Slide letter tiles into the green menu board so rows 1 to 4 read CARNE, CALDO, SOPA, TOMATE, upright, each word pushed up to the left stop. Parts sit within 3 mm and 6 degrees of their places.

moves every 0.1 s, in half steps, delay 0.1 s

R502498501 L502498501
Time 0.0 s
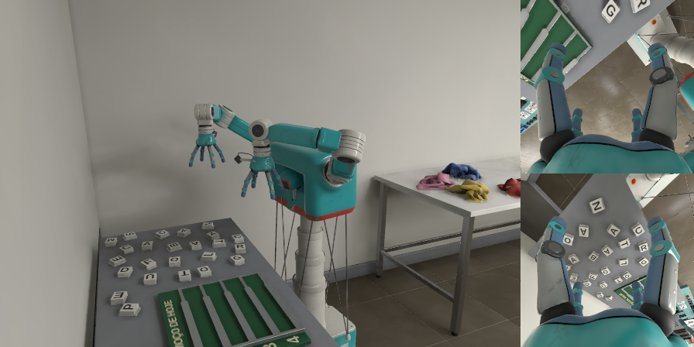C515 R439593652500600501546500411126t500427623i572500623m500572623r428500623e452552722 L498599571500600501454499589126t500573623i573500623m500427623r427500623e568558554

R502494501 L502494501
R502484501e488508499 L502486501e496502495
R504474501e482508497 L502474501e494498491
R502466501e484498495 L502464501e494486491
R502456501e489486494 L502456501e495478494
R502446501e493480492 L503446502e494472495
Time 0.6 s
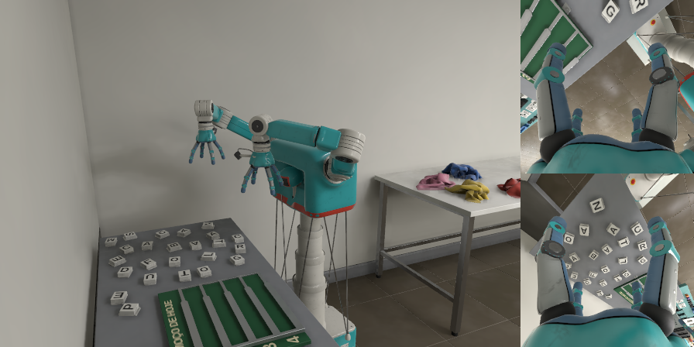C515 R439589652500600501546500411126t500427623i572500623m500572623r428500623e449552721 L498595571500600501454499589126t500573623i573500623m500427623r427500623e567557552

R502444501e496476492 L503442502e492470497
R502450501e498474493 L502450501e494470498
R502456501e496474495 L500456500e497470498
R502456501e496474495 L503458500e497470498
R503458500e497472498 L502458501e497470498
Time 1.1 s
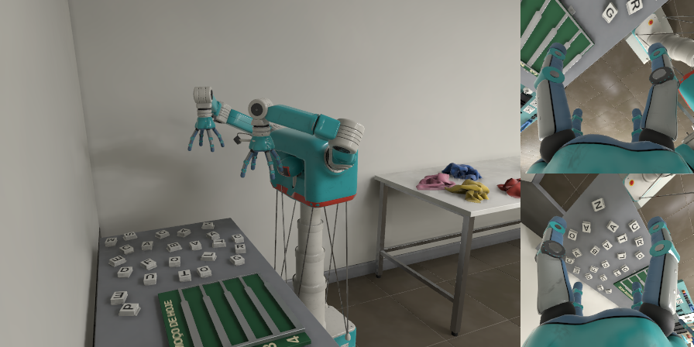C515 R439576652500600501546500411126t500427623i572500623m500572623r428500623e448545719 L498582571500600501454499589126t500573623i573500623m500427623r427500623e565549551

R502460501e497472498 L502458501e497470498
R502456501e498470496 L502456501e497468498
R502456501e498470496 L502458501e497466498
R504458501e498470496 L502458501e497468498
R502458501e498470496 L502456501e497468498
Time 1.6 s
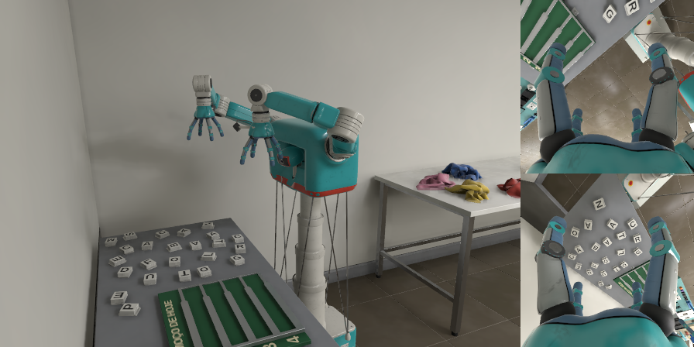C515 R439564652500600501546500411126t500427623i572500623m500572623r428500623e447537718 L498571571500600501454499589126t500573623i573500623m500427623r427500623e564540551

R502456501e498470496 L502456501e497468498
R502458501e498472496 L502458501e497468498
R502458501e498472496 L502460501e497470498
R503458500e498472496 L502458501e495470496
R502456501e498468496 L502454501e495468496
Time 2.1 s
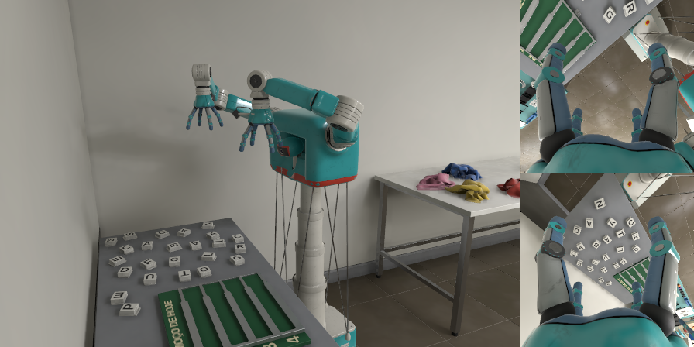C515 R439553652500600501546500411126t500427623i572500623m500572623r428500623e447529717 L498559571500600501454499589126t500573623i573500623m500427623r427500623e563531550

R502456501e498466499 L502456501e495470496
R502462501e497464500 L503462502e495472496
R502470501e495470504 L502472501e498478496
R502482501e498482503 L502482501e495492496
L502492501e494506498
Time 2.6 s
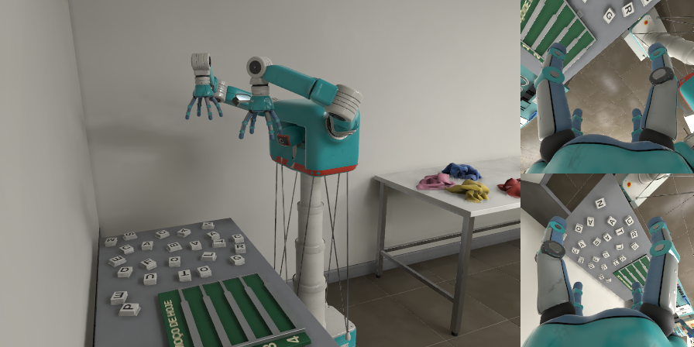C515 R439543652500600501546501411126t500427623i572500623m500572623r428500623e446520716 L498550571500600501454499589126t500573623i573500623m500427623r427500623e562523549

hold
hold
hold
hold
B500500501
B500500506
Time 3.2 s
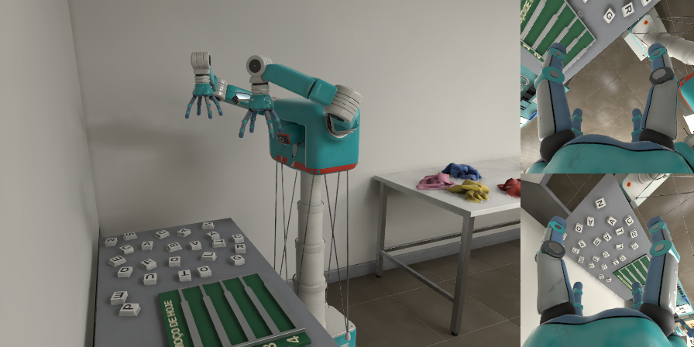C515 R439542652500600501546501411126t500427623i572500623m500572623r428500623e446519716 L498548571500600501454499589126t500573623i573500623m500427623r427500623e561524549

B500500515
B500500525
R507496500 L507496500 B500501534
B500502541
B500504547
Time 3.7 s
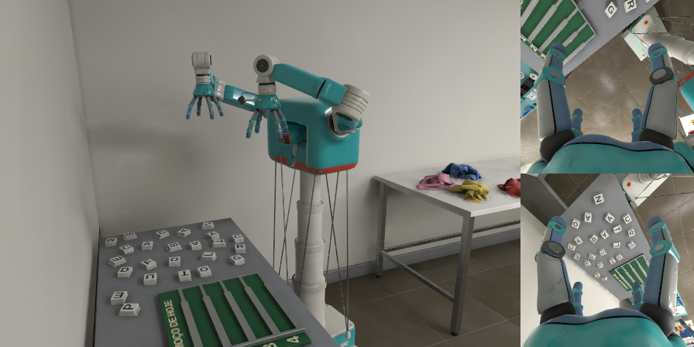C515 R441542645500600501552500414126t500427623i572500623m500572623r428500623e444519710 L506548568500600501449499586126t500573623i573500623m500427623r427500623e570524551

R499498499 B500505554
L501498499 B500507561
B500509565
R503496500 B500511570
B501514573
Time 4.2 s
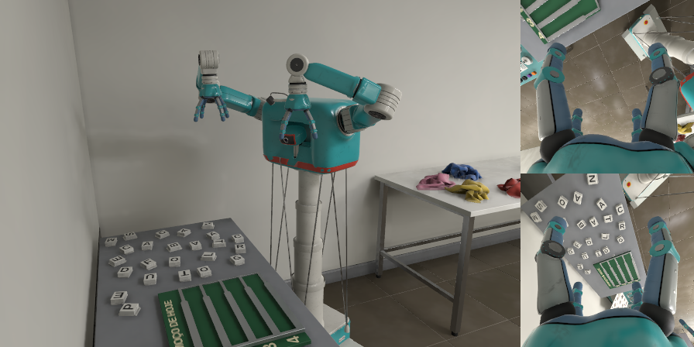C515 R451542624500600501568501427126t500427623i572500623m500572623r428500623e441519688 L531548563500600501432499573126t500573623i573500623m500427623r427500623e598524559

R502498499 B502516577
B503519578
L503498501 B503521579
B504525572
B504528567
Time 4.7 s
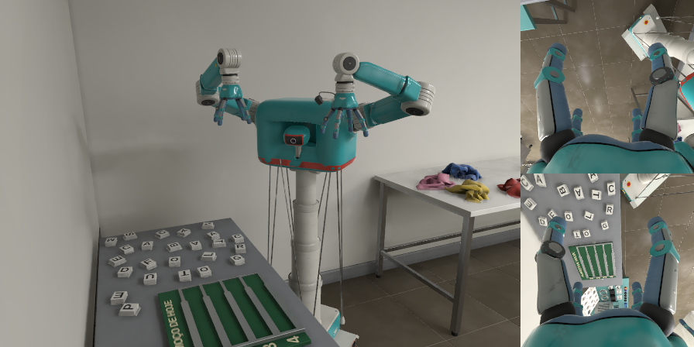C515 R474542598500600501587501451126t500427623i572500623m500572623r428500623e444519655 L568548564499600501413499549126t500573623i573500623m500427623r427500623e633524581

B504530566
B503533562
L500496500 B503535555
B502538551
B502541544
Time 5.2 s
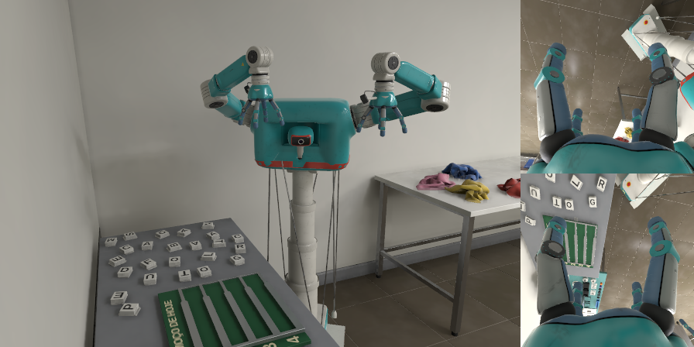C515 R498542580500600501597501476126t500427623i572500623m500572623r428500623e455519625 L598549572499600501403499524126t500573623i573500623m500427623r427500623e657524608

B501543538
B501545531
B500547522
B499548514
R495496503 B498550512
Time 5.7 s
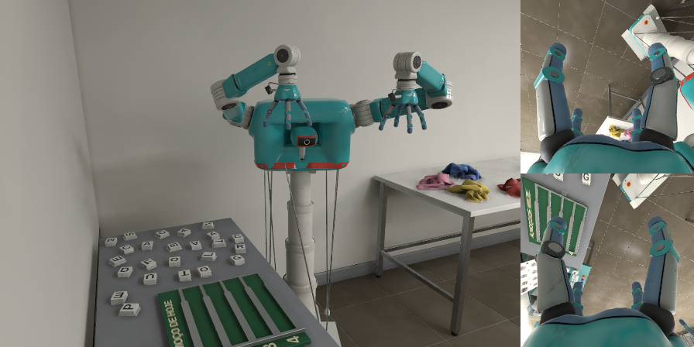C515 R520542570499600501600501497126t500427623i572500623m500572623r428500623e467519606 L619548583499600501400499503126t500573623i573500623m500427623r427500623e669524628

B498550512
B498551506
L502498500 B502552497
B512552494
L499500496 B524552481
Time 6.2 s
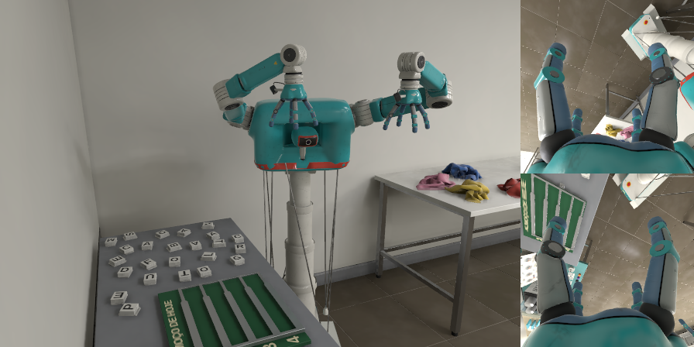C515 R526542567500600500600500503126t500427623i572500623m500572623r428500623e470519601 L624548586499600500400499497126t500573623i573500623m500427623r427500623e671524633

B534551474
R498502489 B543549469
L498498498 B551548464
B557546461
R499496504 L499496504 B561544460
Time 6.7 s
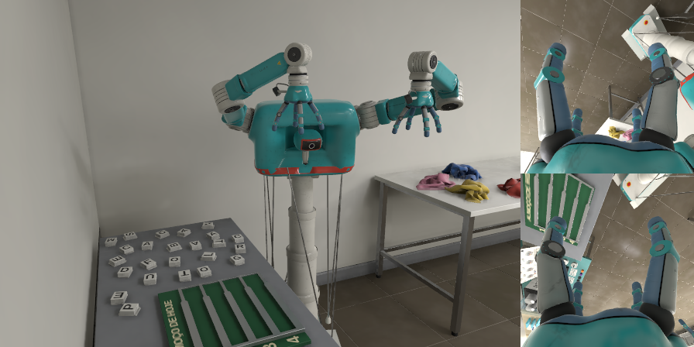C515 R526542545499600501600501503126t500427623i572500623m500572623r428500623e471519579 L625549563499600501400499497126t500573623i573500623m500427623r427500623e672524611

R498498500 B561542459
B559540459
B555539461
B548537463
B540536464
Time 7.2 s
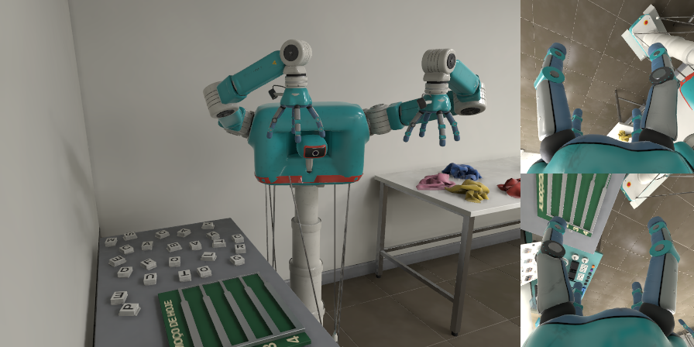C515 R522542515499600501600501499126t500427623i572500623m500572623r428500623e468519549 L622549529499600501400499501126t500573623i573500623m500427623r427500623e670524572

B530535466
L499496506 B518535469
hold
hold
hold
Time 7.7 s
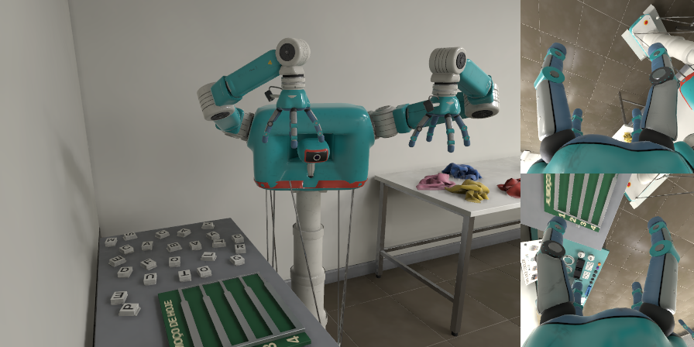C515 R517542499499600501600501494126t500427623i572500623m500572623r428500623e465519539 L617549508499600501400499507126t500573623i573500623m500427623r427500623e667524552

L502496502
hold
hold
hold
hold
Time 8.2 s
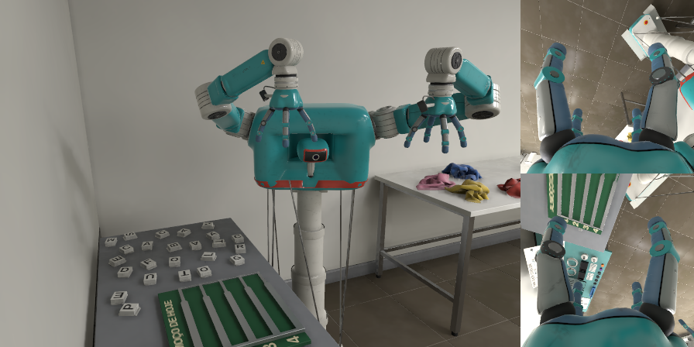C515 R515542500499600501600501492126t500427623i572500623m500572623r428500623e463519541 L615549507499600501400499508126t500573623i573500623m500427623r427500623e666524550

R502496504
hold
R500498500 B500500500 E497501
E481508
E453520
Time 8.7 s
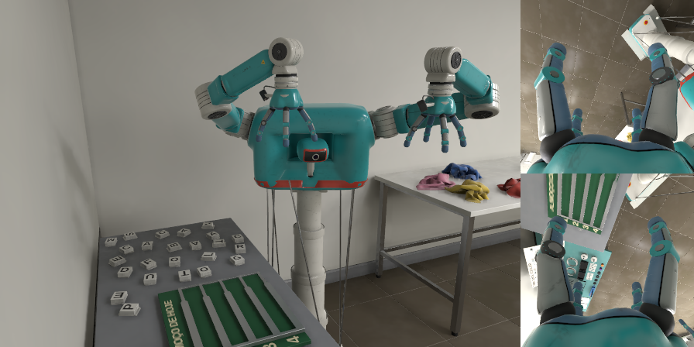C515 R514542500499600501600501491126t500427623i572500623m500572623r428500623e463519540 L614548507499600501400499509126t500573623i573500623m500427623r427500623e666524549

R502496506 L504496508 E418535
E388547
L498496502 E367556
E359559
E365557
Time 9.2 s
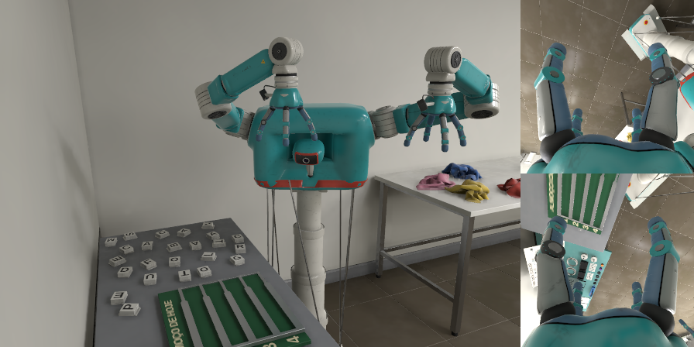C515 R515542501500600500600501492126t500427623i572500623m500572623r428500623e464519540 L615548508499600501400499508126t500573623i573500623m500427623r427500623e667524550

E385548
R499496506 E416536
hold
hold
hold
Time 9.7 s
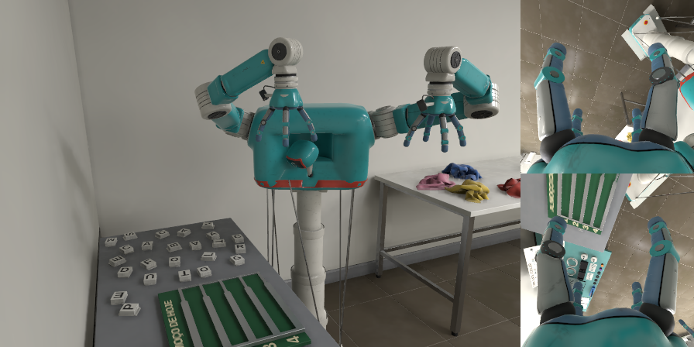C515 R514542501500600501600501492126t500427623i572500623m500572623r428500623e463519540 L615548508499600501400499508126t500573623i573500623m500427623r427500623e666524550

hold
hold
hold
L500498503
R495502504500502500500t500506500i494500500m500494500r506500500
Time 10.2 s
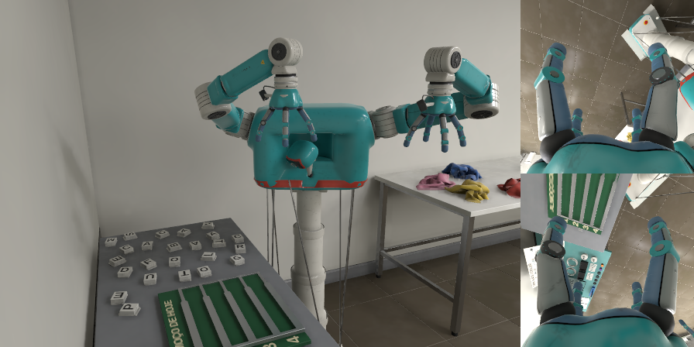C515 R514542500500600501600501492126t500427623i572500623m500572623r428500623e463519540 L615548508499600501400499508126t500573623i573500623m500427623r427500623e666524550

R473514510500510500500t500512500i488500500m500488500r512500500e465504505
R446530518500518500500e432516511
R416548529500528500500t500509499i490500499m500490499r510500499
R397560535500536500500t500506500i490500500m500489500r511500500
R390564538500538500500t500506500i489500500m500489500r511500500
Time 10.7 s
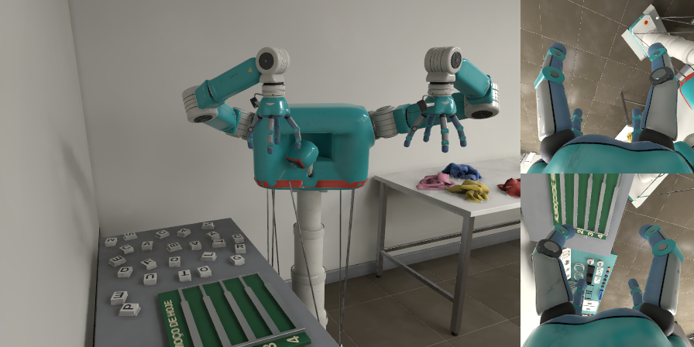C515 R504549504499600500598501479107t500440623i560500623m500560623r440500623e450523543 L615548508499600501400499508126t500573623i573500623m500427623r427500623e667524550

R394564540500538500500t500506500i488500500m500488500r512500500
R396566544500538500500t500506500i489500500m500489500r511500500
R397566545500538500500t500507500i496500500m500495500r505500500e405532573
R397566545501538498500t500508500i495500500m500495500r505500500e414522581
R399564547501538498500t500509500
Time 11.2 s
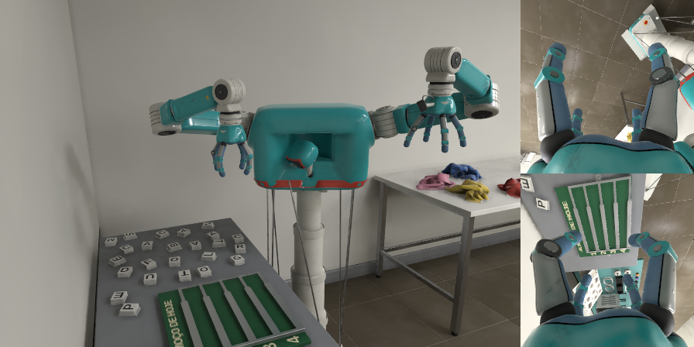C515 R474568515500600500584500445082t500449623i545500623m500545623r455500623e421534558 L615548508499600501400499508126t500573623i573500623m500427623r427500623e667524550

R400566552502538501500t500501500i493500499m500493499r507500499
R402566553502538501500t500501500i499500500m500499500r501500500
R402568556500538500500t500505499i494500499m500494499r506500499
R404566557500538500500t500516497i482500496m500482496r518500496
R405566558500538500500t500503500i501500500m500501500r499500500
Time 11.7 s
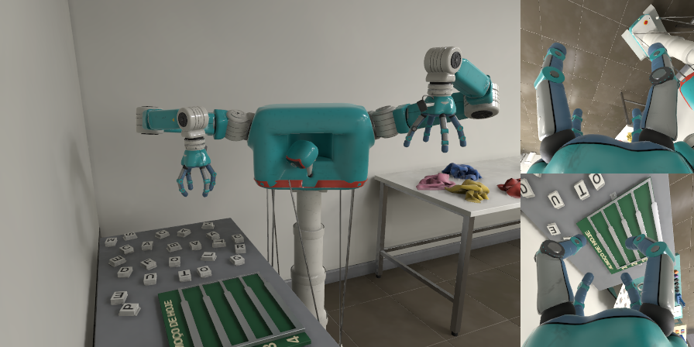C515 R447587528500600500559500419071t500456623i541500623m500540623r460500623e402538585 L615548508499600501400499508126t500573623i573500623m500427623r427500623e667524550

R406568561500538500500
R408566562500538500500
R409566563500538500500
R413566566500538500500
R413566569500538500500t500499500
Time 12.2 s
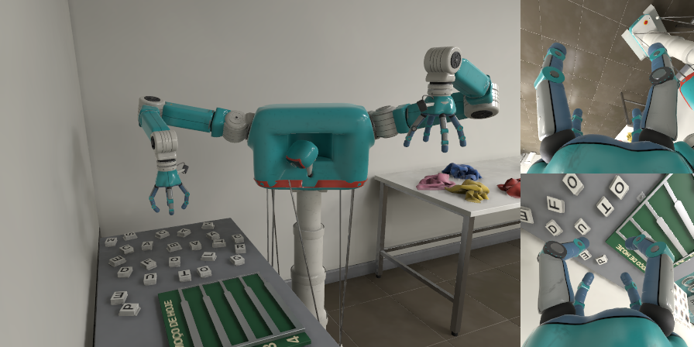C515 R422606545500600500526500404068t500459623i541500623m500540623r460500623e398531610 L615548508499600501400499508126t500573623i573500623m500427623r427500623e667524550

R412568570500538500500
R414568571500538500500
R416566575500538500500
R419566578500538500500
R419568580499538502500
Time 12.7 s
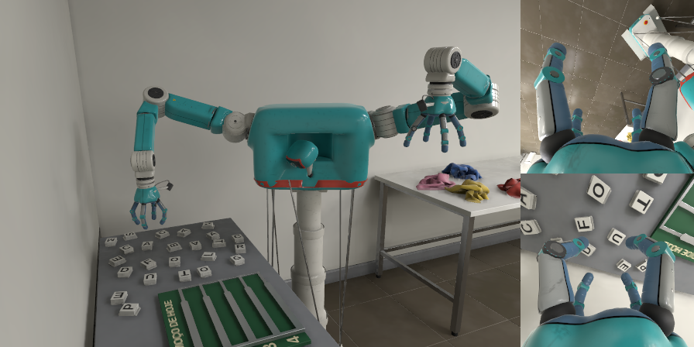C515 R398624564500600501491501400069t500458623i541500623m500541623r459500623e400525620 L615548508499600501400499508126t500573623i573500623m500427623r427500623e667524550

R422568580499538502500
R423568583500538500500
R425566582500536500500
R426566585500538500500
R429560584500536500500
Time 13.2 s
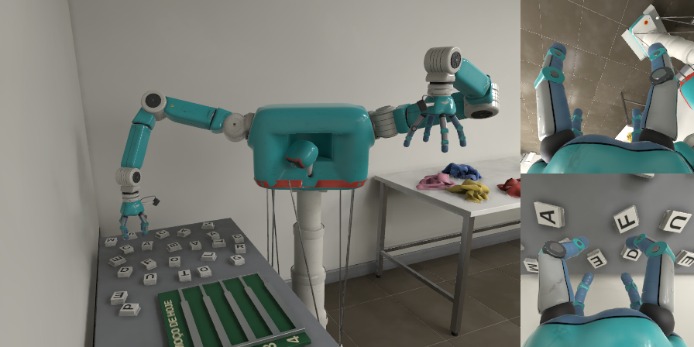C515 R377643587500600500456500410069t500458623i541500623m500541623r459500623e398530621 L615548508499600501400499508126t500573623i573500623m500427623r427500623e667524550

R438550579500534500500
R449540567500528500500
R465534546499520502500
R479528530499514502500
R491514516
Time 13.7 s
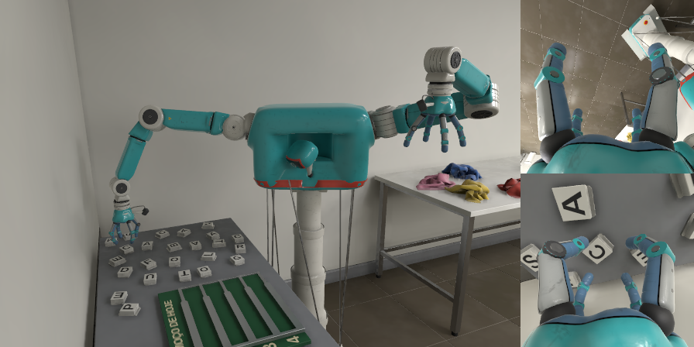C515 R362656605500600500434500425069t500458623i541500623m500541623r459500623e396541621 L615548508499600501400499508126t500573623i573500623m500427623r427500623e667524550

hold
R500498500
hold
hold
hold
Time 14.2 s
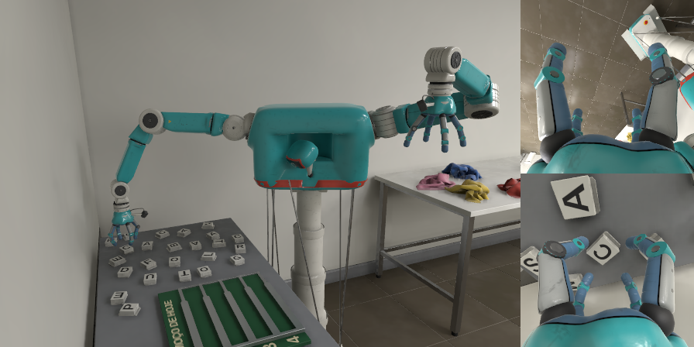C515 R360659607500600500431500428069t500458623i541500623m500541623r459500623e396544621 L615548508499600501400499508126t500573623i573500623m500427623r427500623e667524550

hold
R502496501
hold
R500496503
hold
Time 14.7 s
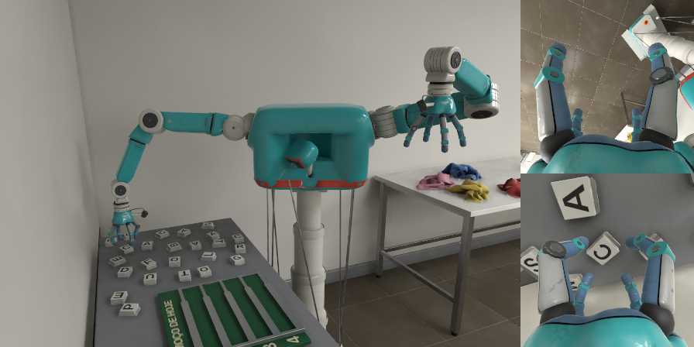C515 R360659607500600500431500428069t500458623i541500623m500541623r459500623e396544621 L615548508499600501400499508126t500573623i573500623m500427623r427500623e667524550

hold
hold
R499502502
R498506503
R498508503
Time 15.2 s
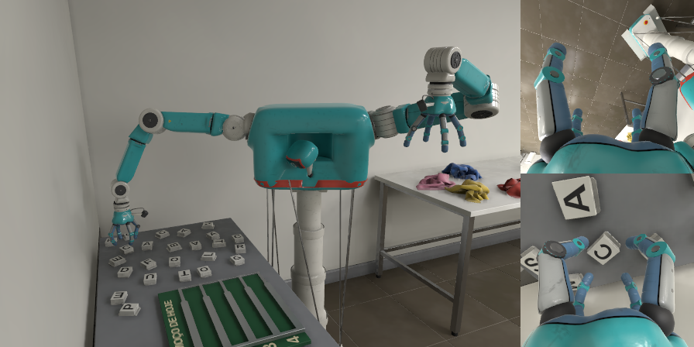C515 R360659607500600500431500428069t500458623i541500623m500541623r459500623e396544621 L615548508499600501400499508126t500573623i573500623m500427623r427500623e667524550

R498508503
R499508504
R499508504500498500500
R497508505
R497508505
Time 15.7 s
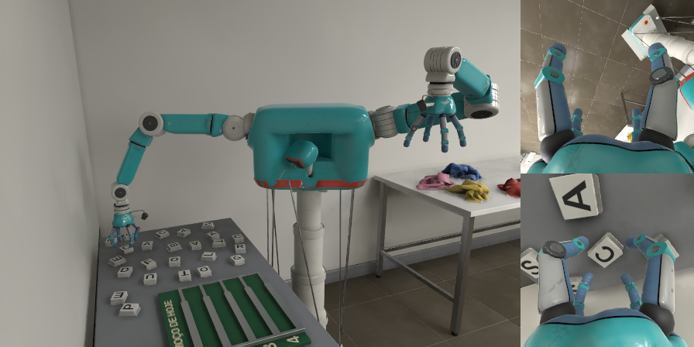C515 R360662608500600500431500427069t500458623i541500623m500541623r459500623e395546621 L615548508499600501400499508126t500573623i573500623m500427623r427500623e667524550

R497508505
R499510504
R499510502
R500508500
R500508500
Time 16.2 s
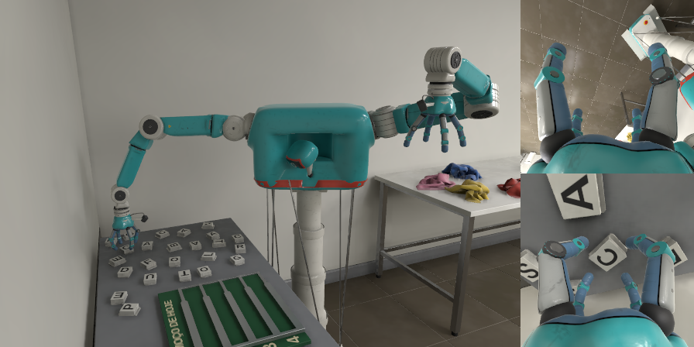C515 R359664609500600500432500427069t500458623i541500623m500541623r459500623e395550621 L615548508499600501400499508126t500573623i573500623m500427623r427500623e667524550

R500510500
R502510501
R500510503e500516507
R499508502e500516510
R502508501e499518509
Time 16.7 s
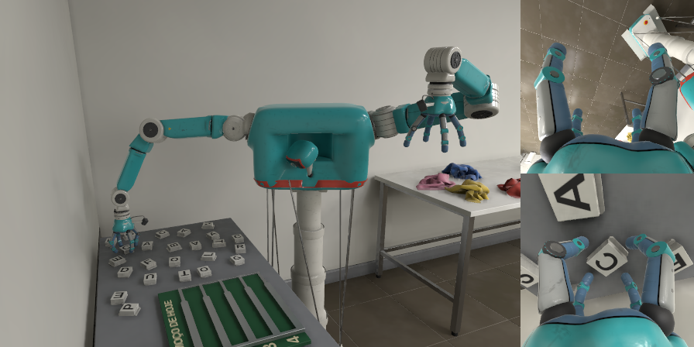C515 R359668609500600500432500427069t500458623i541500623m500541623r459500623e395553621 L615548508499600501400499508126t500573623i573500623m500427623r427500623e667524550

R500508500500500500500
R500510500
R500498500 L500498500
Rr498500501
hold
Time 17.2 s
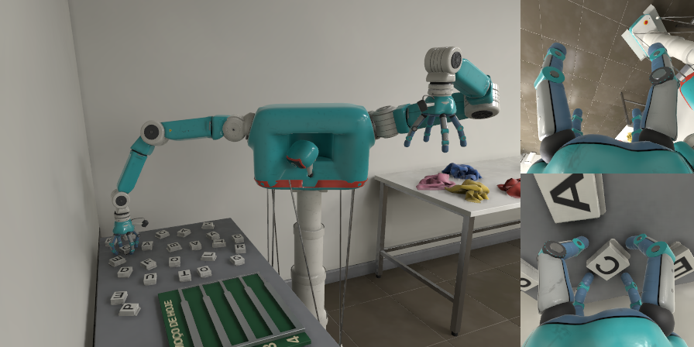C515 R359670609500600500432500427069t500458623i541500623m500541623r460500623e395555623 L615548508499600501400499508126t500573623i573500623m500427623r427500623e667524550

hold
hold
hold
R499492502t500502500i498500500m500498500r502500500
R500488500t500511500i489500500m500489500r511500500
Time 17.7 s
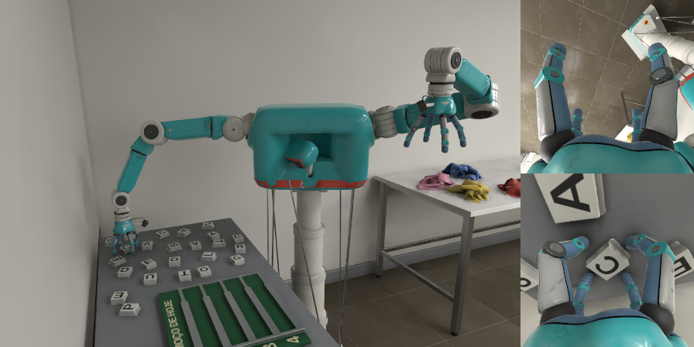C515 R359669609500600500432500427069t500458623i542500623m500541623r458500623e395555623 L615548508499600501400499508126t500573623i573500623m500427623r427500623e667524550

R500490500t500512500i488500500m500488500r512500500
Rt500512500i488500500m500488500r512500500
Rt500512500i488500500m500488500r513500500
Rt500512500i488500500m500488500r512500500
Rt500502499i497500499m500497499r504500499
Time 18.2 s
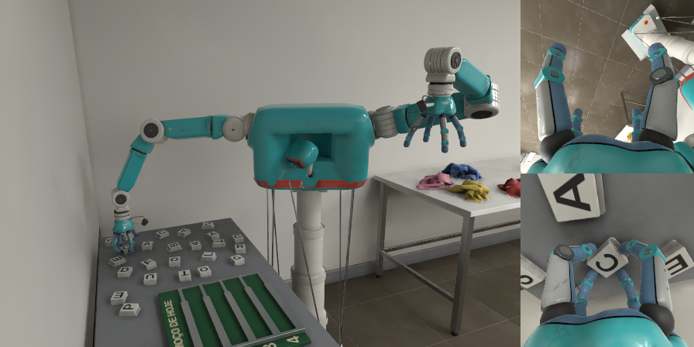C515 R359668609500600500432500427042t500473623i529500623m500528623r471500623e395554623 L615548508499600501400499508126t500573623i573500623m500427623r427500623e667524550

R499496502t500504497i491500496m500494497r509500496
R499484502t500509495i485500493m500487494r515500493
R504468498t500510496i483500493m500486494r517500493
R521458480500494500500r516500493
R539458459499484502500t500509496i484500494
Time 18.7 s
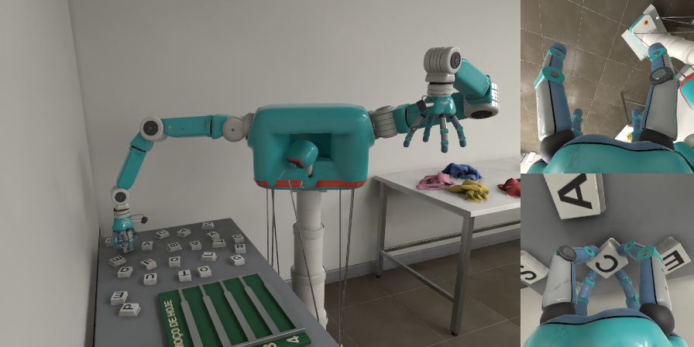C515 R359665609500600500432500427035t500475622i526500623m500524622r474500623e395550623 L615548508499600501400499508126t500573623i573500623m500427623r427500623e667524550

R563470434499476502500
R582482418499470502500
R590490407499466502500
R591494405499464504500
R590496407499464504500
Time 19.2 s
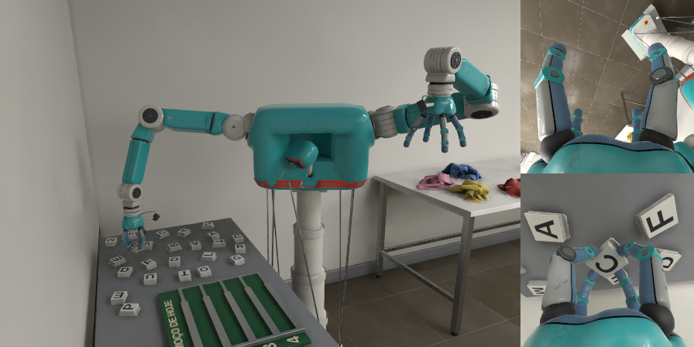C515 R377658591499600499450499413035t500476622i526500623m500524622r474500623e396541619 L615548508499600501400499508126t500573623i573500623m500427623r427500623e667524550

R589496408499464504500
R590498407500466503500
R591496405499466504500
R589496408499466504500e503554461
R589496408499466504500e508560447
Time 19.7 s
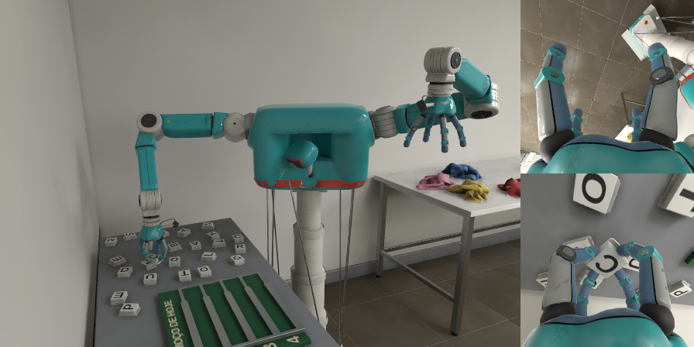C515 R401658565495600498482497402035t500476622i526500623m500524622r474500623e395548610 L615548508499600501400499508126t500573623i573500623m500427623r427500623e667524550

R589498411502466504500
R589496408501464506500
R589498408501464506500
R589496408500466503500
R579498419500470503500
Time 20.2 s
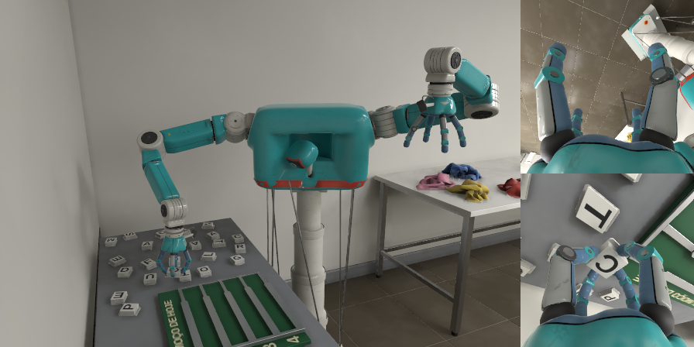C515 R425658539492600497515498401035t500476622i526500623m500524622r474500623e400564592 L615548508499600501400499508126t500573623i573500623m500427623r427500623e667524550

R570500432502474504500
R552502451500480503500
R534502465499486502500
R515500486
R504498498
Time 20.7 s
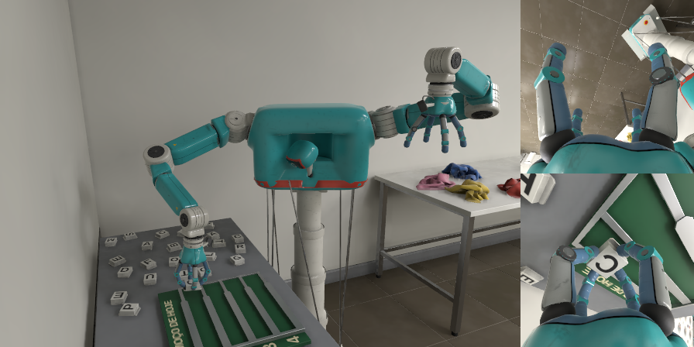C515 R442659522490599496536500407035t500476622i526500623m500524622r474500623e410573576 L615549508499600501400499508126t500573623i573500623m500427623r427500623e667524550

hold
Ri484499493r516499494
R500500503i484499493r516499494
R494512505i484499493r516499494
R489524509500500497500i484499494r516499494
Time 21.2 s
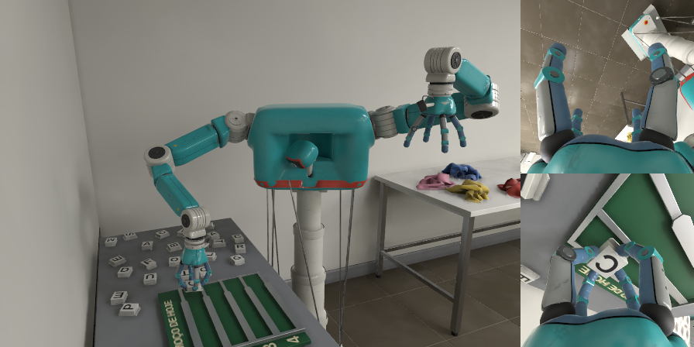C515 R442660521490599496536499407035t500476622i526500622m500524622r474500623e410573576 L615548508499600501400499508126t500573623i573500623m500427623r427500623e667524550

R491524509i484499494r516499494
R499516504i484499494r516499494
R505508503i484499494r516499494
R507500505i484499494m501488495r516499494
R502500504505500489500i484498494m501488495r516498494
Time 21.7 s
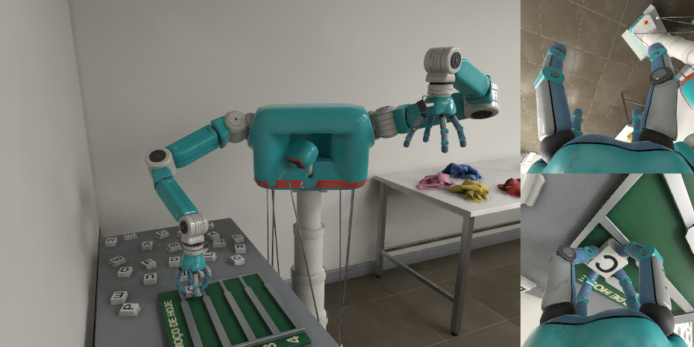C515 R441665523492600496536499407035t500476622i526500622m500524622r474500623e410576577 L615548508499600501400499508126t500573623i573500623m500427623r427500623e667524550

R497504500508500479500t500506498i488499496m500491497r512499496
R497504500506500485500t500502499i496500499m500497499r504500499
Rt500499500i501500500m500501500r499500500
R500496500t500498500i502500500m500502500r498500500
R500496500497500498500t500497500i503500500m500503500r497500500
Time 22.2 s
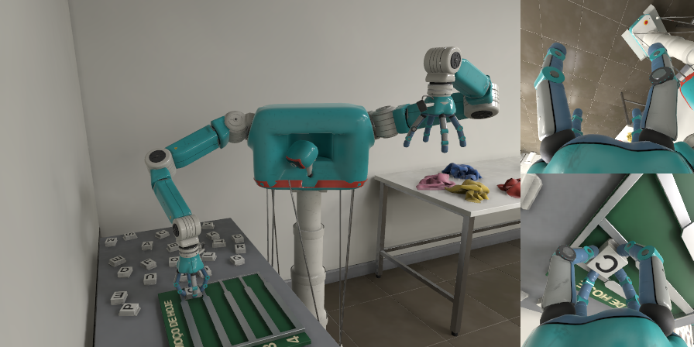C515 R441666523501600500536499407037t500474622i527500623m500525623r473500623e410576578 L615548508499600501400499508126t500573623i573500623m500427623r427500623e667524550

R500492500485500494500t500496500i504500500m500504500r496500500
R500486500473500493500t500493500i506500500m500507500r494500500
R503486492471500492500m500507500
R508488479475500490500t500496501e491496516
R512492465485500494500e506504492
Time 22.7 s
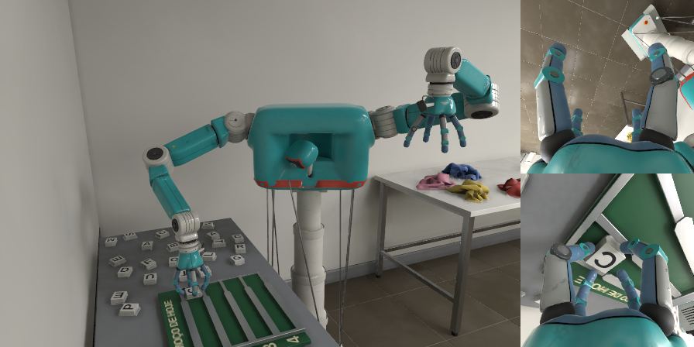C515 R441665522505599487536486408048t500468622i532500623m500530623r468500623e407575583 L615548508499600501400499508126t500573623i573500623m500427623r427500623e667524550

R516496455e518510471
R522498447
R525498444
R519496455
R512496469
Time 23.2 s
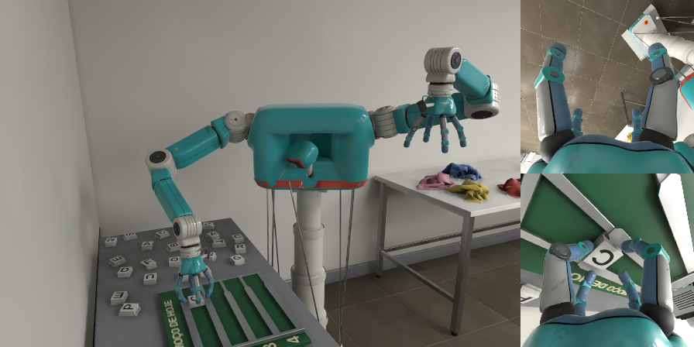C515 R447664509509597478536476410055t500466623i534500623m500534623r466500623e412577576 L615548508499600501400499508126t500573623i573500623m500427623r427500623e667524550

R506496485
hold
hold
hold
R498486506
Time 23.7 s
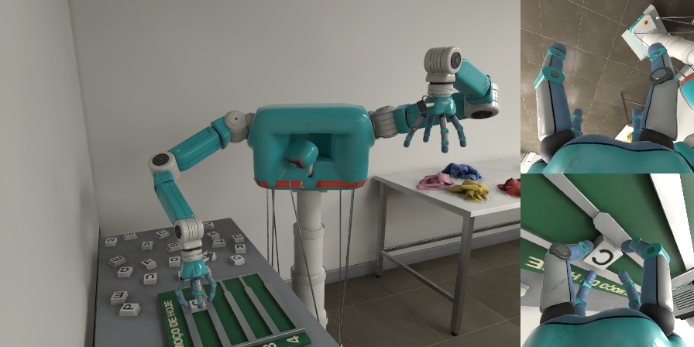C515 R448664504509597478536476410055t500466623i534500623m500534623r466500623e414578573 L615548508499600501400499508126t500573623i573500623m500427623r427500623e667524550

R494474515500502500500
R484474533501508498500
R473484557504514498500
R460492589508524496500
R453494613509530494500
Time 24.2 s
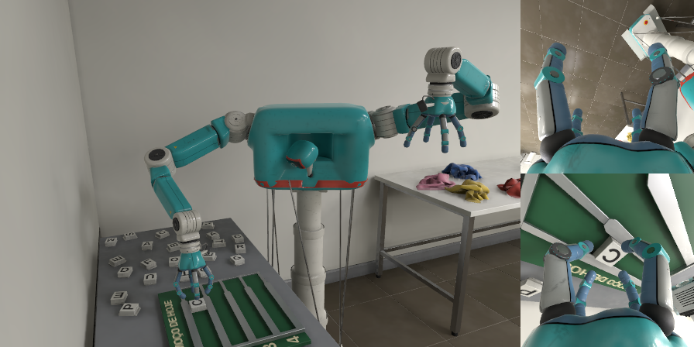C515 R445660511508597479530477407055t500466623i534500623m500534623r466500623e409575579 L615548508499600501400499508126t500573623i573500623m500427623r427500623e666524550

R453496626508534496500
R458498627509534497500e463452581
R465500627509534497500e471448573
R471500629508534496500e477450574
R478500633508534496500
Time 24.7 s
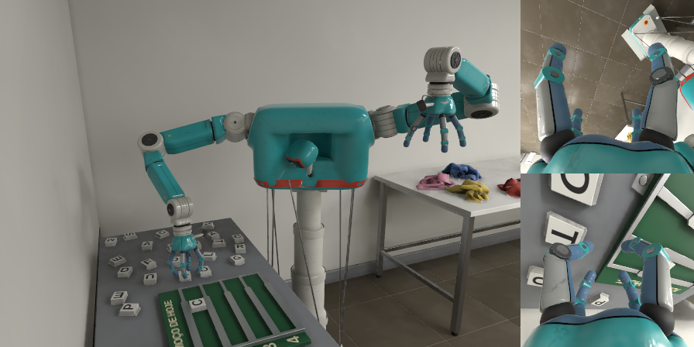C515 R433659544506599484500484401055t500466623i534500623m500534623r465500623e398563601 L615548508499600501400499508126t500573623i573500623m500427623r427500623e667524550

R483498632509534497500
R490498632509534497500
R498498633508534499500
R505500633508536499500
R512500633508536499500
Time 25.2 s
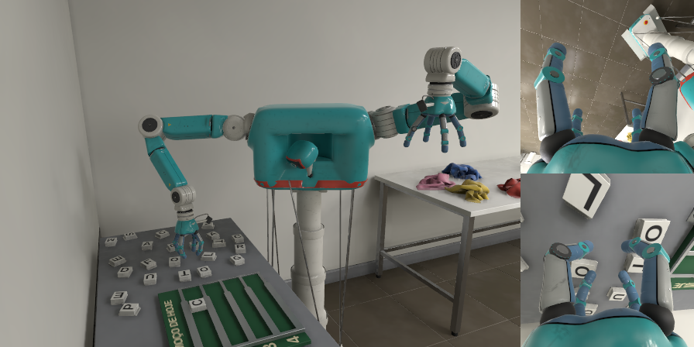C515 R429659580504599490468492406055t500466623i534500623m500534623r465500623e395550618 L615548508499600501400499508126t500573623i573500623m500427623r427500623e666524550

R518500632507536500500
R524498634507536500500
R530498631507534500500
R536500627507534500500
R537502611506532502500
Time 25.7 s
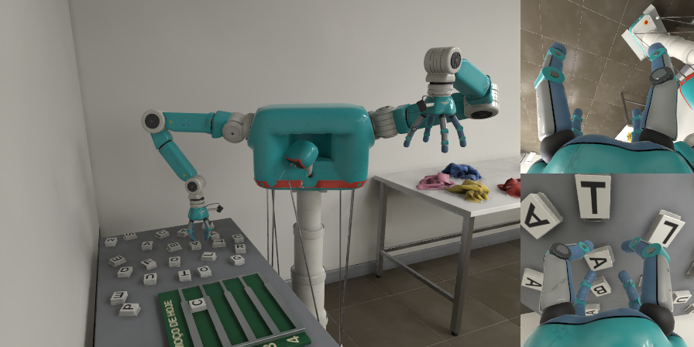C515 R435659616502600496439498421055t500466623i534500623m500534623r465500623e396545629 L615548508499600501400499508126t500573623i573500623m500427623r427500623e666524550

R534504594504528501500
R527504570504520501500
R520504545503512502500e502520521
R510502521502506501500
hold
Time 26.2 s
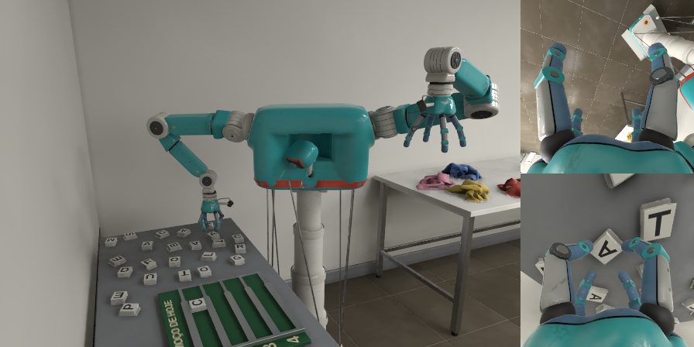C515 R443660639500600500423500436055t500466623i534500623m500534623r465500623e398550640 L615548508499600501400499508126t500573623i573500623m500427623r427500623e666524550

R499498502
hold
hold
hold
hold
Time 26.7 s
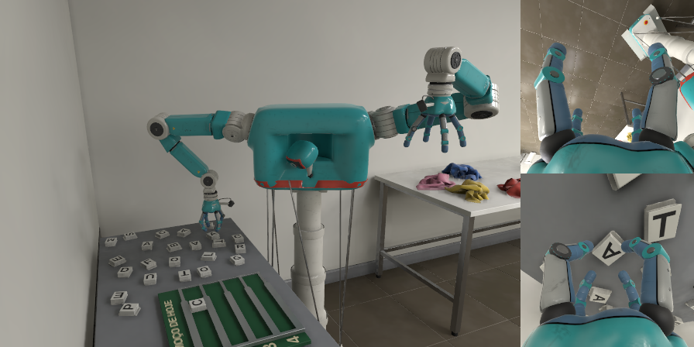C515 R443660640500600500422500437055t500466623i534500623m500534623r465500623e398550640 L615548508499600501400499508126t500573623i573500623m500427623r427500623e666524550

R498498499
hold
hold
hold
R502510497
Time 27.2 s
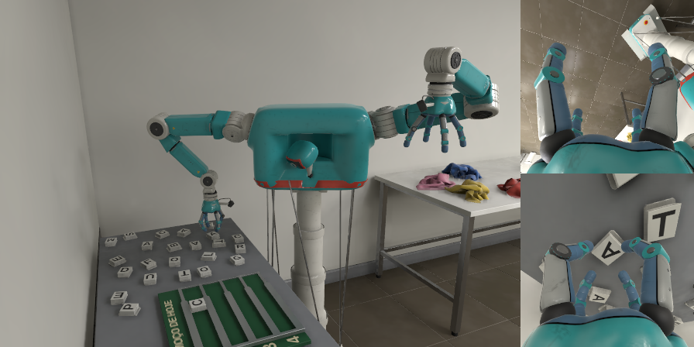C515 R443660640500600500422500437055t500466623i534500623m500534623r465500623e398550640 L615548508499600501400499508126t500573623i573500623m500427623r427500623e666524550

R502522494
R501526496
R501526498t500505500i496500501m500497501r504500500
R500522500t500513500i488500501m500489501r512500500
R500514500t500513500i488500500m500489500r512500500
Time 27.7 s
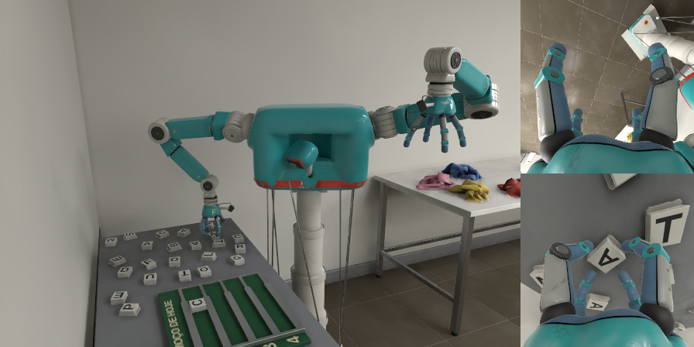C515 R443666639500600500422500437054t500467623i534500623m500534623r466500623e398556641 L615548508499600501400499508126t500573623i573500623m500427623r427500623e666524550

Ri487500500m500487500r513500500
Rt500501499i498500499m500494499r501500499
Rt500505498i492500497m500493498r508500497
R500498500t500510495i485500493m500488494r514500493
R500484500t500514494i480500491m500483492r520500492
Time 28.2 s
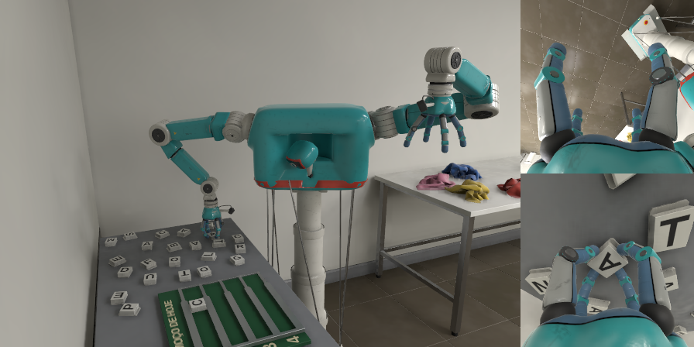C515 R443668639500600500422500437036t500476624i527500624m500526624r473500624e399557642 L615548508499600501400499508126t500573623i573500623m500427623r427500623e666524550

R497468498500498500500
R486462478499490502500i481500492
R474464450499482502500
R460474418499474502500
R451484395500466503500
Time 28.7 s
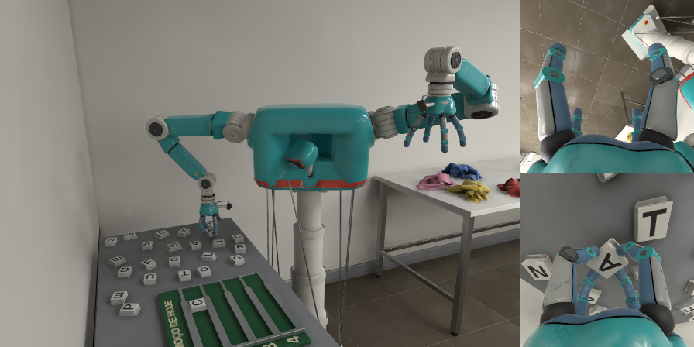C515 R440661633499600500427499432035t500477623i526500623m500525623r474500623e397550636 L615548508499600501400499508126t500573623i573500623m500427623r427500623e666524550

R452492381499462504500
R458496378498460503500
R465496376498460503500
R473496374499462504500
R484496372502462504500
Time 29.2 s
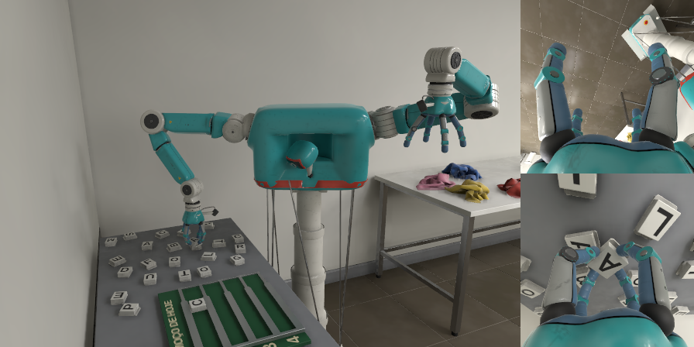C515 R428659601497600498455497411035t500477623i526500623m500525623r474500623e396546624 L615548508499600501400499508126t500573623i573500623m500427623r427500623e666524550

R492496372502460504500
R499498372499460504500e502548441
R508498374499460504500
R518496373501460506500
R527496375501462506500
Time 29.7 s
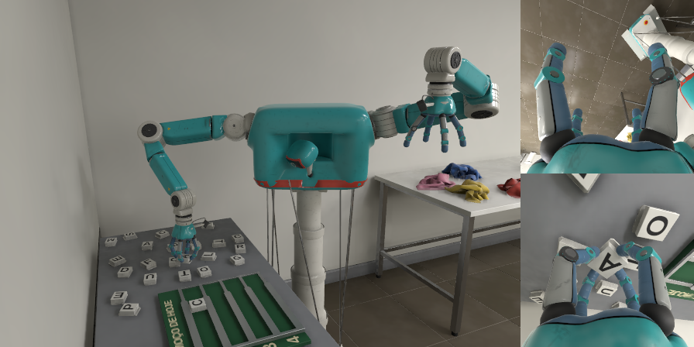C515 R426660566494600497490497401035t500477623i526500623m500525623r474500623e396558610 L615548508499600501400499508126t500573623i573500623m500427623r427500623e667524550

R534496375501462506500
R540496379501462506500
R542498391502464504500
R539500410500470503500
R532502437500478503500
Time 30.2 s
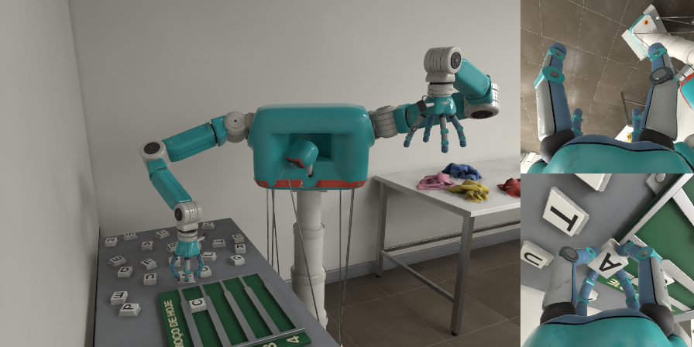C515 R436660533491600497525499403035t500477623i526500623m500525623r474500623e404572587 L615548508499600501400499508126t500573623i573500623m500427623r427500623e667524550

R523502460500486503500
R511500481i481499493r518499493
R503498495497498500500i481499493r518499493
Ri481499493r519499493
Ri481499492r519499492
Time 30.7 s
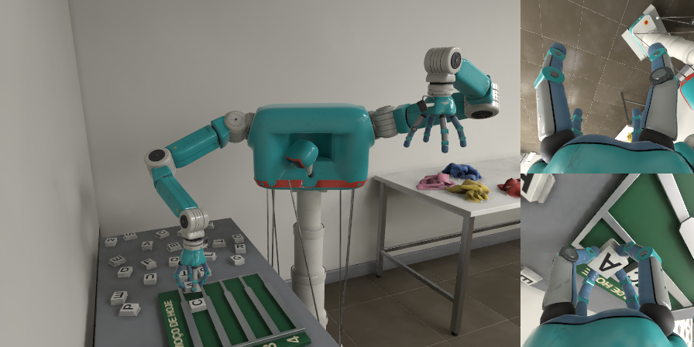C515 R441661523490599496536500407035t500477623i526500624m500525623r474500623e410576579 L615548508499600501400499508126t500573623i573500623m500427623r427500623e667524550

Ri481499492r519499492
Ri481499492r518499493
Ri481498492r518499493
R500496503i481498492r518498493
Ri481498492r518498493
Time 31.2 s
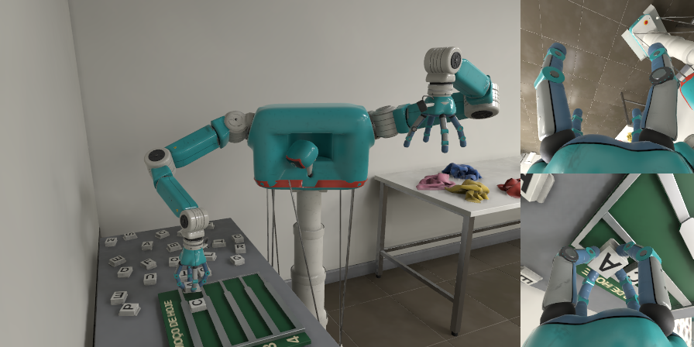C515 R441661523490599496536500407035t500477623i526500624m500525623r474500623e410576579 L615548508499600501400499508126t500573623i573500623m500427623r427500623e667524550

Ri481498492r518498493
Ri481498492r518498493
Ri481498492r518498493
R499502502i481498492r518498493
R499510502503500500500i481498492r518498493
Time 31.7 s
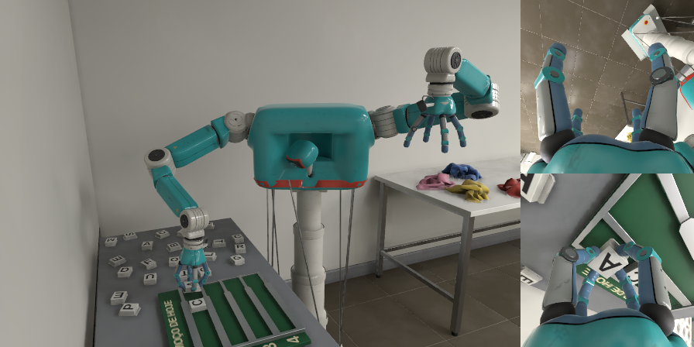C515 R441660523490599496536500407035t500477623i526500624m500525623r474500623e409576579 L615548508499600501400499508126t500573623i573500623m500427623r427500623e667524550

R500516503i481498492r518498493
R502516501i481498492r518498493
R503512502i481498492r518498493
R507504505i481498492r518498493
R504500505502500494500i481498492r518498493
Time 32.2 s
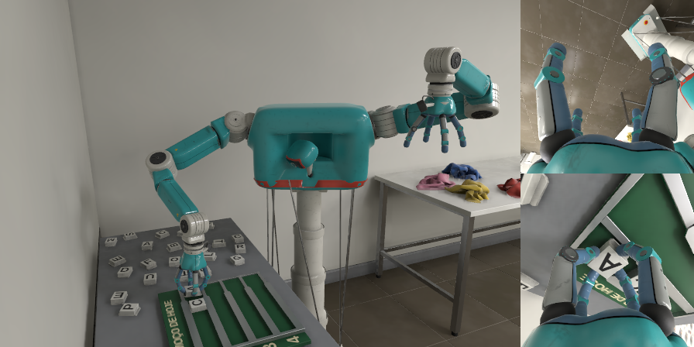C515 R441664523490599497536501407035t500477623i526500624m500525623r474500623e411578578 L615548508499600501400499508126t500573623i573500623m500427623r427500623e667524550

R499502502507500483500i481498492r518498493
R496504499508500481500t500506498i490499497m500491497r510499497
Rt500499500i500500501m500499500r501500500
R499498502500500497500t500498500i502500500m500501500r499500500
Rt500497500i503500500m500503500r497500500
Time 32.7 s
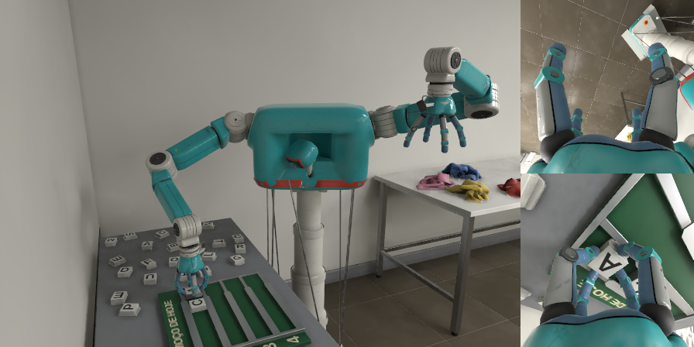C515 R441666523500600501536501407036t500476623i527500624m500526623r473500624e411579579 L615548508499600501400499508126t500573623i573500623m500427623r427500623e667524550

R500494500492500497500t500497499i503500499m500504499r497500499
R501488498477500491500t500492499i507500499m500508499r492500499
R502486494468500490500t500492500m500507500r493500500
R505488486471500489500r496500500e483492527
R509492472479500492500e498500503
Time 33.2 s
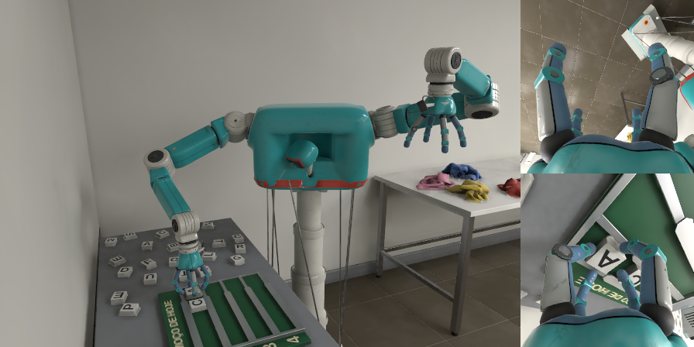C515 R441665522504599490536489407048t500470623i531500623m500531623r468500623e407577585 L615549508499600501400499508126t500573623i573500623m500427623r427500623e667524550

R516496460
R520498450
R523498443
R521496449
R516496463
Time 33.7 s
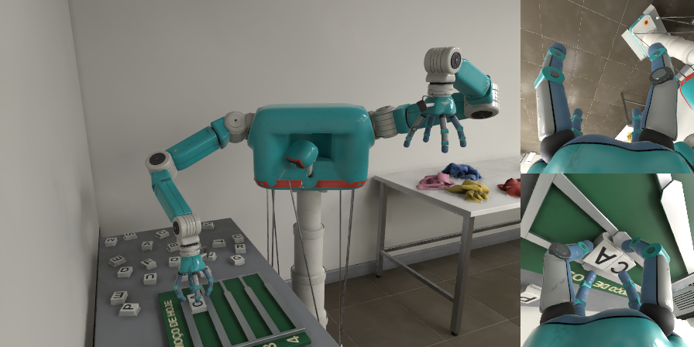C515 R446664510509597478535476410056t500465623i535500623m500534623r465500623e411580579 L615548508499600501400499508126t500573623i573500623m500427623r427500623e667524550

R510496478
hold
hold
R499498502
hold
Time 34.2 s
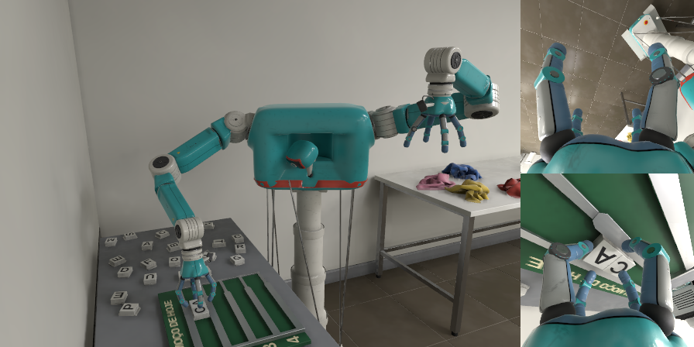C515 R448664504508597478535476410056t500465623i535500623m500535623r465500623e414581575 L615548508499600501400499508126t500573623i573500623m500427623r427500623e667524550

R499492504
R499478509
R491474520500490503500
R486480537503474507500
R478488560504452512500
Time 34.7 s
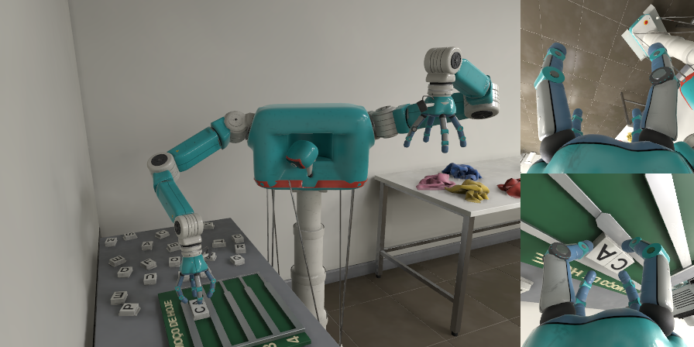C515 R447661506508597478538477411056t500465623i535500623m500535623r465500623e412579576 L615548508499600501400499508126t500573623i573500623m500427623r427500623e667524550

R470492581505430518500
R464496597506418519500
R462498600507414517500
R463498599509414516500
R463498599510414514500
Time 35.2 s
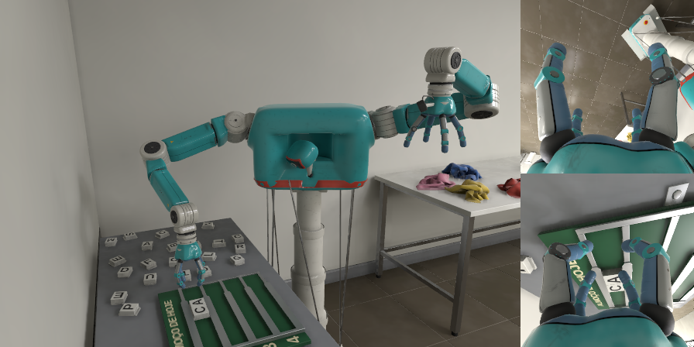C515 R440659526505599486582488445056t500465623i535500623m500535623r465500623e403569587 L615548508499600501400499508126t500573623i573500623m500427623r427500623e666524550

R466500594509418511500e482456533
R469502583509426509500
R476502566508440506500
R484504547508460503500
R489502526503476502500
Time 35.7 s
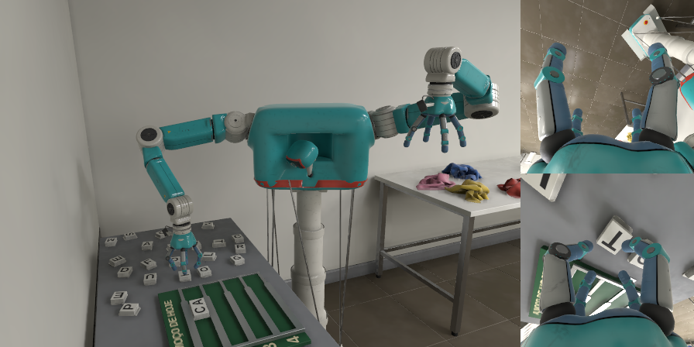C515 R430660552501600498598500519056t500465623i535500623m500535623r465500623e398559597 L615548508499600501400499508126t500573623i573500623m500427623r427500623e667524550

R495500511502490501500
hold
hold
R498512503
R494528505
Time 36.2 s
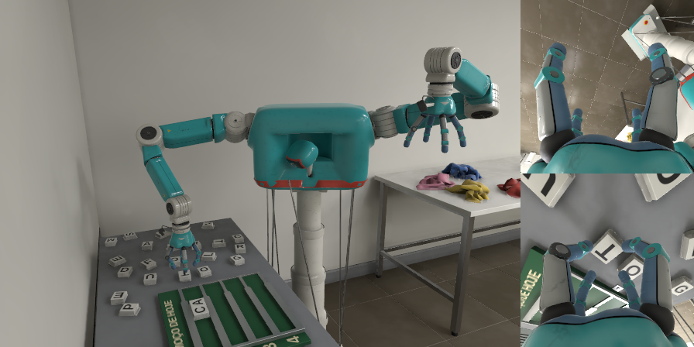C515 R429660555500600500595500530056t500465623i535500623m500535623r465500623e398558598 L615548508499600501400499508126t500573623i573500623m500427623r427500623e667524550

R495532504
R499528502t500504500i496500500m500496500r504500500
R499520502t500512500i488500500m500488500r512500500
R502514501t500512500i488500500m500488500
Rt500512500i488500500m500487500r512500500
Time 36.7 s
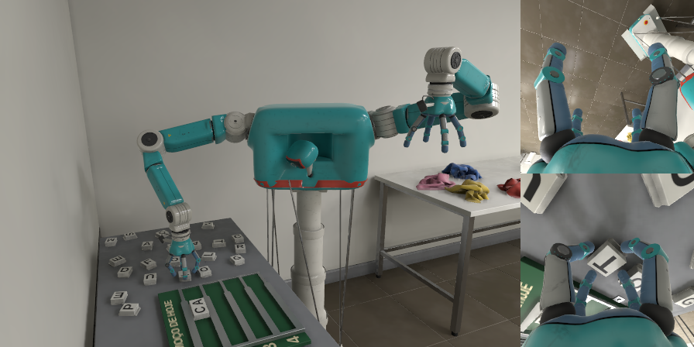C515 R428668556500600500595500530048t500469623i532500623m500531623r469500623e399563597 L615548508499600501400499508126t500573623i573500623m500427623r427500623e667524550

R499500502t500501499i497500499m500497499r503500499
Rt500505497i490500496m500491496r509500496
R499498502t500509494i484500492m500485492r515500492
R500484503t500510495i483500492m500484492r517500492
R504466501500502500500i484500493m500485493r516500493
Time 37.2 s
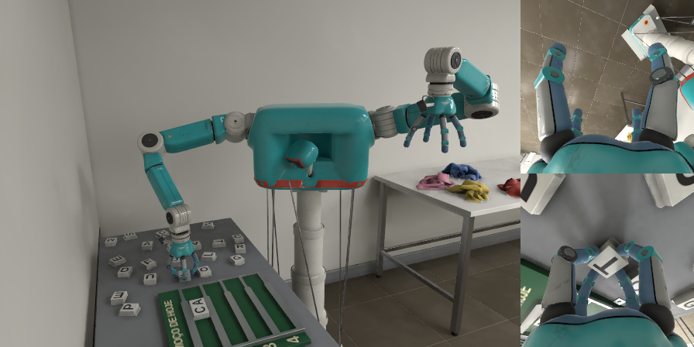C515 R428669555500600500595500530035t500476623i527500623m500525623r474500623e399563597 L615548508499600501400499508126t500573623i573500623m500427623r427500623e667524550

R526458494499518502500m500485494
R554458489499538502500r515500494
R587468480498560503500
R610482475497578505500
R620492474495586504500
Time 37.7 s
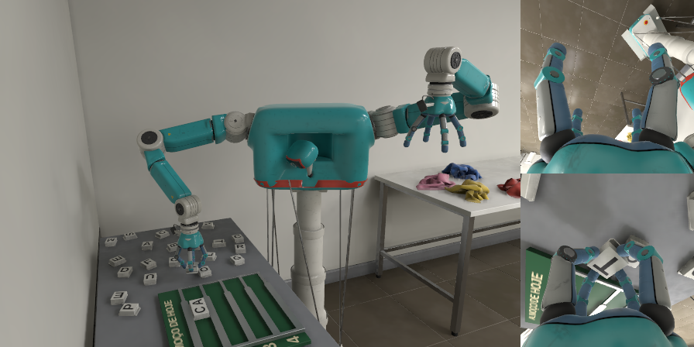C515 R439660553498600499600502503035t500476622i526500623m500525622r474500622e399563595 L615548508499600501400499508126t500573623i573500623m500427623r427500623e667524550

R622496473495588504500
R624496472493590503500
R619496473493588503500
R609500476493580503500
R594502480492568501500
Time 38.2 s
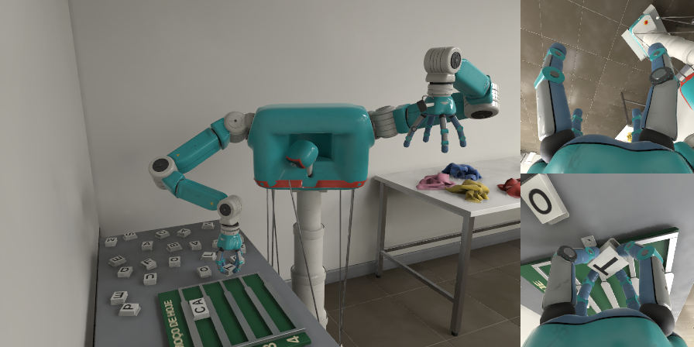C515 R472659545493600497571503430035t500476622i526500623m500525622r474500622e414586580 L615548508499600501400499508126t500573623i573500623m500427623r427500623e667524550

R571502486493550500500e559544471
R545502492496534499500
R521500498
R507500500500504500500
hold
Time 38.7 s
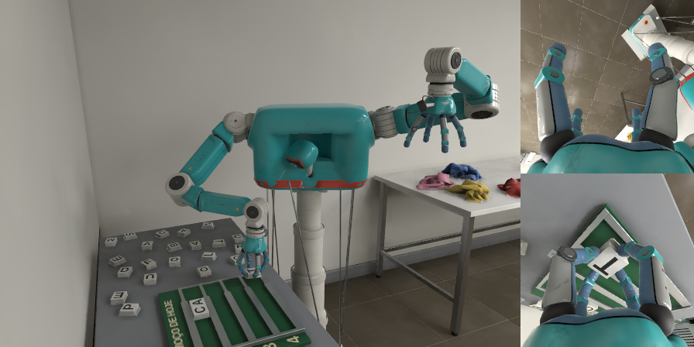C515 R488660541490599496537500407035t500476622i526500623m500525622r474500622e428597573 L615548508499600501400499508126t500573623i573500623m500427623r427500623e666524550

R499498502500500500500
R499498502
R500508500499500502500
R500518500
R502518501
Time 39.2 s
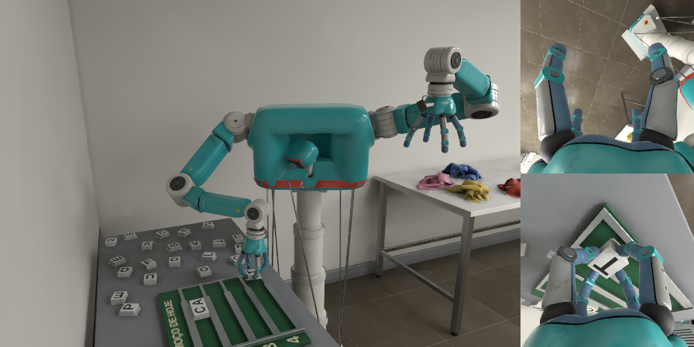C515 R488662541489599496536500407035t500476622i526500623m500525622r474500622e429598573 L615548508499600501400499508126t500573623i573500623m500427623r427500623e667524550

R502514501
R505508503
R507502505
R502502501502500490500
R498504499507500480500t500506498i488500496m500489496r512500496
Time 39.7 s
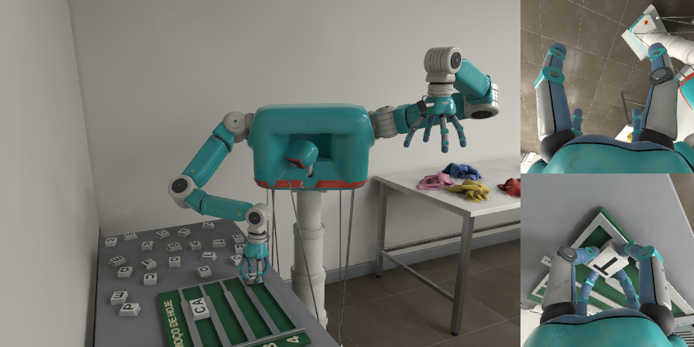C515 R489665541490599496537500407035t500476622i526500622m500525622r474500622e430600573 L615548508499600501400499508126t500573623i573500623m500427623r427500623e667524550

R496502499506500485500t500502499i496500499m500496499r504500499
Rt500499500i501500500m500501500r499500500
R499498502501500498500t500498500i502500500m500502500r498500500
R500496500497500498500t500497500i503500500m500503500r497500500
R498492499486500492500t500496500i504500500m500504500r496500500
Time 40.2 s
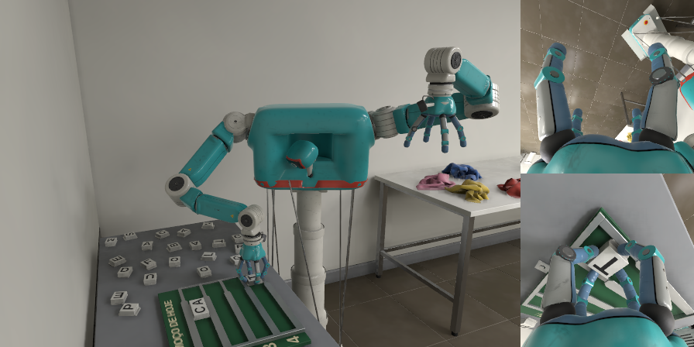C515 R489666541499600499537500407039t500474622i528500623m500527623r472500623e427599576 L615548508499600501400499508126t500573623i573500623m500427623r427500623e667524550

R500486497474500489500t500493500i506500500m500507500r494500500
R504486491472500488500t500493500
R509490480475500490500
R514494466485500494500
R519496455m500501500
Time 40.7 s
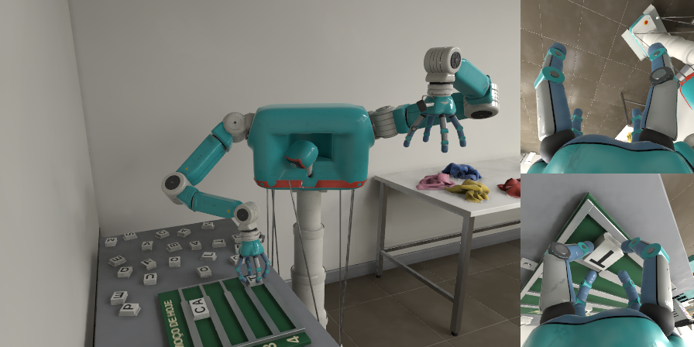C515 R490664537508597479536477409054t500466622i534500623m500534623r466500623e423599582 L615548508499600501400499508126t500573623i573500623m500427623r427500623e667524550

R523498446
R523498446
R518496454
R512496469
R506496487
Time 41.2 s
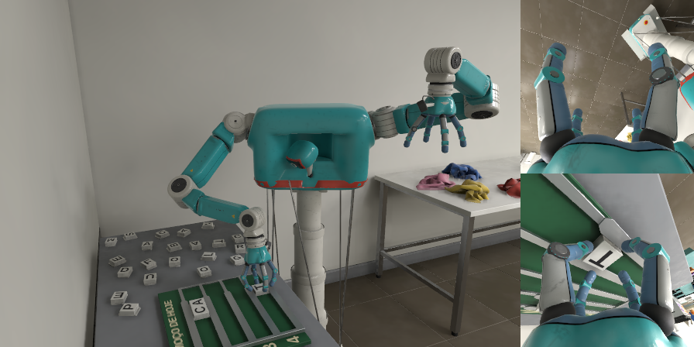C515 R495664524509597478536476410055t500466622i535500623m500534623r466500623e430600574 L615548508499600501400499508126t500573623i573500623m500427623r427500623e666524550

R502496497
hold
hold
R498486506
R494474513500496500500
R476476524501480506500
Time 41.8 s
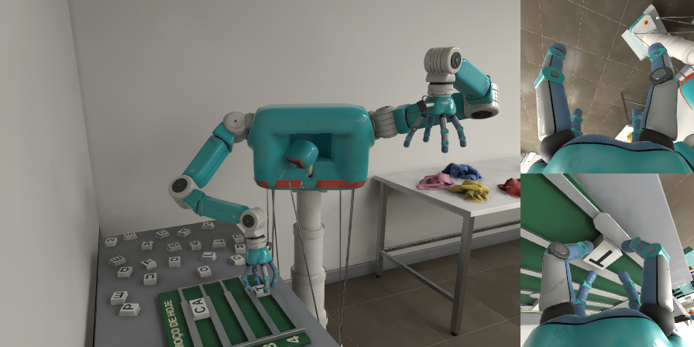C515 R496663523509597478536476410055t500466622i535500623m500534623r466500623e431599572 L615548508499600501400499508126t500573623i573500623m500427623r427500623e666524550

R455484537502460511500e453460508
R428490554503436517500e433440519
R407494570505416521500
R400496577508406520500
R399498578507404517500
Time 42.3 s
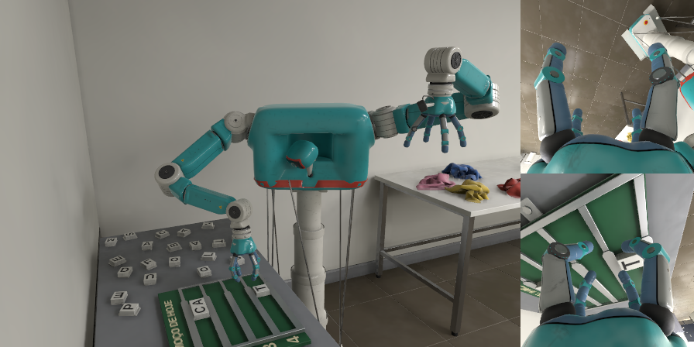C515 R481659534506598484574485435055t500466622i535500623m500534623r466500623e417587577 L615548508499600501400499508126t500573623i573500623m500427623r427500623e667524550

R400498577509406516500
R400498577510406514500
R409500568509414511500
R423504558507426507500
R445504544507444505500
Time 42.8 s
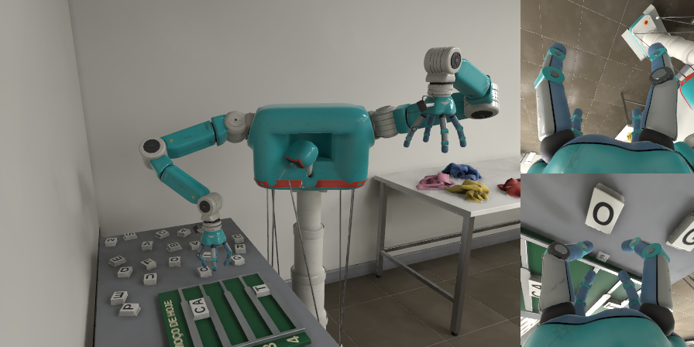C515 R454659555502600496599499515055t500466622i535500623m500534623r466500623e402566590 L615548508499600501400499508126t500573623i573500623m500427623r427500623e667524550

R464502531505464503500
R482500515503482502500
hold
hold
R500498500
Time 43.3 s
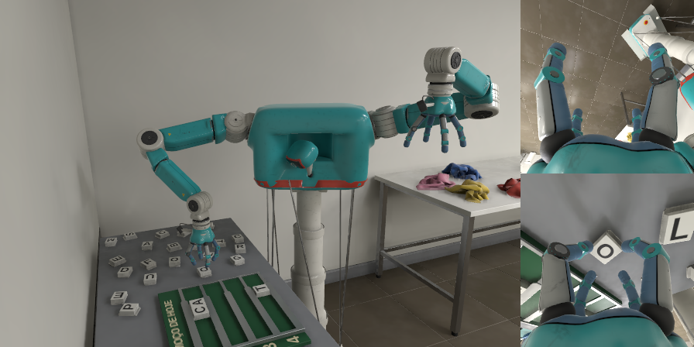C515 R445660562500600500590500544055t500466622i535500623m500534623r466500623e399561594 L615548508499600501400499508126t500573623i573500623m500427623r427500623e667524550

R500500500
R496512499
R494526498500498500500
R496532499
R500530500t500503500i496500500m500496500r504500500
R500520500t500511500i488500500m500488500r511500500
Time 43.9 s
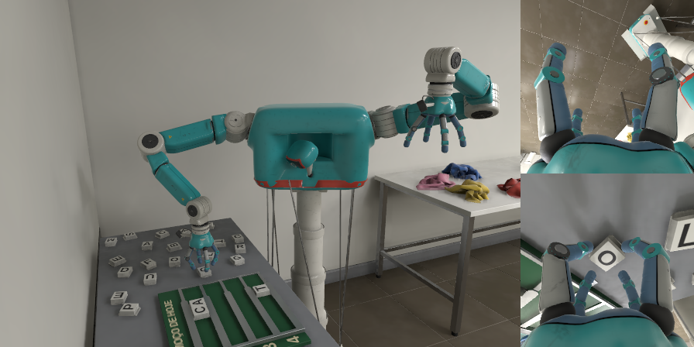C515 R444665562500600500590500544055t500466622i535500623m500534623r466500623e400564593 L615548508499600501400499508126t500573623i573500623m500427623r427500623e667524550

R499512502r511500500
R499504502t500510500i488500500m500488500r511500500
Rt500499500i498500499m500498499r502500499
Rt500501498i492500496m500493496r508500496
R500498500t500506496i486500493m500486493r514500493
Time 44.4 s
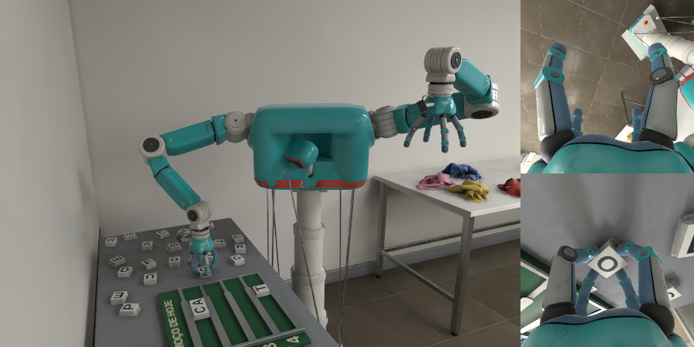C515 R444668562500600500590500544037t500475623i527500624m500526624r473500624e400566593 L615548508499600501400499508126t500573623i573500623m500427623r427500623e667524550

R500484500t500508496i484500493m500485493r516500493
R504468501500504500500r515500494
R519458494499520502500t500506498
R539460483499542502500m500486495
R564470471498566503500
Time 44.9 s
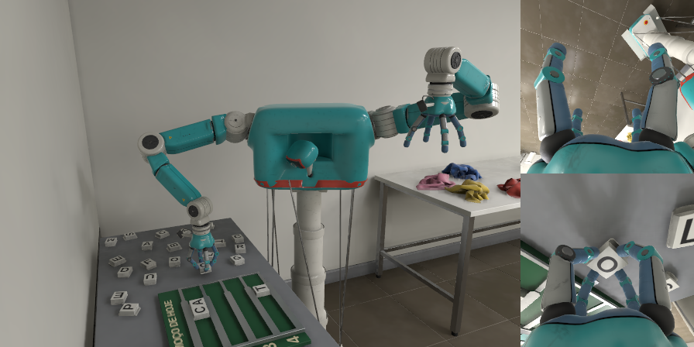C515 R445665561500600500591500542035t500476621i526500622m500525622r474500622e400564593 L615548508499600501400499508126t500573623i573500623m500427623r427500623e667524550

R584482464498586503500e532554451
R591492461495596504500e543568445
R590496458494598505500
R589498460493596503500
R588496461492596501500
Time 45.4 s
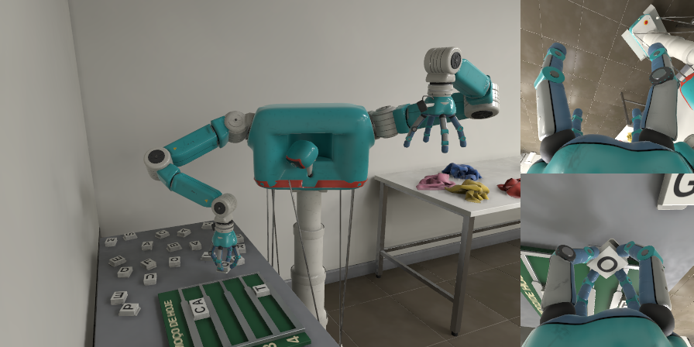C515 R464659552495600498596504472035t500476621i526500622m500525622r474500622e409578581 L615549508499600501400499508126t500573623i573500623m500427623r427500623e667524550

R580498466492588501500
R569502470492574501500
R551504479493554503500
R534502487494536501500
R516500494497518500500
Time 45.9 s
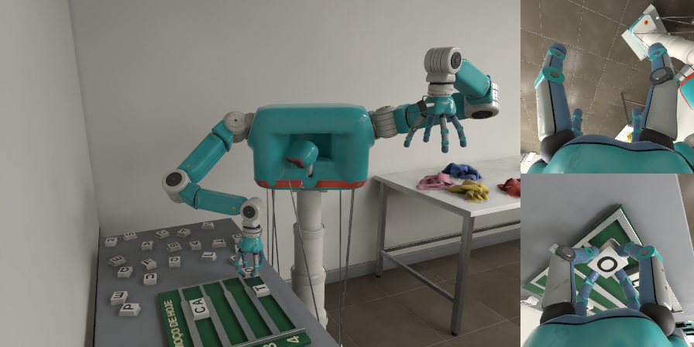C515 R485660542491600496548501412035t500476621i526500622m500525622r474500622e426595572 L615548508499600501400499508126t500573623i573500623m500427623r427500623e667524550

R504498501498506499500
hold
R500498500
R500498500
hold
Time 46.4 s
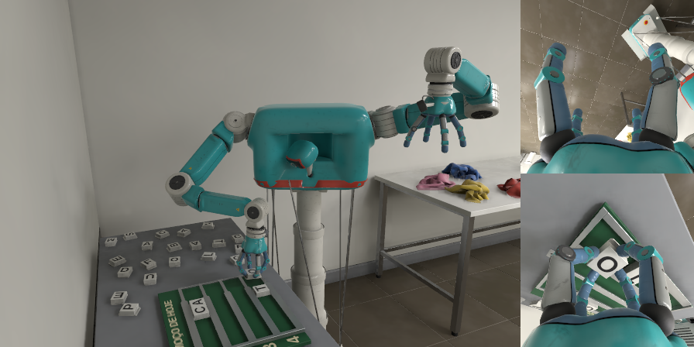C515 R488661541490599496537500407035t500476621i526500622m500525622r474500622e428597572 L615548508499600501400499508126t500573623i573500623m500427623r427500623e667524550

R500506503
R500516503499500502500
R500518503
R502514501
R505506503
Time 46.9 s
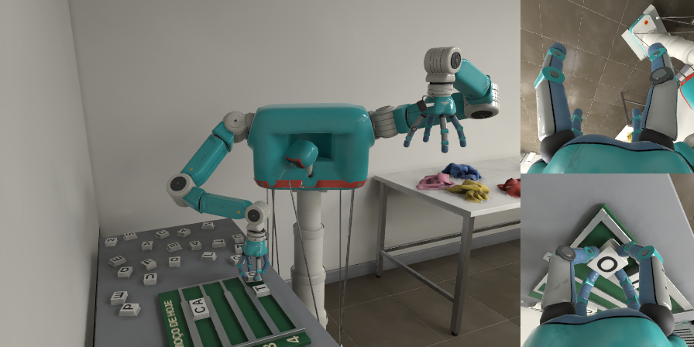C515 R488664541489599495537499407035t500476621i526500622m500525622r474500622e429598573 L615548508499600501400499508126t500573623i573500623m500427623r427500623e667524550

R507500505
R503502502502500490500
R497504500508500479500t500505498i489500496m500489496r511500496
R497502500507500483500t500502500i496500499m500496499r504500499
R497500500t500499500i501500500m500501500r499500500
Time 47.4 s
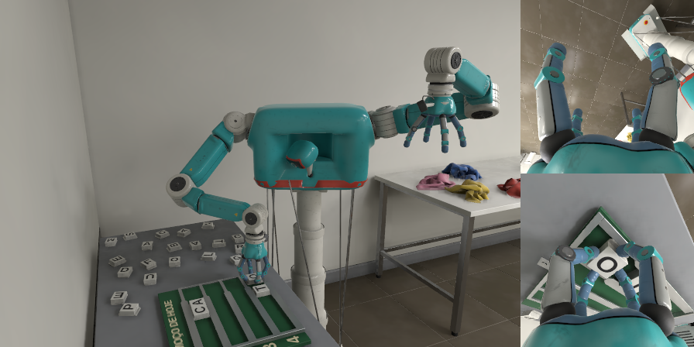C515 R489665541497600498537499407035t500476621i526500622m500525622r473500622e428598575 L615548508499600501400499508126t500573623i573500623m500427623r427500623e667524550

Rt500498500i502500500m500502500r498500500
R499498502497500500500t500497500i503500500m500503500r497500500
R500492500487500494500t500496500i504500500m500504500r496500500
R500486497475500487500t500494501i506500500m500507500r495500500
R502486490472500488500t500494501
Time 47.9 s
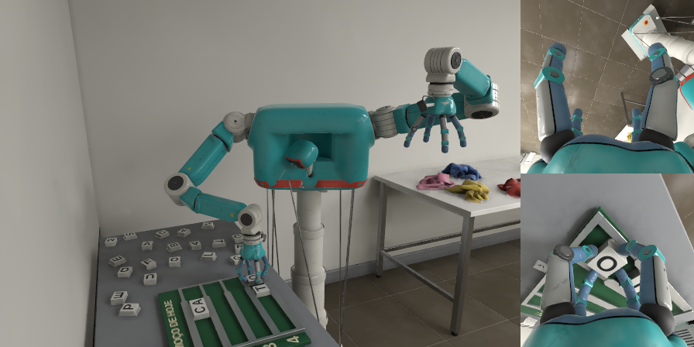C515 R489665541501600495537495407042t500473622i529500623m500528623r470500622e426598577 L615549508499600501400499508126t500573623i573500623m500427623r427500623e667524550

R509490480475500490500t500495501
R515494464485500494500r498500501
R518496454
R521496446e527496461
R523496446t500499500
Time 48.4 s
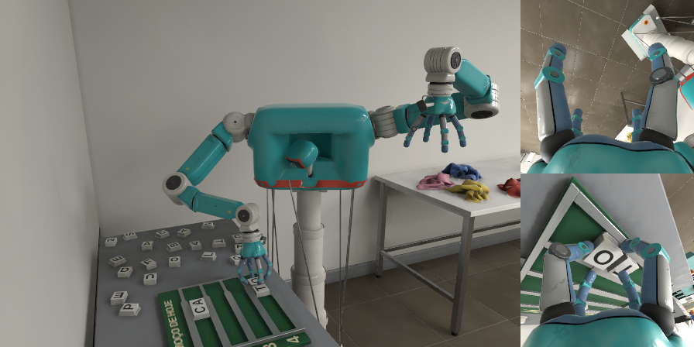C515 R492664533509597478536476410054t500466623i534500623m500534623r465500623e425599579 L615548508499600501400499508126t500573623i573500623m500427623r427500623e667524550

R520496458
R513496470
R506498485
hold
hold
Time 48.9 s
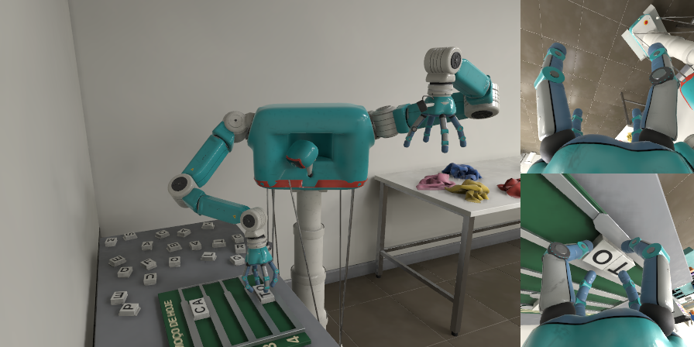C515 R496664523509597478536477409055t500465623i534500623m500534623r465500623e431598571 L615548508499600501400499508126t500573623i573500623m500427623r427500623e667524550

hold
R498484506
R492474511
R472474519501506498500
R449480528502516497500
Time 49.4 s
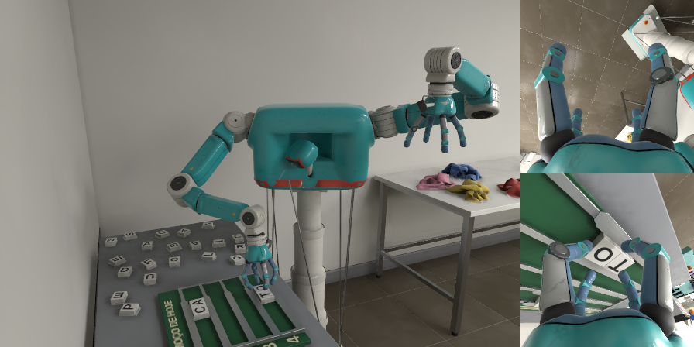C515 R495661523509597478536476410055t500465623i534500623m500534623r465500623e430597571 L615548508499600501400499508126t500573623i573500623m500427623r427500623e667524550

R418486540505524496500
R396492552506530495500
R385496556506534495500
R386498559508534496500e430448583
R386498562508534496500e436438582
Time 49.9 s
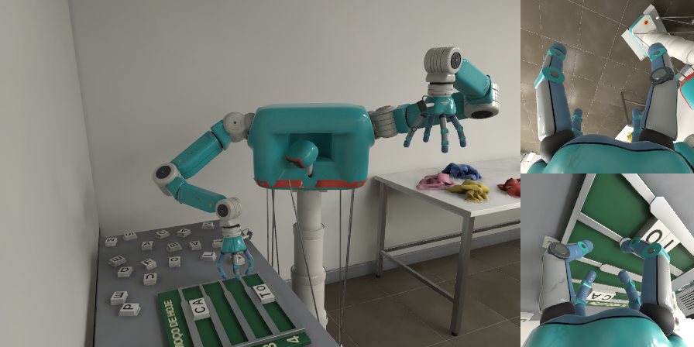C515 R472658535508598481513480403055t500465623i534500623m500534623r465500623e413590588 L615548508499600501400499508126t500573623i573500623m500427623r427500623e667524550

R387498560506534495500e446434581
R386500562506534495500e455428578
R387498565508534496500
R391498565507534497500
R391500565507534497500
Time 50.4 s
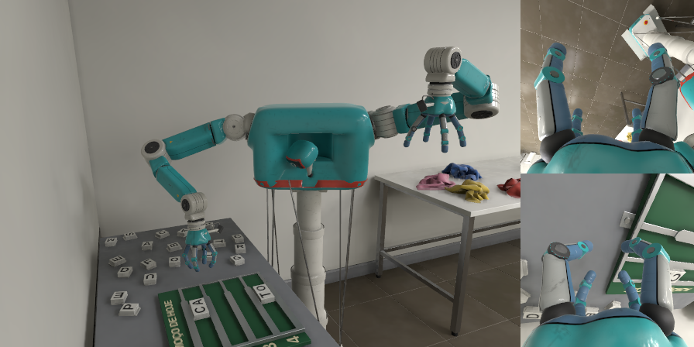C515 R441658552506599485480487403055t500465623i534500623m500534623r465500623e398571609 L615548508499600501400499508126t500573623i573500623m500427623r427500623e667524550

R390500567507534497500
R391498568505534496500
R393498569504534498500
R391498573506534499500
R395500573507534497500
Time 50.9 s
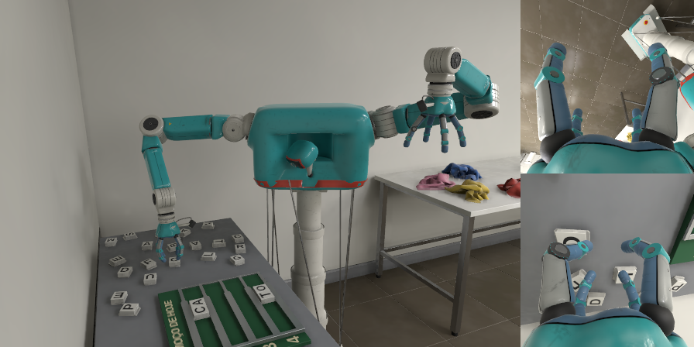C515 R414658568505599488453492412055t500465623i534500623m500534623r465500623e395550621 L615548508499600501400499508126t500573623i573500623m500427623r427500623e667524550

R395500573507534497500
R397498574506534499500
R395498578504534501500
R396500579506534499500
R398498580506534499500
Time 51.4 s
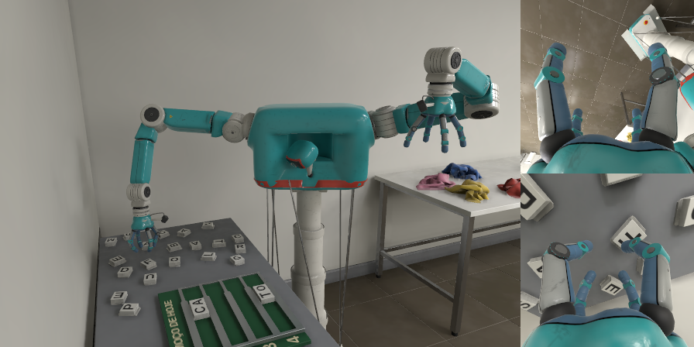C515 R383658590503600493425497434055t500465623i534500623m500534623r465500623e396541624 L615548508499600501400499508126t500573623i573500623m500427623r427500623e667524550

R399498581506536499500
R399500581504536501500
R401500582504534501500
R404500582504534501500
R412500577504532501500
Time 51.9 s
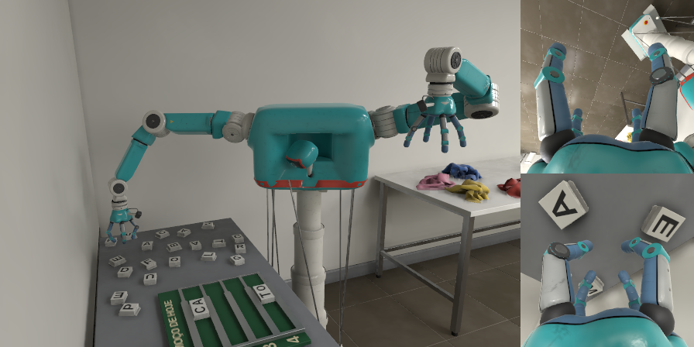C515 R358658610502600497409500459055t500465623i534500623m500534623r465500623e396549631 L615548508499600501400499508126t500573623i573500623m500427623r427500623e667524550

R424502567503526502500
R445504547503520502500
R465504532503514502500
R483502517
hold
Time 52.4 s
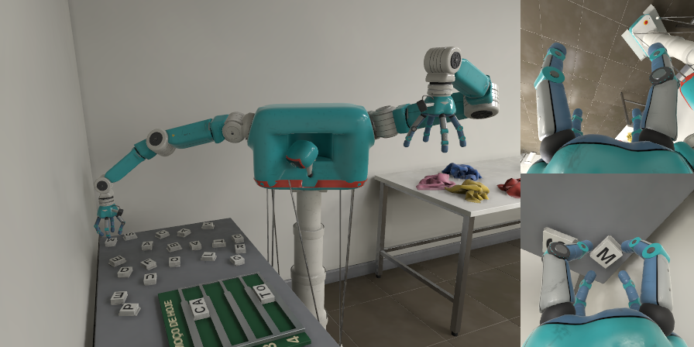C515 R338659627501600500401501483055t500465623i534500623m500534623r465500623e398567632 L615548508499600501400499508126t500573623i573500623m500427623r427500623e667524550

hold
R499496502
hold
hold
R500496500 L500500503e500510497
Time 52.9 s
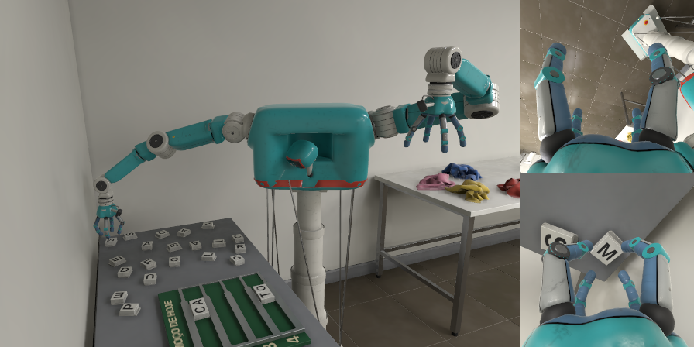C515 R337660628500600500401500483055t500465623i534500623m500534623r465500623e398568632 L615548508499600501400499508126t500573623i573500623m500427623r427500623e667524550

Re498498503 L500508503e497530490
Re497498505 L500518500e496540488
R500498500e495496507 L500520500e497534493
Re495498507 L500516500e498524499
L500508503
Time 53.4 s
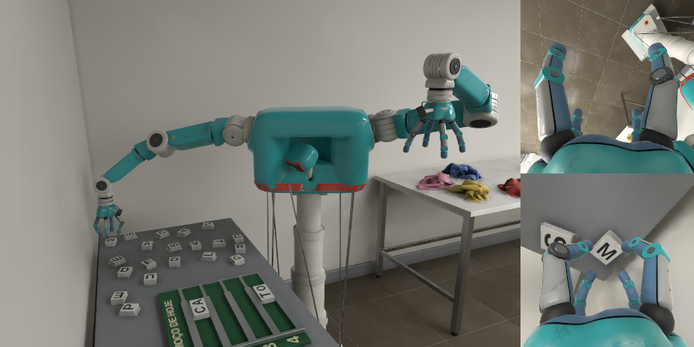C515 R337660628500600500401500483055t500465623i534500623m500534623r465500623e398568633 L615553508499600501400499508126t500573623i573500623m500427623r427500623e666531548

hold
hold
hold
hold
R500516500
R501530498500498500500
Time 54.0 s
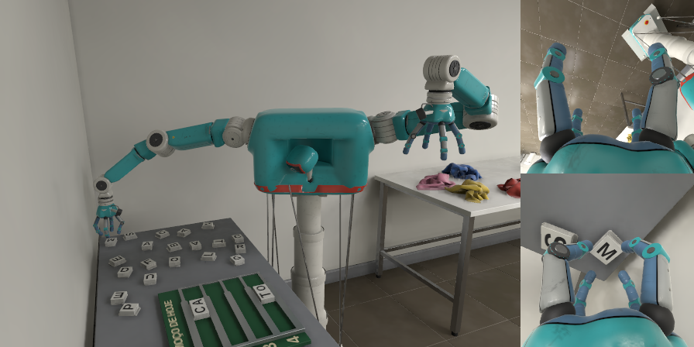C515 R337659628500600500401500483055t500465623i534500623m500534623r465500623e398567634 L615553508499600501400499508126t500573623i573500623m500427623r427500623e666532548

R501534498
R500530500t500504500i497500500m500497500r505500499
R500522500t500511500i489500500m500489500r513500499
R500512500t500511501r512500500
R500504500t500511500i489500500m500489500r512500500
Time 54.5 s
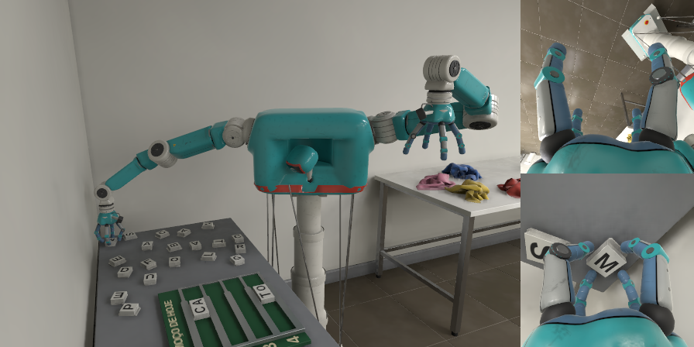C515 R337667628500600500402500483049t500469623i532500623m500531623r469500623e400578630 L615553508499600501400499508126t500573623i573500623m500427623r427500623e666532548

Rt500500499i499500499m500499499r501500499
Rt500503497i492500496m500495497r508500496
R502498501t500508495i486500493m500489494r514500493
R499484502t500509496i484500494m500487494r516500493
R500468500500498500500m500488496r515500494
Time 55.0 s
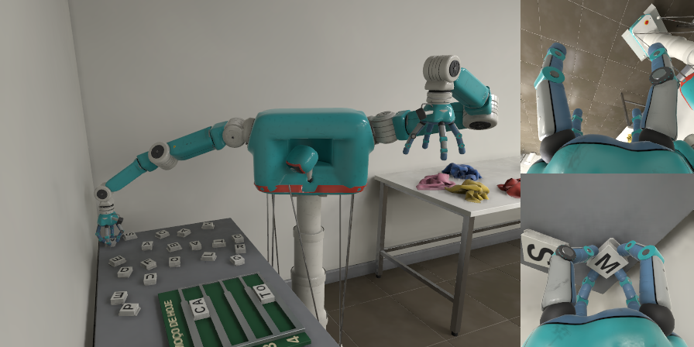C515 R337668627500600500402500483036t500475622i527500622m500525622r474500623e400579630 L615553508499600501400499508126t500573623i573500623m500427623r427500623e666532548

R516462487499482502500
R536462474499464502500
R560470456499442502500e492408521
R580480438499422502500e497416508 Le500502500
R591490429500410503500
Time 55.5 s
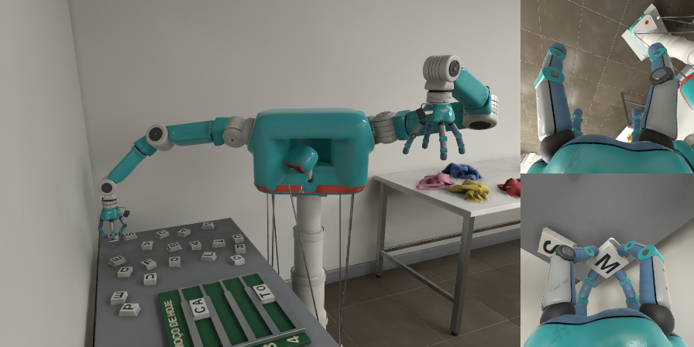C515 R344660622499600500409499458035t500475622i527500622m500524622r474500622e397559636 L615553508499600501400499508126t500573623i573500623m500427623r427500623e666532548

R595494427500406503500
R599498428502404501500
R602498430502402501500
R600498433500404503500
R599496435500406503500
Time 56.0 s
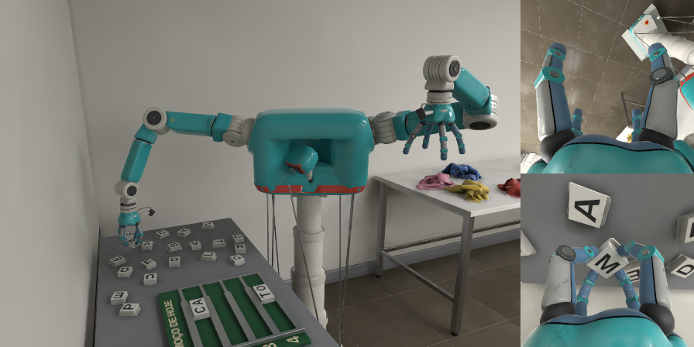C515 R367659605497600500467499406035t500475622i527500622m500524622r474500622e397543629 L615553508499600501400499508126t500573623i573500623m500427623r427500623e666532548

R599498435503406502500
R601498436503404502500
R601498439502404504500
R600496441502404504500
R601496439502404504500
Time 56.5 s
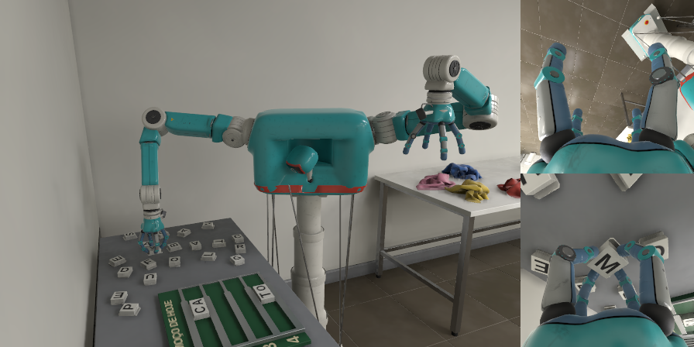C515 R397659585496600499561501421035t500475622i527500622m500524622r474500622e396546626 L615553508499600501400499508126t500573623i573500623m500427623r427500623e666532548

R602498442502406504500
R605498444504404505500
R605496444504404505500
R604496446504406505500
R604498448504406505500
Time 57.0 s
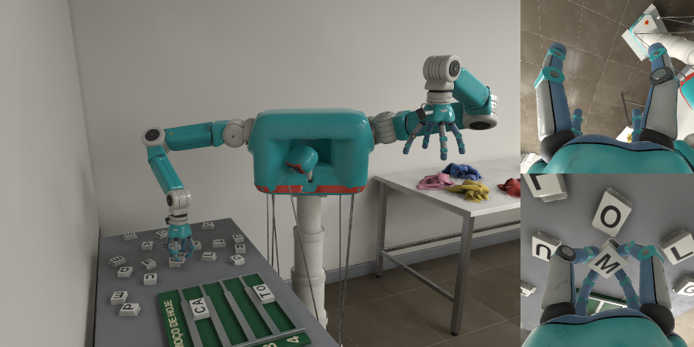C515 R425659569494600498600506500035t500475622i527500622m500524622r474500622e396566622 L615553508499600501400499508126t500573623i573500623m500427623r427500623e666532548

R608498451505404506500
R608498451507406505500
R608496451507406505500
R608496454507404505500
R610498455507404505500
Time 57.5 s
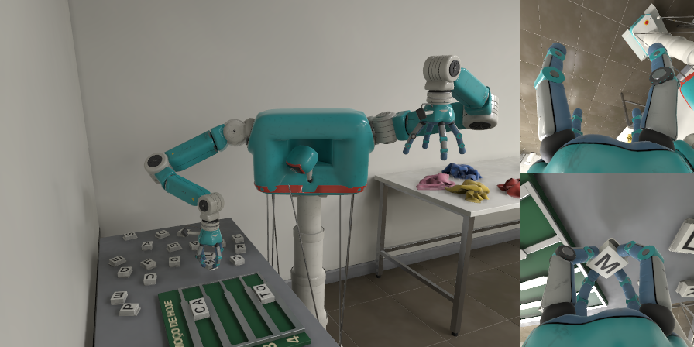C515 R454659555492600497562507578035t500475622i527500622m500524622r474500622e404587600 L615553508499600501400499508126t500573623i573500623m500427623r427500623e666532548

R610498457507406505500
R604498460505412506500
R592500466505420506500
R570502476505440503500
R548502484503460502500
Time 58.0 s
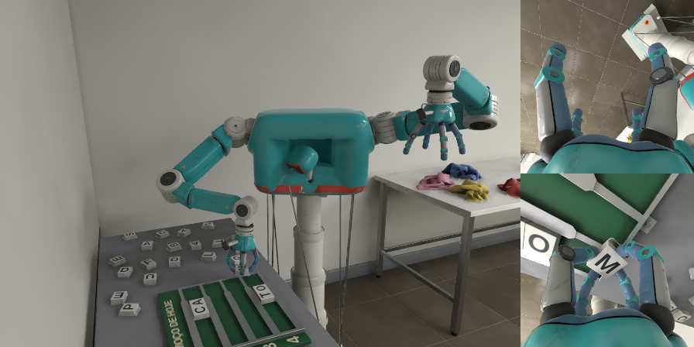C515 R480659544490599496490503599035t500475622i527500622m500524622r474500622e421595573 L615553508499600501400499508126t500573623i573500623m500427623r427500623e666532548

R525500493502478501500
hold
hold
R500510503500500500500
R500520503502498501500
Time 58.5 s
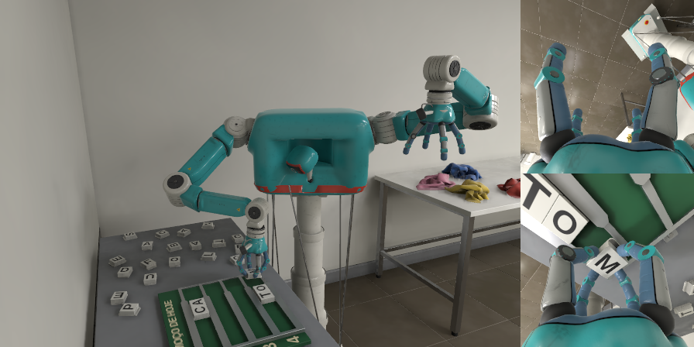C515 R488660541490599496463500593035t500475622i527500622m500524622r474500622e427595567 L615553508499600501400499508126t500573623i573500623m500427623r427500623e666532548

R500520503
R503514502t500507498i485499495m500488495r515499494
R506506502i485499494r515499494
R508502503501500498500i485499494r515499494
R502502501505500489500i485499494r515499494
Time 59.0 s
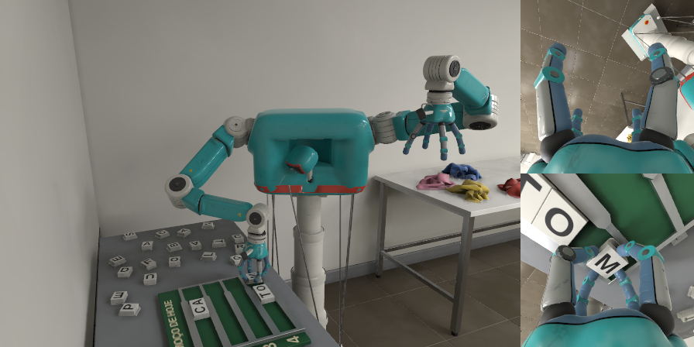C515 R489665541489599497462499593035t500475622i527500622m500524622r474500622e429598568 L615553508499600501400499508126t500573623i573500623m500427623r427500623e666532548

R497504500507500480500t500505498i488499496m500491497r511499496
R497502500506500485500t500502499i496500499m500497499r504500499
Rt500499500i501500500m500501500r499500500
Rt500498500i502500500m500502500r498500500
R499496502497500498500t500497500i503500500m500503500r497500500
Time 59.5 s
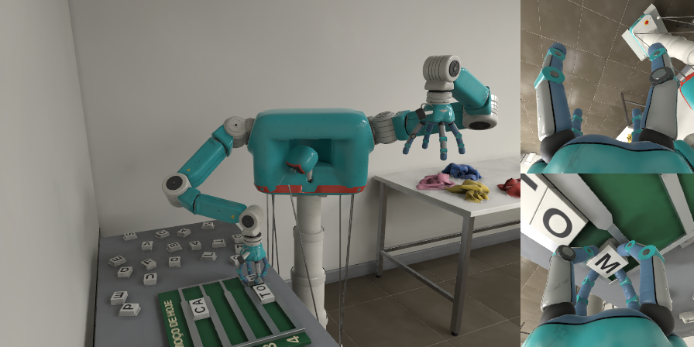C515 R489666541499600501462499593037t500474622i528500622m500525622r474500623e426597570 L615553508499600501400499508126t500573623i573500623m500427623r427500623e666532548

R497490500484500491500t500496500i504500500m500504500r496500500
R495486497472500488500t500494500i506500500m500507500r494500500
R501488488469500488500t500494501i504500501m500506501
R508490479474500489500m500505501r496500501
R514494466486500492500
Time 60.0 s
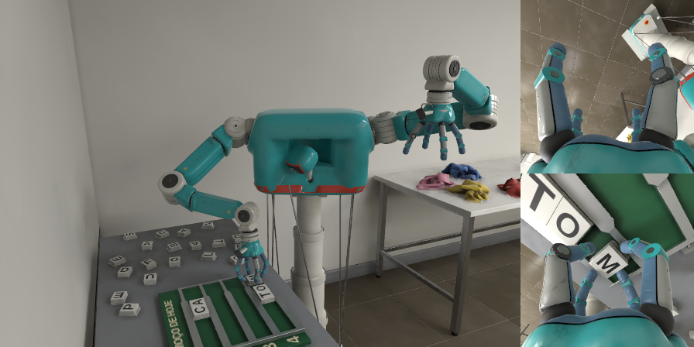C515 R489664540505599487463514592048t500469622i533500623m500530622r469500623e421596575 L615553508499600501400499508126t500573623i573500623m500427623r427500623e666532548

R519496455t500499500
R522498447m500501500r499500500
R523498446
R519496455
R515496469
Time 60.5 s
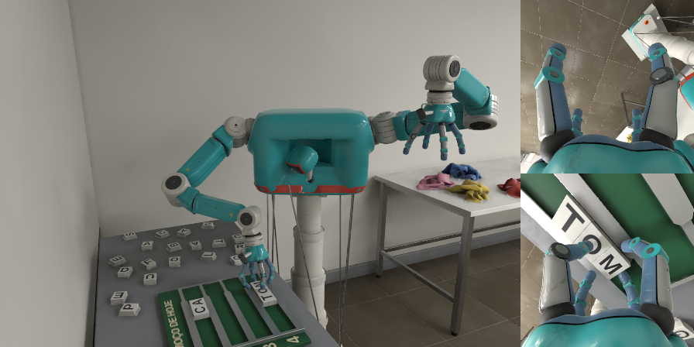C515 R494664527509597479464523590055t500466623i535500623m500535623r465500623e426597570 L615553508499600501400499508126t500573623i573500623m500427623r427500623e666532548

R506496485
R502496497
hold
hold
R498486506
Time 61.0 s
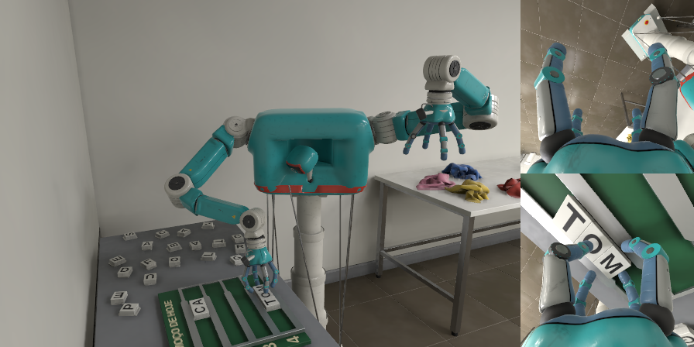C515 R496664522509597478464524590056t500466623i535500623m500535623r465500623e429597567 L615553508499600501400499508126t500573623i573500623m500427623r427500623e666532548

R492474511500502500500
R470474515502516497500
R442482520505536493500
R408490531510558490500
R384494541512574486500
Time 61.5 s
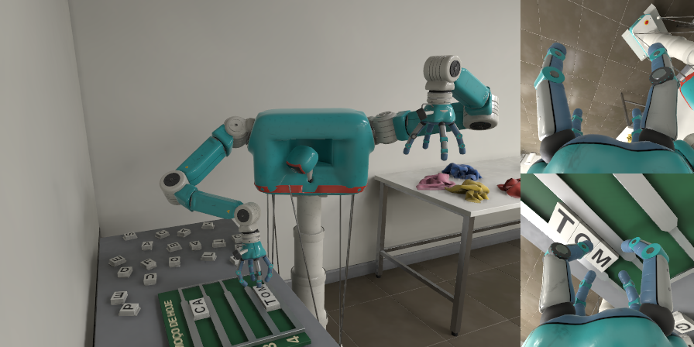C515 R489659525509597479476523594056t500466623i535500623m500535623r465500623e423594571 L615553508499600501400499508126t500573623i573500623m500427623r427500623e666532548

R376498548512582486500e430478597
R376498555512584486500e436470602
R380498560512582486500e444458598
R382498561511584488500e451448595
R383500567512584489500
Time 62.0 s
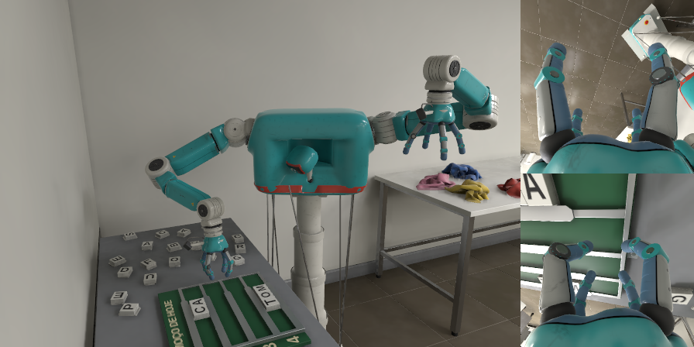C515 R457659538507598484550511586056t500466623i535500623m500535623r465500623e404586596 L615553508499600501400499508126t500573623i573500623m500427623r427500623e666533548

R388498570511582491500
R389498576510584492500
R392498581510584492500
R394500585509584491500
R398500590509584491500
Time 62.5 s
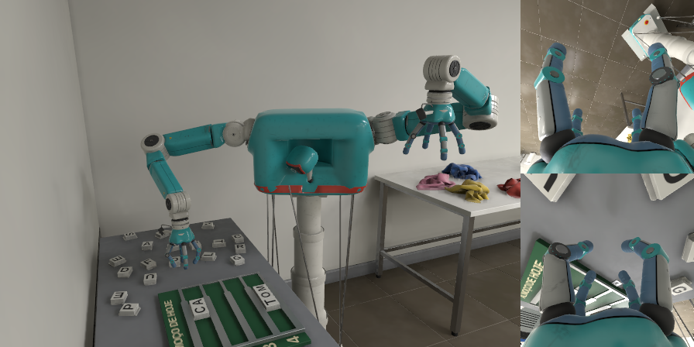C515 R426659558504599489597499525056t500466623i535500623m500535623r465500623e396567618 L615553508499600501400499508126t500573623i573500623m500427623r427500623e666533548

R402498595509584494500
R407498598509584497500
R413500600509584497500
R415500604508584496500
R423498603507580497500
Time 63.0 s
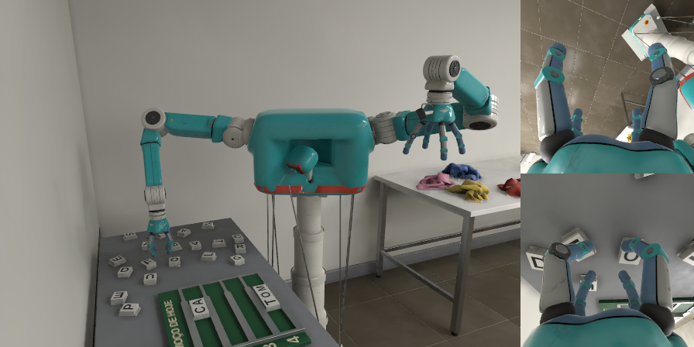C515 R400659584502600494585495448056t500466623i535500623m500535623r465500623e397544625 L615553508499600501400499508126t500573623i573500623m500427623r427500623e666533548

R431498598506576499500
R438500593506570499500
R445504589506566499500
R457504572504552501500
R472504551503536502500
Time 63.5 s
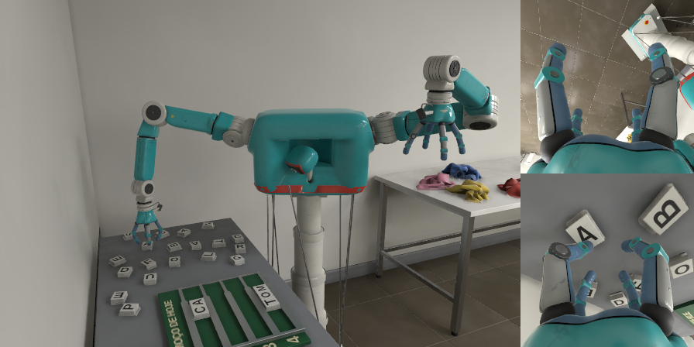C515 R382660610501600499532498405056t500466623i535500623m500535623r465500623e398537624 L615553508499600501400499508126t500573623i573500623m500427623r427500623e666533548

R487502530502520501500
R496498512500508500500
hold
hold
R502510501
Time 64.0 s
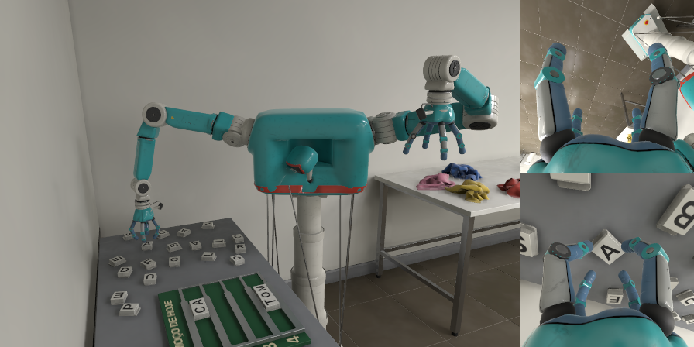C515 R377660617500600500515500401056t500466623i535500623m500535623r465500623e398538626 L615553508499600501400499508126t500573623i573500623m500427623r427500623e666533548

R503522502
R503528502
R502528501t500504500i495500500m500496500r505500500
R500522500t500512500i487500500m500488500r512500500
R500512500t500512500m500488500r512500500
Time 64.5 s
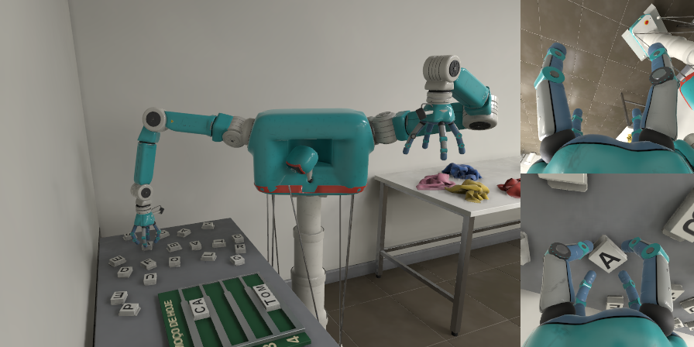C515 R378666617500600500515500401055t500466623i534500623m500534623r466500623e397544629 L615553508499600501400499508126t500573623i573500623m500427623r427500623e666533548

R500504500t500512500i488500500m500488500r512500500
Rt500502499i496500498m500496498r503500498
Rt500506496i490500495m500489495r508500496
R499498502t500510494i485500492m500483492r514500493
R499484502t500511495
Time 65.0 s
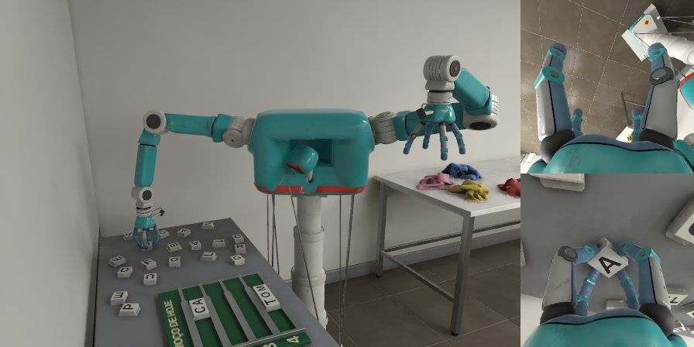C515 R378668617500600500515500401040t500474624i525500624m500528623r475500623e397546630 L615553508499600501400499508126t500573623i573500623m500427623r427500623e666533548

R502468497500498500500
R516460477500488500500
R529464455500478500500
R538474439500474500500
R542486437500472500500 L500498500
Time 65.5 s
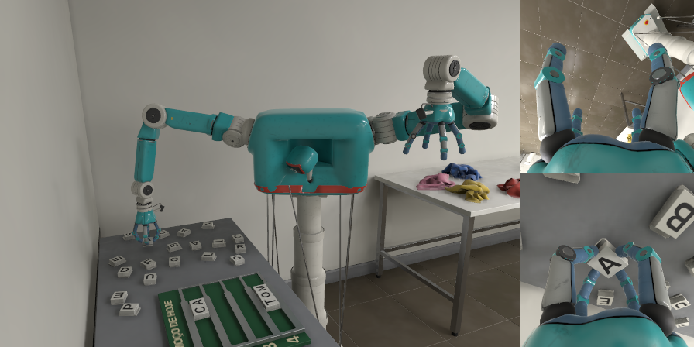C515 R380662614500600500521500402039t500475623i524500623m500527623r476500623e398538625 L615553508499600501400499508126t500573623i573500623m500427623r427500623e666533548

R545492436499472502500
R556494427499466502500
R573496409499456504500
R583496402499450504500
R589496401499450504500
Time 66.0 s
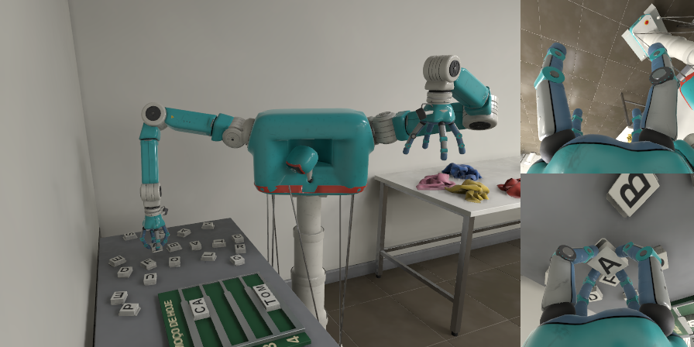C515 R393659595499600500548500412039t500475623i524500623m500527623r476500623e397541624 L615553508499600501400499508126t500573623i573500623m500427623r427500623e666533548

R596496408499450504500
R600496413499450504500
R603496418500450503500
R609498425502452504500
R614498431501450506500
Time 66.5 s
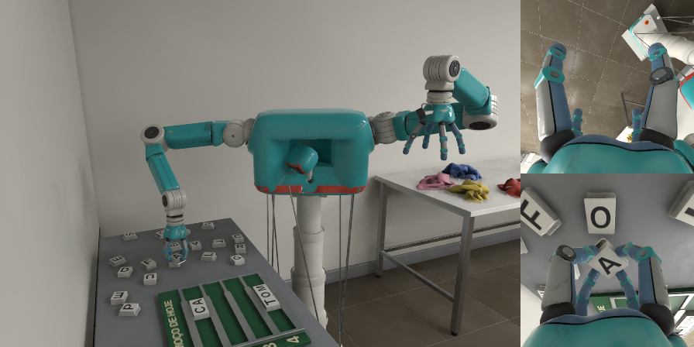C515 R422659567496600498586503448039t500475623i524500623m500527623r476500623e396564620 L615553508499600501400499508126t500573623i573500623m500427623r427500623e666533548

R618498436501450506500
R621496443502450504500
R620496450502450504500
R624498455502450504500
R627498462504452505500
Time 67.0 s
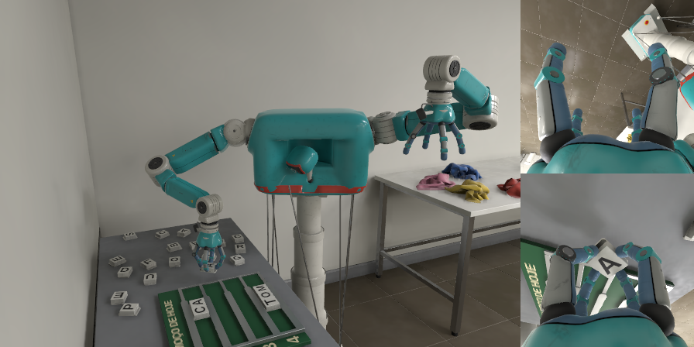C515 R454659550493600497600507493039t500475623i524500623m500527623r476500623e405589598 L615553508499600501400499508126t500573623i573500623m500427623r427500623e666533548

R621498467504454505500
R608500475502460504500
R584502485500468503500
R557502491502478501500
R532502496500488500500
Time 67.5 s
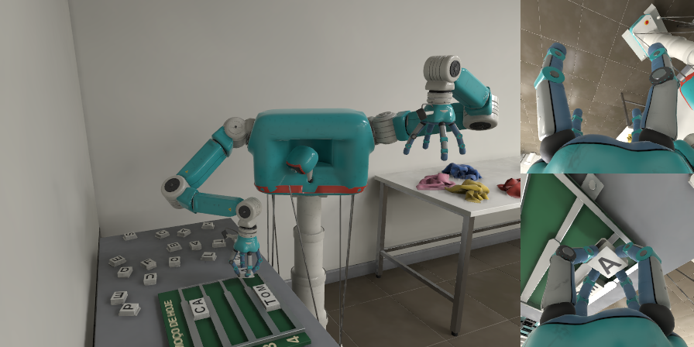C515 R484660541490599496594511532039t500475623i524500623m500527623r476500623e425601575 L615554508499600501400499508126t500573623i573500623m500427623r427500623e666533548

R513500499500496500500
hold
hold
R500506503500502497500
R501516506499502494500
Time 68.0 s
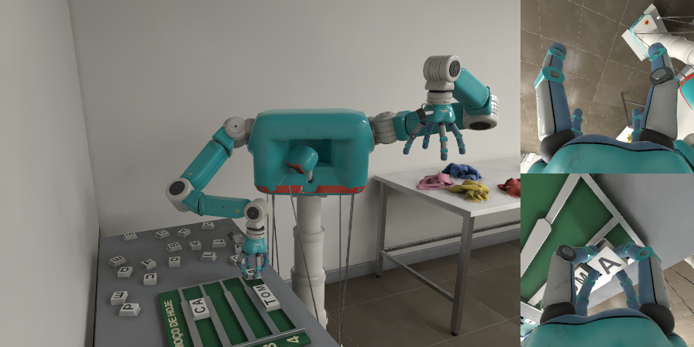C515 R488661540490599496592511538039t500475623i524500623m500527623r476500623e428602572 L615553508499600501400499508126t500573623i573500623m500427623r427500623e666533548

R501518506
R500514503
R506506502
R508502503
R503502502504500491500
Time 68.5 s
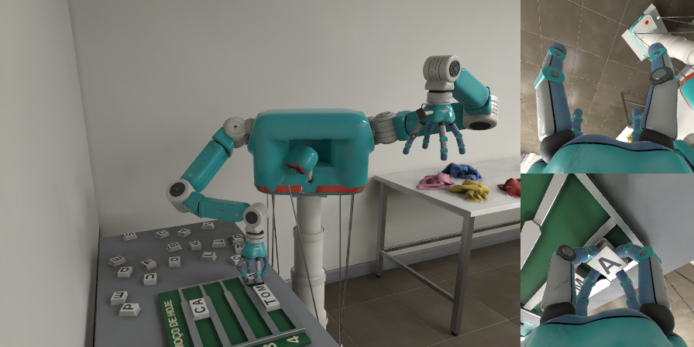C515 R489665541492600496593509537039t500475623i524500623m500527623r476500623e428604574 L615553508499600501400499508126t500573623i573500623m500427623r427500623e666533548

R497504500509500480500t500508497i490500496m500488495r509500496
R497502500507500483500t500503499i496500499m500496499r503500499
R499500502t500499500i501500500m500501500r499500500
Rt500498500i502500500m500502500r498500500
R499496502497500500500t500497500i503500500m500503500r497500500
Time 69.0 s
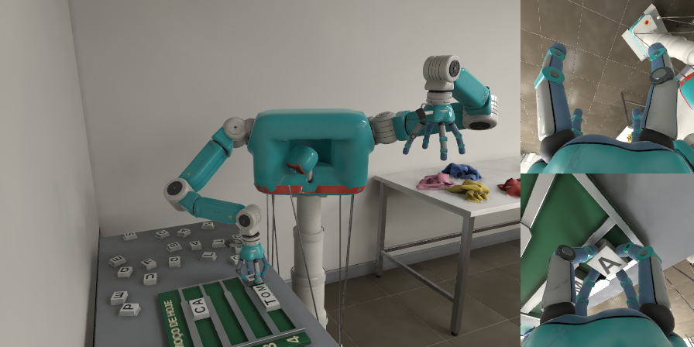C515 R489666541502600500593498537041t500473623i525500623m500528623r475500623e426603577 L615553508499600501400499508126t500573623i573500623m500427623r427500623e666533548

R499492502485500497500t500496500i504500500m500504500r496500500
R500488500474500492500t500494500i507500500m500506500r492500500
R504488491471500489500
R508490479474500492500i505500500m500503500
R512494465485500494500
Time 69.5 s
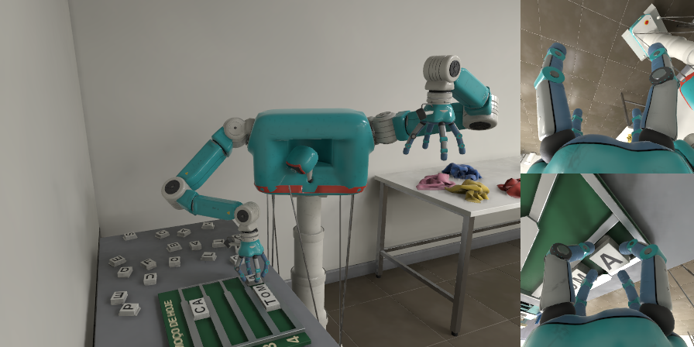C515 R489664540507599485593499537053t500467623i532500623m500533623r468500623e422603581 L615553508499600501400499508126t500573623i573500623m500427623r427500623e666533548

R519496455t500499500
R523496446
R523496446
R519496455
R513498470
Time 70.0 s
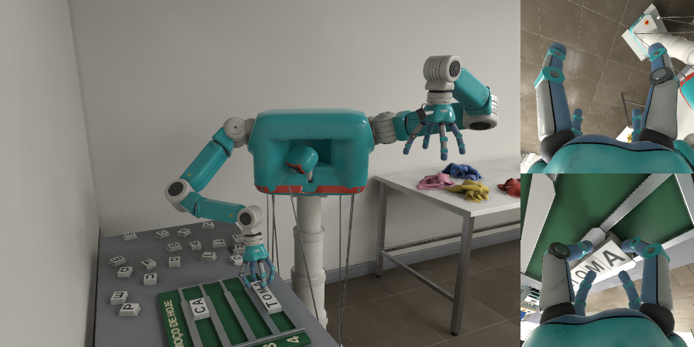C515 R494664527509597478593499537055t500465623i535500623m500534623r466500623e428604575 L615553508499600501400499508126t500573623i573500623m500427623r427500623e666533548

R506498485
hold
hold
hold
R497484508
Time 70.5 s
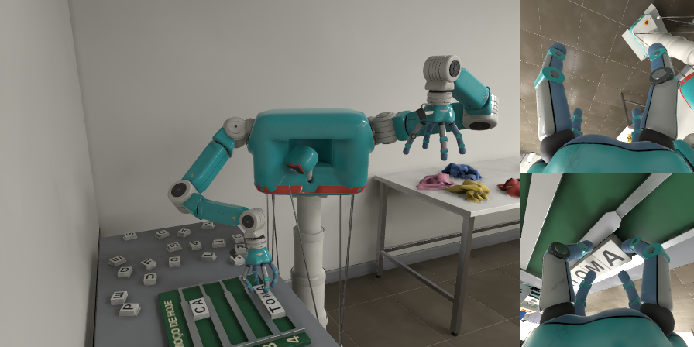C515 R496664522509597478593499537056t500465623i535500623m500534623r466500623e430604572 L615553508499600501400499508126t500573623i573500623m500427623r427500623e666533548

R498474510503500502500
R498476506524500512500
R500484500543500518500
R504488498532500513500
hold
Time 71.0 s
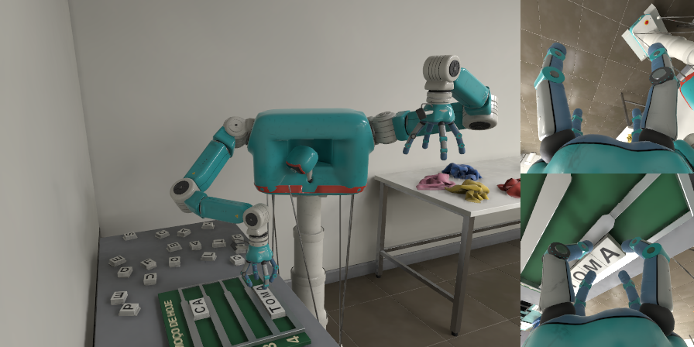C515 R495660523501600498593500537056t500465623i535500623m500534623r466500623e434601566 L615553508499600501400499508126t500573623i573500623m500427623r427500623e666533548

R498496503502500501500
hold
R502498501
B501500493
B502500481
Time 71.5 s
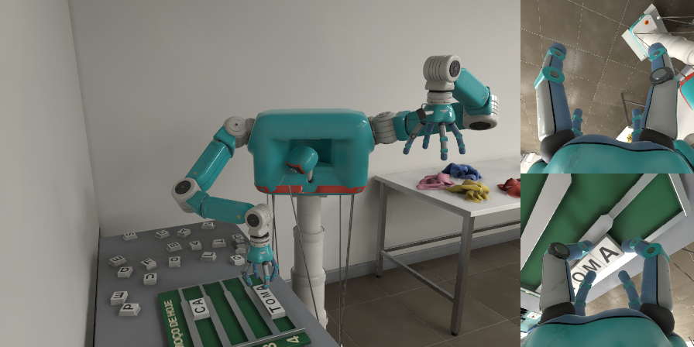C515 R495659524500600500593500537056t500465623i535500623m500534623r466500623e436600564 L615553508499600501400499508126t500573623i573500623m500427623r427500623e666533548

B504500466
R498498503 L498496503 B505499454
R497498501 L497498498 B507497443
B508496436
B509494431
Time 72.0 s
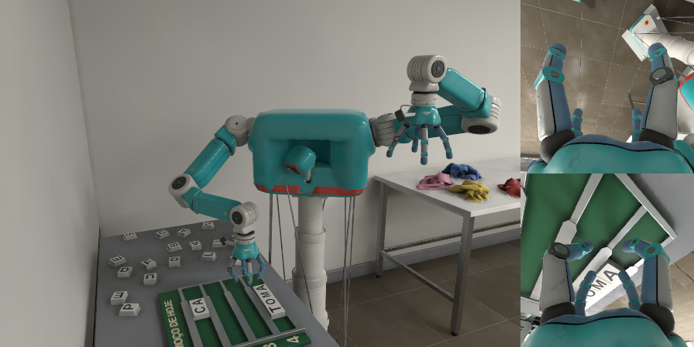C515 R482659530500600500598500522056t500465623i535500623m500534623r466500623e430600576 L597553495499600501403499524126t500573623i573500623m500427623r427500623e656533530

B509492431
B510489436
B509486444
B509484445
B508482453
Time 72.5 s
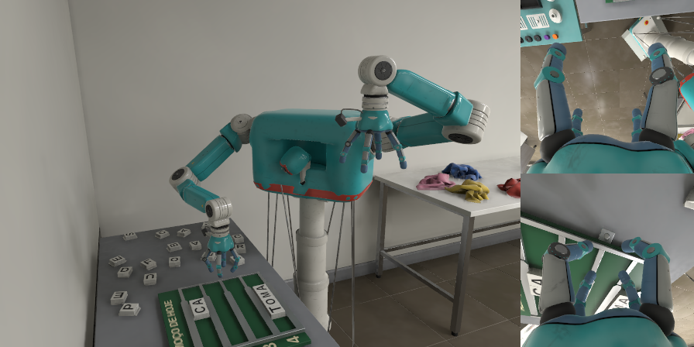C515 R461659545500600500600500493056t500465623i535500623m500534623r466500623e425600604 L562553479499600501414499551126t500573623i573500623m500427623r427500623e628533496

B507480467
B505478477
L504498502 B503476489
B500475498
hold
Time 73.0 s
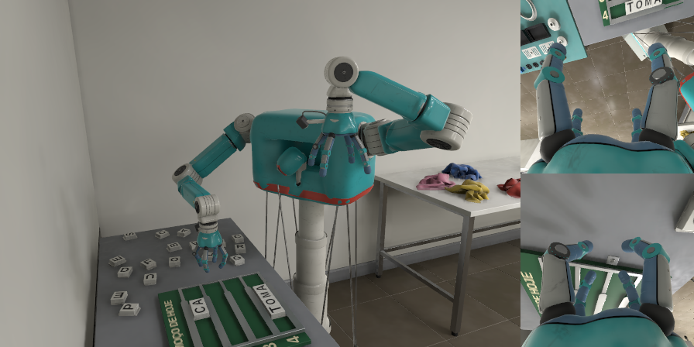C515 R453659552500600500598500480056t500465623i535500623m500534623r466500623e425600619 L544554473500600501421499561126t500573623i573500623m500427623r427500623e609533479

hold
hold
hold
R500498498 L500498500
hold
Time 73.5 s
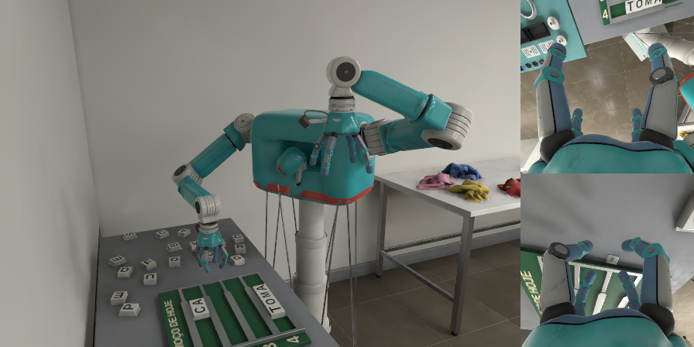C515 R453659552500600500598500481056t500465623i535500623m500534623r466500623e425600618 L545554474500600501421499561126t500573623i573500623m500427623r427500623e610533480

hold
hold
hold
R509498524500516500500 B500500500
R520498553500532500500
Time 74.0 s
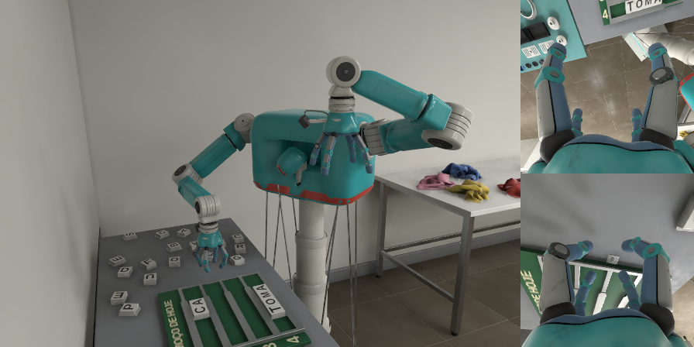C515 R453659552500600500598500480056t500465623i535500623m500534623r466500623e425600617 L545554474500600501421499561126t500573623i573500623m500427623r427500623e610533480

R529498583500550500500
R540498604500564500500
R543498614500572500500
R541498614500572498500
R542500612500572498500
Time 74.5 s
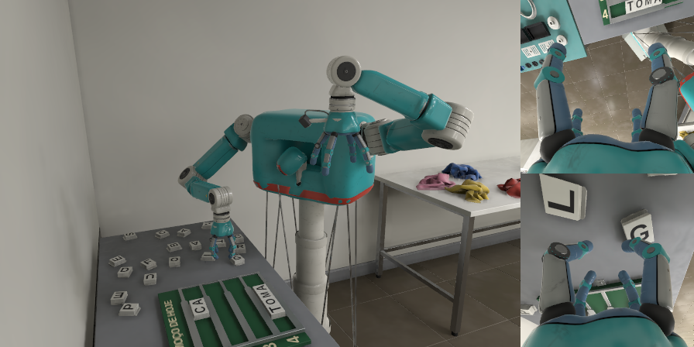C515 R463659577500600500573500432056t500465623i535500623m500534623r466500623e426607636 L545553474499600501421499561126t500573623i573500623m500427623r427500623e610533480

R542500610500572500500
R538502600502564500500
R533504587502556500500
R523504563500542500500
R516504541500526500500
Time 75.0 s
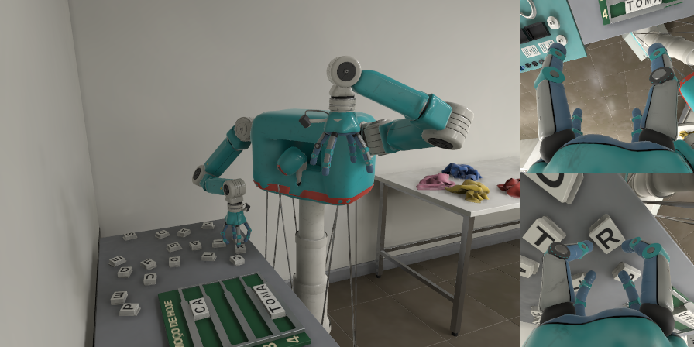C515 R473660603500600500523500403056t500465623i535500623m500534623r466500623e435612663 L545553474500600501421499561126t500573623i573500623m500427623r427500623e610533480

R509502520500512500500
hold
hold
hold
hold
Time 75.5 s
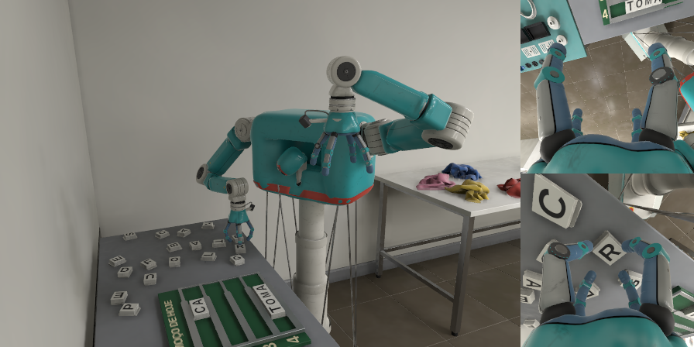C515 R474661607500600500515500401056t500465623i535500623m500534623r466500623e438612670 L545553474500600501421499561126t500573623i573500623m500427623r427500623e610533480

R502512498
R504524494
R504528496
R502528498t500504500i496500500m500496500r503500500
R500522500t500511500i488500500m500488500r511500500
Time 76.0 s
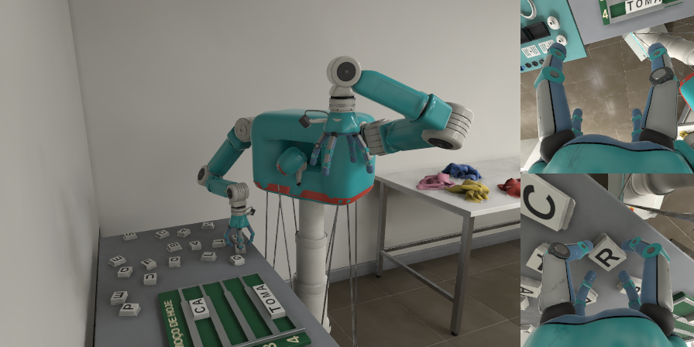C515 R475666606500600500515500401055t500465623i535500623m500534623r466500623e439613669 L545553474500600501421499561126t500573623i573500623m500427623r427500623e610533480

R500512502500500498500t500511500i488500500
R500504502t500511500i488500500m500488500r511500500
Rt500501500i498500499m500497499r501500500
Rt500505497i493500496m500490496r505500497
R500498500t500509495i486500493m500484492r511500494
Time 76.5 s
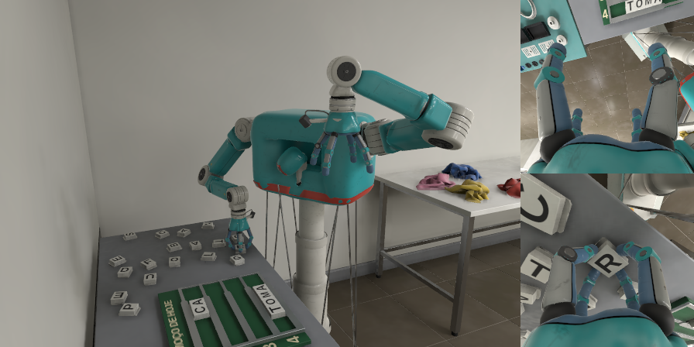C515 R475668606501600500515500401041t500473624i526500624m500527624r475500623e440613670 L545553474499600501421499561126t500573623i573500623m500427623r427500623e610533480

R500484502t500511495i485500493m500483492r513500494
R502468502m500484494r511500496
R502456502i486500495
R500454500
R500470500m500484494
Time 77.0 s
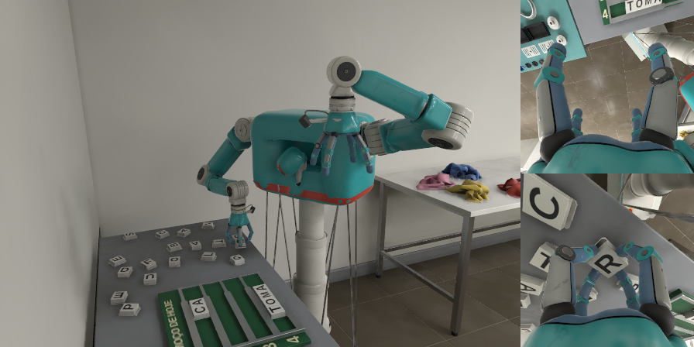C515 R475663606501600500515500401039t500474623i525500622m500526623r476500622e439613669 L545553474500600501421499561126t500573623i573500623m500427623r427500623e610533480

R500488500
hold
hold
B500500501
B499500511
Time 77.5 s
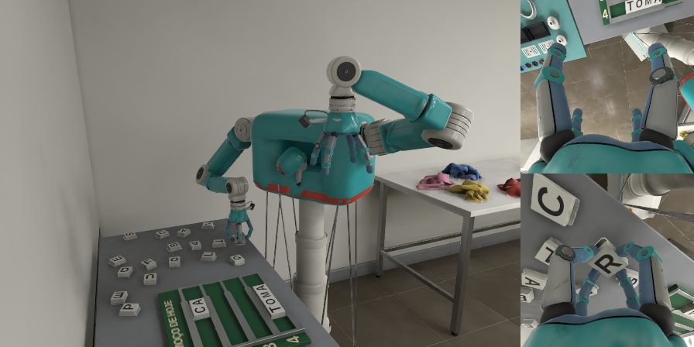C515 R474659606501600500515500401039t500474623i525500622m500526623r477500622e438613668 L545553474500600501421499561126t500573623i573500623m500427623r427500623e610533480

B497500528
B495500543
L506496504 B495502545
R502498500500498500500 B496503538
B498504524
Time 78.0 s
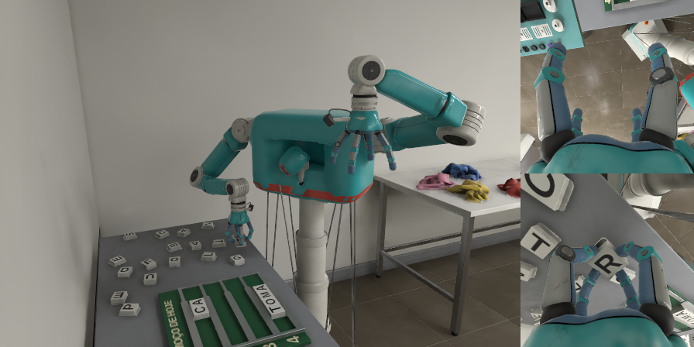C515 R475659602500600500524500403039t500474623i525500622m500526623r477500622e433613660 L558553477499600501415499553126t500573623i573500623m500427623r427500623e622533489

hold
R499498504 L498498502
hold
hold
hold
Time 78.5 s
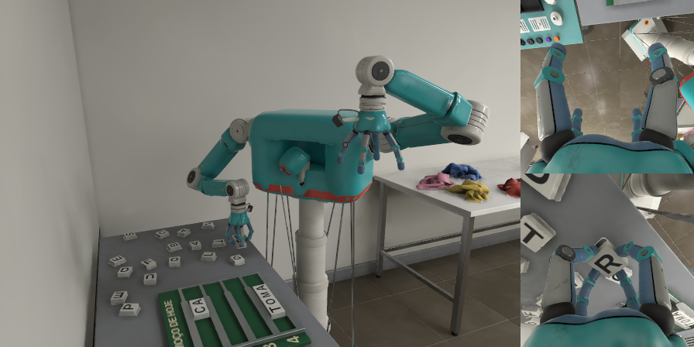C515 R475659599500600500529500404039t500474623i525500622m500526623r477500622e430612655 L563553478499600501413499549126t500573623i573500623m500427623r427500623e627533493

hold
R490496478500486502500 B500500500
R480496452500470502500
R467496423499452504500
R457498403499440504500
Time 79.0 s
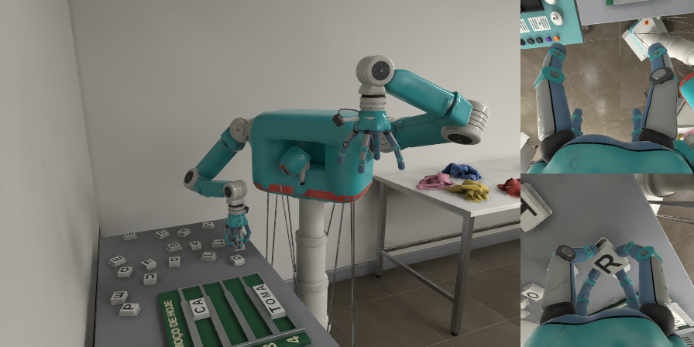C515 R472659592499600500544500410039t500474623i525500622m500526623r477500622e428612650 L564553478499600501413499549126t500573623i573500623m500427623r427500623e627533493

R453496392499434504500
R453496392499434504500
R454496394499434506500
R454496394501434506500
R454494394501432506500
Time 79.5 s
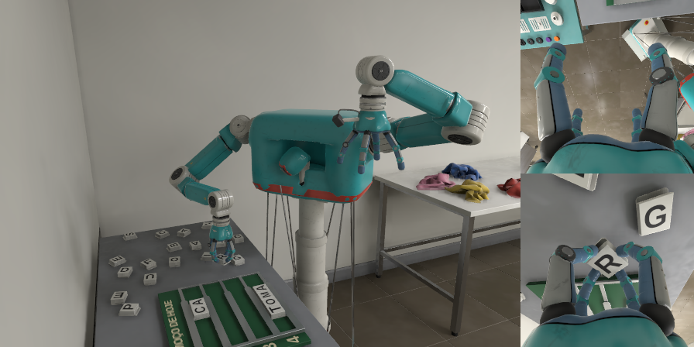C515 R459660563495600498588503452039t500474623i525500622m500526623r477500622e420604624 L563553478499600501413499549126t500573623i573500623m500427623r427500623e627533493

R454496394501432506500
R452496394501432506500
R454496396501434506500
R459498403501440506500
R464500418503448507500
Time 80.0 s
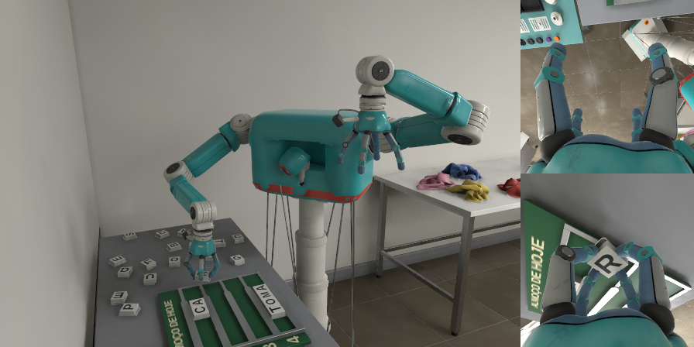C515 R446660534492600497599508512039t500474623i525500622m500526623r477500622e420594602 L563554478499600501413499549126t500573623i573500623m500427623r427500623e627533493

R474500440501462504500t500511496r510500497
R484502463499476504500
R493500484500488502500
hold
R500496502
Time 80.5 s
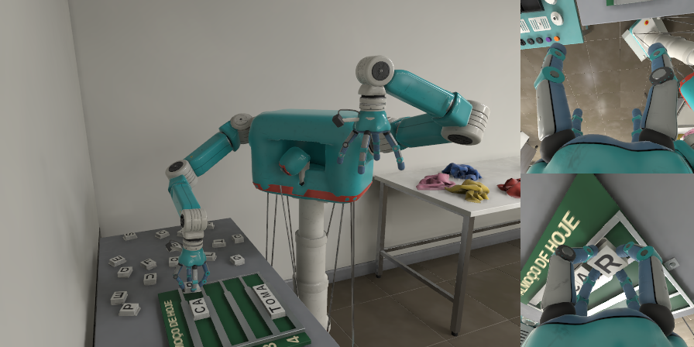C515 R441661522490599496592510537039t500474623i525500622m500526623r476500622e425590590 L563554478499600501413499549126t500573623i573500623m500427623r427500623e627533493

hold
hold
hold
R501508506
R500518510
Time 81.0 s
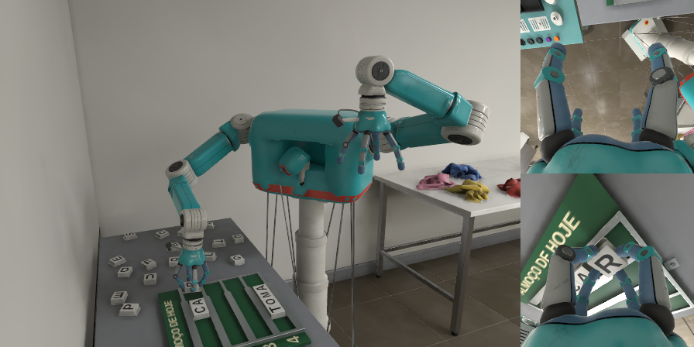C515 R441661522490599496592511537039t500474623i525500622m500526623r476500622e425590591 L563554478499600501413499549126t500573623i573500623m500427623r427500623e627533493

R501520508498500498500
R502514502
R506506503500500500500
R509500506
R504500503504500489500
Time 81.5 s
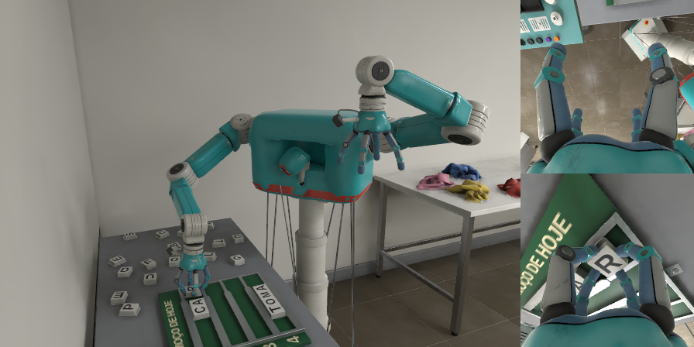C515 R441665523491599495592510537039t500474623i525500622m500526623r476500622e426592592 L563554478499600501413499549126t500573623i573500623m500427623r427500623e627533493

R496504499508500479500t500508497i490500497m500487495r507500497
R496504499505500485500t500503499i497500499m500496499r503500499
Rt500499500i501500500m500501500r499500500
Rt500498500i502500500m500502500r498500500
R500496502498500500500t500497500i503500500m500503500r497500500
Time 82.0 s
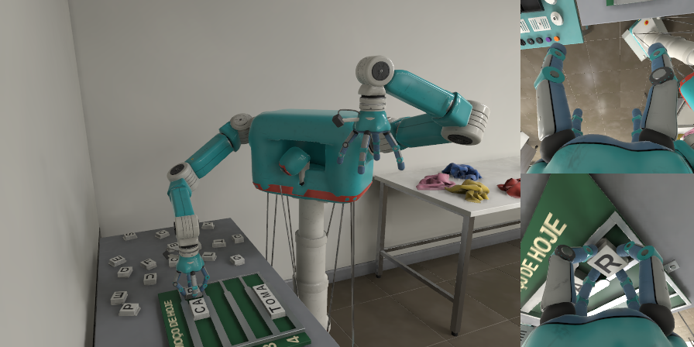C515 R441666523501600499593499537042t500473623i527500623m500528623r475500622e426593591 L563554478499600501413499549126t500573623i573500623m500427623r427500623e627533493

R498492502487500496500t500496500i504500500m500504500r496500500
R498488500475500491500t500494500i506500500m500506500r492500500
R503486492471500491500i506500500
R510488479473500491500
R517494464r497500501
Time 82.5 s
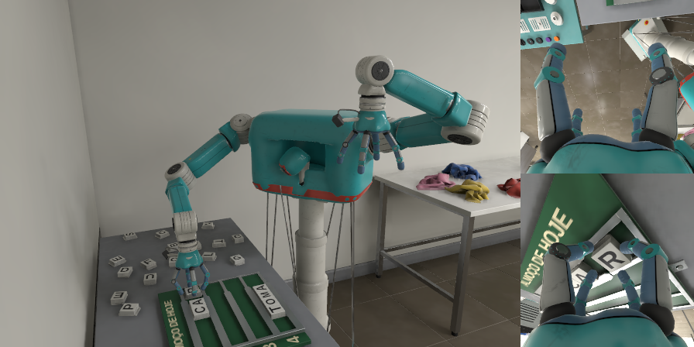C515 R441665522506599485593500537053t500467623i532500623m500533623r469500622e422594598 L563553478499600501413499549126t500573623i573500623m500427623r427500623e627533493

R518496455496500497500
R522496445
R522498445
R520496457
R516496470
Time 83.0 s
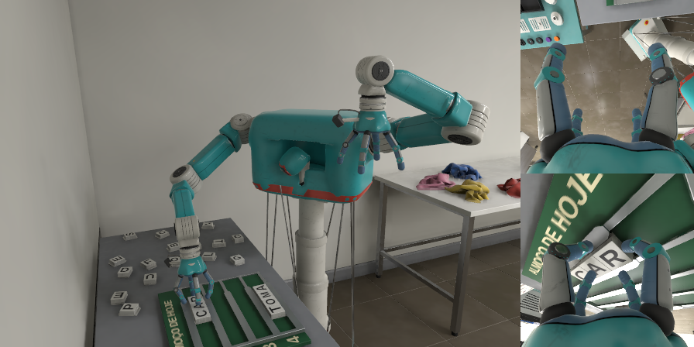C515 R447664508509597479593499537055t500466623i535500623m500535623r466500623e429594589 L563554478499600501413499549126t500573623i573500623m500427623r427500623e627533493

R507498485
hold
hold
R502496502
R502494502
R499484506
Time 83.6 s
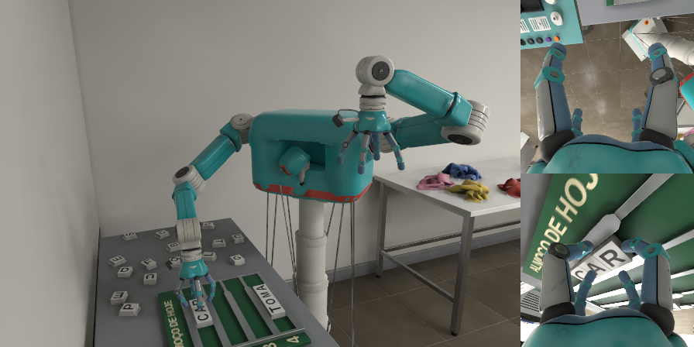C515 R448664505509597478593500537055t500466623i535500623m500535623r466500623e433594585 L563554478499600501413499549126t500573623i573500623m500427623r427500623e627533493

R497474514
R496476536500494502500
R495484560499488504500
R491490592501480506500
R489494618503474507500
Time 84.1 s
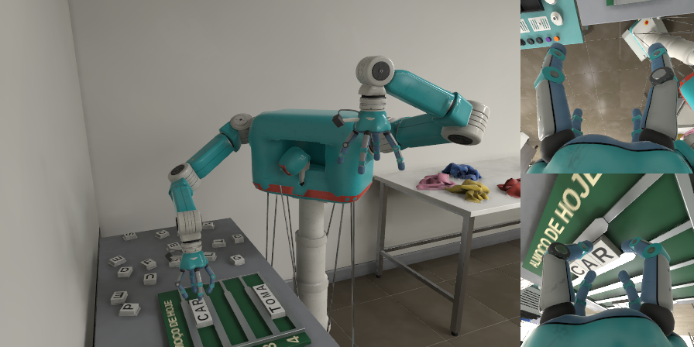C515 R447660510508597478592501540055t500466623i535500623m500535623r466500623e426593592 L563554478499600501413499549126t500573623i573500623m500427623r427500623e627533493

R489498630505472507500
R491498630505474507500
R491498630503474507500
R489498630503472507500
R489500628505472507500
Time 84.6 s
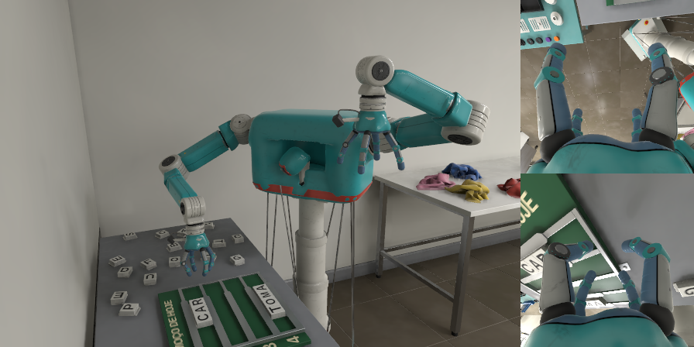C515 R444659542506598482580505560055t500466623i535500623m500535623r466500623e412589618 L563554478499600501413499549126t500573623i573500623m500427623r427500623e627533493

R491500628505472505500
R491498630505472505500
R489498630505472505500
R489500626503472505500
R489500626503472505500
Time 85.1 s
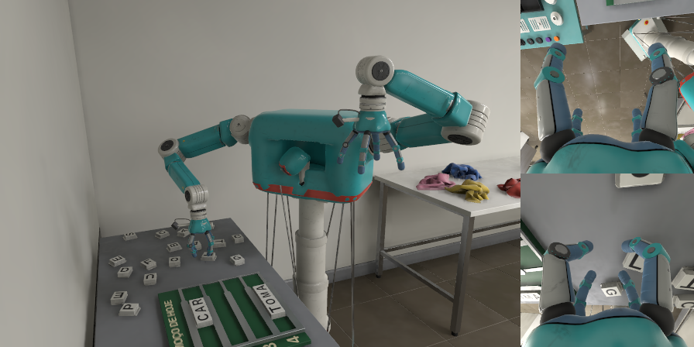C515 R441659581505599488559507580055t500466623i535500623m500535623r466500623e406577644 L563554478499600501413499549126t500573623i573500623m500427623r427500623e627533493

R489500630505472505500
R489500630505472505500
R489498628503474505500
R489498628503474505500
R489500630505472505500
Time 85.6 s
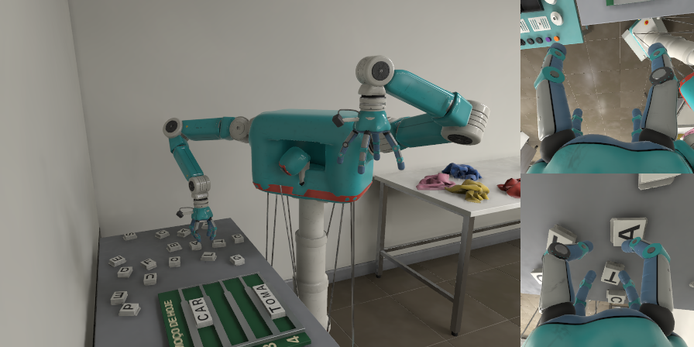C515 R438659615503600492536506593055t500466623i535500623m500535623r466500623e408558665 L563554478499600501413499549126t500573623i573500623m500427623r427500623e627533493

R489500628506472503500
R489500630506472503500
R489500626506472503500
R491502614504476503500
R492504598504480503500
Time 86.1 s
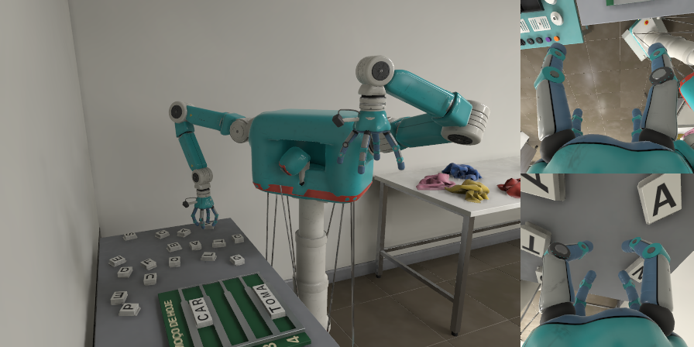C515 R435660650501600498510502599055t500466623i535500623m500535623r466500623e414540673 L563554478499600501413499549126t500573623i573500623m500427623r427500623e627533493

R495504572504484501500
R495502548502490500500
R498500522
hold
R500500500
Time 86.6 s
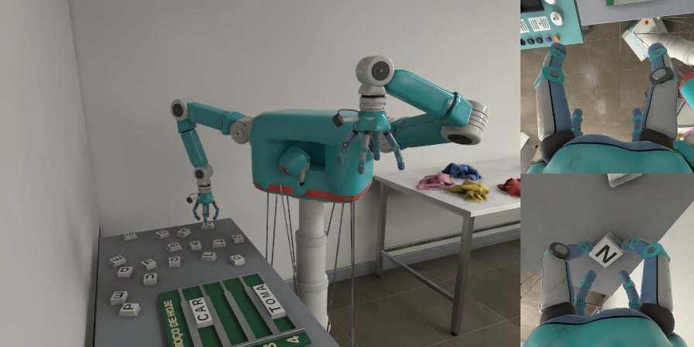C515 R433661667500600500498500600055t500466623i535500623m500535623r466500623e415537675 L563553478499600501413499549126t500573623i573500623m500427623r427500623e627533493

hold
R500500500500498500500
R502508500
R504518501
R502526500
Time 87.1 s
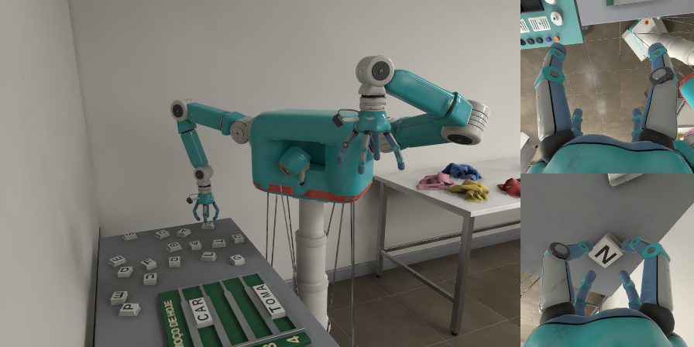C515 R433662668500600500497500600055t500466623i535500623m500535623r466500623e415538675 L563553478499600501413499549126t500573623i573500623m500427623r427500623e627533493

R500526500t500503500i496500500m500496500r505500500
R502520500t500511500i489500500m500488500r512500500
R502512502t500511500i489500500r512500500
R502506500t500511500i489500500m500488500r512500500
Rt500502500i501500500m500495500r501500499
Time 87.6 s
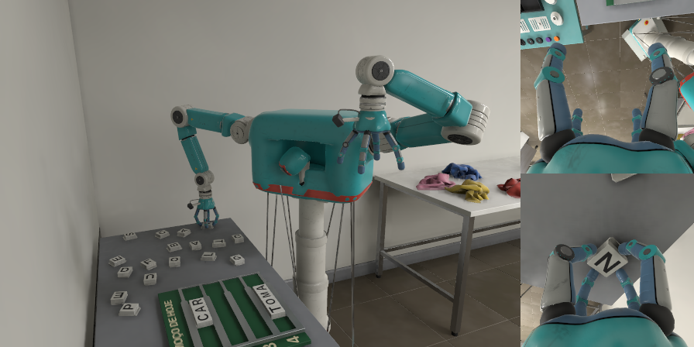C515 R434668668500600500497500600044t500472623i530500623m500529623r472500624e414545676 L563553478499600501413499549126t500573623i573500623m500427623r427500623e627533493

Rt500502499i495500498m500496498r506500497
R500498502t500506497i488500495m500490495r513500494
R500484502t500511495i482500493m500484492r519500492
R501468496500502502500t500512495i482500493m500484493
R503462474500514502500
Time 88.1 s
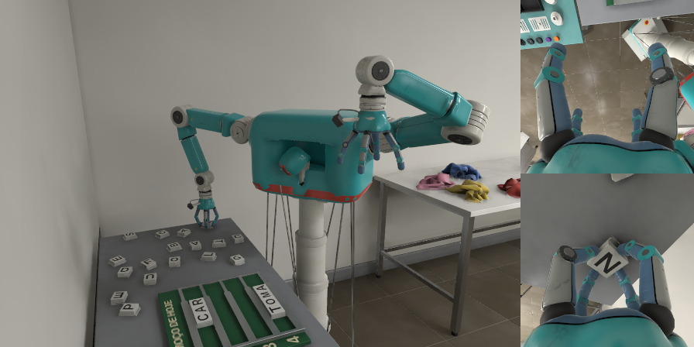C515 R433667668500600500497500600035t500475623i527500623m500524623r475500623e415544676 L563553478499600501413499549126t500573623i573500623m500427623r427500623e627533493

R504464446500530500500t500511496
R504474411500548500500
R504484387498564502500
R508492377498568502500
R509494374498570502500
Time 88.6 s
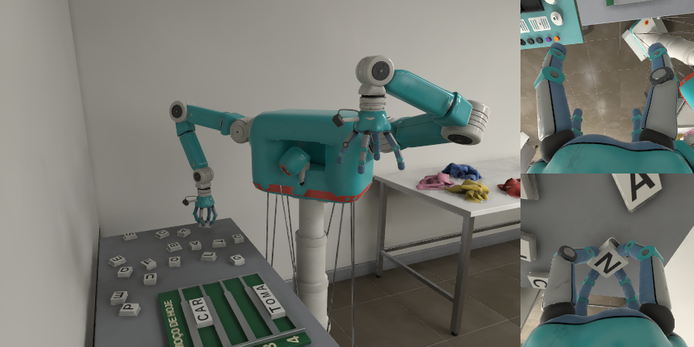C515 R434660653499600499524501597035t500476623i527500623m500524623r475500623e414541673 L563553478499600501413499549126t500573623i573500623m500427623r427500623e627533493

R508496375498570502500
R506498375496570501500
R506498375496570501500
R506496377496570499500
R506496375496570499500e489586427
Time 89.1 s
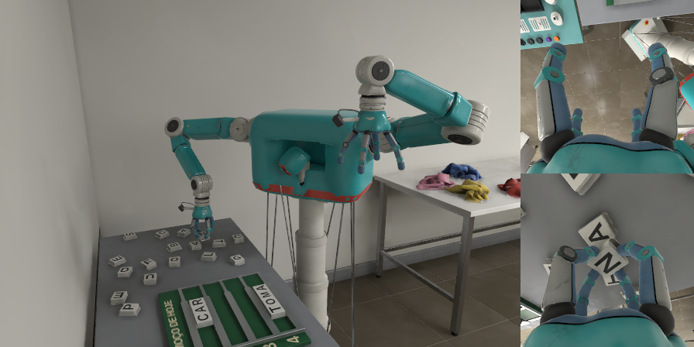C515 R436660615496600498583504556035t500476623i527500623m500524623r475500623e408562665 L563553478499600501413499549126t500573623i573500623m500427623r427500623e627533493

R506496375496570501500
R506496375494568501500
R506496375494570501500
R506496377494570501500
R508496375494570501500
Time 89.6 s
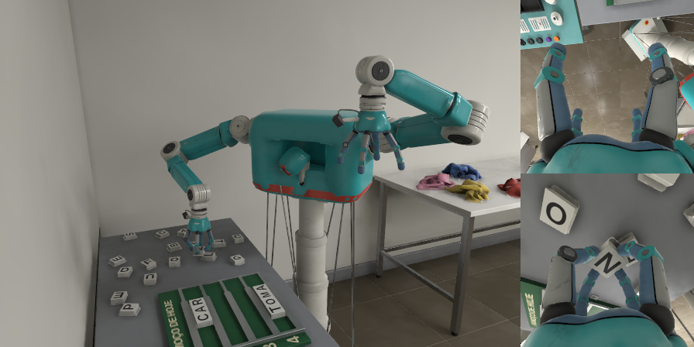C515 R438660581494600497600506494035t500476623i527500623m500524623r475500623e408584643 L563554478499600501413499549126t500573623i573500623m500427623r427500623e627533493

R507496373494570501500
R507496373494570501500
R508496377492570501500
R508498379492570501500
R506500391492562499500
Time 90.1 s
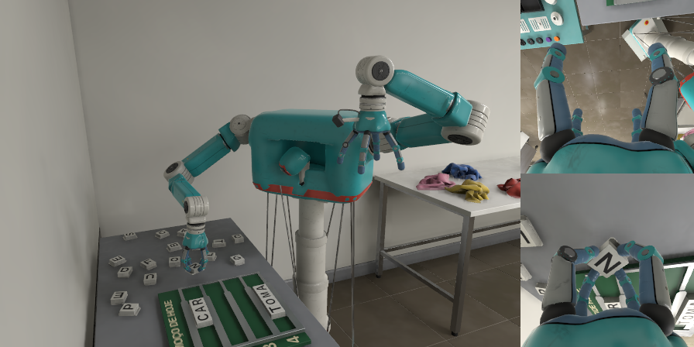C515 R439659550491600497579505438035t500476623i527500623m500524623r475500623e418598615 L563554478499600501413499549126t500573623i573500623m500427623r427500623e627533493

R505500405492552499500
R504500432494538501500
R504500456496526501500
R502500480498514502500
hold
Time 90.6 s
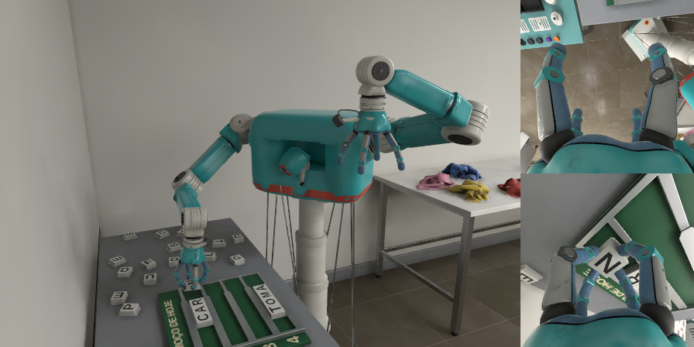C515 R441660524490599496539500408035t500476623i527500623m500524623r475500623e429601596 L563554478499600501413499549126t500573623i573500623m500427623r427500623e627533493

hold
hold
hold
R502506500502500500500
R502516498504502503500
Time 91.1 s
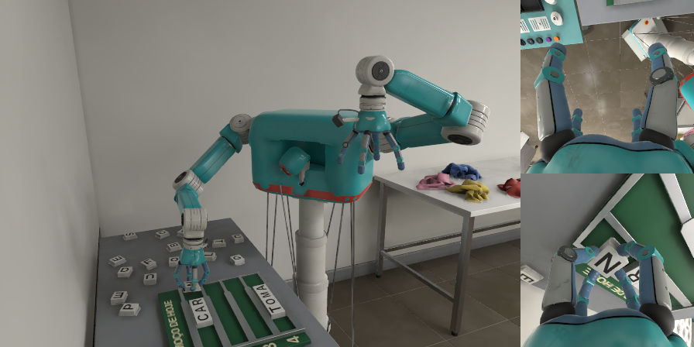C515 R441661523489599496537500407035t500476623i527500623m500524623r475500623e430601595 L563554478499600501413499549126t500573623i573500623m500427623r427500623e627533493

R502518498
R502512500502500500500
R506506503
R508500503500500498500
R504502503504500489500t500511495i482499493m501485494r517499493
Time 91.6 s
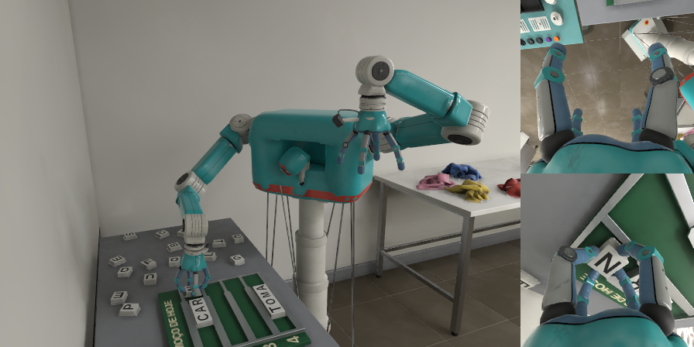C515 R441665523488599498536503407035t500476623i527500623m500524623r475500623e432602593 L563554478499600501413499549126t500573623i573500623m500427623r427500623e627533493

R498504500508500481500t500509497i486499496m501488496r513499496
R498502500505500485500t500503499i495500499m500496499r505500499
R498500500t500499500i501500500m500501500r499500500
Rt500498500i502500500m500502500r498500500
R500496502498500500500t500497500i503500500m500503500r497500500
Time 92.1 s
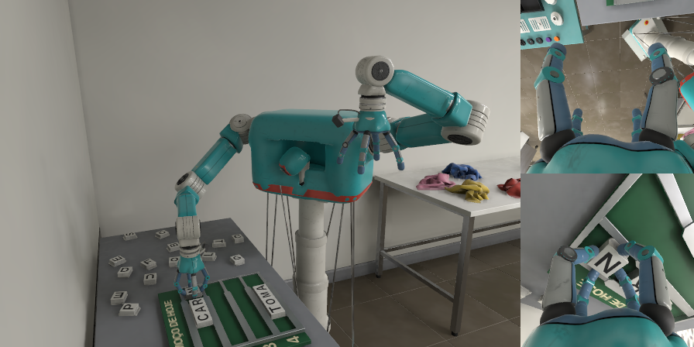C515 R441666523499600502536502407037t500475623i528500623m500525623r474500624e433601592 L563554478499600501413499549126t500573623i573500623m500427623r427500623e627533493

R500492502483500493500t500496500i504500500m500504500r496500500
R500488500468500486500t500492500i507500500m500508500r493500500
R503488492466500486500i504500500
R508488479473500491500
R515492464487500496500
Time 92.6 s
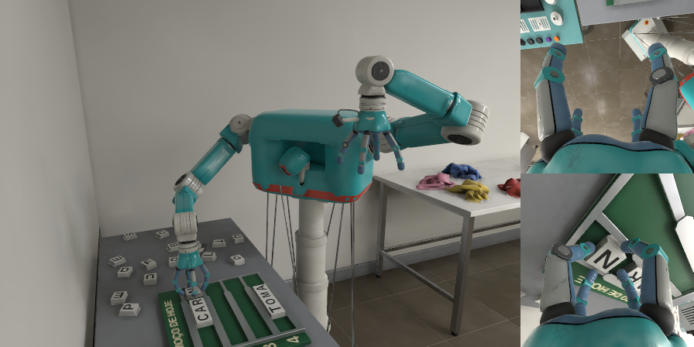C515 R442665521507599484536483408052t500467623i534500623m500532623r467500624e429604601 L563553478499600501413499549126t500573623i573500623m500427623r427500623e627533493

R520496455
R522498447
R522498445
R520496455498500500500
R516496468
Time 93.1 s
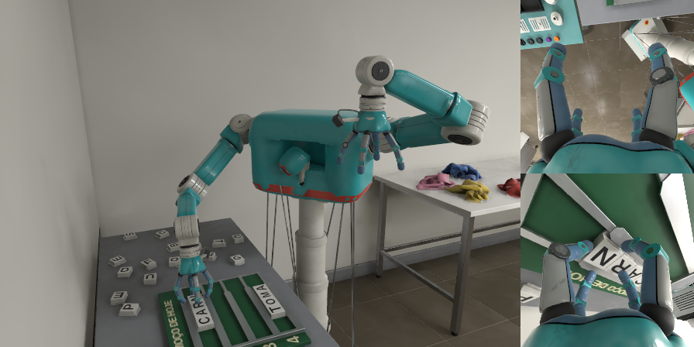C515 R446664510509597478535477409056t500465623i534500623m500534623r465500624e435603591 L563554478499600501413499549126t500573623i573500623m500427623r427500623e627533493

R507496485
hold
hold
R499486508
R496474513500502500500
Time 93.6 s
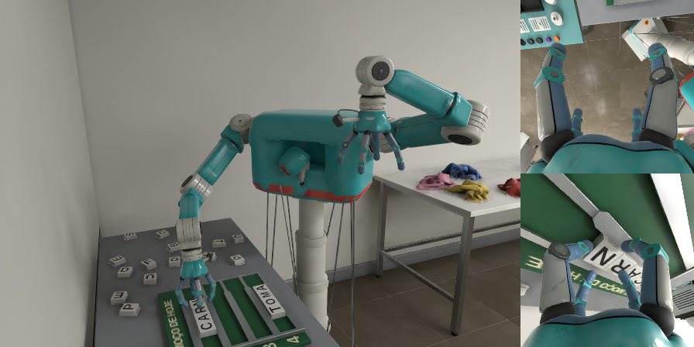C515 R448664504509597478535476410056t500465623i534500623m500534623r465500624e438602587 L563554478499600501413499549126t500573623i573500623m500427623r427500623e627533493

R482472531502514498500
R466478551505528495500
R445484577508546491500
R431490599510560488500
R425496610510566488500
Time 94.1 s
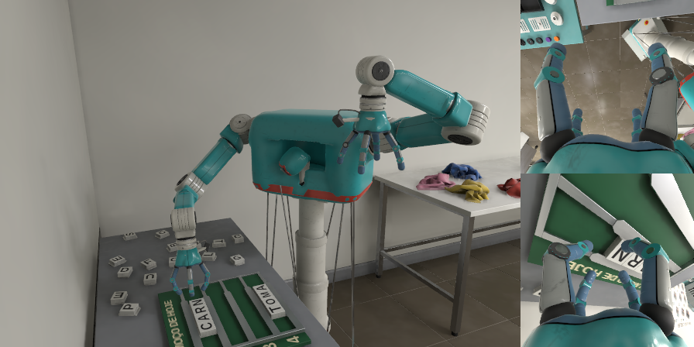C515 R443659512508597479521478405056t500465623i534500623m500534623r465500624e431603598 L563554478499600501413499549126t500573623i573500623m500427623r427500623e627533493

R425498608510566488500
R425498608510566490500
R426498606510566490500e475498595
R423498610510566492500
R423498610510566492500
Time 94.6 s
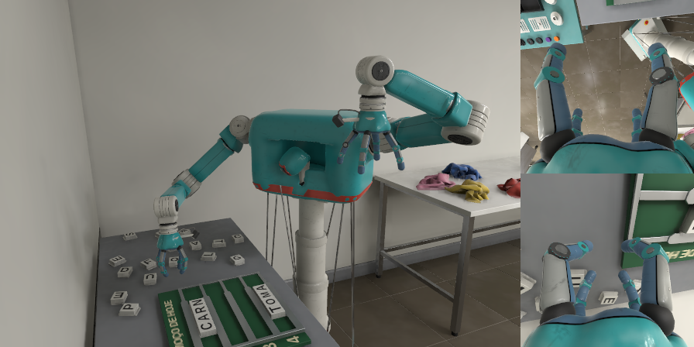C515 R420658544506599484454489412056t500465623i534500623m500534623r465500624e422606625 L563554478499600501413499549126t500573623i573500623m500427623r427500623e627533493

R425500608510566492500
R426500606507568493500
R425498608507568493500
R425498608507566493500
R423498610509566496500
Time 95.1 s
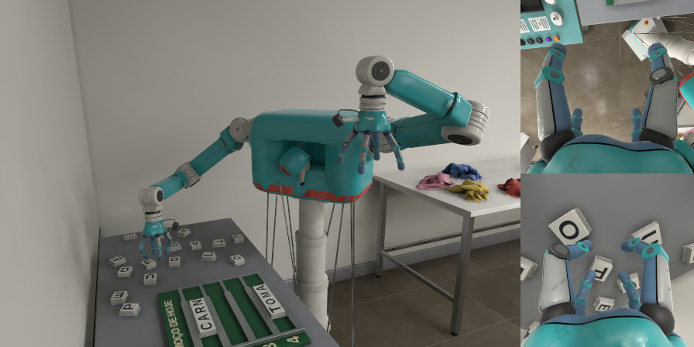C515 R400658574504599488410499457056t500465623i534500623m500534623r465500624e420603649 L563554478499600501413499549126t500573623i573500623m500427623r427500623e627533493

R426498606509566496500
R426498606507568495500
R425498608507568497500
R425500610509568497500
R425500608508566499500
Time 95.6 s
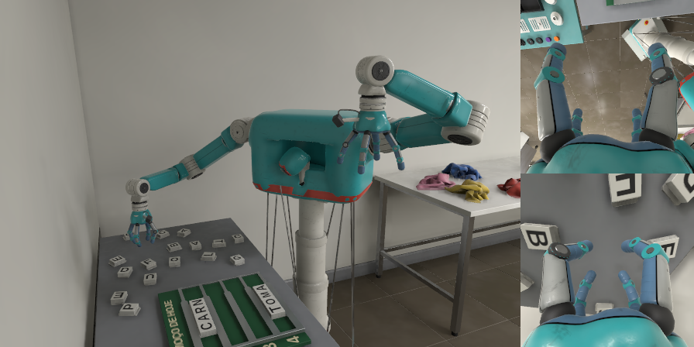C515 R381658601503600493401504513056t500465623i534500623m500534623r465500624e422599664 L563554478499600501413499549126t500573623i573500623m500427623r427500623e627533493

R425498608506566499500
R426498606506566499500
R434500596506560501500
R443504581504552501500
R459504560504538501500
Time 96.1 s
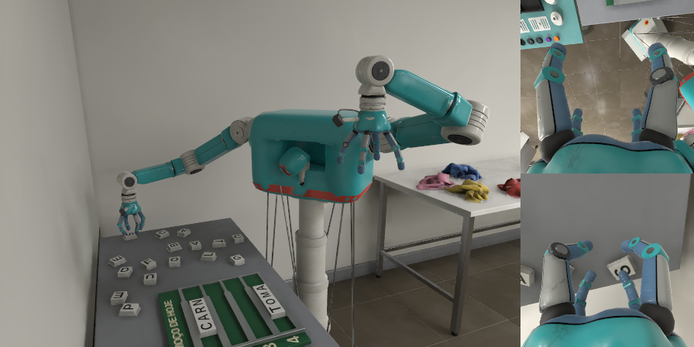C515 R359658632501600498432502573056t500465623i534500623m500534623r465500624e421595668 L563553478499600501413499549126t500573623i573500623m500427623r427500623e627533493

R475502538504524503500
R486500520502512502500
hold
R500498502
hold
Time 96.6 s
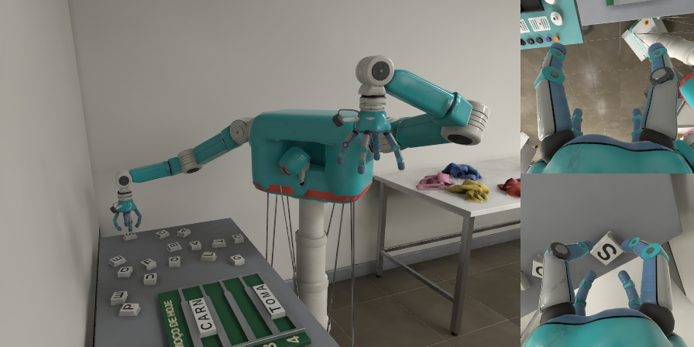C515 R352659642500600500448500586056t500465623i534500623m500534623r465500624e419593666 L563554478499600501413499549126t500573623i573500623m500427623r427500623e627533493

R502500500
R500514500
R500530502
R500534502
R500530500t500504500i495500500m500496500r505500500
R500520500t500512500i488500500m500488500r513500500
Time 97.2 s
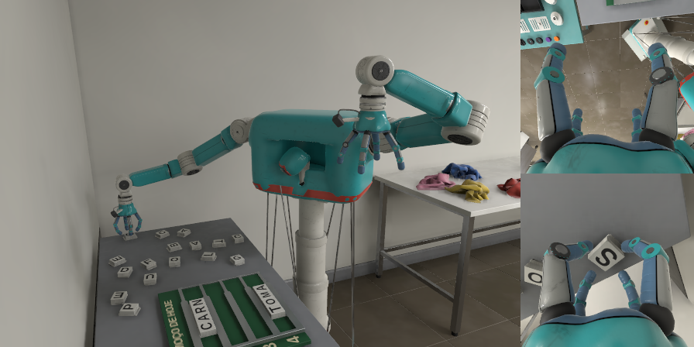C515 R352665642500600500448500586056t500465623i534500623m500534623r465500624e419595663 L563554478499600501413499549126t500573623i573500623m500427623r427500623e627533493

R500512500t500512500i488500500m500488500
Rt500512500i488500500m500488500r512500500
Rt500500499i496500498m500498499r504500498
Rt500504497i490500495m500493496r511500495
R502500502t500508495i483500492m500487493r517500491
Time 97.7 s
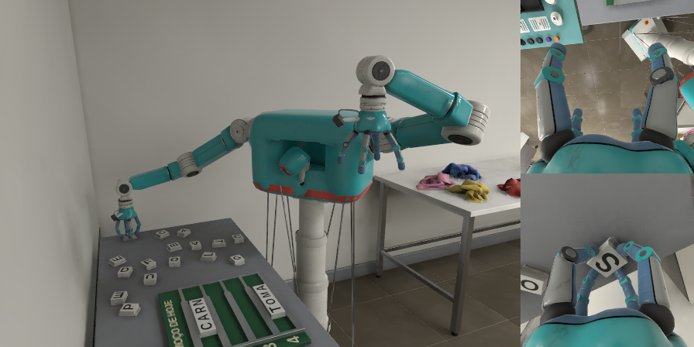C515 R352668642500600500448500585037t500475624i527500625m500525624r473500625e419596661 L564554478499600501413499549126t500573623i573500623m500427623r427500623e627533493

R502484502t500510496m500486494r518500492
R504468499500498500500t500509496m500487495r517500493
R519460483500484500500m500488495
R541462465500470502500
R568470441500454502500t500508497i483500493
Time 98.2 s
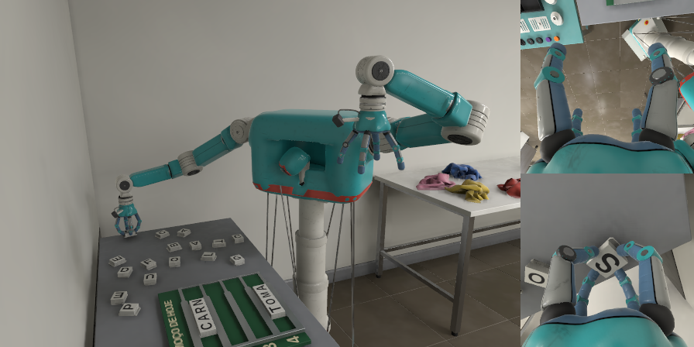C515 R353663640500600500444500583035t500476622i526500623m500524622r474500623e420595665 L563554478499600501413499549126t500573623i573500623m500427623r427500623e627533493

R589482425500440502500e525502539
R599492416500432502500
R599496414500430502500
R597498414500432502500
R597498416499432504500
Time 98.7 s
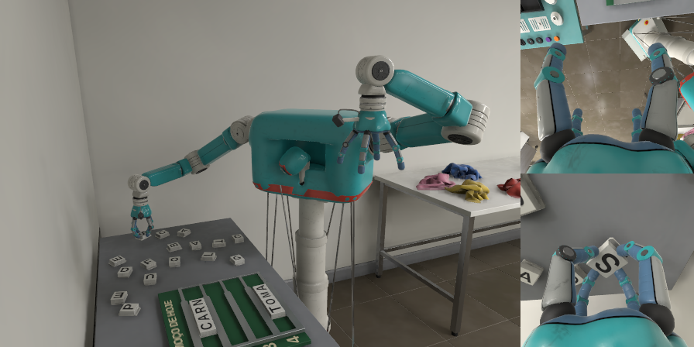C515 R373659623498600500412498547035t500475622i526500623m500524622r474500623e425597674 L563553478499600501413499549126t500573623i573500623m500427623r427500623e627533493

R597498416499432504500
R597496416502432502500
R595496416502432502500
R595496416502432502500
R597498416501432504500
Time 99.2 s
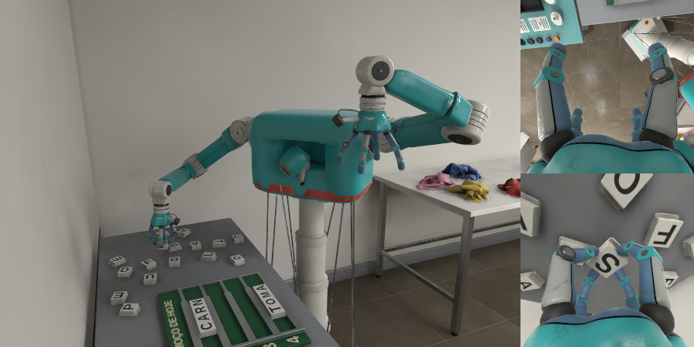C515 R400659600496600499401495485035t500475622i526500623m500524622r474500623e424600667 L563553478499600501413499549126t500573623i573500623m500427623r427500623e627533493

R596498418503434505500
R596496418504434503500
R597496414504432503500
R597496416503432505500
R597496416503434505500
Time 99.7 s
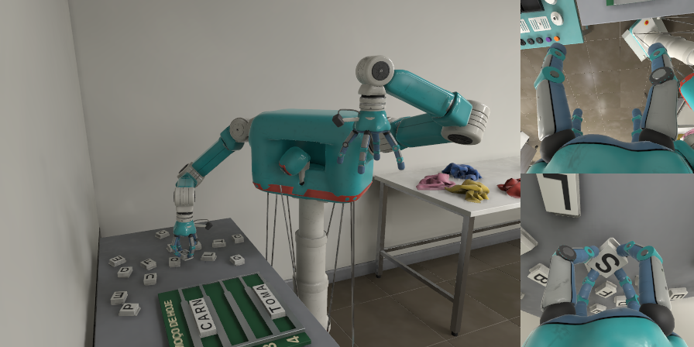C515 R426659577494600498430494429035t500475622i526500623m500524622r474500623e422606647 L563553478499600501413499549126t500573623i573500623m500427623r427500623e627533493

R597496416504434503500
R596498418504434503500
R599498416503432505500
R596496418503434505500
R584498428505440505500
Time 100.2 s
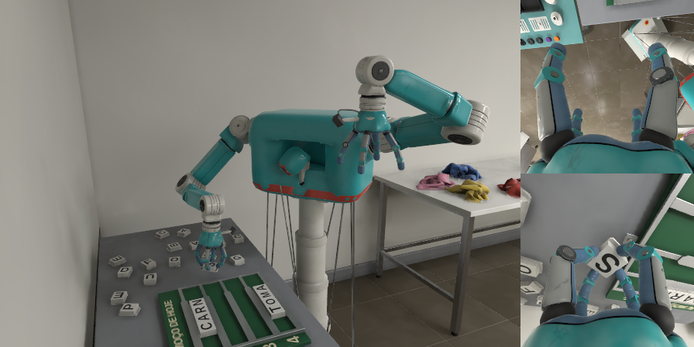C515 R455660551491600497494496400035t500475622i526500623m500524622r474500623e427610617 L563554478499600501413499549126t500573623i573500623m500427623r427500623e627533493

R572500438504450503500
R555502455502464502500i483499493r516499493
R536502472502476502500i483499493r516499493
R517500487500488500500i483499493r517499493
R505498497i483499493r517499493
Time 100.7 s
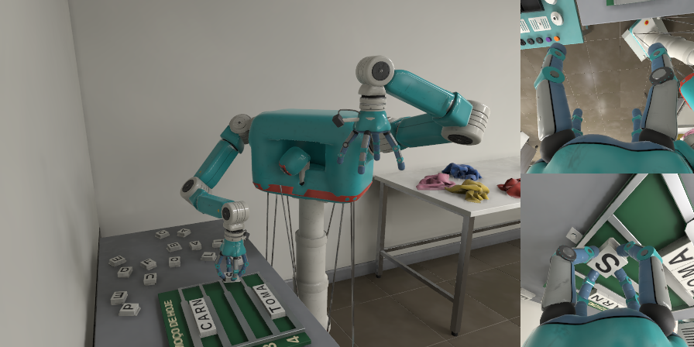C515 R472661536489599496535500406035t500475622i526500623m500524622r474500623e437608597 L563554478499600501413499549126t500573623i573500623m500427623r427500623e627533493

Ri483499493r517498494
R500496502500500500500i483498493r517498494
R502498502i483498493r517498494
R502506500502500500500i483498493r517498493
R502516498502500498500i483498493r517498493
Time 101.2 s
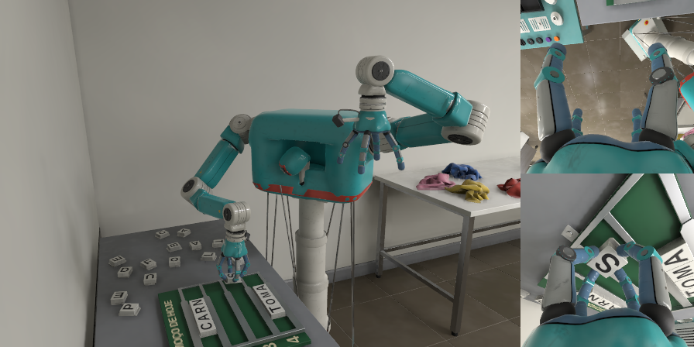C515 R473661535490599496537500407035t500475622i526500623m500524622r474500623e437608596 L563554478499600501413499549126t500573623i573500623m500427623r427500623e627533493

R502516498502500498500i483498493r517498493
R504514501i483498493r517498493
R506506503i483498493r517498493
R507502505500500498500i483498493r517498493
R502502502504500489500i483498493r517498493
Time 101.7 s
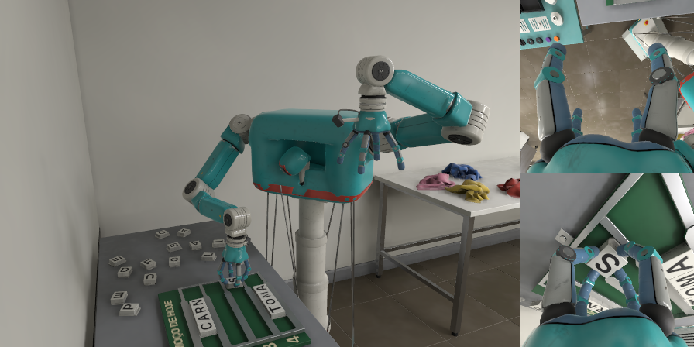C515 R473665535491600498537501407035t500475622i526500623m500524622r474500623e438609596 L563554478499600501413499549126t500573623i573500623m500427623r427500623e627533493

R496504499508500481500t500506497i487498495m500491496r513498495
R496502499505500485500t500502499i496499499m500497499r505499499
Rt500499500i501500500m500501500r499500500
Rt500498500i502500500m500502500r498500500
R500498500498500500500t500497500i503500500m500503500r497500500
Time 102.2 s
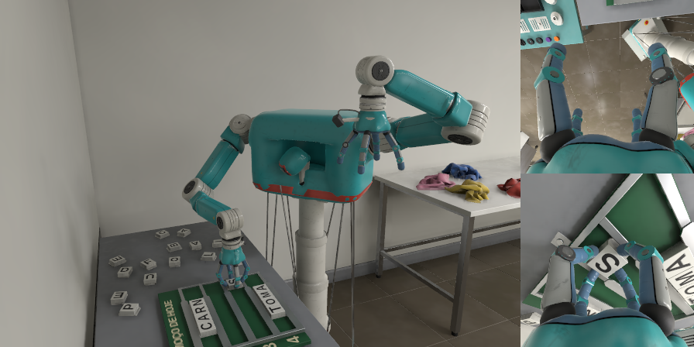C515 R473666535501600501537501407038t500474622i528500623m500526622r473500623e438609597 L563554478499600501413499549126t500573623i573500623m500427623r427500623e627533493

R500492500485500495500t500496500i504500500m500504500r496500500
R500488500469500490500t500494501i506500500m500507501r494500500
R503488492467500490500t500494501m500507501
R508490479473500491500
R515494464485500495500m500503500
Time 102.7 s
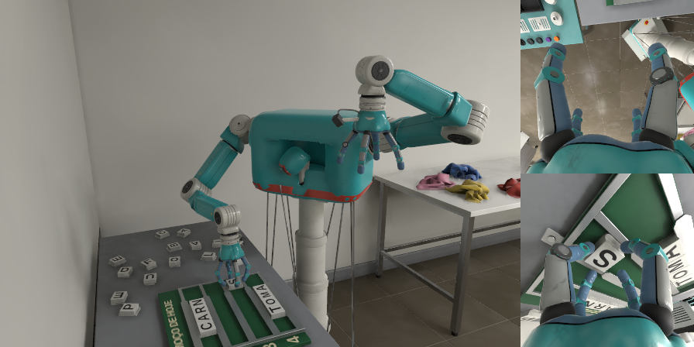C515 R474664533507598482536481409052t500467623i534500623m500533623r467500623e435611605 L563553478499600501413499549126t500573623i573500623m500427623r427500623e627533493

R520496455t500499500
R524496445
R522496445
R518498457
R514498470
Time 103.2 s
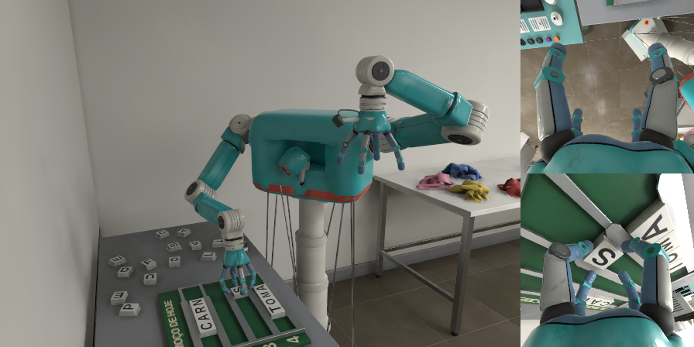C515 R479664519508597478536476410055t500466623i534500623m500534623r466500623e440611596 L563554478499600501413499549126t500573623i573500623m500427623r427500623e627533493

R509496485
hold
hold
R500498502
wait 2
R499486506
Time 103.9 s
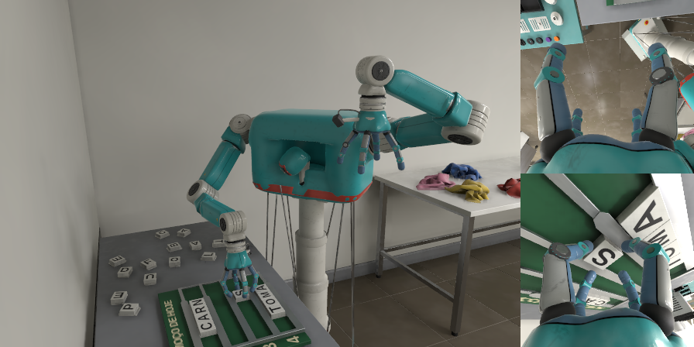C515 R480664516508597478536476410055t500466623i534500623m500534623r466500623e443610592 L563554478499600501413499549126t500573623i573500623m500427623r427500623e627533493

R496474513
R482474529500498500500
R467482549502496500500
R448488572504492503500
R433492591505490505500
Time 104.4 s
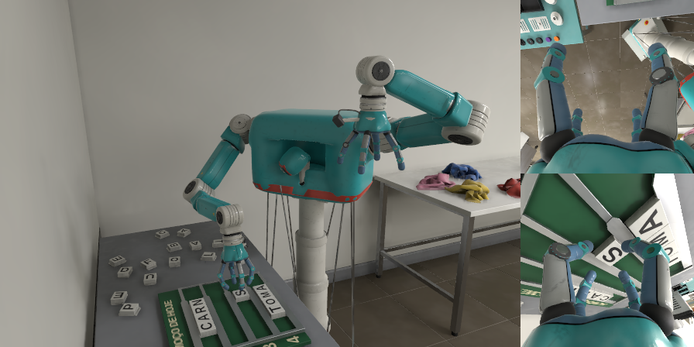C515 R476660522509597478537477410055t500466623i534500623m500534623r466500623e438609597 L563554478499600501413499549126t500573623i573500623m500427623r427500623e627533493

R427496601505490505500
R426498603504490503500
R429498601504490503500
R429498599505490505500
R427498601505490505500
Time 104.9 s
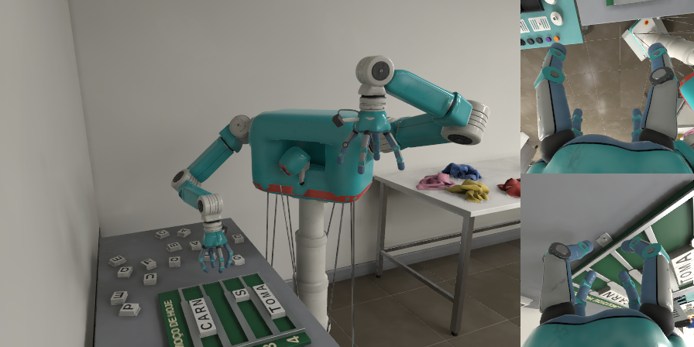C515 R457659549507598483546481413055t500466623i535500623m500535623r466500623e421605623 L563554478499600501413499549126t500573623i573500623m500427623r427500623e627533493

R426498603506490503500
R426500603506490503500
R427500601506490503500e473428593
R426498603506490503500e478418587
R427498601504492503500
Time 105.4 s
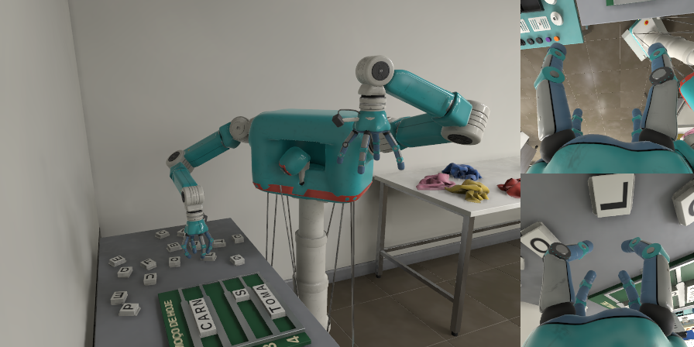C515 R437659576505599488555487417055t500466623i535500623m500534623r466500623e412590649 L563554478499600501413499549126t500573623i573500623m500427623r427500623e627533493

R427498599503492505500
R427498601505490505500
R426498603506490503500
R427498601506490503500
R425498600506490503500
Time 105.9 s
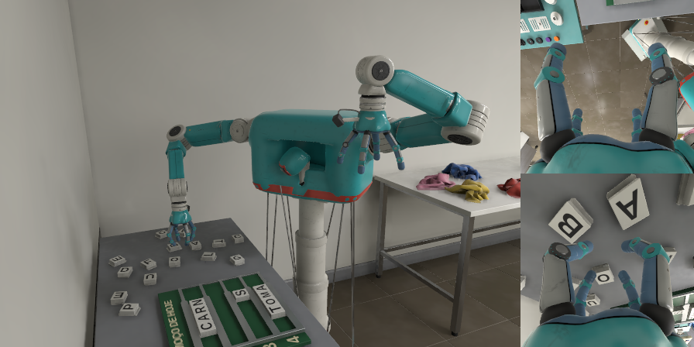C515 R417659604503600493562492422055t500466623i535500623m500535623r466500623e410566668 L563553478499600501413499549126t500573623i573500623m500427623r427500623e627533493

R427500601506490503500
R427500601504490503500
R427500601504490503500
R435500590506490503500
R445502577506492503500
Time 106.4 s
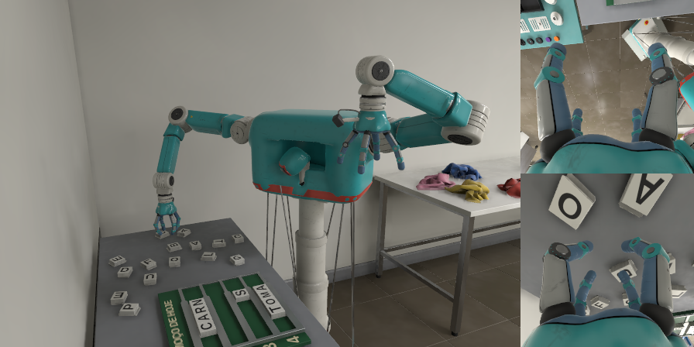C515 R396659631501600497570497428055t500466623i535500623m500535623r466500623e412547673 L563554478499600501413499549126t500573623i573500623m500427623r427500623e627533493

R459504560504494501500
R473504538502496500500
R489502518
R497498506
hold
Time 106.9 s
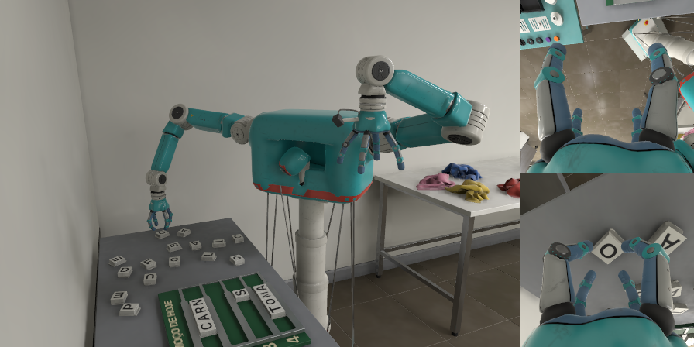C515 R386660645500600500573500432055t500466623i535500623m500535623r466500623e413546674 L563553478499600501413499549126t500573623i573500623m500427623r427500623e627533493

hold
R502512502500496500500
R504524503500494500500
R504530503
R502528502t500504500i496500500m500496500r504500500
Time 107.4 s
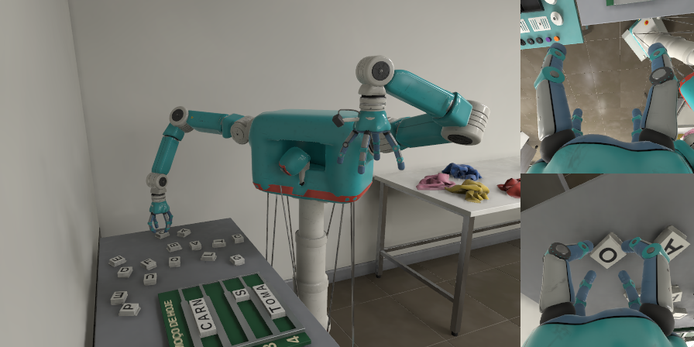C515 R387664645500600500575500434055t500466623i535500623m500535623r466500623e413549674 L563553478499600501413499549126t500573623i573500623m500427623r427500623e627533493

R502522500t500512500i488500500m500488500r512500500
R500512502t500512500m500488500r512500500
R500504502t500512500i488500500m500488500r512500500
Rt500501499i497500499m500497499r504500498
Rt500504497i490500496m500492496r510500495
R502498500t500509495i484500493m500485493r516500492
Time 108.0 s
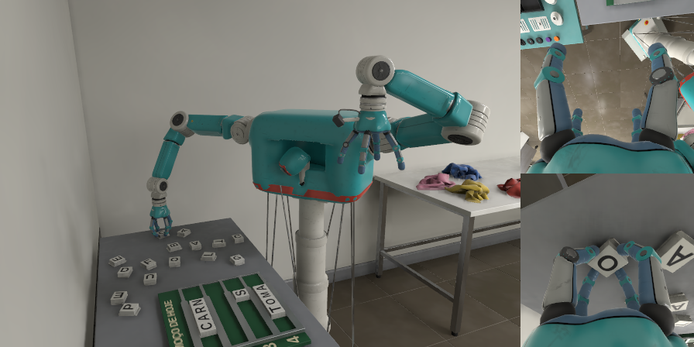C515 R387668645500600500575500434036t500476624i527500624m500526624r473500624e413554675 L564554478499600501413499549126t500573623i573500623m500427623r427500623e627533493

R500484500t500510495i484500493m500485493r517500493
R503468496t500509496i484500493m500486494
R518462479500502502500
R538464456500506502500
R560472428500510502500
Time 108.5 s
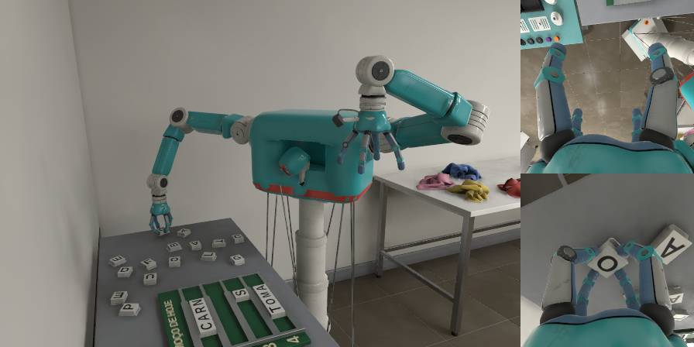C515 R388663643500600500574500433035t500476622i526500623m500525623r474500623e413549674 L563553478499600501413499549126t500573623i573500623m500427623r427500623e627533493

R574482404498512502500
R582492393498512502500
R584496393498514502500
R584498395498514502500
R582498395500514502500
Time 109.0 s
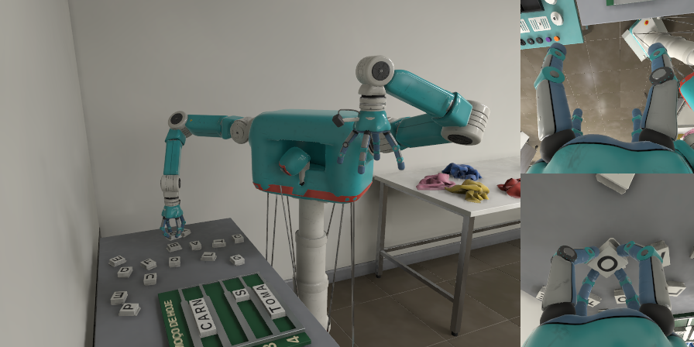C515 R405660621498600499568501427035t500476622i526500623m500525623r474500623e411556671 L563554478499600501413499549126t500573623i573500623m500427623r427500623e627533493

R582496395500514502500
R584496393498512502500
R584498397498512502500
R584498395498514502500
R584496395497514504500
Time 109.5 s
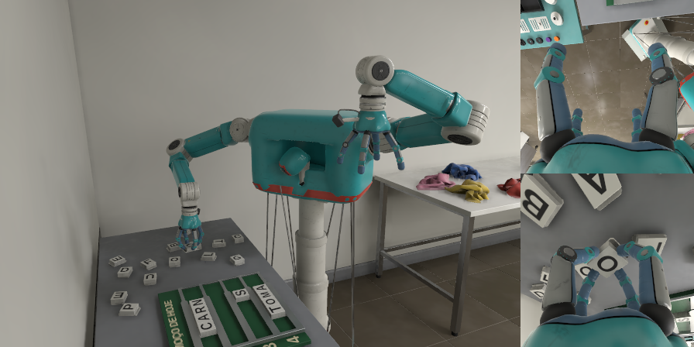C515 R430660590495600498557501418035t500476622i526500623m500525623r474500623e411584656 L563553478499600501413499549126t500573623i573500623m500427623r427500623e627533493

R584496393497512504500
R584498395500512502500
R582498397500512502500
R582496397498512502500
R581496399496512501500
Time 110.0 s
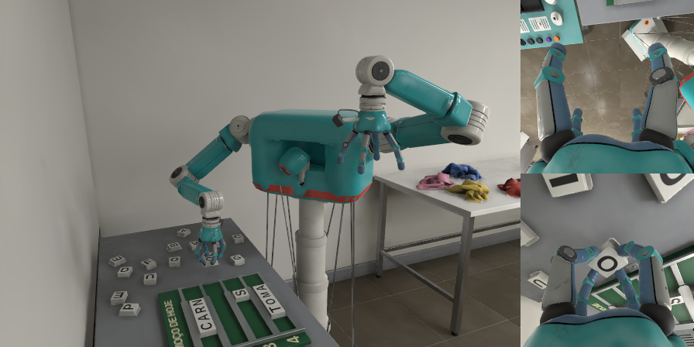C515 R452660560492600497547501412035t500476622i526500623m500525623r474500623e421605624 L563554478499600501413499549126t500573623i573500623m500427623r427500623e627533493

R576498408498512502500
R565502420498510502500
R547502442498508502500
R531502463
R515500482
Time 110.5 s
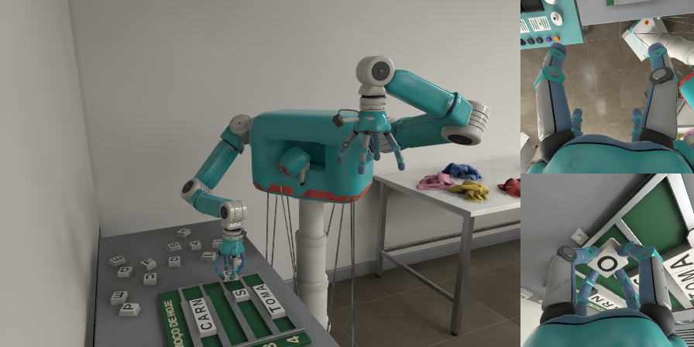C515 R471660537490599496537500407035t500476622i526500623m500525623r474500623e437610599 L563554478499600501413499549126t500573623i573500623m500427623r427500623e627533493

R505498497498500500500
hold
hold
hold
hold
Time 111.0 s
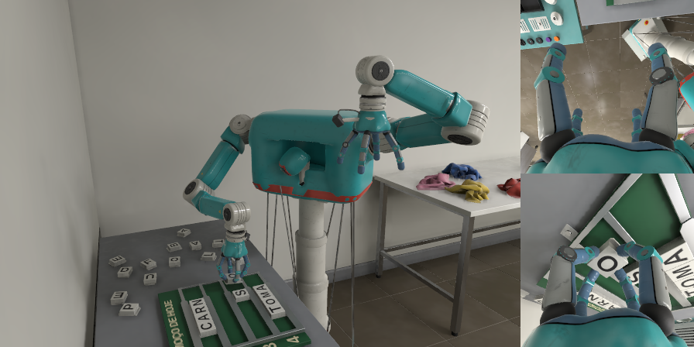C515 R473661535490599496537500407035t500476622i526500623m500525623r474500623e439610597 L563554478499600501413499549126t500573623i573500623m500427623r427500623e627533493

R502506502
R502516502498502502500
R502516502
R502512502
R506508503
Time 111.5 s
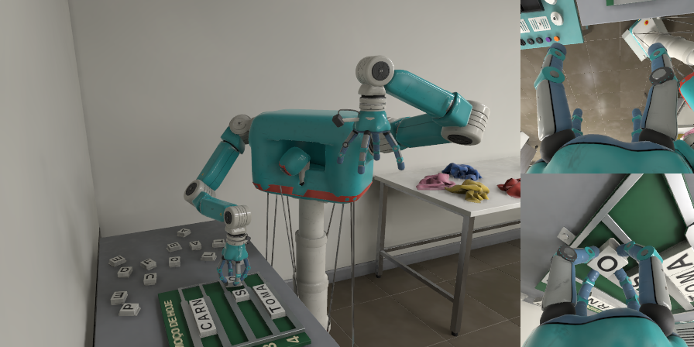C515 R473664535489599495536499407035t500476622i526500623m500525623r474500623e439611598 L563554478499600501413499549126t500573623i573500623m500427623r427500623e627533493

R508502503500500498500
R504502503504500489500
R498504500506500481500t500506498i488499496m500490496r512499496
R496502499505500485500t500502499i496500499m500496499r504500499
Rt500499500i501500500m500501500r499500500
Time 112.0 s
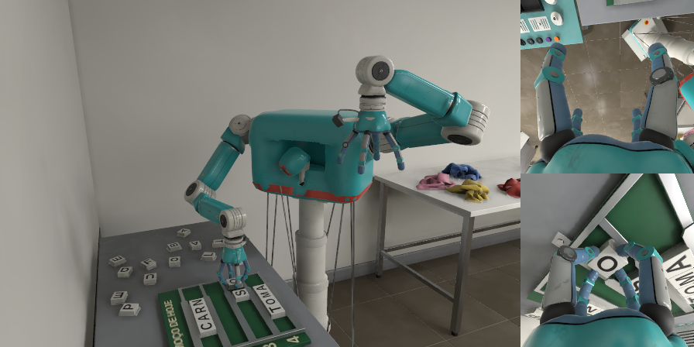C515 R473666535498600498536499407035t500476622i526500623m500525623r474500623e439612599 L563554478499600501413499549126t500573623i573500623m500427623r427500623e627533493

R500498502t500498500i502500500m500502500r498500500
R500498502498500500500t500497500i503500500m500503500r497500500
R498494500487498494500t500496500i504500500m500504500r496500500
R499488496476498487500t500493500i507500500m500507500r493500500
R504488489472500489500t500493500i505500500r495500500
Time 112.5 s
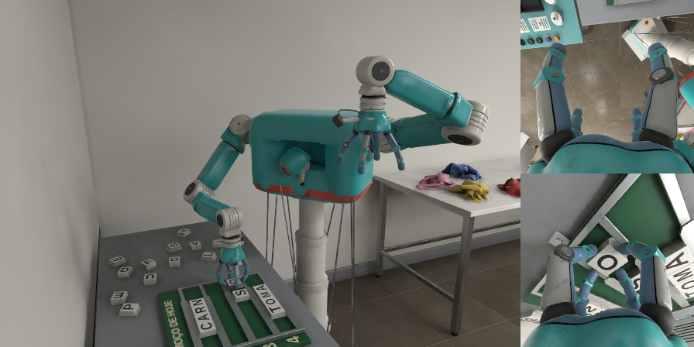C515 R473665535503600492537492407044t500472622i530500623m500529623r470500623e438612601 L563554478499600501413499549126t500573623i573500623m500427623r427500623e627533493

R510490479475500491500
R516494466485500493500t500498501
R520496455
R522496445m500501500
R522496445
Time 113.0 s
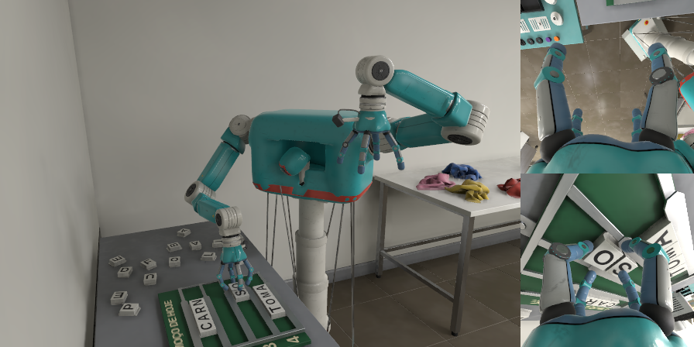C515 R476664527509597478535476410055t500466623i534500623m500534623r466500623e439613603 L563553478499600501413499549126t500573623i573500623m500427623r427500623e627533493

R520496455
R514498470
R506498487
hold
hold
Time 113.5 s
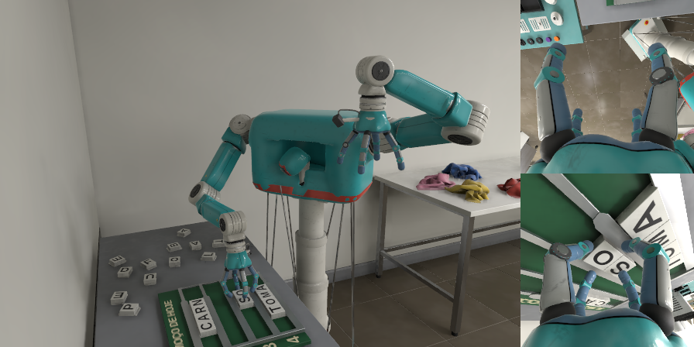C515 R480664516509597478536476410055t500466624i534500623m500535623r466500623e444611593 L563554478499600501413499549126t500573623i573500623m500427623r427500623e627533493

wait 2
R499484506
R496474513500502500500
R490476533502512498500
R485484558507526495500
R476490587509544494500
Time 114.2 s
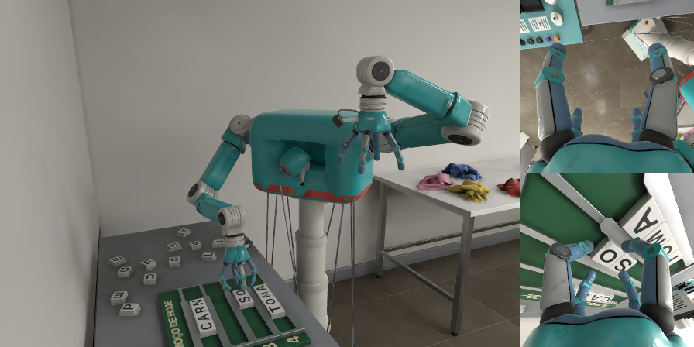C515 R479661520509597478532477408055t500466624i534500623m500535623r466500623e442612596 L563554478499600501413499549126t500573623i573500623m500427623r427500623e627533493

R472494611512556492500
R468496622512560492500
R467498626512562492500
R465500624512562492500
R465500626513564494500
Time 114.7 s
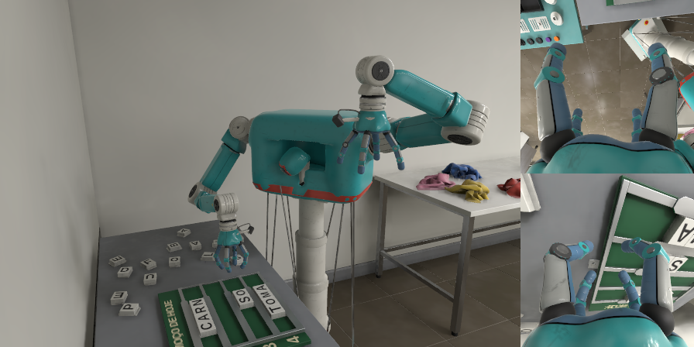C515 R471659549506599484482485403055t500466624i534500623m500535623r466500623e438620621 L563553478499600501413499549126t500573623i573500623m500427623r427500623e627533493

R467498624513562496500
R467498624511562496500
R465500624511564498500
R468500622511562498500
R467500624511562498500
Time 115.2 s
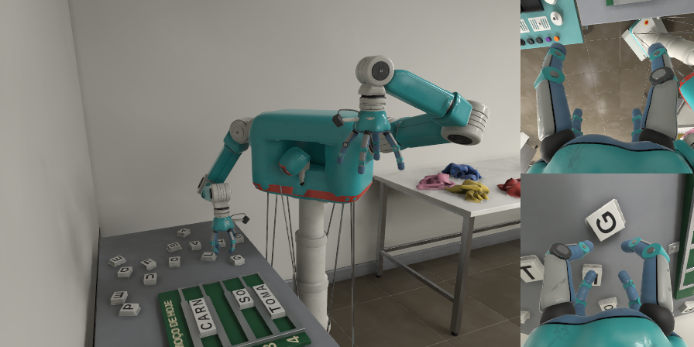C515 R461659586503600492425497433055t500466624i534500623m500535623r466500623e441621655 L563553478499600501413499549126t500573623i573500623m500427623r427500623e627533493

R468500622510562500500
R470502610508558501500
R475504593506548501500
R481504570506534501500e531460565
R487504547504522503500e519472540
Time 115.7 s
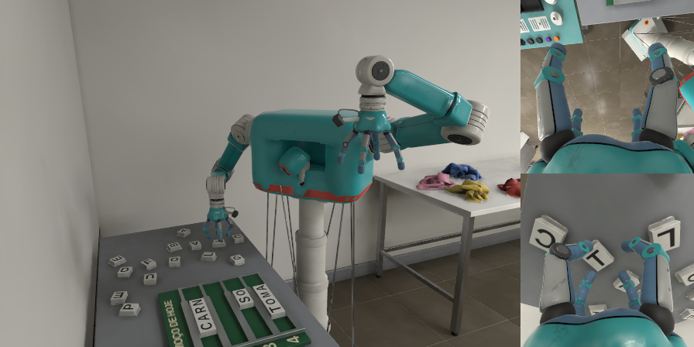C515 R453660616501600499402501479055t500466624i534500623m500535623r466500623e452610686 L563553478499600501413499549126t500573623i573500623m500427623r427500623e627533493

R494502521502512502500
hold
hold
R500498500
R500500500
R502510498
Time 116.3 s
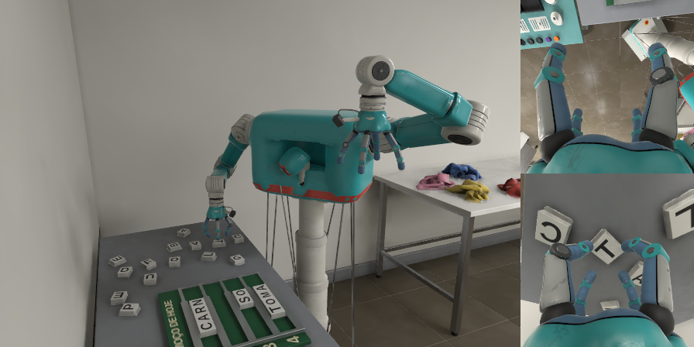C515 R452661620500600500401500487055t500466624i534500623m500535623r466500623e455606692 L563553478499600501413499549126t500573623i573500623m500427623r427500623e627533493

R503522494
R501528496500498500500
R500528498t500505500i496500500m500496500r504500500
R500522500t500513500i488500500m500488500r512500500
R500514502t500513500r512500500
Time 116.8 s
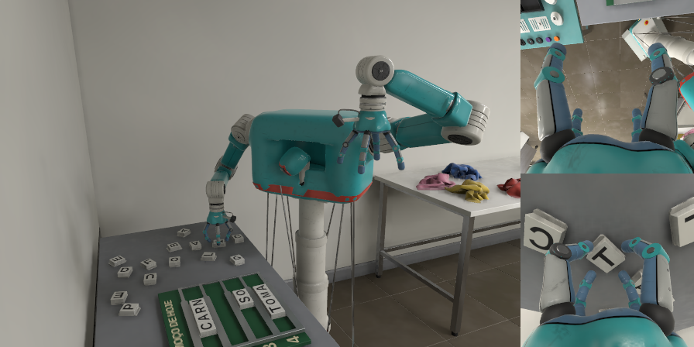C515 R452667619500600500401500486054t500467624i534500623m500534623r466500623e456608691 L563553478499600501413499549126t500573623i573500623m500427623r427500623e627533493

Ri488500500m500488500r512500500
Rt500501499i495500500m500501500r501500500
Rt500505498i497500499m500495498r505500498
R500498500t500510496i491500496m500488495r511500495
R500484500t500515495i485500493m500481493r518500493
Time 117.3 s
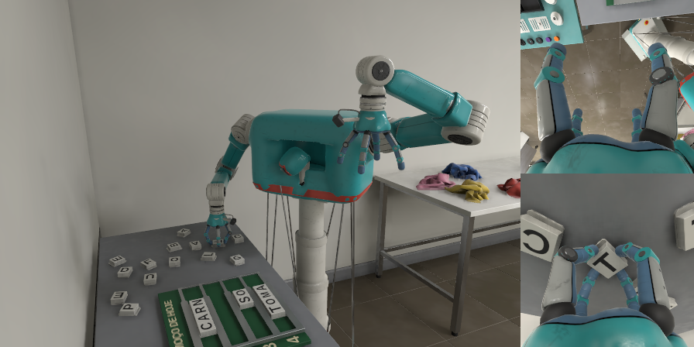C515 R452668619500600500401500486040t500475624i524500624m500529624r474500624e456608691 L563554478499600501413499549126t500573623i573500623m500427623r427500623e627533493

R498470498500498500500t500515494i483500492m500480492r519500492
R491462482500480500500
R483462460500460502500i484500493
R473472434500436502500t500513495i487500495m500483494r515500494
R467482415500416502500t500511496i489500496m500486495r513500495
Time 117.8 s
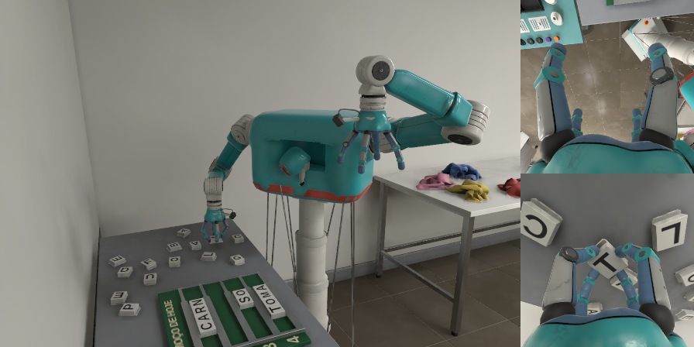C515 R449661613499600499406499465038t500476624i523500623m500528623r475500623e449608687 L563553478499600501413499549126t500573623i573500623m500427623r427500623e627533493

R469490405501406504500m500485495r514500495
R475494402501406504500t500513495i487500494m500483494r516500494
R483496401501406504500t500514494i485500493m500481493r517500493
R494496401501406504500i484500493r518500493
R506496401501408504500r518500492
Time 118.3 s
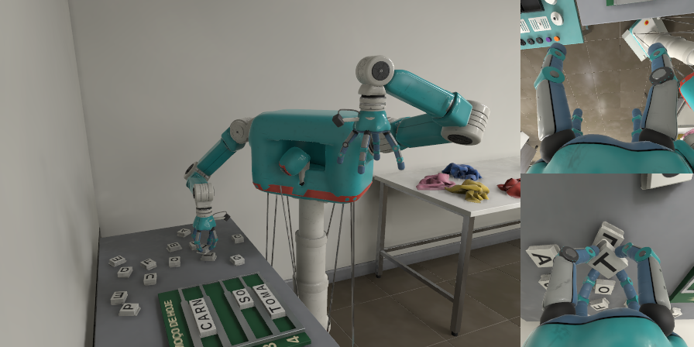C515 R442660586496600499467498406038t500476624i523500623m500528623r475500623e427608659 L563553478499600501413499549126t500573623i573500623m500427623r427500623e627533493

R518496404501408504500
R533496406501406504500
R546496413503406505500
R561496422503406505500
R572496430505406505500
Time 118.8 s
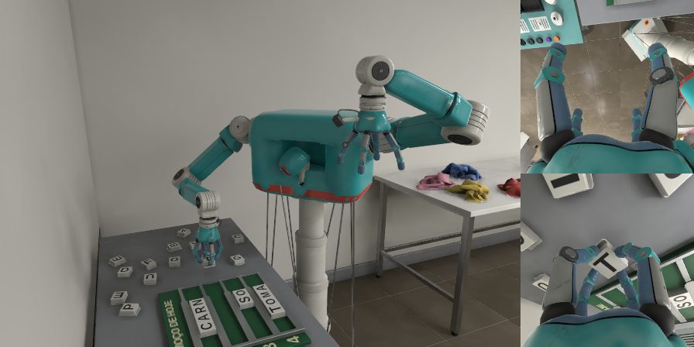C515 R450660561494600498551501414038t500476624i523500623m500528623r475500623e421606630 L563554478499600501413499549126t500573623i573500623m500427623r427500623e627533493

R580496439505406507500
R587496447505406507500
R591496456505408505500
R594496462505408505500t500513495i486501494m499483494r516501493
R587500471505416505500t500514494i484501493m499481493r518501492
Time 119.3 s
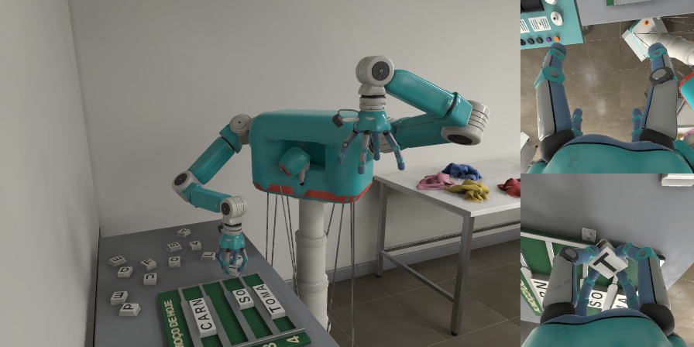C515 R473660546491600497599508485038t500476624i523500623m500528623r475500623e428604603 L563554478499600501413499549126t500573623i573500623m500427623r427500623e627533493

R575502479505428505500i484501493
R557502488504448503500t500511496i489501496m499486495r513501495
R536502494502466502500i489501496m499486495r513501495
R517500497502484500500i489501496m499485495r513501495
R506498499i489501495m499485495r513501495
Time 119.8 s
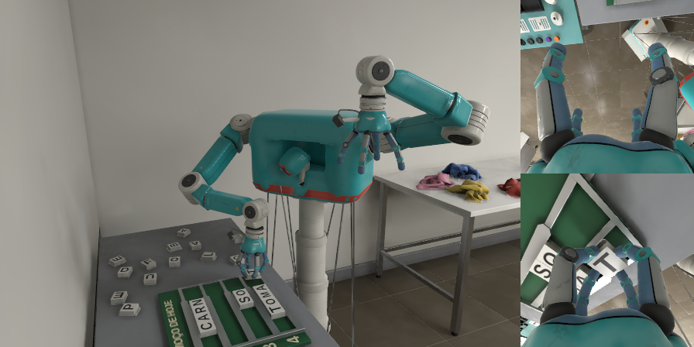C515 R488661541490599496593511536039t500476624i524500623m500528623r475500623e437601588 L563554478499600501413499549126t500573623i573500623m500427623r427500623e627533493

R502498500500500500500
hold
R500498502
R498506502
R496514499500498502500
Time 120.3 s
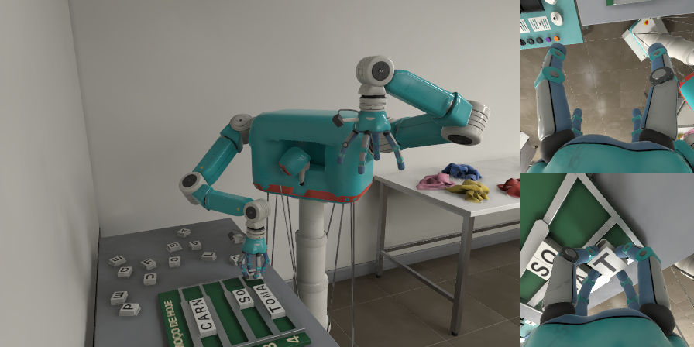C515 R489661541490599496592511537039t500476624i524500623m500528623r475500623e437601587 L563554478499600501413499549126t500573623i573500623m500427623r427500623e627533493

R498516500
R502512502
R505506505
R508502503500500498500
R504502501504500489500
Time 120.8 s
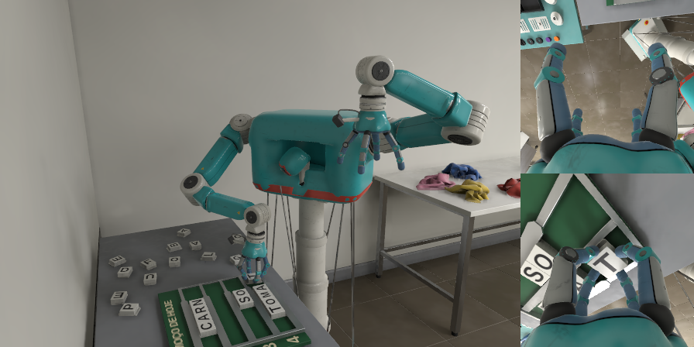C515 R489665541489599496592512538039t500476624i524500623m500528623r475500623e438602587 L563554478499600501413499549126t500573623i573500623m500427623r427500623e627533493

R498504500508500479500t500508497i491501497m499489497r510501497
R496502499505500485500t500503499i497500499m500496499r503500499
R498500502t500499500i501500500m500501500r499500500
R500498502500500500500t500498500i502500500m500502500r498500500
R500498500498500500500t500497500i503500500m500503500r497500500
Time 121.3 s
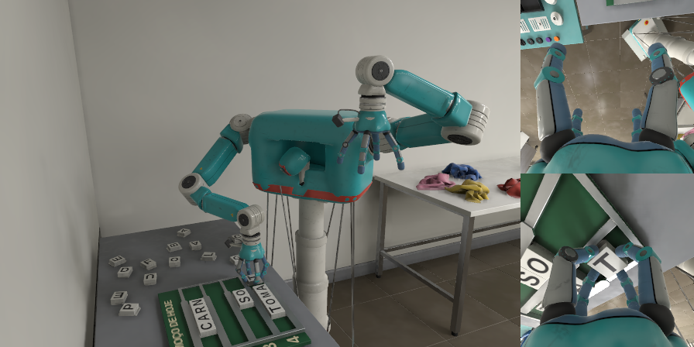C515 R488666541499600500593501538041t500475624i524500623m500529624r474500624e436602590 L563554478499600501413499549126t500573623i573500623m500427623r427500623e627533493

R500494500487502494500t500496500i504500500m500504500r496500500
R502490498474502487500t500491499i509500500m500508499r492500499
R506488491470500486500m500505499
R510490479473500491500t500495499m500502500r496500500
R514494466485500495500t500499500r498500500
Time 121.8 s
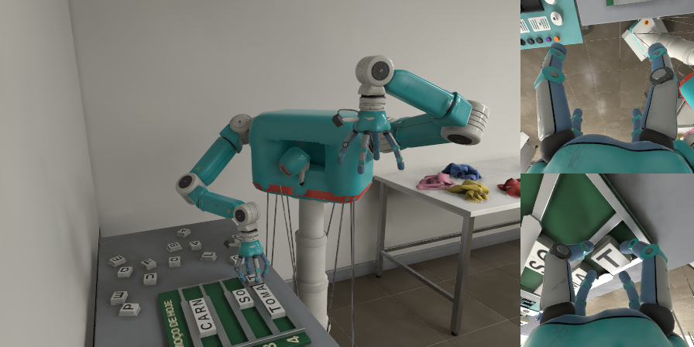C515 R489664539507598482593500537057t500465623i533500623m500536623r466500623e432604596 L563553478499600501413499549126t500573623i573500623m500427623r427500623e627533493

R518496455
R522496447m500499500
R524498445
R520496455
R514496468
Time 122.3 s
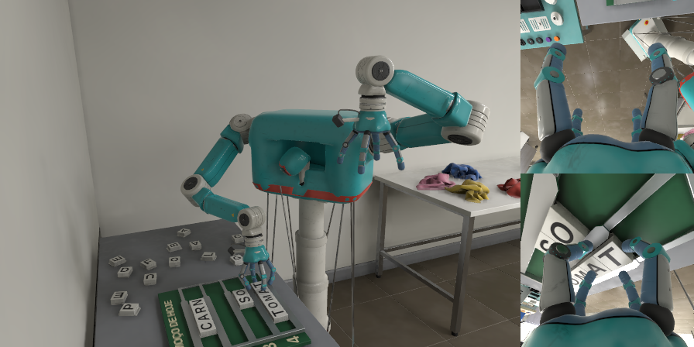C515 R495664526509597478593500537056t500465623i535500623m500535623r465500623e438603589 L563554478499600501413499549126t500573623i573500623m500427623r427500623e627533493

R507498485i499500500
hold
hold
R499484506
R494472511500502500500
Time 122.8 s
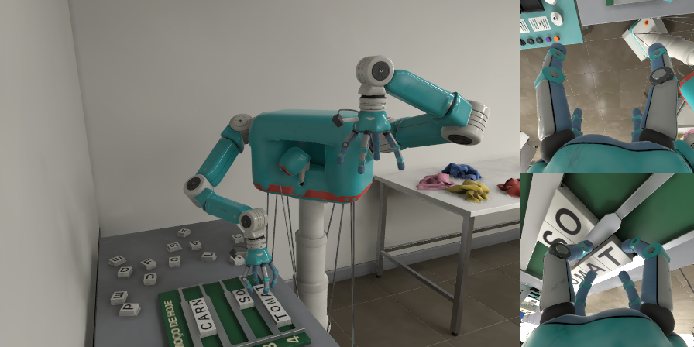C515 R496664523509597478593500537056t500465623i535500623m500535623r465500623e442603585 L563554478499600501413499549126t500573623i573500623m500427623r427500623e627533493

R472472519500506498500
R448478527502512498500
R416486540507518497500
R394492548507524497500
R383496552507526497500e436490582
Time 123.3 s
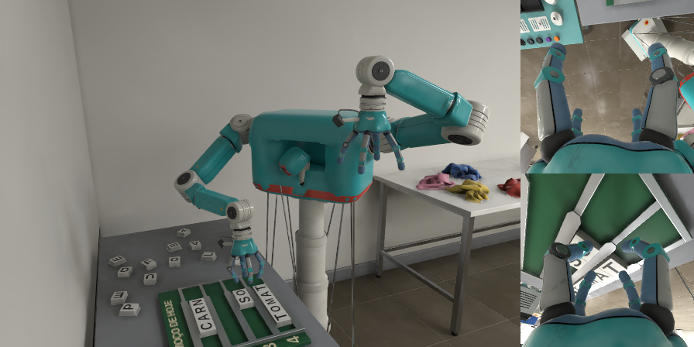C515 R485659528508598480596498529056t500465623i535500623m500535623r465500623e432601592 L563554478499600501413499549126t500573623i573500623m500427623r427500623e627533493

R382498554509528497500
R382498554509528497500
R382498554507526497500
R383498552507526497500
R383498552506526499500
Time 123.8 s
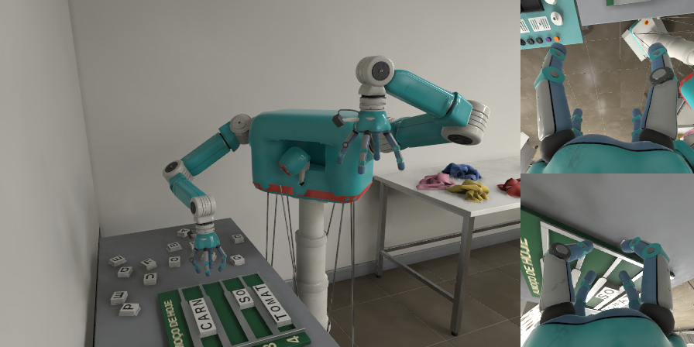C515 R449659544506599485600494501056t500465623i535500623m500535623r465500623e416595614 L563554478499600501413499549126t500573623i573500623m500427623r427500623e627533493

R381498554508528499500
R382498554508528499500
R382496554506528499500
R385498552506526499500
R383498552506526499500
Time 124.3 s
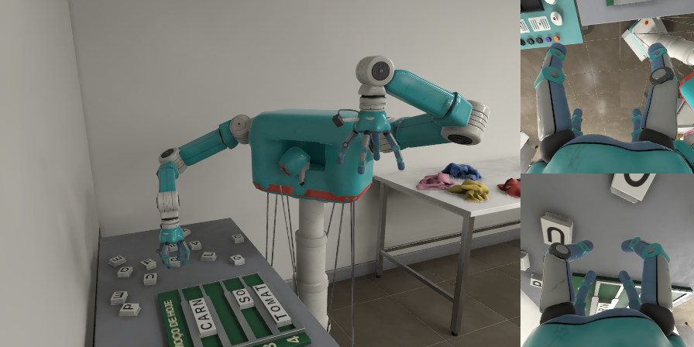C515 R420659557504599490597494477056t500465623i535500623m500535623r465500623e408586631 L563554478499600501413499549126t500573623i573500623m500427623r427500623e627533493

R383498552506528501500
R383498552506528501500
R382498554506526501500
R383496552506526501500
R387498551506528501500
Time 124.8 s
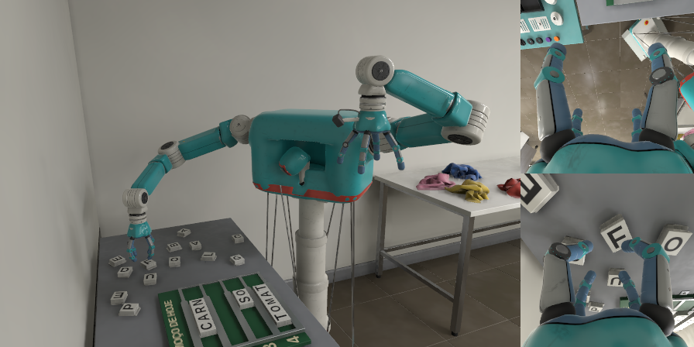C515 R385659573502600496587496451056t500465623i535500623m500535623r465500623e406580639 L563554478499600501413499549126t500573623i573500623m500427623r427500623e627533493

R396500546506524503500
R411502541506520503500
R435502531504516503500
R458502519502510502500
R480502511
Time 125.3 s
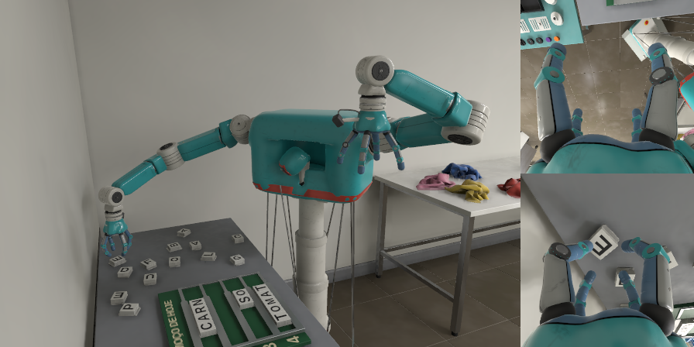C515 R362659583501600499577499436056t500465623i535500623m500535623r465500623e406580634 L563554478499600501413499549126t500573623i573500623m500427623r427500623e627533493

R495498503500502500500
hold
hold
R499514504
R499530506
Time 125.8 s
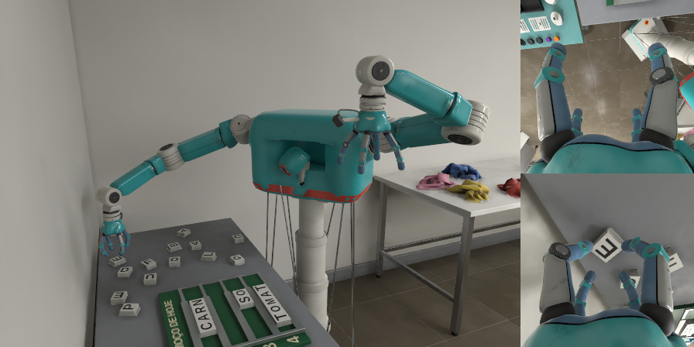C515 R359660584500600500575499434056t500465623i535500623m500535623r465500623e406581633 L563554478499600501413499549126t500573623i573500623m500427623r427500623e627533493

R501534504
R500528502t500505500i496500500m500496500r504500500
R500520500t500513500i488500500m500488500r512500500
R502512500m500488500r512500500
Rt500511500i488500500m500488500r512500500
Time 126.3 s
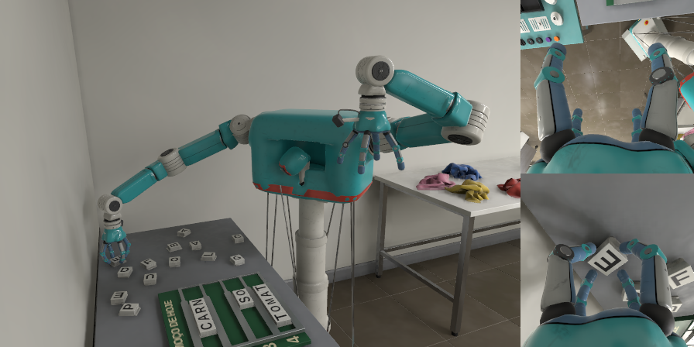C515 R359668584500600500575499434043t500473624i529500623m500529623r471500623e408585629 L563554478499600501413499549126t500573623i573500623m500427623r427500623e627533493

R502500502t500501500i500500499m500494500r500500499
Rt500505498i494500498m500495498r506500498
R502498502t500509496i488500495m500489495r513500495
R502484502t500514494i481500493m500483492r519500493
R504468501r519500492
R526460492500502502500i482500493
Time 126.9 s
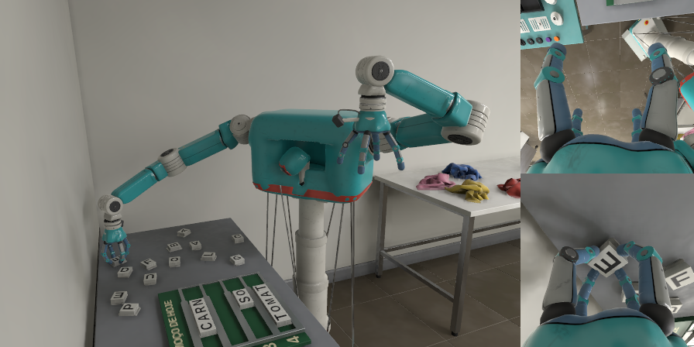C515 R359667585500600500575500434035t500476624i526500623m500525623r474500623e408585630 L563554478499600501413499549126t500573623i573500623m500427623r427500623e627533493

R554462483500506502500
R588472473500510502500r518500493e492474543
R614482464500512502500
R625492460500512502500
R626496458498514502500
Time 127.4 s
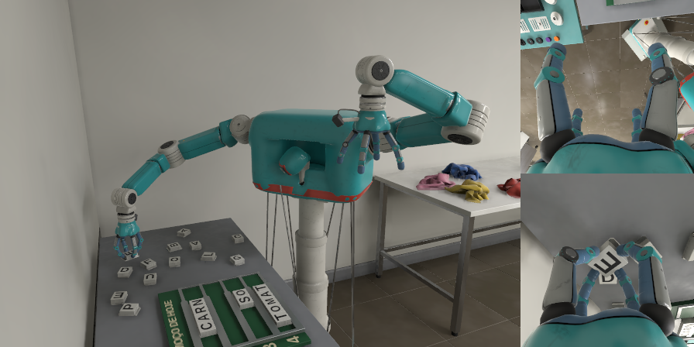C515 R377660579498600500571501429035t500477623i526500623m500525623r474500623e406579640 L563553478499600501413499549126t500573623i573500623m500427623r427500623e627532493

R625498460498514500500
R625498460498514500500
R626496458498514502500
R623496459498512502500
R623498459500512502500
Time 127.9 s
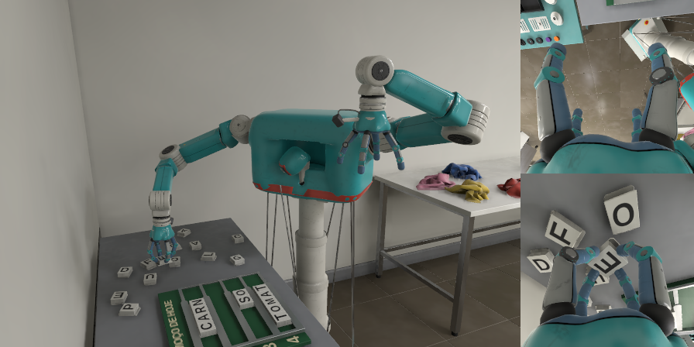C515 R408660568496600498562501422035t500477623i526500623m500525623r474500623e408585637 L563554478499600501413499549126t500573623i573500623m500427623r427500623e627533493

R625498460500514502500
R625496460498514502500
R625496460498514502500
R626498458498514502500
R626498458498512502500
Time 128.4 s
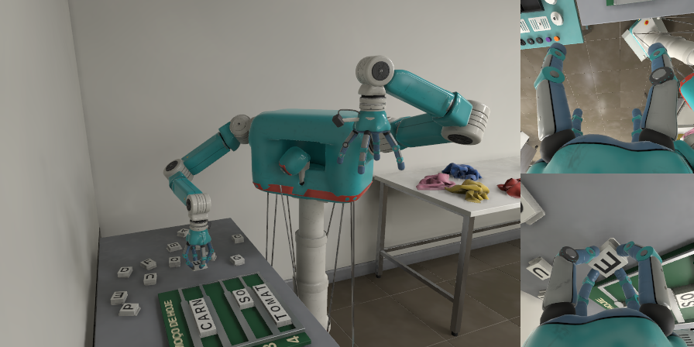C515 R441660557493600497552501415035t500477623i526500623m500525623r474500623e416598621 L563554478499600501413499549126t500573623i573500623m500427623r427500623e627532493

R625498460498512502500
R623498461498512502500
R612498464498512502500
R595500470498510502500
R571504478500508502500
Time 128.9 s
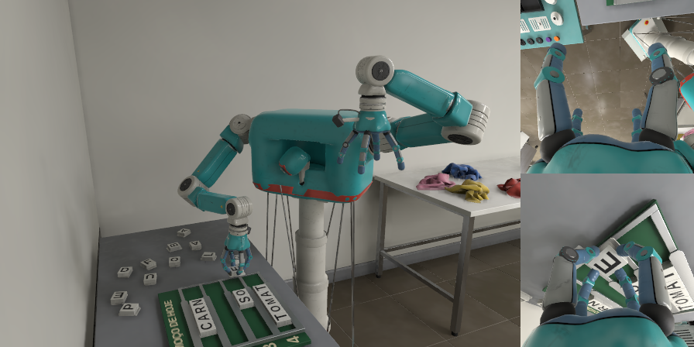C515 R477660544491599496541500409035t500477623i526500623m500525623r474500623e435609601 L563554478499600501413499549126t500573623i573500623m500427623r427500623e627532493

R545502486
R523500494498502500500
hold
hold
hold
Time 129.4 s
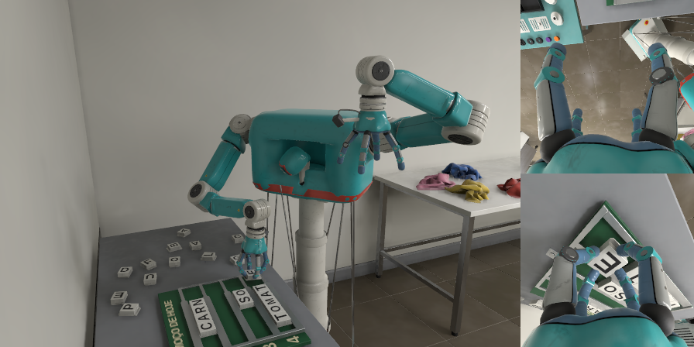C515 R488661541490599495537500407035t500477623i526500623m500525623r474500623e444611594 L563554478499600501413499549126t500573623i573500623m500427623r427500623e627532493

R500498502
hold
hold
R500498502
hold
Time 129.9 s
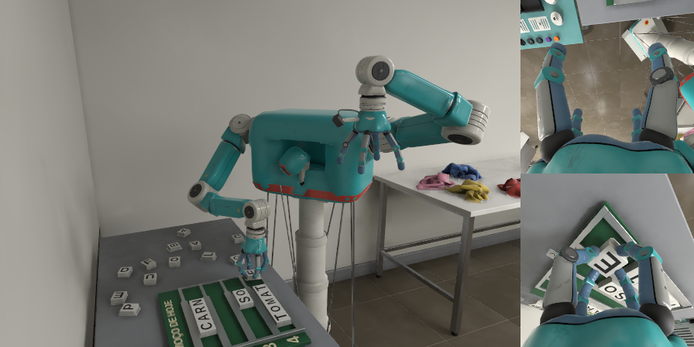C515 R488661541490599495537499407035t500477623i526500623m500525623r474500623e443611595 L563554478499600501413499549126t500573623i573500623m500427623r427500623e627533493

R500498502
hold
Ri482499493r518499493
R502500502i482499493r517499493
R504506503500500502500i482499493r517499493
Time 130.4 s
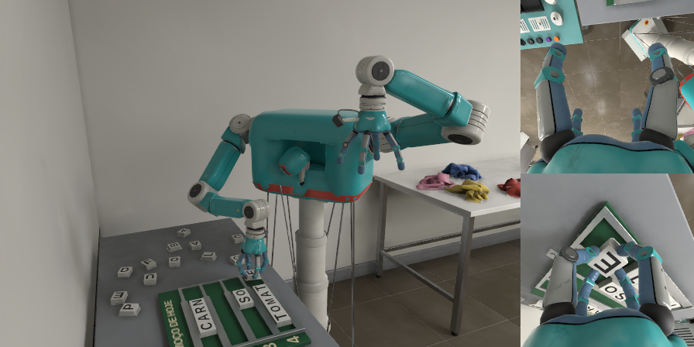C515 R488661541490599495537500407035t500477623i526500623m500525623r474500623e443611595 L563554478499600501413499549126t500573623i573500623m500427623r427500623e627533493

R504510503i482499493r518499493
R504512503i482499493r518499493
R504510503i482499493r517499493
R508504503i482499493r517499493
R506500503501500494500i482499493r517499493
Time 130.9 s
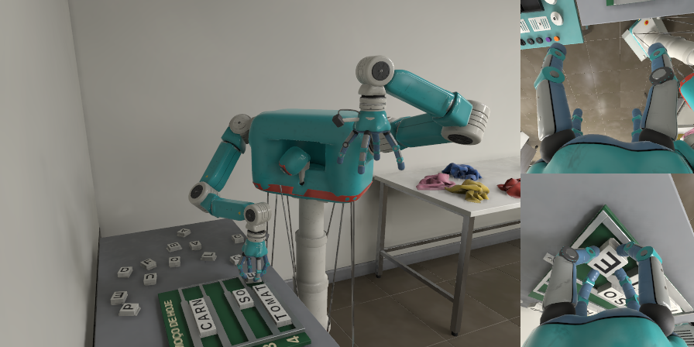C515 R489664541489599495537500407035t500477623i526500623m500525623r474500623e444612595 L563554478499600501413499549126t500573623i573500623m500427623r427500623e627533493

R500502500505500483500i482499493r517499493
R496504499508500481500t500507497i491499497m500491497r509499497
Rt500501500i500500501m500499500r501500500
R498498500t500498500i502500500m500501500r499500500
Rt500497500i503500500m500503500r497500500
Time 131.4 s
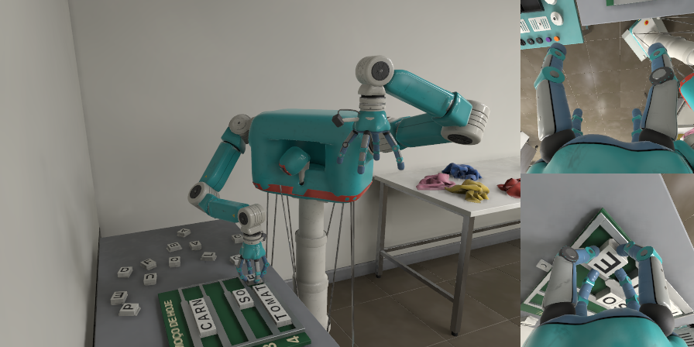C515 R489665541499600499537500407036t500476624i527500624m500525624r473500623e443613597 L563554478499600501413499549126t500573623i573500623m500427623r427500623e627533493

R500496500492500497500t500496499i503500499m500504499r496500499
R500492500479500490500t500492499i507500499m500508499r492500499
R501490494472500487500t500492500r494500500
R505490485472500489500t500494500
R511492474479500492500i502500500
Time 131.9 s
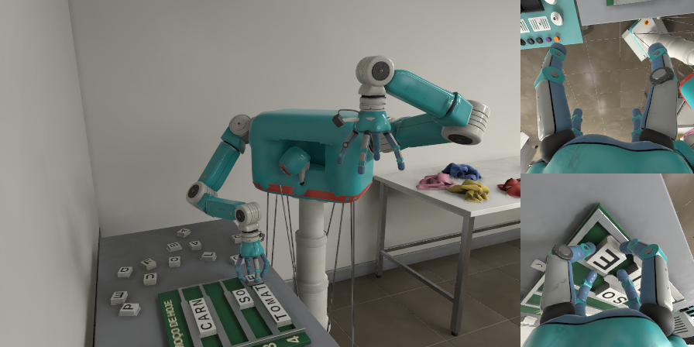C515 R489664540505599487537486408051t500468623i533500623m500532623r466500623e440614602 L563554478499600501413499549126t500573623i573500623m500427623r427500623e627533493

R517494464
R518496457
R518498455
R518498457
R517496462
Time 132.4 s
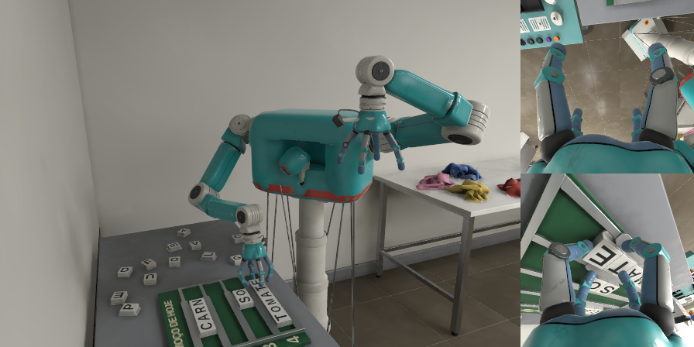C515 R493664530509597478536477410056t500465623i535500623m500535623r465500623e444614598 L563554478499600501413499549126t500573623i573500623m500427623r427500623e627532493

R513496474
R507498483t500501500
R504498491
hold
hold
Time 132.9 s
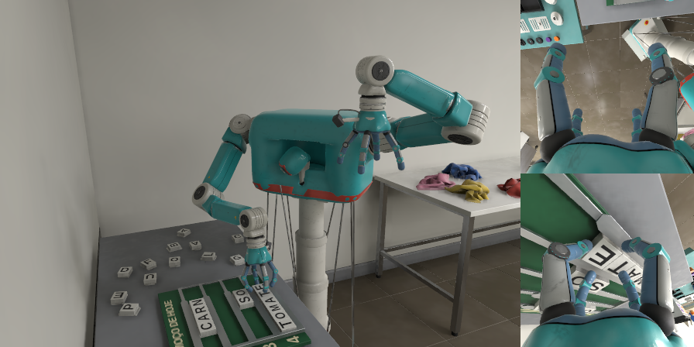C515 R496664523509597478536477410057t500464623i535500623m500535623r465500623e448612592 L563554478499600501413499549126t500573623i573500623m500427623r427500623e627532493

hold
R499486504t500503499
R499474508504500501500
R499474506525500509500t500503499
R502484500542500518500t500501500
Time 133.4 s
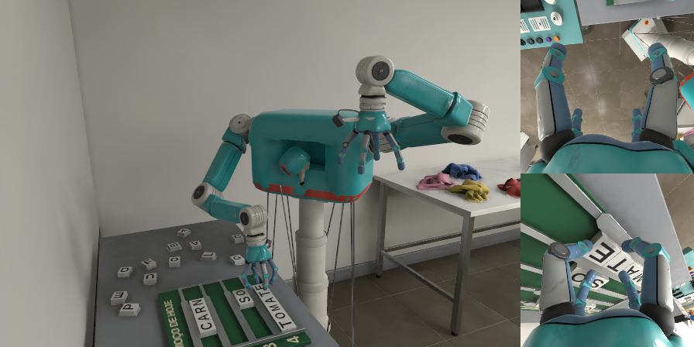C515 R495661524508597479536477409055t500466623i535500623m500535623r465500623e447612592 L563554478499600501413499549126t500573623i573500623m500427623r427500623e627533493

R505488497532500514500t500499500
hold
R499496504502500500500
R499498504
B500500499
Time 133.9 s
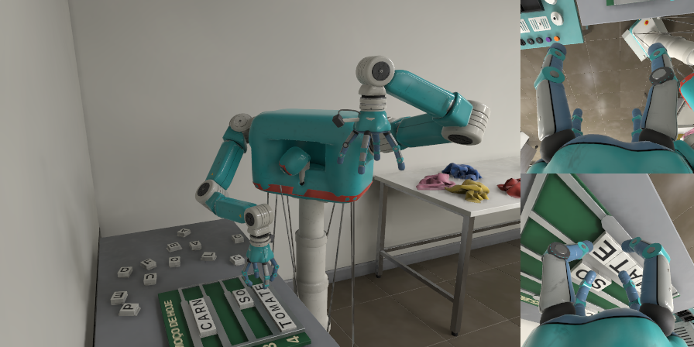C515 R495659524500600500537500407056t500465623i535500623m500535623r465500623e453607582 L563554478499600501413499549126t500573623i573500623m500427623r427500623e627533493

B501500492
B502500479
R497498504 B503500463
L498498502 B504498450
B505497440
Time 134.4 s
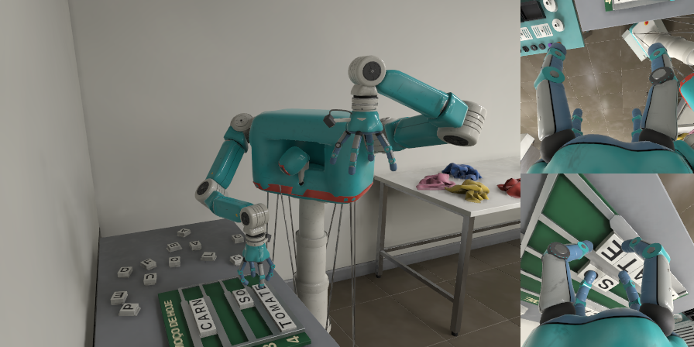C515 R491659526500600500532500405056t500465623i535500623m500535623r465500623e452607587 L556553476499600501416499554126t500573623i573500623m500427623r427500623e621533487

L496498500 B506496434
B506494432
B506491434
R500496502 L500498502 B506489441
B505487452
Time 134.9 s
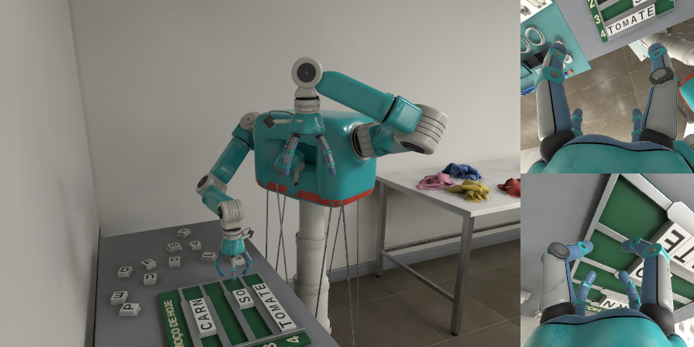C515 R471659539500600500506500400056t500465623i535500623m500535623r465500623e449607608 L521553474500600501433499574126t500573623i573500623m500427623r427500623e586532467

B503485463
L506496501 B501483471
B499481483
hold
R504498501
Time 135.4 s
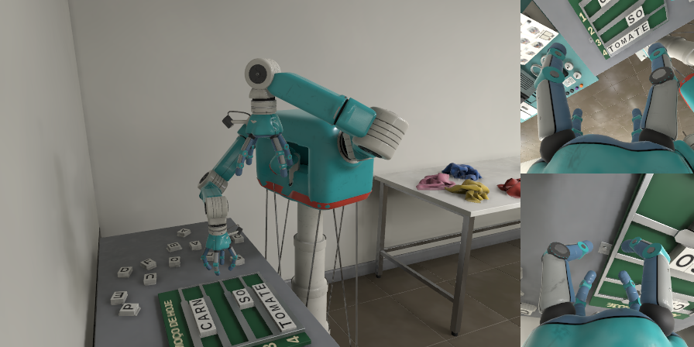C515 R461659547500600500491500400056t500465623i535500623m500535623r465500623e449607618 L500554474500600501444499583126t500573623i573500623m500427623r427500623e564532459

hold
hold
R499498504500502500500 B500500500
R495498526500510500500
R488498551500518500500
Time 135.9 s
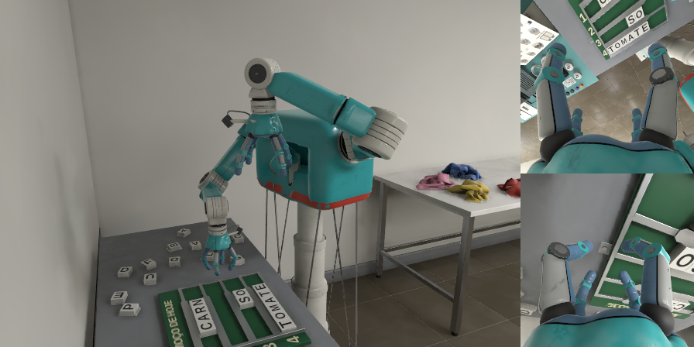C515 R461659547500600500491500400056t500465623i535500623m500535623r465500623e449607617 L500553474500600501444499583126t500573623i573500623m500427623r427500623e564533459

R488496589500530500500 L502496506
R488496616500542500500
R490498622500544500500
R493500619500544500500
R500500621502544499500
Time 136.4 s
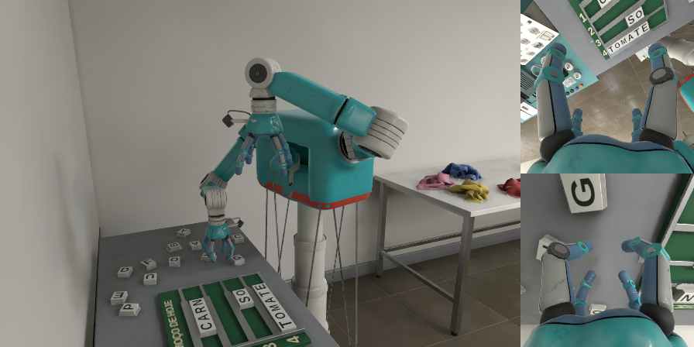C515 R458659571500600499461499408056t500465623i535500623m500535623r465500623e447614641 L501553475500600501444499583126t500573623i573500623m500427623r427500623e564532459

R511498620502544499500 L505496503
R518498618500542500500
R523498618500542500500 L506496500
R527500617502544499500
R532500616502544499500
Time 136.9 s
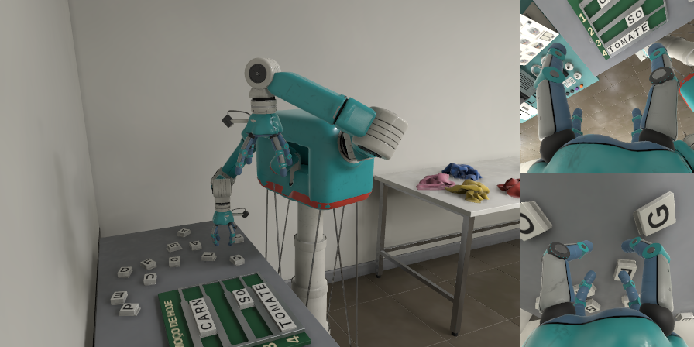C515 R460659600500600499430499428056t500465623i535500623m500535623r465500623e455617675 L501553475500600501445499583126t500573623i573500623m500427623r427500623e564532459

R535502602500540500500
R534504586500534500500
R527506561500524500500 L500498500
R518506540500516500500
R508502521
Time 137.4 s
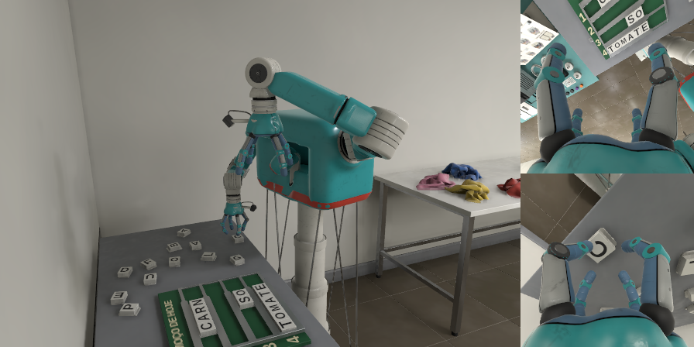C515 R469660629500600500409500459056t500465623i535500623m500535623r465500623e470611701 L501553475500600501444499583126t500573623i573500623m500427623r427500623e564532459

hold
hold
hold
hold
R505510496
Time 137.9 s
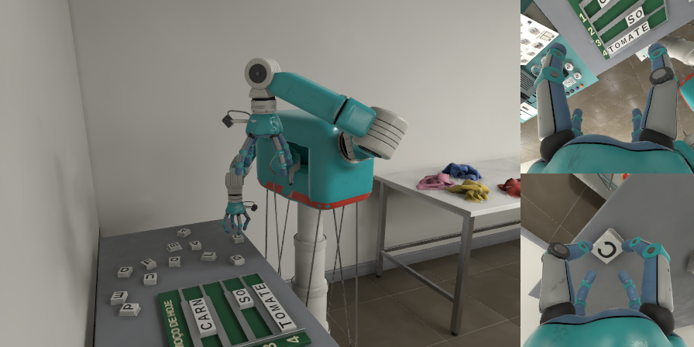C515 R470661631500600500407500462056t500465623i535500623m500535623r465500623e472609703 L501553475500600501445499583126t500573623i573500623m500427623r427500623e564532459

R506524492
R505528494
R501526498t500503500i496500500m500497500r504500500
R501522502t500511500i489500500m500489500r512500500
R501514502i488500500m500489500r512500500
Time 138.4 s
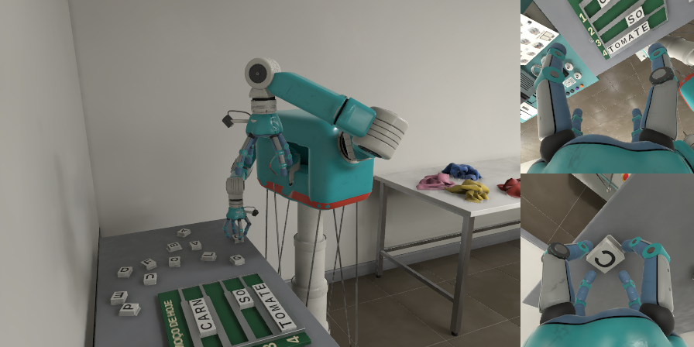C515 R471667630500600500407500462055t500466623i534500623m500534623r466500623e474611702 L501553475500600501445499583126t500573623i573500623m500427623r427500623e564532459

Rt500511500i488500500m500489500r512500500
Rt500500499i498500499m500499499r503500499
R500500500t500503498i492500497m500495498r509500496
R500498500t500508496i486500494m500489495r516500493
R500484500t500510496i484500493m500487494r517500492
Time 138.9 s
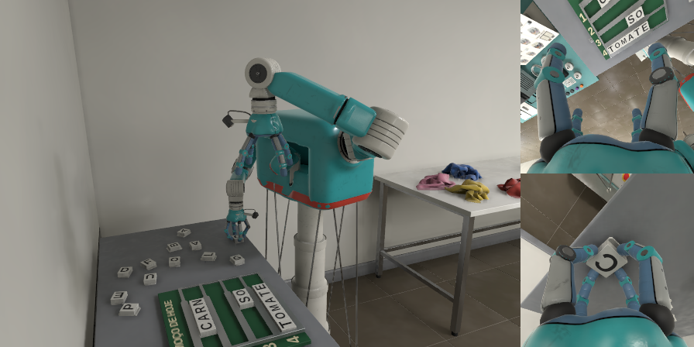C515 R471669630500600500407500462038t500474623i527500623m500525622r473500624e475612702 L501553475500600501445499583126t500573623i573500623m500427623r427500623e564532459

R500466500m500489495r516500493
R501456502
R502454501m500490496
R502468499
hold
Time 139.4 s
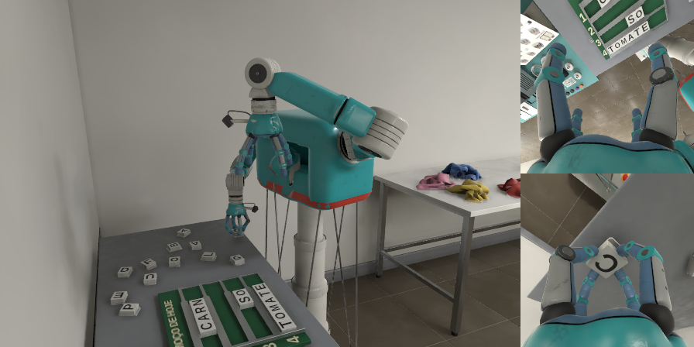C515 R471661630500600500407500462035t500475622i526500623m500523622r474500623e473611702 L501553475500600501444499583126t500573623i573500623m500427623r427500623e564532459

hold
hold
hold
hold
hold
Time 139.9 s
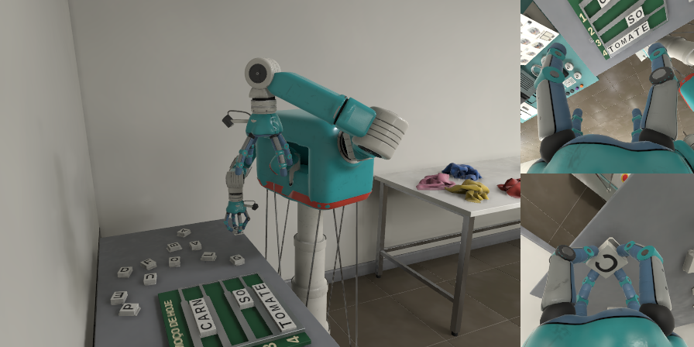C515 R471659630500600500407500462035t500475622i526500623m500523622r474500623e472611702 L501553475500600501445499583126t500573623i573500623m500427623r427500623e564532459

R500498500
hold
hold
hold
B500500503
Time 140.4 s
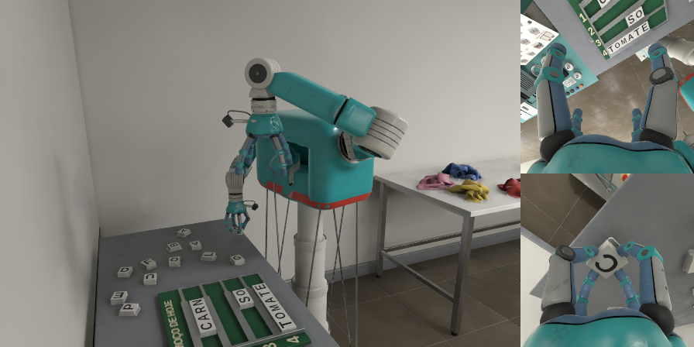C515 R471659630500600500407500462035t500475622i526500623m500523622r474500623e472611702 L501553475500600501445499583126t500573623i573500623m500427623r427500623e564532459

B499500509
B497500520
R502496499 B496500531
R504496501500498500500 L507496502 B495501540
B494502549
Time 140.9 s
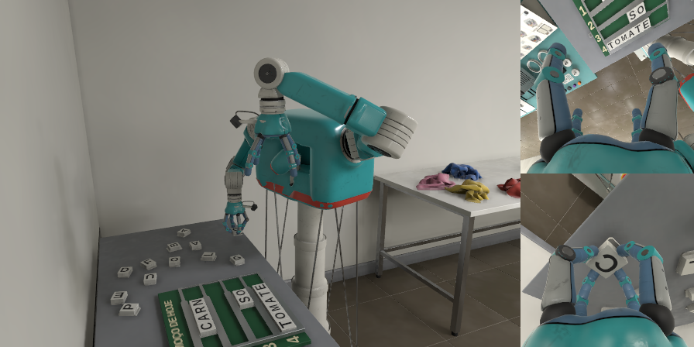C515 R470659627500600500410500457035t500475622i526500623m500523622r474500623e467611699 L508553474500600501440499580126t500573623i573500623m500427623r427500623e572532462

R500498498i485499494r516499494 B493503558
Ri485499494r516499494 L502498502 B492504567
Ri484499494r516499494 B491505573
Ri484498494m500491497r516498494 L504498502 B491507580
R500498498i484498494r516498494 B491509586
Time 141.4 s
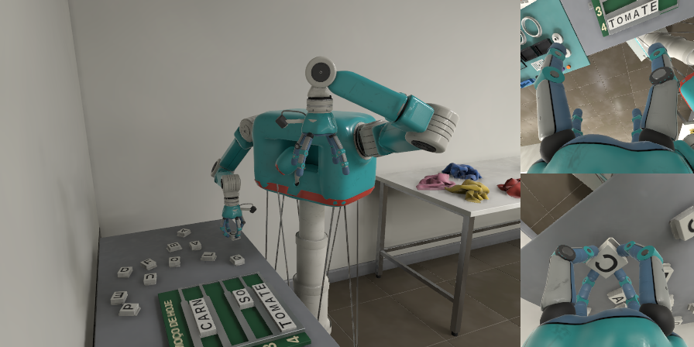C515 R467659616500600500420500439035t500475622i526500623m500523622r474500623e450611686 L536553473500600501425499567126t500573623i573500623m500427623r427500623e601532474

Ri484498494r516498494 B490510591
Ri484498494r516498494 B490511594
Ri484498494r516498494 B491513597
Ri484498494r516498494 L502496500 B492515595
Ri484498494r516498494 B493516591
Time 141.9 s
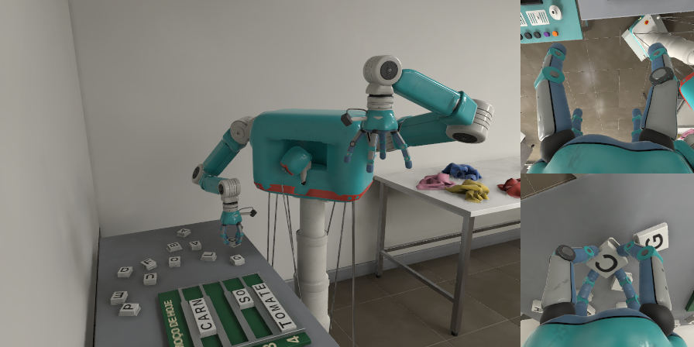C515 R468659599500600500440500420035t500475622i526500623m500524622r474500623e433611662 L572553481499600501410499544126t500573623i573500623m500427623r427500623e634533499

Ri484498494r516498494 L500498500 B493517585
Ri484498494r516498494 B494519573
Ri484498494r516498494 B494522564
Ri484498494r516498494 L501498498 B495523555
Ri484498494r516498494 B495524545
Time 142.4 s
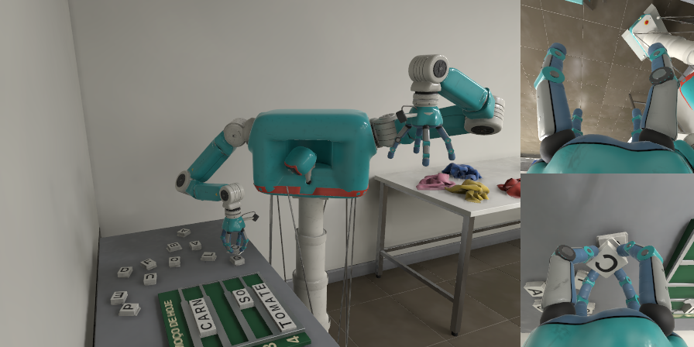C515 R471659583500600500461500408035t500475622i526500623m500524622r474500623e422611635 L602553494499600501402499521126t500573623i573500623m500427623r427500623e658532527

R499498502i484498494r516498494 L497496501 B496525533
Ri484498494r516498494 L497498501 B497526520
Ri484498494r516498494
R500498500i484498494r516498494 L499498497
Ri484498494r516498494
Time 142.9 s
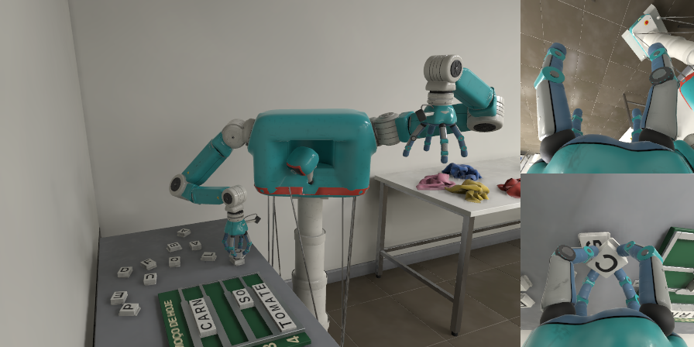C515 R474659576500600500470500404035t500475622i526500623m500524622r474500623e419611623 L612554500499600501401499511126t500573623i573500623m500427623r427500623e665533539

Ri484498494r516498494
Ri484498494r516498494 L501498503
Ri484498494r516498494
R499498502i484498493r516498493
Ri484498493r516498493
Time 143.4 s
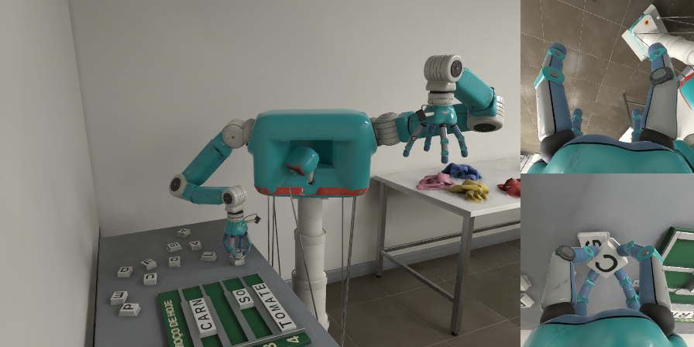C515 R474659576500600500470500404035t500475622i526500623m500524622r474500623e419611623 L612553500499600501401499511126t500573623i573500623m500427623r427500623e664533538

Ri484497493r516497493
Ri484497494r516497494
R496498488500496500500i484497494r516497494 B500500500
R487496465499486502500i484497494r516497494
R477498432499472504500i484497494r516497494
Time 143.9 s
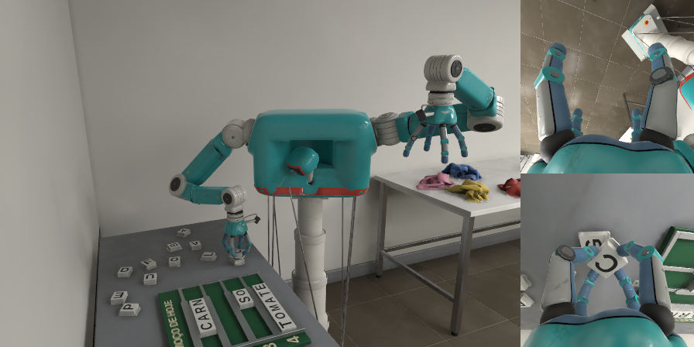C515 R474659576500600500471500404035t500475622i526500622m500524622r474500623e419611623 L612553500499600501401499511126t500573623i573500623m500427623r427500623e664533538

R466496402497458508500i484497494r516497494 L502498504
R461496381497452508500i484497493r516497493
R458496374499450509500i484497493r516497493
R461496381499452509500i484497493r516497493 L502498501
R464498398499458509500i484497494r516497494
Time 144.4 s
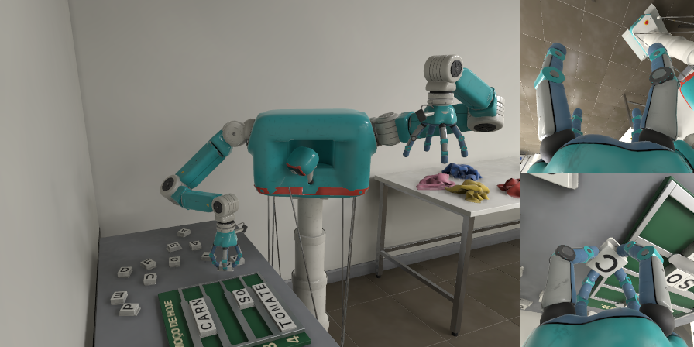C515 R464659549495600498508498400035t500475622i526500622m500524622r474500623e416606600 L612553500499600501401499511126t500573623i573500623m500427623r427500623e665533538

R470500418500464507500i484497494r516497494 L499496504
R480502446499476504500i484497494r516497494 L498496503
R488502468499486502500i484497494r516497494 L496498499
R494500487499494502500i484497493r516497493
Ri484497493r516497493
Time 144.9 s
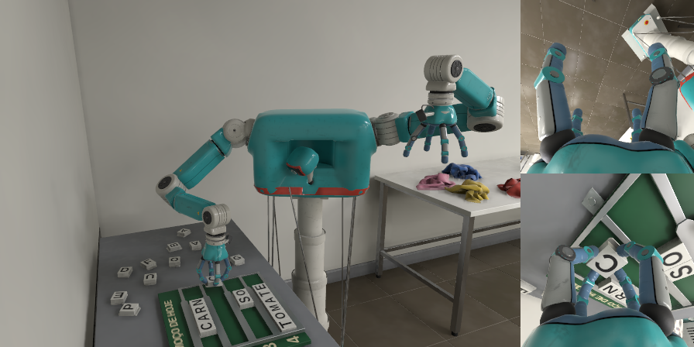C515 R457660529490599496536500407035t500475622i526500622m500524622r474500623e416602586 L612554500499600501401499511126t500573623i573500623m500427623r427500623e664533539

Ri484497493m500491497r516497493
Ri484497494r516497494
Ri484497494r516497494 L501496503
Ri484497494r516497494
R498506503i484497494r516497494
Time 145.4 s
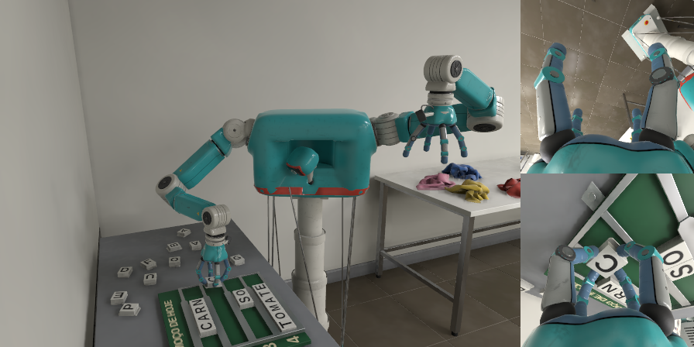C515 R457660528490599496537500407035t500475622i526500622m500524622r474500623e417602586 L612554500499600501401499511126t500573623i573500623m500427623r427500623e664533538

R497516505500502500500i484497493r516497493
R499520504i484497493r516497493
R503514502i484497493r516497493
R505508503i484497493r516497493
R507502504501500498500i484497493r516497493
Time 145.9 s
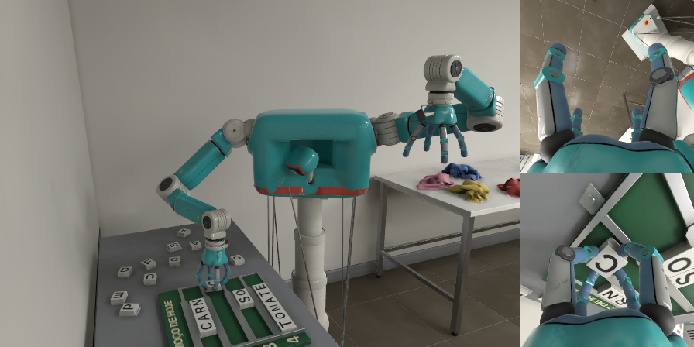C515 R457664529490599496536500407035t500475622i526500622m500524622r474500623e417603587 L612553500499600501401499511126t500573623i573500623m500427623r427500623e664533539

R503500502505500489500i484497493r516497493
R497502498506500480500t500507497i487498495m500493498r513498495
R496502499505500484500t500503499i495499498m500497499r505499498
R497500501t500499500i501500500m500501500r499500500
Rt500498500i502500500m500502500r498500500
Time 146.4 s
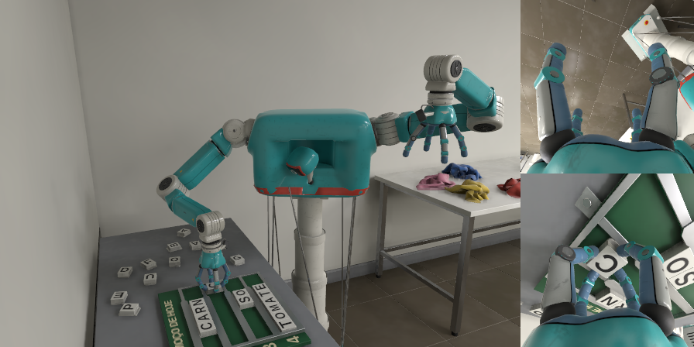C515 R457666529499600500536500407036t500475622i527500622m500524622r474500623e417603588 L612553500499600501401499511126t500573623i573500623m500427623r427500623e664533539

R500498500498500499500t500497500i503500500m500503500r497500500
R499492502487500494500t500496500i504500500m500504500r496500500
R499486502473498490500t500494500i505500500m500507500r494500500
R503486492469498489500t500495501m500507501
R508490481473500490500t500496501i503500501
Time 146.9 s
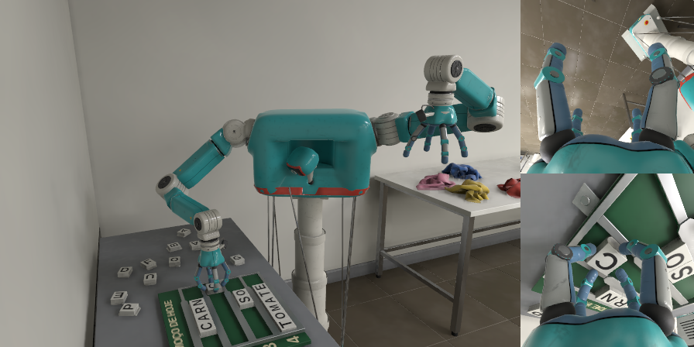C515 R457665528504599490536490407046t500470622i531500622m500529622r469500623e415603593 L612554500499600501401499511126t500573623i573500623m500427623r427500623e664533539

R515492467484500495500
R520496456m500502500
R521498447i501500500
R522498445m500501500
R518496454
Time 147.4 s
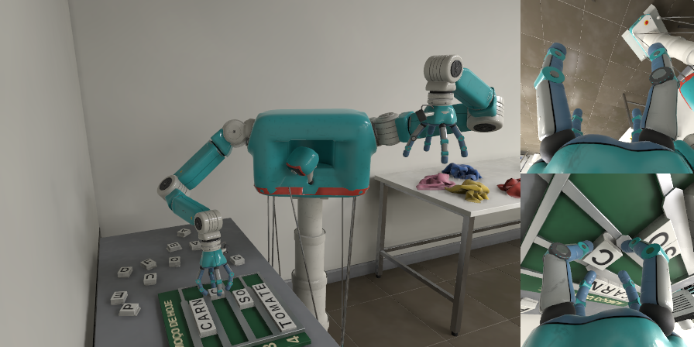C515 R461664518509597478536477410055t500466623i534500623m500534623r466500623e417605590 L612553500499600501401499511126t500573623i573500623m500427623r427500623e664533539

R514496468
R508496484
hold
hold
hold
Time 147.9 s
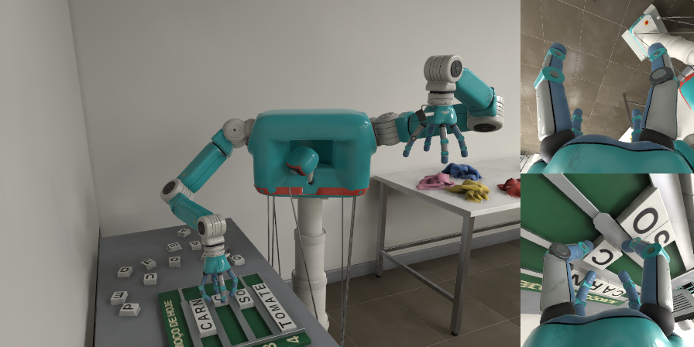C515 R464664510508597478536477410055t500466623i535500623m500534623r466500623e421606583 L612553500499600501401499511126t500573623i573500623m500427623r427500623e664533539

hold
R498486506
R491474511
R469476511503502499500
R440484511504506501500
R406490512507510500500
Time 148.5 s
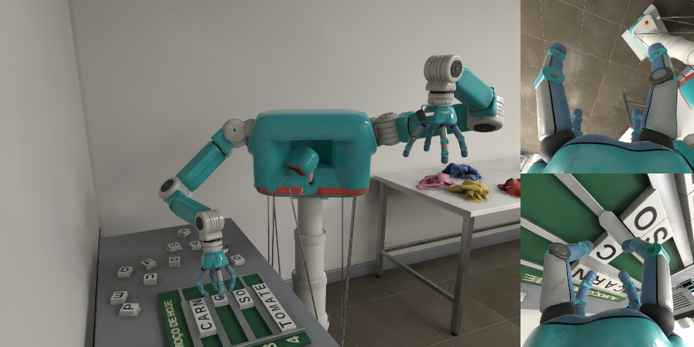C515 R463660512508597478536477410055t500466623i535500623m500534623r466500623e419604584 L612553500499600501401499511126t500573623i573500623m500427623r427500623e664533539

R379494516512512501500
R369496516511514502500
R365498519511514502500
R370498519511514502500
R366496517512514503500
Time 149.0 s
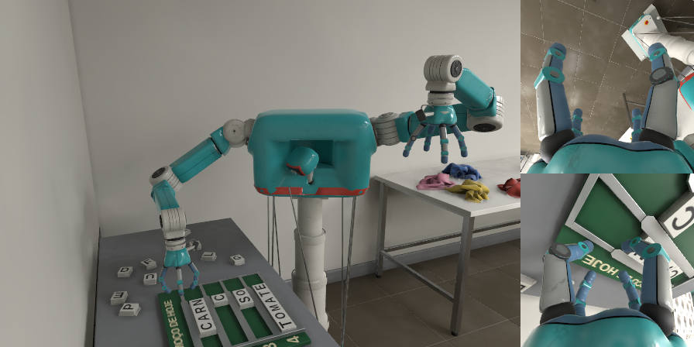C515 R434659515506599486526485405055t500466623i535500623m500534623r466500623e409594592 L612553500499600501401499511126t500573623i573500623m500427623r427500623e664533539

R369498516512514503500
R372498516509514504500
R384500516509512504500
R397500514508510503500
R427504509505508503500
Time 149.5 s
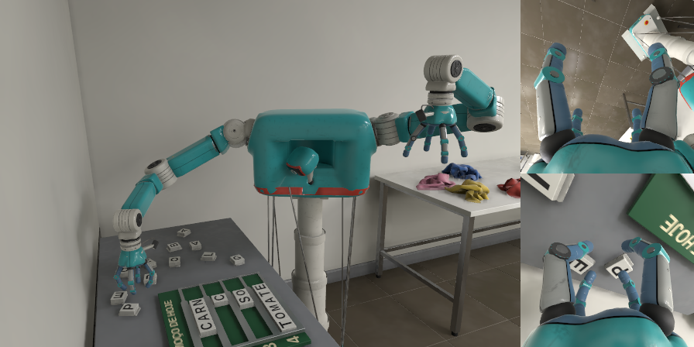C515 R395659520502600497512497401055t500466623i535500623m500534623r466500623e406588591 L612553500499600501401499511126t500573623i573500623m500427623r427500623e664533539

R452504507503506502500
R478500505
R493498503
R499498502501500503500
hold
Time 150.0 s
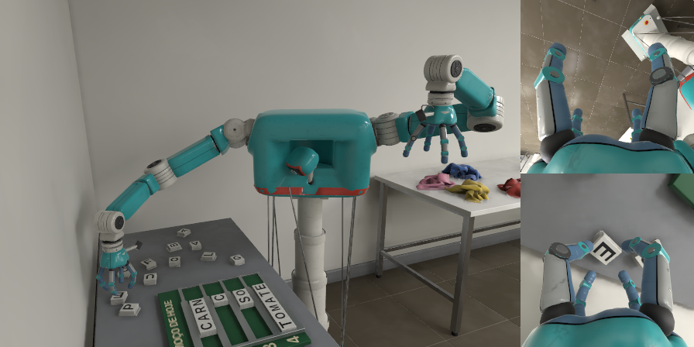C515 R383660522501600500508500400055t500466623i535500623m500534623r466500623e407587587 L612553500499600501401499511126t500573623i573500623m500427623r427500623e664533539

hold
R499512502
R495526504
R498532503
R499528502t500504500i496500500m500496500r503500500
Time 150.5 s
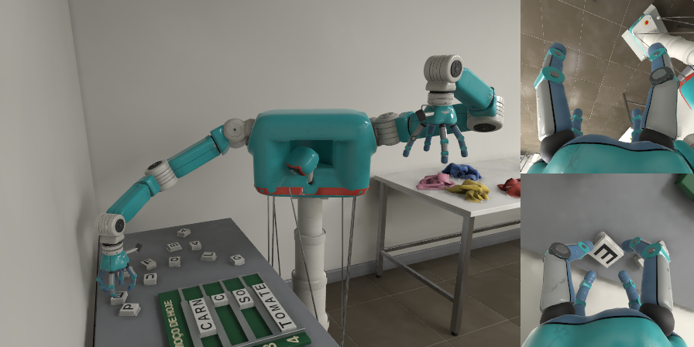C515 R383662522500600500508500400055t500466623i535500623m500534623r466500623e408589586 L612553500499600501401499511126t500573623i573500623m500427623r427500623e664533539

R500520500t500512500i488500500m500488500r511500500
R499512502t500512500i488500500r511500500
R501504503t500512500i488500500m500488500r511500500
Rt500500499i494500500m500501500r505500500
Rt500504498i496500498m500495498r502500499
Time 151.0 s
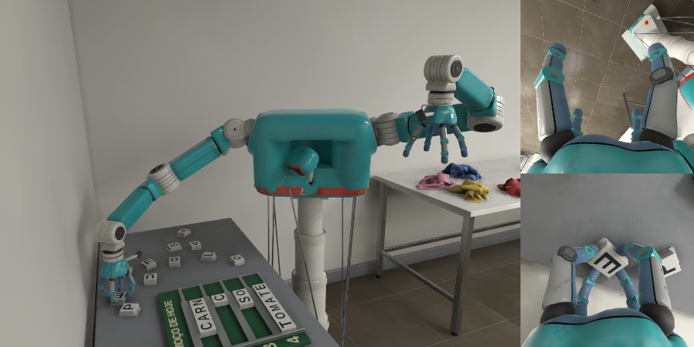C515 R382668522500600500508500400040t500474624i526500624m500528624r474500623e410591585 L612553500499600501401499511126t500573623i573500623m500427623r427500623e664533539

R501500503t500508496i490500495m500488495r508500496
R501486503t500513495i484500493m500482493r514500494
R503468502500502500500t500514494i482500492m500480492r516500493
R525456502499514502500t500514495i483500493
R552458501499532502500
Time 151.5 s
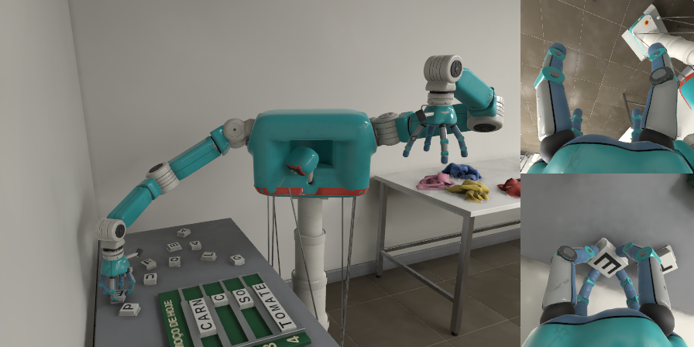C515 R383666522500600500508500400039t500475623i524500623m500527623r476500623e408590586 L612553500499600501401499511126t500573623i573500623m500427623r427500623e664533539

R583468502499552502500t500513495
R607482501496568502500
R619492502495574504500e505520518
R620494503495576504500
R620496500493576503500
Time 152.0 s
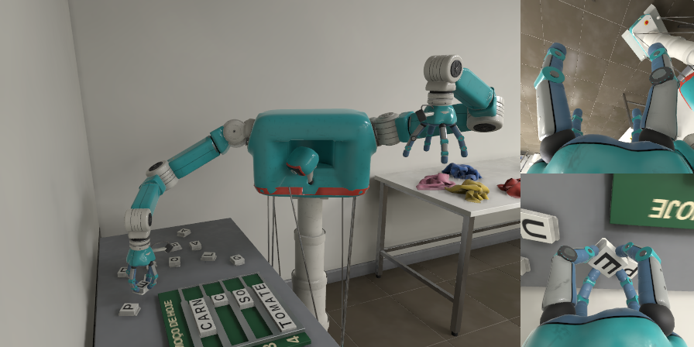C515 R406659522496600498460497408038t500475623i524500623m500527623r476500622e407591594 L612553500499600501401499511126t500573623i573500623m500427623r427500623e664533538

R617498501493574503500
R604500502494568501500
R592502503494560501500
R567504501494544501500
R542502502496528499500
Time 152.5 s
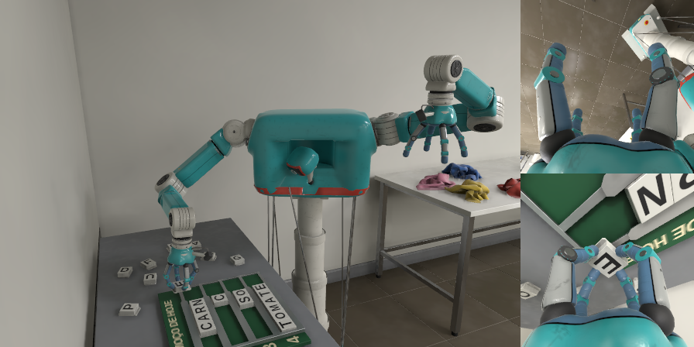C515 R435660522491599496413490451038t500475623i524500623m500527623r476500622e415603592 L612553500499600501401499511126t500573623i573500623m500427623r427500623e664533538

R521500502498514499500
R506498502
hold
hold
R502508501499500502500
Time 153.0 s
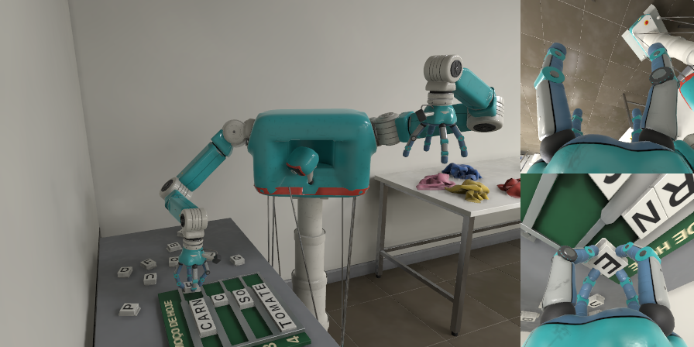C515 R441660522490599496408489463038t500475623i524500623m500527623r476500622e418606591 L612553500499600501401499511126t500573623i573500623m500427623r427500623e664533539

R502518504
R502520504
R501514503
R505506503
R507502504501500498500
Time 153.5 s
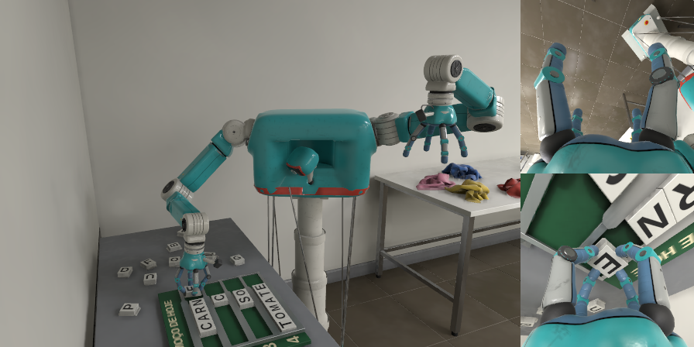C515 R441664523489599496408488463038t500475623i524500623m500527623r476500622e419608592 L612553500499600501401499511126t500573623i573500623m500427623r427500623e664533539

R503502502503500488500
R497502501506500480500t500510497i487500495m500485495r512500496
R497502501505500484500t500503499i496500499m500495499r504500499
Rt500499500i501500500m500501500r499500500
R500498500t500498500i502500500m500502500r498500500
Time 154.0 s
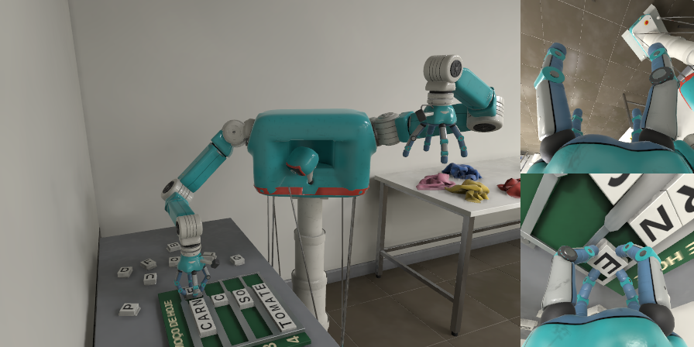C515 R442666523499600499407499463039t500475623i525500623m500527623r476500623e420608592 L612553500499600501401499511126t500573623i573500623m500427623r427500623e664533538

R500498500498500499500t500497500i503500500m500503500r497500500
R498494499487500494500t500496500i504500500m500504500r496500500
R496490495473500490500t500492500i508500500m500507500r492500500
R501488488470500487500t500494500m500504500
R507490478473500490500
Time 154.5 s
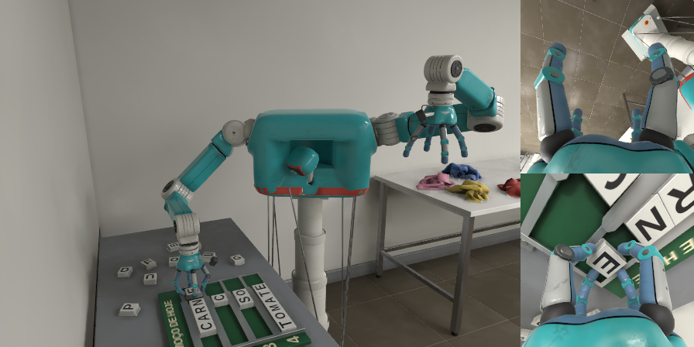C515 R442665522504599490407500463050t500469624i530500623m500532624r471500623e418608596 L612554500499600501401499511126t500573623i573500623m500427623r427500623e664533538

R513494466484500495500
R518498454
R521498447
R525496444
R524496442
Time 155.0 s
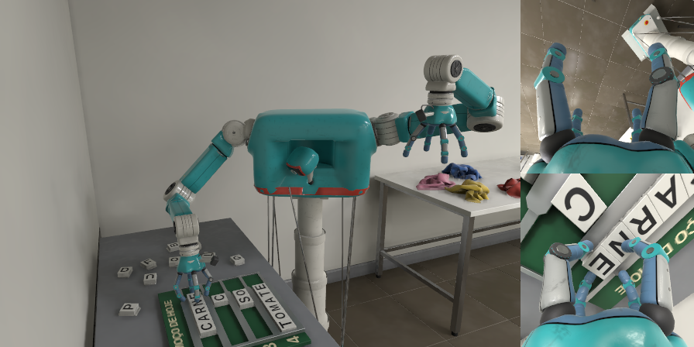C515 R445664513509597478407500463056t500466624i535500623m500535624r465500623e421610593 L612553500499600501401499511126t500573623i573500623m500427623r427500623e664533538

R524496442
R521496449
R517496463r501500501
R511498476
R507498486
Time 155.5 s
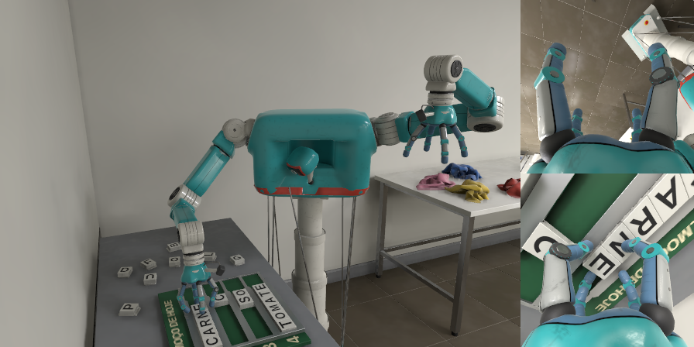C515 R451664497509597478407500463056t500466624i535500623m500535624r465500623e429610579 L612553500499600501401499511126t500573623i573500623m500427623r427500623e664533539

R503496492r501500500
hold
R501498498r504500499
Rr506500499
R502496501
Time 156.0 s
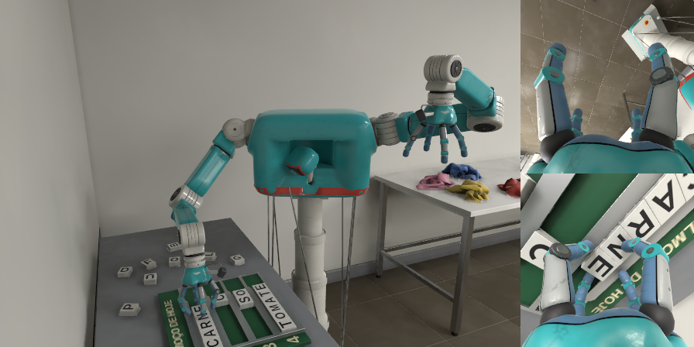C515 R452664495508597478407500463056t500466624i535500623m500535624r461500624e430610577 L612553500499600501401499511126t500573623i573500623m500427623r427500623e664533538

R499486504r507500499
R495474511500496500500r508500499
R491474532499482504500e469488525
R484484557499464509500r503500499e454484544
R475492589497440515500r498500500
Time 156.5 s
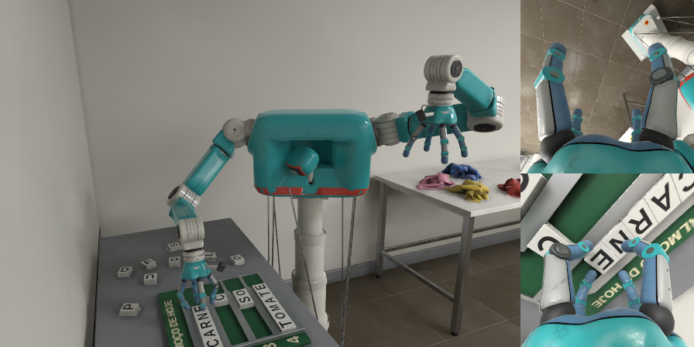C515 R451660498508597478409498458056t500466624i535500623m500535624r468500623e426608579 L612554499499600501401499511126t500573623i573500623m500427623r427500623e664533538

R469494612498422518500
R467496622498414521500
R467498622500412519500
R467500622500412519500
R467500622499412516500
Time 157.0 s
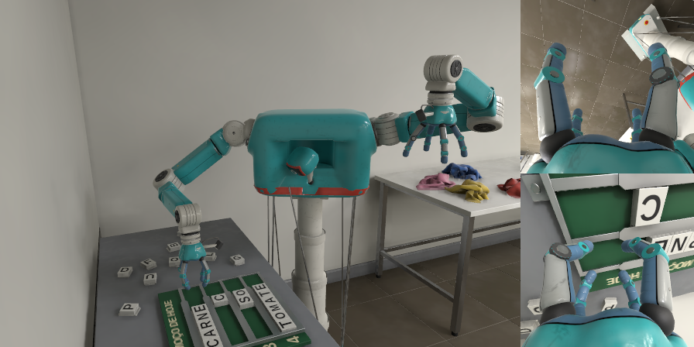C515 R443659527507598482459486410056t500466624i535500623m500535624r466500623e409598601 L612553500499600501401499511126t500573623i573500623m500427623r427500623e664533538

R468498620499412516500
R467498622501412517500
R468498620502412516500
R468500620501410513500
R465500621501410513500
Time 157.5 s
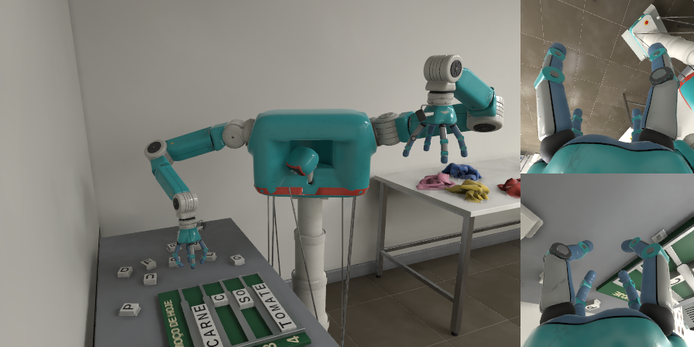C515 R434659560505599487541486410056t500466624i535500623m500535624r466500623e398573621 L612553500499600501401499511126t500573623i573500623m500427623r427500623e664533538

R465498621501412513500
R467498619501412513500
R468500620502412511500
R469500619503414509500
R467500619503414509500
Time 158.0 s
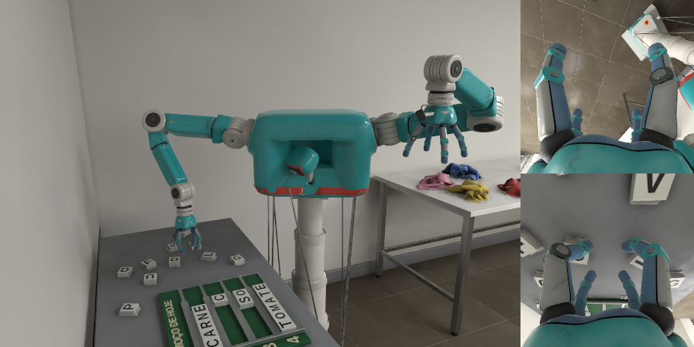C515 R425659593503600492596495471056t500466624i535500623m500535624r466500623e397544624 L612553500499600501401499511126t500573623i573500623m500427623r427500623e664533538

R468498618502414508500
R471498613503418507500
R469498612503418507500
R469498609503420507500
R471500606504422505500
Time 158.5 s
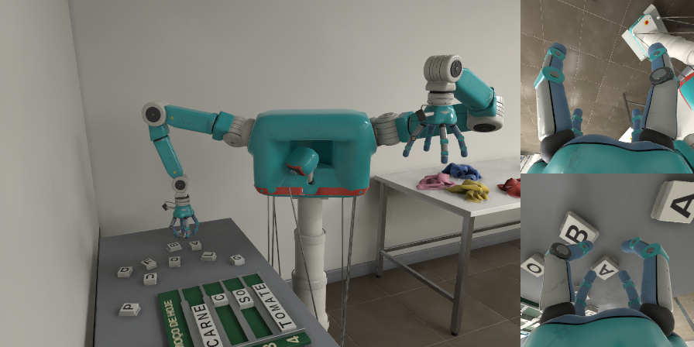C515 R416659624501600496588501548056t500466624i535500623m500535624r466500623e399535623 L612553500499600501401499511126t500573623i573500623m500427623r427500623e664533538

R475504596503428502500
R479504575503442502500
R485504552501460503500
R492502531500478500500
R497500512500492500500
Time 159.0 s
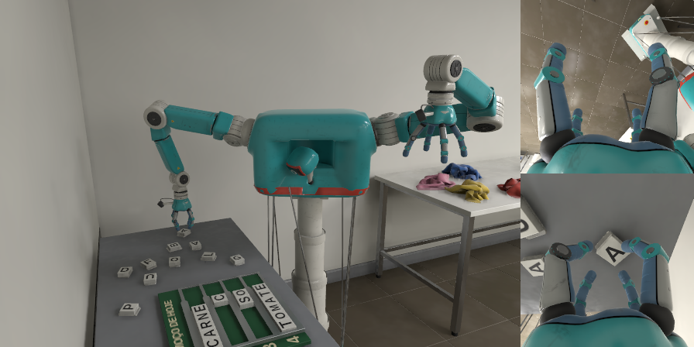C515 R410660647500600500546500589056t500466624i535500623m500535624r466500623e399538629 L612553500499600501401499511126t500573623i573500623m500427623r427500623e664533538

R499498502
hold
hold
R500504500500498500500
R498514499
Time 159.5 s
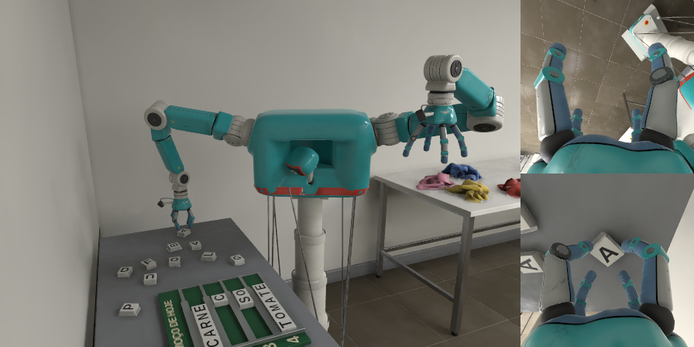C515 R410661649500600500543500590056t500466624i535500623m500535624r466500623e399538629 L612553500499600501401499511126t500573623i573500623m500427623r427500623e664533538

R497522501
R498526499t500502500i499500500m500498500
R500524500t500510500i490500500m500490500r509500501
R502516501t500513500i487500500m500487500r511500501
R499508502t500513500i487500500m500487500r512500500
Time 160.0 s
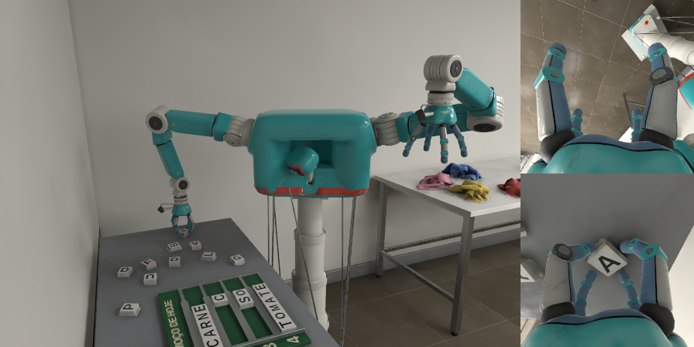C515 R409667648500600500542500591051t500468624i533500623m500533624r467500623e399543634 L612553500499600501401499511126t500573623i573500623m500427623r427500623e664533538

Rt500501499i494500499m500498499r507500499
Rt500502499m500496499r503500499
Rt500508497i492500497m500488496r510500497
R500490500t500514495i486500494m500482493r516500493
R500474500t500516494i482500492m500479491r520500491
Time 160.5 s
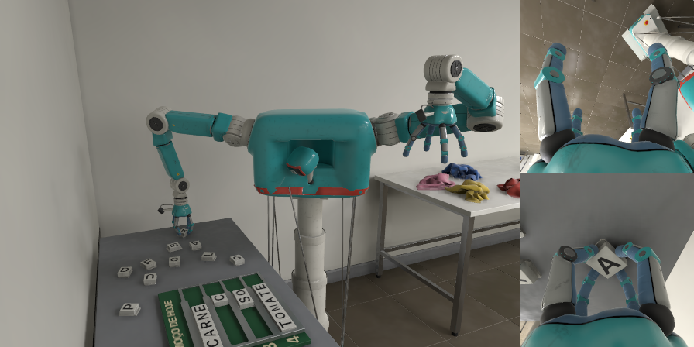C515 R409668648500600500542500591039t500474624i524500623m500527624r474500624e399544635 L612553500499600501401499511126t500573623i573500623m500427623r427500623e664533538

R506464487500502500500m500479491
R515464462499506502500r519500492
R526472431499512502500
R536482406499518502500
R542490393499520502500
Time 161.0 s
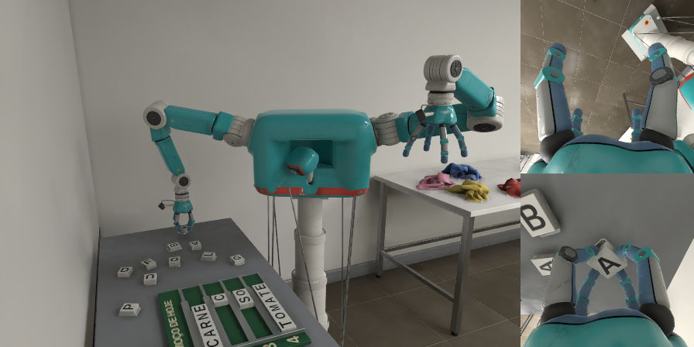C515 R413660638499600499548501588038t500475624i523500623m500527624r475500623e399537627 L612553500499600501401499511126t500573623i573500623m500427623r427500623e664533538

R544494390499520502500
R546496391499520502500
R546496391499520502500
R547496389499522502500e490550501
R548496388499522502500
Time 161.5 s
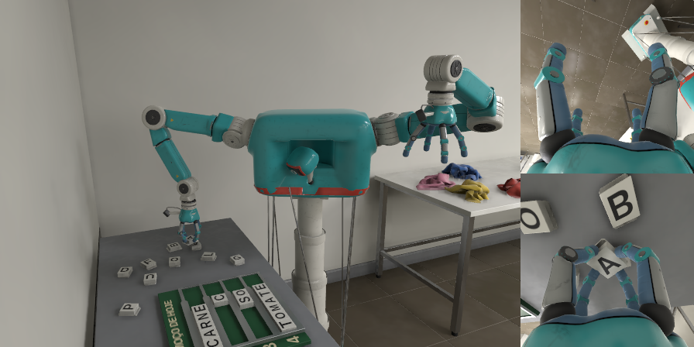C515 R425660607496600498564504577038t500475624i523500623m500527624r475500623e398541624 L612553500499600501401499511126t500573623i573500623m500427623r427500623e664533538

R547498385499520502500
R546498387497520501500
R545496386496522502500
R545496386498522503500
R546498387498520503500
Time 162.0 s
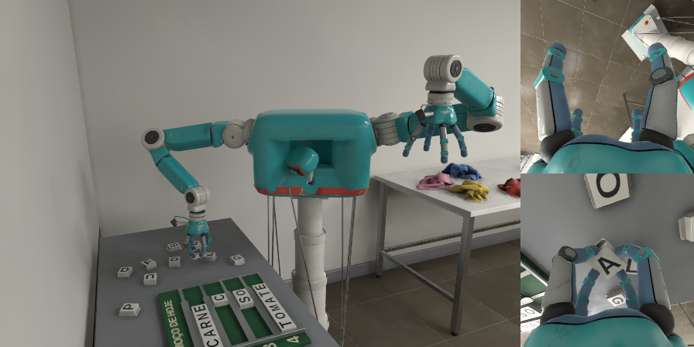C515 R438659576494600497578506563038t500475624i523500623m500527624r475500623e396564620 L612553500499600501401499511126t500573623i573500623m500427623r427500623e664533538

R546496387496520502500
R543496387496522502500
R545496386496522502500
R546498391497520501500
R540500404497518501500
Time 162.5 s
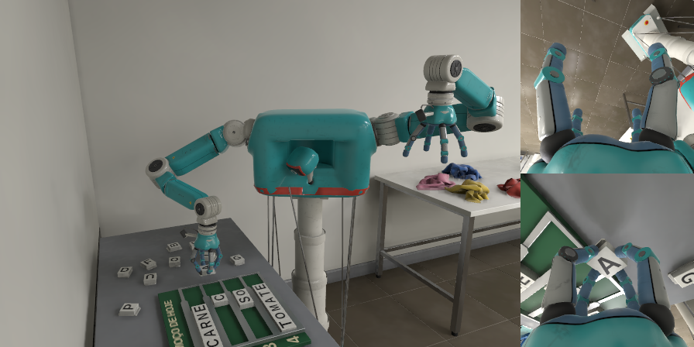C515 R449659548491600496587509547038t500475624i523500623m500527624r475500623e404589600 L612553500499600501401499511126t500573623i573500623m500427623r427500623e664533538

R532502423496514502500
R521502447498510503500
R513502470499506502500
R505500489
hold
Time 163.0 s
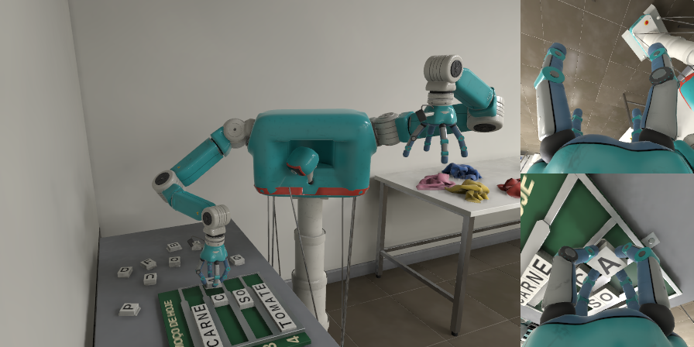C515 R457661529489599496592511537038t500475624i523500623m500527624r475500623e414598584 L612553500499600501401499511126t500573623i573500623m500427623r427500623e664533538

hold
hold
hold
R499506504498500499500
R498514506497500501500
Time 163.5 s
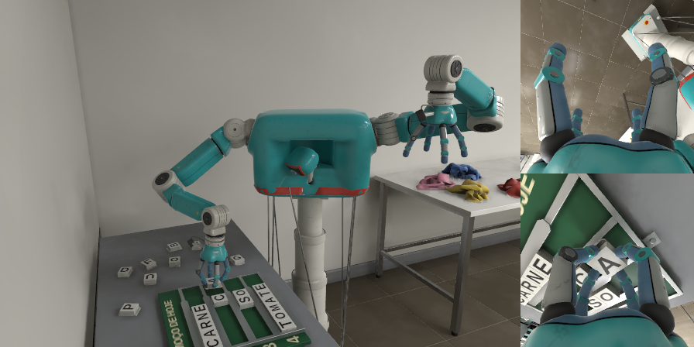C515 R457661528490599496592511537038t500475624i523500623m500527624r475500623e414598584 L612553500499600501401499511126t500573623i573500623m500427623r427500623e664533538

R498516506
R501512503
R505506503
R508502503499500497500
R503502502503500488500
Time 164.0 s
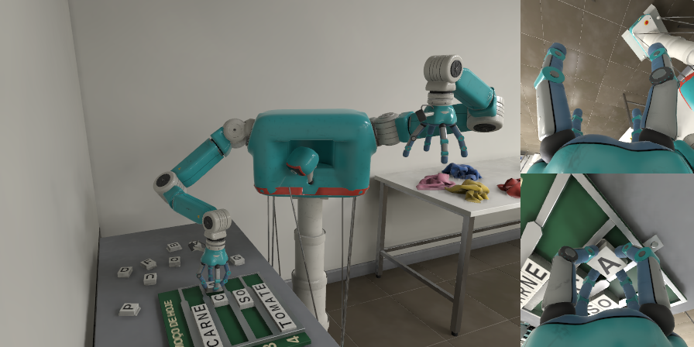C515 R457665529489599495592512537038t500475624i523500623m500527624r475500623e415599585 L612553500499600501401499511126t500573623i573500623m500427623r427500623e664533538

R497504501508500481500t500512496i487500495m500484495r514500495
R497502501505500484500t500504499i495500499m500495499r505500499
R497500501t500499500i501500500m500501500r499500500
Rt500498500i502500500m500502500r498500500
R500498500498500499500t500497500i503500500m500503500r497500500
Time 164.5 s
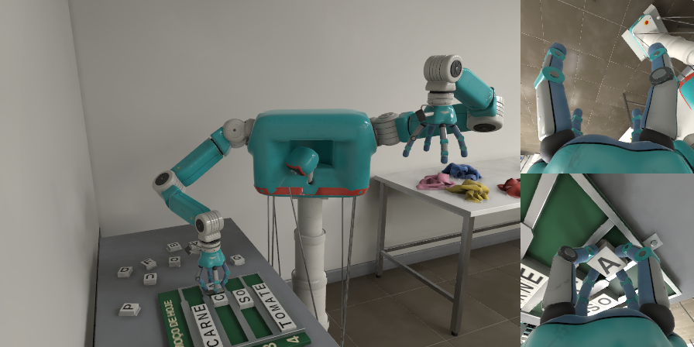C515 R457666529500600498593501537041t500473624i524500623m500528624r473500624e414599586 L612553500499600501401499511126t500573623i573500623m500427623r427500623e664533538

R498494499487500494500t500496500i504500500m500504500r496500500
R499488497476498489500t500492499i510500500m500508499r492500499
R504488491473498490500i508500500m500505499
R509490479475500491500t500496499r495500499
R515494467486500493500r498500500
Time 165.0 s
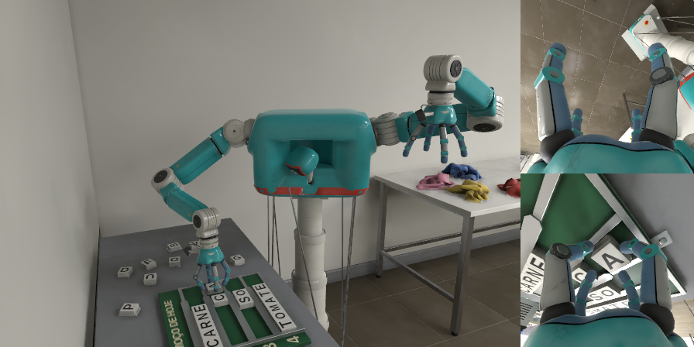C515 R457664528506599484593500538055t500466624i532500623m500534624r467500623e411598592 L612553500499600501401499511126t500573623i573500623m500427623r427500623e664533538

R518496454495500497500
R522496445
R524496446
R520496456
R513498470
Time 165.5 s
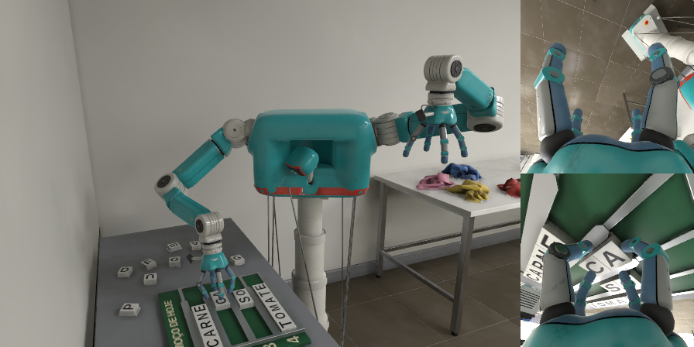C515 R463664514509597478593500537057t500465623i535500624m500535623r465500623e416601585 L612553500499600501401499511126t500573623i573500623m500427623r427500623e664533538

R507498486
hold
hold
hold
hold
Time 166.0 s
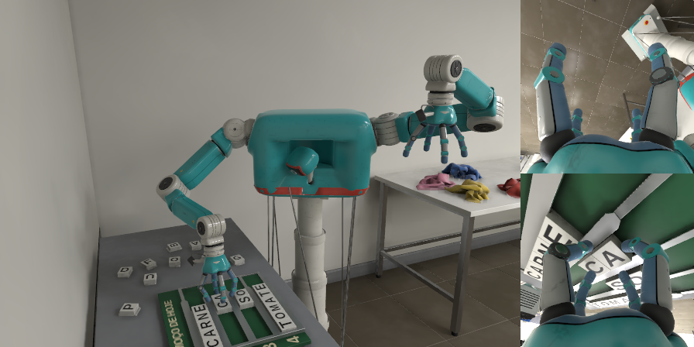C515 R464664511509597478593500537057t500465623i535500624m500535623r465500623e418601581 L612553500499600501401499511126t500573623i573500623m500427623r427500623e664533538

R498484506
R496474514500504500500
R490476534504520498500
R485484559509542494500
R477490593512568489500e480512578
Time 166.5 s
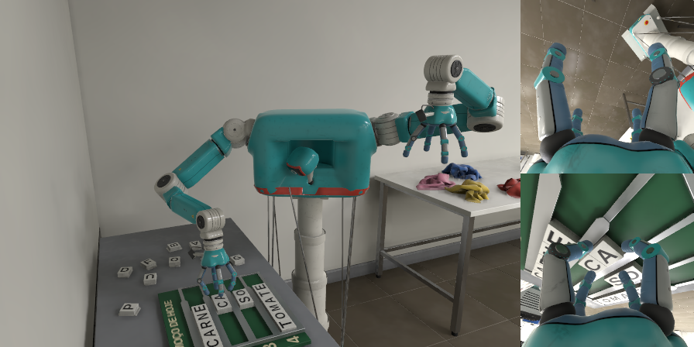C515 R463660516508597479596498527057t500465623i535500624m500535623r465500623e416600583 L612553500499600501401499511126t500573623i573500623m500427623r427500623e664533538

R472496618516586487500e479516604
R470498629516594487500
R470498629517598489500
R469498630517600489500
R470500629515598491500
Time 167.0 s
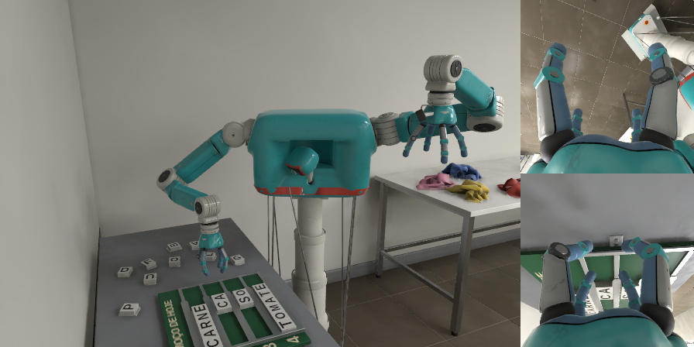C515 R455659548504599488584490446057t500465623i535500624m500535623r465500623e411602610 L612553500499600501401499511126t500573623i573500623m500427623r427500623e664533538

R469500630515598496500e515490633
R471500627514596497500
R473502617513590499500
R476504602512578501500
R482504574508556503500
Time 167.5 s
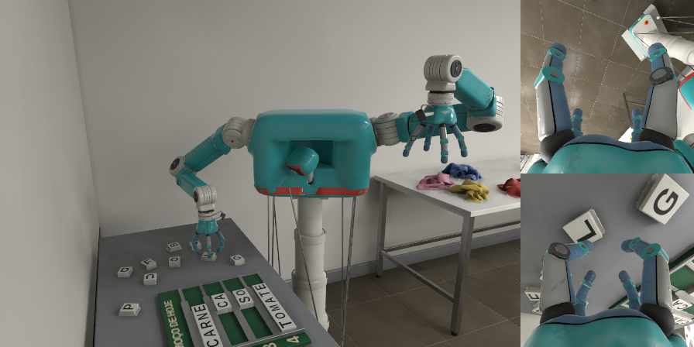C515 R447659582501600497511497401057t500465623i535500624m500535623r465500623e415598645 L612553500499600501401499511126t500573623i573500623m500427623r427500623e664533538

R491504547503536502500
R496502524502518501500
hold
R500498500500500500500 L500498500
hold
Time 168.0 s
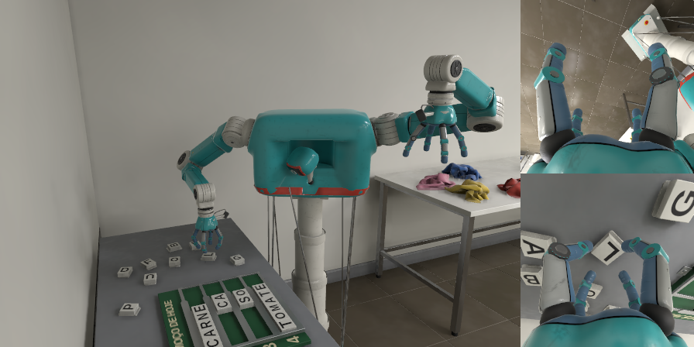C515 R445660591500600500488500401057t500465623i535500624m500535623r465500623e421595658 L612553500499600501401499511126t500573623i573500623m500427623r427500623e664533538

R500502500
R499512497
R499522497
R499528497
R500530500t500504500i495500500m500496500r505500500
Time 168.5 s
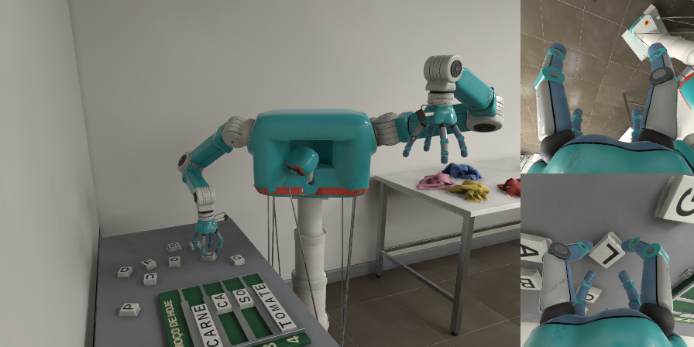C515 R445664590500600500488500401057t500465623i535500624m500535623r465500623e421596657 L612553500499600501401499511126t500573623i573500623m500427623r427500623e664533538

R500522500t500512500i487500500m500488500r512500500
R502512501t500512500m500488500r512500500
R500504500500498500500t500512500i488500500m500488500r512500500
Rt500499500i499500500m500494500r500500499
Rt500503499i495500498m500498499r504500498
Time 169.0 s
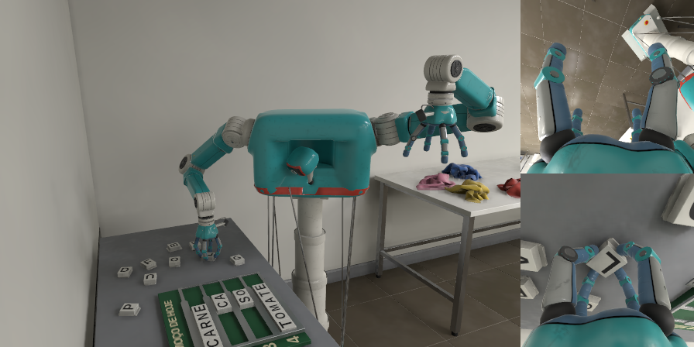C515 R445668590500600500489500401036t500475624i526500625m500525624r473500625e423598656 L612553500499600501401499511126t500573623i573500623m500427623r427500623e664533538

R500498500t500507497i488500495m500492496r511500496
R499484502t500513495i482500493m500486494r518500494
R499468497t500514494i480500491m500483492r521500492
R505460474500494500500r520500492
R511462447499488502500
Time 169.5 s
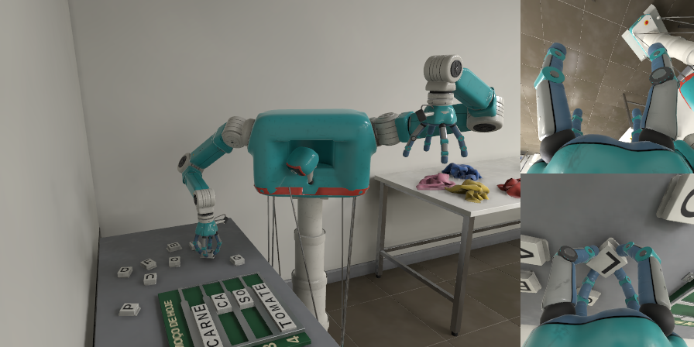C515 R445664589500600500489500401035t500475623i525500624m500523623r473500623e422597656 L612553500499600501401499511126t500573623i573500623m500427623r427500623e664533538

R517472416499480504500m500484493
R522482390498474506500
R523492378498472506500
R523496378498472506500e509546367
R526496378498470506500e517536370
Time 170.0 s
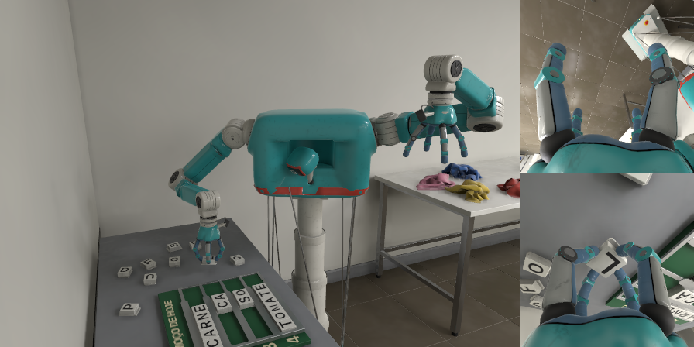C515 R449660565496600498508499400035t500475623i525500623m500523623r473500623e417608630 L612553500499600501401499511126t500573623i573500623m500427623r427500623e664533538

R526496381498470506500
R521498392500474507500
R519500407499478504500
R514500432498484503500
R509500458499490502500
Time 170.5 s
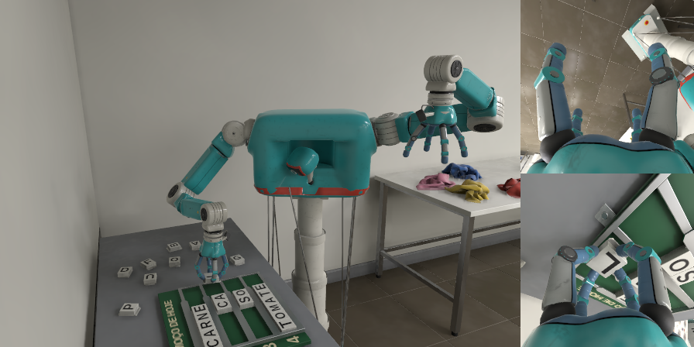C515 R456660533491600496534500406035t500475623i525500623m500523623r473500623e423613598 L612554499499600501401499511126t500573623i573500623m500427623r427500623e664533538

R505500482
hold
hold
hold
hold
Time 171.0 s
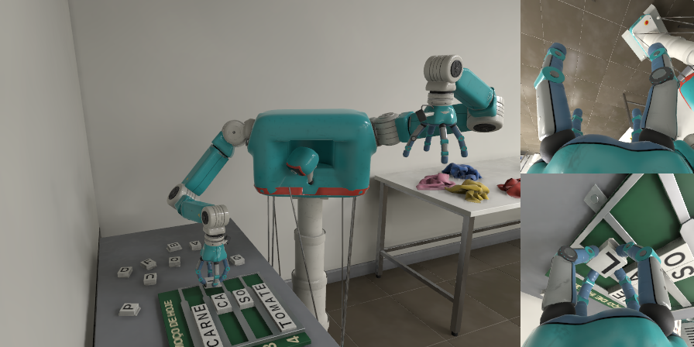C515 R457661529490599496537500407035t500475623i525500623m500523623r473500623e424613592 L612553500499600501401499511126t500573623i573500623m500427623r427500623e664533538

R501506498499500502500
R504514498499500504500
R506516499i481499492r519499492
R504512501i481499492r519499492
R505506503i481499492r519499492
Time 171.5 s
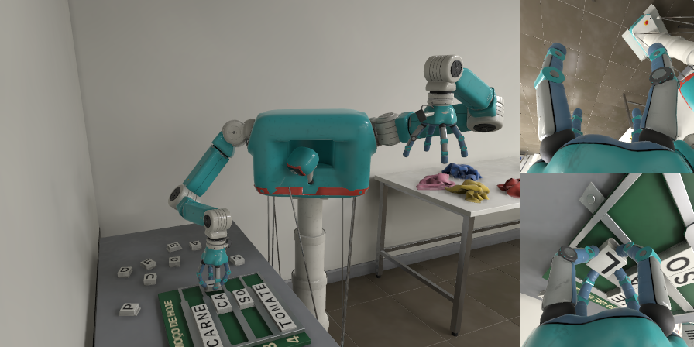C515 R457664528488599496537500407035t500475623i525500623m500523623r473500623e426614592 L612554500499600501401499511126t500573623i573500623m500427623r427500623e664533538

R506502506501500498500i481499492r519499492
R501502503505500489500i481499492r519499492
R496504499507500478500t500510496i485499494m500488495r515499494
R496502499505500484500t500503499i495500499m500496499r505500499
R497500501t500499500i501500500m500501500r499500500
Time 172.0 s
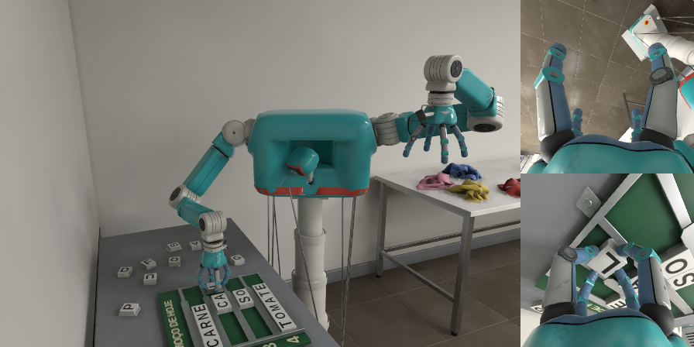C515 R457666529498600500537500407035t500475623i525500624m500524623r473500623e426614593 L612553500499600501401499511126t500573623i573500623m500427623r427500623e664533538

Rt500498500i502500500m500502500r498500500
R500496500498500499500t500497500i503500500m500503500r497500500
R497492501486500493500t500496500i504500500m500504500r496500500
R498488499473500487500t500492500i508500500m500509500r493500500
R501488491468500486500t500494500i506500500r495500500
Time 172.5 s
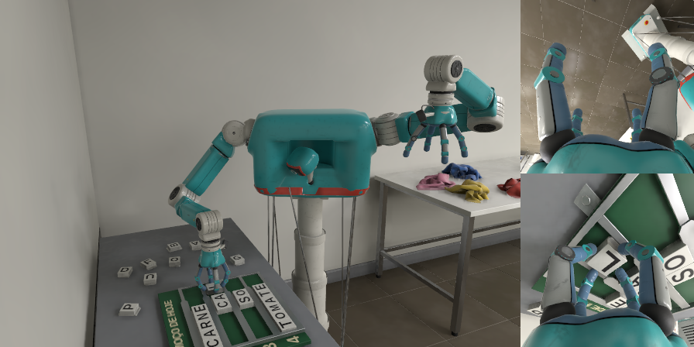C515 R457665528502600493537493407043t500471624i530500624m500528623r469500624e425614595 L612554499499600501401499511126t500573623i573500623m500427623r427500623e664533538

R509490479473500490500i504500499r497500499
R513494466484500495500
R519496453
R522498445
R522498445
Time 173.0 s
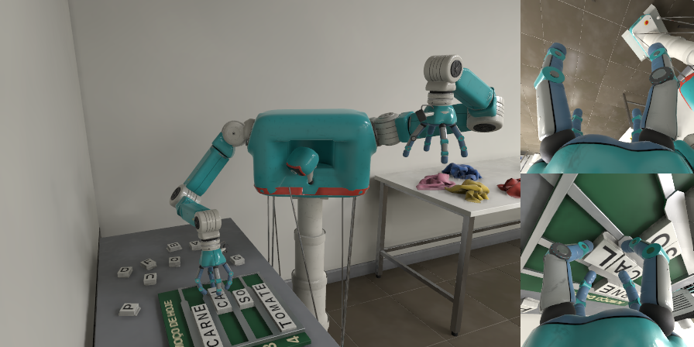C515 R461664519509597478536476410056t500465624i534500623m500535623r465500623e425615598 L612553500499600501401499511126t500573623i573500623m500427623r427500623e664533538

R519496457
R513496470
R507498486
hold
hold
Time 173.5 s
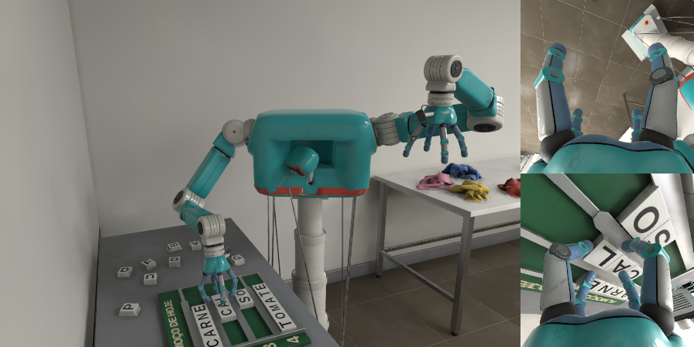C515 R464664510509597478536476410056t500465624i535500623m500535623r465500623e430615587 L612554500499600501401499511126t500573623i573500623m500427623r427500623e664533538

hold
hold
R498484506
R492472512501502498500
R474476521502514497500
R451484530506528494500
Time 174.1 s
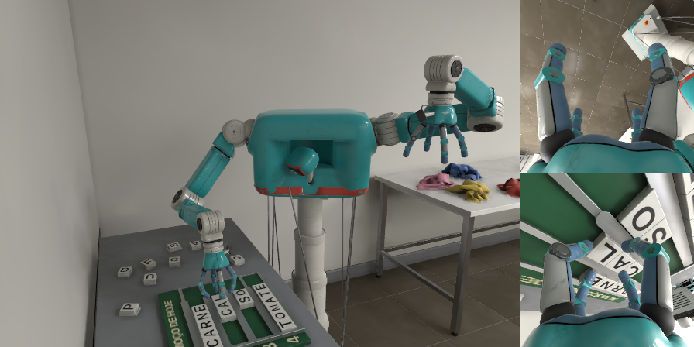C515 R463660512509597478534476409056t500465624i535500623m500535623r465500623e429615588 L612553500499600501401499511126t500573623i573500623m500427623r427500623e664533538

R422490545510546492500
R400494556511558491500
R391498563513564492500
R391498563513564492500
R391498563512566493500
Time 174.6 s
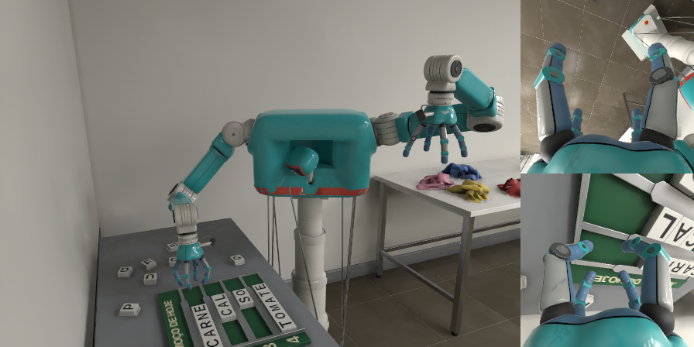C515 R439659525507598484485485402056t500465624i535500623m500535623r465500623e422613603 L612553500499600501401499511126t500573623i573500623m500427623r427500623e664533538

R389498563512566493500
R390498561511566495500e492494548
R390498561512566496500
R393500564512566496500
R391498563511564498500
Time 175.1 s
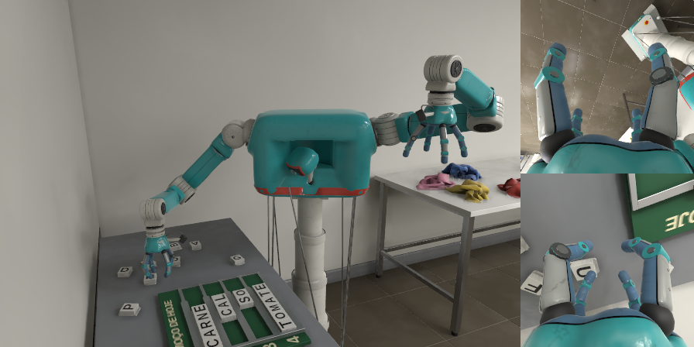C515 R409659542504600491429497429056t500465624i535500623m500535623r465500623e418611617 L612553500499600501401499511126t500573623i573500623m500427623r427500623e664533538

R391498563510564499500
R393498561509564501500
R404502554508560503500
R418504549506552502500
R438504536504536501500
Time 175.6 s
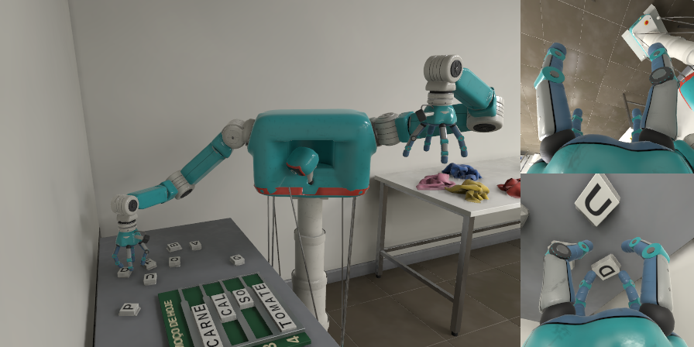C515 R383659557501600498403501476056t500465624i535500623m500535623r465500623e416607622 L612553500499600501401499511126t500573623i573500623m500427623r427500623e664533538

R461502522503524502500
R482500509
R495498504
R499498502500500500500
hold
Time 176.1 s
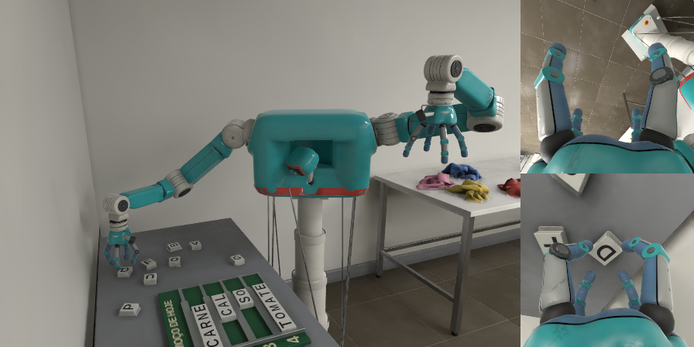C515 R373660562500600500400500496056t500465624i535500623m500535623r465500623e414606622 L612553500499600501401499511126t500573623i573500623m500427623r427500623e664533538

hold
R502512501
R501526503
R501530503
R499528502t500505500i496500500m500496500r504500500
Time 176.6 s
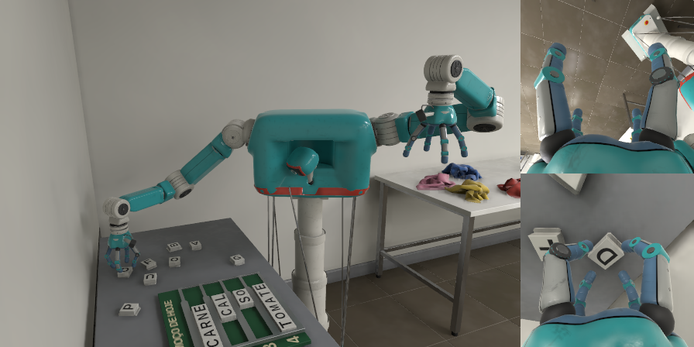C515 R373663563500600500400500496056t500465624i535500623m500535623r465500623e415607621 L612553500499600501401499511126t500573623i573500623m500427623r427500623e664533538

R502522501t500513500i488500500m500488500r511500500
R502512501t500513500m500488500r511500500
R500504500i488500500m500488500r512500500
Rt500501499i500500499m500494500r501500500
Rt500506497i494500497m500494497r506500497
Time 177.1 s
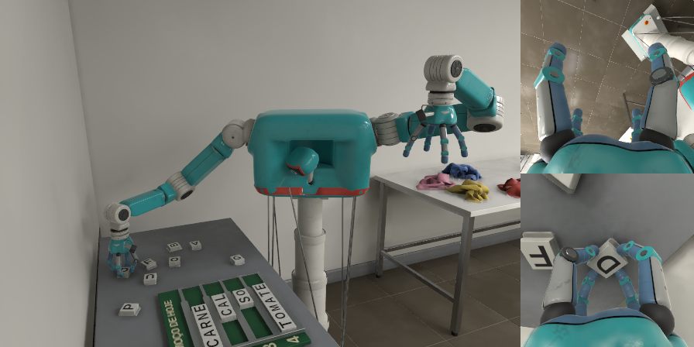C515 R373668563500600500400500496036t500476624i526500624m500526624r473500624e416608620 L612553500499600501401499511126t500573623i573500623m500427623r427500623e664533538

R499498502t500511495i487500494m500488494r513500494
R501484503t500514494i481500493m500483492r518500493
R504468501500496500500i482500493
R525458490499482502500
R552458479499466502500
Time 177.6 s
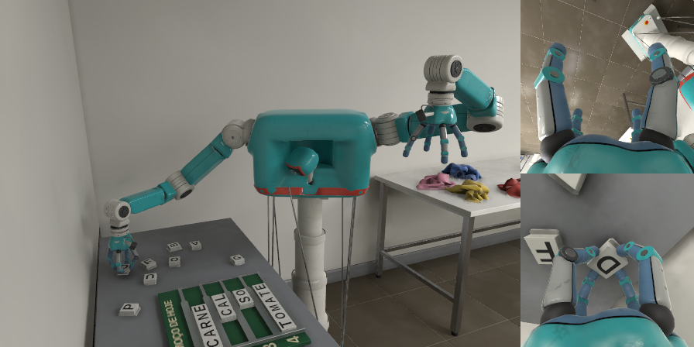C515 R373665563500600500400500495035t500477623i526500623m500525623r473500623e416608621 L612553500499600501401499511126t500573623i573500623m500427623r427500623e664533538

R583470469501448503500
R605482457501432506500
R615492454499424504500
R620496452499422504500
R617496453501424506500
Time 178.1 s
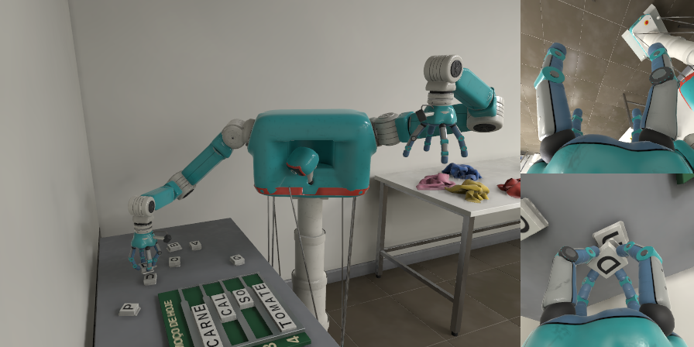C515 R399659552496600499420497440035t500477623i526500623m500525623r473500623e416608623 L612553500499600501401499511126t500573623i573500623m500427623r427500623e664533538

R617496453501424506500
R617498453502424504500
R617498453504424505500
R619496451503422507500
R615496454504426505500
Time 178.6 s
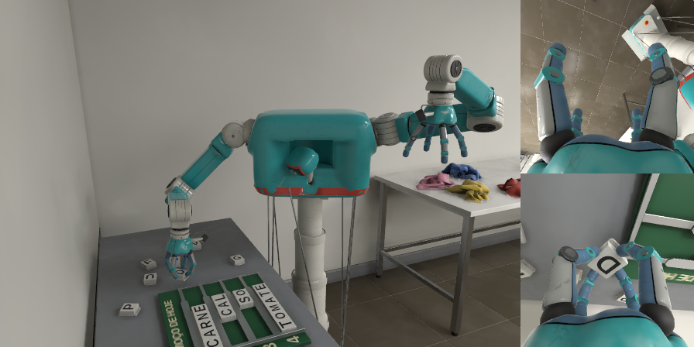C515 R432659539492600497481496402035t500477623i526500623m500525623r473500623e418610612 L612553500499600501401499511126t500573623i573500623m500427623r427500623e664533538

R606498460504432505500
R591502464504442505500
R565504474502458504500
R542502484502472501500
R521500494500486500500
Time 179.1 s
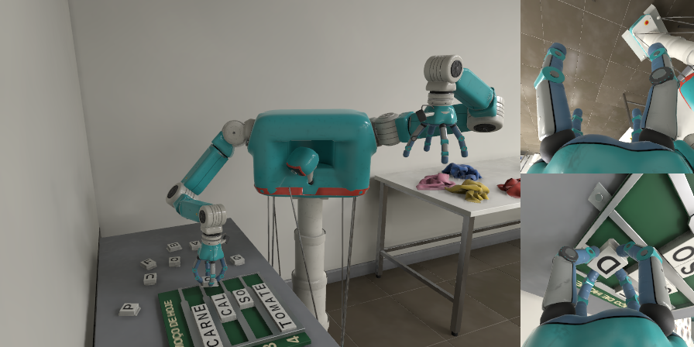C515 R455660529489599496533500406035t500477623i526500623m500525623r473500623e423612593 L612554500499600501401499511126t500573623i573500623m500427623r427500623e664533538

hold
hold
hold
R501506503
R501516503503502499500
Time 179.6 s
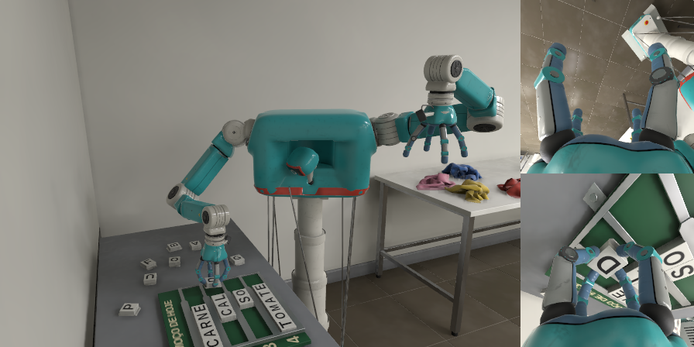C515 R457661529490599495537500407035t500477623i526500623m500525623r473500623e424612592 L612553500499600501401499511126t500573623i573500623m500427623r427500623e664533538

R502518501
R502512501500500500500
R505506503
R507502504499500497500
R503500502503500488500
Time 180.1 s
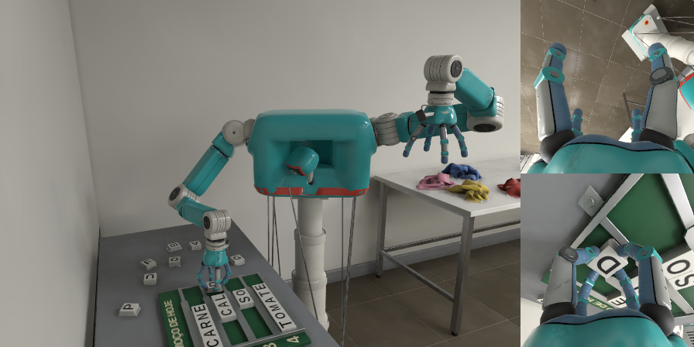C515 R458665529490599497537501407035t500477623i526500623m500525623r473500623e425613592 L612553500499600501401499511126t500573623i573500623m500427623r427500623e664533538

R496502499508500481500t500509497i487499496m500487495r513499496
R496502499505500484500t500503499i496500499m500495499r505500499
R497500501t500499500i501500500m500501500r499500500
R499498502500500500500t500498500i502500500m500502500r498500500
R499498502497500501500t500497500i503500500m500503500r497500500
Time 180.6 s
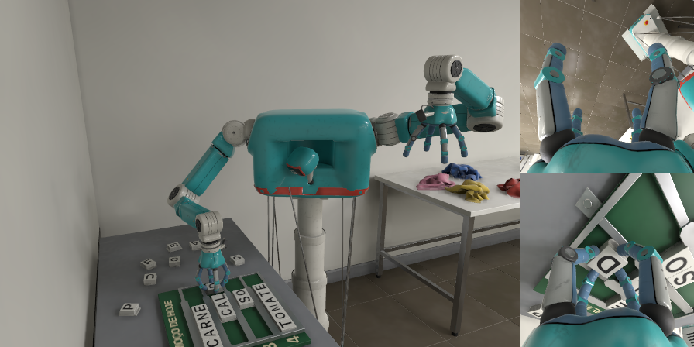C515 R457666529500600500536500407038t500475623i527500623m500526624r472500623e425613593 L612553500499600501401499511126t500573623i573500623m500427623r427500623e664533538

R500492500484500495500t500496500i504500500m500504500r496500500
R499488497473498490500t500491500i508500500m500508500r492500500
R502488489471498490500i505500500r495500500
R507490478475500491500
R514494464484500495500i501500500
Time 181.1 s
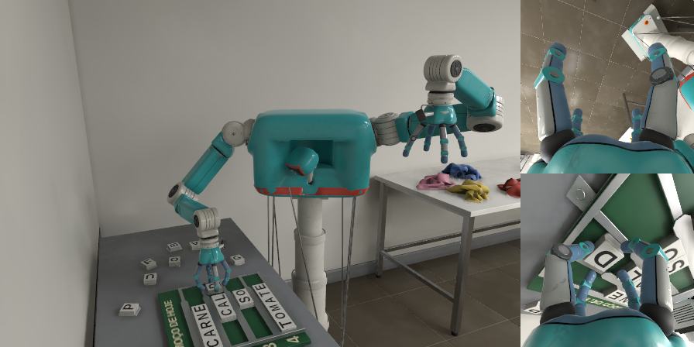C515 R458664527507598483537481409054t500466624i534500623m500534623r465500623e423613600 L612553500499600501401499511126t500573623i573500623m500427623r427500623e664533538

R520498456494500498500
R523498448498500499500
R523496443
R519496453
R513496470
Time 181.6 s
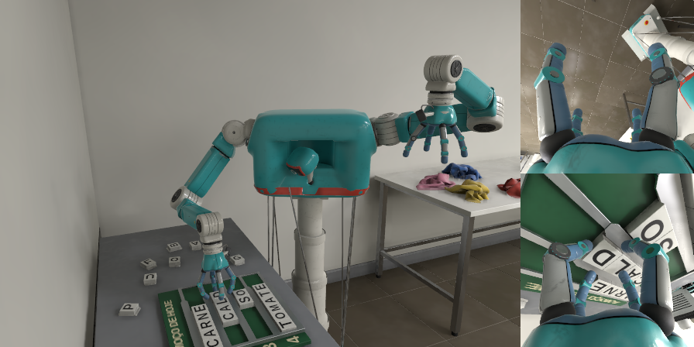C515 R463664513509597478536476410057t500465624i534500623m500535623r465500623e427615591 L612553500499600501401499511126t500573623i573500623m500427623r427500623e664533538

R506496487
R502496497
hold
hold
R498486506
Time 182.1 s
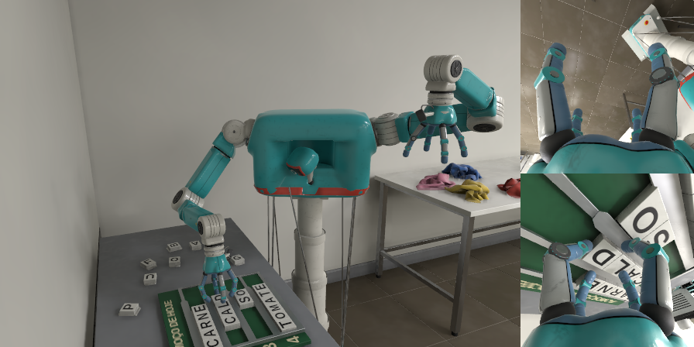C515 R464664510509597478536476410057t500465624i534500623m500535623r465500623e429615587 L612553500499600501401499511126t500573623i573500623m500427623r427500623e664533538

R494474513500498500500
R483476529501490503500
R469486547502476508500
R451492571502462511500
R436494590504452512500
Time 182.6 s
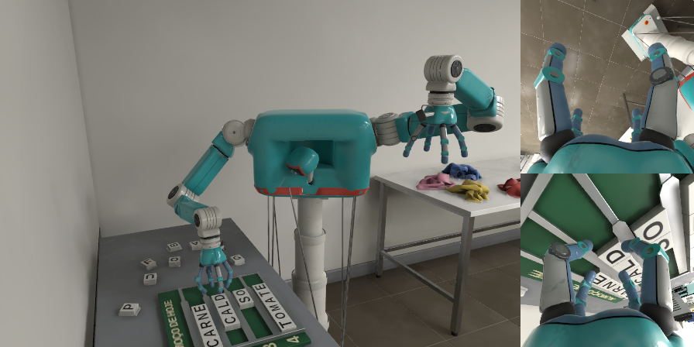C515 R459659518508598480548478415057t500465623i534500623m500535623r465500623e424612591 L612554500499600501401499511126t500573623i573500623m500427623r427500623e664533538

R430496598506446513500
R429498600506444513500
R432498596507446512500
R432498596507446512500
R430500598508444510500
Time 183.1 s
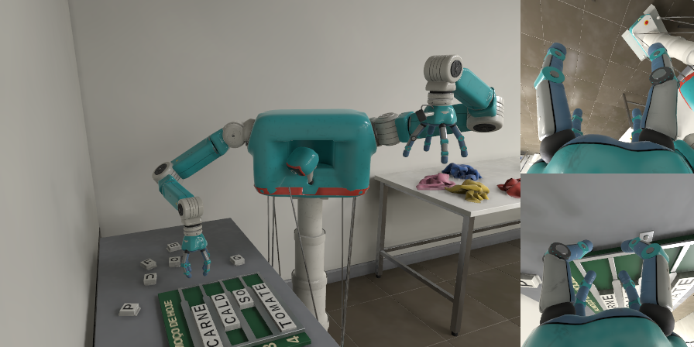C515 R440659544505599488585490448057t500465623i534500623m500535623r465500623e407596612 L612553500499600501401499511126t500573623i573500623m500427623r427500623e664533538

R432500599506444509500e468406567
R430498598507444507500e474400557
R432498596507444507500e481396543
R438500586507450507500
R449502574507458504500
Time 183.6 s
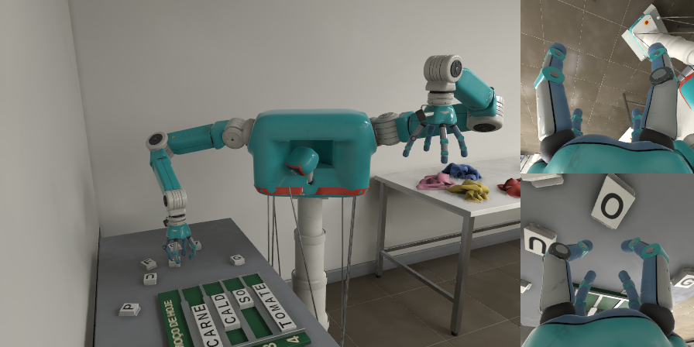C515 R422659570501600496600498498057t500465623i534500623m500535623r465500623e398570628 L612553500499600501401499511126t500573623i573500623m500427623r427500623e664533538

R461504556505468503500
R474504536503478502500
R488502518
hold
R499498502
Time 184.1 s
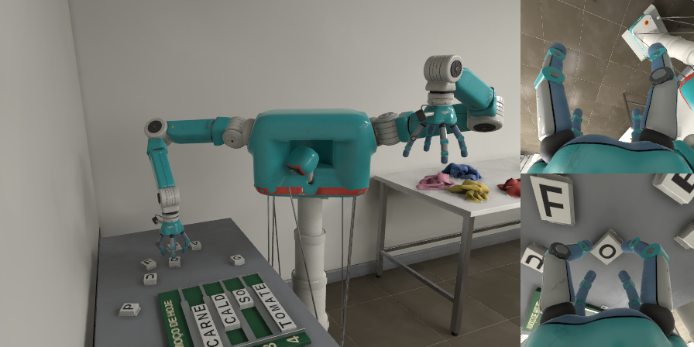C515 R414660581500600500598500519057t500465623i534500623m500535623r465500623e397556630 L612553500499600501401499511126t500573623i573500623m500427623r427500623e664532538

hold
R500500500
R499510502500498500500
R498522503500496500500
R498530503
R499530502t500505500i495500500m500495500r505500500
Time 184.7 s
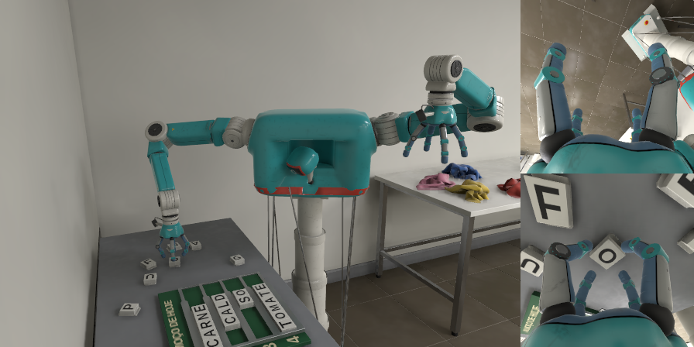C515 R414663581500600500598500521057t500465623i534500623m500535623r465500623e398559631 L612553500499600501401499511126t500573623i573500623m500427623r427500623e664532538

R500520500t500513500i488500500m500487500r512500500
R501512498t500513500i488500500r512500500
R500504500t500512500i488500500m500488500r512500500
Rt500502498i495500498m500496498r505500498
Rt500505496i488500495m500490495r511500495
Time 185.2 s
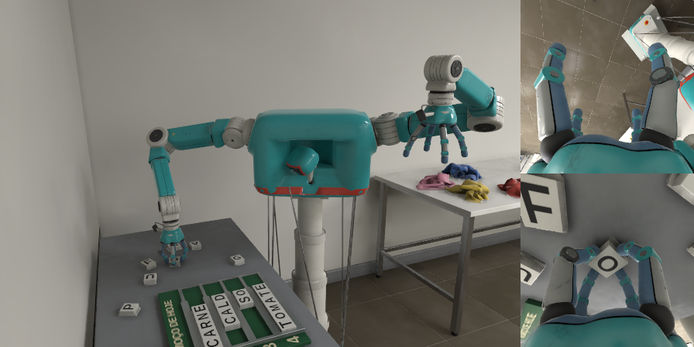C515 R414668581500600500598500521036t500476624i527500625m500526625r473500625e398565632 L612553500499600501401499511126t500573623i573500623m500427623r427500623e664532538

R499498502t500510494i482500491m500483491r517500491
R499484502
R504468498500502500500i483500493m500485494r517500493
R517460482499514502500r516500494
R531460463499530502500
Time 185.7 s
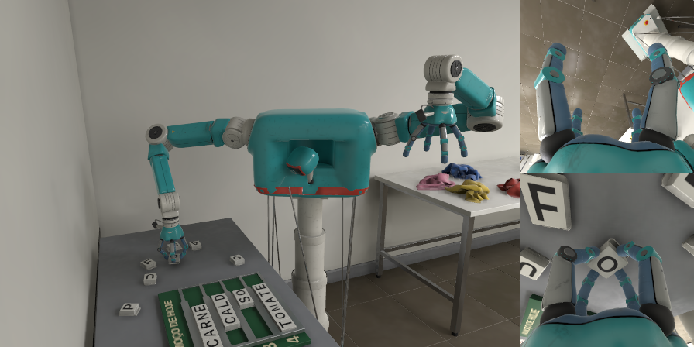C515 R414664581500600500598500519035t500476622i526500623m500525623r474500623e398562631 L612553500499600501401499511126t500573623i573500623m500427623r427500623e664532538

R550470439499546502500
R565482423498558503500
R572490413497566505500
R572496413496568502500
R572498413494568501500e541616434
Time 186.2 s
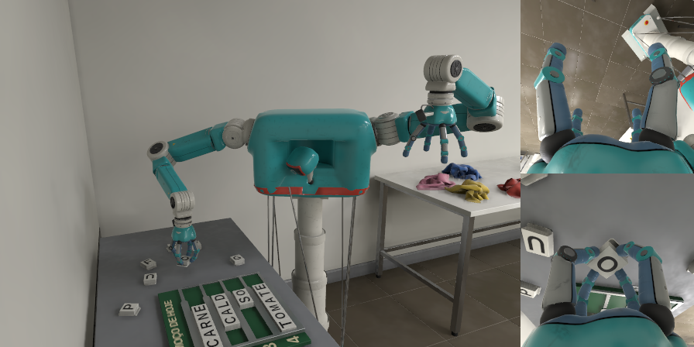C515 R428659564496600499597503476035t500476622i526500623m500525623r474500623e400578625 L612553500499600501401499511126t500573623i573500623m500427623r427500623e664532538

R572496413495568504500e551608423
R573496414495566504500e558594416
R572498416493566503500e566580414
R564500425494560501500
R555500435494550501500
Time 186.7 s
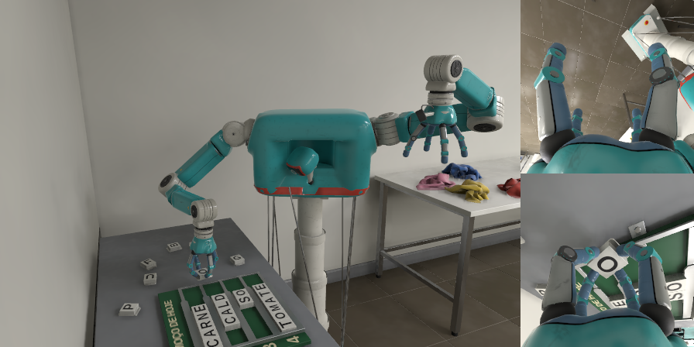C515 R449659538492600497559503420035t500476622i526500623m500525623r474500623e414605604 L612553500499600501401499511126t500573623i573500623m500427623r427500623e664532538

R540502454494536501500
R524504471494524501500
R512502486497512501500
hold
hold
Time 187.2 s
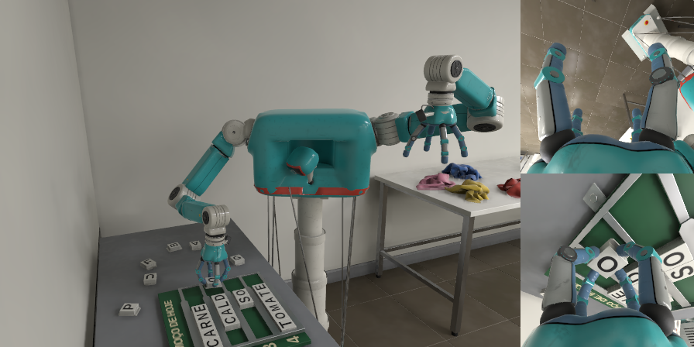C515 R457660529490599496537500407035t500476622i526500623m500525623r474500623e425613592 L612553500499600501401499511126t500573623i573500623m500427623r427500623e664532538

R499496502
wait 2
R499506502498502499500
R499516504
R501518503
R503514502
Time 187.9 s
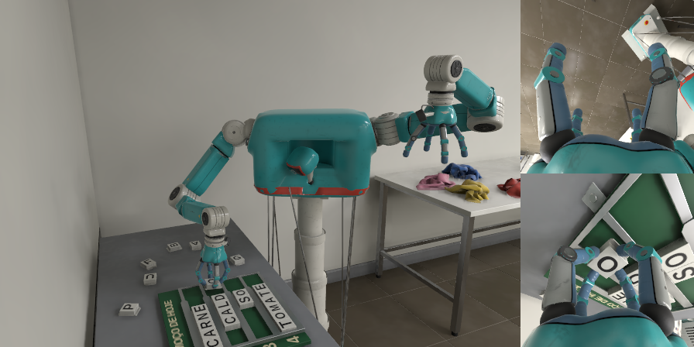C515 R457662529490599495537499407035t500476622i526500623m500525623r474500623e425614593 L612553500499600501401499511126t500573623i573500623m500427623r427500623e664532538

R505506503
R507502504498500499500
R503502502502500489500
R497504501506500480500t500506498i487500495m500489496r512500496
R496502499505500484500t500502500i495500499m500496499r504500499
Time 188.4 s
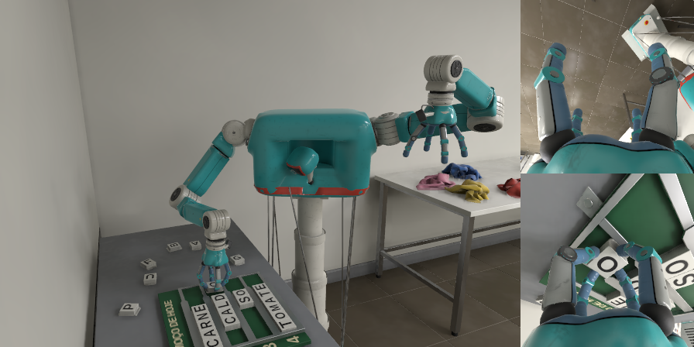C515 R458665529493600496537499407035t500476622i526500623m500525623r474500623e426614594 L612553500499600501401499511126t500573623i573500623m500427623r427500623e664532538

R497500501t500499500i501500500m500501500r499500500
R498498499501500498500t500498500i502500500m500502500r498500500
R500496500498500499500t500497500i503500500m500503500r497500500
R500492500486500496500t500496500i504500500m500504500r496500500
R499488497475500491500t500492500i507500500m500507500r493500500
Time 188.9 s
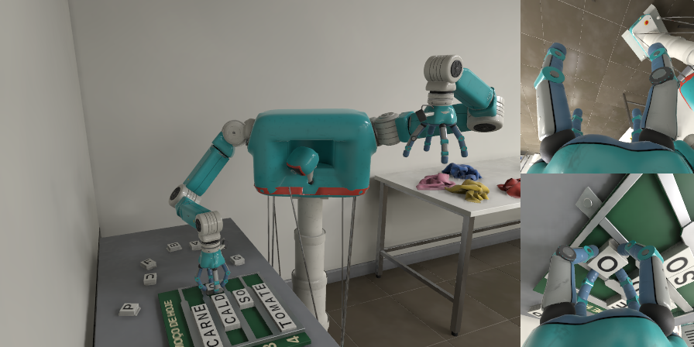C515 R457666529501600498537498407040t500474623i528500623m500527623r471500623e425614594 L612553500499600501401499511126t500573623i573500623m500427623r427500623e664532538

R502488489473498490500r495500500
R507490478475500491500i504500500
R515494467484500495500t500498500
R520496456
R521496447
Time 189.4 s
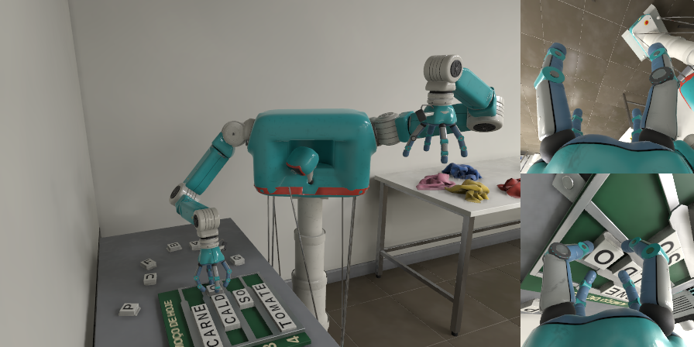C515 R459664524508597478536477410054t500466623i535500624m500534623r465500623e424615600 L612553500499600501401499511126t500573623i573500623m500427623r427500623e664532538

R524496442
R524498442
R523498443
R520496451
R515496462
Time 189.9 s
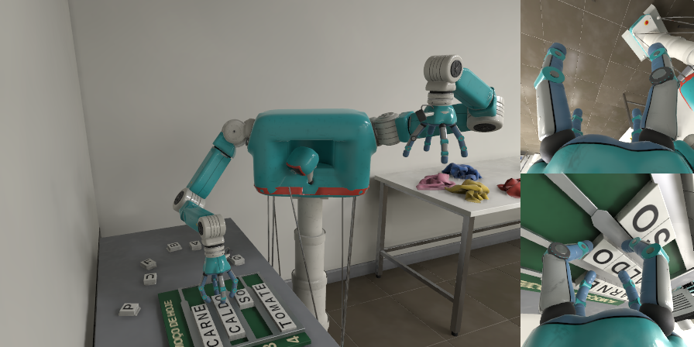C515 R465664508508597478536477410055t500465623i535500624m500534623r465500623e431615585 L612553500499600501401499511126t500573623i573500623m500427623r427500623e664532538

R512496474
R507496486t500500501
R504498493
R501498498t500502500
hold
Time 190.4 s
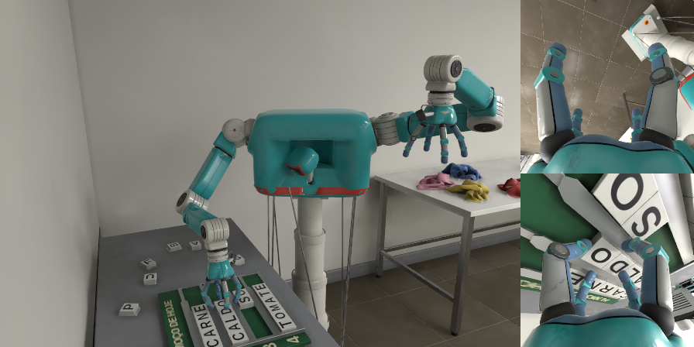C515 R468664501508597478536477410058t500463624i535500624m500534623r465500623e435615579 L612553500499600501401499511126t500573623i573500623m500427623r427500623e664532538

Rt500504499
R500496500t500504499
R499486504t500505499
R494476508t500505499
R473476508501504498500t500505499
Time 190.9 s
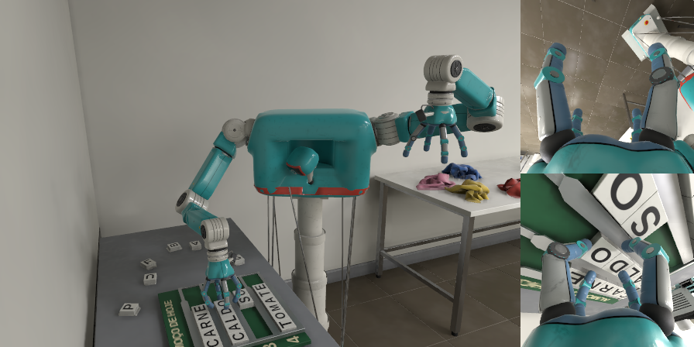C515 R468663502508597478536477410057t500463623i535500624m500534623r465500623e434614579 L612553500499600501401499511126t500573623i573500623m500427623r427500623e664533538

R448484506506508499500t500501500
R417492505510514499500t500498500
R393494506512518501500
R383496507512518501500
R383498507511518502500
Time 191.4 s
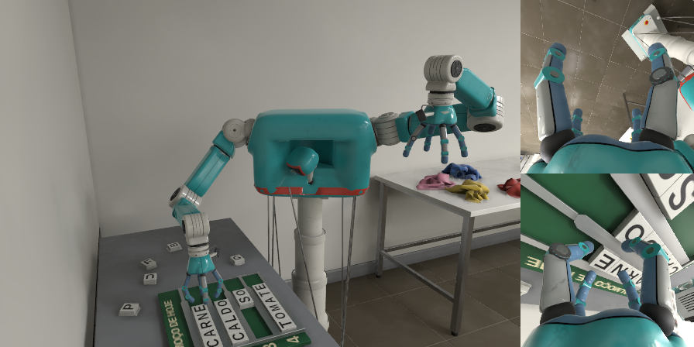C515 R450659503507598483527482405055t500466623i535500624m500534623r465500623e427610581 L612553500499600501401499511126t500573623i573500623m500427623r427500623e664532538

R381496505511520502500
R384496505511520502500
R384498505512520503500
R386498506512518503500
R396500505509516504500
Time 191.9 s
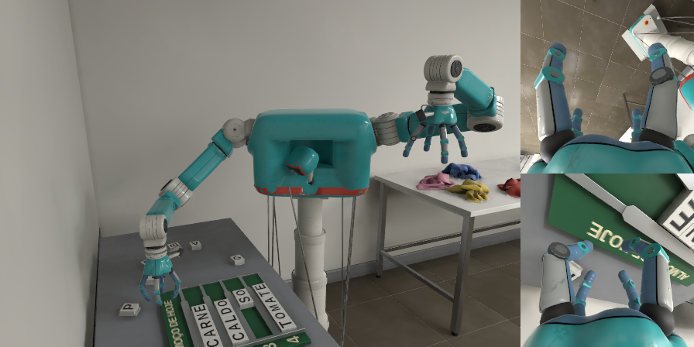C515 R418659505503600493509493401055t500465623i535500624m500534623r465500623e420602580 L612553500499600501401499511126t500573623i573500623m500427623r427500623e664532538

R410502505507514504500
R435502505505512503500
R459502504503508502500
R480500501
hold
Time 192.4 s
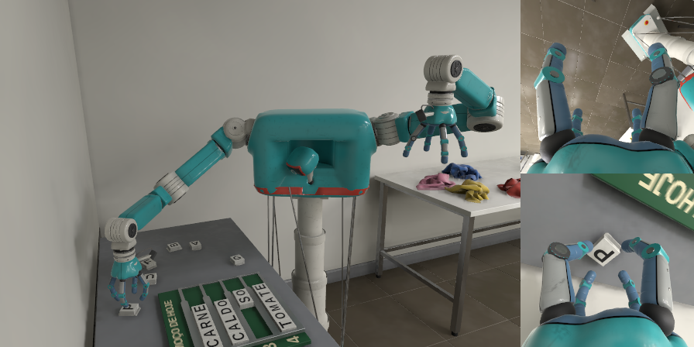C515 R397660506501600500497500400055t500465623i535500624m500534623r465500623e419596574 L612553500499600501401499511126t500573623i573500623m500427623r427500623e664532538

hold
hold
hold
R501512503
R498528503
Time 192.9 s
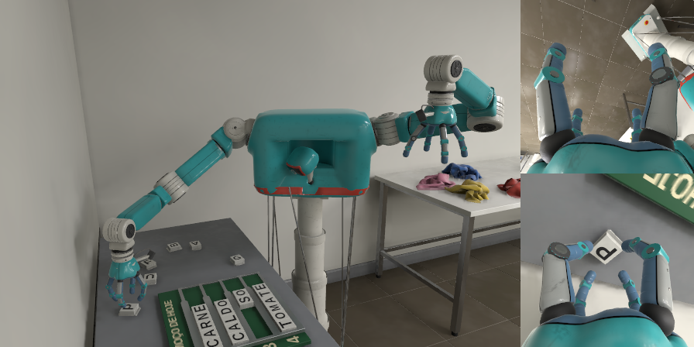C515 R396661506500600500497500400055t500465623i535500624m500534623r465500623e419596573 L612553500499600501401499511126t500573623i573500623m500427623r427500623e664532538

R498532503
R499528502t500503500i495500499m500496500r504500500
R502520501t500511500i487500499m500488500r512500500
R502512501t500511500i487500500m500488500
Rt500511500i488500500m500488500r512500500
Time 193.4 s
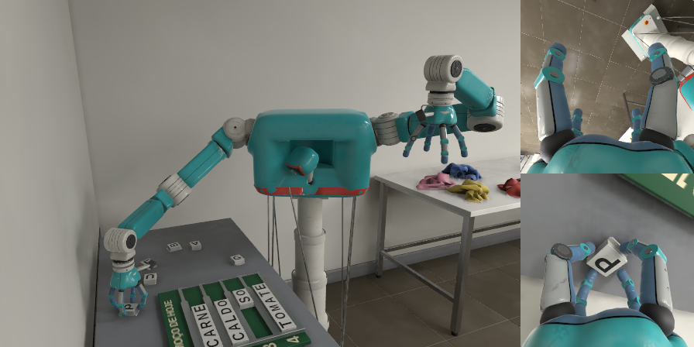C515 R396668506500600500497500400044t500471623i528500623m500529623r471500623e422597571 L612553500499600501401499511126t500573623i573500623m500427623r427500623e664532538

Rt500500499i498500499m500498499r503500499
Rt500504498i491500496m500494497r509500496
R499498502t500508495i485500492m500487493r516500492
R499484502t500510496i484500493r517500493
R505466503
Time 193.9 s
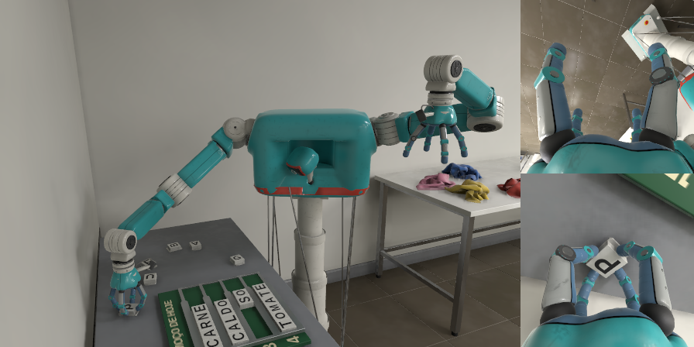C515 R396669506500600500497500400035t500475622i526500623m500524622r474500623e422598571 L612554500499600501401499511126t500573623i573500623m500427623r427500623e664533538

R526456512499496502500t500508497r516500494
R555458522499490502500
R588468537501486503500
R616480546499484504500
R626492549499482504500
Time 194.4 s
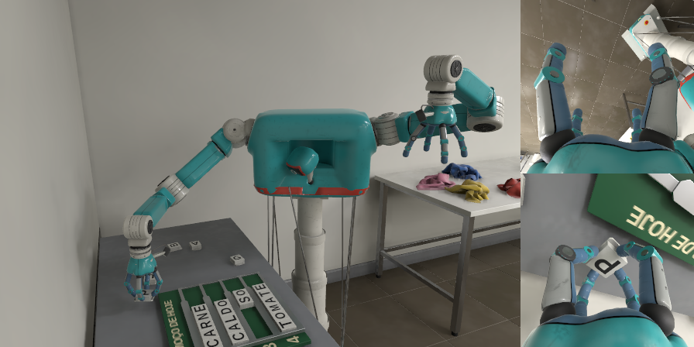C515 R410660511498600499505499400035t500475622i526500623m500523622r474500623e417600582 L612553500499600501401499511126t500573623i573500623m500427623r427500623e664532538

R630496550499480504500
R628498549499480504500
R628498549499480504500
R627498548499480504500
R627498548499480504500
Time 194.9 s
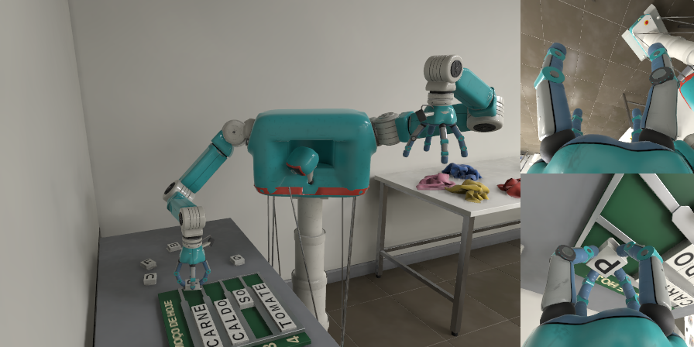C515 R445659525493600497523499403035t500475622i526500623m500523622r474500623e421609592 L612553500499600501401499511126t500573623i573500623m500427623r427500623e664532538

R613500543501484503500
R596502537501486503500
R572502526501490503500
R547502516501494503500
R524500511500496500500
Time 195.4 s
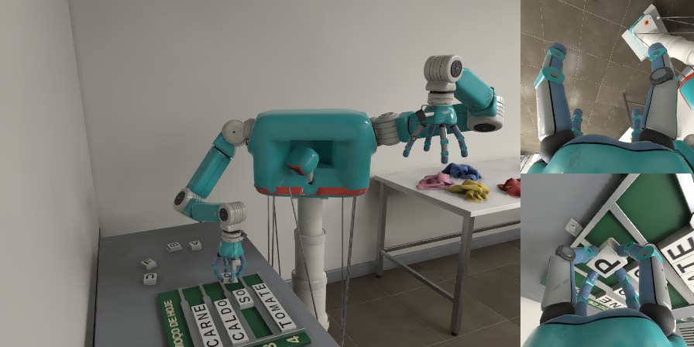C515 R471660534490599496536500407035t500475622i526500623m500523622r474500623e430617591 L612553500499600501401499511126t500573623i573500623m500427623r427500623e664532538

R507498504
hold
Ri484499494r516499494
R500500500i484499494r516499494
R500510500i484499494r516499494
R500518500i484499494m500489496r516499494
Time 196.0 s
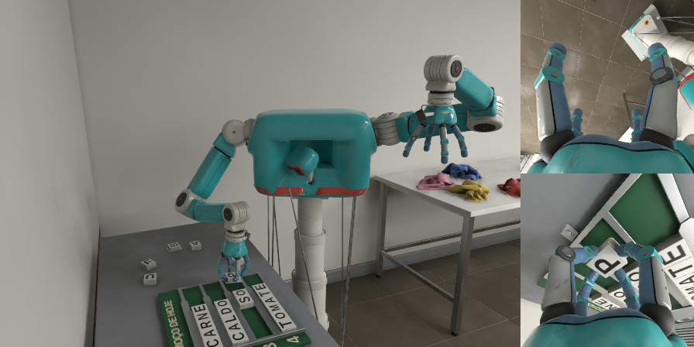C515 R473660535490599496537500407035t500475622i526500623m500523622r474500623e431618591 L612553500499600501401499511126t500573623i573500623m500427623r427500623e664532538

R502518501499500502500i484499494r516498494
R502514501i484498494r516498494
R506508502i484498494r516498494
R508502503499500497500i484498494r516498494
R503500502503500488500i484498494r516498494
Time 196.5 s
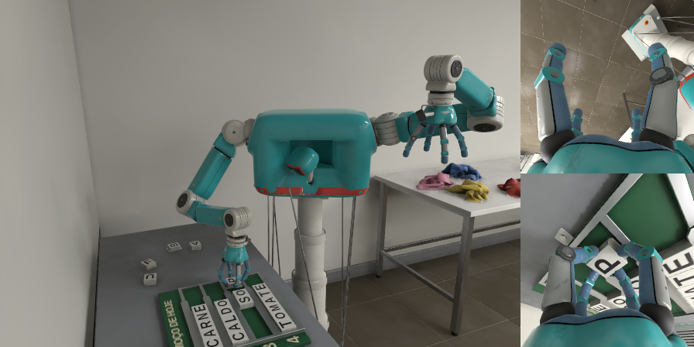C515 R473665535489599496537500407035t500475622i526500623m500523622r474500623e432619592 L612553500499600501401499511126t500573623i573500623m500427623r427500623e664532538

R497502501509500479500t500506498i488499496m500491497r512499496
R496504499505500484500t500502499i496500499m500497499r504500499
R497500501502500494500t500499500i501500500m500501500r499500500
R499498502t500498500i502500500m500502500r498500500
R497498501497500501500t500497500i503500500m500503500r497500500
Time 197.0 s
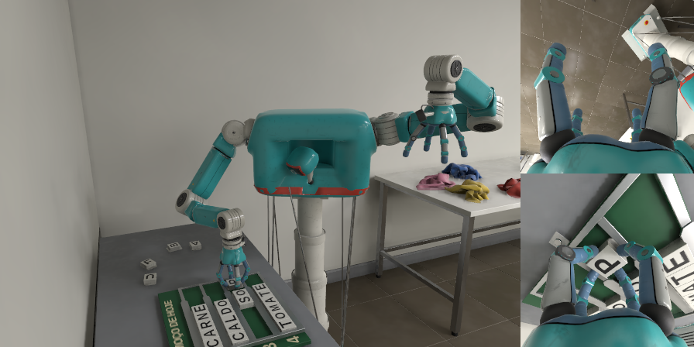C515 R473666535500600499537499407037t500474622i527500623m500524623r473500623e431618593 L612553500499600501401499511126t500573623i573500623m500427623r427500623e664532538

R497494501486500496500t500496500i504500500m500504500r496500500
R498488499473500490500t500494500i506500500m500508500r494500500
R503486492472500488500t500495501
R508490481475500491500t500496501m500506500
R515494467486500493500
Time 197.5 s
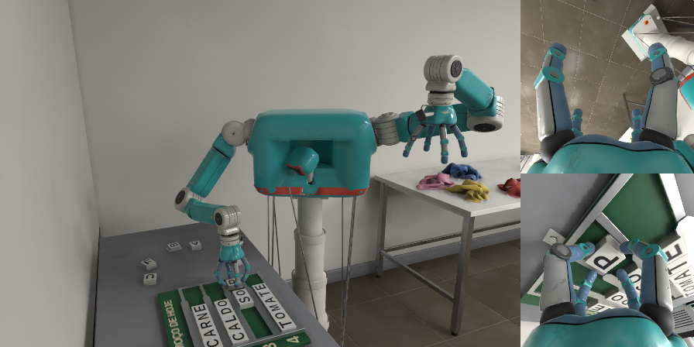C515 R473664533506599484536483408050t500468622i533500623m500531623r467500623e429618600 L612553500499600501401499511126t500573623i573500623m500427623r427500623e664532538

R519496453
R522496445
R524498446
R519498457
R513496470
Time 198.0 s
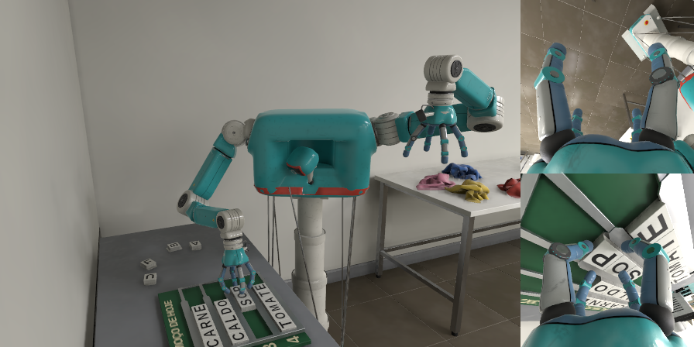C515 R478664521509597478536477410056t500465623i534500623m500535623r465500623e434619592 L612554500499600501401499511126t500573623i573500623m500427623r427500623e664532538

R505496484
hold
hold
hold
hold
R498486506
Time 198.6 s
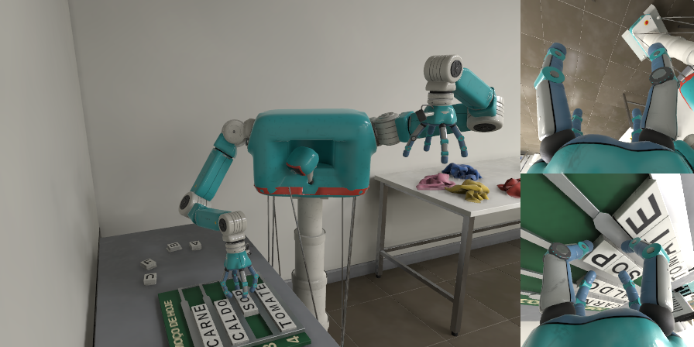C515 R480664516509597478536476410056t500465623i534500623m500535623r465500623e436619588 L612553500499600501401499511126t500573623i573500623m500427623r427500623e664532538

R496474514499498502500
R485476533499488504500
R472484556501476506500
R455492586503462509500
R444494607503450514500
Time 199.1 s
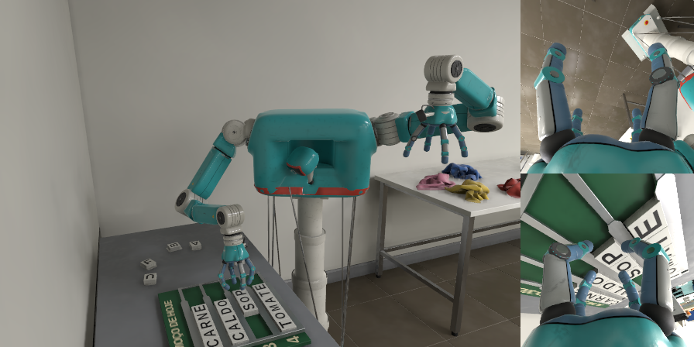C515 R477660523508597479544478413056t500465623i534500623m500535623r465500623e430617592 L612554500499600501401499511126t500573623i573500623m500427623r427500623e664532538

R438498619503444514500
R437498621504444512500
R439498618504444512500
R439500618505444511500
R439500618505446511500
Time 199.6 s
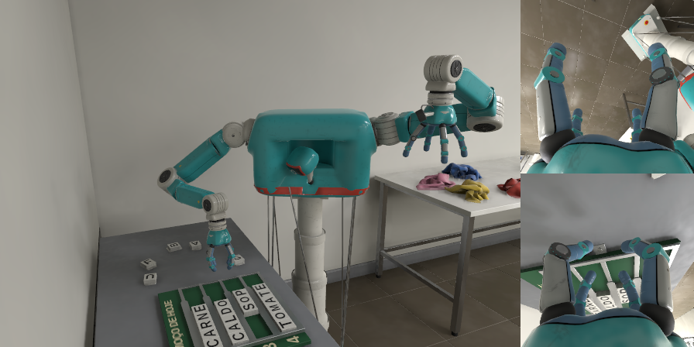C515 R462659551506599485580486441056t500465623i534500623m500535623r465500623e409600615 L612553500499600501401499511126t500573623i573500623m500427623r427500623e664532538

R436498618505444511500
R436498618506444509500
R436500618506444509500
R439500618507444507500
R439498618507444507500
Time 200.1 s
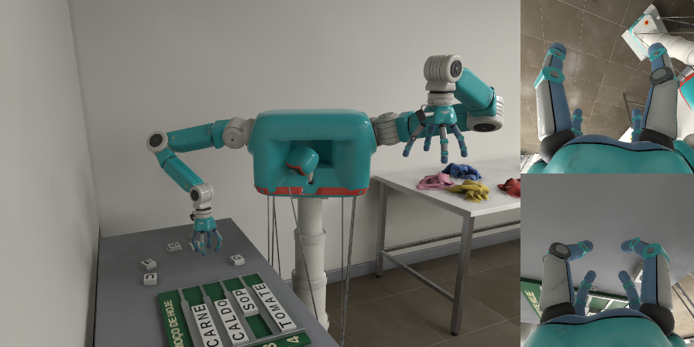C515 R443660586503600493600497495056t500465623i534500623m500535623r465500623e398565631 L612553500499600501401499511126t500573623i573500623m500427623r427500623e664532538

R444500607506450506500
R452504591505458503500
R465504568505468503500
R477504542503480502500
R488502521502490501500
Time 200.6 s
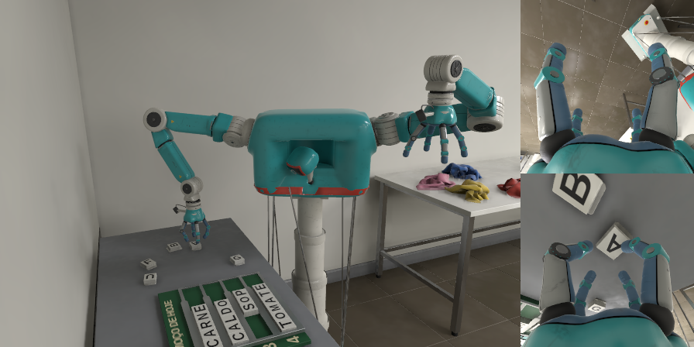C515 R429660613500600499593500538056t500465623i534500623m500535623r465500623e398543628 L612553500499600501401499511126t500573623i573500623m500427623r427500623e664532538

hold
hold
hold
R500508500500500500500
R499520502
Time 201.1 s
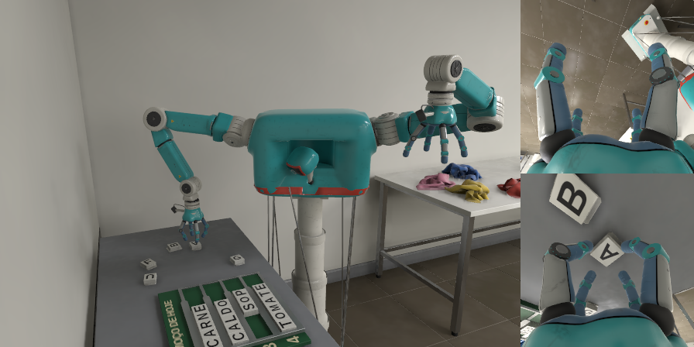C515 R428661616500600500591500542056t500465623i534500623m500535623r465500623e398542628 L612553500499600501401499511126t500573623i573500623m500427623r427500623e664532538

R501528503
R502528501t500505500i496500500m500497500r504500500
R501520498t500512500i489500500m500489500r512500500
R500512500t500512500i489500500r512500500
Rt500511500i488500500m500489500r512500500
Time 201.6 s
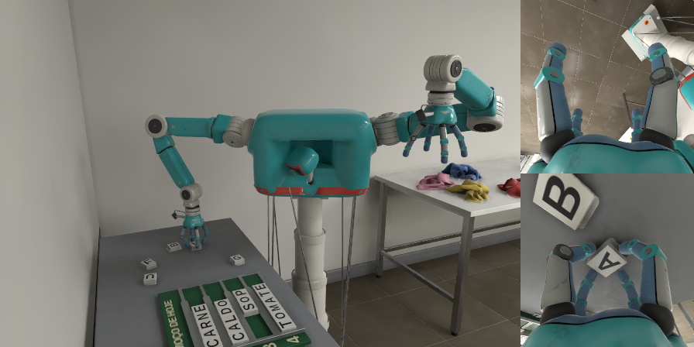C515 R428668616500600500591500542043t500473623i529500623m500530623r471500623e398550633 L612553500499600501401499511126t500573623i573500623m500427623r427500623e664532538

R499500502t500501500i499500500m500496500r501500500
Rt500504498i493500497m500495498r508500497
R499498502t500509495i486500494m500489495r514500493
R499484502t500513494i482500492m500485493r519500492
R502468497t500512495
R508462474500512500500t500511495r517500493
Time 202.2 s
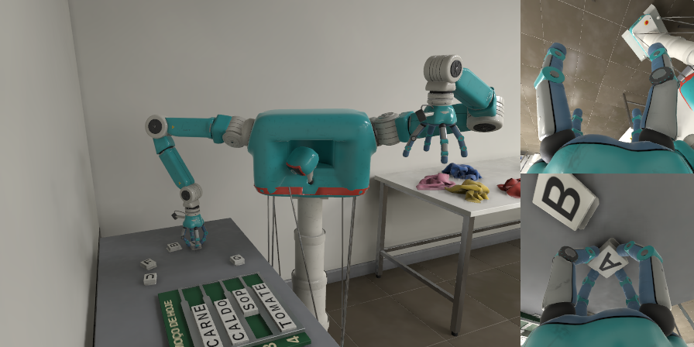C515 R427667616500600500591500542035t500477623i526500623m500525623r474500623e398550633 L612553500499600501401499511126t500573623i573500623m500427623r427500623e664533538

R512464446499528502500
R521474411498546503500
R533484385498560503500e494568508
R545490378497564501500e502614511
R549494379497566501500
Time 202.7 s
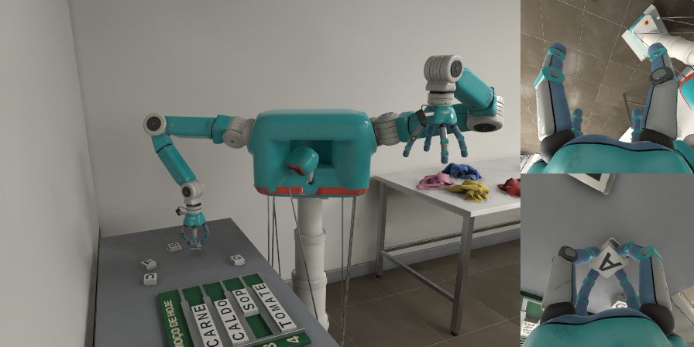C515 R432660597497600499599503511035t500477623i526500623m500525622r474500623e397552629 L612554500499600501401499511126t500573623i573500623m500427623r427500623e664533538

R553496379496566502500
R559498386495564504500
R565498387495564504500
R571496389494566501500
R577496395494566501500
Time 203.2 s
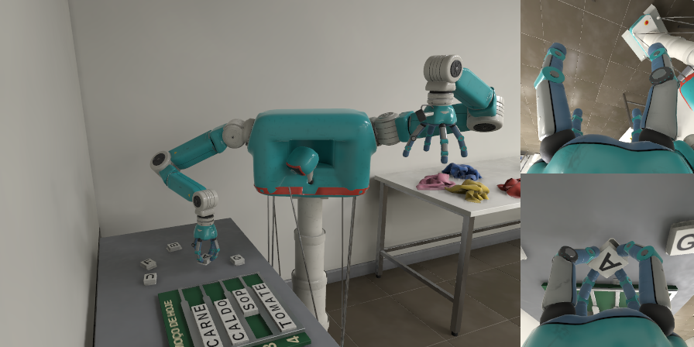C515 R446660568494600498590504457035t500477623i526500623m500525622r474500623e404591619 L612553500499600501401499511126t500573623i573500623m500427623r427500623e664532538

R580498402493564503500
R577500412493558503500
R569500428494550501500
R553502449496538499500
R535502468496524499500
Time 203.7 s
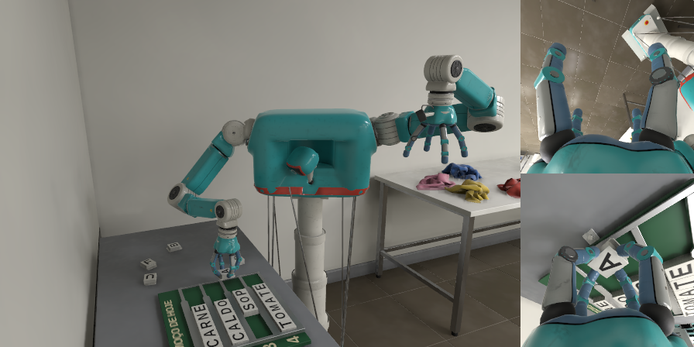C515 R468660539490599497547502412035t500477623i526500623m500525622r474500623e426615595 L612554500499600501401499511126t500573623i573500623m500427623r427500623e664532538

R517500485497512501500
R505498496
hold
hold
hold
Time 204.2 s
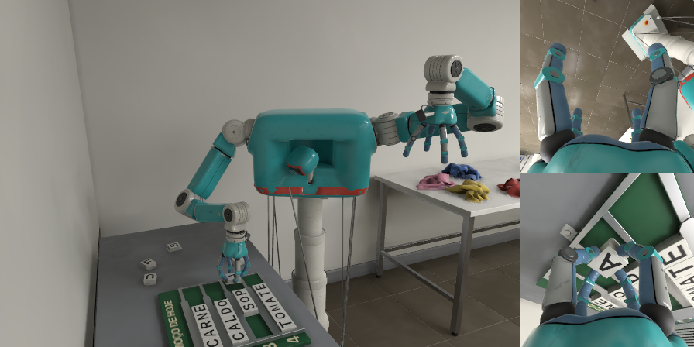C515 R473661534490599496537500407035t500477623i526500623m500525622r474500623e431617590 L612553500499600501401499511126t500573623i573500623m500427623r427500623e664532538

hold
R501506503499500502500
R499516504
R501518503
R502514501
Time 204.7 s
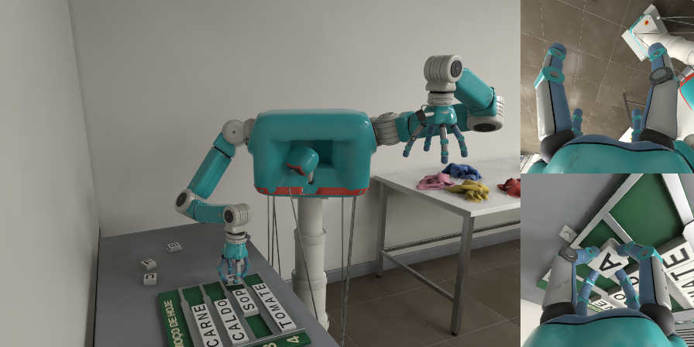C515 R472663535489599496537500407035t500477623i526500623m500525622r474500623e432618591 L612553500499600501401499511126t500573623i573500623m500427623r427500623e664532538

R505508503
R507502504501502498500
R503500502505502489500
R497502501508500481500t500508497i487500495m500489496r513500495
R497502501504500486500t500503499i495500499m500496499r505500499
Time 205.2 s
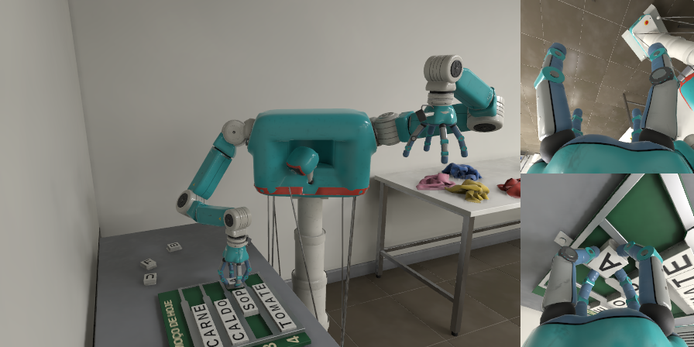C515 R473665535492600497536500407035t500477623i526500623m500525622r474500623e432618592 L612553500499600501401499511126t500573623i573500623m500427623r427500623e664532538

R497500501502500494500t500499500i501500500m500501500r499500500
Rt500498500i502500500m500502500r498500500
R499498502498500499500t500497500i503500500m500503500r497500500
R498494499486498493500t500496500i504500500m500504500r496500500
R501488496473498487500t500491500i508500500m500508500r493500500
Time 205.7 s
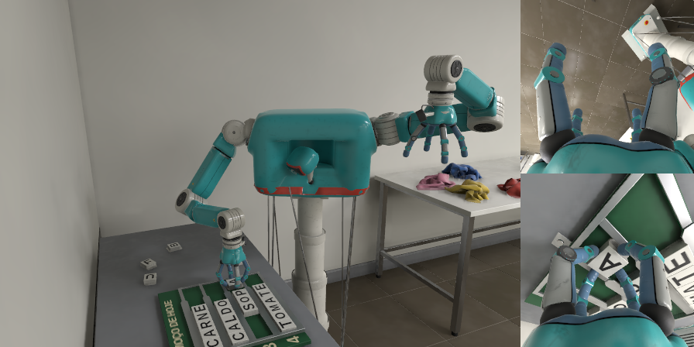C515 R473666535499600499536500407040t500474623i529500623m500527623r472500623e431618594 L612553500499600501401499511126t500573623i573500623m500427623r427500623e664532538

R505488489470500487500i505500500m500506500r495500500
R507490478475500491500
R514494464484500495500
R520496451
R526498443
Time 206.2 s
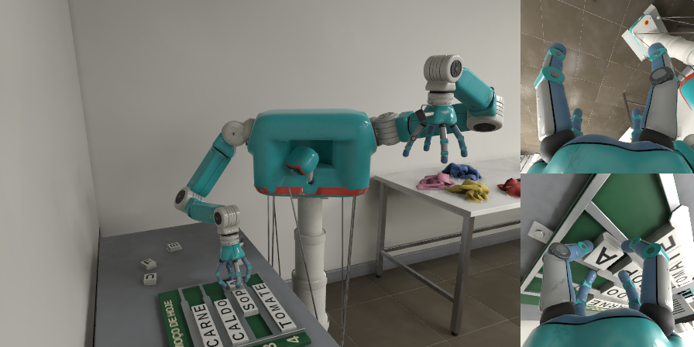C515 R475664529509597478536476410055t500465623i534500623m500534623r466500623e429618600 L612553500499600501401499511126t500573623i573500623m500427623r427500623e664532538

R526498438
R526496436
R526496436
R526496436
R526496438
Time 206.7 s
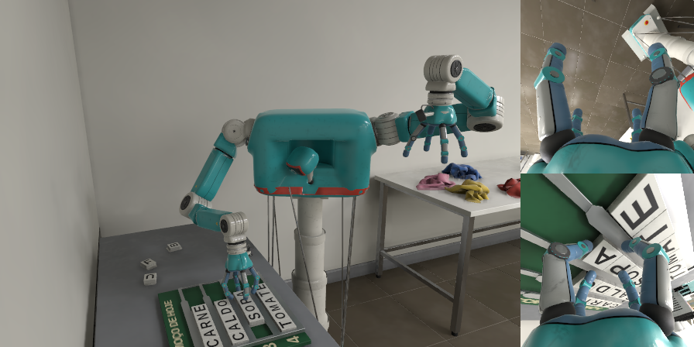C515 R481664514509597478536476410056t500465623i534500623m500534623r466500623e438619584 L612553500499600501401499511126t500573623i573500623m500427623r427500623e664532538

R524496446
R518496459500500500500
R510498473t500501500
R507498486
R504496493
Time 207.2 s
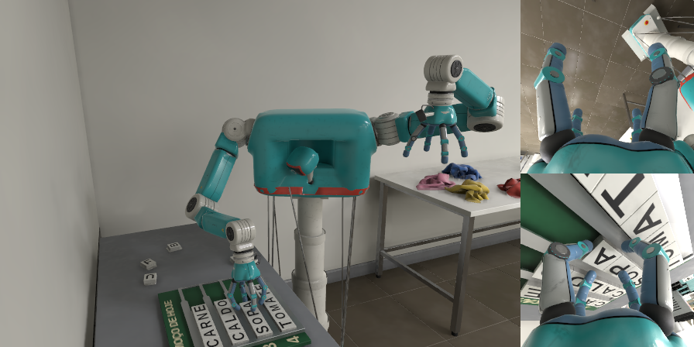C515 R487664499509597478536477410056t500465623i534500623m500534623r466500623e445616572 L612554500499600501401499511126t500573623i573500623m500427623r427500623e664532538

R502496497
hold
hold
R499484504t500504499
R495470511t500499500i505500500m500505500r495500500
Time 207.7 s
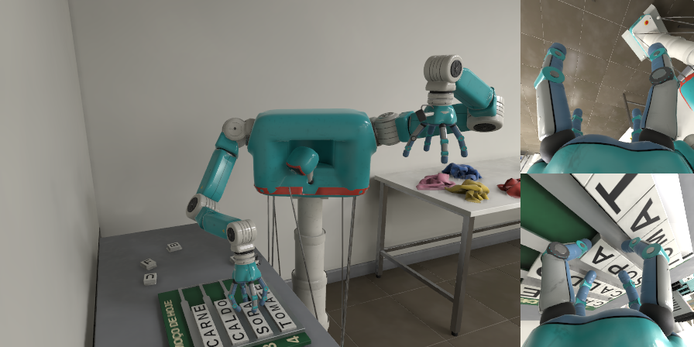C515 R487664498508597478536477410058t500463623i534500623m500534623r466500623e446616571 L612553500499600501401499511126t500573623i573500623m500427623r427500623e664532538

R484450528502500501500t500489500i514500500m500514500r486500500
R472436549504500501500t500479500i521500500m500522500r478500500
R460448572508500503500i518500500
R448470590509500504500
R442486598511500505500
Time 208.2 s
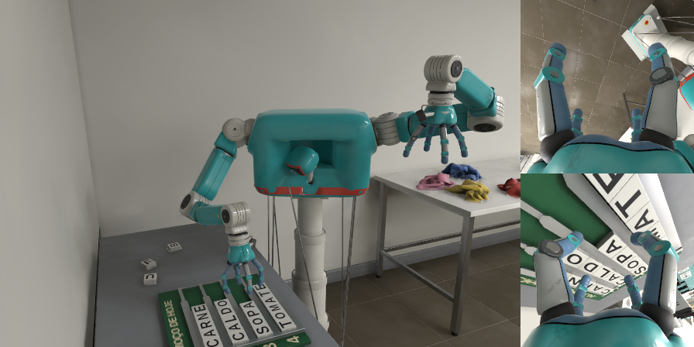C515 R482652508508598481536479409092t500447623i552500624m500552623r448500624e438615576 L612553500499600501401499511126t500573623i573500623m500427623r427500623e664532538

R441490600511500505500
R443480597512500503500
R443468597512500503500e419450557
R442462598511500505500e409428555
R442462598511500505500e419422561
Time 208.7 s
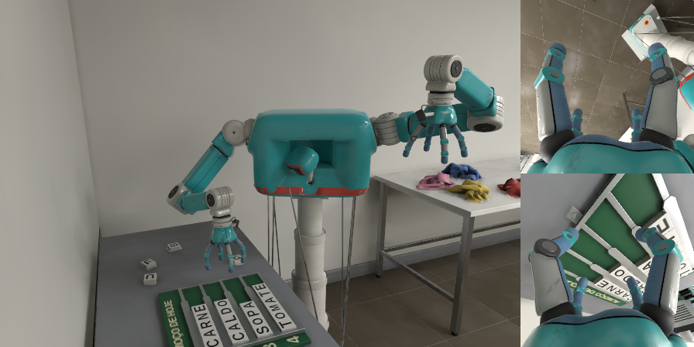C515 R466647535504599490537490408099t500444623i556500623m500557623r443500623e421610595 L612554500499600501401499511126t500573623i573500623m500427623r427500623e664533538

R449464588511500502500e436424561
R458468575509500504500e452434555
R468476556508500503500
R478486536
R491492518
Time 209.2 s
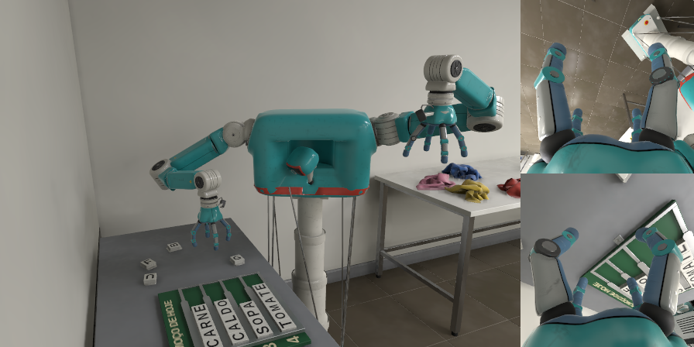C515 R453638556500600499537499407100t500443623i556500623m500557623r443500623e405592610 L612553500499600501401499511126t500573623i573500623m500427623r427500623e664533538

R497496505502500501500
hold
R500498500
hold
hold
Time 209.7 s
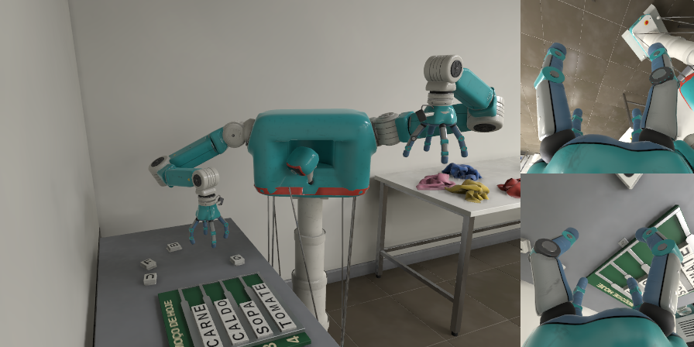C515 R452638559500600500537500407100t500443623i556500623m500557623r443500623e404590612 L612554500499600501401499511126t500573623i573500623m500427623r427500623e664533538

hold
hold
hold
hold
hold
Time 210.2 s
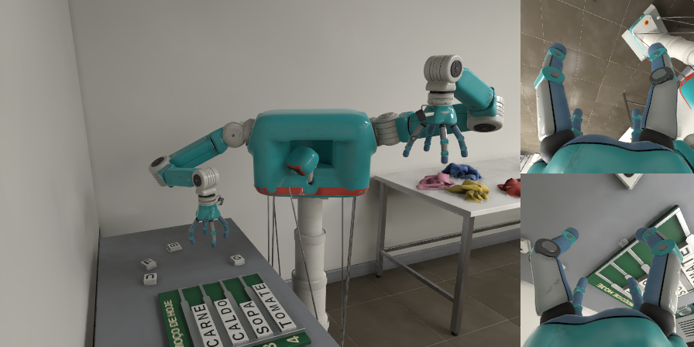C515 R452638559500600500537500407100t500443623i556500623m500557623r443500623e404590612 L612553500499600501401499511126t500573623i573500623m500427623r427500623e664533538

hold
hold
hold
hold
hold
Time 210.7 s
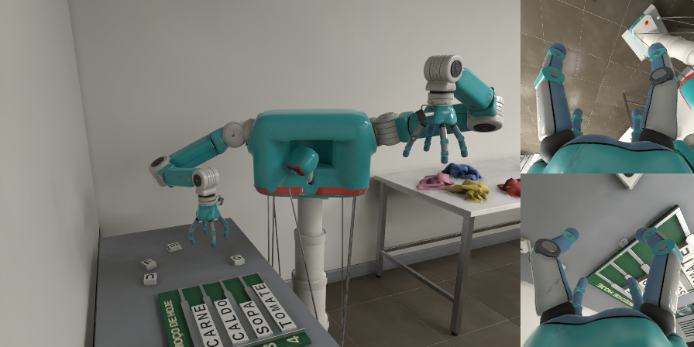C515 R452638559500600500537500407100t500443623i556500623m500557623r443500623e404590612 L612553500499600501401499511126t500573623i573500623m500427623r427500623e664533538

hold
hold
hold
hold
hold
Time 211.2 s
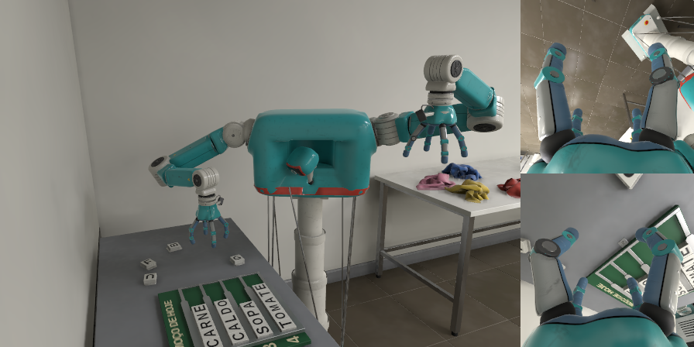C515 R452638559500600500537500407100t500443623i556500623m500557623r443500623e404590612 L612553500499600501401499511126t500573623i573500623m500427623r427500623e664533538

done
